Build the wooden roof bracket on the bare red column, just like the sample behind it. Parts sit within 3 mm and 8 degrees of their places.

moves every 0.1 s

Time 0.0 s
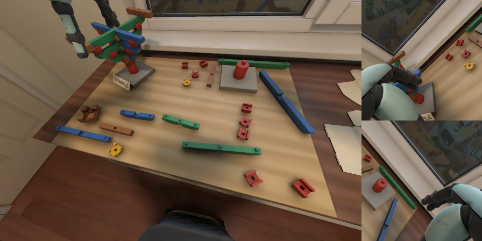C558 R562508294500600500515500599081t513490603i518589604m503590605e613500234 L462518306500600500485500401081t513510603i518411604m503410605e393508274

R500498499 L500498499
R499499499
R498499501500500501500
R496499505501500503500
R492499510502501506500e498502506
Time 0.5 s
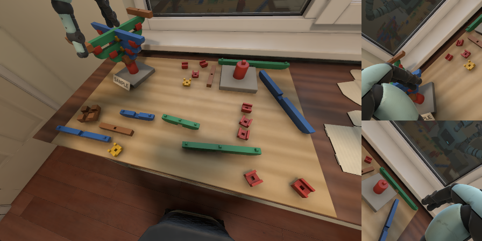C558 R561508295498600500515500599081t513490603i518589604m503590605e613501235 L462518306500600500485500401081t513510603i518411604m503410605e393508274

R489499514502501509500e497501507
R486499518502501512500e497502508
R482500521503502515500e496504511
R479499524503503518500e495505514
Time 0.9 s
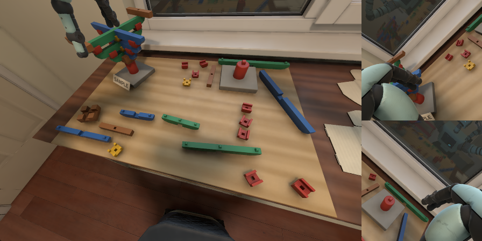C558 R554509303480598503517500599081t513490603i518589604m503590605e611501238 L462518306500600500485500401081t513510603i518411604m503410605e393508274

R476498528502503522500e494505515
R472497530502504526500e494506515
R469495533501506531500e493508517
R468491535500507536500e493509517
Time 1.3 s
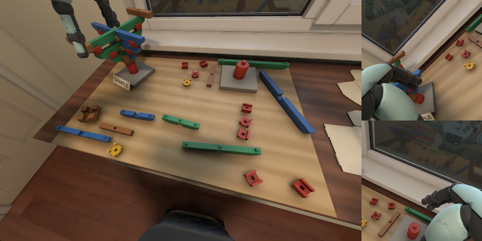C558 R541507317445583507523507597081t513490603i518589604m503590605e608503245 L462518306500600500485500401081t513510603i518411604m503410605e393508274

R469488537498508540500e492510518
R472485539496510544500e491513520
R477482542493512549500e491516520
R484480545489513555500e489518522
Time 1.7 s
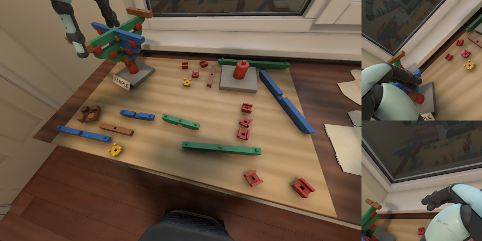C558 R528501333410542512525527593081t513490603i518589604m503590605e604507253 L462518306500600500485500401081t513510603i518411604m503410605e393508274

R492480547483514562500e489520521
R500484545474513570500e487523523
R507487537466510574500e489523519
R512487525462504572500e493519512
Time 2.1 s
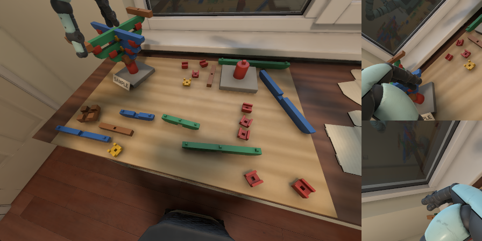C558 R525491353415457532492569572081t513490603i518589604m503590605e599515261 L462518306500600500485500401081t513510603i518411604m503410605e393508274

R517481513464499569500e496513508 L500498498
R522475505467498566500
R526473502469498562500
R527476501471499559500
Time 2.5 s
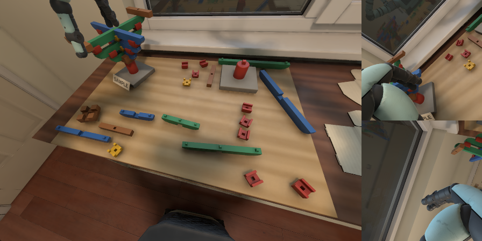C558 R536482361481429568421552533081t513490603i518589604m503590605e600517261 L462518306500600500485500401081t513510603i518411604m503410605e393508274

R524486502470501556500
R518500503468503553500
R513512503467506550500
R512522502467510547500e492486501
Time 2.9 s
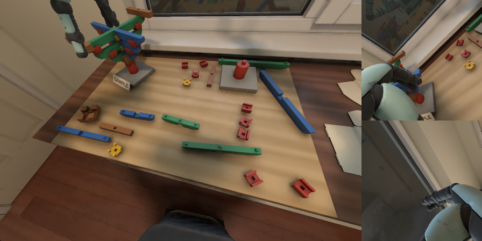C558 R548482364532484593406481529081t513490603i518589604m503590605e599512260 L462518306500600500485500401081t513510603i518411604m503410605e393508274

R516527500467514545500e491484500 Le500501501
R521527496469519544500e490487501
R525528493471523542500e491493503
R525526489473524539500e491494504
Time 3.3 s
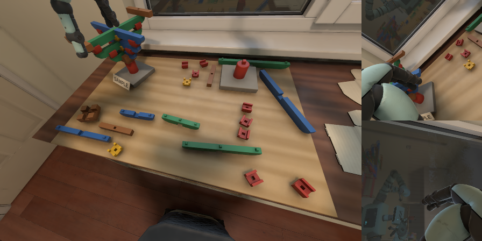C558 R558497363543553573445451568081t513490603i518589604m503590605e596507260 L462518306500600500485500401081t513510603i518411604m503410605e393508274

R523522484475524535500e492496504
R519520481476522531500e492499506
R514516480478519526500e493499504
R510514480480517522500e493501505
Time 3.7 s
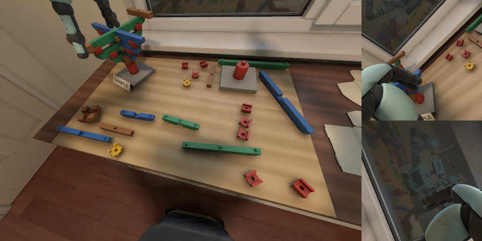C558 R565507356528588539489463592081t513490603i518589604m503590605e594505260 L462518306500600500485500401081t513510603i518411604m503410605e393508274

R507510481483515518500e494501504
R505507482485512515500e494499504
R503504483488509512500e495501505
R502503486490507509500e495502505
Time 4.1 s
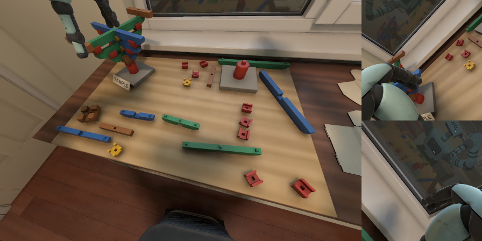C558 R567512346507599509517490598081t513490603i518589604m503590605e593505261 L462518306500600500485500401081t513510603i518411604m503410605e393508274

R502502490492505506500e495501504
R501500493495503504500e496502504
Re497502503
hold
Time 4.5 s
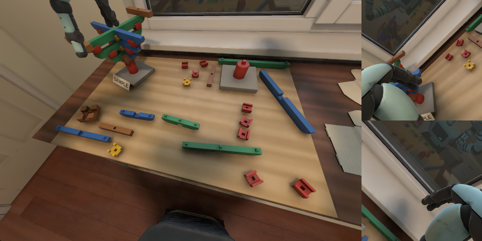C558 R568513343500600500523500597081t513490603i518589604m503590605e593505261 L462518306500600500485500401081t513510603i518411604m503410605e393507274

hold
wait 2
R499498497
R499497497
R500497497
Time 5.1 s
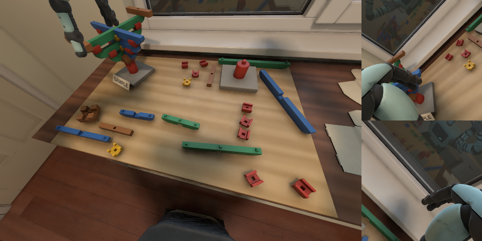C558 R567513342500600500523500597081t513490603i518589604m503590605e593504261 L462518306500600500485500401081t513510603i518411604m503410605e393507274

hold
hold
hold
R501509503t500505501i500495501m500494500 L489499499500499500500
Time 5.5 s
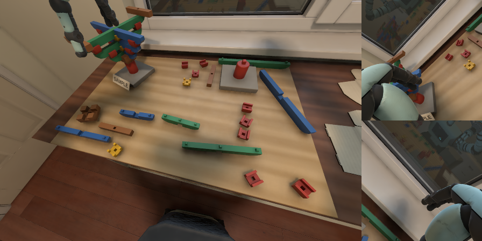C558 R567513342500600500523500597081t513490603i518589604m503590605e593504261 L462518306500600500485500401081t513510603i518411604m503410605e393508274

R502520507501500500500t500511501i500489501m500489500 L476500498500498500500
R502530511503501499500t500511501i500488501m500488500 L463501499500497500500
R502538514505501498500t500512500i500489500m500488500 L454501499500495500500
R503546517507500498500t500511500i500489500m500488500 L446502499500494500500
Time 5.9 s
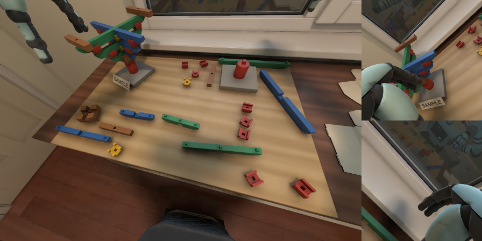C558 R569529349502600506524494597059t513503605i518574606m503575605e596512262 L444519306501600500491500400081t513510603i518411604m503410605e382511263

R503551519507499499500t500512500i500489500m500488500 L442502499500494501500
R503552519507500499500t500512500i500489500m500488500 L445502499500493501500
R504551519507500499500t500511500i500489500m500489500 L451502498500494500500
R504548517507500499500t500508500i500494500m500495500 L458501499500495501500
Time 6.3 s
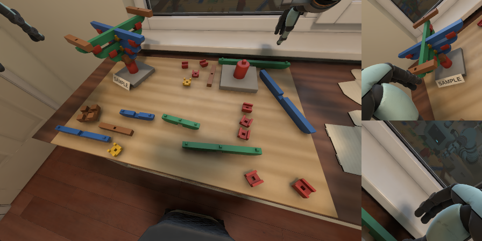C558 R570552358504599516523484596031t513517605i518561606m504561605e599525264 L420521305501600500500500400081t513510603i518411604m503410605e371513242

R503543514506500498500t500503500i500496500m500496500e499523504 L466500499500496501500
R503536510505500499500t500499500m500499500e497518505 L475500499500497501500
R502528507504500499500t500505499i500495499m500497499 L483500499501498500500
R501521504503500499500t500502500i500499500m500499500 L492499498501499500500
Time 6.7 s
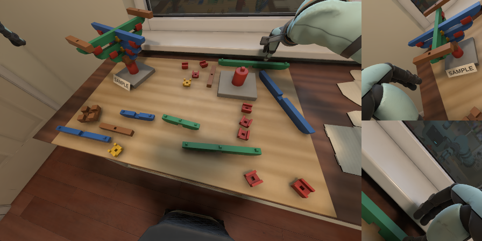C558 R571569364506597522523477595025t513520604i518557605m504558605e599534265 L410522306501600501504500400081t513510603i518411604m503410605e369513231

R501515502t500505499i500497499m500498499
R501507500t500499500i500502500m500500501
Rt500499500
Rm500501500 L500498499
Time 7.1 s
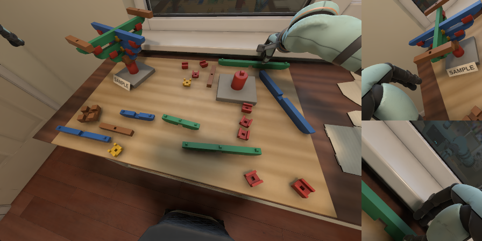C558 R571572364506597523523476594024t513521604i518558605m504558606e599536265 L410522305500600500504500400081t513510603i518411604m503410605e369513231

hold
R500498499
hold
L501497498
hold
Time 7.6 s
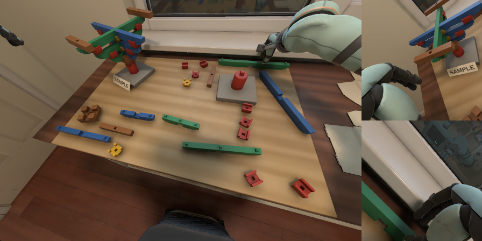C558 R571572364506597523523476594025t513521604i518558605m504558605e599536265 L410522305500600500504500400081t513510603i518411604m503410605e369513231

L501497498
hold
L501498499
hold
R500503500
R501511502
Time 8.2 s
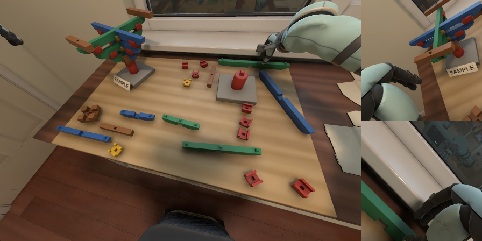C558 R571572364506597523523476594025t513521604i518558605m504558605e599537266 L410522305500600500504500400081t513510603i518411604m503410605e369513231

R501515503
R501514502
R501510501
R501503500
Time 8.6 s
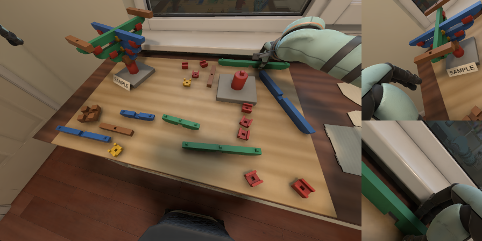C558 R571579366506597523523476594025t513521604i518558605m504558605e598540266 L410522305500600500504500400081t513510603i518411604m503410605e369513231

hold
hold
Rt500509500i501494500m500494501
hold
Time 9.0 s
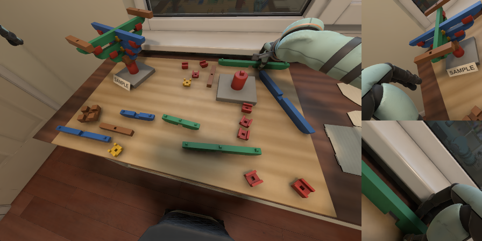C558 R571579366506597523523476594019t513524604i518556605m504556606e598540266 L410522305500600501504500400081t513510603i518411604m503410605e369513231

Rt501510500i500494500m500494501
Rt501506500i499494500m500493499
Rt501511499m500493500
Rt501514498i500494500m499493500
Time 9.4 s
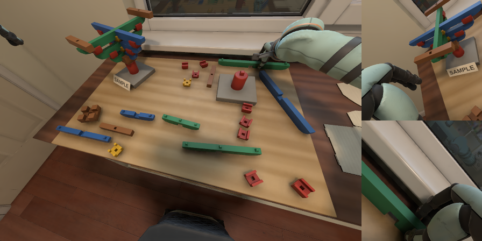C558 R571579366506597523523476594012t513528606i518553606m503552607e598540267 L410522305500600501504501400081t513510603i518411604m503410605e369513231

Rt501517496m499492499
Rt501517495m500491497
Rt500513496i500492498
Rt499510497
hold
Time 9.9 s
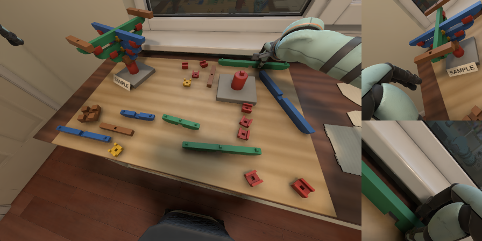C558 R571579366506597523523476594011t513529606i519553607m502552608e598540267 L410522305500600500504500400081t513510603i518411604m503410605e369513231

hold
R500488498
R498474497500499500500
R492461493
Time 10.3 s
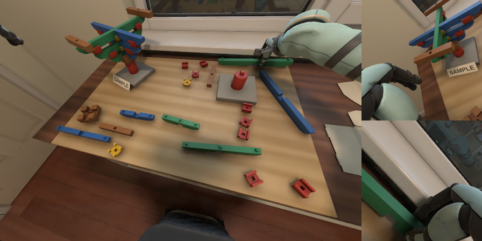C558 R571576366506597523522476594012t512527606i519552607m502551608e598538266 L410522305500600500504500400081t513510603i518411604m503410605e369513231

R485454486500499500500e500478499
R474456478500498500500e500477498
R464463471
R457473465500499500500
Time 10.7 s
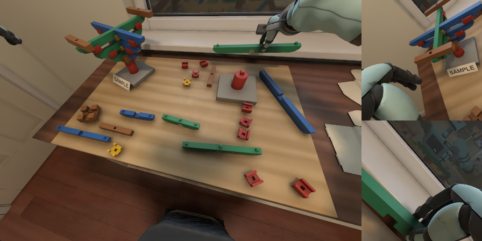C558 R560556357506597524520476595012t512527606i519551607m502551608e599528265 L410521305500600501504501400081t513510603i518411604m503410605e369513231

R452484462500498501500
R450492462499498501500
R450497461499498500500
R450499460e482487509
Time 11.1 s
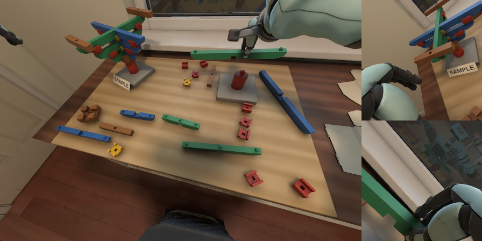C558 R539552340505597524518475595012t512527606i519551607m502551608e596523266 L410522305500600500504500400081t513510603i518411604m503410605e369513231

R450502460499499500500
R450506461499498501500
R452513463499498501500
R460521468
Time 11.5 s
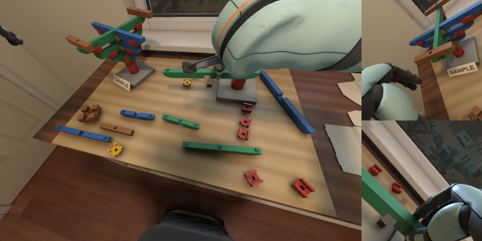C558 R517555323504597524516476596012t512527606i519551607m502551608e584518271 L410522305500600500504500400081t513510603i518411604m503410605e369513231

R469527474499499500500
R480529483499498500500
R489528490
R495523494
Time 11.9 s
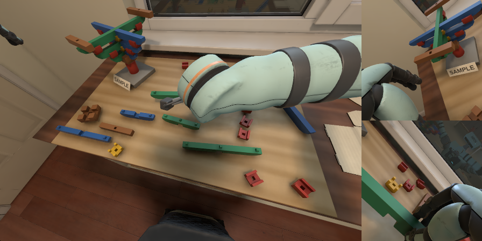C558 R507567316504597523514476596012t512527606i519551607m502551608e576522276 L410522305500600500504500400081t513510603i518411604m503410605e369513231

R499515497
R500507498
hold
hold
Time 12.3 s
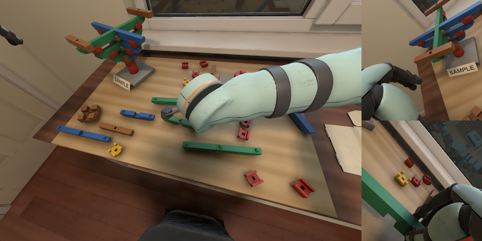C558 R506573315504597523514477596012t512527606i519551607m502551608e576525276 L410522305500600500504500400081t513510603i518411604m503410605e369513231

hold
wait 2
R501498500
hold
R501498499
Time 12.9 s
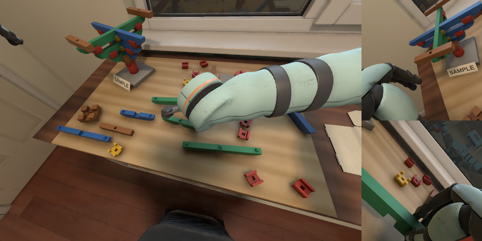C558 R507573315504597523514477596012t512527606i519551607m502551608e576525276 L410522305500600500504500400081t513510603i518411604m503410605e369513231

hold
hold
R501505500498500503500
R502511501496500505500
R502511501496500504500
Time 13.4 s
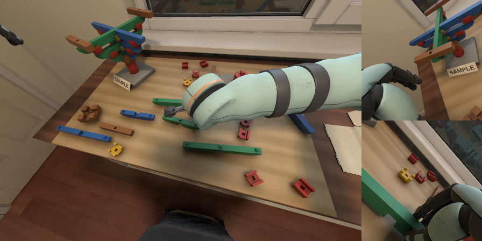C558 R507577316500598519515481597012t512527606i519551607m502551608e577527276 L410522305500600500504500400081t513510603i518411604m503410605e369513231

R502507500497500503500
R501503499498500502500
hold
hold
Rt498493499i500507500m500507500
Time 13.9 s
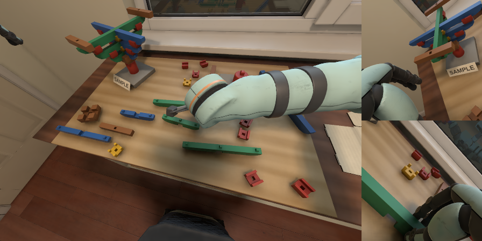C558 R507578316498599516515484598012t512527606i519551607m502551608e578529276 L410522305500600501504501400081t513510603i518411604m503410605e369513231

Rt498491499i500506500
Rt499491499m500506499
Rt498489499i500506500m500507499
Rt498494499i499504499m501504499
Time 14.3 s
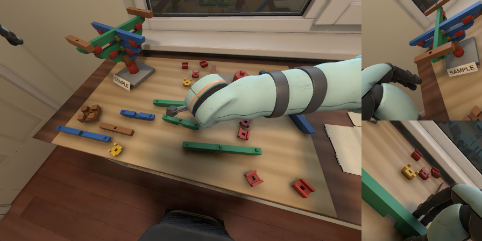C558 R507578316498599516515484598028t510517605i519558607m502558607e578529276 L410522305500600500504500400081t513510603i518411604m503410605e369513231

Rt499499499m501503499
Rt500503499
hold
Rt500502500
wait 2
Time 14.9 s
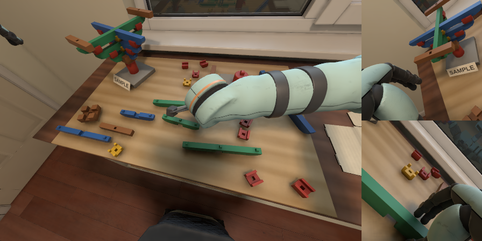C558 R507578316498599516515484598031t510518604i518561606m503561606e578529276 L410522305500600500504500400081t513510603i518411604m503410605e369513231

R502487498 L501509500t500495501i500505501m500505500
R506476496 L501522501500499500500
R517471492499501500500 L501532502i500505501m500505500
R529470487499502500500 L501541504500499500500t500495500i500505500m500505500
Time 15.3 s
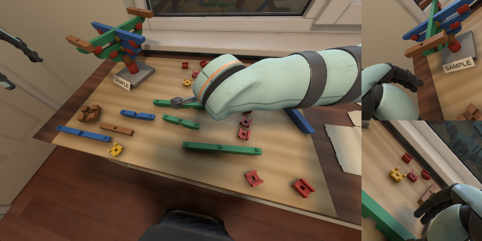C558 R512569314498599516516485598030t509518604i518561606m503561606e582524274 L410534307500600500506500400077t513505604i518417605m503416605e369513227

R539469483498503500500 L501549505500498500500t500496501i500502500m500501500
R545469481497503500500 L501553505500497500500t500484501i500509501m500505500
R548471480497503500500 L501550504500498500500t500497500i500501500m500501500e499503504
R549471479497503500500 L500545503500498500500t500488501i500508501m500505500
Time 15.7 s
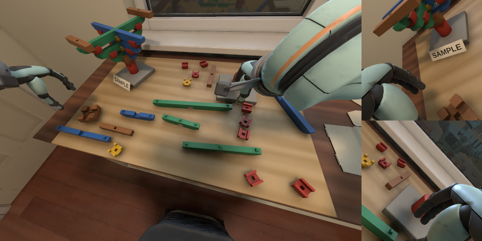C558 R532556306498599513520488597030t509518604i518561606m503561606e599516262 L410557309500600500509500400062t513496605i518423606m504419605e368513225

R549472479497503499500 L500537502t500506499i500497499m500501500
R550473479497503499500 L501530501
R550472479497503500500 L501522501500499500500m500499500
R550472479497503500500 L501515500
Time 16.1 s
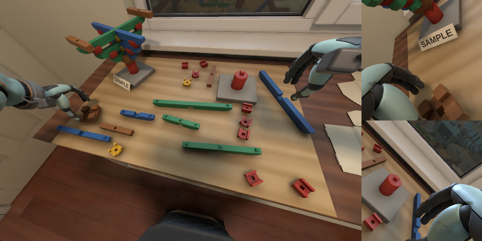C558 R554544297498600509524492597030t509518604i518561606m503561606e615512241 L410570310501600499511499401067t513500605i518420605m504420605e368513227

R550473479497503499500 L500507499
R549473479497503499500 Lt500501500
R549473479497503499500
R550473479498503499500
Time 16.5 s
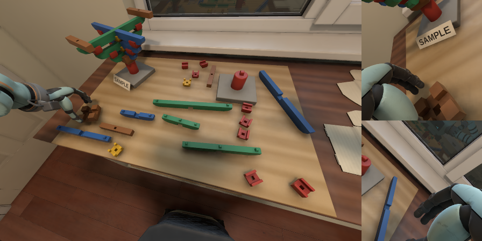C558 R575533288499600505528495596030t509518604i518561606m503561606e624512219 L410572310500600500511499401069t513501605i518420605m504420605e368513228

R550473479498503499500
R548475479497503500500
R543478481497503500500
R538482483498503499500
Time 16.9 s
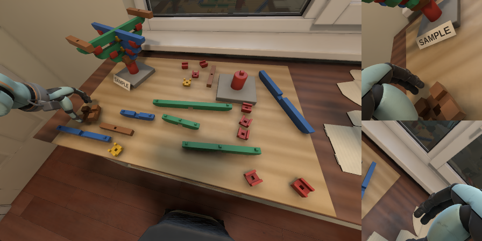C557 R595523280499600502532498595030t509518604i518561606m503561606e626514203 L410571310500600500511500401069t513501605i518420605m504420605e368513228

R533487486498502499500
R527492489498502499500
R519498492
R511502494
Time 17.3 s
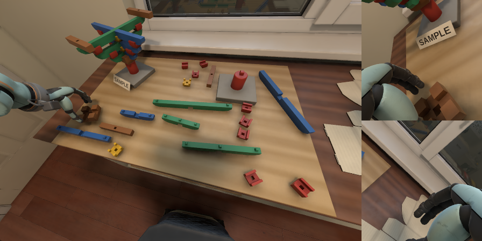C557 R606522276500600500534500594030t509518604i518561606m503561606e625515196 L410571310500600500511499401069t513501605i518420605m504420605e368513228

R505502496
hold
hold
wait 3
R499498499 L499499500
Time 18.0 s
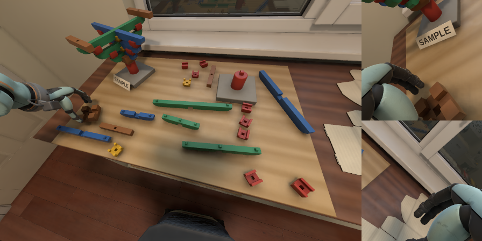C557 R607522276500600500534500594030t509518604i518561606m503561606e625515194 L410571311500600500511500401069t513501605i518420605m504420605e368513228

hold
R499499499
hold
hold
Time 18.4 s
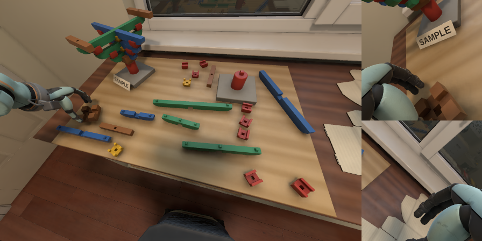C557 R607522276500600500534500594030t509518604i518561606m503561606e625515194 L410572311500600500511499401069t513501605i518420605m504420605e368513228

L500506499
L500514499501500500500
L500515500
L500511500
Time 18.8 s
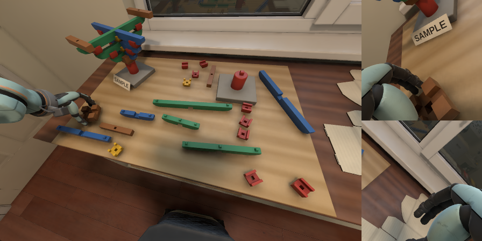C558 R607522276500600500534500594030t509518604i518561606m503561606e625515194 L410577311500600500511500401069t513501605i518420605m504420605e368513230

L500506499
hold
hold
hold
Lt502490501i500509501m500508500
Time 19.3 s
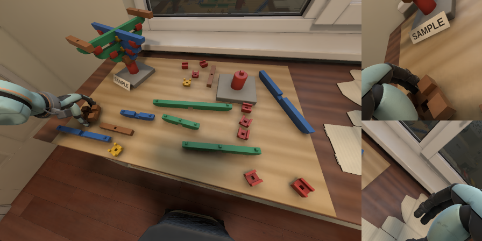C557 R607522276500600500534500594030t509518604i518561606m503561606e625515194 L410579311500600500511500401068t513501605i518420605m504420605e368514230

hold
Lt501491500i500509501m500508500
Lt501494499i500506500m500507500
Lt500495499i500506500m500507500
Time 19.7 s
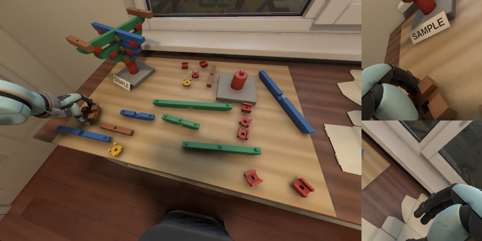C557 R607522276500600500534500594030t509518604i518561606m503561606e625515194 L410579311500600500511500401053t514494605i518429606m504429605e368514230

Lt501493499i500507500m500507499
Lt501489500i500508500m500508499
Lt500489499m499508498
Lm499508498
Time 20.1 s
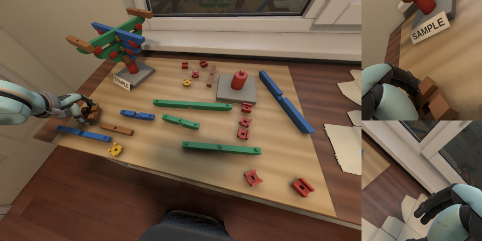C557 R607522276500600500534500594030t509518604i518561606m503561606e625515194 L410579311500600500511500401052t515495604i518431606m503431605e368514230

Li501506499m500508498
hold
hold
L500492499
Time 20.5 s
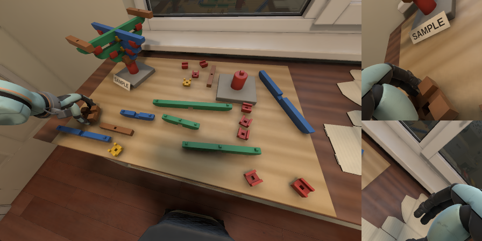C557 R607522276500600500534500594030t509518604i518561606m503561606e625515194 L410579311500600500511500401051t515496604i518432606m503432605e368514230

L499485499
L499483499
L500483499
L500489499
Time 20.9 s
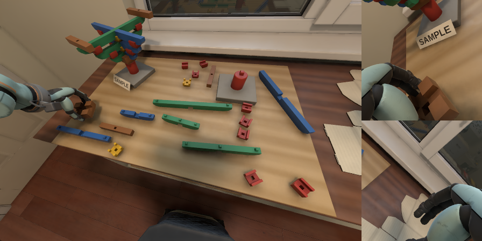C557 R607522276500600500534500594030t509518604i518561606m503561606e625515194 L410572311500600500511500401051t515496604i519432606m503432605e368513228

hold
hold
R500498499 L500498499
R500493498e500495501 L500493499e500496503
R499486497501501500500e498484496 L500486498501500500500e501485502
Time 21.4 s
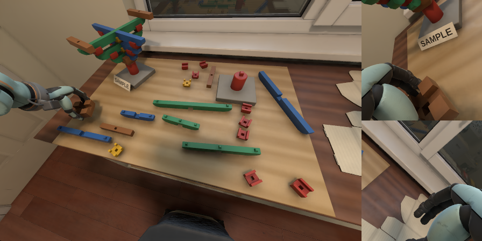C557 R607522276500600500534500594030t509518604i518561606m503561606e625516195 L410571312500600500511500401051t515496604i519432606m503432605e368513229

R499480496e497472492 L499479498e501475502
R499475496e496466491 L499475497e500472504
R499472497501499500500e497466495 L500473498e500473504
R499475499e498470498 L500475500501500500500e499477504
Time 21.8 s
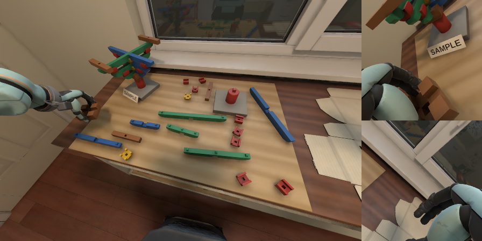C553 R608525282500600502535498594030t509518604i518561606m503561606e625517198 L412574320500600501510501401051t515496604i519432606m503432605e370515237

R500479500e499472498 L500478500e498480504
R500478500e499472499 L500477499e498481504
R500477499e500473500 L500477499e498482504
R500479499e500475500 L500479499e498484505
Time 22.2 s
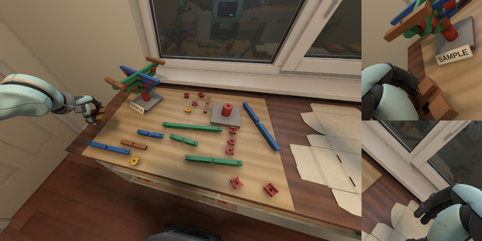C549 R609530290500600502535499594030t509518604i518561606m503561606e625519204 L413579328500600502509502400051t515496604i519432606m503432605e370521246

R500479499e500476501 L500480499e498485504
R500480500e500478502 L500480500e498486504
R500481500e500479502 L500480500e498487503
R500483500e500481502 L500482499e499488503
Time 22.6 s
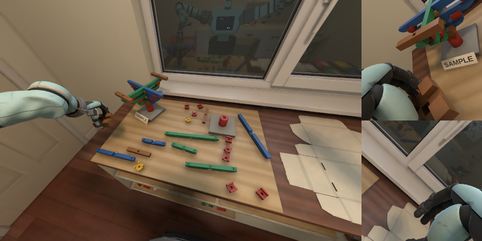C546 R611534296500600501536499593030t509518604i518561606m503561606e626521210 L415583336500600502509502400051t515496604i519432606m503432605e370526254

R500483499e501483503 L500483499e499490503
R500482499500500500500e501484504 L500483499499500500500e499491503
R500482500e501483504 L500483499e499490503
R500483501e501482505 L500483500e499490503
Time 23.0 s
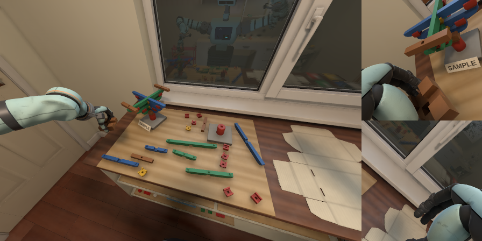C543 R612538303500600501536499593030t509518604i518561606m503561606e627525216 L416588342500600501509501400051t515496604i519432606m503432605e371532261

R500486500499501500500e501482503 L500485500e500491503
R500492500e500487503 L500491500500500500500e500496503
R500498501e501497504 Le501502503
L500500500
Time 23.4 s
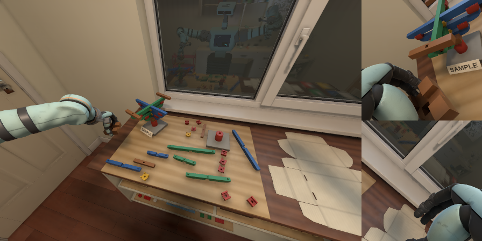C541 R613544308500600500537500593030t509518604i518561606m503561606e628527221 L417593347500600501509500400051t515496604i519432606m503432605e372537267

L500498500500500500500
hold
hold
B501499499
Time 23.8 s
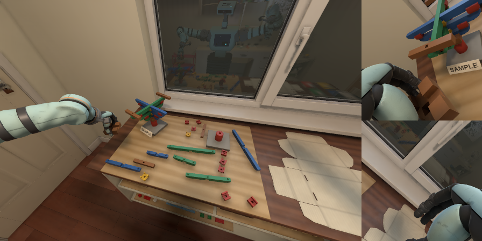C541 R613543307500600500537500593030t509518604i518561606m503561606e628527220 L417593347500600500509500400051t515496604i519432606m503432605e371537266

B507493495
B517482487
B526472480
B530468477
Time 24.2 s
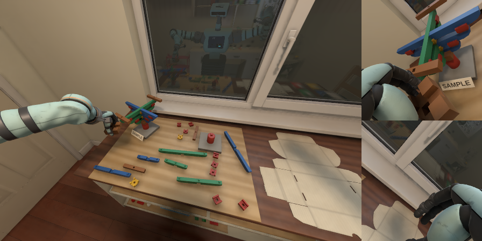C541 R614543308500600500537500593030t509518604i518561606m503561606e628527221 L418593347501600501508500400051t515496604i519432606m503432605e371538265

B527471479
B519480485
hold
hold
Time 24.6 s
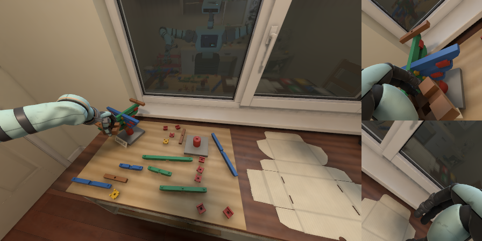C541 R612544306499600500537500593030t509518604i518561606m503561606e625526218 L416592345500600500509500400051t515496604i519432606m503433605e369536264

hold
R499498500
hold
hold
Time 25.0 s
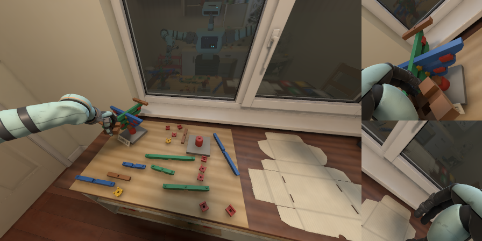C541 R613543308500600500537500593030t509518604i518561606m503561606e628527220 L417593347500600500509500400051t515496604i519432606m503433605e372537266

hold
hold
hold
hold
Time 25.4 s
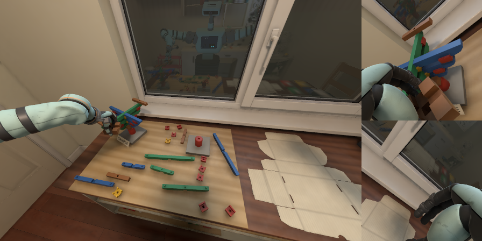C541 R613543307500600500537500593030t509518604i518561606m503561606e628527220 L417592347500600501509500400051t515496604i519432606m503433605e371537266

L512501497
L526504494500501500500
L537506491500503500500
L546507489500504500500
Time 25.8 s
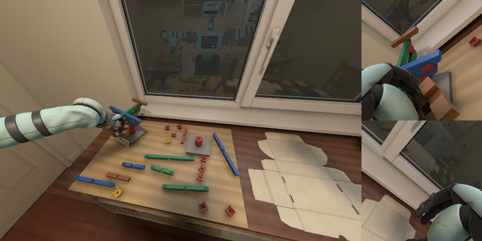C541 R613543307500600500537500593030t509518604i518561606m503561606e628527220 L430595344500600500506500400051t515496604i519432606m503433605e373541271

L553509489500505499500
L559510491500505499500
L561510494501505499500
L561510497501505499500
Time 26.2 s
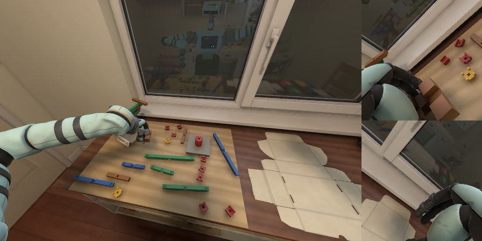C541 R613543307500600500537500593030t509518604i518561606m503561606e628527220 L456600341501600501498501400051t515496604i519432606m503433605e383554286

L561510501500505499500
L560510505500505499500
L559509510501506500500
L558508515501506499500
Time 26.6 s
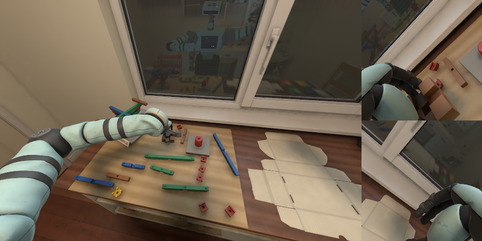C541 R613543307500600500537500593030t509518604i518561606m503561606e628527220 L480605344501600501491501400051t515496604i519432606m503433605e404564301

L557509519501505499500
L554509521501505499500
L549509521501505499500
L543510519501504499500
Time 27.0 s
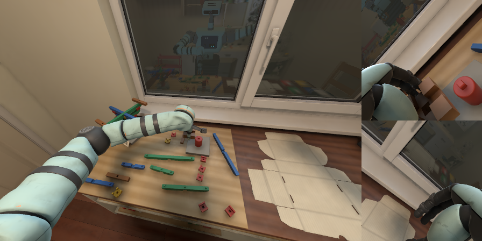C541 R613543307500600500537500593030t509518604i518561606m503561606e628527220 L507610354501600501483501402051t515496604i519432606m503433605e427569308

L535511515501503499500
L526511512501503498500e529503501
L516511508
L506510505
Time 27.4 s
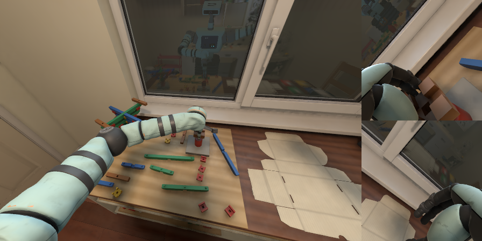C541 R613543307500600500537500593030t509518604i518561606m503561606e627527220 L517615359502600501479502402051t515496604i519432606m503433605e440571309

L501506502
hold
hold
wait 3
L498498500
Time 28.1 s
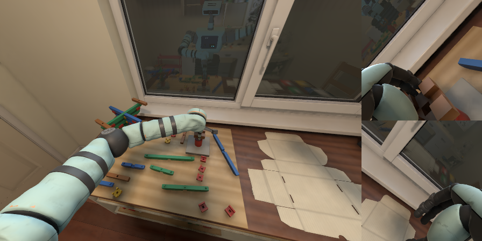C541 R613543307500600500537500593030t509518604i518561606m503561606e628527220 L518617359503600501479502402051t515496604i519432606m503433605e441572309

hold
L498498499
hold
hold
L498501500499500496500
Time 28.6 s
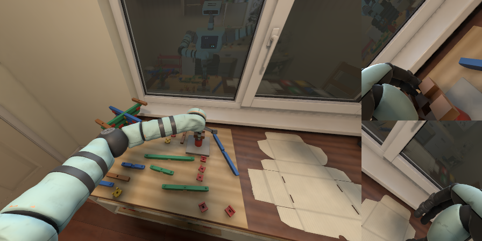C541 R613543307500600500537500593030t509518604i518561606m503561606e628527220 L518617359503600502480502402051t515496604i519432606m503433605e441572309

L497505500498500493500
L498505500499500495500
L499504499
L499503499500500499500
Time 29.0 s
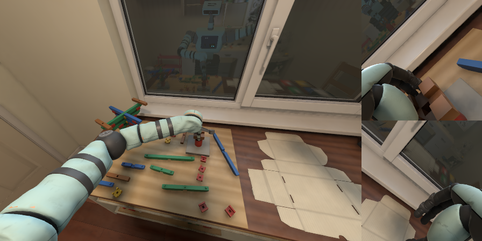C541 R613543307500600500537500593030t509518604i518561606m503561606e628527220 L518620360510600500480502402051t515496604i519432606m503433605e439574308

L499503499
L499504499
L499504499
L499503499
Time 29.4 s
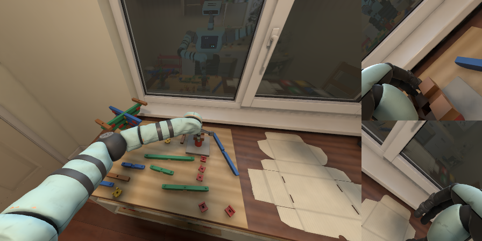C541 R613543307500600500537500593030t509518604i518561606m503561606e628527220 L518622360510599500480502402051t515496604i519432606m503433605e439575307

L499502499
hold
hold
hold
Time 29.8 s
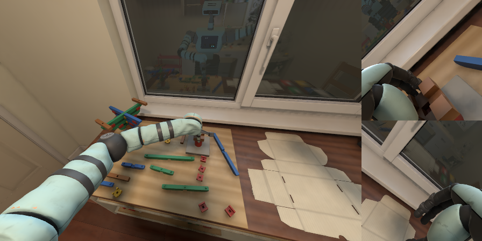C541 R613543307500600500537500593030t509518604i518561606m503561606e628527220 L518623360510599500480502402051t515496604i519432606m503433605e439576307

Lt497506500i500491500m500492501
Lt497507500
Lt497508500i499491500m500491501
Lt499506499i500493499m500493499
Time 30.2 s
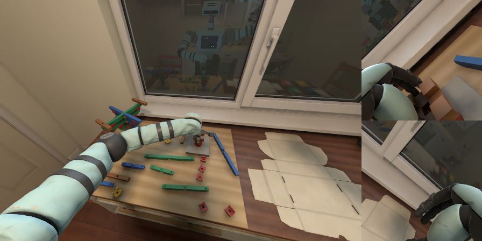C541 R613543307500600500537500593030t509518604i518561606m503561606e628527220 L518623360510599500480502402068t512503604i518423606m503424606e439576307

Lt499501500i500497500
Lt500497501i500499500m500498500
Lt500496501i499501500
hold
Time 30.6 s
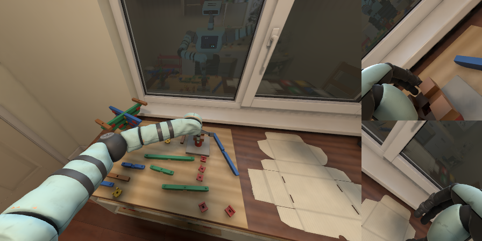C541 R613543307500600500537500593030t509518604i518561606m503561606e628527220 L518623360510599500480502402069t512502604i518421606m503421605e439576307

Lt500498500
hold
Lt500499500
hold
L498496499t501498500i500502500m501502500
L498487499t501492500i500508500m501508500
L496477498t501489500i500512500m500512500
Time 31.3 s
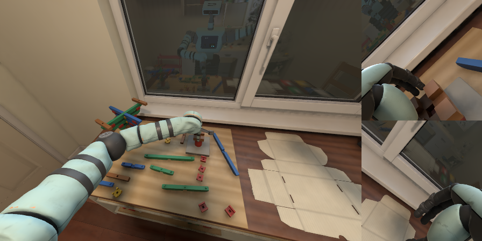C541 R613543307500600500537500593030t509518604i518561606m503561606e628527220 L517619360510599500480502402058t513496605i518426605m504426606e438575308

L485471494500500501500t500489500i500511500m500512500
L472470490t500489500i500511500m500512500
L458480486500499501500t500491500i500505500m500506500e459489498
L447492483500499502500t500497500i500505500m500505500
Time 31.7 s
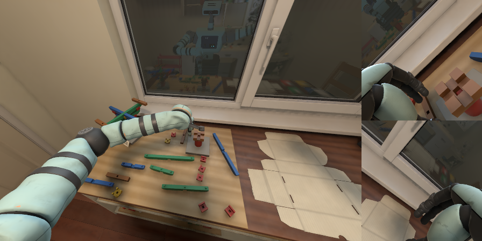C541 R613543307500600500537500593030t509518604i518561606m503561606e627527220 L503610355509600501481502402034t513484605i518437605m504438606e426570308

L443501482t500497500
L443507482499499502500i500503499m500502499
L443511482t500492499i500506499m500503499
L443512481499499502500t500499500i501500500m500500499
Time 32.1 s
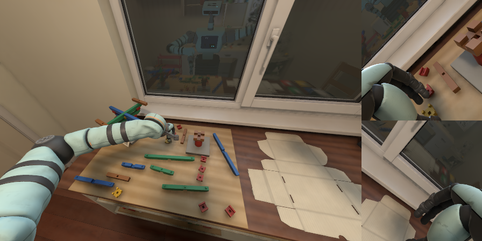C541 R613543307500600500537500593030t509518604i518561606m503561606e628527220 L482613348507600501481502402028t513481605i517441605m504441605e403569300

L443512481i500499501m500499501
L443513482500500502500m500499500
L444513482500499503500t500501500i500499500
L444513482
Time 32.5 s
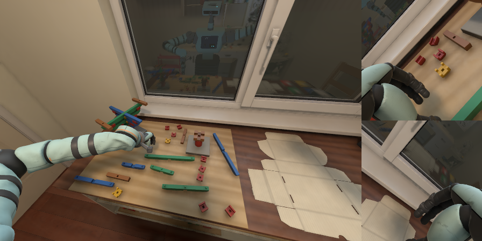C541 R613543307500600500537500593030t509518604i518561606m503561606e628527220 L454620339504600501483502402029t513481605i518440605m504440605e384565285

L445513482499499502500e469476466
L448513483
L452513485500500502500
L458513486500500502500
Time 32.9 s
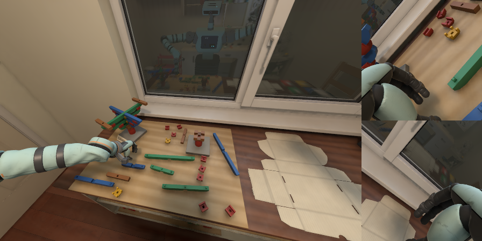C541 R613543307500600500537500593030t509518604i518561606m503561606e628527220 L432626332501600501483501401029t513481605i518440605m504440605e372554270

L466513488
L474512491500499501500
L484512494
L492511496
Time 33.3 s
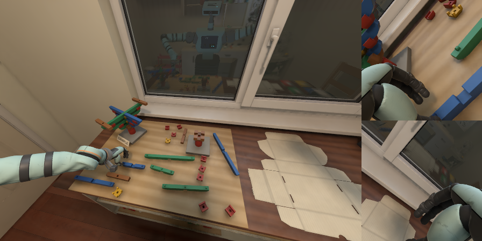C541 R613543307500600500537500593030t509518604i518561606m503561606e628527220 L422632329500600501484501401029t513481605i518440605m504440605e369550264

L497506498
L499500499
hold
hold
hold
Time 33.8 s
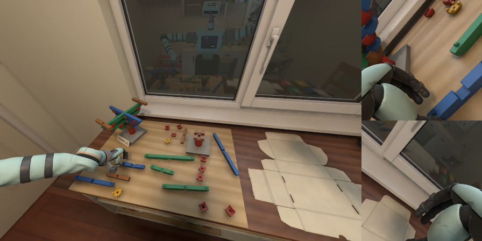C541 R613543307500600500537500593030t509518604i518561606m503561606e628527220 L421633329500600500484501401029t513481605i518440605m504440605e369551263

hold
L501499499
hold
L501499500
hold
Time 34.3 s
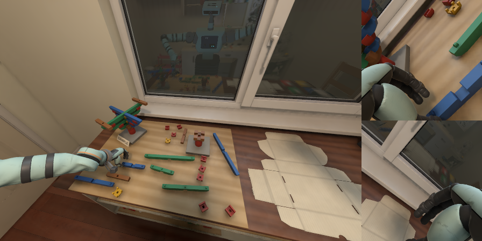C541 R613543307500600500537500593030t509518604i518561606m503561606e628527220 L422633329500600500484501401029t513481605i518440605m504440605e369551264

hold
hold
L499506499
L499513499
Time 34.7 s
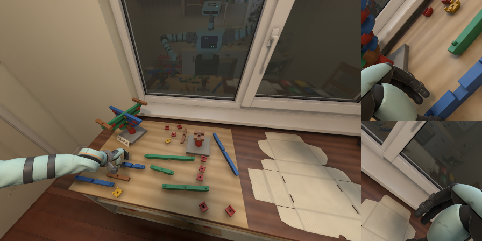C541 R613543307500600500537500593030t509518604i518561606m503561606e628527220 L421635329500600500484500401029t513481605i518440605m504440605e369552264

L500514499
L500512498
L500506499
hold
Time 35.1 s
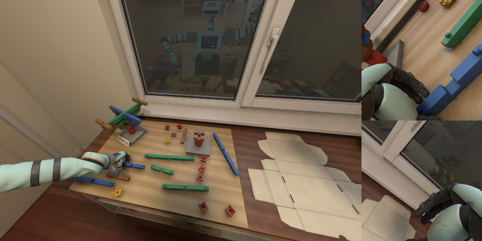C541 R613543307500600500537500593030t509518604i518561606m503561606e628527220 L422640329500600500484500401029t513481605i518440605m504440605e369557264

hold
Lt501494500i500507500m500506500
Lt501490500i500506500m500506501
Lt501490500i500506500m500506501
Lt500491500i500506500m500506501
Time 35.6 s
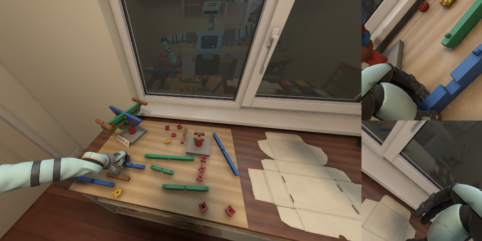C541 R613543307500600500537500593030t509518604i518561606m503561606e628527220 L422640329500600500484500401015t514474605i518446605m504446606e369557264

Lt500494500i500506500m500507500
Lt500490499m500507500
Lt501486497i500506500m500508499
Lt500482495m500508498
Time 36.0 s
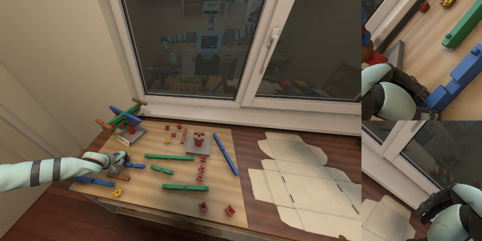C541 R613543307500600500537500593030t509518604i518561606m503561606e628527220 L422640329500600501484501401011t514472606i518448607m503448608e369557264

Lt499484495i500507499
L499500499t498486496i499509498
Lt498488496
hold
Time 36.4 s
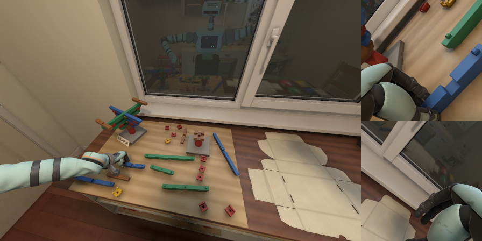C541 R613543307500600500537500593030t509518604i518561606m503561606e628527220 L422640329500600501484501401011t513472606i518448607m503448608e369557264

L500498499
L500488499499500500500
L503475499
L512463499499500501500
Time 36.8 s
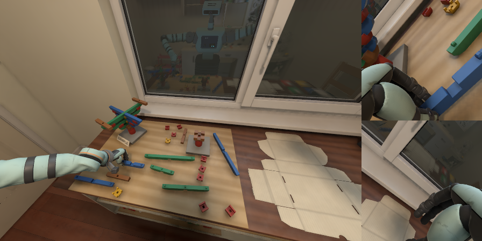C541 R613543307500600500537500593030t509518604i518561606m503561606e628527220 L423632329500600500484500401011t512473606i518449607m503449608e369553264

L524456499498501501500
L539461498
L551469498498501500500e514512528
L558477502497501500500
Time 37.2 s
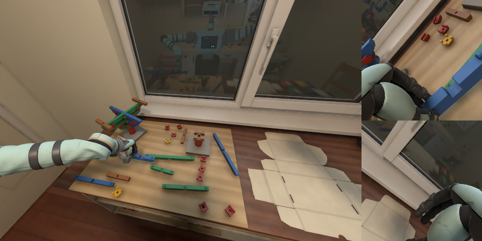C541 R613543307500600500537500593030t509518604i518561606m503561606e628527221 L442617329499600497483497402011t512473606i518449607m503449608e372552271

L561484506497501500500
L560487512498501500500
L559487518498501501500
L557487523498501501500
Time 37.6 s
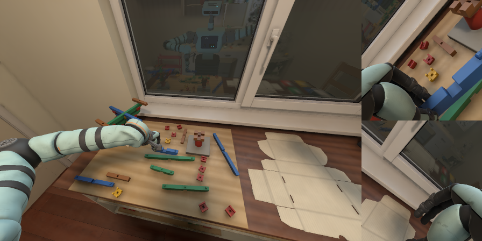C541 R613543307500600500537500593030t509518604i518561606m503561606e628527220 L468612336498600492481492402011t512473606i518449607m503449608e390563292

L555488527499501500500
L552489531499501500500
L550490534499501500500
L546492532499501499500
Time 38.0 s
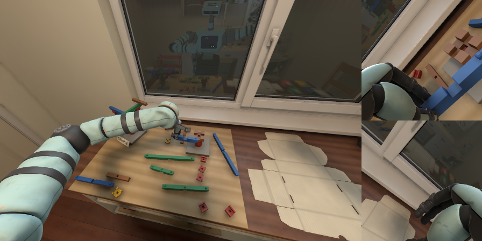C541 R613543307500600500537500593030t509518604i518561606m503561606e628527220 L489608348497599489480489403011t512473606i518449607m503449608e414565306

L540495529499501499500
L533498525
L526502520500500500500
L515506513
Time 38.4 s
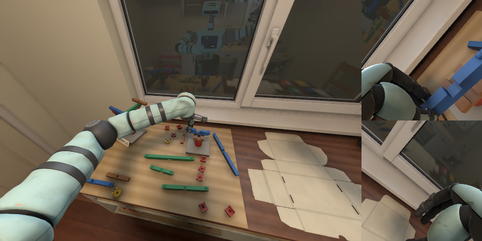C541 R613543307500600500537500593030t509518604i518561606m503561606e627527220 L506608360496599486479486403011t512473606i518449607m503449608e434564310

L507508507
L501505504
hold
hold
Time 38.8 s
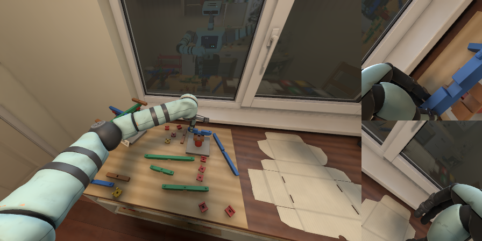C541 R613543307500600500537500593030t509518604i518561606m503561606e628527220 L508610361496599487479487403011t512473606i518449607m503449608e437566310

L498499499
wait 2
L498499499
L497499499
hold
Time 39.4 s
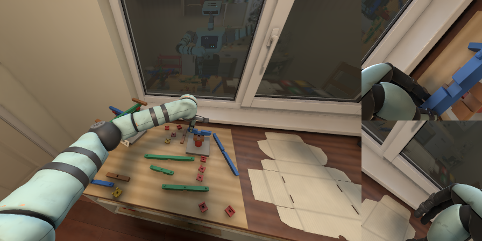C541 R613543307500600500537500593030t509518604i518561606m503561606e628527220 L507610361496599487479487403011t512473606i518449607m503449608e436566310

hold
hold
L499502499501497497500
L499506499502494496500
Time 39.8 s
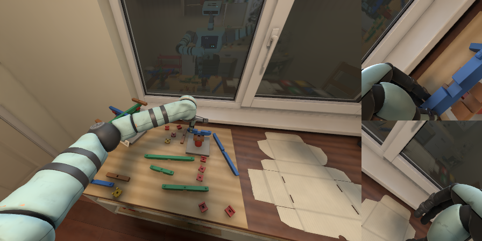C541 R613543307500600500537500593030t509518604i518561606m503561606e628527220 L507611361498599488481488403011t512473606i518449607m503449608e436567310

L499506499501496497500
L499504499
L499502499
L499501499
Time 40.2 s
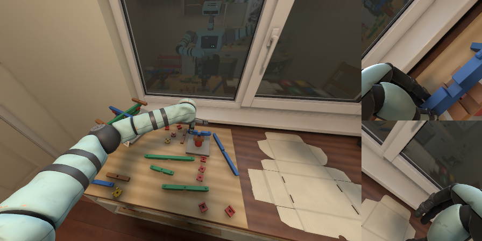C541 R613543307500600500537500593030t509518604i518561606m503561606e628527220 L507614361501599489484489402011t512473606i518449607m503449608e435568309

hold
L499499500
L499499500
L499499500
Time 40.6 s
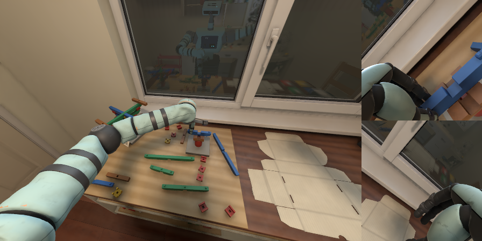C541 R613543307500600500537500593030t509518604i518561606m503561606e628527220 L507614362501599489484489402011t512473606i518449607m503449608e436569309

hold
L499500499501499500500
L499501497504499499500
L499501496507500498500
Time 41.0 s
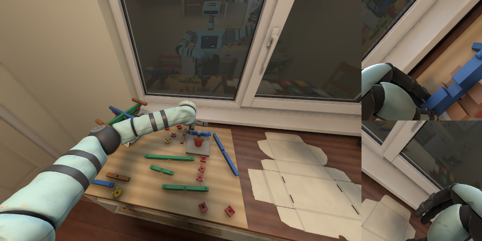C541 R613543307500600500537500593030t509518604i518561606m503561606e628527220 L507615361502600493484493401011t512473606i518449607m503449608e435569309

L498502495509500498500
L498503495509500498500
L499503497506500499500
L499501499
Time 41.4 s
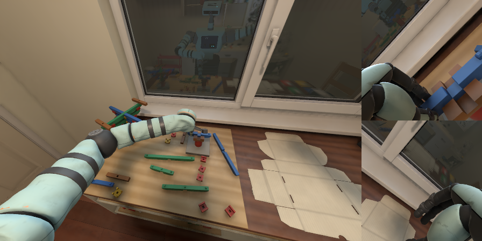C541 R613543307500600500537500593030t509518604i518561606m503561606e628527220 L507617361504600504484504401011t512473606i518449607m503449608e432572308

L499500499
hold
hold
Lt497507499i500495500m500494500
Lt498507499i500494500m500494499
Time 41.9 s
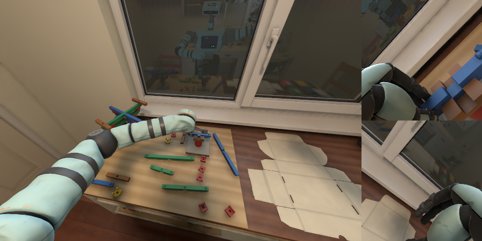C541 R613543307500600500537500593030t509518604i518561606m503561606e628527220 L507617361504600503484504401012t512473606i518449607m503449608e432572308

Lt499506498i499494500m501494499
Lt499510499i500494500m500494499
Lt499505499i500495499m500496499
Lt499502500i500496499m500498499
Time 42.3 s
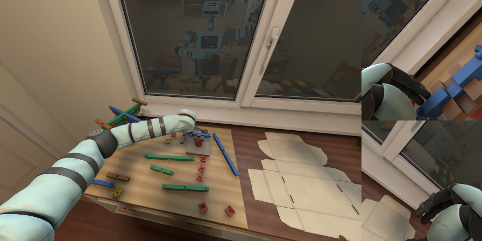C541 R613543307500600500537500593030t509518604i518561606m503561606e628527220 L507617361504600503484504401028t510482604i518442607m503441607e432572308

Lt499498500i500498499
Li500500499
hold
hold
L499488498t504505500i500495500m500495499
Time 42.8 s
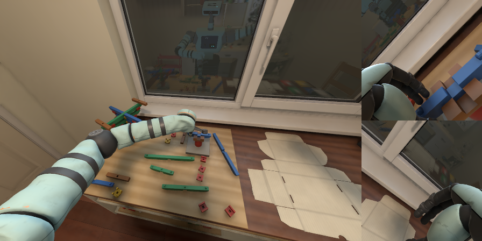C541 R613543307500600500537500593030t509518604i518561606m503561606e628527220 L507617361504600503484504401028t509481604i518440605m503440606e432572308

L500477497500502500500t504506500i500494500m500493499
L503474493500511500500e493485503
L506476487501521500500m500497500
L509482481501526500500
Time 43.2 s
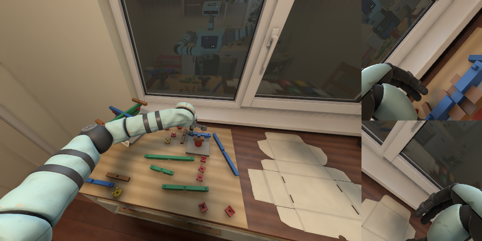C541 R613543307500600500537500593030t509518604i518561606m503561606e628527220 L509608358504600504468505405040t513487604i518434605m503434605e429567309

L511488478500528500500
L512494476500528500500
L513498475500527501500
L512502476500527501500
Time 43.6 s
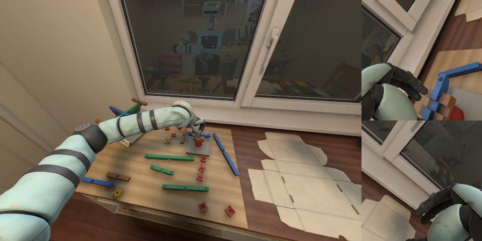C541 R613543307500600500537500593030t509518604i518561606m503561606e628527220 L515605348504600503432504427040t513487604i518434605m503434605e426567309

L511508477500528500500
L509514481500528500500
L508519484500527501500
L506522488500527501500
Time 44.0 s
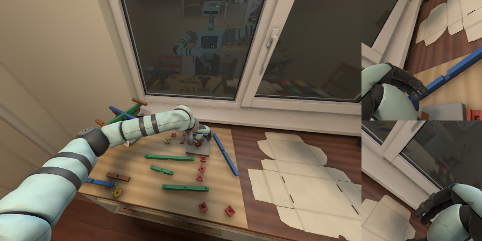C541 R613543307500600500537500593030t509518604i518561606m503561606e628527220 L520611339503600501408504462040t513487604i518434605m503434605e427571308

L504524491500528501500
L502525493500528501500
L501525494500527501500
L500525496500527502500
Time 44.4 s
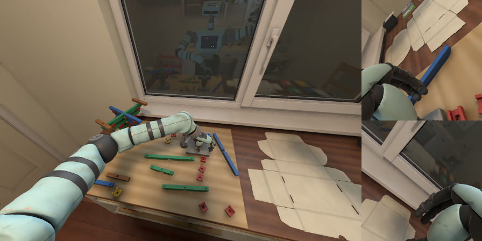C541 R613543307500600500537500593030t509518604i518561606m503561606e628527220 L521623336502600500400502503040t513487604i518434605m503434605e432577306

L500525498501526502500
L500520498501518501500
L499514498501509500500
L499507499500504500500
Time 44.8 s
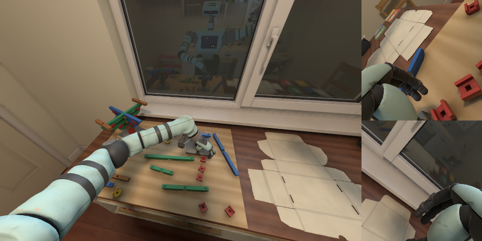C541 R613543307500600500537500593030t509518604i518561606m503561606e627527220 L522633335500600500405500530041t513487604i518434605m503434605e440582305

hold
hold
hold
hold
L499508499
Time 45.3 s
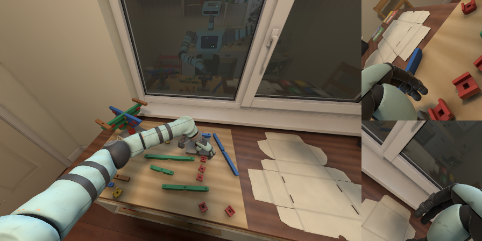C541 R613543307500600500537500593030t509518604i518561606m503561606e628527220 L522633335500600499405500531041t513487604i518434605m503434605e441582305

L499517499
L499518499
L499515500501499500500
L499508499
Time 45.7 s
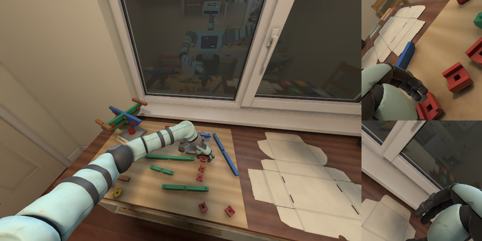C541 R613543307500600500537500593030t509518604i518561606m503561606e628527220 L522641336500600500405500531040t513487604i518434605m503434605e443586303

hold
hold
hold
Lt501493501i501503501m500503501
hold
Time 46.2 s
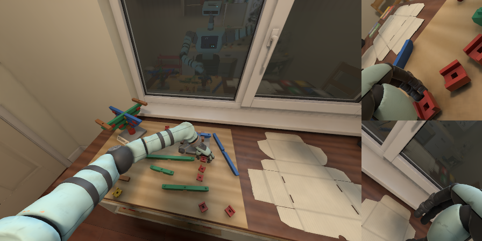C541 R613543307500600500537500593030t509518604i518561606m503561606e628527220 L522642336500600500405500531039t513486604i518435606m503434605e443586303

Lt501493500i500504500m500503501
Lt501492500i500505500m500504501
Li500505499m500504500
Li500505500m500504500
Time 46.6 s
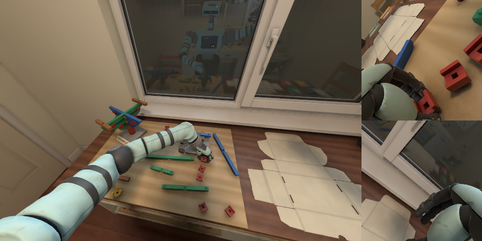C541 R613543307500600500537500593030t509518604i518561606m503561606e628527220 L522642336500600500405500531026t514478605i518439606m503438607e443586303

Lt500495499i499505499m500505499
Lm499505499
hold
Lt499494499
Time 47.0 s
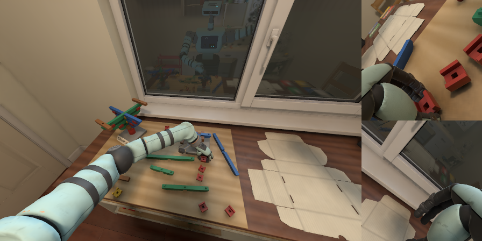C541 R613543307500600500537500593030t509518604i518561606m503561606e628527220 L522642336500600500405500531024t514478605i518441606m503441606e443586303

Lt499493499
Lt499492499
L499497500
L498488500
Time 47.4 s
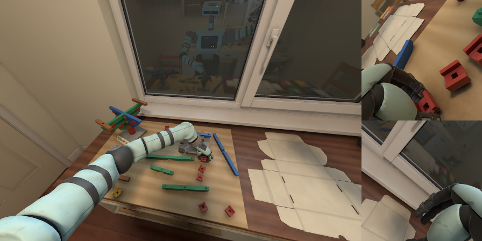C541 R613543307500600500537500593030t509518604i518561606m503561606e628527220 L522642336500600500405500531024t513478606i517441606m502441606e443586303

L496477499
L491467498500499500500
L484460497500498500500
L471459498500498501500
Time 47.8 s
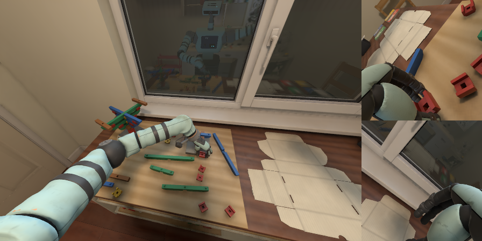C541 R613543307500600500537500593030t509518604i518561606m503561606e627527220 L518629335500600501404500529024t513478606i517441606m502441606e435580305

L463461502500497501500
L468463517500497501500
L478466532499497501500
L489472539
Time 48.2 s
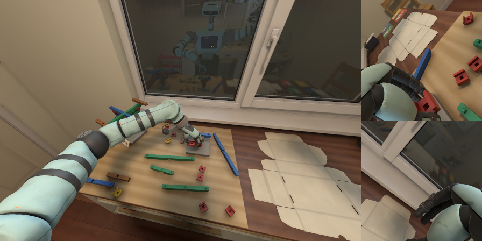C541 R613543307500600500537500593030t509518604i518561606m503561606e628527220 L506615341498600501403498525024t513478606i517441606m502441606e426571308

L497479539500498500500
L501487534501498500500
L500493527501498501500
L499501518
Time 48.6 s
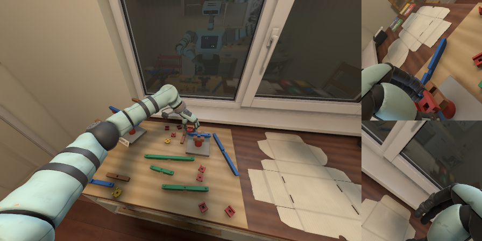C541 R613543307500600500537500593030t509518604i518561606m503561606e628527220 L504607358498600500402498522024t513478606i517441606m502441606e436565310

L499506509
L499505503
hold
hold
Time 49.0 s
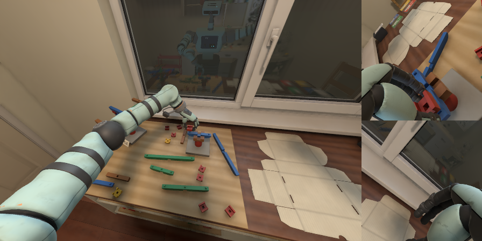C541 R613543307500600500537500593030t509518604i518561606m503561606e628527220 L505609361498600501402497522024t513478606i517441606m502441606e440565310

hold
L499501498500498501500
L499504498500496502500
L499504499
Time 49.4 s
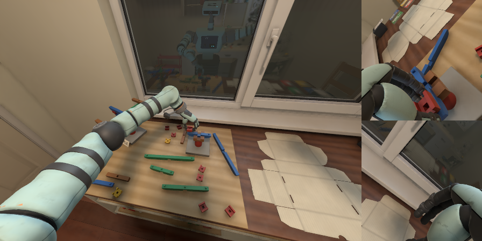C541 R613543307500600500537500593030t509518604i518561606m503561606e628527220 L505611361496600500402496519024t513478606i517441606m502441606e439566310

L499503499
L499503498
L499502498
L499502499
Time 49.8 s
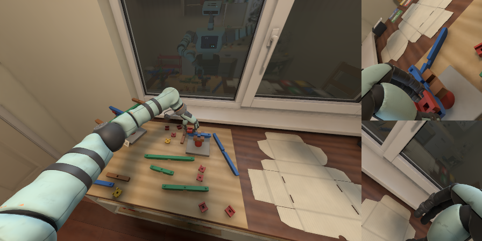C541 R613543307500600500537500593030t509518604i518561606m503561606e628527220 L505613361495600500402495518024t513478606i517441606m502441606e440567310

L499502499
hold
L499500498
hold
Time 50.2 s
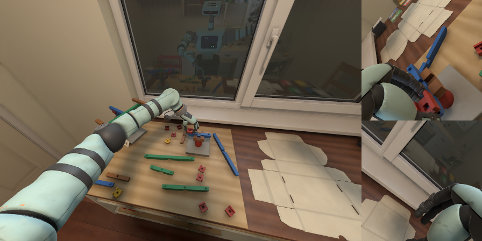C541 R613543307500600500537500593030t509518604i518561606m503561606e628527220 L505614361496600500402496518024t513478606i517441606m502441606e440567310

hold
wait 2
Lt498506500i500495500m500496500
Lt498508500i500496500
Lt499510500i499496500
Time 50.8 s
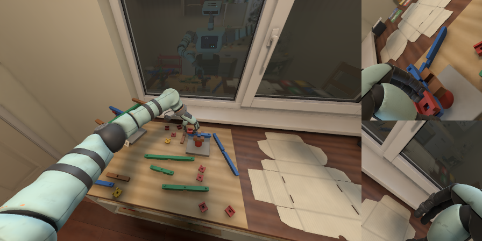C541 R613543307500600500537500593030t509518604i518561606m503561606e628527220 L505614361496600500402496518033t512483606i517437606m502438606e440567310

Lt499508500i500496500m500496500
Lt499506499i500498500
Lt499503499
hold
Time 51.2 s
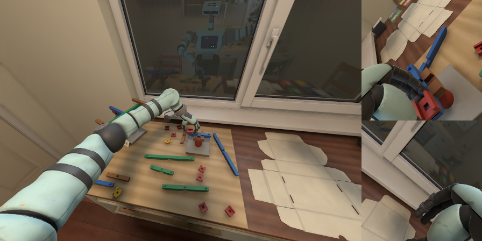C541 R613543307500600500537500593030t509518604i518561606m503561606e628527220 L505614361496600500402496518042t511490605i517435606m502435606e440567310

hold
Lt500499500
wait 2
L498487499t502494500i500505500m501505499
L497475497500497500500
L493469490500488500500e473486502
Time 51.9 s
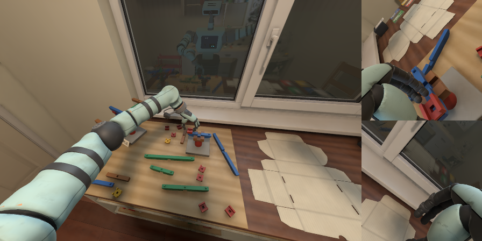C541 R613543307500600500537500593030t509518604i518561606m503561606e628527220 L504609360495600500401495516034t512485605i517438606m503438606e438565310

L488470480500479500500t501496499i500503499
L482482469501474500500t501493499i500505499m500503500
L478496462501472499500t500498500i501500500m501500500
L477506460500472499500
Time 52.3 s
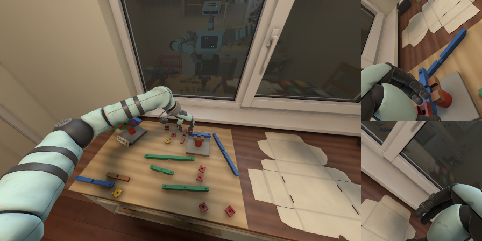C541 R613543307500600500537500593030t509518604i518561606m503561606e628527220 L499601351495600501401495485026t513480604i517442605m503441605e415560307

L478513461500472499500t500502500m500499500
L479517462500472499500i500499500
L480519463500472499500
L480521465500472499500
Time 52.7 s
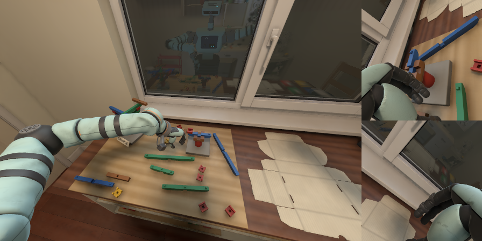C541 R613543307500600500537500593030t509518604i518561606m503561606e628527220 L490607334496600500417497444029t513481604i518440605m503440605e400559300

L481524468500472498500
L483529473500472498500
L486533479500473498500
L490532486500476499500
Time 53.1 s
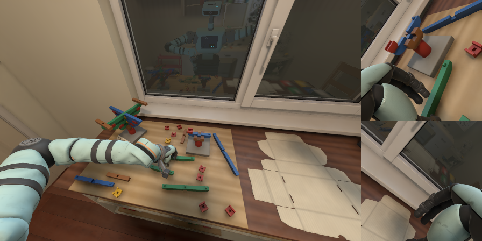C541 R613543307500600500537500593030t509518604i518561606m503561606e628527220 L482622320499600500452500412029t513481604i518440605m503440605e396569295

L493528491500480499500
L496522495500487500500
L498516498500494500500
L499508499
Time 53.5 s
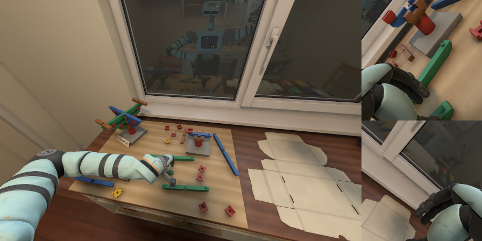C541 R613543307500600500537500593030t509518604i518561606m503561606e628527220 L480632318500600500471500404029t513481604i518440605m503440605e398578293

hold
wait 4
L500498499
hold
hold
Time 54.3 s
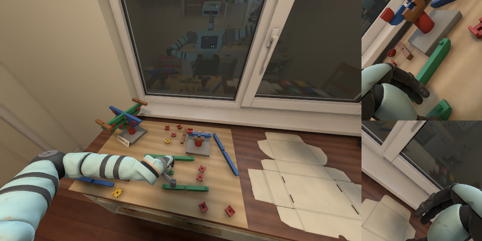C541 R613543307500600500537500593030t509518604i518561606m503561606e628527220 L480633318500600500471500404029t513481604i518440605m503440605e398579293

L499507499
L499514499
L499514499
L499512499
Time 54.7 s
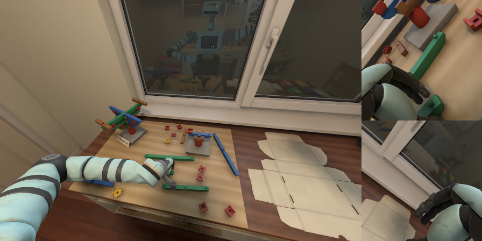C541 R613543307500600500537500593030t509518604i518561606m503561606e628527220 L480639318500600500471500404029t513481604i518440605m503440605e399582292

L499506499
hold
L499499499
hold
Lt501494500i500506500m500506500
Lt500491501m500506501
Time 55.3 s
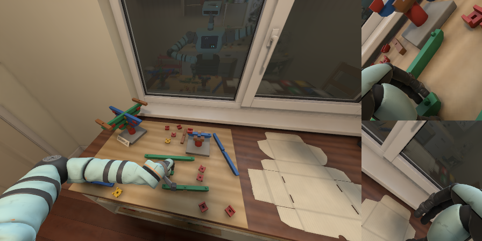C541 R613543307500600500537500593030t509518604i518561606m503561606e628527220 L480640318500600500471500404029t513481604i518440605m503440605e399583291

Lt500491501i500506501m500506501
Lt501491500i500506500m500507500
Li500506500m500508499
Lt501493499i500507499m500508499
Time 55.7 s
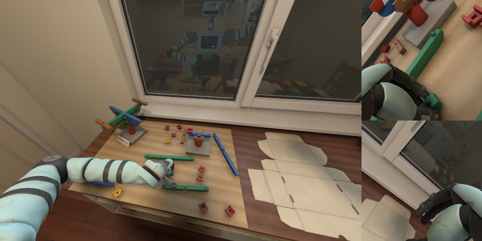C541 R613543307500600500537500593030t509518604i518561606m503561606e628527220 L480640318500600500471500404013t514473605i518447606m503448606e399583291

Lt501488497m500508498
Lt500483495i500507499m501509497
Lt500481494
Lt499481494i500508498
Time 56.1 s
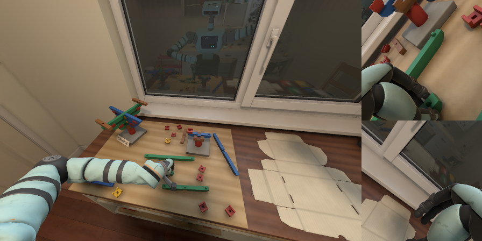C541 R613543307500600500537500593030t509518604i518561606m503561606e628527220 L480640318500600500471500404011t514473606i518448607m503450607e399583291

Lt498480494i499508498
hold
hold
L500488500501502500500
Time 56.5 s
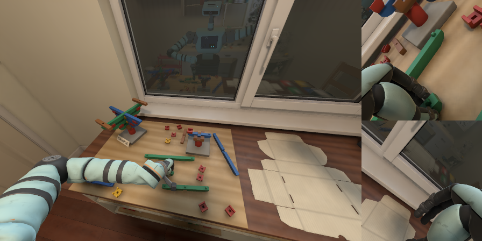C541 R613543307500600500537500593030t509518604i518561606m503561606e628527220 L480640318500600500471500404011t513472606i518448607m504449607e399583291

L502476500500506501500
L506465499500515501500
L511459499500523501500
L516458502499527501500
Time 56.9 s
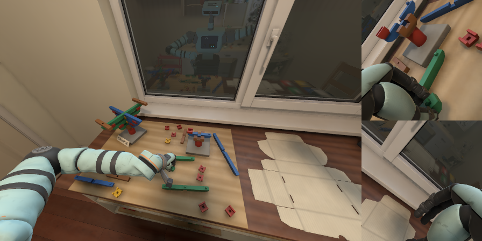C541 R613543307500600500537500593030t509518604i518561606m503561606e628527220 L482626318499600500451500413011t513471606i518448607m504448608e397573295

L521459505499528501500
L524463512499529501500
L527467519499529501500
L528470525499528500500
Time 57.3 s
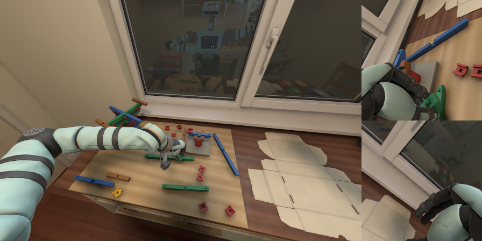C541 R613543307500600500537500593030t509518604i518561606m503561606e628527220 L491612322496600500422497438011t513471606i518448607m504448608e402560301

L527474528499528500500
L527477529499528501500
L528480530499528501500
L528486531499528500500
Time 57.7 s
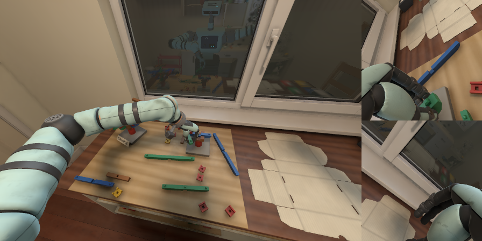C541 R613543307500600500537500593030t509518604i518561606m503561606e628527220 L504602335495600499403495476011t513471606i518448607m504448608e417556308

L527494530499527500500
L521507522499523500500
L513518514500519501500
L505519507501513501500
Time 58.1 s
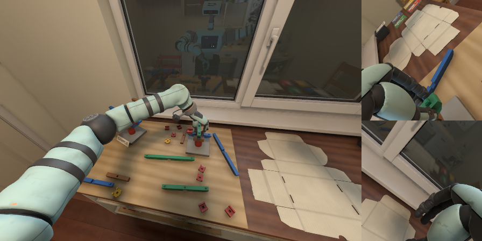C541 R613543307500600500537500593030t509518604i518561606m503561606e627527220 L515602346494600498401494514011t513471606i518448607m504448608e437560311

L500515501501506500500
L498508499
hold
hold
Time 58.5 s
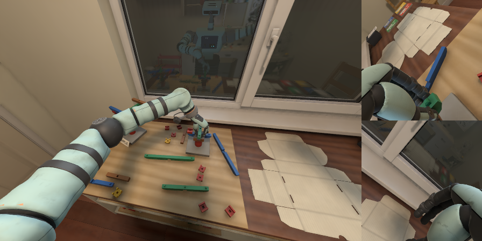C541 R613543307500600500537500593030t509518604i518561606m503561606e628527220 L516608348494600499403494523011t513471606i518448607m504448608e439563311

hold
L499504499502499499500
L498508498504497498500
L497508498
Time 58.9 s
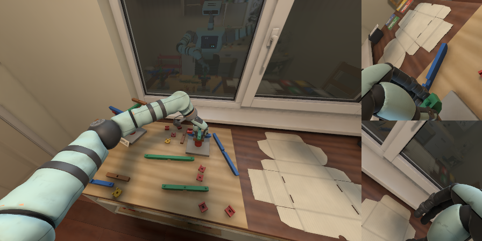C541 R613543307500600500537500593030t509518604i518561606m503561606e628527220 L515611348495600503402495520011t513471606i518448607m504448608e437564310

L498506499
L499505499500500499500
L500504499
L500503499
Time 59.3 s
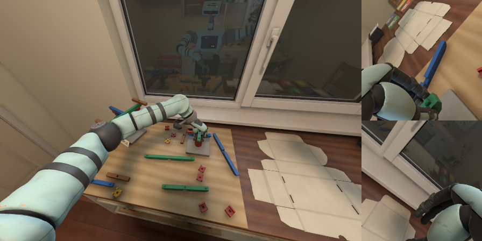C541 R613543307500600500537500593030t509518604i518561606m503561606e628527220 L516613348496600503402495520011t513471606i518448607m504448608e437566310

L499501499
L499500499
hold
L499500498500500498500
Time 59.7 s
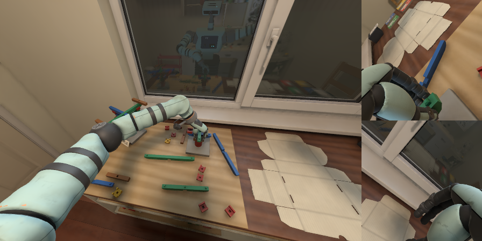C541 R613543307500600500537500593030t509518604i518561606m503561606e628527220 L516614348496600503402496520011t513471606i518448607m504448608e437567310

L498500499499500496500
L497500499499500496500
L497500499500500496500
L498502499500500496500
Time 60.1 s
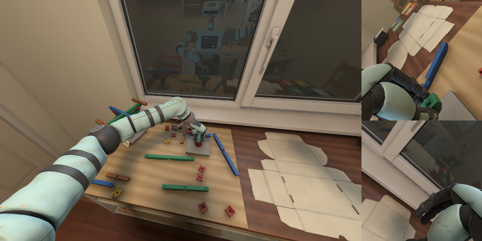C541 R613543307500600500537500593030t509518604i518561606m503561606e628527220 L515615348502600502402502520011t513471606i518448607m504448608e435569309

L498503499499500497500
L499503500
L499502500
L499500499
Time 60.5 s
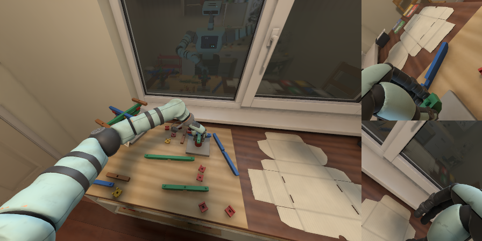C541 R613543307500600500537500593030t509518604i518561606m503561606e628527220 L515617348504600501402504520011t513471606i518448607m504448608e435571309

L499499499
hold
hold
Lt496507499i500496500m500494500
Lt497507499i500494500m500494499
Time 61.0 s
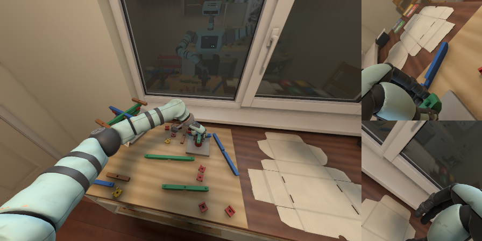C541 R613543307500600500537500593030t509518604i518561606m503561606e628527220 L515617348504600501402504520012t512472606i518447607m504447608e435571309

Lt498505498i499494500m500494499
Lt499509499i500494500m500494499
Lt498507499m500497499
Lt498504500i500497499
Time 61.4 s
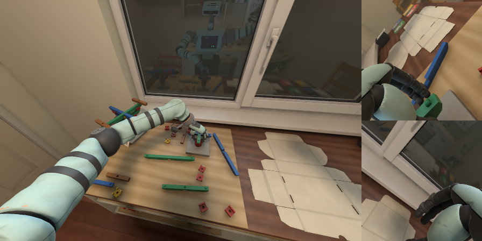C541 R613543307500600500537500593030t509518604i518561606m503561606e628527220 L515617348504600501402504520029t509482604i518440607m504440606e435571309

Lt499500500i500498499
Li500499499m500500499
Li500501499
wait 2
L498488499t504502500i500498499m500498500
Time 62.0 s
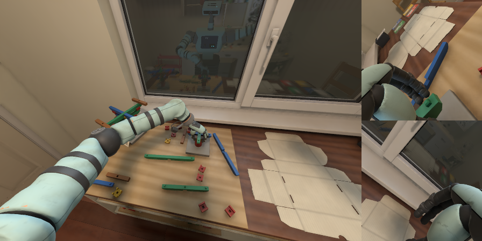C541 R613543307500600500537500593030t509518604i518561606m503561606e628527220 L515617348504600501402504520029t509481604i518440606m504440605e435571309

L496477498500498500500t504507500i500493500m500493500
L487475496500489500500
L476478494500479500500
L468488492499475499500
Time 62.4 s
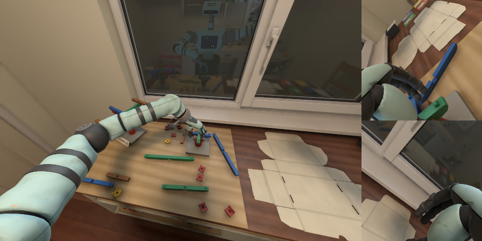C541 R613543307500600500537500593030t509518604i518561606m503561606e627527220 L510608347504600502400503503041t512487604i518434606m504434605e424566309

L463498492499474499500
L462505494499473500500
L463508497499473500500
L465509504499473500500
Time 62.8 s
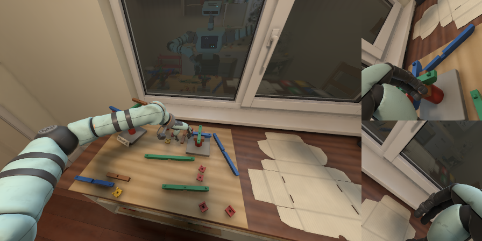C541 R613543307500600500537500593030t509518604i518561606m503561606e628527220 L494609345504600503408504462042t512488604i518433606m504433605e405563302

L467509512498473500500
L471509519498473500500
L475509525499473501500
L478510528499473501500
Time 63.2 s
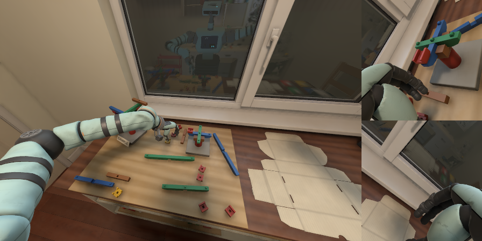C541 R613543307500600500537500593030t509518604i518561606m503561606e628527220 L482613351503600501427503431042t512488604i518433606m504433605e400562299

L482513529499473501500
L485518526500473501500
L487523522500473501500
L491526515500475501500
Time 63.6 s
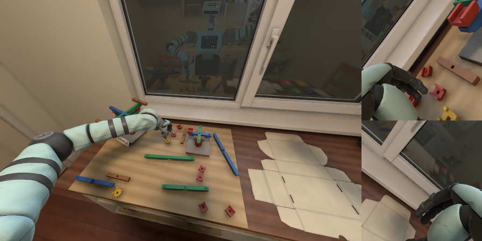C541 R613543307500600500537500593030t509518604i518561606m503561606e628527220 L474622365501600500466501406042t512488604i518433606m504433605e404567301

L495526509500479501500e518515505
L498522504500486501500
L499515500500493501500
L499507499500497500500
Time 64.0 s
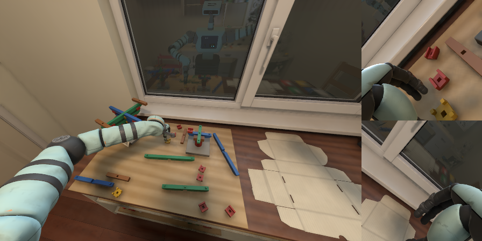C541 R613543307500600500537500593030t509518604i518561606m503561606e628527220 L472632367500600500488500401042t512488604i518433606m504433605e409572302

hold
hold
L500508499
L500518499
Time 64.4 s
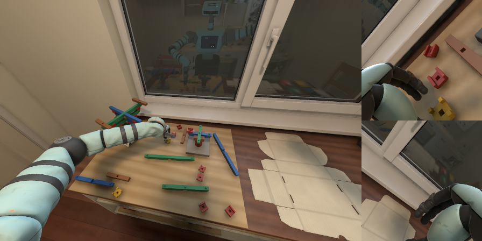C541 R613543307500600500537500593030t509518604i518561606m503561606e628527220 L472633367500600500489500401042t512488604i518433606m504433605e410574301

L499519499
L499515499
L499507499
L499501498
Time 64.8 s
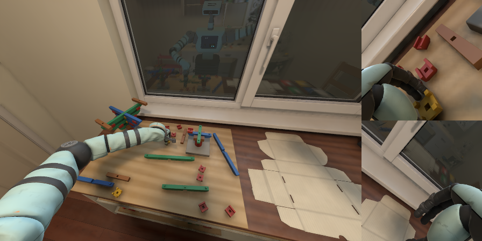C541 R613543307500600500537500593030t509518604i518561606m503561606e628527220 L472642367500600500488500401042t512488604i518433606m504433605e411578301

hold
hold
Lt501494500i500506500m500504500
Lt501493500i500504500m499503501
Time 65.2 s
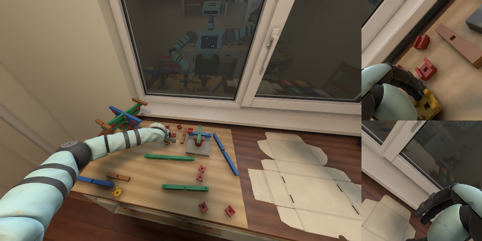C541 R613543307500600500537500593030t509518604i518561606m503561606e628527220 L472642367500600500489500401038t513486604i518436606m504435605e411578301

Lt501493500m499503501
Lt501493500i500504500m500503501
Lt501493500m500504500
Lt501494500m500505500
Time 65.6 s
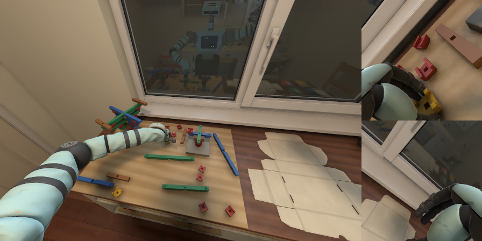C541 R613543307500600500537500593030t509518604i518561606m503561606e628527220 L472642367500600500489500401028t514479605i518439606m503438606e411578301

Lt501493500i500503501m500505500
Lt501491499
Lt500490498m500505499
Lt499489498
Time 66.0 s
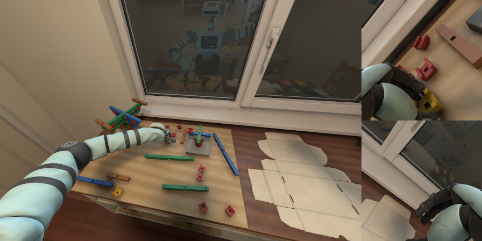C541 R613543307500600500537500593030t509518604i518561606m503561606e628527220 L472642367500600500489500401026t514478605i518439607m503439607e411578301

hold
hold
L500489498
L502477496
L507468489500501500500
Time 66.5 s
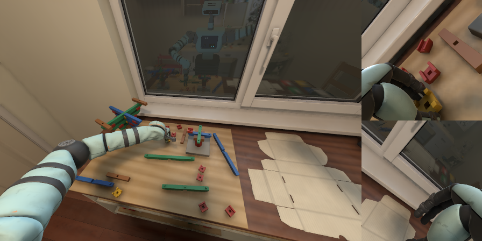C541 R613543307500600500537500593030t509518604i518561606m503561606e628527220 L473637366500600500489500401026t514477605i518438607m503439607e410576301

L513463481e497482505
L519460474500502500500
L525458470500503500500
L530458473
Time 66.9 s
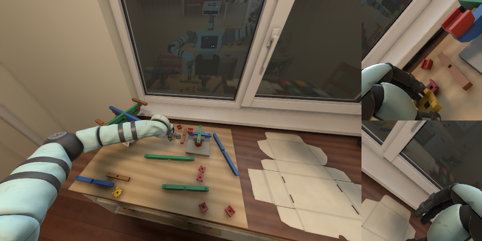C541 R613543307500600500537500593030t509518604i518561606m503561606e628527220 L479623358500600501486501401026t514477605i518438607m503439607e409568303

L534458479500502500500
L539459489500503500500
L542461499499503500500
L543464507499502500500
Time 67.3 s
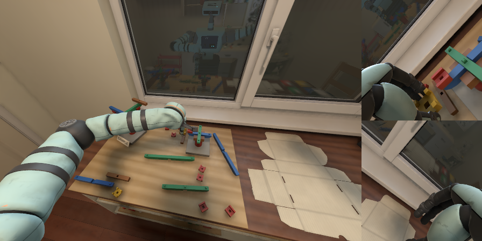C541 R613543307500600500537500593030t509518604i518561606m503561606e628527220 L498603352500600500482500402026t514477605i518438607m503439607e421561309

L543471513500502500500
L538490513501502499500
L531509511501502499500
L518521507
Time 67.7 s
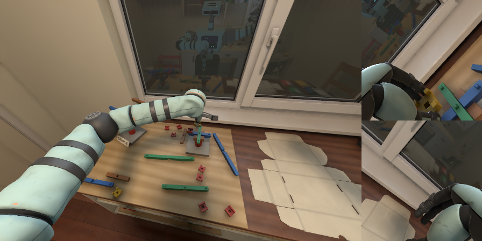C541 R613543307500600500537500593030t509518604i518561606m503561606e627527220 L515598357500600500479500402026t514477605i518438607m503439607e438559312

L507525503501501499500
L501521501
L499515500
L499507499
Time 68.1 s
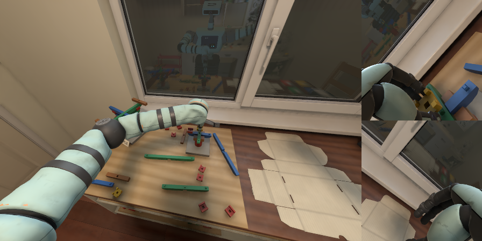C541 R613543307500600500537500593030t509518604i518561606m503561606e628527220 L517607358500600500478500402026t514477605i518438607m503439607e441564311

hold
hold
hold
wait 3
L498498498
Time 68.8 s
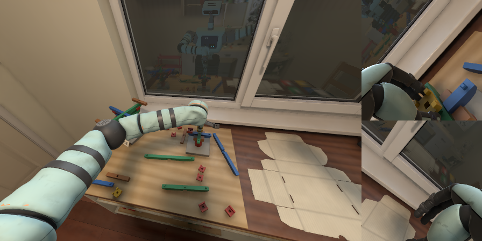C541 R613543307500600500537500593030t509518604i518561606m503561606e628527220 L517609358501600501478501402026t514477605i518438607m503439607e441564310

hold
hold
hold
L499502499500499499500
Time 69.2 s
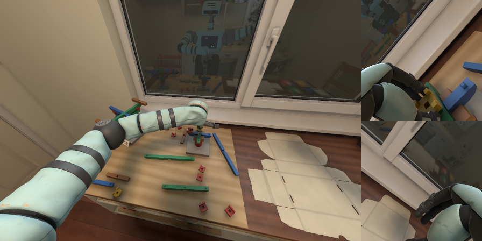C541 R613543307500600500537500593030t509518604i518561606m503561606e628527220 L517609358501600501479501402026t514477605i518438607m503439607e440564311

L499505499500498498500
L499505499500499498500
L498504499
L498503499
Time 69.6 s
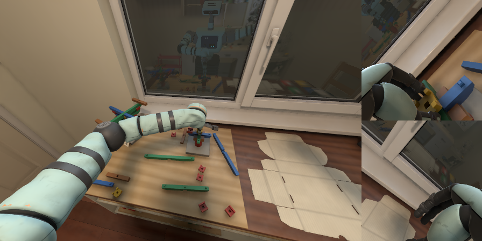C541 R613543307500600500537500593030t509518604i518561606m503561606e628527220 L517611358503600500480501402026t514477605i518438607m503439607e440566310

L499502499
L499502499
L499502499
L499501499
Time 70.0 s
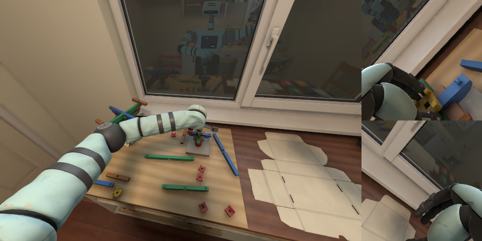C541 R613543307500600500537500593030t509518604i518561606m503561606e628527220 L517613358503600500480501402026t514477605i518438607m503439607e440567310

Le502497501
hold
hold
L499499499
hold
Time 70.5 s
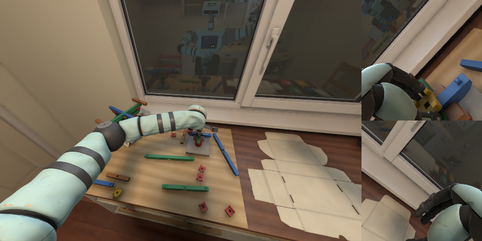C541 R613543307500600500537500593030t509518604i518561606m503561606e628527220 L517613358503600500480501402026t514477605i518438607m503439607e440566310

hold
hold
Lt498508500i500496500m500495500
Lt498510500i500495500
Lt498510500i500494500
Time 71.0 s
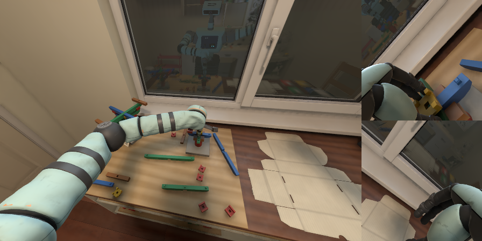C541 R613543307500600500537500593030t509518604i518561606m503561606e628527220 L517613358503600500480501402033t513481605i518436607m503436607e440566310

Lt498509500i500498500m500497500
Lt498505499i500498499m500499499
Lt499502499i500498499m501499499
Lt499499499
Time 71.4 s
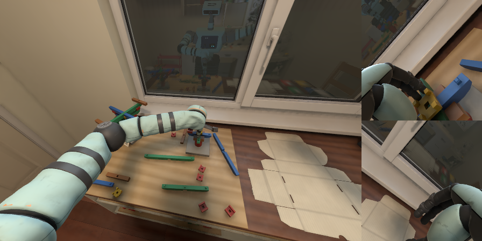C541 R613543307500600500537500593030t509518604i518561606m503561606e628527220 L517613358503600500480501402044t511489605i518432606m503433606e440566310

Li500500499m501500499
Lm500500499
hold
Li500501500
hold
L499496499
L499488499
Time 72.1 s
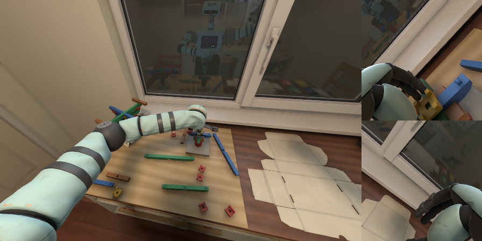C541 R613543307500600500537500593030t509518604i518561606m503561606e628527220 L517612358503600500480501402042t510488604i518433606m503433605e440566310

L499480499
L499476499
L499476499
L498484499
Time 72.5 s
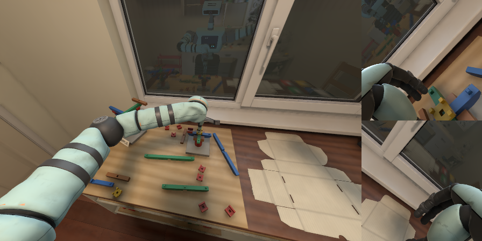C541 R613543307500600500537500593030t509518604i518561606m503561606e628527220 L517603358503600501480501402042t510488604i518433606m503433605e440562311

hold
hold
hold
B504502500
B513510500
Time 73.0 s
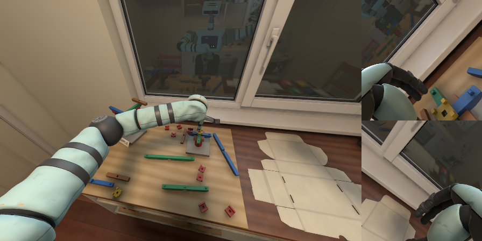C541 R613543307500600500537500593030t509518604i518561606m503561606e627527221 L517603358503600501480501402042t510488604i518433606m503433605e439561312

B525520500
B533526500
B536528500
B532525500
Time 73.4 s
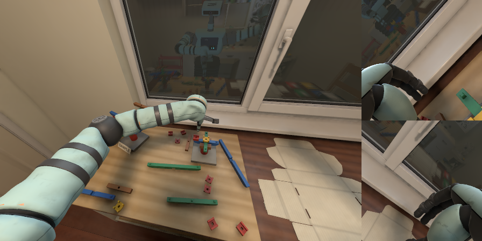C541 R612543308500600500537500593030t509518604i518561606m503561606e628527221 L517603359503600500480501402042t510488604i518433606m503433605e439561311

B521516500
B508506500
hold
hold
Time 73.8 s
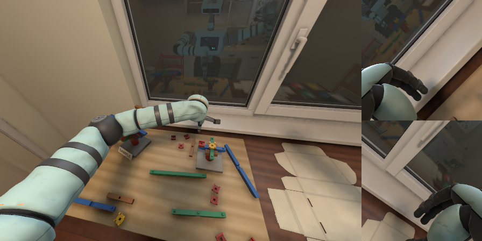C541 R613543306500600500537500593030t509518604i518561606m503561606e628526218 L517602357503600501480501402042t510488604i518433606m503433605e440561310

hold
hold
hold
hold
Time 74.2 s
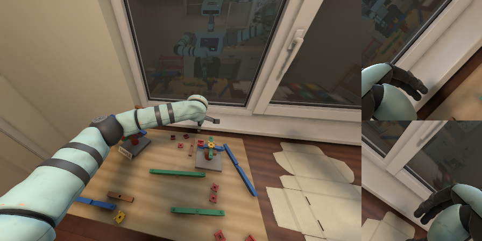C541 R613543307500600500537500593030t509518604i518561606m503561606e628527220 L517603358503600500480501402042t510488604i518433606m503433605e440561311

hold
hold
hold
L492507505500497499500t502500500i500501500
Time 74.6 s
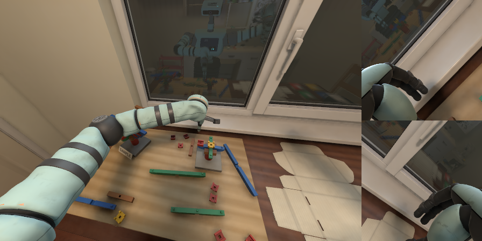C541 R613543307500600500537500593030t509518604i518561606m503561606e627527220 L517603358503600501480501402042t510488604i518433606m503433605e439561311

L485517512501492498500
L480525516501484495500
L476531519501478493500
L475534520501475493500m500501500
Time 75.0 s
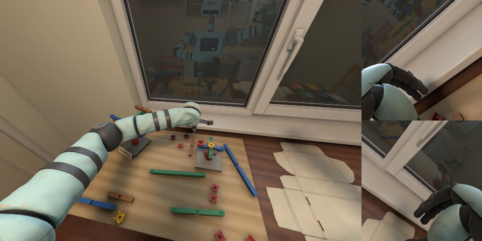C541 R613543307500600500537500593030t509518604i518561606m503561606e628527220 L509614365509600503502502400042t512488604i518434606m503433605e437567310

L475535519501475493500
L478532516501478493500
L483527513500482494500
L489521508500488496500
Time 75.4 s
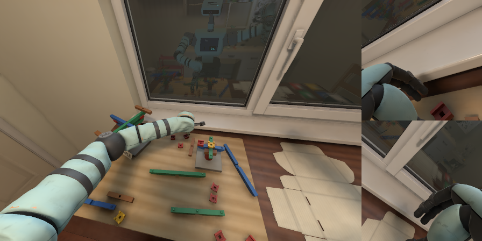C541 R613543307500600500537500593030t509518604i518561606m503561606e628527220 L501628373517598507536501407041t512488604i518434606m503434605e438576307

L494515503500494498500
L497507501501497499500
hold
L499499499500500500500
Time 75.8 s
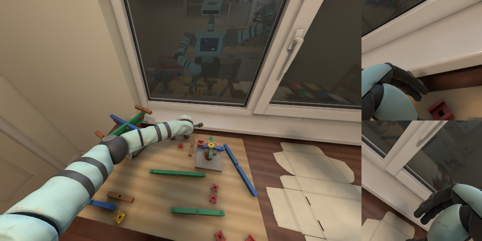C541 R613543307500600500537500593030t509518604i518561606m503561606e628527220 L499633375519598509541500409041t512488604i518434606m503434605e439578306

hold
L499499499
L501506499
L503514499
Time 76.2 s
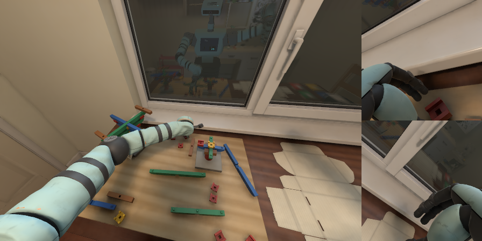C541 R613543307500600500537500593030t509518604i518561606m503561606e628527220 L500636375519598508541500409041t512488604i518434606m503434605e440579306

L502516500e511504498
L501513500
L501506499
L499501499
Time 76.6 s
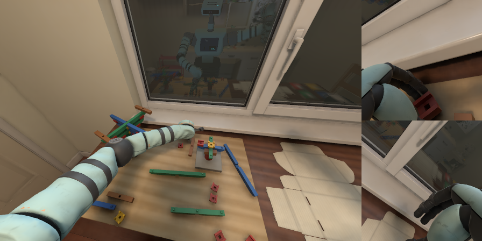C541 R613543307500600500537500593030t509518604i518561606m503561606e628527220 L501641375519598508541500409041t512488604i518434606m503434605e443580305

hold
hold
Lt501494500i500506500m500504500
Lt501492500i500504500m500503501
Lt501492500i500504500m500503501
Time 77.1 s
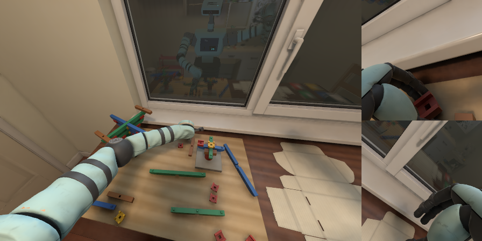C541 R613543307500600500537500593030t509518604i518561606m503561606e628527220 L501641375519598508541500409034t513484604i518438606m503437605e443580305

Lt501493500i500504500m500503501
Lt501493500m500504500
Lt501495500i500504500m500505500
Lt501493499i500504500m500505499
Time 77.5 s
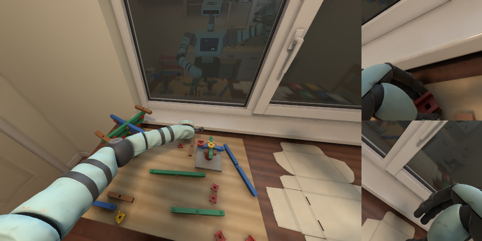C541 R613543307500600500537500593030t509518604i518561606m503561606e628527220 L501641375519598508541500409025t514478605i518440606m503440606e443580305

Lt501490498m500505499
Li500505500
Lt500490498
Lt500490498
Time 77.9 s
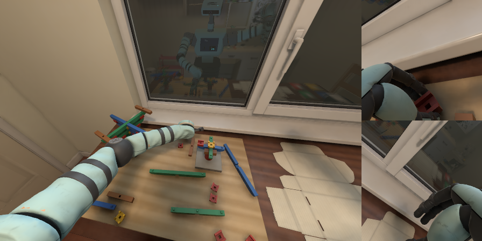C541 R613543307500600500537500593030t509518604i518561606m503561606e628527220 L501641375519598508541500409024t514477605i518441607m503441606e443580305

Lt499489498
L499497499
L500488499500501500500
L503477498500503500500
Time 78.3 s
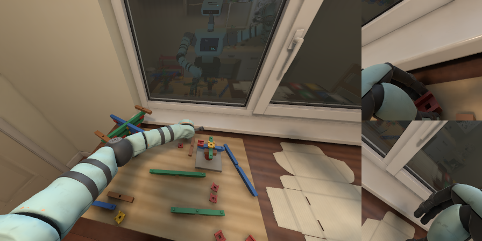C541 R613543307500600500537500593030t509518604i518561606m503561606e628527220 L501639375519598508541500409024t513477605i518440607m503440607e443579306

L510468497500506500500
L519463495500509500500
L531462493500511500500
L540464491500512499500e522481504
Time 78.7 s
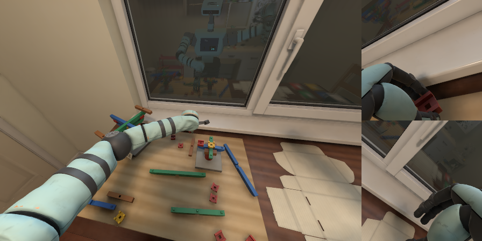C541 R613543307500600500537500593030t509518604i518561606m503561606e628527220 L510624373519598506529500404024t513477605i518440607m503440607e445574308

L544467485500513499500
L543469479501513500500
L537470470501513500500
L530471462500513499500
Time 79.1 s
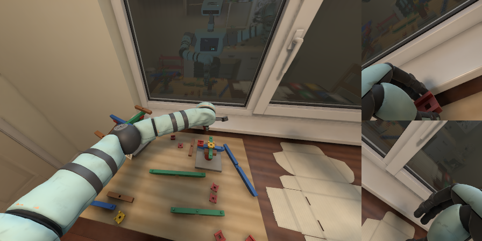C541 R613543307500600500537500593030t509518604i518561606m503561606e627527220 L529611364520598503509501400024t513476605i518440607m503440607e452567309

L523473457500513499500
L517476454500513500500e498491502
L513483455500511500500
L511491459499510500500
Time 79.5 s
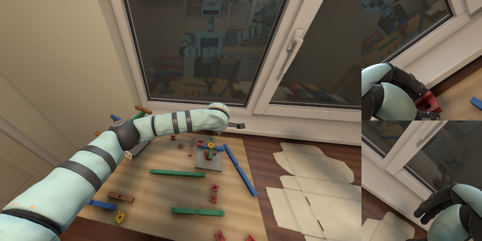C541 R613543307500600500537500593030t509518604i518561606m503561606e628527220 L538601345521598500490502400024t513476605i518440607m503440607e452564310

L508504468499509500500
L504514479499507500500
L501515489499504500500
L500513495
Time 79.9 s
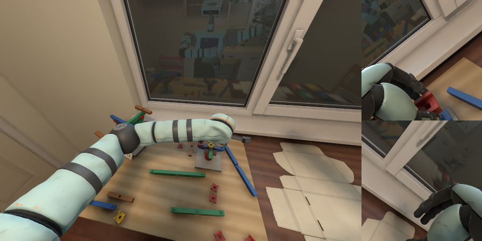C541 R613543307500600500537500593030t509518604i518561606m503561606e627527220 L541606335520598497480501402024t513476605i518440607m503440607e452568309

L499507498
hold
hold
L498502499500498497500
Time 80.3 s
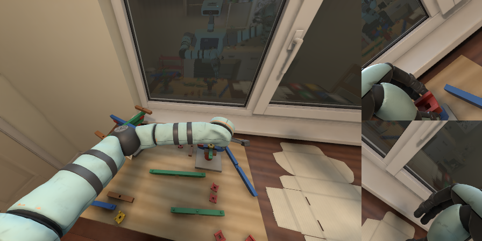C541 R613543307500600500537500593030t509518604i518561606m503561606e627527220 L541608335520598496480501402024t513476605i518440607m503440607e452569308

L498505499500496494500
L498505499
L499503499
L499503499
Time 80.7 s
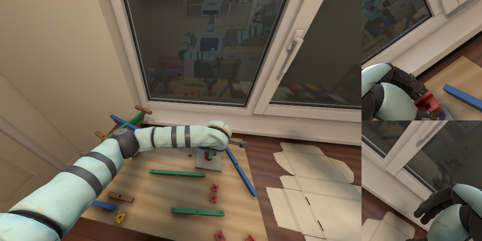C541 R613543307500600500537500593030t509518604i518561606m503561606e628527220 L541611335526597497483501401024t513476605i518440607m503440607e451572308

L499503499
L499502499
L499501499
L498501499
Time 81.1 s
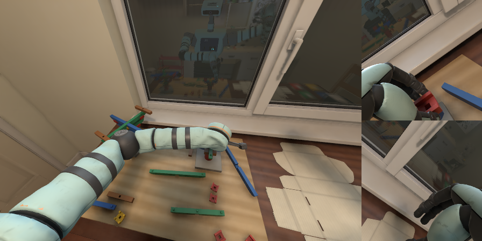C541 R613543307500600500537500593030t509518604i518561606m503561606e627527220 L541612335526597497483501401024t513476605i518440607m503440607e450573307

hold
L499499500
hold
L499498499
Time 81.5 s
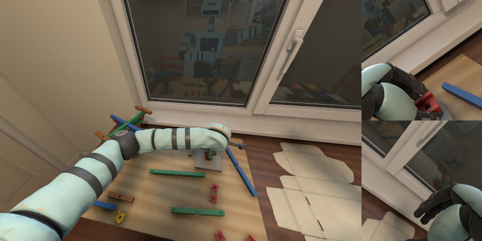C541 R613543307500600500537500593030t509518604i518561606m503561606e628527220 L541613335526597497483501401024t513476605i518440607m503440607e450573307

hold
Lt498507500i500496500m500495500
Lt498509500i500495500m500496500
Lt498510500i500495500m500496500
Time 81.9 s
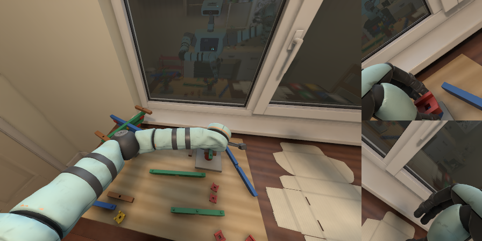C541 R613543307500600500537500593030t509518604i518561606m503561606e628527220 L541613335526597497483501401031t512481605i518438607m503437607e450573307

Lt499508500m500497500
Lt499505499i500498499m500498499
Lt499501499i500497499
Li500498499
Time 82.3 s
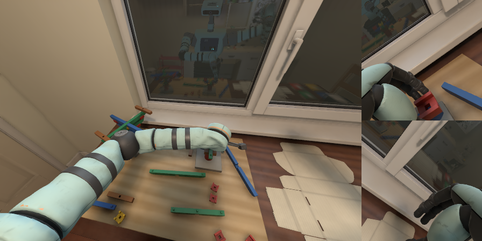C541 R613543307500600500537500593030t509518604i518561606m503561606e628527220 L541613335526597497483501401041t511488605i518435606m503435606e450573307

Li499500499
Lt500499500
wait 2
R490507498500498500500t503495500i500505499m500505499 L497487499
R480517498500494500500 L492477500
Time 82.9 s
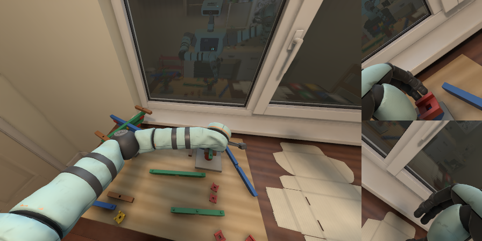C541 R611545307500600500536500593032t510517604i518561606m503562606e627527220 L540611335525597497483501401040t511486604i517434605m503434606e450572308

R472525497500489500500i500505500 L478475503500499500500
R465532497500485500500m500502500 L463476505500498502500e470485507
R459538497500482500500 L452479507500498503500e461484506
R456541496500479500500 L445482508499498503500
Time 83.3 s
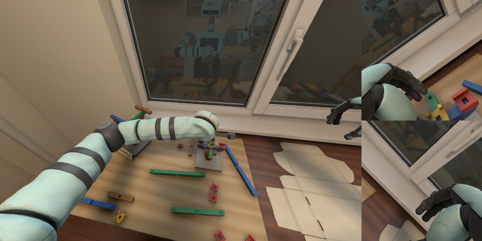C541 R599557306500600500519500598040t512513604i518566605m503566605e628528218 L529602337524597498485502401040t511486604i517434605m503434606e437566310

R455543496500479501500 L443484508499497504500
R456543496500479501500 L442485507500497504500
R456543496500479500500 L442486505499497504500
R455543496500479500500 L441486502499497504500
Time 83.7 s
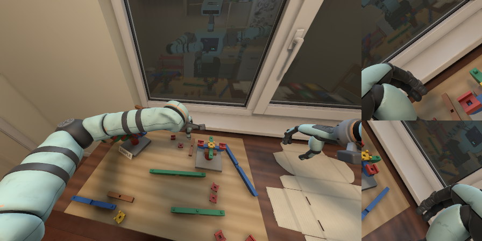C541 R578579304501600500483500598041t512513604i518566606m503566605e630536225 L501595340519598498490500401040t511486604i517434605m503434606e416560307

R455543497500479501500 L440487499500497504500
R456542497500479501500 L441487496500498504500
R456542496500479500500 L441488493499498504500
R456543496500480500500 L442488490499497504500
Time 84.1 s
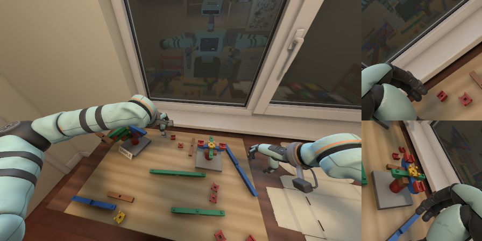C541 R561597303500600500455500590041t512513604i518566606m503566605e628554238 L479590339514599499493500400040t511486604i517434605m503434606e395553297

R457543496500480500500 L442488487500497504500
R459542496500480500500 L442488485500497504500
R462540496501481500500 L443488483499497504500
R467537497501483500500 L444489482499497504500
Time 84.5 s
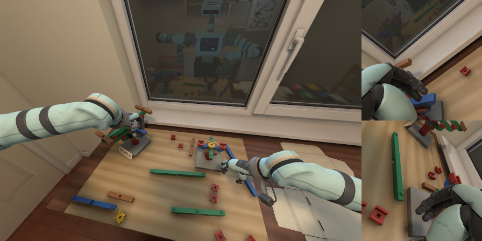C541 R540619302501600500428501569041t512513604i518566606m503566605e620574249 L450585332508600500498500400040t511486604i517434605m503434606e377541278

R475530498500486501500 L445490481500498504500
R482525498500489501500 L447490481500498503500
R489520497500494500500 L452492483500498503500
R494514498500497500500 L457495485500498503500
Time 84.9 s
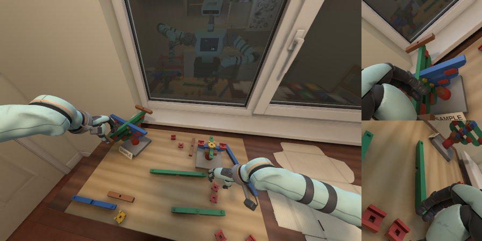C541 R531631301500600500417500556041t512513604i518566606m503566605e614583252 L427581325504600500501500400040t511486604i517434605m503434606e371522251

R498506500 L465498488499498503500
L472501491500498502500
L481504493500499501500
L489505495500499501500
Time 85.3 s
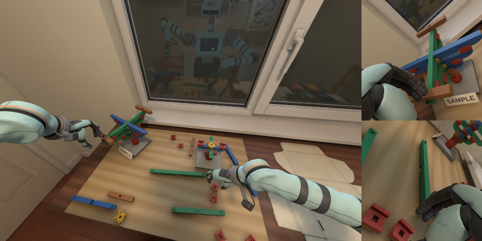C541 R530633301500600500416500555041t512513604i518566606m503566605e613584253 L414582321501600500503500400040t511486604i517434605m503434606e374513239

R501499499 L495503497
hold
hold
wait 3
L501499499
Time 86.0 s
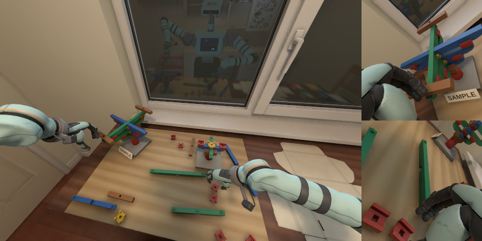C541 R531633301500600500416500555041t512513604i518566606m503566605e614584252 L413584320501600500504500400040t511486604i517434605m503434606e374513238

L502499499
hold
hold
hold
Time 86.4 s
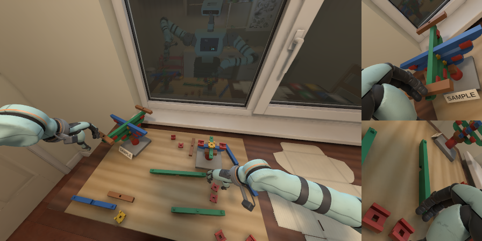C541 R531633301500600500416500555041t512513604i518566606m503566605e614584252 L413584320501600500504500400040t511486604i517434605m503434606e374513239

R500507499
R500515499
R501516498
R501513498501499500500
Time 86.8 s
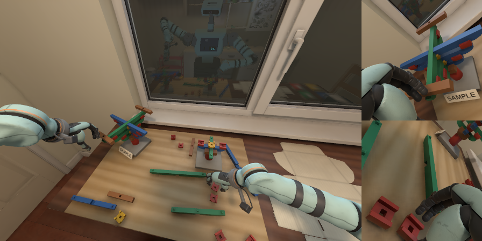C541 R531639301500600500416500555041t512513604i518566606m503566605e613587251 L413584320501600500504500400040t511486604i517434605m503434606e374513239

R501507499
hold
hold
Rt501507500i500495500m500496500
Ri500497501m500497501
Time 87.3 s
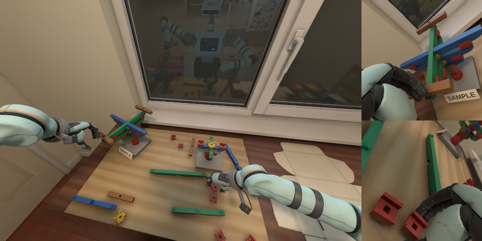C541 R531641301500600500416500554036t513516604i518564606m503564605e612588250 L413584320501600500504500400040t511486604i517434605m503434606e374513239

Rt501507500i500497500m500497501
Rt501507500i500496500m500497501
R500499499t501506500i500495500m500496500
Rm500496500
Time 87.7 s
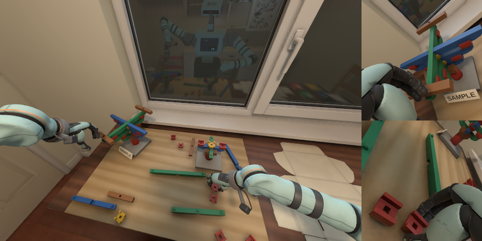C541 R531641301500600500416500554026t514522605i518561606m503561606e612589250 L413584320501600500504500400040t511486604i517434605m503434606e374513239

Rt501505500i500496500m500495500
Rt501508499i500495500
Rt501510498m500495499
Rt500510498i500495499
hold
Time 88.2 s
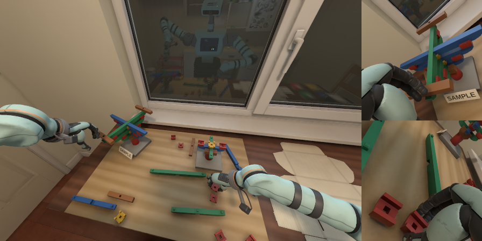C541 R531641301500600500416500554024t514523605i518560607m503559607e612589250 L413584320501600500504500400040t511486604i517434605m503434606e374513239

Rt499510498
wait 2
R500489499500499500500
R501478498500498500500
R502468497500495500500
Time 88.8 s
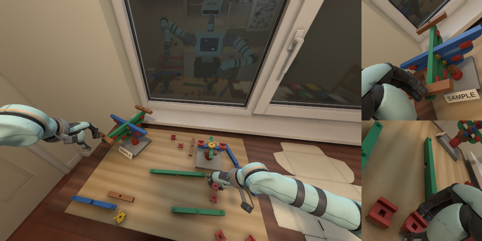C541 R531636301500600500415500553024t513523605i518560606m503559607e613586251 L413584320501600500504500400040t511486604i517434605m503434606e374513239

R502460496500492500500
R504454497500489500500
R504452502500487500500
R500459519500487500500
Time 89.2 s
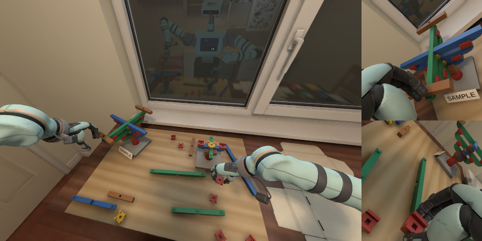C541 R532617301500600501408500539024t513523605i518560606m503559607e617572256 L413584320501600500504500400040t511486604i517434605m503434606e374513239

R495468535500488501500
R493476539500489501500
R493482537500490500500
R494489531501492500500
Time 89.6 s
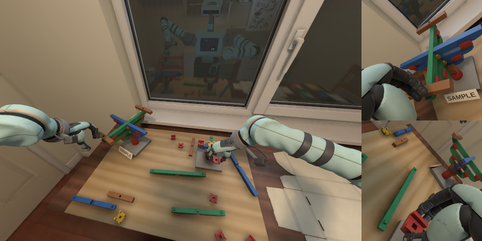C541 R530607315500600500403499524024t513523605i518560606m503559607e609566268 L413584320501600500504500400040t511486604i517434605m503434606e374513239

R495495524501494500500 L500498498
R497502515501496500500
R499507508
hold
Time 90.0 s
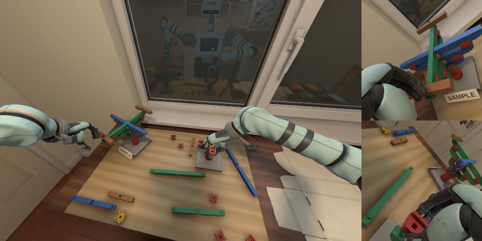C541 R528607325499600501401499516024t513523605i518560606m503559607e603567273 L413584320501600500504500400040t511486604i517434605m503434606e374513238

hold
R501499499
hold
hold
R500502499500502499500
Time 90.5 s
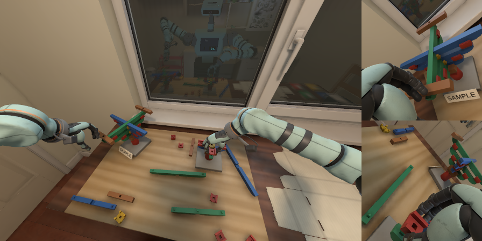C541 R528608325499600501401499516024t513523605i518560606m503559607e603568273 L413584320501600500504500400040t511486604i517434605m503434606e374513239

R500505499500503498500
R500504499500502499500
R501503499
R501503499
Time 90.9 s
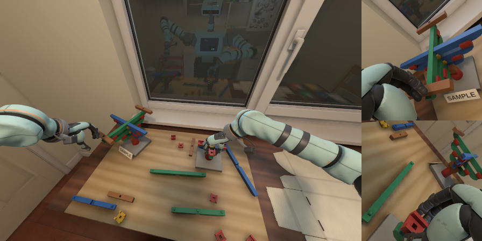C541 R527610325501600501402501519024t513523605i518560606m503559607e603569273 L413584320501600500504500400040t511486604i517434605m503434606e374513238

R501503499
R501502499
R500502498
R500501498
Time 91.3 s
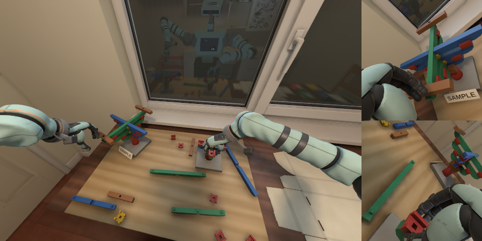C541 R528612325501600501402501519024t513523605i518560606m503559607e603570272 L413584320501600500504500400040t511486604i517434605m503434606e374513238

R501500499
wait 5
R501499499
hold
hold
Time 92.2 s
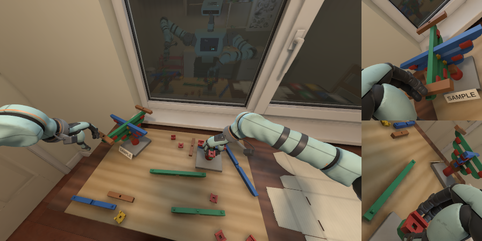C541 R528613325501600501402501519024t513523605i518560606m503559607e603570272 L413584320501600500504500400040t511486604i517434605m503434606e374513239

Rt498493500i500505500m500505500
Rt498491500m500504500
Rt498490500i500505500m500504500
Rt499492500i500504500m500503500
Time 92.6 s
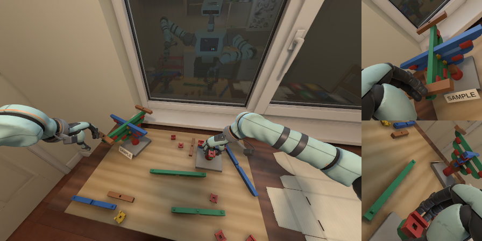C541 R528613325501600501402501519035t512516605i518564606m503563607e603570272 L413584320501600500504500400040t511486604i517434605m503434606e374513239

Rt499495499i500501499m500502499
Rt499499499i499501499
Ri499500499
Rt500501500
Rt500501500
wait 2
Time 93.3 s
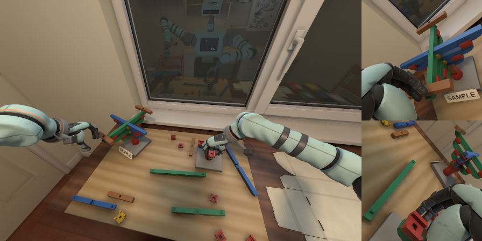C541 R528613325501600501402501519040t511513604i517566605m503565606e603570272 L413584320501600500504500400040t511486604i517434605m503434606e374513239

R501487499t502500500m500501499
R499475501500502500500
R493468508500512500500m500501500
R487467517500522500500
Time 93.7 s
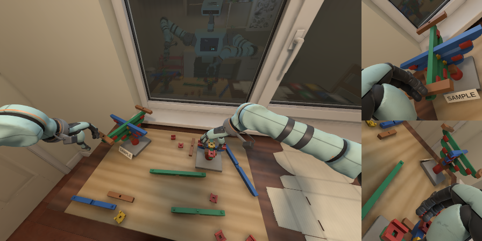C541 R526602328502600501405501531040t512513605i517566605m503566605e603564274 L413584320501600500504500400040t511486604i517434605m503434606e374513239

R480479528500526501500
R475494536500528501500
R473505538501529500500
R472511537501528500500
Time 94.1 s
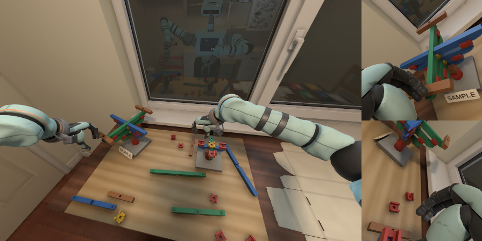C541 R514601344501600499427501568040t512513605i517566605m503566605e592559283 L413584320501600500504500400040t511486604i517434605m503434606e374513238

R471515534501528500500
R471518531502529500500
R469522524502529500500
R468528516501528500500
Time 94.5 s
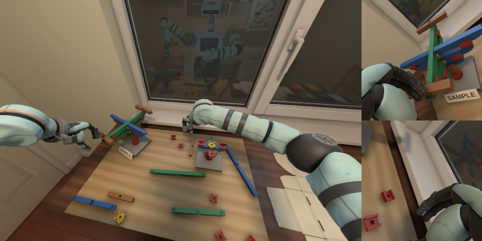C541 R503609356501600499457501590040t513513605i517566605m503566605e571561290 L413584320501600500504500400040t511486604i517434605m503434606e374513238

R473534507501528500500
R480539501502527500500
R489537498502523500500
R495532498501519500500
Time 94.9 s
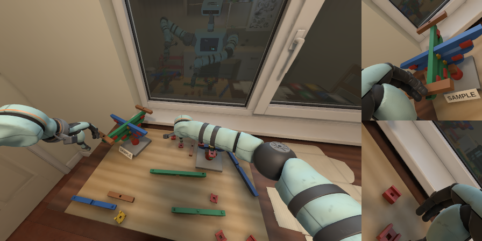C541 R493626358500600500499500600040t513513605i517566605m503566605e554568290 L413584320501600500504500400040t511486604i517434605m503434606e375513238

R498525498501513500500
R500517498501506500500
R501508498500502500500
R501501498
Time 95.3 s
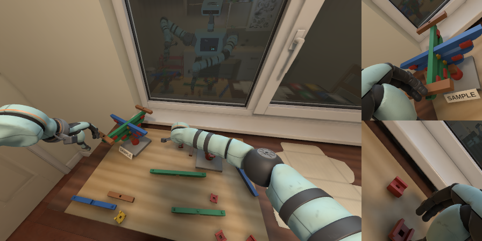C541 R493633358500600500508500600040t513513605i517566605m503566605e548573288 L413584320501600500504500400040t511486604i517434605m503434606e375513238

hold
hold
R501508498
R501517498
R501517499500501500500
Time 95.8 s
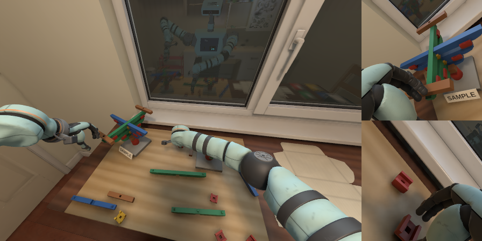C541 R493638358500600500509500600040t513513605i517566605m503566605e546575287 L413584320501600500504500400040t511486604i517434605m503434606e375513238

R501514498
R501507498
hold
R501499498
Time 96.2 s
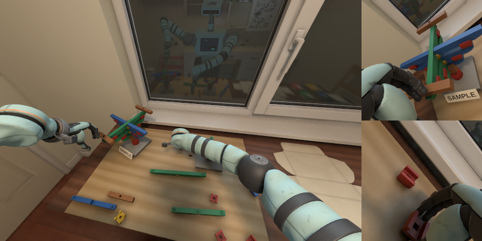C541 R493642358500600500509500600040t513513605i517566605m503566605e544577286 L413584320501600500504500400040t511486604i517434605m503434606e375513238

hold
Rt501507500i500496500m500495500
Rt501508500i501497501m500497501
Rt501508500i501497501m500497501
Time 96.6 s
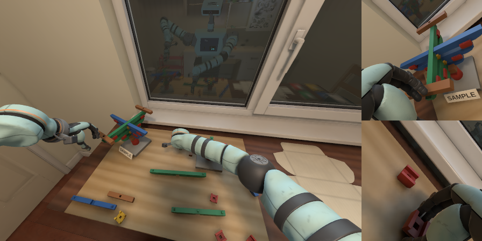C541 R493642358500600500509500600033t513517605i518563605m503563606e544577286 L413584320501600500504500400040t511486604i517434605m503434606e375513238

Rt501508500i501497501m500496501
Ri500496500m500495500
Ri500495500m500495500
Rt500505499i499494499m500494499
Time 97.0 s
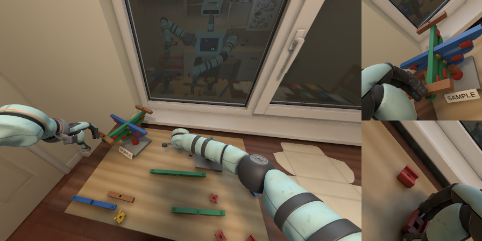C541 R493642358500600500509500600025t514522605i518560606m503560607e544577286 L413584320501600500504500400040t511486604i517434605m503434606e375513238

Rt500506499i499493499
Rt500508499m500496499
hold
Rt500510498
Rt499509498
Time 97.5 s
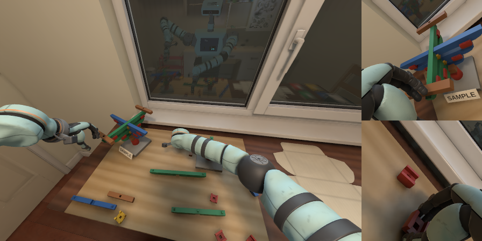C541 R493642358500600500509500600024t514522605i518559606m503559607e544577286 L413584320501600500504500400040t511486604i517434605m503434606e375513238

hold
R501496499
R502487500
R505476502
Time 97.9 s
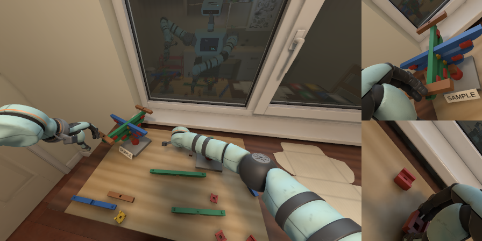C541 R493638358501600500509500600024t513523605i518559606m503559607e545576286 L413584320501600500504500400040t511486604i517434605m503434606e375513238

R512467508500501501500
R521462514e514479508
R532460516500502500500e521478508
R540460513e529481506
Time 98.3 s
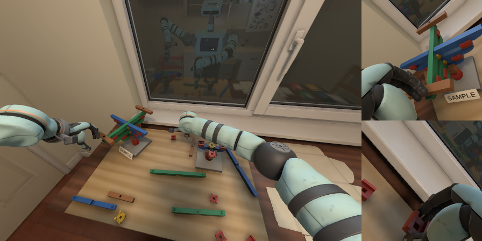C541 R502624364500600500511500599024t513523605i518559606m503559607e554568290 L413584320501600500504500400040t511486604i517434605m503434606e375513239

R544464498499502500500e543484502
R545467483e553486497
R542473474499502500500e552489492
R536479471e545491489
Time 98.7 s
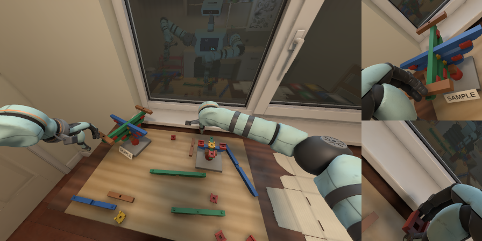C541 R523609358500600499514501599024t513523605i518559606m503559607e576562288 L413584320501600500504500400040t511486604i517434605m503434606e374513238

R530486473499501499500e536493489
R524493478499501499500e527496490
R516501485
R509507491
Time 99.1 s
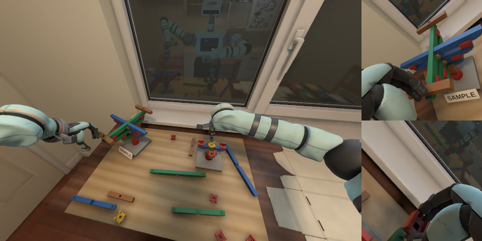C541 R532608350501600499515501599024t513523605i518559606m503559607e589559284 L413584320501600500504500400040t511486604i517434605m503434606e374513238

R505506495
hold
hold
hold
R500502499500502501500
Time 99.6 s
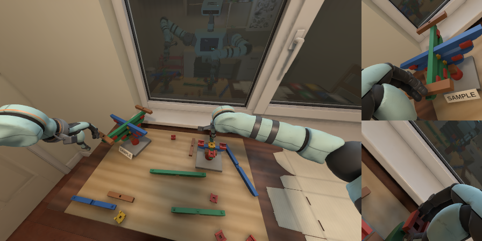C541 R532609349501600498515502599024t513523605i518559606m503559607e590560283 L413584320501600500504500400040t511486604i517434605m503434606e374513238

R500505499499504501500
R500505498499503501500
R500503499
R501502499
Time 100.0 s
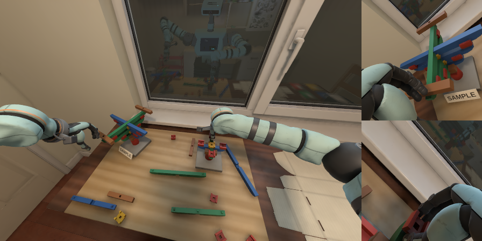C541 R532611349499600497519503598024t513523605i518559606m503559607e589562283 L413584320501600500504500400040t511486604i517434605m503434606e374513238

R501502499
R501502499
R501502499
hold
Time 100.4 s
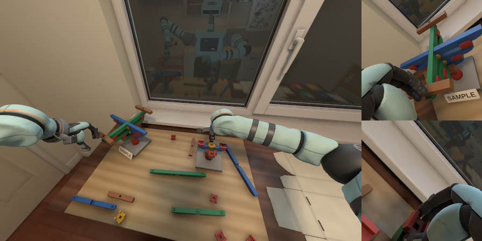C541 R532613349499600497519503598024t513523605i518559606m503559607e589563283 L413584320501600500504500400040t511486604i517434605m503434606e374513238

R500500498
hold
hold
hold
Rt498492500i500505500m500504500
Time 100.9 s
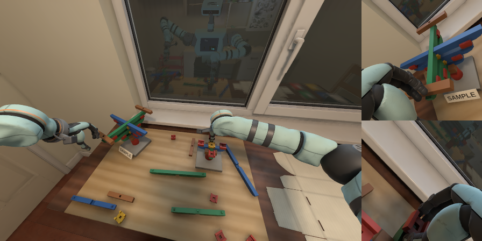C541 R532614349499600497519503598024t513523605i518559606m503559607e589563283 L413584320501600500504500400040t511486604i517434605m503434606e374513238

Rt498490500
R501498499t499490500m500504500
Rt499492500i500504500m500504500
Rt499496499i500502499m500503499
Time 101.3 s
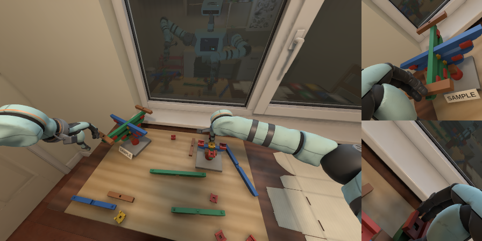C541 R532614349499600497519503598037t511514605i518564606m503563607e589563283 L413584320501600500504500400040t511486604i517434605m503434606e374513238

Rt499499499
Rm500500499
Rt500501499
hold
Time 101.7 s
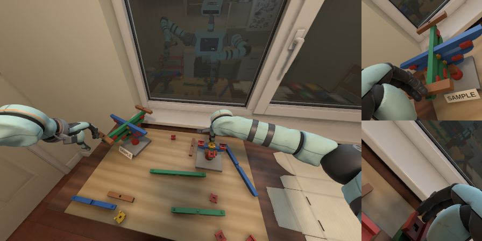C541 R532614349499600497519503598041t511512605i518565605m503565606e589563283 L413584320501600500504500400040t511486604i517434605m503434606e374513238

Rt500501500
Rm501500500
hold
R500497499
R500489499
R501480499
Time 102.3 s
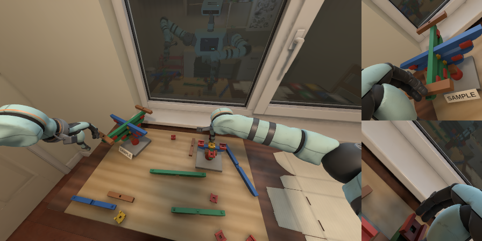C541 R532612349499600497519503598040t511513604i518565605m504565606e589562283 L413584320501600500504500400040t511486604i517434605m503434606e374513238

R501475499
R501476498
R501484498
hold
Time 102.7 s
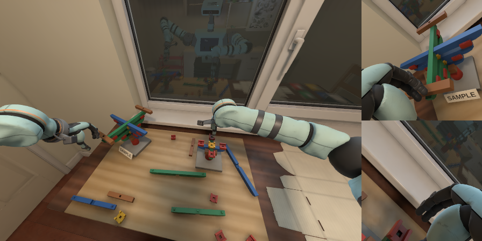C541 R532603349499600497519503598040t511513604i518565605m504565606e590557284 L413584320501600500504500400040t511486604i517434605m503434606e374513238

hold
hold
B499498500
B495490500
B488478500
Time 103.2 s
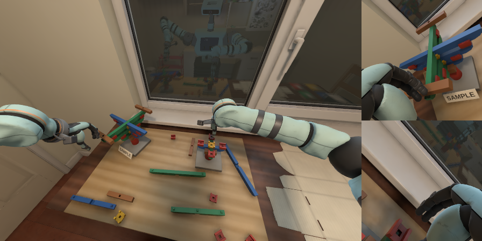C541 R532603349500600497519503598040t511513604i518565605m504565606e592557282 L413584320501600500504500400040t511486604i517434605m503434606e376513237

L505495496500500501500 B482468499
B478459499
B474452499
B471448499
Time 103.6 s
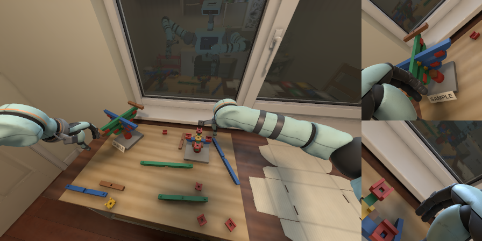C541 R533603349499600497519503598040t511513604i518565605m504565606e594557281 L414583319500600500504500400040t511486604i517434605m503434606e378513236

B470447498
B471447498
B473450499
R500499500 B475455499
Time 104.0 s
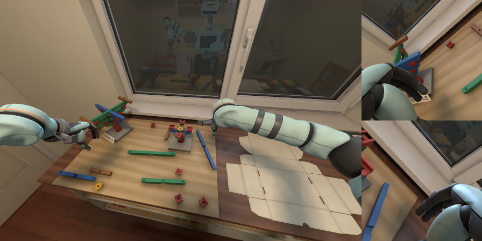C541 R532603349499600497519503598040t511513604i518565605m504565606e589557284 L413583320500600500504500400040t511486604i517434605m503434606e374513239

B479462499
B484471499
B490482500
L496501501
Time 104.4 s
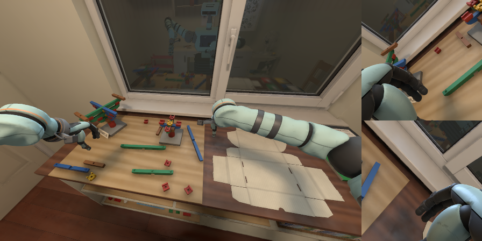C541 R531603350499600498519503598040t511513604i518565605m504565606e589557285 L413583320500600500504500400040t511486604i517434605m503434606e373513240

hold
hold
hold
hold
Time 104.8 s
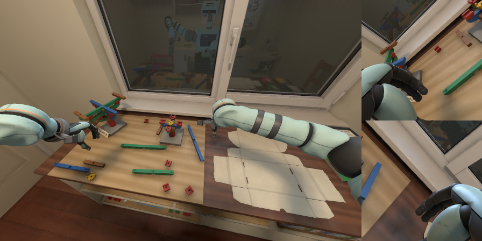C541 R532603349500600497519503598040t511513604i518565605m504565606e591557283 L413584320501600500504500400040t511486604i517434605m503434606e375513238

hold
hold
hold
hold
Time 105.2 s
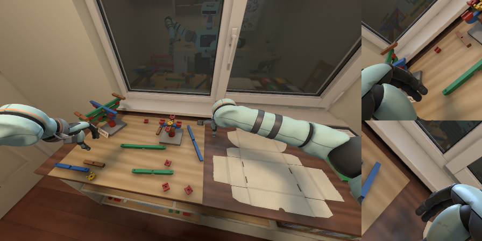C541 R532603349499600497519503598040t511513604i518565605m504565606e590557284 L413584320500600500504500400040t511486604i517434605m503434606e374513239

hold
hold
Le502496503
Le506491503
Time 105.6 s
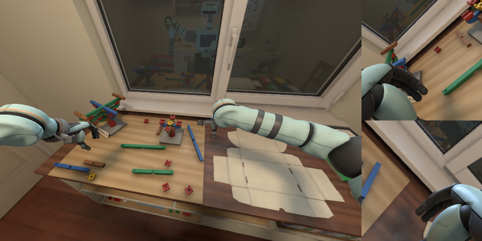C541 R532603349499600497519503598040t511513604i518565605m504565606e590557284 L413584320500600500504500400040t511486604i517434605m503434606e375512239

Le508489504
Lt502499500i500501500m500502500e509488504
R502490498 L495503496t502495500i500505500m500505500
R505480495 L487510493500501500500
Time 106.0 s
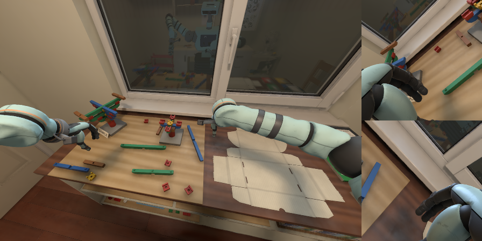C541 R532602349499600497519503598040t511513604i518565605m504565606e590556284 L412585319500600500504500400037t512485605i517436605m503436606e378507239

R515476486500501500500 L478517490500502500500t501499500i501500500m500501500
R528478476500502500500 L470523488500503500500t501495499i500503499m500502499
R539480468500503500500 L464527488500503500500t501500500i500501500
R545483462500503500500 L459531490500503501500t500495499i500504499m500503499
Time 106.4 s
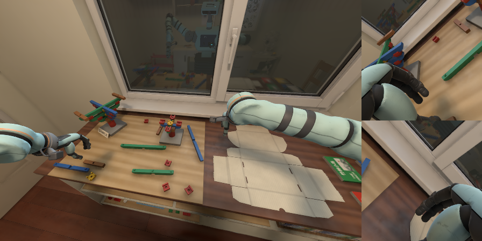C541 R543592340499600498521502598040t511513604i518565605m504565606e602550277 L399595315501600500500500400029t513481604i518439605m503439605e379506236

R547487460500503500500 L455533493500504501500t500492498i500505499m500504499
R548488460500503500500 L453532497500504501500t500501500i500500501m500499500
R548489461499503499500 L453529503500504501500m500499501
R546489461499504499500 L453526508501504501500i500498501m500498501e499512535
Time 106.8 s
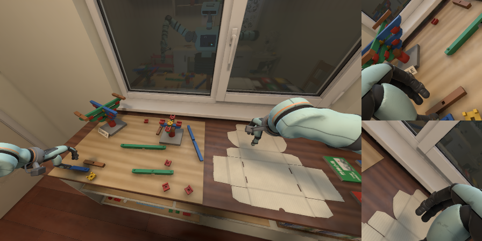C541 R564587324499600499525501597040t511513604i518565605m504565606e620544257 L379610314500600499493500400026t513479604i518440605m503440605e377510244

R547490461499504500500 L453525514501504501500e495521532
R548490460500503500500 L454523518500504500500e490532525
R543490463500503500500 L461520516500503500500e487535514
R535492469 L471515512
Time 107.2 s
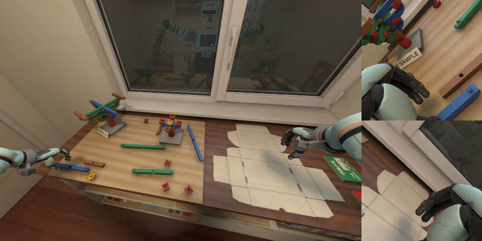C541 R584583307499600500530500595040t511513604i518565605m504565606e629535230 L359621320500600499486499401029t513482604i518440605m503440605e373522255

R531493474499502499500 L478512511502501500500
R532494474499503499500 L479512510
R535495471500503500500 L477513509501501501500
R534496470 L482515508
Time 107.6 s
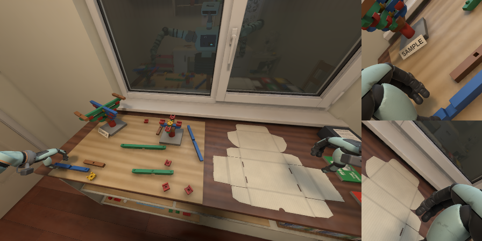C541 R596581297500600500533500594040t511513604i518565605m504565606e627524209 L350627324501600500485500401029t513482604i518440605m503440605e366539250

R530499474500502500500 L491514505
R523503481 L497509502501501501500
R516506488 L500503501
R509506493500501500500 L501499500500500501500
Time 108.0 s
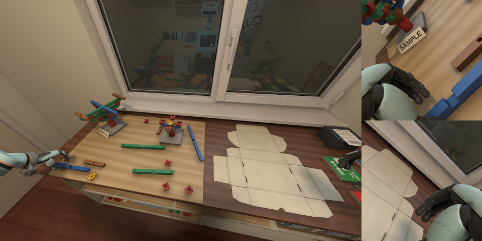C541 R608582288500600500535500594040t511513604i518565605m504565606e622518197 L346633327500600500483500401029t513482604i518440605m503440605e365548250

R504503496
L500497499
hold
L500498499
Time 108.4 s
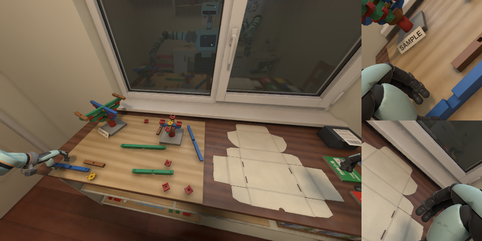C541 R609584287500600500536500593040t511513604i518565605m504565606e621517196 L346633327500600500484500401029t513482604i518440605m503440605e365547250

L501502499
L501509499
L500514499
L500513499
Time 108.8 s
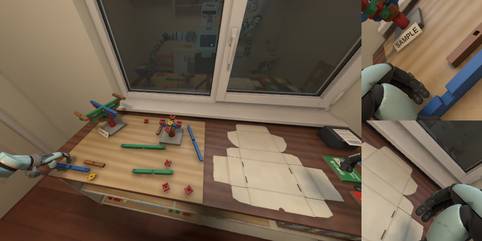C541 R609584287500600500536500593040t511513604i518565605m504565606e621517196 L346638327500600500484500401029t513482604i518440605m503440605e365551250

L501509499
L501503499
hold
hold
hold
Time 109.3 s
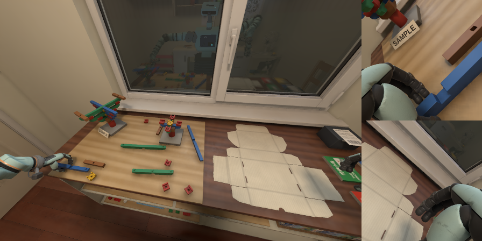C541 R609584287500600500536500593040t511513604i518565605m504565606e621517196 L346640327500600500484500401029t513482604i518440605m503440605e365554251

hold
Lt501490501i500506501m500506501
Lt500491501i501506500
Lt500490500i501506500m500506501
Lt500492500i500506500m500508500
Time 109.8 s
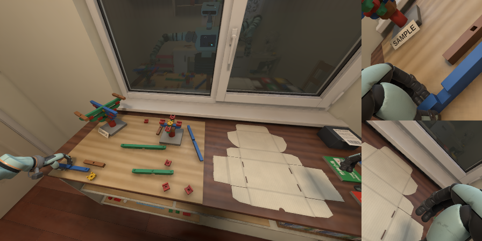C541 R609584287500600500536500593040t511513604i518565605m504565606e621517196 L346640327500600500484500401014t513473605i519446606m503446607e365554251

Li499506500m500508499
Lt501491498m500509498
Lt501487496i499506499m500510496
Li500507499
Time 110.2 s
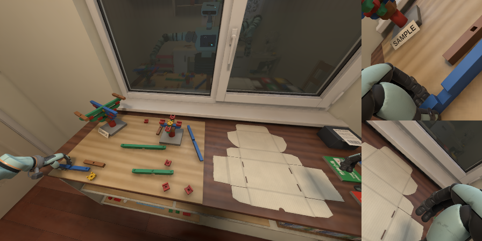C541 R609584287500600500536500593040t511513604i518565605m504565606e621517196 L346640327500600500484500401012t513473606i518448607m503449607e365553251

L500499499t500485496m501508497
Lt500483495
Lt500481494
hold
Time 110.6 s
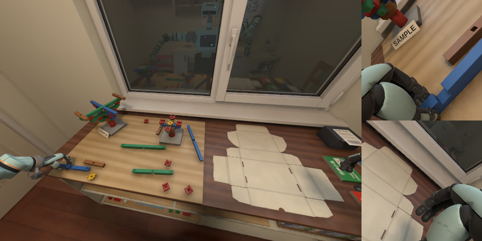C541 R609584287500600500536500593040t511513604i518565605m504565606e621517196 L346640327500600500484500401011t513472606i518448607m503449607e365554251

L500498499
L500490499
L500480499
L501475498
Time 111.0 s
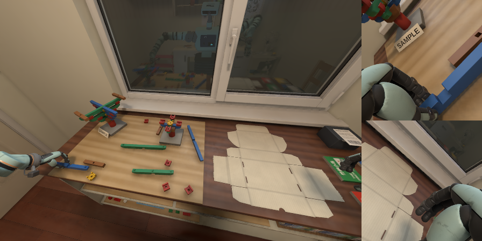C541 R609584287500600500536500593040t511513604i518565605m504565606e621517196 L346634327500600500484500401011t513471606i518448608m503448608e365550250

L501475499
L501484499
hold
L500498499
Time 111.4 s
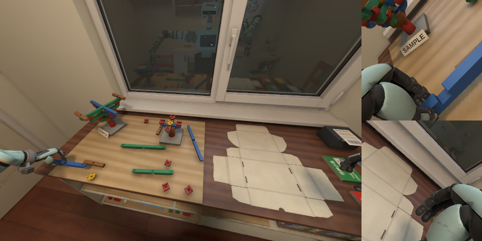C541 R609584287500600500536500593040t511513604i518565605m504565606e621517196 L346629327500600500484500401011t513471606i518448608m503448608e365544250

hold
B500501500
B501509500
B501523500
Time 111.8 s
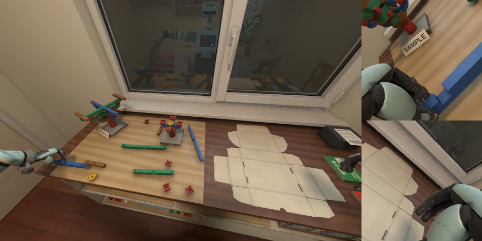C541 R609584287499600500536500593040t511513604i518565605m504565606e620517196 L345628327499600500484500401011t513471606i518448608m503448608e364544251

B502532500
B502531500
B501519500
R504500498500500500500
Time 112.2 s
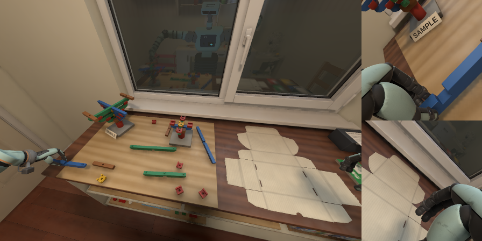C541 R610582286501600500536500593040t511513604i518565605m504565606e626517195 L347632326501600499484500401011t513471606i518448608m503448608e370544249

L509489496501500501500
hold
hold
hold
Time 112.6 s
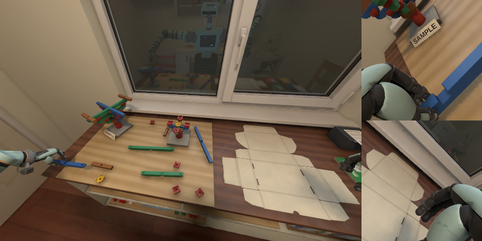C541 R609584287499600500536500593040t511513604i518565605m504565606e619517197 L345628327499600500484500401011t513471606i518448608m503448608e363544251

hold
hold
hold
hold
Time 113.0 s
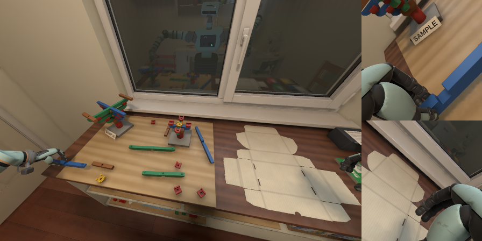C541 R609583287500600500536500593040t511513604i518565605m504565606e621517196 L346629327500600500484500401011t513471606i518448608m503448608e365544250

L501496498
L500492499
L500487499
L501490499
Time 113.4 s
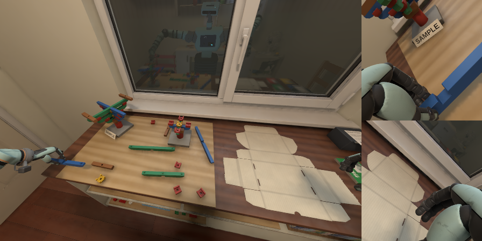C541 R609583287500600500536500593040t511513604i518565605m504565606e621517196 L346627327500600500484500401011t513471606i518448608m503448608e366541250

L501495499
hold
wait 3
L500497498
hold
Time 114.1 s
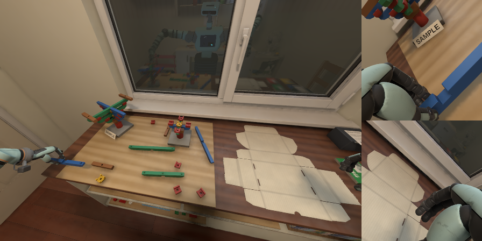C541 R609583287500600500536500593040t511513604i518565605m504565606e621517196 L346626327500600500484500401011t513471606i518448608m503448608e366540250

L500497498
hold
hold
hold
B493493500
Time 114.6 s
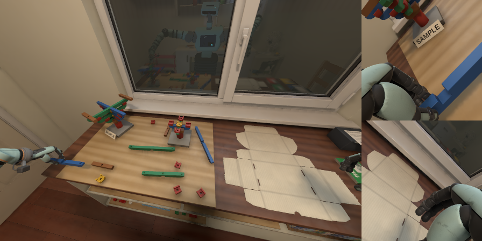C541 R609583286500600500536500593040t511513604i518565605m504565606e621517196 L346626326500600500484500401011t513471606i518448608m503448608e366540250

B483482500
B475473500
L505491492 B473471500
B478475500
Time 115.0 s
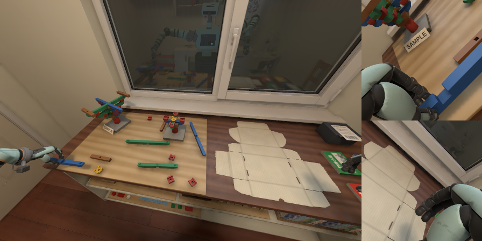C541 R610583286500600500536500593040t511513604i518565605m504565606e621517195 L346625326500600500484500401011t513471606i518448608m503448608e366539251

B487485500
hold
hold
hold
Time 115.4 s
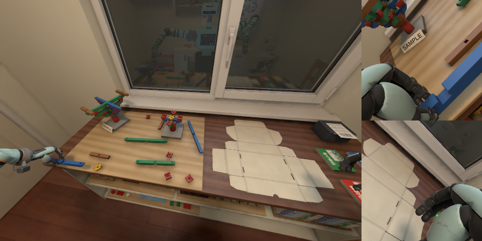C541 R609583287500600500536500593040t511513604i518565605m504565606e622517196 L346626326500600500484500401011t513471606i518448608m503448608e366541250

hold
hold
hold
hold
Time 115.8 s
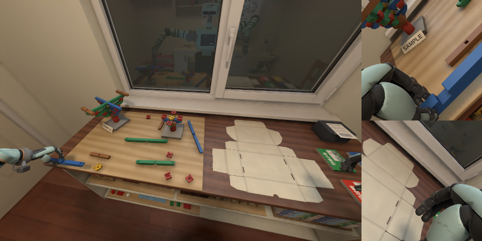C541 R609584287500600500536500593040t511513604i518565605m504565606e621517197 L345625327500600500484500401011t513471606i518448608m503448608e365540251

hold
hold
hold
B500495500
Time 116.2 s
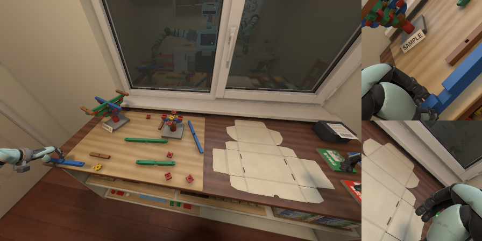C541 R609583286500600500536500593040t511513604i518565605m504565606e622517196 L346626326500600500484500401011t513471606i518448608m503448608e366540250

B501482500
B502470500
B502468500
B501477500
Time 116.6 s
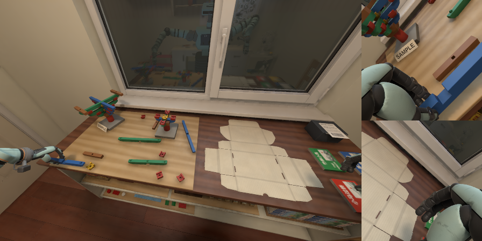C541 R609584287499600500536500593040t511513604i518565605m504565606e618517196 L345625327499600500484500401011t513471606i518448608m503448608e363539251

hold
hold
hold
hold
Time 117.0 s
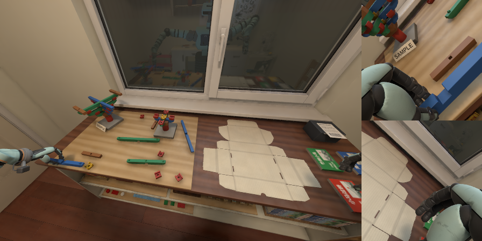C541 R609583287501600500536500593040t511513604i518565605m504565606e623517196 L346627326501600500484500401011t513471606i518448608m503448608e368541250

hold
hold
hold
hold
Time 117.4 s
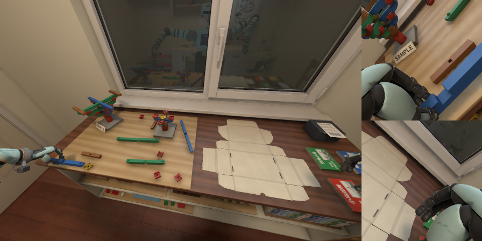C541 R609584287500600500536500593040t511513604i518565605m504565606e620517196 L345625327500600500484500401011t513471606i518448608m503448608e365540251

hold
hold
hold
Le501498503
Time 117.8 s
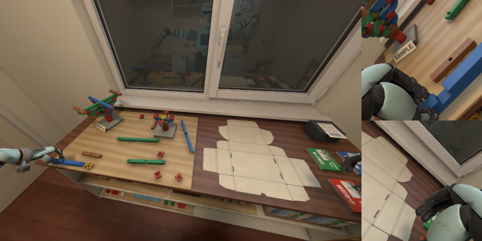C541 R609583287500600500536500593040t511513604i518565605m504565606e621517196 L346626326500600500484500401011t513471606i518448608m503448608e366540250

hold
Le502495505
L502493500
L505483501
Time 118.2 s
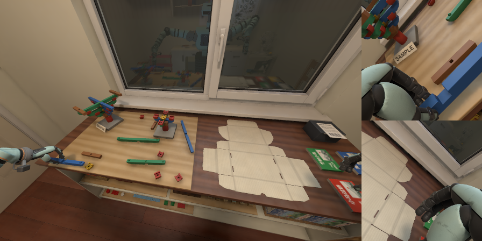C541 R609584287500600500536500593040t511513604i518565605m504565606e622517196 L346624327500600500484500401011t513471606i518448608m503448608e367538252

L512475505499500500500
L524471512499501500500
L536473518499501500500
L545477523498501500500
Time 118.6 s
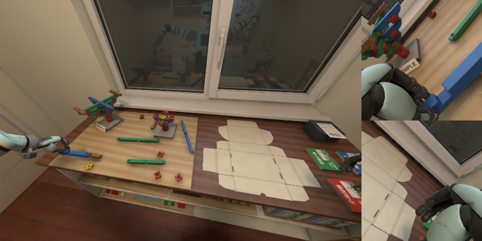C541 R609584287500600500536500593040t511513604i518565605m504565606e621517196 L358613334500600498483498402011t513471606i518448608m503448608e370529254

L549482526498502500500
L550486527498501500500
L549489527
L550491528499501500500e495550513
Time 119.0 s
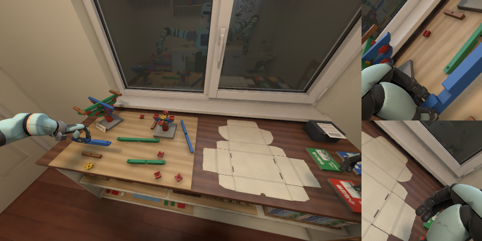C541 R609584287500600500536500593040t511513604i518565605m504565606e621517196 L381608346500600495481495402011t513471606i518448608m503448608e368537256

L550492528e501567522
L548491528499500501500e511565530
L549491528499500501500e521550538
L551492528499501501500e527534541
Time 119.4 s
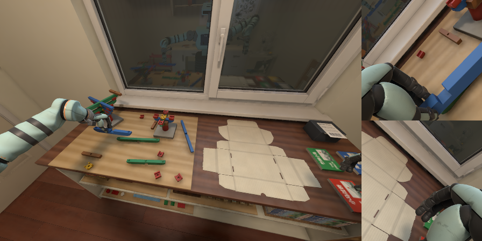C541 R609583286500600500536500593040t511513604i518565605m504565606e621517196 L400605358499600493480493402011t513471606i518448608m503448608e372563268

L551492528499501501500e531522542
L551491527499501501500e534514542
L552491527499501500500e537508541
L551491528499501500500e540502539
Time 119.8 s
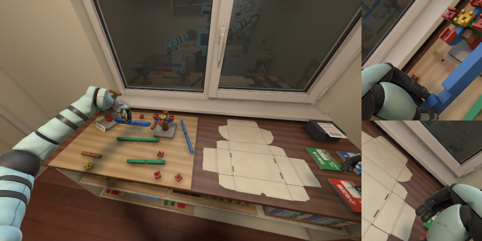C541 R609583286500600500536500593040t511513604i518565605m504565606e621517196 L426602372498599490479490403011t513471606i518448608m503448608e387569287

L551492528499501500500
L550493527499501500500
L547494526499501500500
L542495523
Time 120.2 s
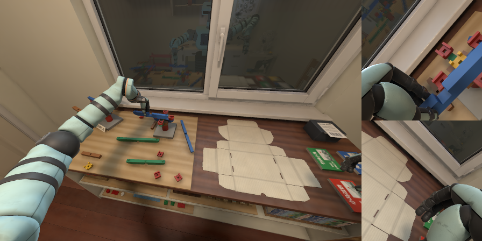C541 R609583286500600500536500593040t511513604i518565605m504565606e621517195 L445599383498599487477487403011t513471606i518448608m503448608e407567302

L536498519500501500500
L529501516
L521504512500500500500
L512507507
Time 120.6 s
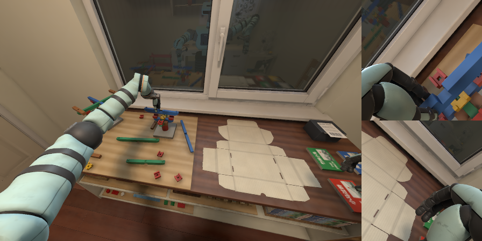C541 R609584286500600500536500593040t511513604i518565605m504565606e620517195 L459600391497599486477486404011t513471606i518448608m503448608e423564309

L505507503
L500504500
hold
hold
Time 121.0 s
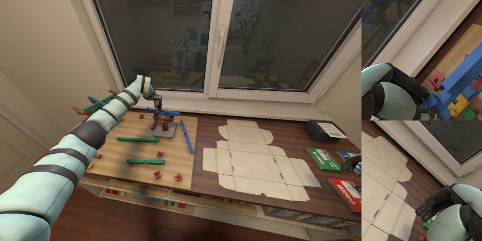C541 R609583286500600500536500593040t511513604i518565605m504565606e621517195 L461602392497599487477486404011t513471606i518448608m503448608e425565309

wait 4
L499499499
hold
L499498499
hold
hold
L499502498501500498500
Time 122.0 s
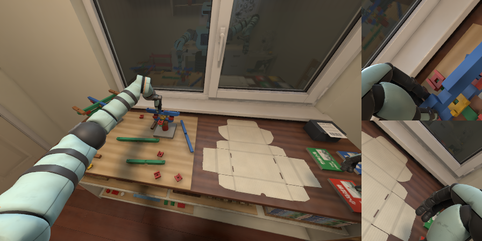C541 R609583286500600500536500593040t511513604i518565605m504565606e621517195 L460602392497599487477486404011t513471606i518448608m503448608e425565309

L498506497503500495500
L498506497
L498504498
L499501499500499499500
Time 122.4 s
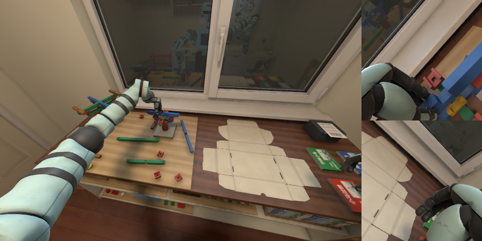C541 R609583286500600500536500593040t511513604i518565605m504565606e621517195 L460605392502599489476490403011t513471606i518448608m503448608e423568307

L500501499
L500500499500500500500
L499499499
L499499500
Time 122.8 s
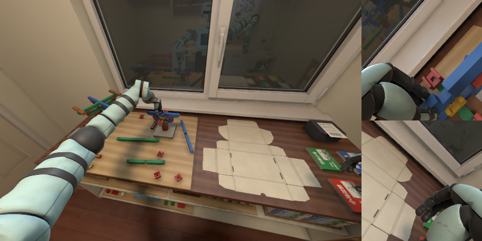C541 R609583286500600500536500593040t511513604i518565605m504565606e620517195 L460606392502599489477490403011t513471606i518448608m503448608e423569307

hold
L500499499
L500500499
L501501498503500499500e501511497
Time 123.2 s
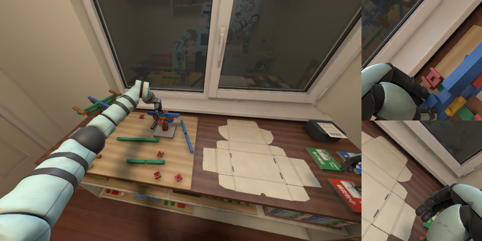C541 R609583286500600500536500593040t511513604i518565605m504565606e621517195 L460607392502599489477490403011t513471606i518448608m503448608e423569308

L500501496507500499500e498522492
L498501495509500498500e496528489
L496500496509500498500e496526489
L496501498506499498500e499517493
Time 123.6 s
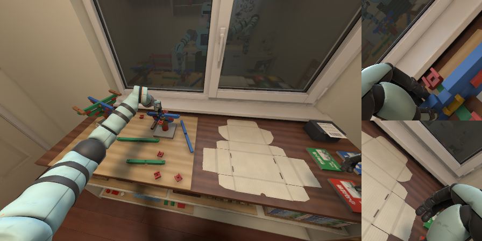C541 R609584286500600500536500593040t511513604i518565605m504565606e621517195 L460608391504600501476502403011t513471606i518448608m503448608e421580303

hold
hold
hold
hold
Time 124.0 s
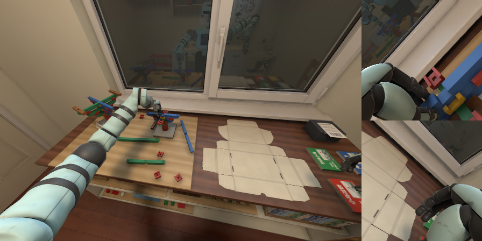C541 R609584286500600500536500593040t511513604i518565605m504565606e621517195 L460608392505600503477504403011t513471606i518448608m503448608e421581302

hold
hold
Lt497510499i500495500m500492500
Lt498507499i499494500m500494499
Lt498506498i499494500m500494499
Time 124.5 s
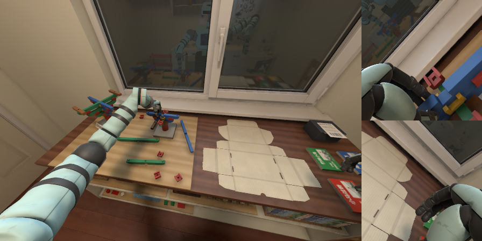C541 R609584286500600500536500593040t511513604i518565605m504565606e621517195 L460608392505600503477504403019t512476605i518445607m503444607e421581302

Lt498510499i499494500m500495499
L499499499t498506499i500495499m500497499
Lt498503500
Lt499499500
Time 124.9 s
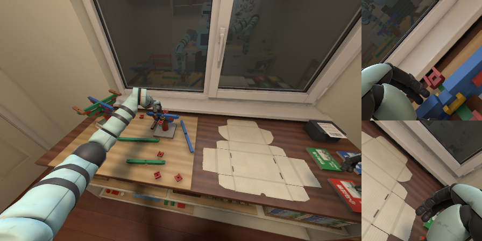C541 R609584286500600500536500593040t511513604i518565605m504565606e621517195 L460608392505600503477504403031t510483604i517439607m503440606e421581302

Li500501499
Li500502499
Lt500499500
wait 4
L500498499501501500500
L501496499501502499500
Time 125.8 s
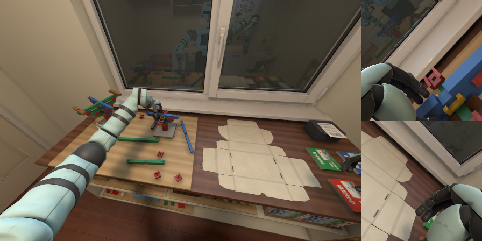C541 R609584286500600500536500593040t511513604i518565605m504565606e621517195 L460608392506600504476505403028t509481604i518440606m503440606e421581302

L503494499502504498500
L505492499504506497500e496497500
L506490499505508495500e493495500
L508487499506511494500e492496500
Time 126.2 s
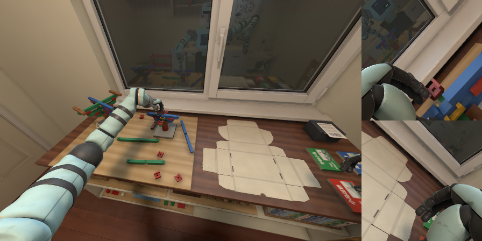C541 R609584286500600500536500593040t511513604i518565605m504565606e621517196 L462606392510599508469511406028t509481604i518440606m503440606e418581302

L510484498507512492500e491496500
L511481497508512491500e490495499
L511477496509513489500e488494498
L511474495511513488500e487494498
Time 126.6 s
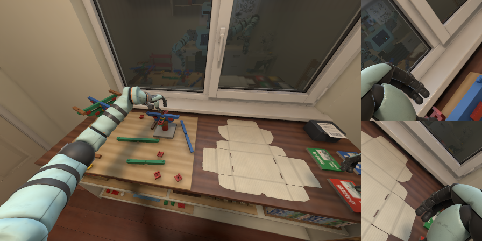C541 R609584286500600500536500593040t511513604i518565605m504565606e621517195 L469596391528594518452530417028t509481604i518440606m503440606e413578301

L510470494512512486500e486494497
L508467494512510484500e485492496
L505464494513508483500e484492495
L501462494513506482500e483492494
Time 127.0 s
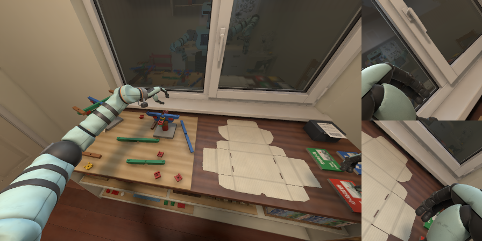C541 R609584286500600500536500593040t511513604i518565605m504565606e621517196 L473581390552580530452556433028t509481604i518440606m503440606e406575299

L496461494512502481500e482491494
L490461496511498481500e482490492
L484463499509495481500e483490492
L478467502507491482500e483490492
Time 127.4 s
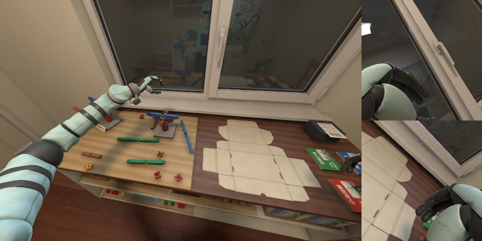C541 R609584286500600500536500593040t511513604i518565605m504565606e621517196 L468564389569557544474577442028t509481604i518440606m503440606e397569295

L472472505504487483500e483490490
L468476506501484484500
L467480506498481487500e485487490
L468484504495480490500e486483491
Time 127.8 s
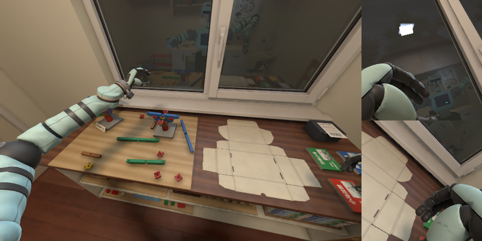C541 R609583286500600500536500593040t511513604i518565605m504565606e621517196 L454554393566543562506579439028t509481604i518440606m503440606e389563291

L472488501492481493500e488482492
L478491496490482496500e490482493
L485495490487484500500e492481494
L491501484484487504500e493480494
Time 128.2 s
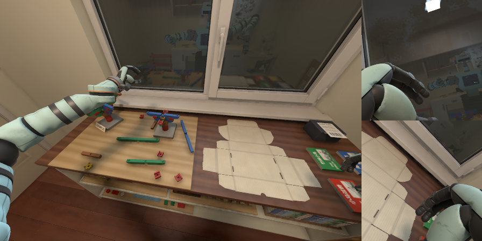C541 R609583286500600500536500593040t511513604i518565605m504565606e621517196 L445552391550552569525568431028t509481604i518440606m503440606e384555287

L495506478482490507500e494480494
L497512472480494509500e494481493
L499516467478497512500e495481493
L500519463478499514500e496484494
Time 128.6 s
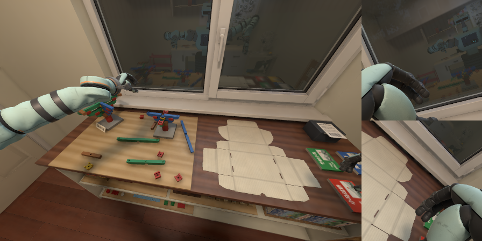C541 R609584287500600500536500593040t511513604i518565605m504565606e621517196 L443560378534578553523548415028t509481604i518440606m503440606e381547283

L500520461478501514500e496487494
L499519459479504515500e497487494
L498516459480506515500e497488494
L497514461481506513500
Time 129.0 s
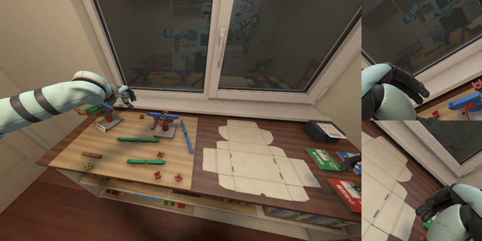C541 R609584286500600500536500593040t511513604i518565605m504565606e621517196 L442569359516596525509523403028t509481604i518440606m503440606e378541280

L497513464484506512500
L497509468486506510500
L497507473488506508500
L498504479491505506500
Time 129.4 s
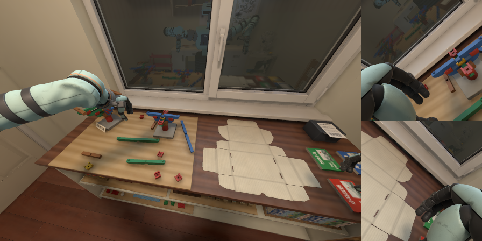C541 R609584286500600500536500593040t511513604i518565605m504565606e621517196 L441574345503600505498505400028t509481604i518440606m503440606e377537277

L498502486494503504500
L499500492496502502500
hold
L500499499
hold
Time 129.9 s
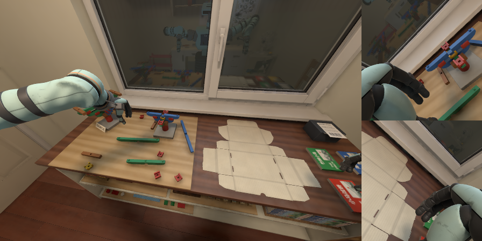C541 R609584286500600500536500593040t511513604i518565605m504565606e621517196 L440575342500600500495500400028t509481604i518440606m503440606e377536276

hold
hold
hold
L499509497t503501501
L500520495
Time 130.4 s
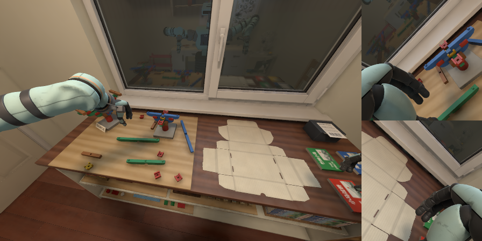C541 R609584286500600500536500593040t511513604i518565605m504565606e621517196 L440577342500600500495500400029t510481604i518440606m503440606e377537276

L500530494
L499539492
L499547490
L500551490
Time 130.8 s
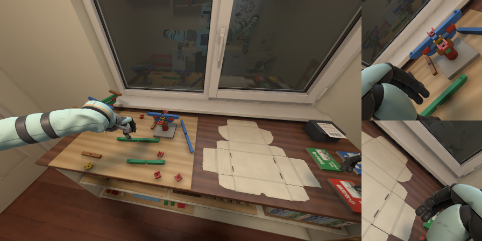C541 R609584286500600500536500593040t511513604i518565605m504565606e621517196 L440594339500600500495500400029t512482605i518440606m503440606e375542276

L500553489
L500552489
L500547491
L500542492
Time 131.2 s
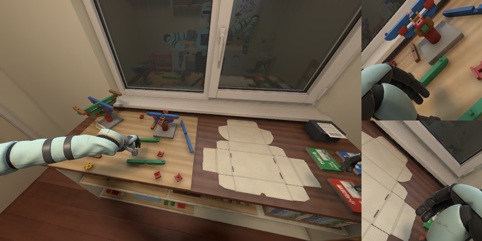C541 R609584286500600500536500593040t511513604i518565605m504565606e621517196 L441617335500600500495500400029t512482605i518440606m503440606e375554276

L500535494
L499528495
L499520496
L500514498
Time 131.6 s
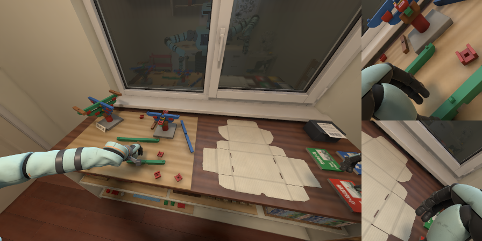C541 R609584286500600500536500593040t511513604i518565605m504565606e621517196 L441631333500600500495500400029t512482605i518440606m503440606e376562276

L500507499
hold
hold
hold
L500506499
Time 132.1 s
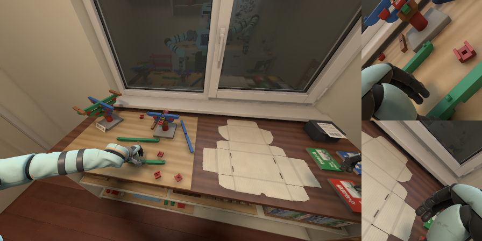C541 R609584286500600500536500593040t511513604i518565605m504565606e621517196 L441633333500600500495500400029t512482605i518440606m503440606e377564276

L500513499
L499514499
L500511499
L500506499
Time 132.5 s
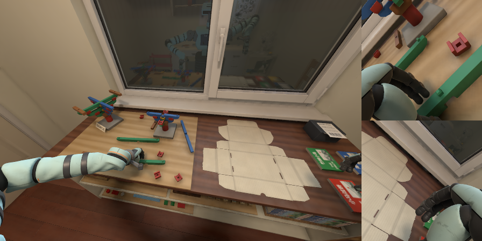C541 R609584286500600500536500593040t511513604i518565605m504565606e621517196 L441639333500600500495500400029t512482605i518440606m503440606e377568276

hold
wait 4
L500498500
hold
hold
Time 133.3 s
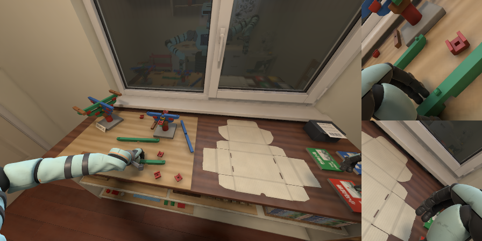C541 R609584286500600500536500593040t511513604i518565605m504565606e621517196 L441640333500600500495500400029t512482605i518440606m503440606e378569276

hold
Lt501489500i501506501m500507501
Lm500506501
Lt501488500m500507501
Li500507500m500508499
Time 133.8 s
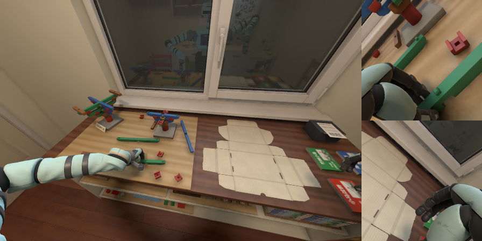C541 R609584286500600500536500593040t511513604i518565605m504565606e621517196 L441640333500600500495500400014t513472605i519445607m503446607e378569276

Lt501494499i499508499m500509498
Lt501491497i499509498m500510497
Lt500490497i499511497
Lt500488496
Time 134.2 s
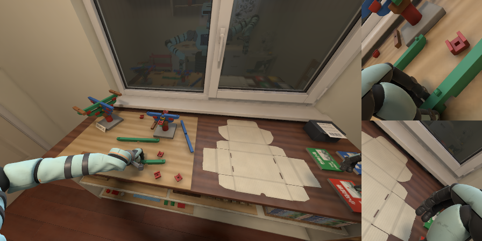C541 R609584286500600500536500593040t511513604i518565605m504565606e621517196 L441640333500600500495500400011t513474606i518449607m503450607e378569276

Lt500484495
Lt499481494
Lt499481494
hold
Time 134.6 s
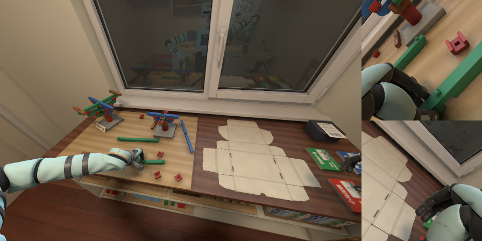C541 R609584286500600500536500593040t511513604i518565605m504565606e621517196 L441640333500600500495500400011t513473606i518449607m503449607e378569276

L500498499
L500492499
L500484500
L500477499
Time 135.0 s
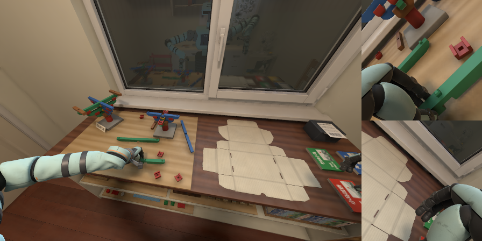C541 R609584286500600500536500593040t511513604i518565605m504565606e621517196 L441635333500600500495500400011t512473605i518449607m503449607e377567276

L499474499
L499475499
L500479499
L500488500
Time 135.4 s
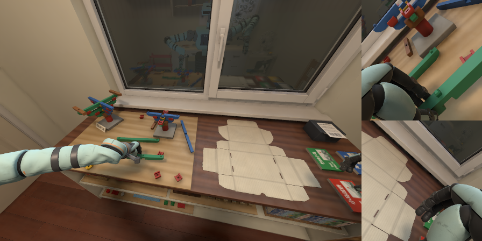C541 R609584286500600500536500593040t511513604i518565605m504565606e621517196 L441626333500600500495500400011t512473605i518449607m503449607e376560276

L500496499
hold
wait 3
B504500500
B515500500
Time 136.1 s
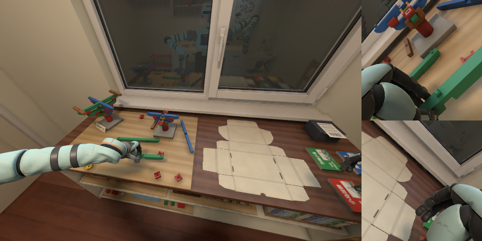C541 R609584287500600500536500593040t511513604i518565605m504565606e621517197 L441626333500600500495500400011t512473605i518449607m503449607e376560277

B530500500
B542500500
B550500500
B551500500
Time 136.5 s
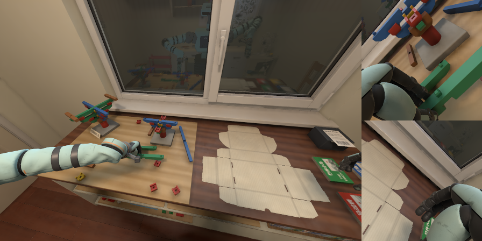C541 R609584287500600500536500593040t511513604i518565605m504565606e621517197 L441626333500600500495500400011t512473605i518449607m503449607e376560277

B546500500
B536500500
B521500500
hold
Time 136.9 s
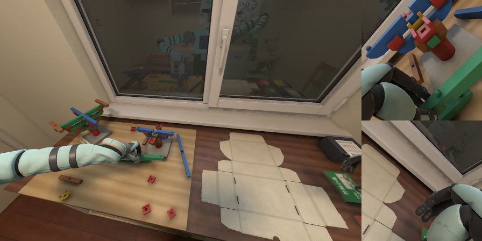C542 R609584285500600500536501593040t511513604i518565605m504565606e620516193 L440626331500600499495499400011t512473605i518449607m503449607e375559273

hold
hold
hold
hold
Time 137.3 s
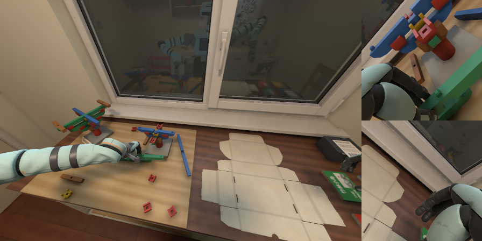C541 R609583287500600500536500593040t511513604i518565605m504565606e621517197 L441626333500600500495500400011t512473605i518449607m503449607e376560277

hold
hold
hold
hold
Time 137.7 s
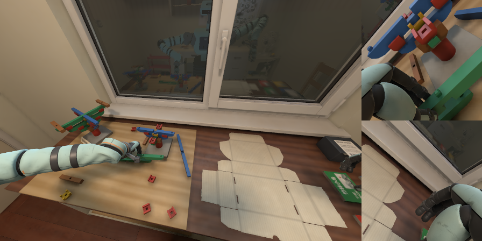C541 R609584286500600500536500593040t511513604i518565605m504565606e621517196 L441626332500600500495500400011t512473605i518449607m503449607e376560276

hold
L500487500500506500500
L501475501500513501500
L502468501500521501500
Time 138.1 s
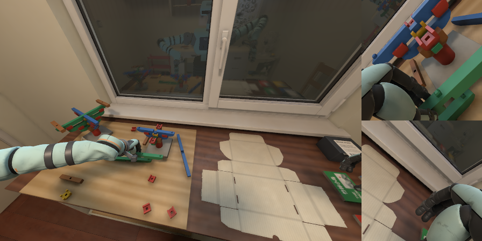C541 R609584286500600500536500593040t511513604i518565605m504565606e621517196 L441621333500600500485500401011t512473605i518449607m503449607e375555275

L502465502500527501500
L503465504500529501500
L505466507499529501500
L508468511499529501500
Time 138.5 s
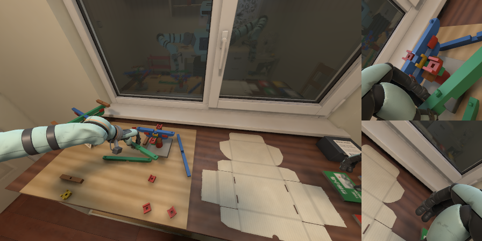C541 R609584287500600500536500593040t511513604i518565605m504565606e621517196 L442608335497600500450499413011t512473605i518449607m503449607e373545272

L510470515499530502500
L513475519499530502500
L516481521499530501500
L518488523499530501500
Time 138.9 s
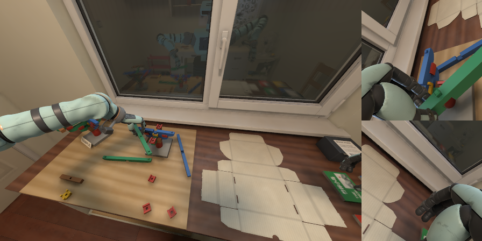C541 R609584286500600500536500593040t511513604i518565605m504565606e621517196 L448596344495600500414496449011t512472605i518449607m503449607e379546281

L520493525499530501500
L520498526499529502500
L519501527499529502500
L519503526499528502500
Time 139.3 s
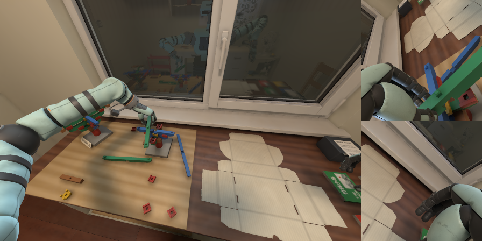C541 R609584286500600500536500593040t511513604i518565605m504565606e621517196 L457595356493600500401493492011t512472605i518449607m503449607e395554297

L517506523499526502500
L512509515500519501500
L506511507500510501500
L501507502
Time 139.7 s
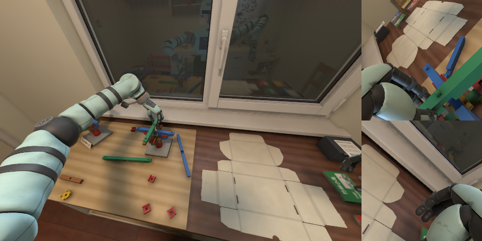C541 R609584286500600500536500593040t511513604i518565605m504565606e620517195 L462598363492600501402492521011t512472605i518449607m503449607e411557306

L499501499501501501500
hold
hold
hold
hold
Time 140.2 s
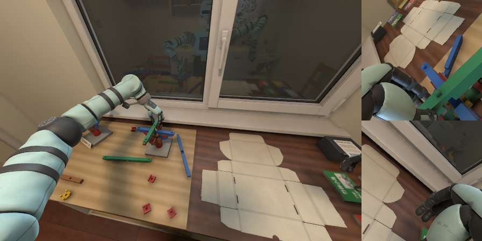C541 R609584286500600500536500593040t511513604i518565605m504565606e621517196 L462600363491600501403491523011t512472605i518449607m503449607e412557306

L498499499
hold
hold
hold
L498502499499496498500
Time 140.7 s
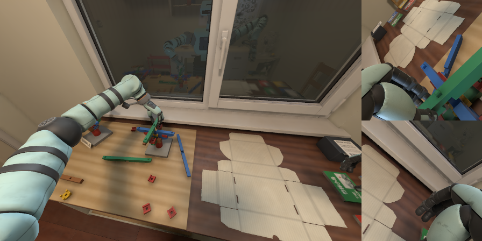C541 R609584286500600500536500593040t511513604i518565605m504565606e621517196 L462600363491600501403491523011t512472605i518449607m503449607e411557306

L497507499498494497500
L497508499498496498500
L499507499
L500506499
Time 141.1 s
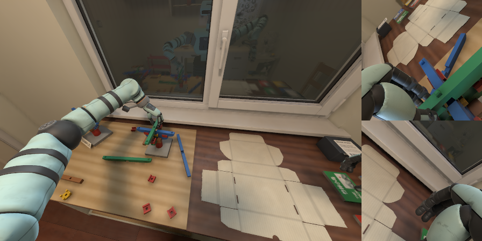C541 R609584286500600500536500593040t511513604i518565605m504565606e621517196 L461604363494600498402494517011t512472605i518449607m503449607e411560305

L500505498
L500503498
L500502499
L500501499
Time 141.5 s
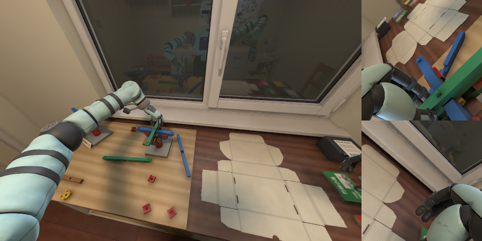C541 R609584286500600500536500593040t511513604i518565605m504565606e621517196 L462606363494600498402494517011t512472605i518449607m503449607e411561305

L501500499
L502499498
L502499498
hold
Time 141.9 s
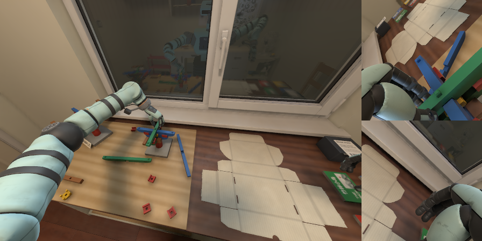C541 R609584286500600500536500593040t511513604i518565605m504565606e621517196 L462607363494600498402494517011t512472605i518449607m503449607e411561305

hold
L499499499500500498500
L499500499500500497500
L498501499499500496500
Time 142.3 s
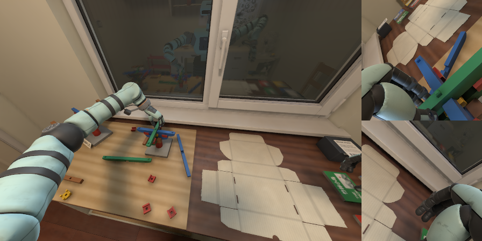C541 R609584286500600500536500593040t511513604i518565605m504565606e621517196 L462607363496600498402496517011t512472605i518449607m503449607e411562305

L498501499499500496500
L498501499499500496500
L498501499499499496500
L498501499500499498500
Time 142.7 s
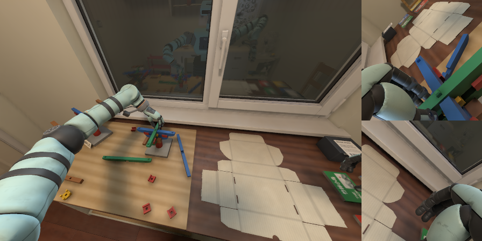C541 R609584286500600500536500593040t511513604i518565605m504565606e621517196 L462608363502600497401502517011t512472605i518449607m503449607e410564304

hold
L499499499
L499499499500499500500
hold
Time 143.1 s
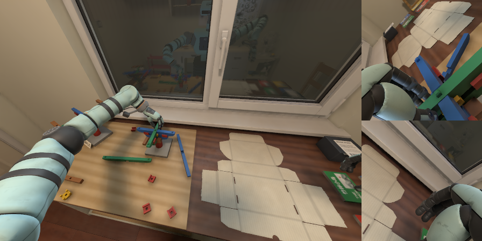C541 R609584286500600500536500593040t511513604i518565605m504565606e621517196 L462609363503600497401503516011t512472605i518449607m503449607e410564304

Lt499494498
Lt499490497
Lt500486496
Lt501479494
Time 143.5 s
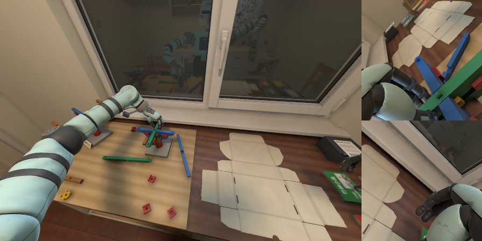C541 R609584286500600500536500593040t511513604i518565605m504565606e621517196 L462609363503600497401503515012t511474606i518450607m503450607e410564304

Lt501479493
Lt501479493
hold
Lt497510499i500494500m500493500
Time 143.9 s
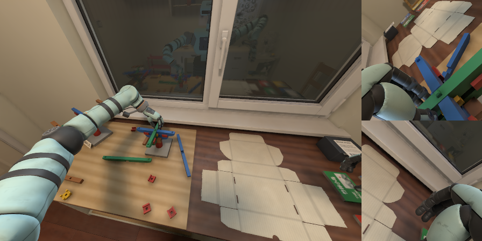C541 R609584286500600500536500593040t511513604i518565605m504565606e621517196 L462609363503600497401503515011t511472605i518449607m503449607e410564304

Lt498509499m500494499
Lt499509499i499494500m500494499
Lt498512499i500494500m500494500
Lt499505500m500497500
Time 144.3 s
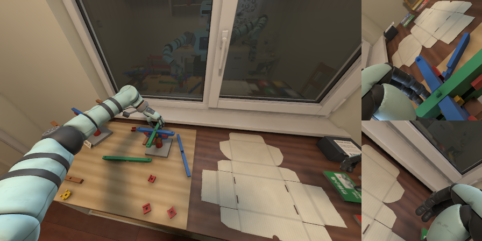C541 R609584286500600500536500593040t511513604i518565605m504565606e621517196 L462609363503600497401503515030t509484604i518442607m503441606e410564304

Lt499500500i500498499m501498499
Lt499496500i500499499
Lt500496500
hold
hold
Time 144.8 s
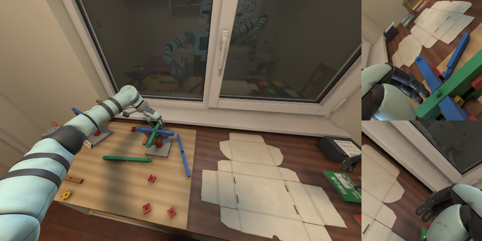C541 R609584286500600500536500593040t511513604i518565605m504565606e621517196 L462609363503600497401503515029t508481604i518440606m504440605e410564304

L499486498t504505500i500495500m500495500
L497474497500498500500t504507500i500493500m500493500
L488471491500488500500
L477474483500477500500e454484477
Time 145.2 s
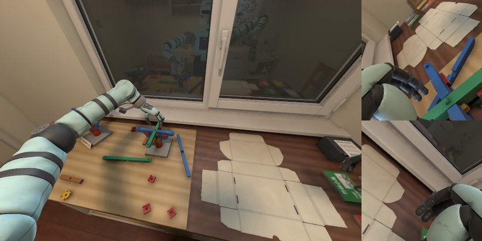C541 R609584286500600500536500593040t511513604i518565605m504565606e620517195 L459600362502600497400503507040t512487604i518434606m504434605e404560302

L469484477499472499500e448483467
L465495474499471499500
L464502473499472500500
L464507474499472500500
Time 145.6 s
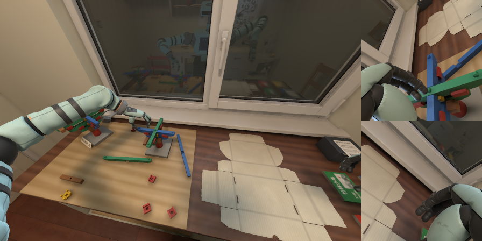C541 R609584286500600500536500593040t511513604i518565605m504565606e621517196 L445598351503600498406503465042t512488604i518433606m504433605e382553285

L465509475499472499500
L466511474499472499500
L466512475499472500500
L466512475499472501500
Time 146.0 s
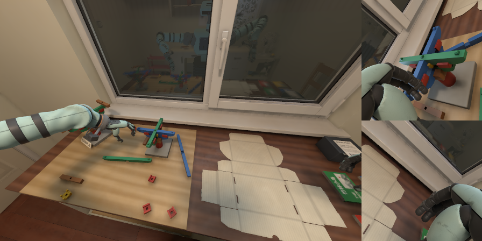C541 R609584287500600500536500593040t511513604i518565605m504565606e621517196 L432602342505600499427503432042t512488604i518433606m504433605e371541267

L466512475499472501500
L466512475500472500500
L466512475500472500500
L467511475499472500500
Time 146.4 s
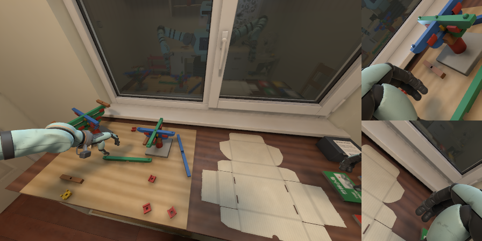C541 R609584287500600500536500593040t511513604i518565605m504565606e621517196 L415609330504600501467502406042t512488604i518433606m504433605e370528254

L467512475499472501500
L466512475499472501500
L466512475500471501500
L466512475500471501500
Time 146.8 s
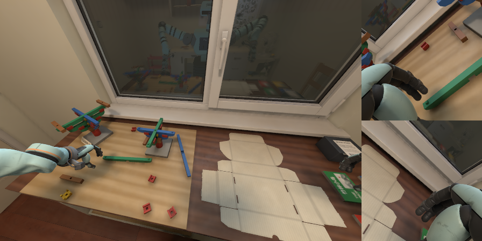C541 R609584287500600500536500593040t511513604i518565605m504565606e621517196 L400615318503600501510500401042t512488604i518433606m504433605e371521249

L466512476499471501500
L466512476499471501500
L466513475499471501500
L466514475499471501500
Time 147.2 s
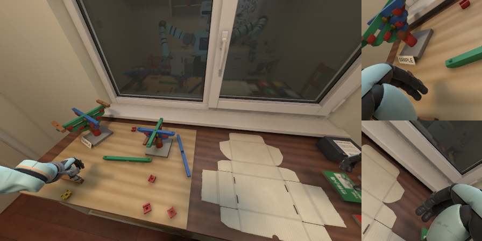C541 R609584287500600500536500593040t511513604i518565605m504565606e621517197 L385621307502600501552499414042t512488604i518433606m504433605e372519247

L467515476499472501500
L468515477499472501500
L472515480499475502500
L478516484499480502500
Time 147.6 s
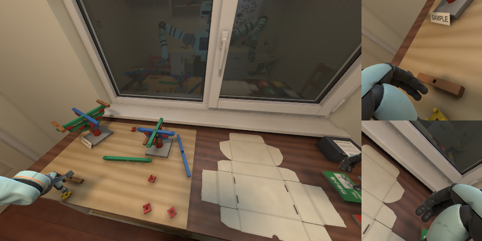C541 R609584287500600500536500593040t511513604i518565605m504565606e621517197 L373627298501600501579499439042t512488604i518433606m504433605e371522248

L486514490500487501500
L493511494500493500500
L498506497
hold
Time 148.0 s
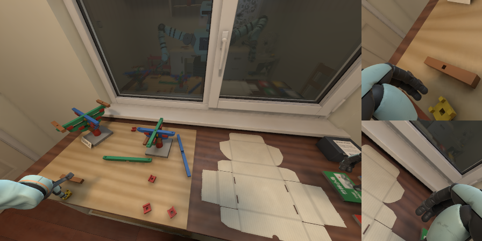C541 R609584287500600500536500593040t511513604i518565605m504565606e621517196 L367633294501600500588500453042t512488604i518433606m504433605e370526250

hold
L500498499
hold
hold
L500509500
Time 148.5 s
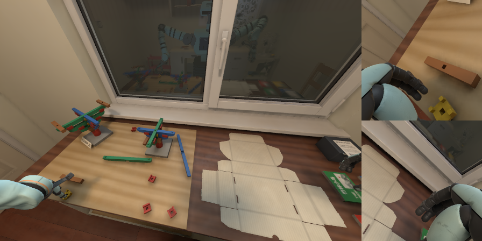C541 R609584287500600500536500593040t511513604i518565605m504565606e621517197 L367634295500600500588500453042t512488604i518433606m504433605e369526250

L500518500
L500519499
L499515499
L500508499
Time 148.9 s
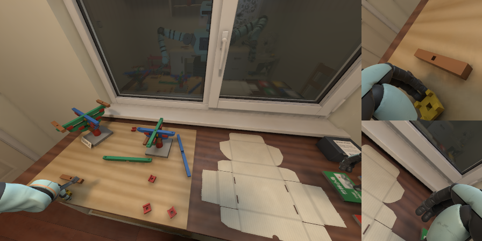C541 R609584287500600500536500593040t511513604i518565605m504565606e621517196 L367642295500600500588500453042t512488604i518433606m504433605e368533253

hold
hold
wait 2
Lt501492501i500506500m500505500
Lt501493500i500504500m500503501
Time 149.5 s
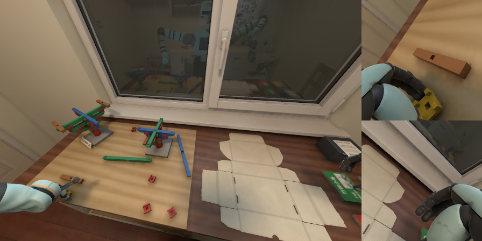C541 R609584287500600500536500593040t511513604i518565605m504565606e621517197 L367642295500600500588500453040t512487605i518434606m504434605e368534253

Lt501492500i500504500m500503501
Lt501492500i500504500m500504501
Li500504500m500505500
Lt501494500i500504500m500505500
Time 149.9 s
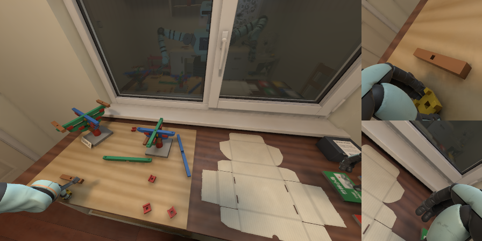C541 R609584287500600500536500593040t511513604i518565605m504565606e621517197 L367642295500600500588500453028t514479605i518439606m504438607e368534253

Lt501492499i500504500m499506499
Li501504500
Lt500492499i501505500
hold
Lt499492498
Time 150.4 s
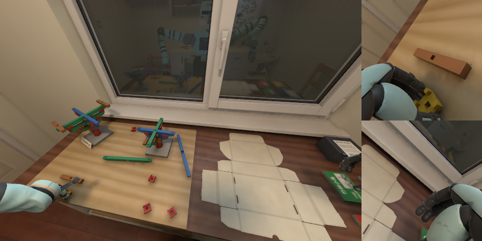C541 R609584287500600500536500593040t511513604i518565605m504565606e621517197 L367642295500600500588500453026t514478606i519439607m502440607e368534253

Lt498493499
hold
hold
hold
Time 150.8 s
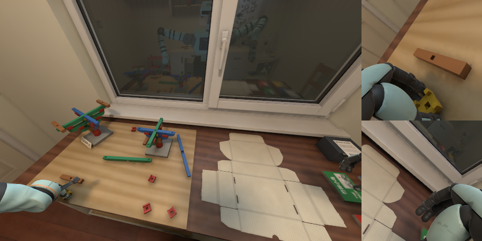C541 R609584287500600500536500593040t511513604i518565605m504565606e621517197 L367642295500600500588500453026t513479606i519440607m502440607e368534253

hold
hold
L503489500500502500500
L506477503500504500500
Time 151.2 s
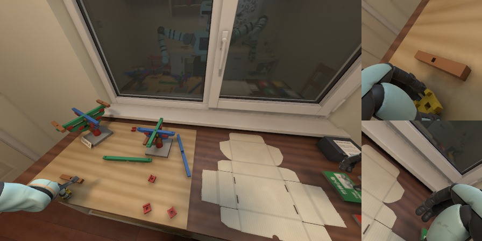C541 R609584287500600500536500593040t511513604i518565605m504565606e621517196 L368639295500600500587500451026t512479606i519440607m502440607e368532252

L515470509500508500500
L525468516500512500500
L534470522500515500500
L541472527500517500500
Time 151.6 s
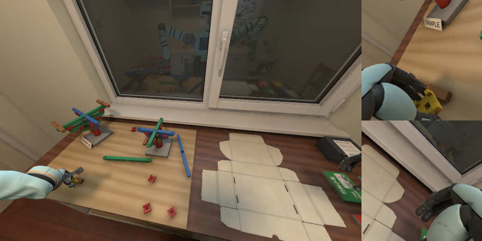C541 R609584287500600500536500593040t511513604i518565605m504565606e621517197 L380626304500600500576500435026t512479606i519440607m502440607e370525250

L544476529499518500500
L545479530500518499500
L546481530500518499500
L547482530500517499500
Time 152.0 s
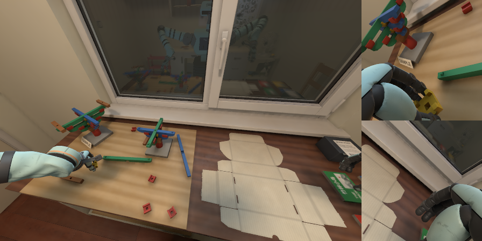C541 R609584287500600500536500593040t511513604i518565605m504565606e621517197 L401617317500600498555499417026t512479606i519440607m502440607e369529254

L547482530500517499500
L546482530500518499500e505520527
L546482530500518499500
L546481530501518500500
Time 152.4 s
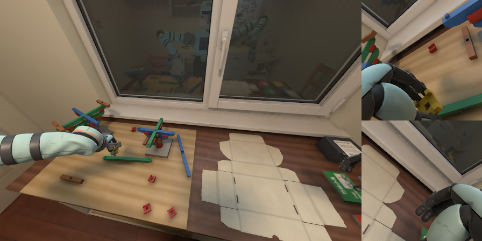C541 R609584287500600500536500593040t511513604i518565605m504565606e621517196 L421609331500600498531498405026t512479606i519440607m502440607e371538266

L547482530501518499500
L547482530500517499500
L546483529500517499500
L544484529501517499500
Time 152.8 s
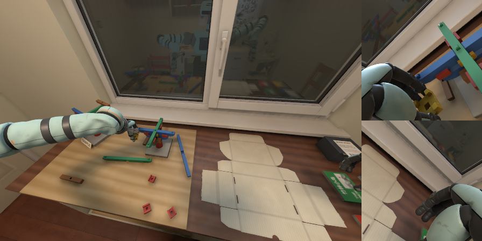C541 R609584287500600500536500593040t511513604i518565605m504565606e621517196 L440603343500600497508497400026t512479606i519440607m502440607e379547281

L541486526501516499500
L536489523500514499500
L530493519500511499500
L523498515501508499500
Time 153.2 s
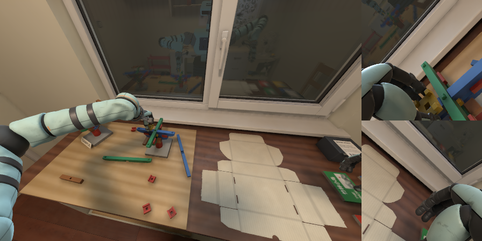C541 R609584286500600500536500593040t511513604i518565605m504565606e621517196 L457599355500600497484497401026t512479606i519440607m502440607e389551292

L515503510501505499500
L508505505
L503504501501501500500
hold
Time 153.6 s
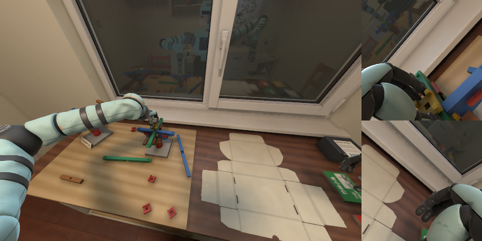C541 R609584286500600500536500593040t511513604i518565605m504565606e621517196 L461601357500600497481498402026t512479606i519440607m502440607e393554295

hold
hold
hold
L499501500500497499500
L499504500500495499500
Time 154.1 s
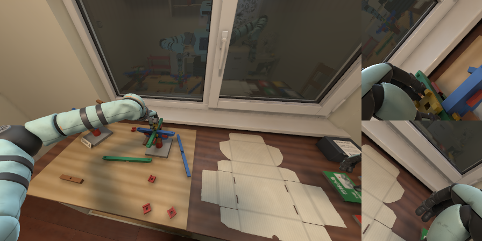C541 R609584286500600500536500593040t511513604i518565605m504565606e621517196 L461601358501600498483498402026t512479606i519440607m502440607e393554295

L499505499
L499504499
L499503499
L500502499
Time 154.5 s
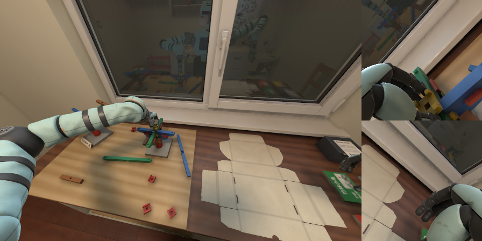C541 R609584286500600500536500593040t511513604i518565605m504565606e621517196 L461604358501600498485498401026t512479606i519440607m502440607e393556295

L500502499
L500502499
Le502498502
L499499499
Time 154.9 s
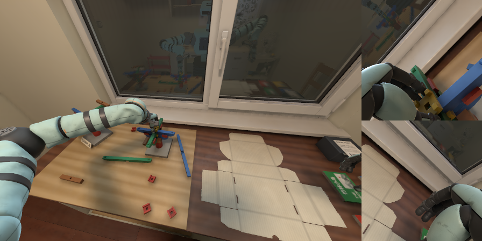C541 R609584286500600500536500593040t511513604i518565605m504565606e621517196 L461605358501600498485498401026t512479606i519440607m502440607e393555296

L499499499
hold
hold
Lt498508500i500495500m500495500
Lt498510500m500496500
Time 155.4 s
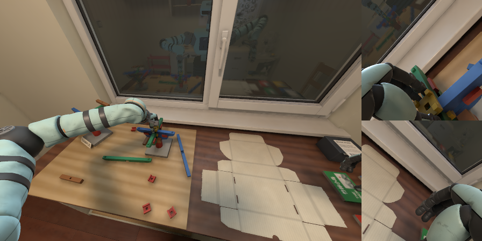C541 R609584286500600500536500593040t511513604i518565605m504565606e621517196 L461605358501600498485498401031t511482606i519438607m502438607e393555296

Lt499511500i500494500m500496500
Lt499507499m500496499
Li499497499m501497499
Lt499500499
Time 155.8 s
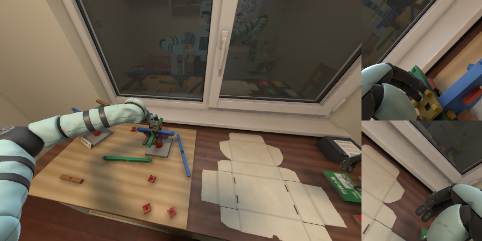C541 R609584286500600500536500593040t511513604i518565605m504565606e621517196 L461605358501600498485498401044t510490605i519434606m503434606e393555296

Lt500498499
Li499500499
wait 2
L500489499
L500479499
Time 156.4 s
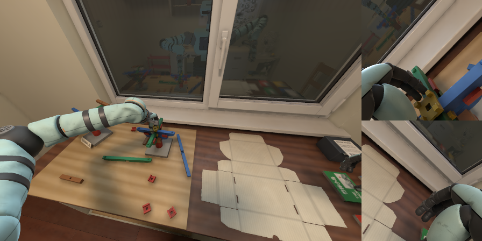C541 R609584286500600500536500593040t511513604i518565605m504565606e621517196 L461604357501600498485498401042t510488605i517433605m503433606e393554296

L499475499499500500500
L499476499
L500484499
hold
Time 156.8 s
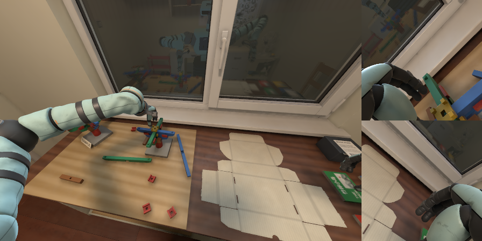C541 R609584286500600500536500593040t511513604i518565605m504565606e621517196 L461595358501600497485497401042t510488605i517433605m503433606e393550296

hold
hold
B501504500
B503514500
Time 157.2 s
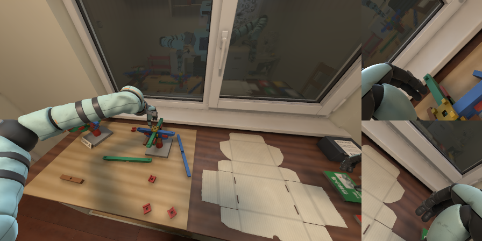C541 R609584286500600500536500593040t511513604i518565605m504565606e620517196 L460594358501600497485497401042t510488605i517433605m503433606e392550296

B505529500
B508542500
B510551500
B510555500
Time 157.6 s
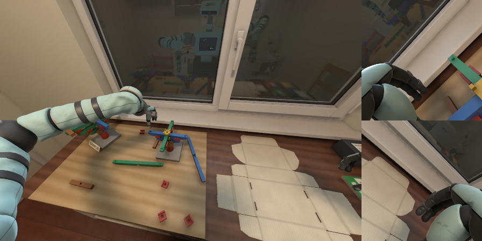C541 R608584287500600500536500593040t511513604i518565605m504565606e624517195 L460595358501600497485497401042t510488605i517433605m503433606e395550294

B510554500
B509547500
B507536500
B504523500
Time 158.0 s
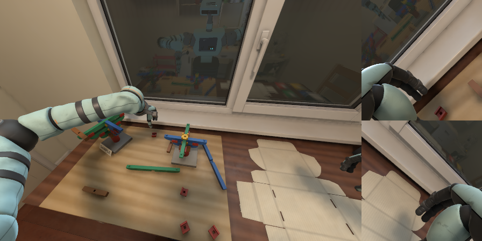C541 R610583286500600500536500593040t511513604i518565605m504565606e623517195 L461595357502600497485497401042t510488605i517433605m503433606e395550295

B502509500
hold
hold
hold
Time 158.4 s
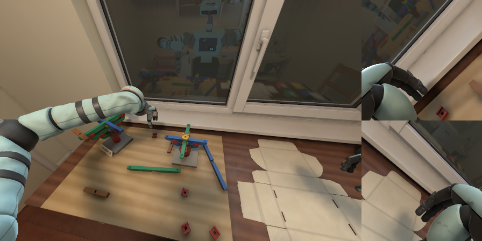C541 R609584286500600500536500593040t511513604i518565605m504565606e620517196 L461594357501600497485497401042t510488605i517433605m503433606e392550296

hold
hold
hold
hold
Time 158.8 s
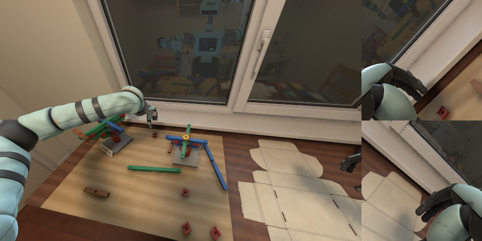C541 R609584286500600500536500593040t511513604i518565605m504565606e621517196 L461595357501600497485497401042t510488605i517433605m503433606e393550296

hold
hold
L497507504500499500500t502500500i500501500
L494516510500498500500
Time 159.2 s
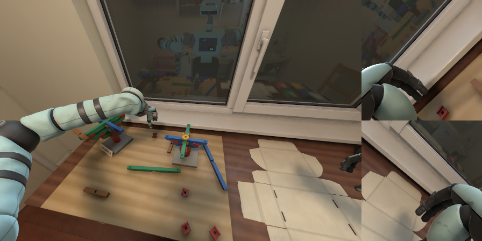C541 R609584286500600500536500593040t511513604i518565605m504565606e621517196 L460597359501600497486497401042t511488605i517434605m503433606e393551296

L491524516501497500500
L489531520501495500500
L488537523501494501500m500501499
L487541525502493501500
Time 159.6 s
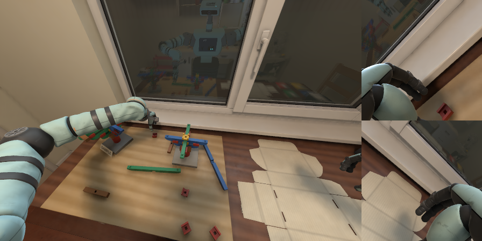C541 R609584286500600500536500593040t511513604i518565605m504565606e621517196 L455612369500600497494497400041t512488605i517434605m503434605e396558298

L488540523502493500500
L489535519502494500500
L491530515502495501500
L493525511502496501500
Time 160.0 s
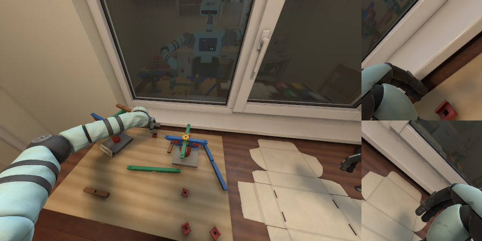C541 R609584286500600500536500593040t511513604i518565605m504565606e621517196 L451628377500600499502499400041t512488605i517434605m503434605e402568299

L496519507
L498514503501499500500
L499507500
hold
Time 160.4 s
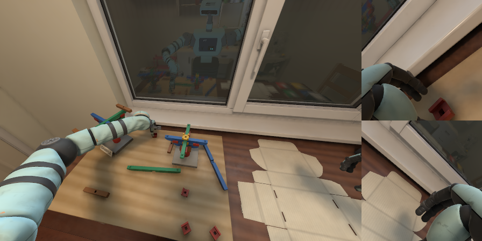C541 R609584286500600500536500593040t511513604i518565605m504565606e621517196 L450633379500600500504500400041t512488605i517434605m503434605e404572299

hold
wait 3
L499497499
hold
hold
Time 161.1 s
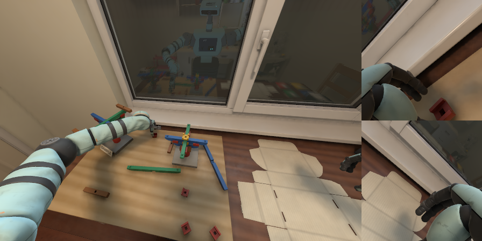C541 R609584286500600500536500593040t511513604i518565605m504565606e621517196 L450633379500600500504500400041t512488605i517434605m503434605e404572299

hold
L499508499
L500516499
L500517499
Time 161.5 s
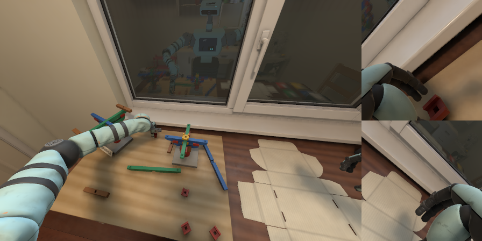C541 R609584286500600500536500593040t511513604i518565605m504565606e621517196 L450638379500600500504500400041t512488605i517434605m503434605e405574299

L499514499500499500500
L500507499
hold
hold
Lt501494500i500504500m500504501
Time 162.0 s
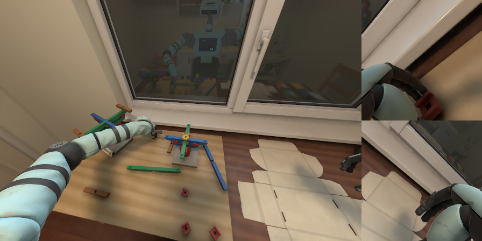C541 R609584286500600500536500593040t511513604i518565605m504565606e621517196 L450641379500600500505500400041t512488605i517434605m503434605e406576299

Lt501492500i501503501m500503501
Lt501492500i501503501m500503501
Lt501492500i501503501m500504501
Lt501493500i500504500m500504500
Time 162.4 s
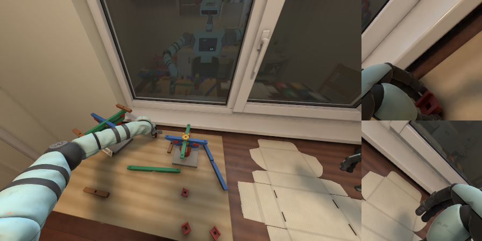C541 R609584286500600500536500593040t511513604i518565605m504565606e621517196 L450641379500600500505500400027t513479605i518438606m503439606e406576299

Li500505500m500505500
Lt501495499i499506499m500505499
Lt501493499m500505499
Lt500491499
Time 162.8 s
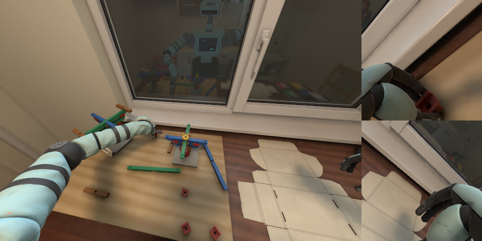C541 R609584286500600500536500593040t511513604i518565605m504565606e621517196 L450641379500600500505500400024t514478605i518441606m503441606e406576299

Lt500490498
hold
Lt499491498
L499497499
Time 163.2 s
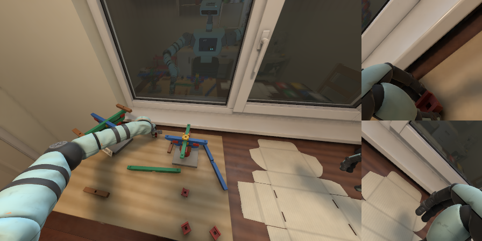C541 R609584286500600500536500593040t511513604i518565605m504565606e621517196 L450641379500600500505500400024t514477605i518440606m503441606e406576299

L500488499500501500500
L501477500e496486503
L503465500500503500500
L507457499500505500500
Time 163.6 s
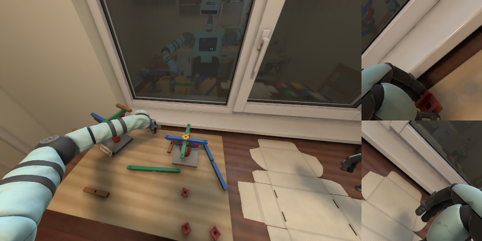C541 R609583286500600500536500593040t511513604i518565605m504565606e621517195 L451629379500600500501500400024t513477605i518440606m503441606e404570300

L517452500499506500500
L527451499499507500500
L534456490499507500500
L535462478499507500500
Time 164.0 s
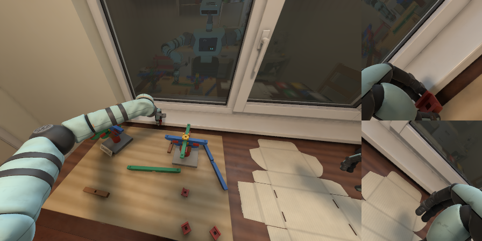C541 R609583286500600500536500593040t511513604i518565605m504565606e621517195 L462612377500600499492499400024t513477605i518440606m503441606e406562303

L529467465500507500500
L521472457500506500500
L516478455499506500500e490485496
L512483458499506500500
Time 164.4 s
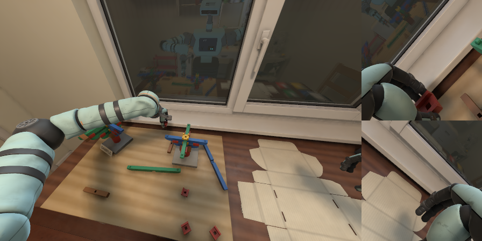C541 R609583286500600500536500593040t511513604i518565605m504565606e621517196 L473600360499600500482499402024t513477605i518440606m503441606e403555302

L510489464499505499500
L508496471498503499500
L505503480498502500500
L502507489
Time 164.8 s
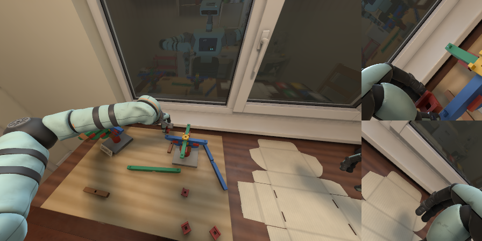C541 R609584286500600500536500593040t511513604i518565605m504565606e621517196 L477598347499600498476498403024t513477605i518440606m503441606e400553301

L500505495
hold
hold
hold
L500502499501499500500
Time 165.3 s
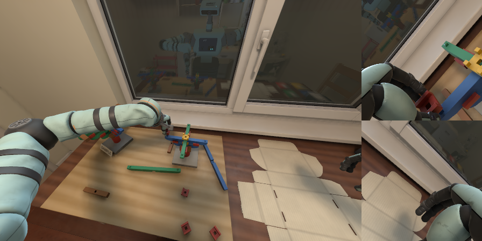C541 R609584286500600500536500593040t511513604i518565605m504565606e621517196 L477599347499600498476498403024t513477605i518440606m503441606e400554301

L500506499501497500500
L499506499
L499504499
L499503499
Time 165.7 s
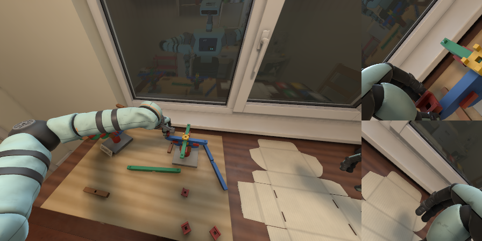C541 R609584286500600500536500593040t511513604i518565605m504565606e621517196 L477602347499600499479499402024t513477605i518440606m503441606e401555301

L499502499
L499502499
L499502499
L500501499
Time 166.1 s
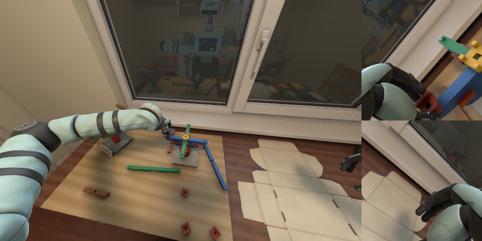C541 R609584286500600500536500593040t511513604i518565605m504565606e621517196 L477604347499600499479499402024t513477605i518440606m503441606e401556301

L500500499
hold
hold
Lt498507500i500495500m500495500
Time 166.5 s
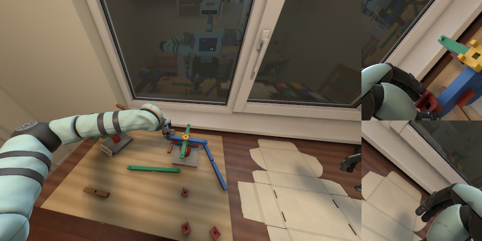C541 R609584286500600500536500593040t511513604i518565605m504565606e621517196 L477604347499600499479499402024t513477605i518440606m503441606e401557301

Lt498509500m500496500
Lt498510500m500496500
Lt499508500i500497500m500496500
Lt499505499m500498499
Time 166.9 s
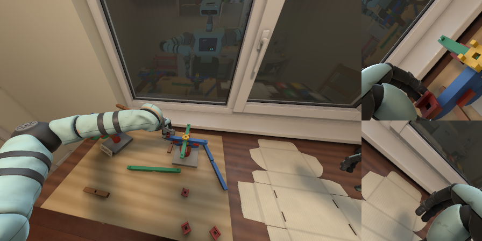C541 R609584286500600500536500593040t511513604i518565605m504565606e621517196 L477604347499600499479499402040t511487605i518435606m503435606e401557301

Lt499501499i500499499
Lt500499499
hold
Lt500499500
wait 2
R490502506500497500500t502499500i500501500m500501500 L497488498
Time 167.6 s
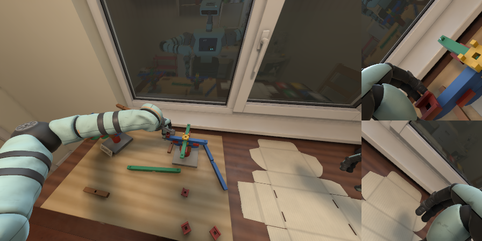C541 R609584286500600500536500593040t511513604i518565605m504565606e621517196 L477604347499600499479499402040t511487604i518435605m503435606e401557301

R479506514500494500500 L493477496
R469510521500489500500 L479475492501498500500
R462513526500484500500t501500500 L465476486501496500500
R456515530501481500500 L454478481500495500500
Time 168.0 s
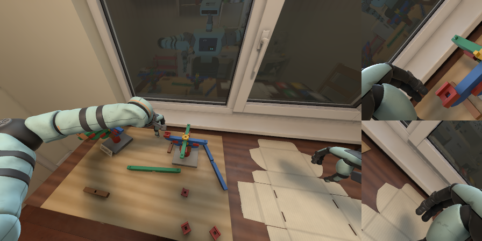C541 R596589295500600499520501598041t513512604i518566605m504566606e627525209 L469594343499600500482500402040t511487604i518434605m503435606e393549296

R452516532501479500500 L447480478499494500500
R450517532501478500500 L445482477499494500500
R449518530501478500500e498535555 L445483477500494500500
R448519527500478500500 L445484477500494500500
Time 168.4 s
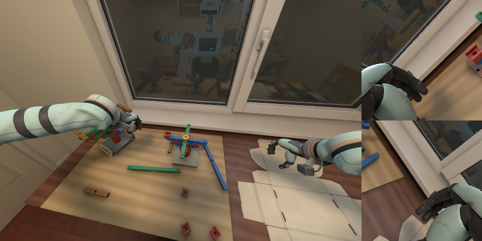C541 R575597310500600500488500599041t513512604i518566605m504566606e629541233 L446587334500600500490500400040t511487604i518434605m503435606e376538276

R447519522500478500500 L445485477500494500500
R445520516501479501500 L449488478500495500500
R443521509501479501500 L455490480499495500500
R443521501501478500500 L463494484499496500500
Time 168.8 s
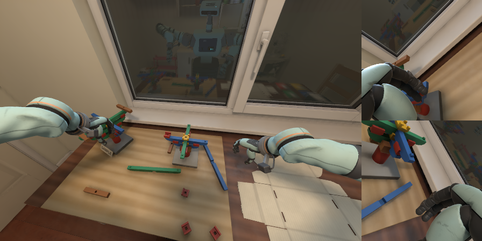C541 R551607317500600499456501590041t513512604i518566605m504566606e622556254 L424582325501600500499500400040t511487604i518434605m503435606e371522249

R444522493501478500500 L470498487500497501500e502487470
R445521485501478501500 L479502491500497501500
R446520479500478501500 L487505494
R448520475500479500500 L494504496500499500500
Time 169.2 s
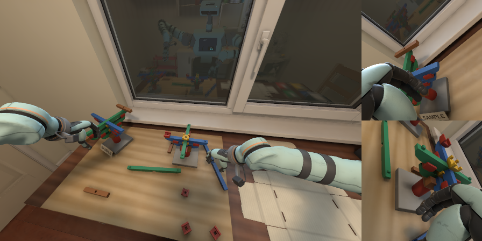C541 R526617312500600500428500570041t513512604i518566605m504566606e610567266 L414583320500600500502500400040t511487604i518434605m503435606e372517239

R451520473500479500500
R456519474500480500500
R461519477500483501500
R469517481500486501500
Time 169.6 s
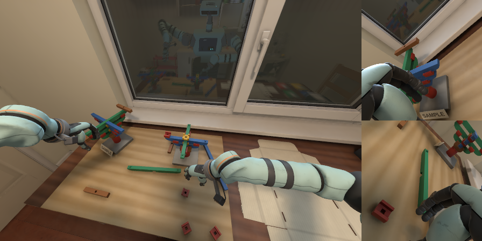C541 R506626301501600500411500546041t513512604i518566605m504566606e598576274 L413584320500600500503500400040t511487604i518434605m503435606e372517239

R477515485500489500500
R486514491500493500500
R493511495500496501500
R498506497
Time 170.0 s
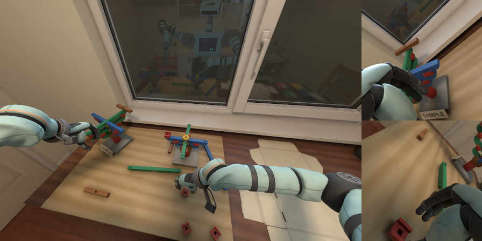C541 R498633296500600500406500534041t513512604i518566605m504566606e592581275 L413584320500600500503500400040t511487604i518434605m503435606e372517239

hold
hold
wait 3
L502498499
hold
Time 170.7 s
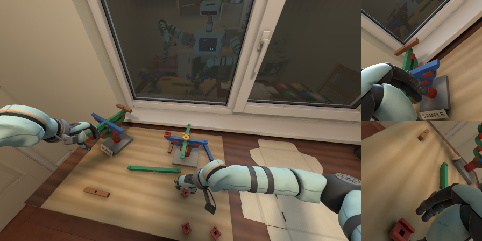C541 R498634296500600500406500534041t513512604i518566605m504566606e592582275 L413584320500600500503500400040t511487604i518434605m503435606e372517239

hold
hold
R500507499
R500515499
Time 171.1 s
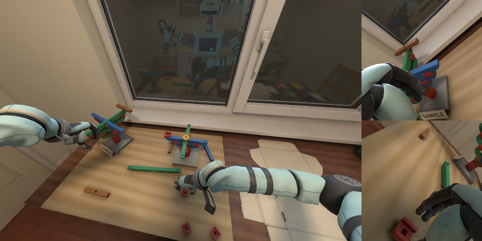C541 R498635296500600500406500534041t513512604i518566605m504566606e592583275 L414584320500600500503500400040t511487604i518434605m503435606e372517239

R501516500
R501513499
R501507499
hold
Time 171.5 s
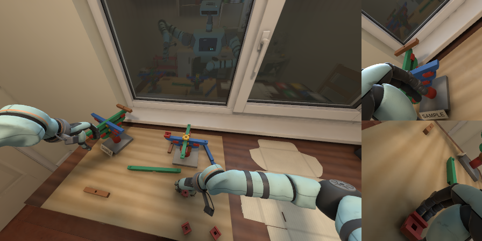C541 R498641296500600500406500534041t513512604i518566605m504566606e591586273 L414584320500600500503500400040t511487604i518434605m503435606e372517239

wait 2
Rt501508501i501497501m499497501
hold
Rt501508500m500496500
Rt501508500i500495500m500495500
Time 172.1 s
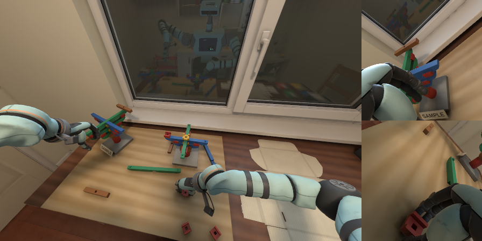C541 R498641296500600500406500534033t514518605i519564606m503564606e591586273 L414584320500600500503500400040t511487604i518434605m503435606e372517239

Ri499495500m500495500
Ri499495500m500495500
Rt500503499i499494499m500495499
Ri500494499m500495499
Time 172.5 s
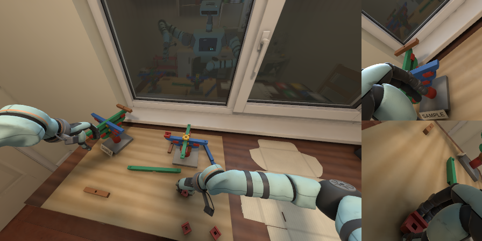C541 R498641297500600500406500534025t514522606i518560606m503559607e591586273 L414584320500600500503500400040t511487604i518434605m503435606e372517239

Rt499502499
Rt499505499
Rt499508499
Rt499511498
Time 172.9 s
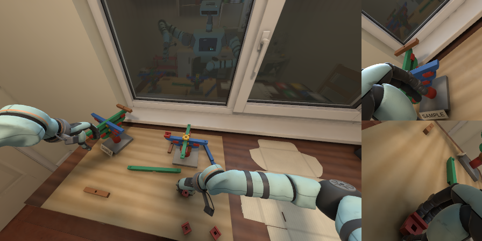C541 R498641296500600500406500534025t514520605i518558606m503557606e591586273 L414584320500600500503500400040t511487604i518434605m503435606e372517239

R500497499
R501488499500502500500
R503478499500505500500
R508468501500513500500
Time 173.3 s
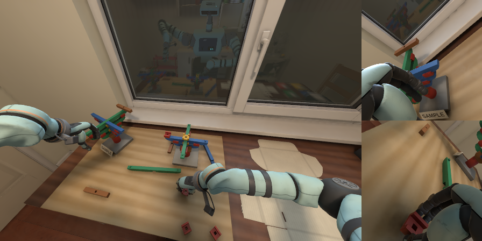C541 R499636296500600500407500538024t513522605i518558606m503558607e592584274 L414584320500600500503500400040t511487604i518434605m503435606e372517239

R513461503500520500500
R522461505500524500500
R528463508500526500500
R529466514500527499500
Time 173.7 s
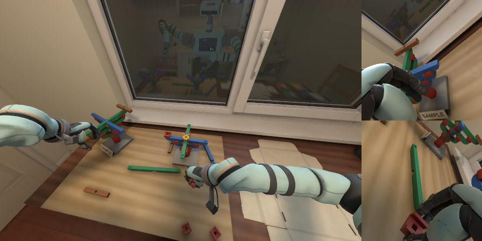C541 R506622299500600500423500564024t513522605i518558606m503558607e599577273 L414584320500600500503500400040t511487604i518434605m503435606e372517239

R528468520499527499500
R523471528499527500500
R517473535500526500500
R513475539500526499500
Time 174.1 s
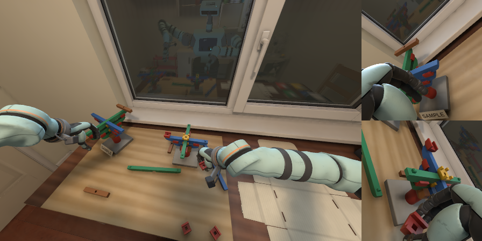C541 R517607312500600499459501591024t513522605i518558606m503558607e600567276 L413584320500600500503500400040t511487604i518434605m503435606e372517239

R510477540500526499500
R507481540501526499500
R506484538501524499500
R505488533501520499500
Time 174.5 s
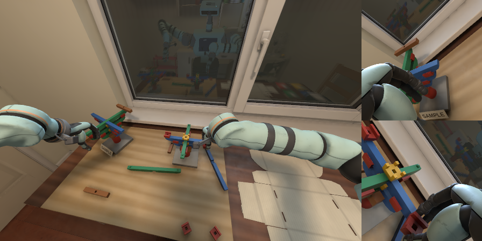C541 R520600328501600498493502600024t513522605i518558606m503558607e592558282 L414584320500600500503500400040t511487604i518434605m503435606e372517239

R504493527501516500500
R503501517500510500500
R503507509500505499500
R502505503
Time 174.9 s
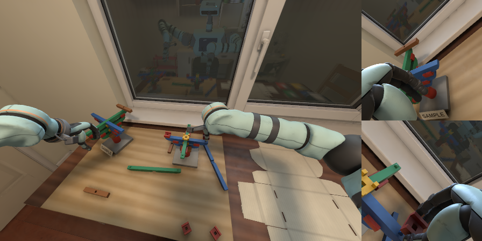C541 R522599339501600498514502599024t513522605i518558606m503558607e587557285 L414584320500600500503500400040t511487604i518434605m503435606e372517239

R501500500501500500500
hold
hold
R500503498501502500500
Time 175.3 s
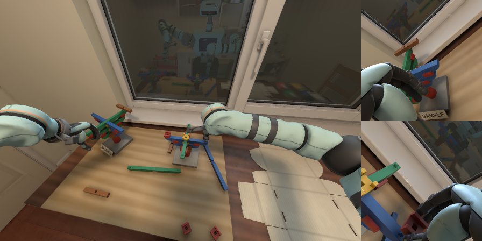C541 R522600339501600499515501599024t513522605i518558606m503558607e587557285 L414584320500600500503500400040t511487604i518434605m503435606e372517239

R500506497502504499500
R501505498
R501503499
R500503498
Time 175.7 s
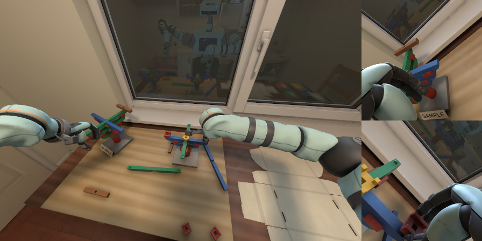C541 R522602339502600500518499598024t513522605i518558606m503558607e586559285 L414584320500600500503500400040t511487604i518434605m503435606e372517239

R500503498
R501502499
R501502499
hold
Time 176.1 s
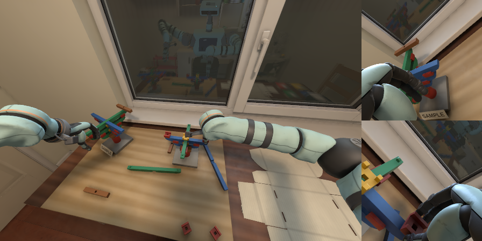C541 R522604339502600500518499598024t513522605i518558606m503558607e586560285 L414584320500600500503500400040t511487604i518434605m503435606e372517239

R501500499
hold
hold
hold
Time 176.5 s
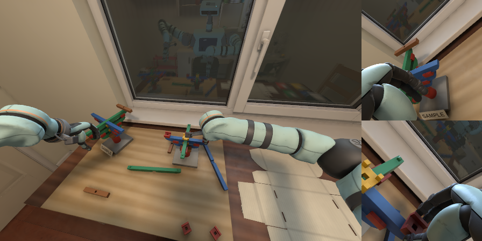C541 R522605339502600500518499598024t513522605i518558606m503558607e586560285 L414584320500600500503500400040t511487604i518434605m503435606e372517239

Rt498492500i500505500m500504500
Rt498490500i500504500
Rt498490500i499504500
Rt499492500i500504500m500504500
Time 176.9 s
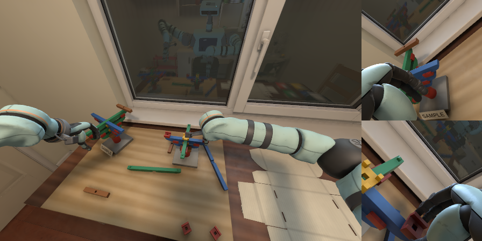C541 R522605339502600500518499598037t511513605i518563606m503562607e586560285 L414584320500600500503500400040t511487604i518434605m503435606e372517239

Rt499497499m500503499
Rt500501499i500502499
hold
hold
Rt500501500m501501500
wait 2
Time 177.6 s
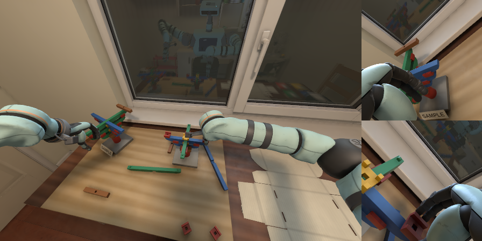C541 R522605339502600500518499598040t511513604i518565605m503565606e586560285 L414584320500600500503500400040t511487604i518434605m503435606e372517239

R500487498t502499500i500501500
R500476496500498500500
R501474487500488500500
R502478478500478500500
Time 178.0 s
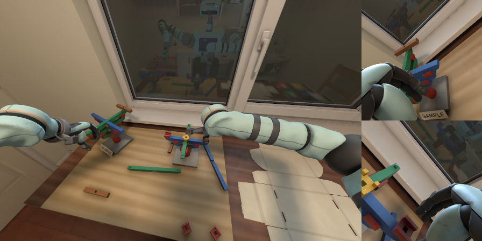C541 R522598337502600500514499599041t512512604i518566605m504566606e589556284 L414584320500600500503500400040t511487604i518434605m503435606e372517239

R502489470499474500500
R502499466499473500500
R501507465499472500500
R500511466499472500500
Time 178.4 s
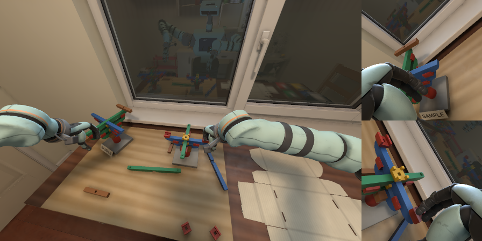C541 R522596323502600501470500595041t513512604i518566605m504566606e600559278 L414584320500600500503500400040t511487604i518434605m503435606e372517239

R501513467499472500500
R501515467499472500500
R501516467499472501500
R501517467499472501500
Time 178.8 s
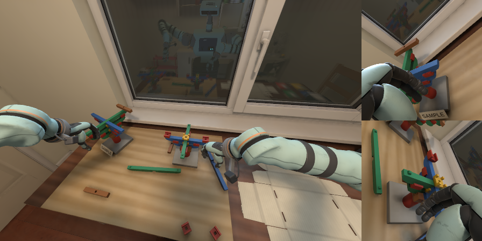C541 R522603309502600501433501574041t513512604i518566605m504566606e608565269 L414584320500600500503500400040t511487604i518434605m503435606e372517239

R501517468500471500500
R501516468500472500500
R501516468499472500500
R501517469499472500500
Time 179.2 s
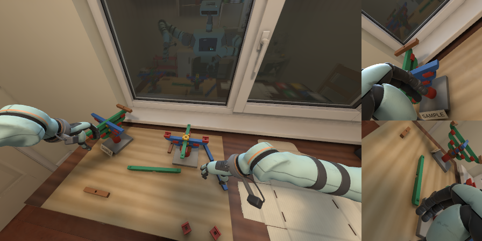C541 R523609297502600502410501544041t513512604i518566605m504566606e613570262 L414584320500600500503500400040t511487604i518434605m503435606e372517239

R501517469499472500500
R501517469499473500500
R501517469499473500500
R501517469499472500500
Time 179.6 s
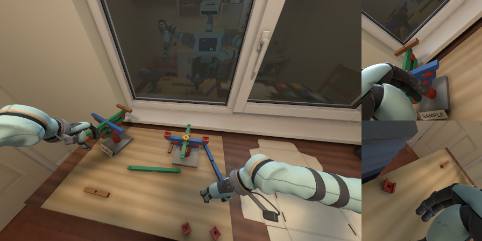C541 R523619281501600501400501498041t513512604i518566605m504566606e614574259 L414584320500600500503500400040t511487604i518434605m503435606e372517239

R501518470499472500500
R501519471499473500500e494515500
R500519474499474500500e492516501
R500518477500477500500
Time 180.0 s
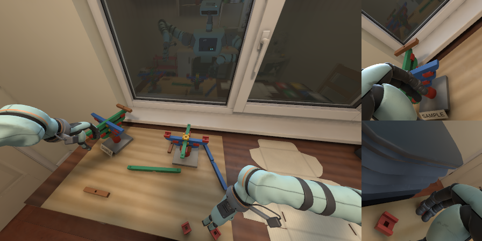C541 R523627269500600500410500457041t513512604i518566605m504566606e612580259 L414584320500600500503500400040t511487604i518434605m503435606e372517239

R501515484500485500500
R501512492500492500500
R500506496
hold
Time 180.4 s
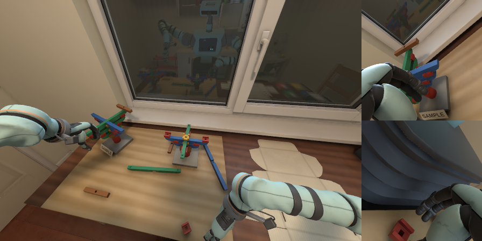C541 R523633265500600500418500443041t513512604i518566605m504566606e610583259 L414584320500600500503500400040t511487604i518434605m503435606e372518239

hold
R501508500
R500516500
R500516499
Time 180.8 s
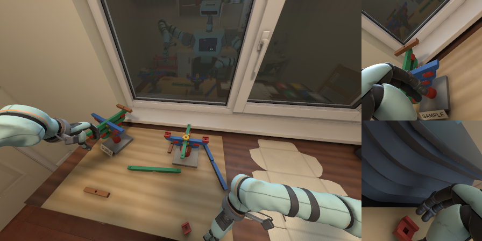C541 R523637265500600500417500444041t513512604i518566605m504566606e609585258 L414584320500600500503500400040t511487604i518434605m503435606e372518239

R501513499500500500500
R500507499
hold
R501499499
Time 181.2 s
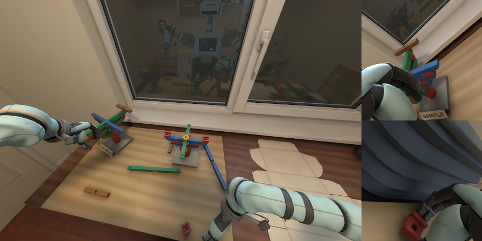C541 R523641265500600500417500444041t513512604i518566605m504566606e609588257 L414584320500600500503500400040t511487604i518434605m503435606e372518239

hold
Rt501507500i500496500m500495500
Rt501508501i501497501m499496501
Ri501497501
Rt501508500i500497501m500496500
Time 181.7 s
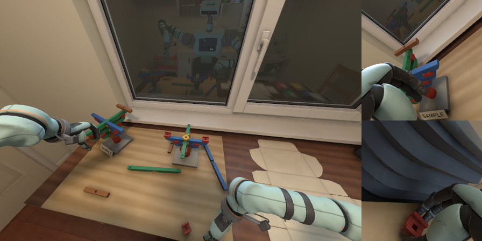C541 R523641265500600500417500444031t513519605i518563606m503562606e609588256 L414584320500600500503500400040t511487604i518434605m503435606e372518239

Ri500496500m500495499
Ri499495499m500495499
Rt500505499i500494499m500495499
Rt500506499m500495499
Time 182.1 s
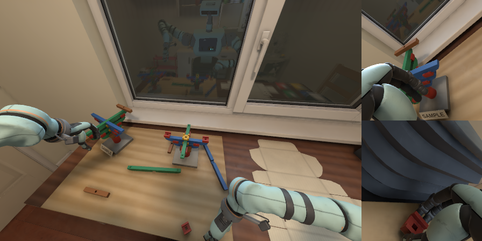C541 R523641265500600500417500444025t514522605i518559606m503558606e609588256 L414584320500600500503500400040t511487604i518434605m503435606e372518239

Rt500508499
Rt499509498
Rt499510498
Rt499511498
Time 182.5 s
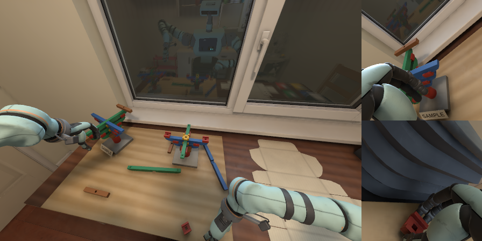C541 R523641265500600500417500444024t514522605i518559606m503558606e609588256 L414584320500600500503500400040t511487604i518434605m503435606e372518239

hold
R500497499
R500488500500501500500
R500477501500503500500
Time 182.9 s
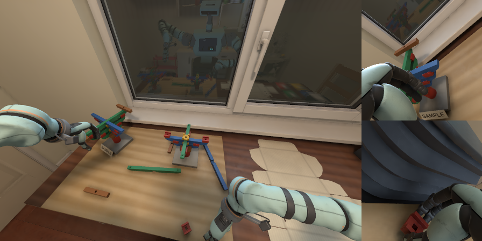C541 R523640265500600500417500444024t513523606i518559606m503559606e609586257 L414584320500600500503500400040t511487604i518434605m503435606e372518239

R498467504500506500500
R496460510500510500500
R492456519500513500500
R488456528500514500500
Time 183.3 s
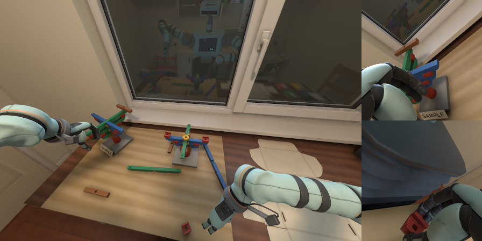C541 R521622270500600500410501457024t513523606i518559606m503559606e610577263 L414584320500600500503500400040t511487604i518434605m503435606e372518239

R484461536500514500500
R480467542501515500500
R478472545501515500500
R477475546501515500500
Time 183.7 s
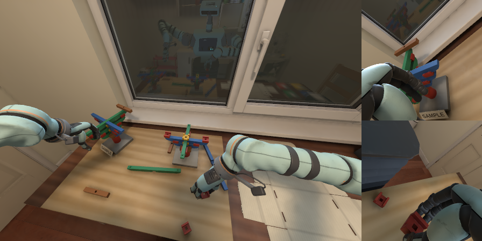C541 R514609286501600500403501475024t513523606i518559606m503559606e603567273 L414584320500600500503500400040t511487604i518434605m503435606e372518239

R477478546501515500500
R477481545501515500500
R479485542501513500500
R482488538502511500500
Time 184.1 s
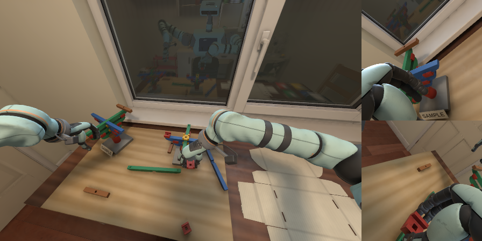C541 R502599308502600500400502499024t513523606i518559606m503559606e591560283 L414584320500600500503500400040t511487604i518434605m503435606e372517239

R485492532502510500500
R488497525502508501500
R492503516501505501500
R497507508501503500500
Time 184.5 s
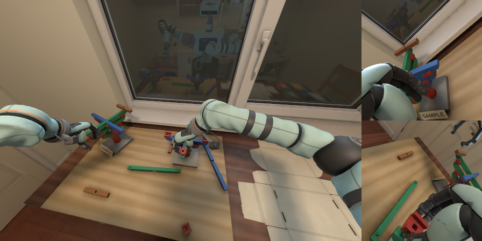C541 R496598320502600500401502511024t513523606i518559606m503559606e584559286 L414584320500600500503500400040t511487604i518434605m503435606e372517239

R500505503
hold
hold
hold
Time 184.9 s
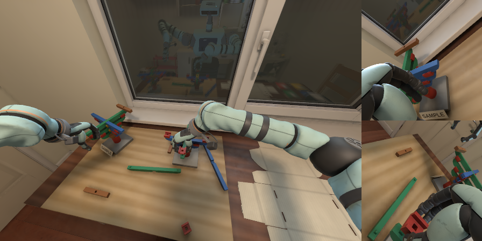C541 R496600321502600501401502512024t513523606i518559606m503559606e583560287 L414584320500600500503500400040t511487604i518434605m503435606e372517239

R501503498500501500500
R501506498500503500500
R500505498
R501503499
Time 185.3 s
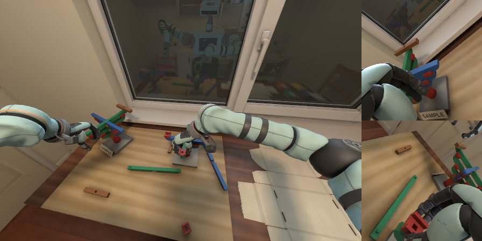C541 R496602321502600501401502515024t513523606i518559606m503559606e583561286 L414584320500600500503500400040t511487604i518434605m503435606e372517239

R501502499
R501502499
R501502499
R500502499
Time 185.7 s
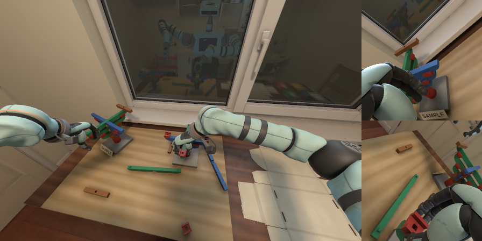C541 R496604321502600501401502515024t513523606i518559606m503559606e583562286 L414584320500600500503500400040t511487604i518434605m503435606e372517239

R500501499
R501500498
hold
R501499499
hold
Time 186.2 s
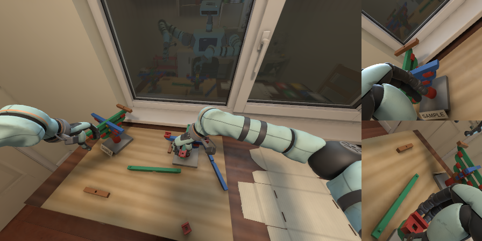C541 R496605321502600501401502515024t513523606i518559606m503559606e583563286 L414584320500600500503500400040t511487604i518434605m503435606e372517239

hold
Rt498494499i500505500m500504500
Rt498492500
Rt498490500i500505500
Rt499490500i500503500m500504500
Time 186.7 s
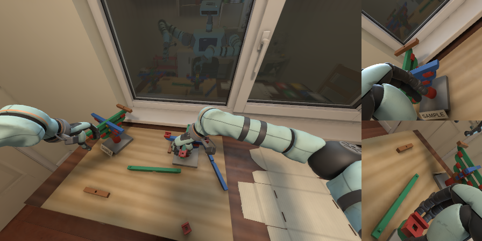C541 R496605321502600501401502515034t511516605i519564606m503562606e583563286 L414584320500600500503500400040t511487604i518434605m503435606e372517239

Rt499494499m500503499
Rt499499499i499501499
Rt499502499
Rm501501500
hold
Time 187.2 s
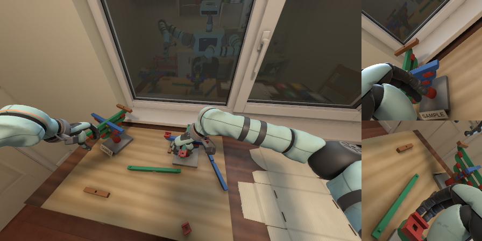C541 R496605321502600501401502515040t510513604i518566605m503565606e583563286 L414584320500600500503500400040t511487604i518434605m503435606e372517239

Rt500501500
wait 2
R501487498t503499500
R501476495500499500500
R501474482500495500500t502499500
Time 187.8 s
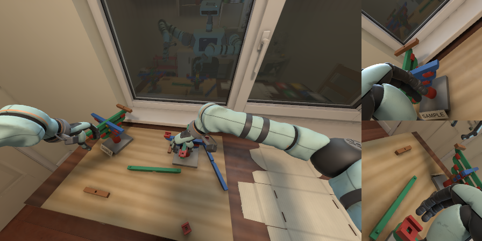C541 R496600320502600501401502514040t512513604i518566605m504565606e584560286 L414584320500600500503500400040t511487604i518434605m503435606e372517239

R502480466500490501500
R503496453500487501500
R503514446499486500500
R503525444499486500500e509524492
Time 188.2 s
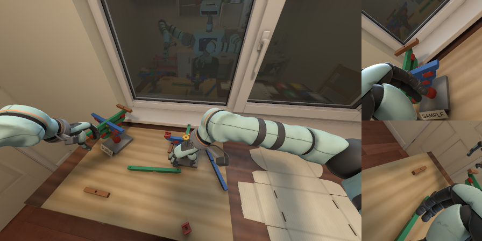C541 R497597305501600502400501499040t513512604i518566605m504565606e589560284 L414584320500600500503500400040t511487604i518434605m503435606e372517239

R502531446499485500500e507529491
R502534449499485500500e504530490
R502536451499485500500
R502537458498487500500
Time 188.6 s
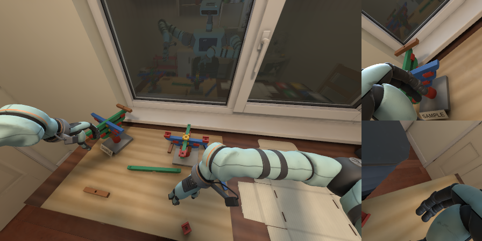C541 R498613279501600502403501474040t513512604i518566605m504565606e591573279 L414584320500600500503500400040t511487604i518434605m503435606e372517239

R502536466499488501500
R502533476499490501500
R501529485499492500500
R501522492500495500500
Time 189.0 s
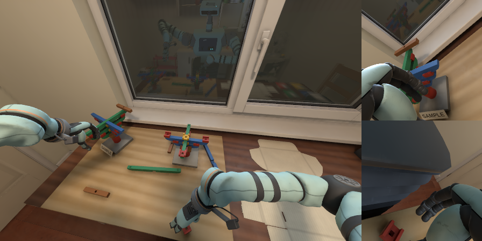C541 R498629268500600500409500460040t513512604i518566605m504565606e591584274 L414584320500600500503500400040t511487604i518434605m503435606e372517239

R501515497500498500500
R501508498500499500500
hold
hold
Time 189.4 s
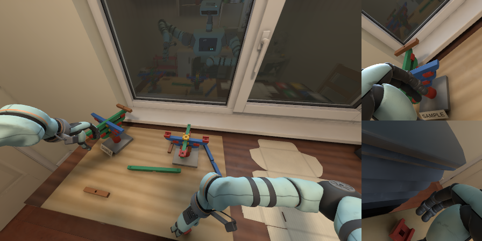C541 R498633268500600500409500457040t513512604i518566605m504565606e591587273 L414584320500600500503500400040t511487604i518434605m503435606e372517239

hold
R500508499
R500518499
R501518500
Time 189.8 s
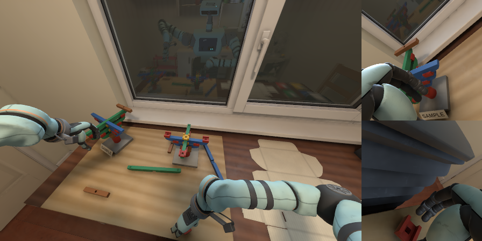C541 R498637268500600500409500458040t513512604i518566605m504565606e590589271 L414584320500600500503500400040t511487604i518434605m503435606e372517239

R501515499
R501508499
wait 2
Rt501506500i500496500m500495499
Rt501507501i501497501m499497501
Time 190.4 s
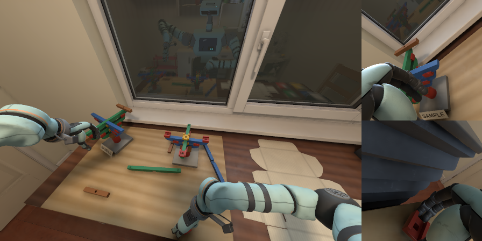C541 R498642268500600500409500457039t513513604i518565605m504565605e590592270 L414584320500600500503500400040t511487604i518434605m503435606e372517239

Rt501507501i501497501m499497501
Rt501507500i500497501m500497501
Rt501507500i500496500m500495500
Ri500495500m500495500
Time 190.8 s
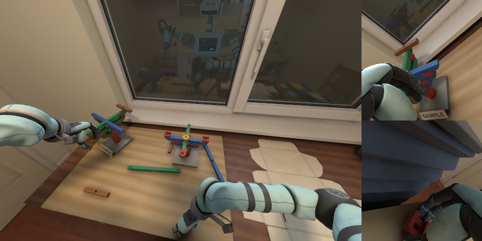C541 R498642268500600500409500458026t514522605i518561606m503560606e590592270 L414584320500600500503500400040t511487604i518434605m503435606e372517239

Rt500505499i500494499m500495499
Rt500506499i500494499m500494498
Ri499494499
Rt499508499
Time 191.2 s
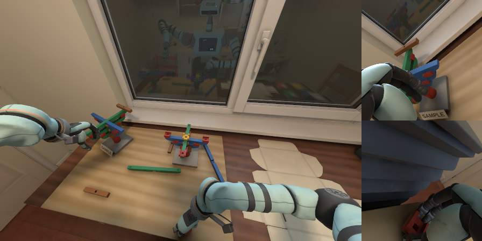C541 R498642268500600500409500458024t514521605i518558606m503558606e590592270 L414584320500600500503500400040t511487604i518434605m503435606e372517239

Rt499509498
Rt499510498
R501497499
R501487501500503500500
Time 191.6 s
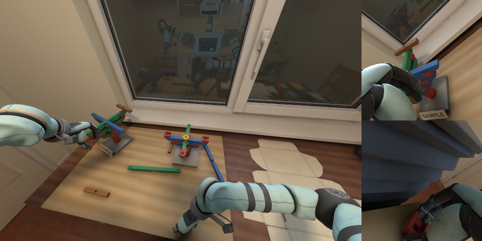C541 R498641268500600500409500458024t513522605i518558606m503558606e590592270 L414584320500600500503500400040t511487604i518434605m503435606e372517239

R502474504500507500500
R504462511500514500500e510482506
R508455521500521500500e514477506
R512453531500526500500e516471506
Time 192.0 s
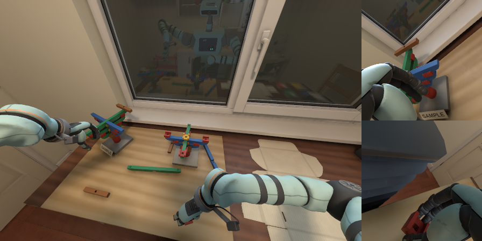C541 R500626273500600500403500477024t513522605i518558606m503558606e595583273 L414584320500600500503500400040t511487604i518434605m503435606e372517239

R513454538500528500500
R513456543500529500500
R513459547500529500500
R510462550500529500500
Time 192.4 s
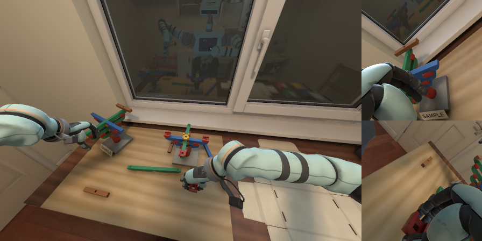C541 R505607293500600499402500521024t513522605i518558606m503558606e600568275 L413583320500600500503500400040t511487604i518434605m503435606e372517239

R507464551500529500500
R504465552500529500500
R502467554500529499500
R500469555501529499500
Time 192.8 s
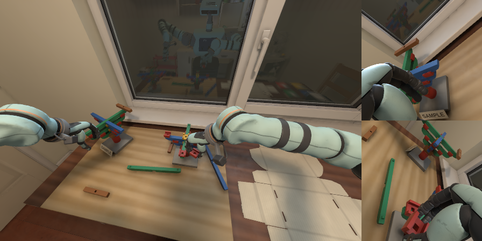C541 R507592316500600498421502562024t513522605i518558606m503558606e596555281 L413583320500600500503500400040t511487604i518434605m503435606e372517239

R499471556501529500500
R498474557501530500500
R497478558501530499500
R496488559501529498500
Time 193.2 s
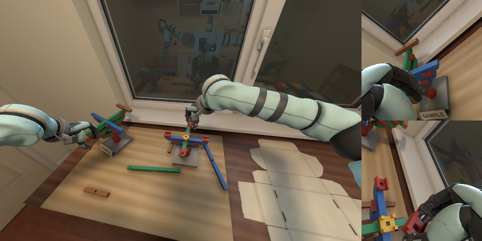C541 R506582339500600497451502587024t513522605i518558606m503558606e582544288 L413583320500600500503500400040t511487604i518434605m503435606e372517238

R496501558501528499500
R497519545501526499500
R499533531502524499500
R500536517502520499500
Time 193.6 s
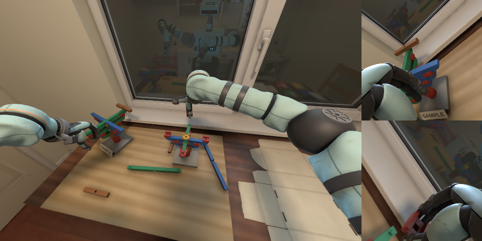C541 R504588363499600497495503600024t513522605i518558606m503558606e563545292 L414584320500600500503500400040t511487604i518434605m503435606e372517238

R501533507501516499500
R501526501501510499500
R501517499501504499500
R501508499
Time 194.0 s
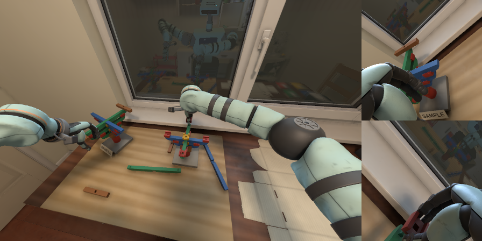C541 R504599365500600497512503599024t513522605i518558606m503558606e558551292 L414583320500600500503500400040t511487604i518434605m503435606e372517238

R500502498
hold
R501499498500501500500
hold
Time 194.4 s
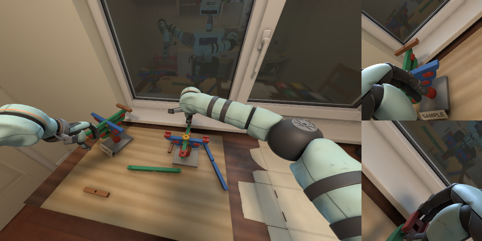C541 R504600365500600498513502599024t513522605i518558606m503558606e557551292 L414583320500600500503500400040t511487604i518434605m503435606e372517238

hold
R501501498501501501500
R501504498501503502500
R501504498501502502500
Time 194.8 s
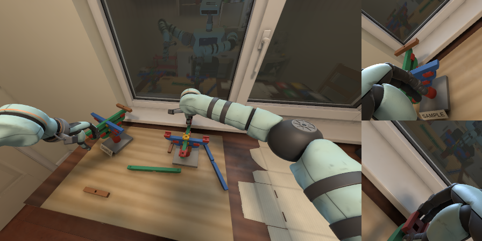C541 R504602365499600498515502599024t513522605i518558606m503558606e558552292 L414583320500600500503500400040t511487604i518434605m503435606e372517238

R501503498
R501502498
R501502499
R501502499
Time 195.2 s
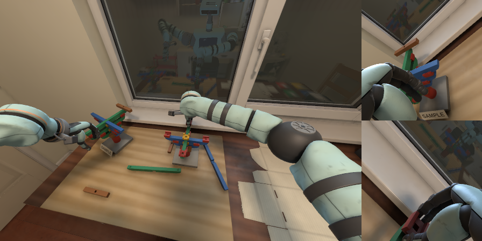C541 R504603365498600499515501599024t513522605i518558606m503558606e558553292 L414583320500600500503500400040t511487604i518434605m503435606e372517238

R501502498
hold
R501500499
hold
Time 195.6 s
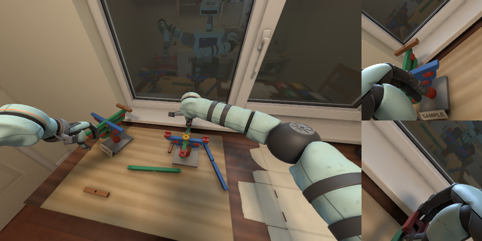C541 R504605365498600499515501599024t513522605i518558606m503558606e558554292 L414583320500600500503500400040t511487604i518434605m503435606e372517238

hold
hold
Rt498492500i500505500m500504500
Rt498491500i500504500m500503499
Rt498490500i499504500m500503499
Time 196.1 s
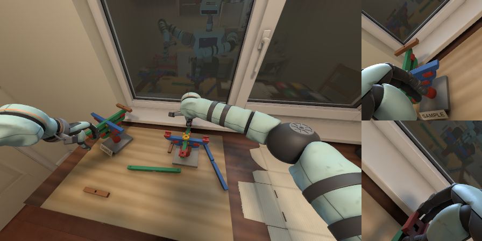C541 R504605365498600499515501599031t512517606i518561606m503560606e558554292 L414583320500600500503500400040t511487604i518434605m503435606e372517238

Rt499492500i500504500m500504500
Rt499496499m500505500
Rt499500499
Rt500502499i500501499m501502500
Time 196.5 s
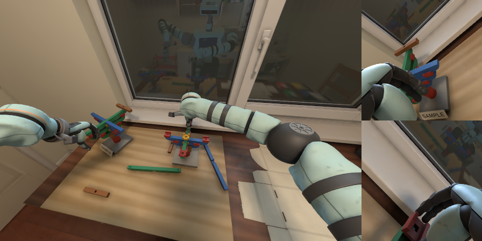C541 R504605365498600499515501599041t511511605i517565606m503565605e558554292 L414583320500600500503500400040t511487604i518434605m503435606e372517238

Rt500503499i500501499
hold
Rt500501500
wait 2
R501486497t502505500i500495500m500495500
R503475494500498500500
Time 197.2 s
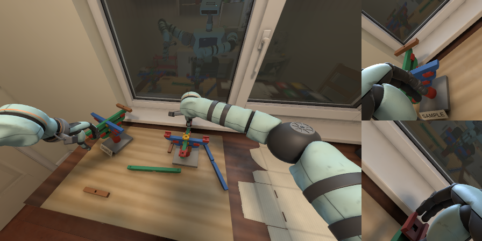C541 R504603365498600499515501599038t511514604i517565605m504564605e558553292 L414583320500600500503500400040t511487604i518434605m503435606e372517238

R510472483500488500500i500495500
R516474470500477500500t501504500i500498500
R522482461500472500500t500501500
R525491457500471501500t500502500i500498500m500499500
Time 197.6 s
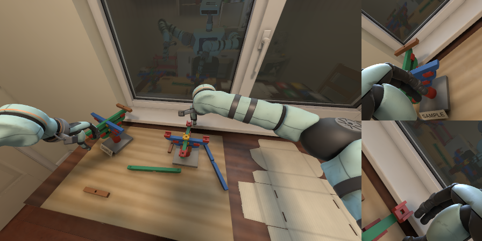C541 R509593356499600499492501600029t513519604i517560605m504560605e577549289 L414584320500600500503500400040t511487604i518434605m503435606e372517238

R525496456500471501500t500499500i501500500m499500500
R526498456499471500500
R529499458499471500500t500499500i500501500
R532499461499470500500
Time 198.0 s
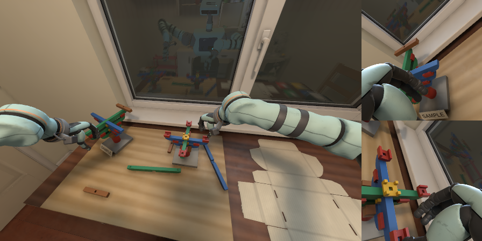C541 R522592335499600499445500584029t513518604i518560605m503560605e600552278 L413584320500600500503500400040t511487604i518434605m503435606e372517238

R537499466499470500500m501500500
R539502472500471500500
R534517481500471500500
R525532489499470500500
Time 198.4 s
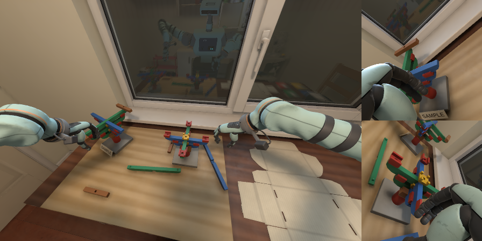C541 R537595324500600500414500551029t513518604i518560605m504560605e613556266 L413583320500600500503500400040t511487604i518434605m503435606e372517239

R512542496499471500500
R501546501500471500500
R495547503501471499500
R492545503501473499500
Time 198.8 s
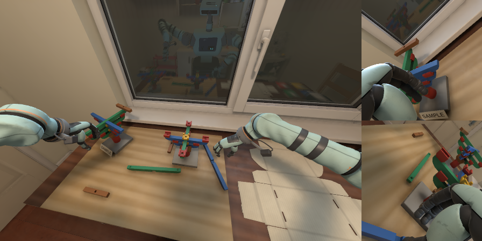C541 R539616323500600499400500509029t513518604i518560605m504560605e608570267 L413583320500600500503500400040t511487604i518434605m503435606e372517238

R492538502501476500500
R493530502501481500500
R495522502501488499500
R497515501501494499500
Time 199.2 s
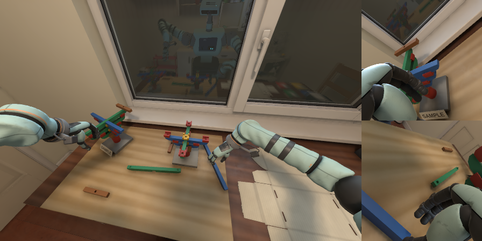C541 R536630325500600500402500479029t513518604i518560605m504560605e598579272 L413583320500600500503500400040t511487604i518434605m503435606e372517238

R499507500
R500501499
R501499499500500500500
hold
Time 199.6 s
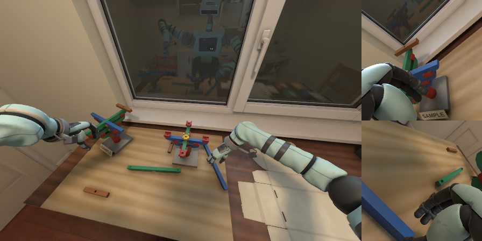C541 R536633325500600500403500477029t513518604i518560605m504560605e597580273 L413583320500600500503500400040t511487604i518434605m503435606e372517238

hold
R500506499
R500513499
R500514498
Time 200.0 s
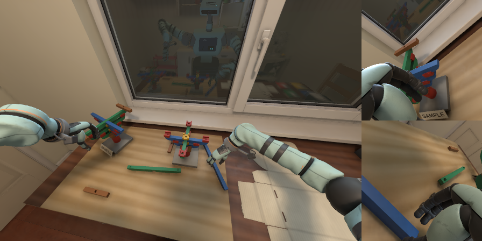C541 R536635325500600500403500477029t513518604i518560605m504560605e596582272 L413583320500600500503500400040t511487604i518434605m503435606e372517238

R500511498
R501506499
R501501499
hold
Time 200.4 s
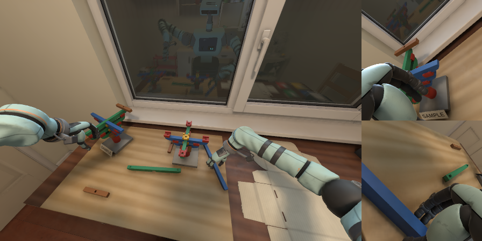C541 R536640325500600500403500478029t513518604i518560605m504560605e595583272 L413583320500600500503500400040t511487604i518434605m503435606e372517238

hold
Rt501506500i500494500m500494500
Rt501510501i501494501m499494501
Rt501510500m499494501
Rt501509500i500494500m500493500
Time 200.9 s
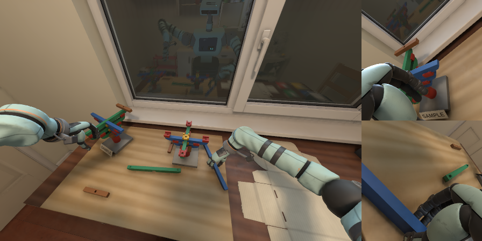C541 R536640325500600500403500478016t514526605i518555606m503555606e595583272 L413583320500600500503500400040t511487604i518434605m503435606e372517238

Ri500494500m500492499
Rt500508499i499494500m500492499
Rt500513497i500494499m500492498
Rt500518495i499493499m501491497
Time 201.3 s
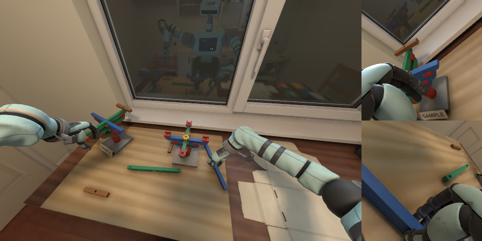C541 R536639325500600500403500477012t514527606i518552607m503551607e595583272 L413583320500600500503500400040t511487604i518434605m503435606e372517239

Rt500519494i499492498
hold
Rt499519494
hold
R501497499
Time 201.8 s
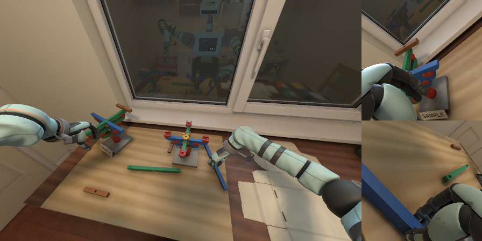C541 R536639325500600500403500477011t513528606i518552607m503552607e595583272 L413583320500600500503500400040t511487604i518434605m503435606e372517239

R501488499500503500500
R502476498500507500500
R505465496499516500500
R508458495499524501500
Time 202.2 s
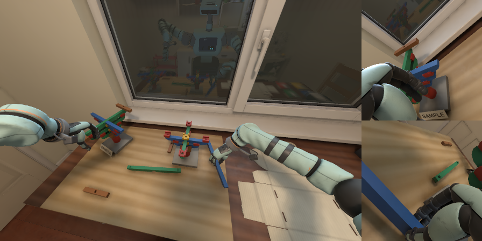C541 R536632324501600499401501486011t513529606i518552607m503552608e601579270 L413584320500600500503500400040t511487604i518434605m503435606e372517238

R507455496498527501500e526472489
R505455497498528500500
R502455498498528500500
R498455500497528500500
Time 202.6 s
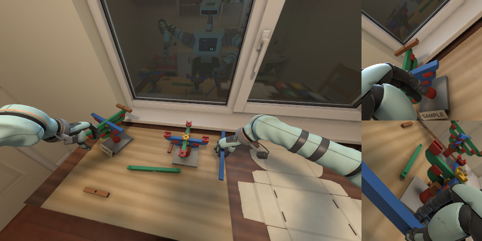C541 R539613324500600497404501528011t513529606i518552607m503552608e611566266 L413584320500600500503500400040t511487604i518434605m503435606e372517239

R493456503497528500500
R486459506498528500500
R478465510498528499500
R470472513497528499500
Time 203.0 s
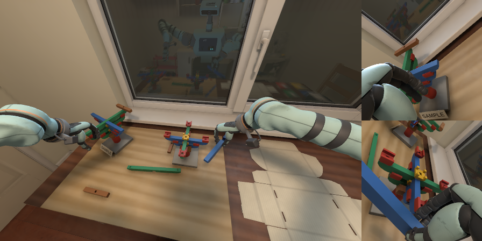C541 R534595326499600494424503565011t513529606i518552607m503552608e609552270 L413584320500600500503500400040t511487604i518434605m503435606e372517239

R465481515497528499500
R462489517498528498500
R460495518498528498500
R460499518498528498500
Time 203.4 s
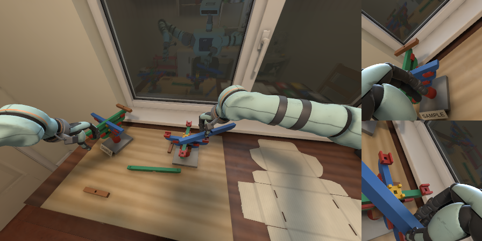C541 R516589334498599490463509593011t513529606i518552607m503552608e592543283 L414584320500600500503500400040t511487604i518434605m503435606e372517239

R461501518498528498500
R462503517498528498500
R467505514499525498500
R473507511499520498500
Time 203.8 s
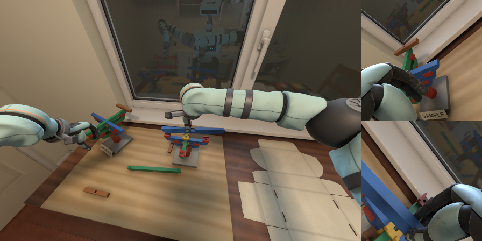C541 R499590342497599488504513599011t513529606i518552607m503552608e568538291 L414584320500600500503500400040t511487604i518434605m503435606e372517238

R483509507499513499500
R491509503500507499500
R497506501
hold
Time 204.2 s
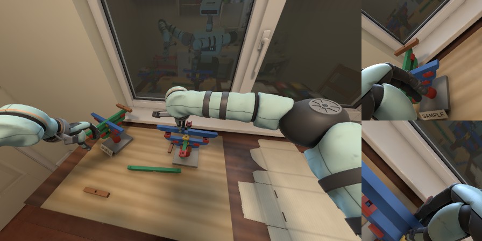C541 R494594345498599487517513598011t513529606i518552607m503552608e558539292 L414584320500600500503500400040t511487604i518434605m503435606e372517239

hold
hold
R500503498500500498500
R500507497501500497500
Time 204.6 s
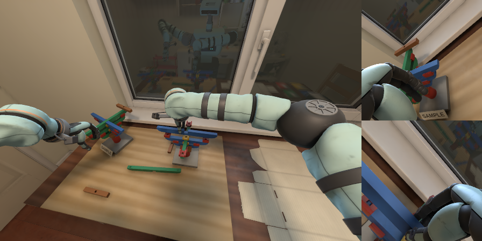C541 R494595345499599487517513598011t513529606i518552607m503552608e557539292 L414584320500600500503500400040t511487604i518434605m503435606e372517239

R501506498501500498500
R501504499
R501502498
R501500498
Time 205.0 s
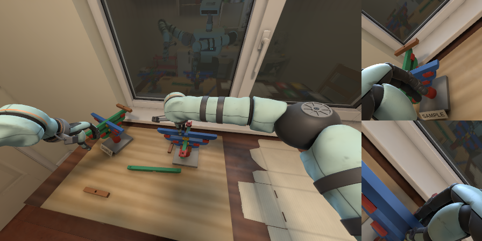C541 R494598344501599488517512598011t513529606i518552607m503552608e556540292 L414584320500600500503500400040t511487604i518434605m503435606e372517238

R501499499
R501499500
R501499500
hold
R501499499
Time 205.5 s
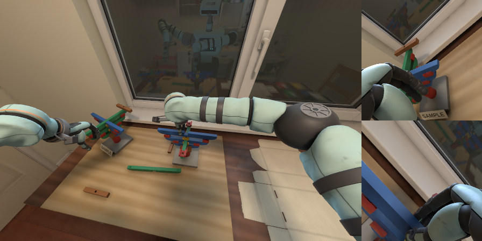C541 R494598345501599488517512598011t513529606i518552607m503552608e556541292 L414584320500600500503500400040t511487604i518434605m503435606e372517238

R501500499
R500501497504500499500
R500501496507500498500
R500500495509500498500
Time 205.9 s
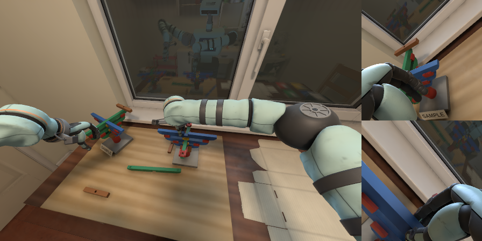C541 R494599344502600493517506598011t513529606i518552607m503552608e556541292 L414584320500600500503500400040t511487604i518434605m503435606e372517238

R500500495510499499500
R501500496506499499500
R502500498
R501499499
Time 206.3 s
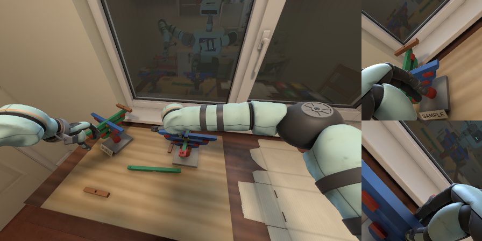C541 R494600344504600503516497599011t513529606i518552607m503552608e557540292 L414584320500600500503500400040t511487604i518434605m503435606e372517239

hold
hold
Rt497493499i500506500m500506500
Rm500506499
Rt498494499m500506499
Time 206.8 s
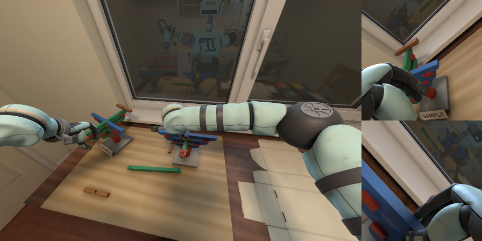C541 R494600344504600502516497599017t511526605i518556607m503556607e557540292 L414584320500600500503500400040t511487604i518434605m503435606e372517239

Rt498490499i500505500m500506499
Rt498493499i500503499m500503499
Rt498496499i500503499m500501499
Rt499500500i500501499
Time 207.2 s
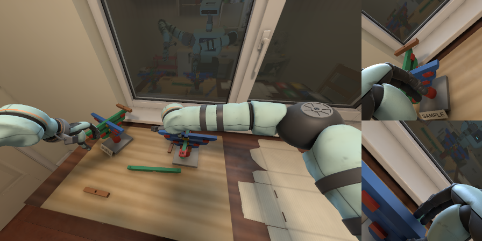C541 R494600344504600502516497599030t509518604i518560607m503560606e557540292 L414584320500600500503500400040t511487604i518434605m503435606e372517239

Rt500502500i500500499
hold
Rt500501500
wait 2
R504487498 L507506505t502495500i500505500m500505500
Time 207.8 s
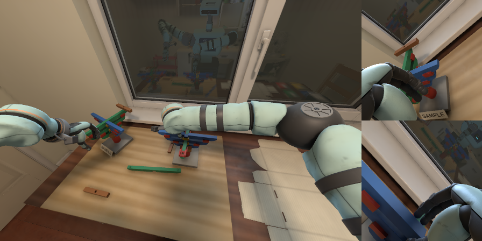C541 R494600344504600502516497599028t509519604i518560605m503560606e557540292 L414584320500600500503500400040t511487604i518434605m503435606e372517239

R510476497 L515515512500501500500
R526476494500501500500 L523524517500502500500
R543480491500502500500 L530531520500502500500t501496500
R555485488500502501500 L536537520500503500500t500499500i500501500
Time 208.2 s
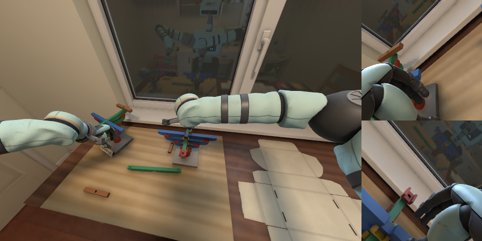C541 R508590341503600503518497598028t509519604i518560605m503560606e569534290 L425597329500600499500499400029t513481604i518439605m503440606e371527255

R561488486499503501500 L540541516501503500500t500497500i500502500m500501500
R562490485499503500500 L542543505501503500500t500501500i500501500m500500499
R562491483499503500500 L541543494501503500500
R561491479499503500500 L537539484501503500500t500501500i500499500m500499500
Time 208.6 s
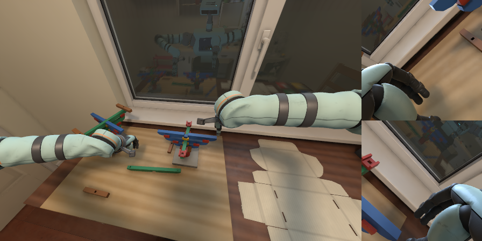C541 R534586334502600502522497597028t509519604i518560605m503560606e593530280 L442616330500600500496500400029t513482604i518441605m503440605e375547275

R560491476499503500500 L532534478500503500500
R559492473499503500500 L525529479500502500500e515530516
R557493470499503500500 L518526484500502500500
R556493468499503500500 L511520490
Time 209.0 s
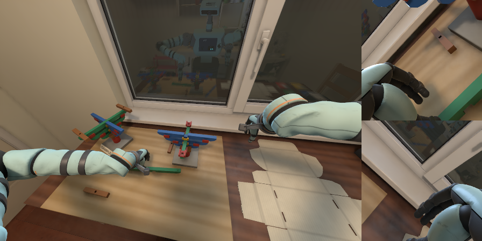C541 R557584325501600502526498597028t509519604i518560605m503560606e613529262 L451629323500600500492500400030t513482605i518440605m503439605e380561282

R554493465499504500500 L505515495
R552493463499504500500 L502507498
R551494461499503500500
R551494460499503500500 L499499499
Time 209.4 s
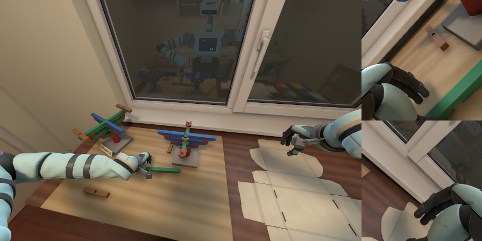C541 R580581309500600501530498595028t509519604i518560605m503560606e626527234 L453633322500600500492500400030t513482605i518440605m503439605e382565283

R549495460499503500500
R545497463499503500500
R540498467
R533501473499502500500
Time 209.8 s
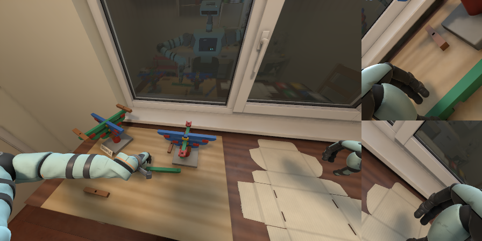C541 R602580292500600501534499594028t509519604i518560605m503560606e626525205 L453633322500600500492500400030t513482605i518440605m503439605e381565283

R526504479e493501470
R518506486
R510506491500501500500
R504504495
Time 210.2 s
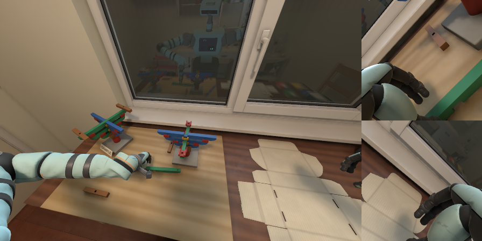C541 R608583287499600501536500593028t509519604i518560605m503560606e624525195 L453633322500600500492500400030t513482605i518440605m503439605e381565283

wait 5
R499498499
L499499500
hold
hold
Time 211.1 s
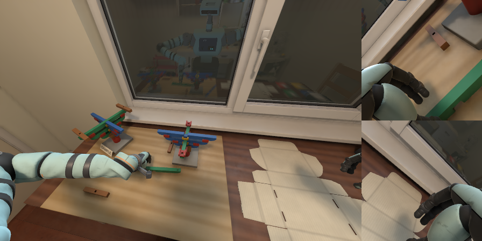C541 R609583286500600501536500593028t509519604i518560605m503560606e624525195 L453633323500600500492500400030t513482605i518440605m503439605e381565283

hold
L500506499
L499514499
L499515499
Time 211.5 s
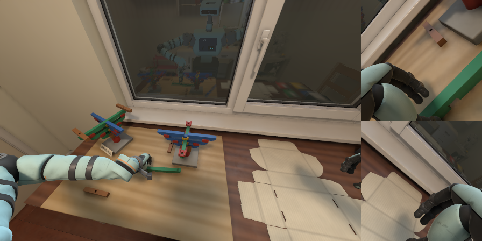C541 R609583286500600501536500593028t509519604i518560605m503560606e624525195 L452637323500600500492500400030t513482605i518440605m503439605e382567282

L500512498
hold
L500500499
L500499499
hold
Lt501493500i500506500m500506500
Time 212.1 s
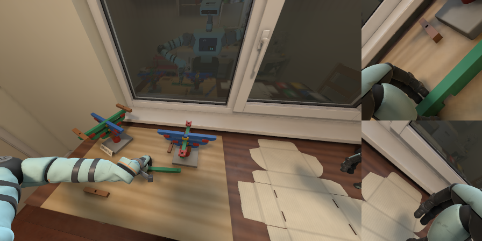C541 R609583286500600501536500593028t509519604i518560605m503560606e624525195 L453640322500600500492500400030t513482605i518440605m503439605e382569282

Lt501490500m500506501
Lt501490500m500506501
Lt501492500i500506500m500507500
Lt500495500i500506500m500508499
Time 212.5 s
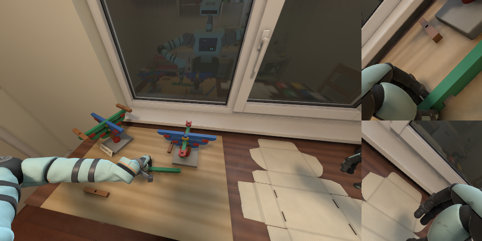C541 R609583286500600501536500593028t509519604i518560605m503560606e624525195 L453640322500600500492500400014t514472605i518446605m503446606e382569282

Lt500492499m500508499
Lt500487498i501506500m500508499
Lt501483496i501506500m501509498
Lt500481494
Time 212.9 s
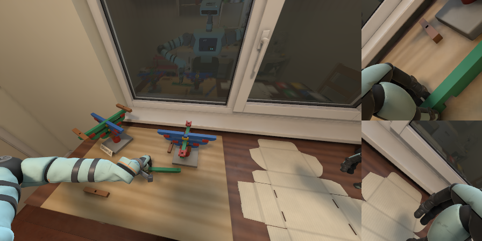C541 R609583287500600501536500593028t509519604i518560605m503560606e624525195 L453640322500600500492500400011t513472606i519448607m503449608e382569282

Lt499484495i499508498
R499499500 Lt498486496i499509498
hold
hold
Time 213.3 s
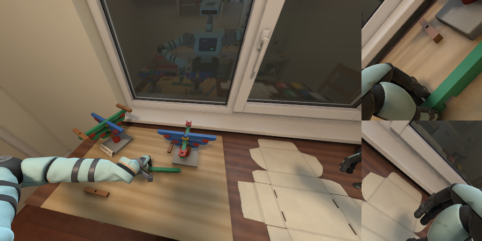C541 R609584287500600501536500593028t509519604i518560605m503560606e624525195 L453639322500600500492500400011t513472606i519449607m504449608e382569282

L499488499500503500500
L500475499500507501500
L501462500500514501500
L502453501500522501500e489458494
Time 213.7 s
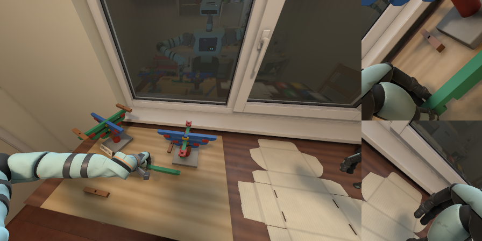C541 R609583287500600500536500593028t509519604i518560605m503560606e624525195 L453632322499600500484500401011t512473606i519449607m504449608e380561281

L504448502500527501500e491454492
L507447503500528501500e494457492
L510447505499529501500
L514448508499529501500
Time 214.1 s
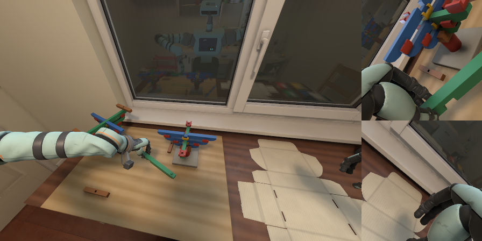C541 R609584287500600500536500593028t509519604i518560605m503560606e624525195 L455611324497600500447499416011t512473606i519449607m504449608e377543278

L520450512499529501500
L526455514499529501500
L534465518499528501500
L540475521499528501500
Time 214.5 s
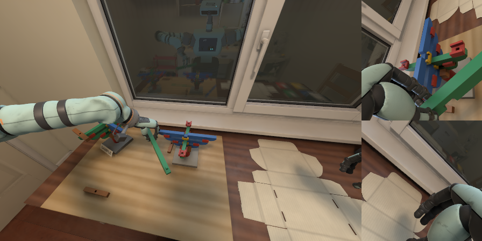C541 R609584287500600501536500593028t509519604i518560605m503560606e624525195 L467589331495600501413496451011t512473606i519449607m504449608e384538287

L544486523499529501500
L546494524499529501500
L544500523499527501500
L541502521499525501500
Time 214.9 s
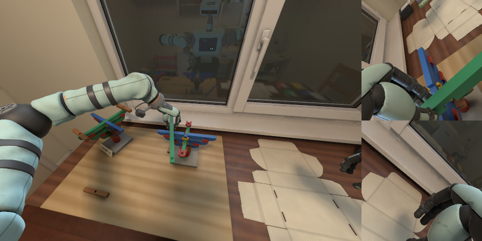C541 R609584286500600500536500593028t509519604i518560605m503560606e624525194 L487586342493600500400493493011t512473606i519449607m504449608e405544303

L535505517500522501500
L527507513500517501500
L516509508500510500500
L508509504501505500500
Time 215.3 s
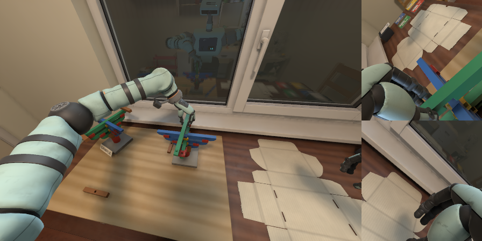C541 R608584286500600501536500593028t509519604i518560605m503560606e623525194 L499589348492600500402492519011t512473606i519449607m504449608e423549310

L502506501501502500500
hold
R499498499
hold
hold
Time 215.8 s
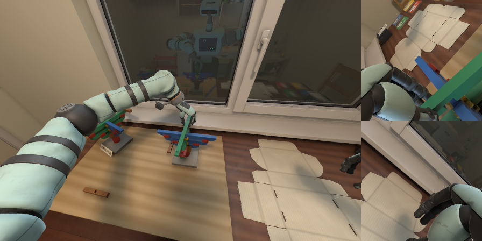C541 R609584286500600501536500593028t509519604i518560605m503560606e624525194 L501591349492600502403492521011t512473606i519449607m504449608e425550311

hold
L498498499
hold
hold
hold
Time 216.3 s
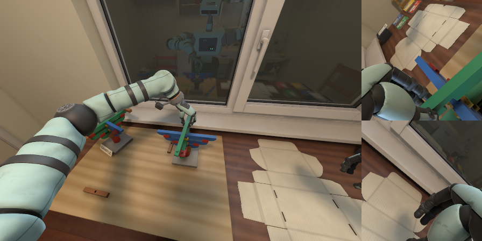C541 R609584286500600501536500593028t509519604i518560605m503560606e624525194 L500591349492600502403492521011t512473606i519449607m504449608e425550311

L499503499498496500500
L499508499496493500500
L499509499497495499500
L499507499
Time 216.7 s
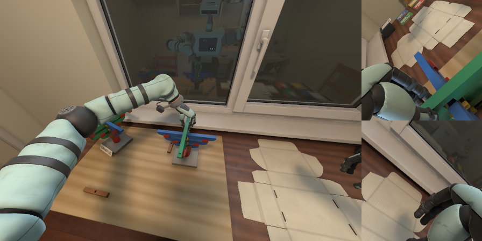C541 R608584286500600501536500593028t509519604i518560605m503560606e624525194 L500595349493600497401493515011t512473606i519449607m504449608e424552310

L499505499
L499505499
L499503499
L500501499
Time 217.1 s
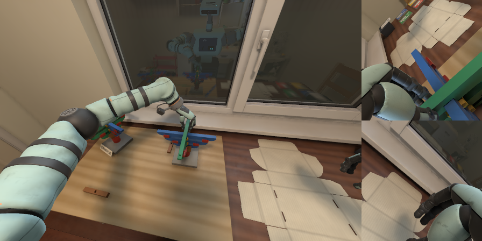C541 R608584286500600501536500593028t509519604i518560605m503560606e624525194 L500597349493600497401494515011t512473606i519449607m504449608e424553310

L500501499
L499501499
L499500499
hold
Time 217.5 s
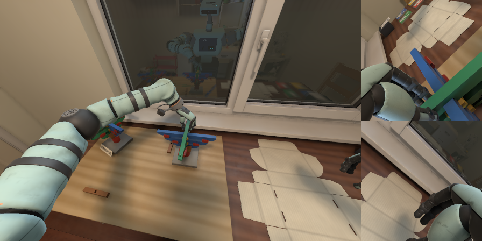C541 R608584286500600501536500593028t509519604i518560605m503560606e624525194 L501598349493600497401493515011t512473606i519449607m504449608e424554310

L499499499500500499500
L499499499500500497500
L498500499499500496500
L497501499499500496500
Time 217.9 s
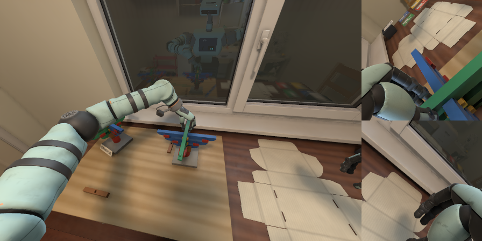C541 R608584286500600501536500593028t509519604i518560605m503560606e624525194 L501599349497600496401498515011t512473606i519449607m504449608e423555310

L497501499499499496500
L498501499500499496500
L498501499500499498500
L499500499
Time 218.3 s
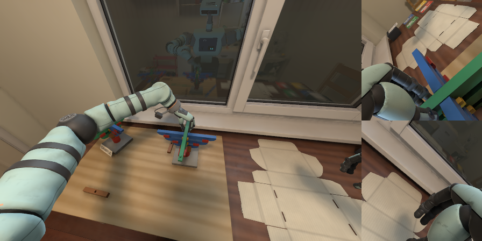C541 R609584286500600501536500593028t509519604i518560605m503560606e624525194 L500600349501600496401502514011t512473606i519449607m504449608e421557309

L499500499500499500500
L499499499
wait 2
Lt497509499i500493500m500493500
Lt499505498i499494500m500494499
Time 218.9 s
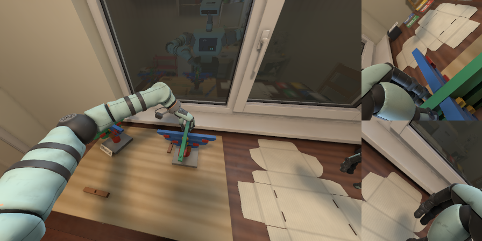C541 R609584286500600501536500593028t509519604i518560605m503560606e624525194 L500600349501600496401502513013t512474606i519449607m504448608e421557309

Lt500503498i498494500m500494499
Lt499508499i499494500m500494499
Lt498506500i500495500m500497499
Lt498504500i500495500m500498499
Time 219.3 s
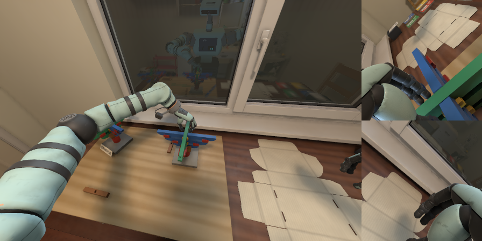C541 R608584286500600501536500593028t509519604i518560605m503560606e624525194 L500600349501600496401502513026t510480605i518442607m504441607e421557309

Lt499500500i500497499
Lm500500499
Li500500499
Lt499499500i500502499
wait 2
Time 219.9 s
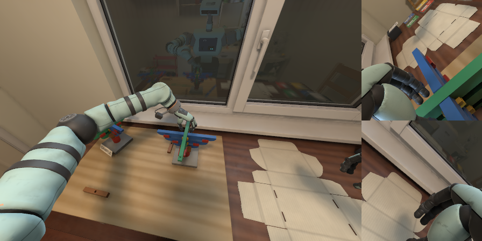C541 R609584286500600501536500593028t509519604i518560605m503560606e624525194 L500600349501600496401502513028t509481605i518440606m504441605e421557309

L498487499t504501500i500499500m500498500
L495475497500499500500
L483472491500492500500e478481495
L469476484500485500500
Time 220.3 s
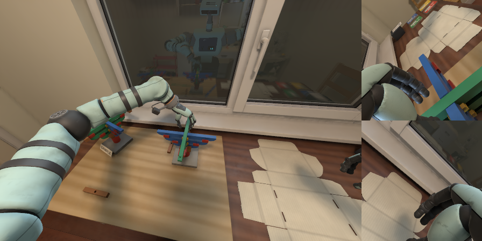C541 R608584286499600500536500593028t509519604i518560605m503560606e623525194 L497592347501600496400502507030t512482605i518439606m504439605e416552308

L456489477500482500500
L448504473499480500500
L446514473499479501500
L447519473499479501500
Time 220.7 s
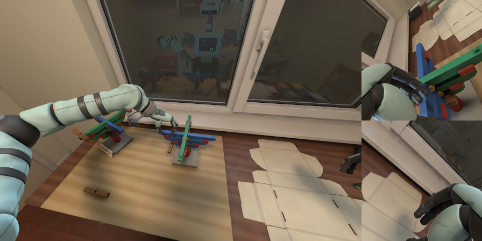C541 R609584287500600501536500593028t509519604i518560605m503560606e624525195 L480591338502600497402502481031t512482605i518439606m504439605e392547295

L448521473499479501500
L448521473500479501500
L448522473500479501500
L449522474500480501500
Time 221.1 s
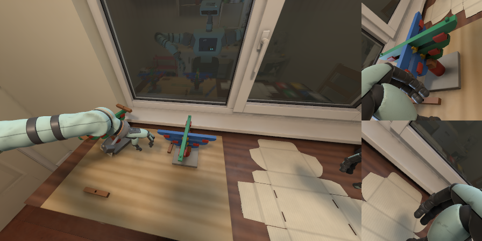C541 R609584287500600501536500593028t509519604i518560605m503560606e624525195 L454603325502600498415501447031t512482605i518439606m504439605e375541274

L449522474500480501500
L449522474499479501500
L449522474500479501500
L450522475501479501500
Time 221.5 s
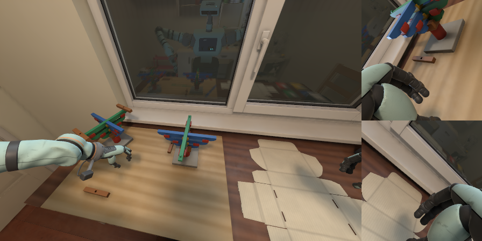C541 R609584287500600501536500593028t509519604i518560605m503560606e624525195 L431613314502600499437500423031t512482605i518439606m504439605e370529255

L450522475500479501500
L452522475500480502500
L456521477501482502500
L461520480501484501500e496504484
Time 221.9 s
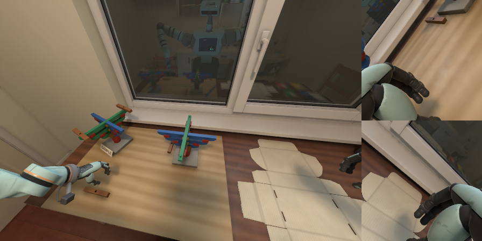C541 R609584287500600501536500593028t509519604i518560605m503560606e624525195 L410623303501600499463500407031t512482605i518439606m504439605e370523246

L469519484500486501500
L476518486500489501500
L484516491500493501500
L492512495
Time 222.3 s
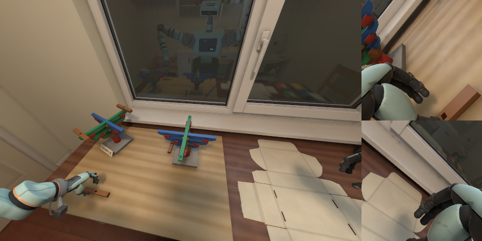C541 R609584287500600501536500593028t509519604i518560605m503560606e624525196 L400631298501600500478500402031t512482605i518439606m504439605e368527243

L497506497500499501500
hold
L500499499
hold
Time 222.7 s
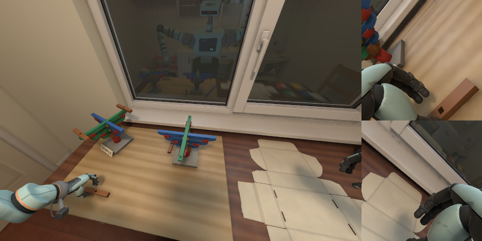C541 R609584287500600501536500593028t509519604i518560605m503560606e624525195 L398633298500600500480500402031t512482605i518439606m504439605e368527245

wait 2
L501499499
hold
L501499499
hold
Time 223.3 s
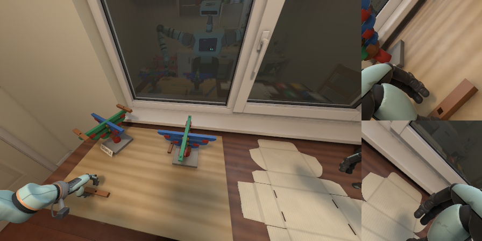C541 R609584287500600501536500593028t509519604i518560605m503560606e624525195 L399633297500600500480500402031t512482605i518439606m504439605e368528245

hold
hold
L500508499
L500517499
L500518500
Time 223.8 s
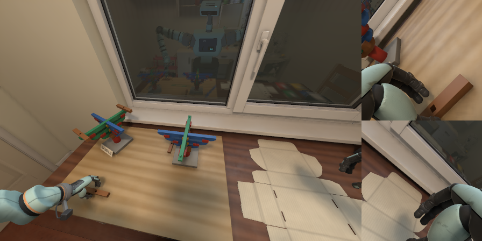C541 R609584287500600501536500593028t509519604i518560605m503560606e624525196 L399639298500600500480500402031t512482605i518439606m504439605e368530249

L500515500
L500508499
hold
hold
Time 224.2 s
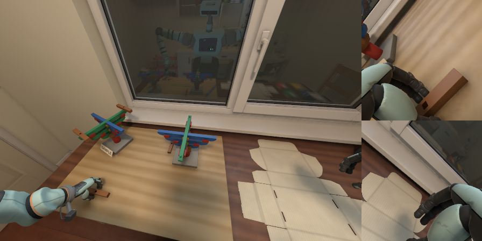C541 R609584287500600501536500593028t509519604i518560605m503560606e624525195 L399642297500600500480500402031t512482605i518439606m504439605e368533253

Lt501493500i500505500m500506500
Lt501492500m499505501
Lt501491500m499505501
Lt501492500i500505501m500505501
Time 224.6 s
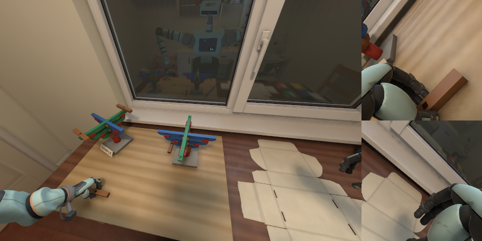C541 R609584287500600500536500593028t509519604i518560605m503560606e624525195 L399642297500600500480500402019t513475605i518443606m503443606e368533253

Li500505500m500506500
Lt500494499m501507499
Lt500491498i500506499m501508498
Lt500487497i500505500
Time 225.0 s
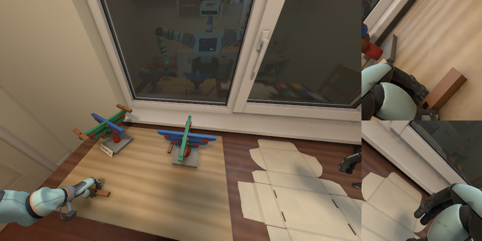C541 R609584287500600501536500593028t509519604i518560605m503560606e624525195 L399642298500600500480500402014t514473605i518446606m504447607e368533253

Lt500485496
Lt499485496
Lt499485496
Lt498485496
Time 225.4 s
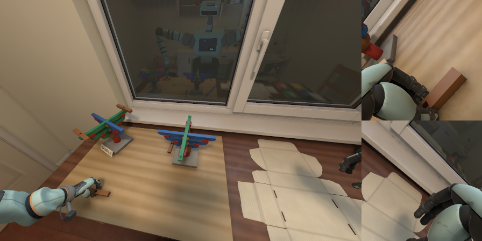C541 R609584287500600501536500593028t509519604i518560605m503560606e624525196 L399642298500600500480500402013t514472606i518446607m504447607e368533253

L500498500
L502489502
L507479506
L517472514
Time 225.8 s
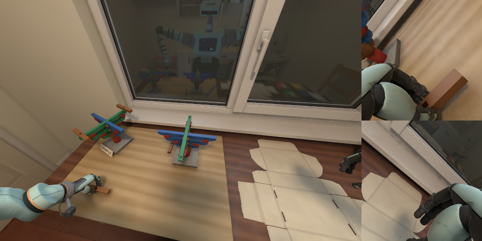C541 R609584287500600500536500593028t509519604i518560605m503560606e624525195 L401636300500600500480500402013t513471606i518445607m504446608e368531250

L528470522
L536471528
L540472531
L542473533
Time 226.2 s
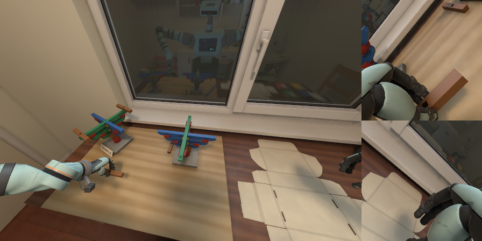C541 R609584287500600500536500593028t509519604i518560605m503560606e624525196 L415625311499600500479500402013t512471606i518445607m504446608e369531254

L543475533501501499500
L544475531
L546474529
L548473524e521500541
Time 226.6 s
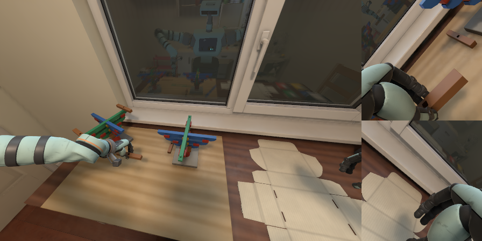C541 R609584287500600501536500593028t509519604i518560605m503560606e624525195 L438613327500600500478500402013t512471606i518445607m504446608e374534269

L549471519e527496541
L551470511501501500500e527495537
L552469502e530492534
L550469492e532487530
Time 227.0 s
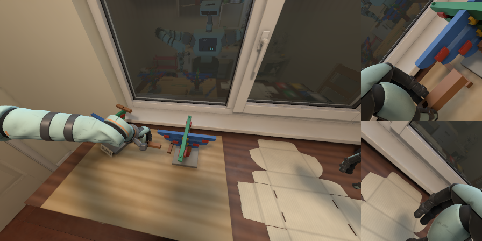C541 R609584287500600500536500593028t509519604i518560605m503560606e624525195 L460600331500600501478501403013t512471606i518445607m504446608e386531286

L549470484
L547471477
L545473473501501499500
L542480473
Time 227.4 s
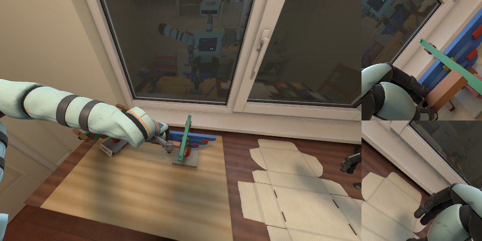C541 R609583287500600501536500593028t509519604i518560605m503560606e624525195 L481588321500600502477502403013t512471606i518445607m504446608e401523297

L537487476
L529498480
L521509485
L511513492
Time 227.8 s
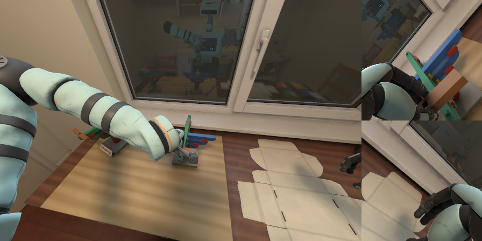C541 R608584287500600500536500593028t509519604i518560605m503560606e623525195 L493589314500600502477502403013t512471606i518445607m504446608e417520303

L503511497
L499506499
L499501499
hold
L499499499
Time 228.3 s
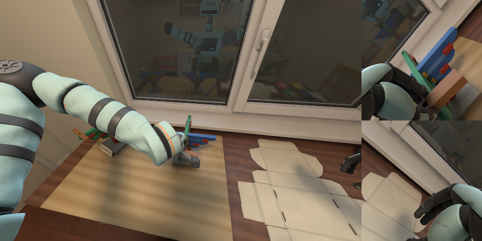C541 R609583287500600501536500593028t509519604i518560605m503560606e624525195 L494592313500600502477502403013t512471606i518445607m504446608e420522305

hold
L498502498500497499500
L498505498501493499500
L499505498501495499500
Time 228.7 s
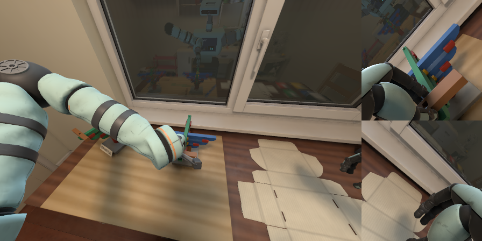C541 R609583287500600501536500593028t509519604i518560605m503560606e624525195 L494593313501600502482503402013t512471606i518445607m504446608e421522305

L500503499
L499503499
L498503499
L499502499
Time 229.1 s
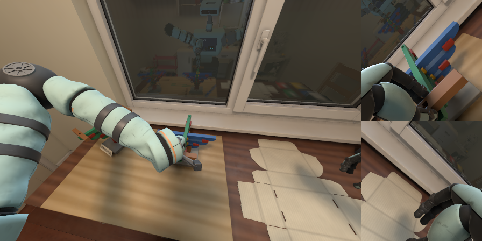C541 R608584287500600501536500593028t509519604i518560605m503560606e624525195 L494595313502600503483503401013t512471606i518445607m504446608e422523306

L500502499
L500501499500499500500
L500500499
L500499499
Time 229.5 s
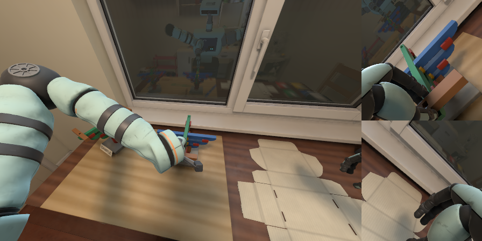C541 R609584287500600501536500593028t509519604i518560605m503560606e624525195 L494596313501600503484503401013t512471606i518445607m504445608e423524306

L500499499500499500500
hold
hold
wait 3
L498498499
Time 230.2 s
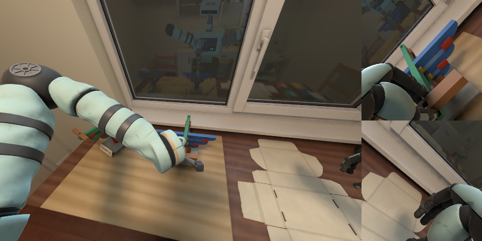C541 R609584287500600501536500593028t509519604i518560605m503560606e624525195 L494596313501600503485503401013t512471606i518445607m504445608e424524307

hold
hold
L499499499
hold
Lt497507499i500496500m500494500
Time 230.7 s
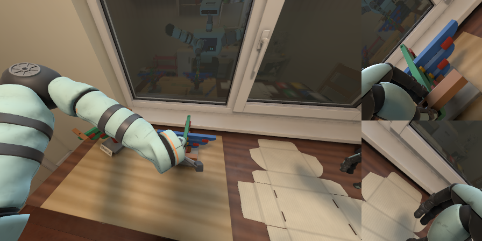C541 R609584287500600501536500593028t509519604i518560605m503560606e624525195 L494596313501600503485503401013t512471606i518445607m504445608e424524307

Lt498505499m500495499
Lt500505499i499495500m500495499
Lt499508499m500497499
Lt498508499i500496499
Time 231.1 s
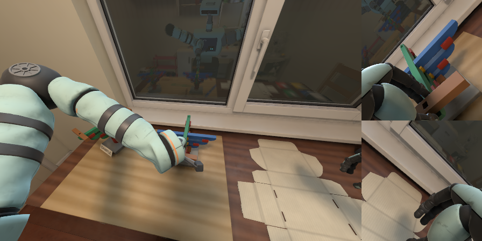C541 R608584287500600501536500593028t509519604i518560605m503560606e624525195 L494596313501600503485503401026t511479604i518440607m504440607e424524307

Lt498506500i500496500m500499499
Lt498502500i500497499
Lt499500500i500499499m500500499
hold
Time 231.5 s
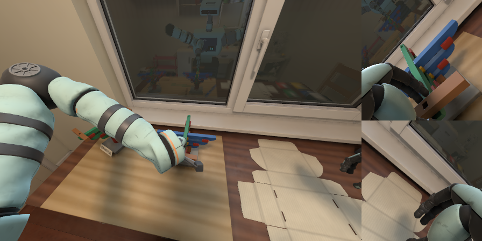C541 R608584287500600501536500593028t509519604i518560605m503560606e624525195 L494596313501600503485503401031t509482604i518437606m504439606e424524307

Li500501499
Li500502499
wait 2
L499487500t504500500
L499476503500503500500
L499476515500513500500
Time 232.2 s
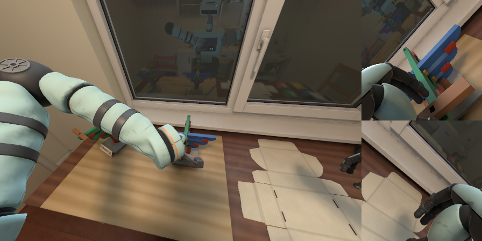C541 R608584287499600501536500593028t509519604i518560605m503560606e624525195 L494591314501600503483503402030t511482604i518439605m504439605e421521305

L499481528500524500500
L498490537500528500500
L498498540500529500500e475519495
L498503541501530500500e484516497
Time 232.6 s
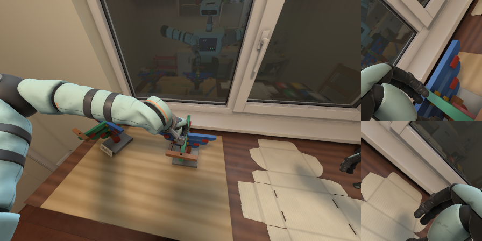C541 R609583287500600501536500593028t509519604i518560605m503560606e624525195 L494587328501600501446501416030t512482604i518439605m504439605e408527302

L498505540501530500500e491516500
L497506539500529500500e499518504
L495507539501529500500e504523507
L492509539501529500500
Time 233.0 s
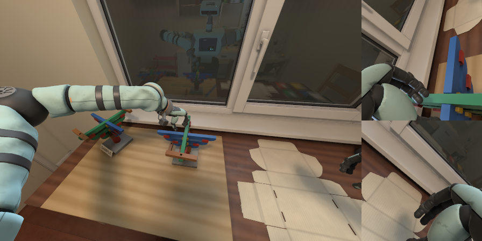C541 R609584287500600501536500593028t509519604i518560605m503560606e624525195 L493590347501600501415501448030t512482604i518439605m504439605e407535304

L488510538501529500500
L482511533501530501500
L477513527501530501500
L477516521500527500500
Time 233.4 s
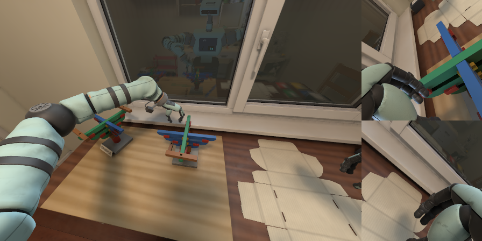C541 R609584286500600501536500593028t509519604i518560605m503560606e624525194 L486596361500600500400500491030t512482604i518439605m504439605e414548307

L480517515500524500500
L487517509501519501500
L493514503501513501500e521515504
L497507500501507501500
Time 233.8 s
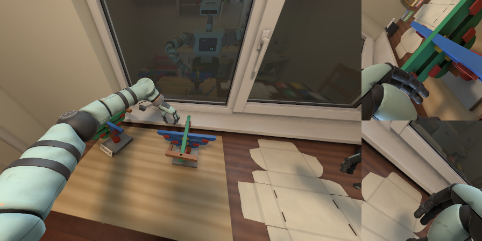C541 R609584286500600501536500593028t509519604i518560605m503560606e624525194 L480603366501600500402501518030t512482604i518439605m504439605e423556310

L498501499
hold
hold
R499499499 L499499499
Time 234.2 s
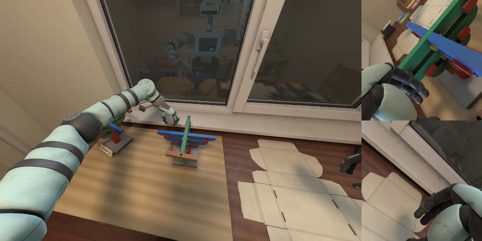C541 R609584287500600501536500593028t509519604i518560605m503560606e624525195 L480604367500600500402500522030t512482604i518439605m504439605e424557310

R500505500499500500500e499499506 L500506500499500500500e504519502
R500514500e494498508 L500516500e503538503
R499521501e490499508 L499524500e499546504
R499522501e487497508 L499522500e497543504
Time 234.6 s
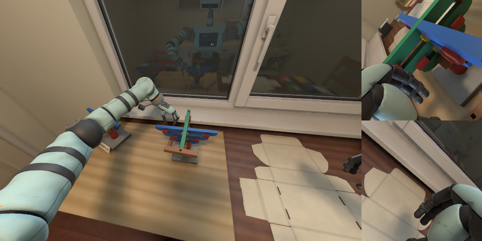C543 R608584283499600499536501593028t509519604i518560605m503560606e620516192 L479605362500600499402500522030t512482604i518439605m504439605e423562306

R498519499e483494508 L499517499e497538505
R498510497e477489506 L499509498e496531506
R499501496e478483506 L498500497e498517503
R499497497501500500500e489487505 L499495498501500500500
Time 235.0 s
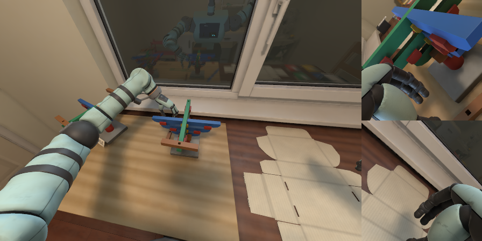C546 R607579277500600500536500593028t509519604i518560605m503560606e610501189 L477599357500600500402500522030t512482604i518439605m504439605e419566302

hold
hold
hold
L500511500t500499500i500501500m500501500
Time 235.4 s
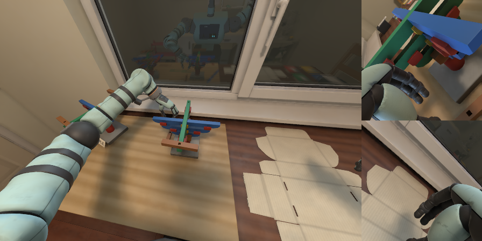C545 R607579278500600500536500593028t509519604i518560605m503560606e609500191 L478600358500600500402500522030t512482604i518439605m504439605e420567303

L499522499t501496500i500502500m500502500
L499528499t500499500i500501500m500501500
L499530499500500499500t500496500i500503500m500502500
L499525499t500501500i500499500m499500500
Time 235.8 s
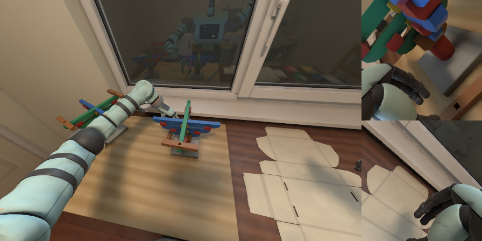C545 R607579278500600500536500593028t509519604i518560605m503560606e609500190 L478612358500600500402500522026t513480604i518441605m504441605e421573302

L499517499500499500500i500499500
L500508498m500499500
L499502498500500500500
hold
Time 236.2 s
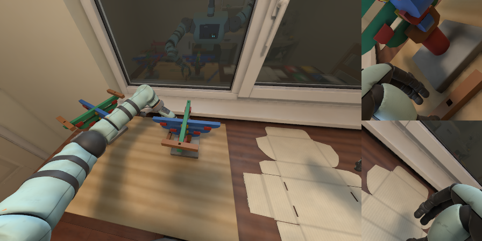C545 R607579278500600500536500593028t509519604i518560605m503560606e609500190 L478617357500600500402500521028t513481604i518440605m503440605e422575301

hold
L500507499
L500516499
L499517499
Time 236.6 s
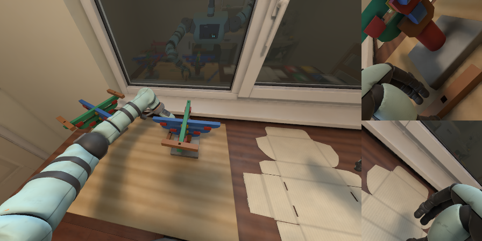C545 R607579278500600500536500593028t509519604i518560605m503560606e609501190 L478622358500600500402501521028t513481604i518440605m503440605e423577300

L499514499
L499508499
hold
hold
hold
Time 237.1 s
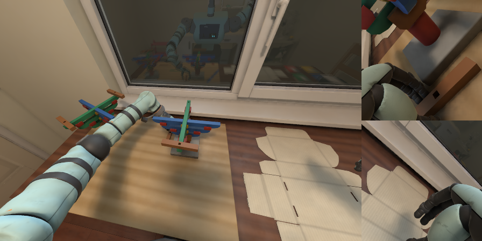C545 R607579278500600500536500593028t509519604i518560605m503560606e609500190 L478625358500600500402500521028t513481604i518440605m503440605e424578300

Lt500493501i501505501m500505501
hold
Lt501492501m500505501
Lt501493499i500504500m500506499
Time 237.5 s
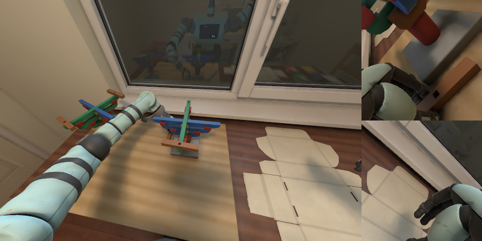C545 R607579278500600500536500593028t509519604i518560605m503560606e609501190 L478625358500600500402500521018t513475605i519445606m504445607e424578300

Lt501495499i499505500m500507499
Lt501491498m500507499
Lt501487497i499505500m500507499
Lt501485496i499507499m500508498
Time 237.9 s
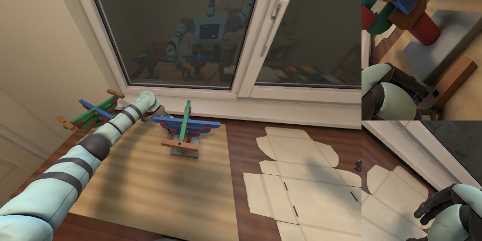C545 R607579278500600500536500593028t509519604i518560605m503560606e609501190 L478625358500600500402501521014t514473605i518446607m503448607e424578300

Lt500485496
Lt499485496m500508497
Li500507498
hold
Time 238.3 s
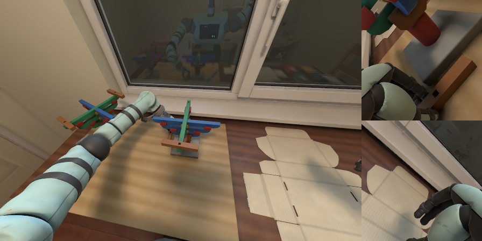C545 R607579278500600500536500593028t509519604i518560605m503560606e609501191 L478625358500600500402501521013t513473606i518447607m502448607e424578300

L499497499
L498489501
L496478504
L492467509
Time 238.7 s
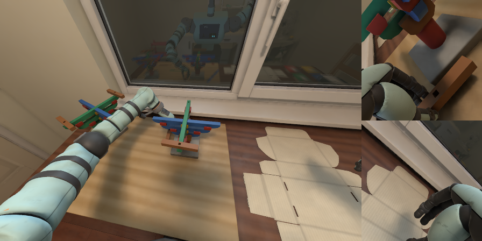C545 R607579278500600500536500593028t509519604i518560605m503560606e609500190 L476619359500600500402500521013t513473606i518446607m502448607e424576301

L491460513
L495455512500495500500
L501452509500488500500
L506455505501481500500
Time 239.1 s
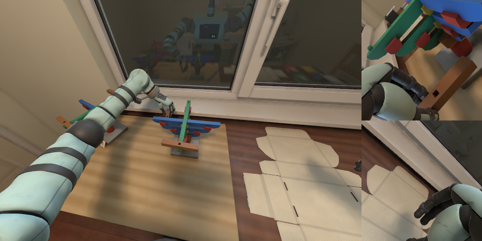C545 R607579278500600500536500593028t509519604i518560605m503560606e609500190 L475599364500600500400500509013t513473606i518446607m502448607e423566304

L509459503501475500500
L511461501501473499500
L512462500501473499500
L513462499500473499500
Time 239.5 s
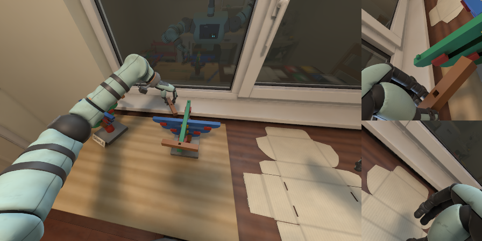C545 R607579278500600500536500593028t509519604i518560605m503560606e609501190 L481582365500600501405501468013t513473606i518446607m502448607e417560304

L514462498500473499500
L515462498501473499500
L516463498501473499500
L518464497500473499500
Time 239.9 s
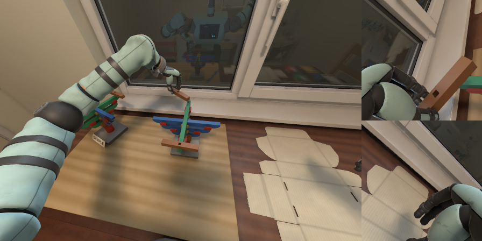C545 R607579278500600500536500593028t509519604i518560605m503560606e609501190 L488566365500600502426502432013t513473606i518446607m502448607e416549305

L520470497500473499500
L521491497501473499500
L518513497501474499500
L510524498501476499500
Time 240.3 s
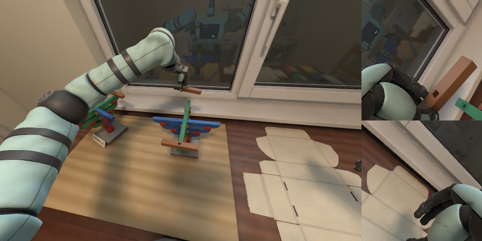C545 R607580278500600500536500593028t509519604i518560605m503560606e609501191 L496566365500600503459503409013t513473606i518446607m502448607e423543307

L503526498501480499500
L500521498500487499500
L500514499500493499500
L499507499
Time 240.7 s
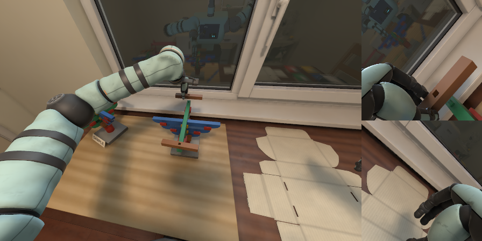C545 R607579278500600500536500593028t509519604i518560605m503560606e609500190 L497574364500600504475504403013t513473606i518446607m502448607e425546307

hold
hold
hold
L499502498499500499500
L499506498499499498500
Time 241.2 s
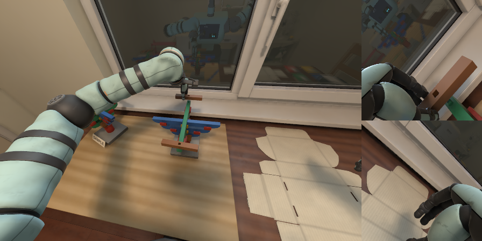C545 R607579278500600500536500593028t509519604i518560605m503560606e609501190 L497576364501600503476503403013t513473606i518446607m502448607e425547307

L498505498
L498503499500500499500
L499503499
L499503499
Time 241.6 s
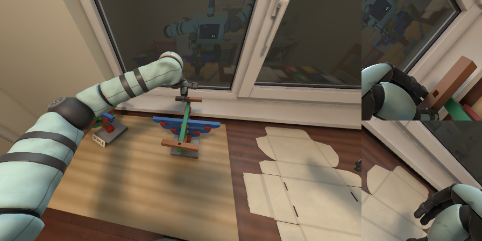C545 R607579278500600500536500593028t509519604i518560605m503560606e609501190 L497578364503600503477503403013t513473606i518446607m502448607e424548307

L500502499
L500501499
L499500499
L499500499
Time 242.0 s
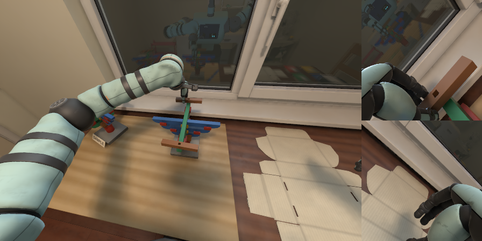C545 R607579278500600500536500593028t509519604i518560605m503560606e609501190 L497580364503600503476503403013t513473606i518446607m502448607e424549307

L500499499
hold
hold
hold
Lt497507499i500495500m500495499
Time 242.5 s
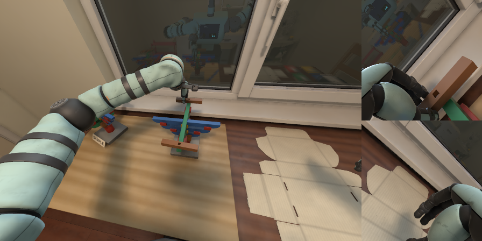C545 R607579278500600500536500593028t509519604i518560605m503560606e609501190 L497580364503600503476503403013t513473606i518446607m502448607e424549307

Lt498506499
Lt500506499
Lt499509499i500496500m500494500
Lt498507499i500497499
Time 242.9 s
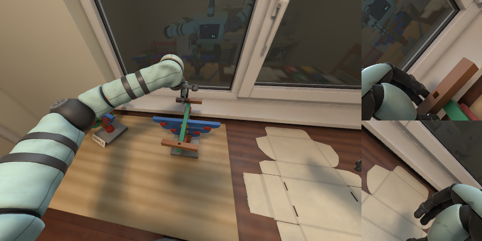C545 R607579278500600500536500593028t509519604i518560605m503560606e609501190 L497580364503600503476503403025t512479605i518441607m502442607e424549307

Lt498504499i500496499m501497499
Lt498500500i500498499
Li500500499
hold
Lt500499500
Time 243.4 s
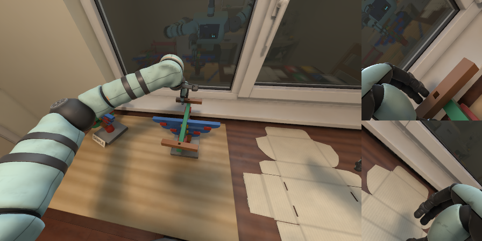C545 R607579278500600500536500593028t509519604i518560605m503560606e609501190 L497580364503600503476503403031t509483604i518439605m503439606e424549307

hold
hold
L497488497t503505500i500494500m500495500
L493477494500501500500t503511500i500489500m500489500
L482474484500504500500t503516500i500484500m500484500
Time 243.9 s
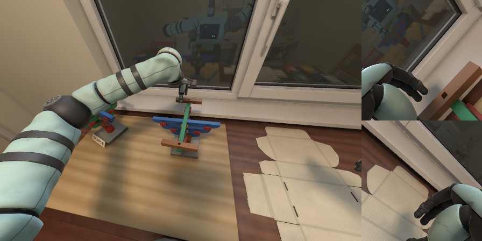C545 R607579278500600500536500593028t509519604i518560605m503560606e609500190 L496575363503600503476503403039t511486604i518434605m503435606e423547306

L470476473500507500500t501516500i500485500m500485500
L459478466500509500500e453487483
L454481463499510500500
L453483461499510500500
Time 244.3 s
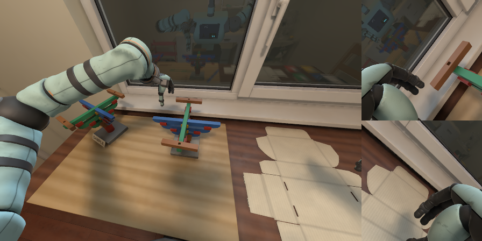C545 R607579278500600500536500593028t509519604i518560605m503560606e609500190 L478565347503600503462504408070t512502604i518420605m503420606e403541299

L453484460499510500500
L453484460499510500500
L453485460499510500500
L453486460498510501500
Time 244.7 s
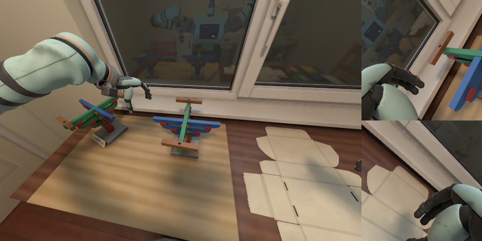C545 R607579278500600500536500593028t509519604i518560605m503560606e610500191 L458559330504600503449505414070t512503604i518420605m503420606e381535279

L453487461498510501500
L457489464499510500500
L462491467499509500500
L468493472499507500500
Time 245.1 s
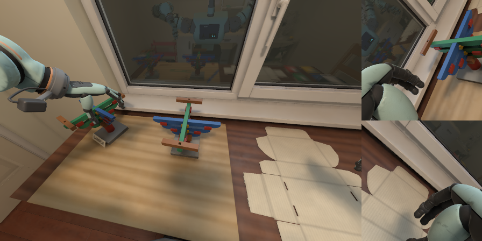C545 R607579278500600500536500593028t509519604i518560605m503560606e610501191 L440555315504600502437504422070t512503604i518420605m503420606e371519248

L474497478499505500500
L482503485499504500500
L489506491499503500500
L494504495
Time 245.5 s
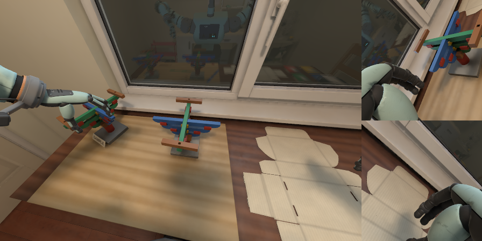C545 R607579278500600500536500593028t509519604i518560605m503560606e610501191 L433557309504600501433504426070t512503604i518420605m503420606e373512233

hold
hold
hold
hold
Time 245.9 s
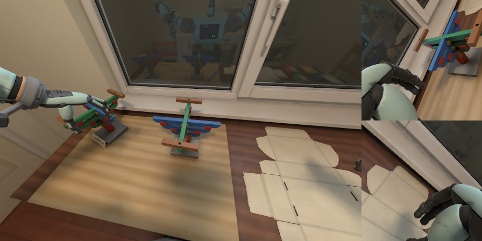C545 R607579278500600500536500593028t509519604i518560605m503560606e610501191 L433557309504600501433503426070t512503604i518420605m503420606e373512232

hold
hold
hold
hold
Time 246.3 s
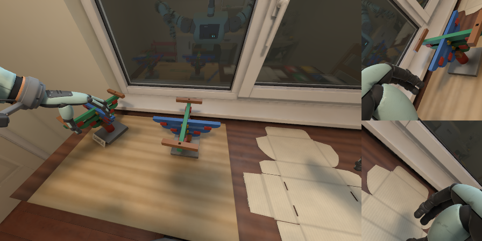C545 R607579278500600500536500593028t509519604i518560605m503560606e610501191 L433557309504600501433503426070t512503604i518420605m503420606e373512232

done
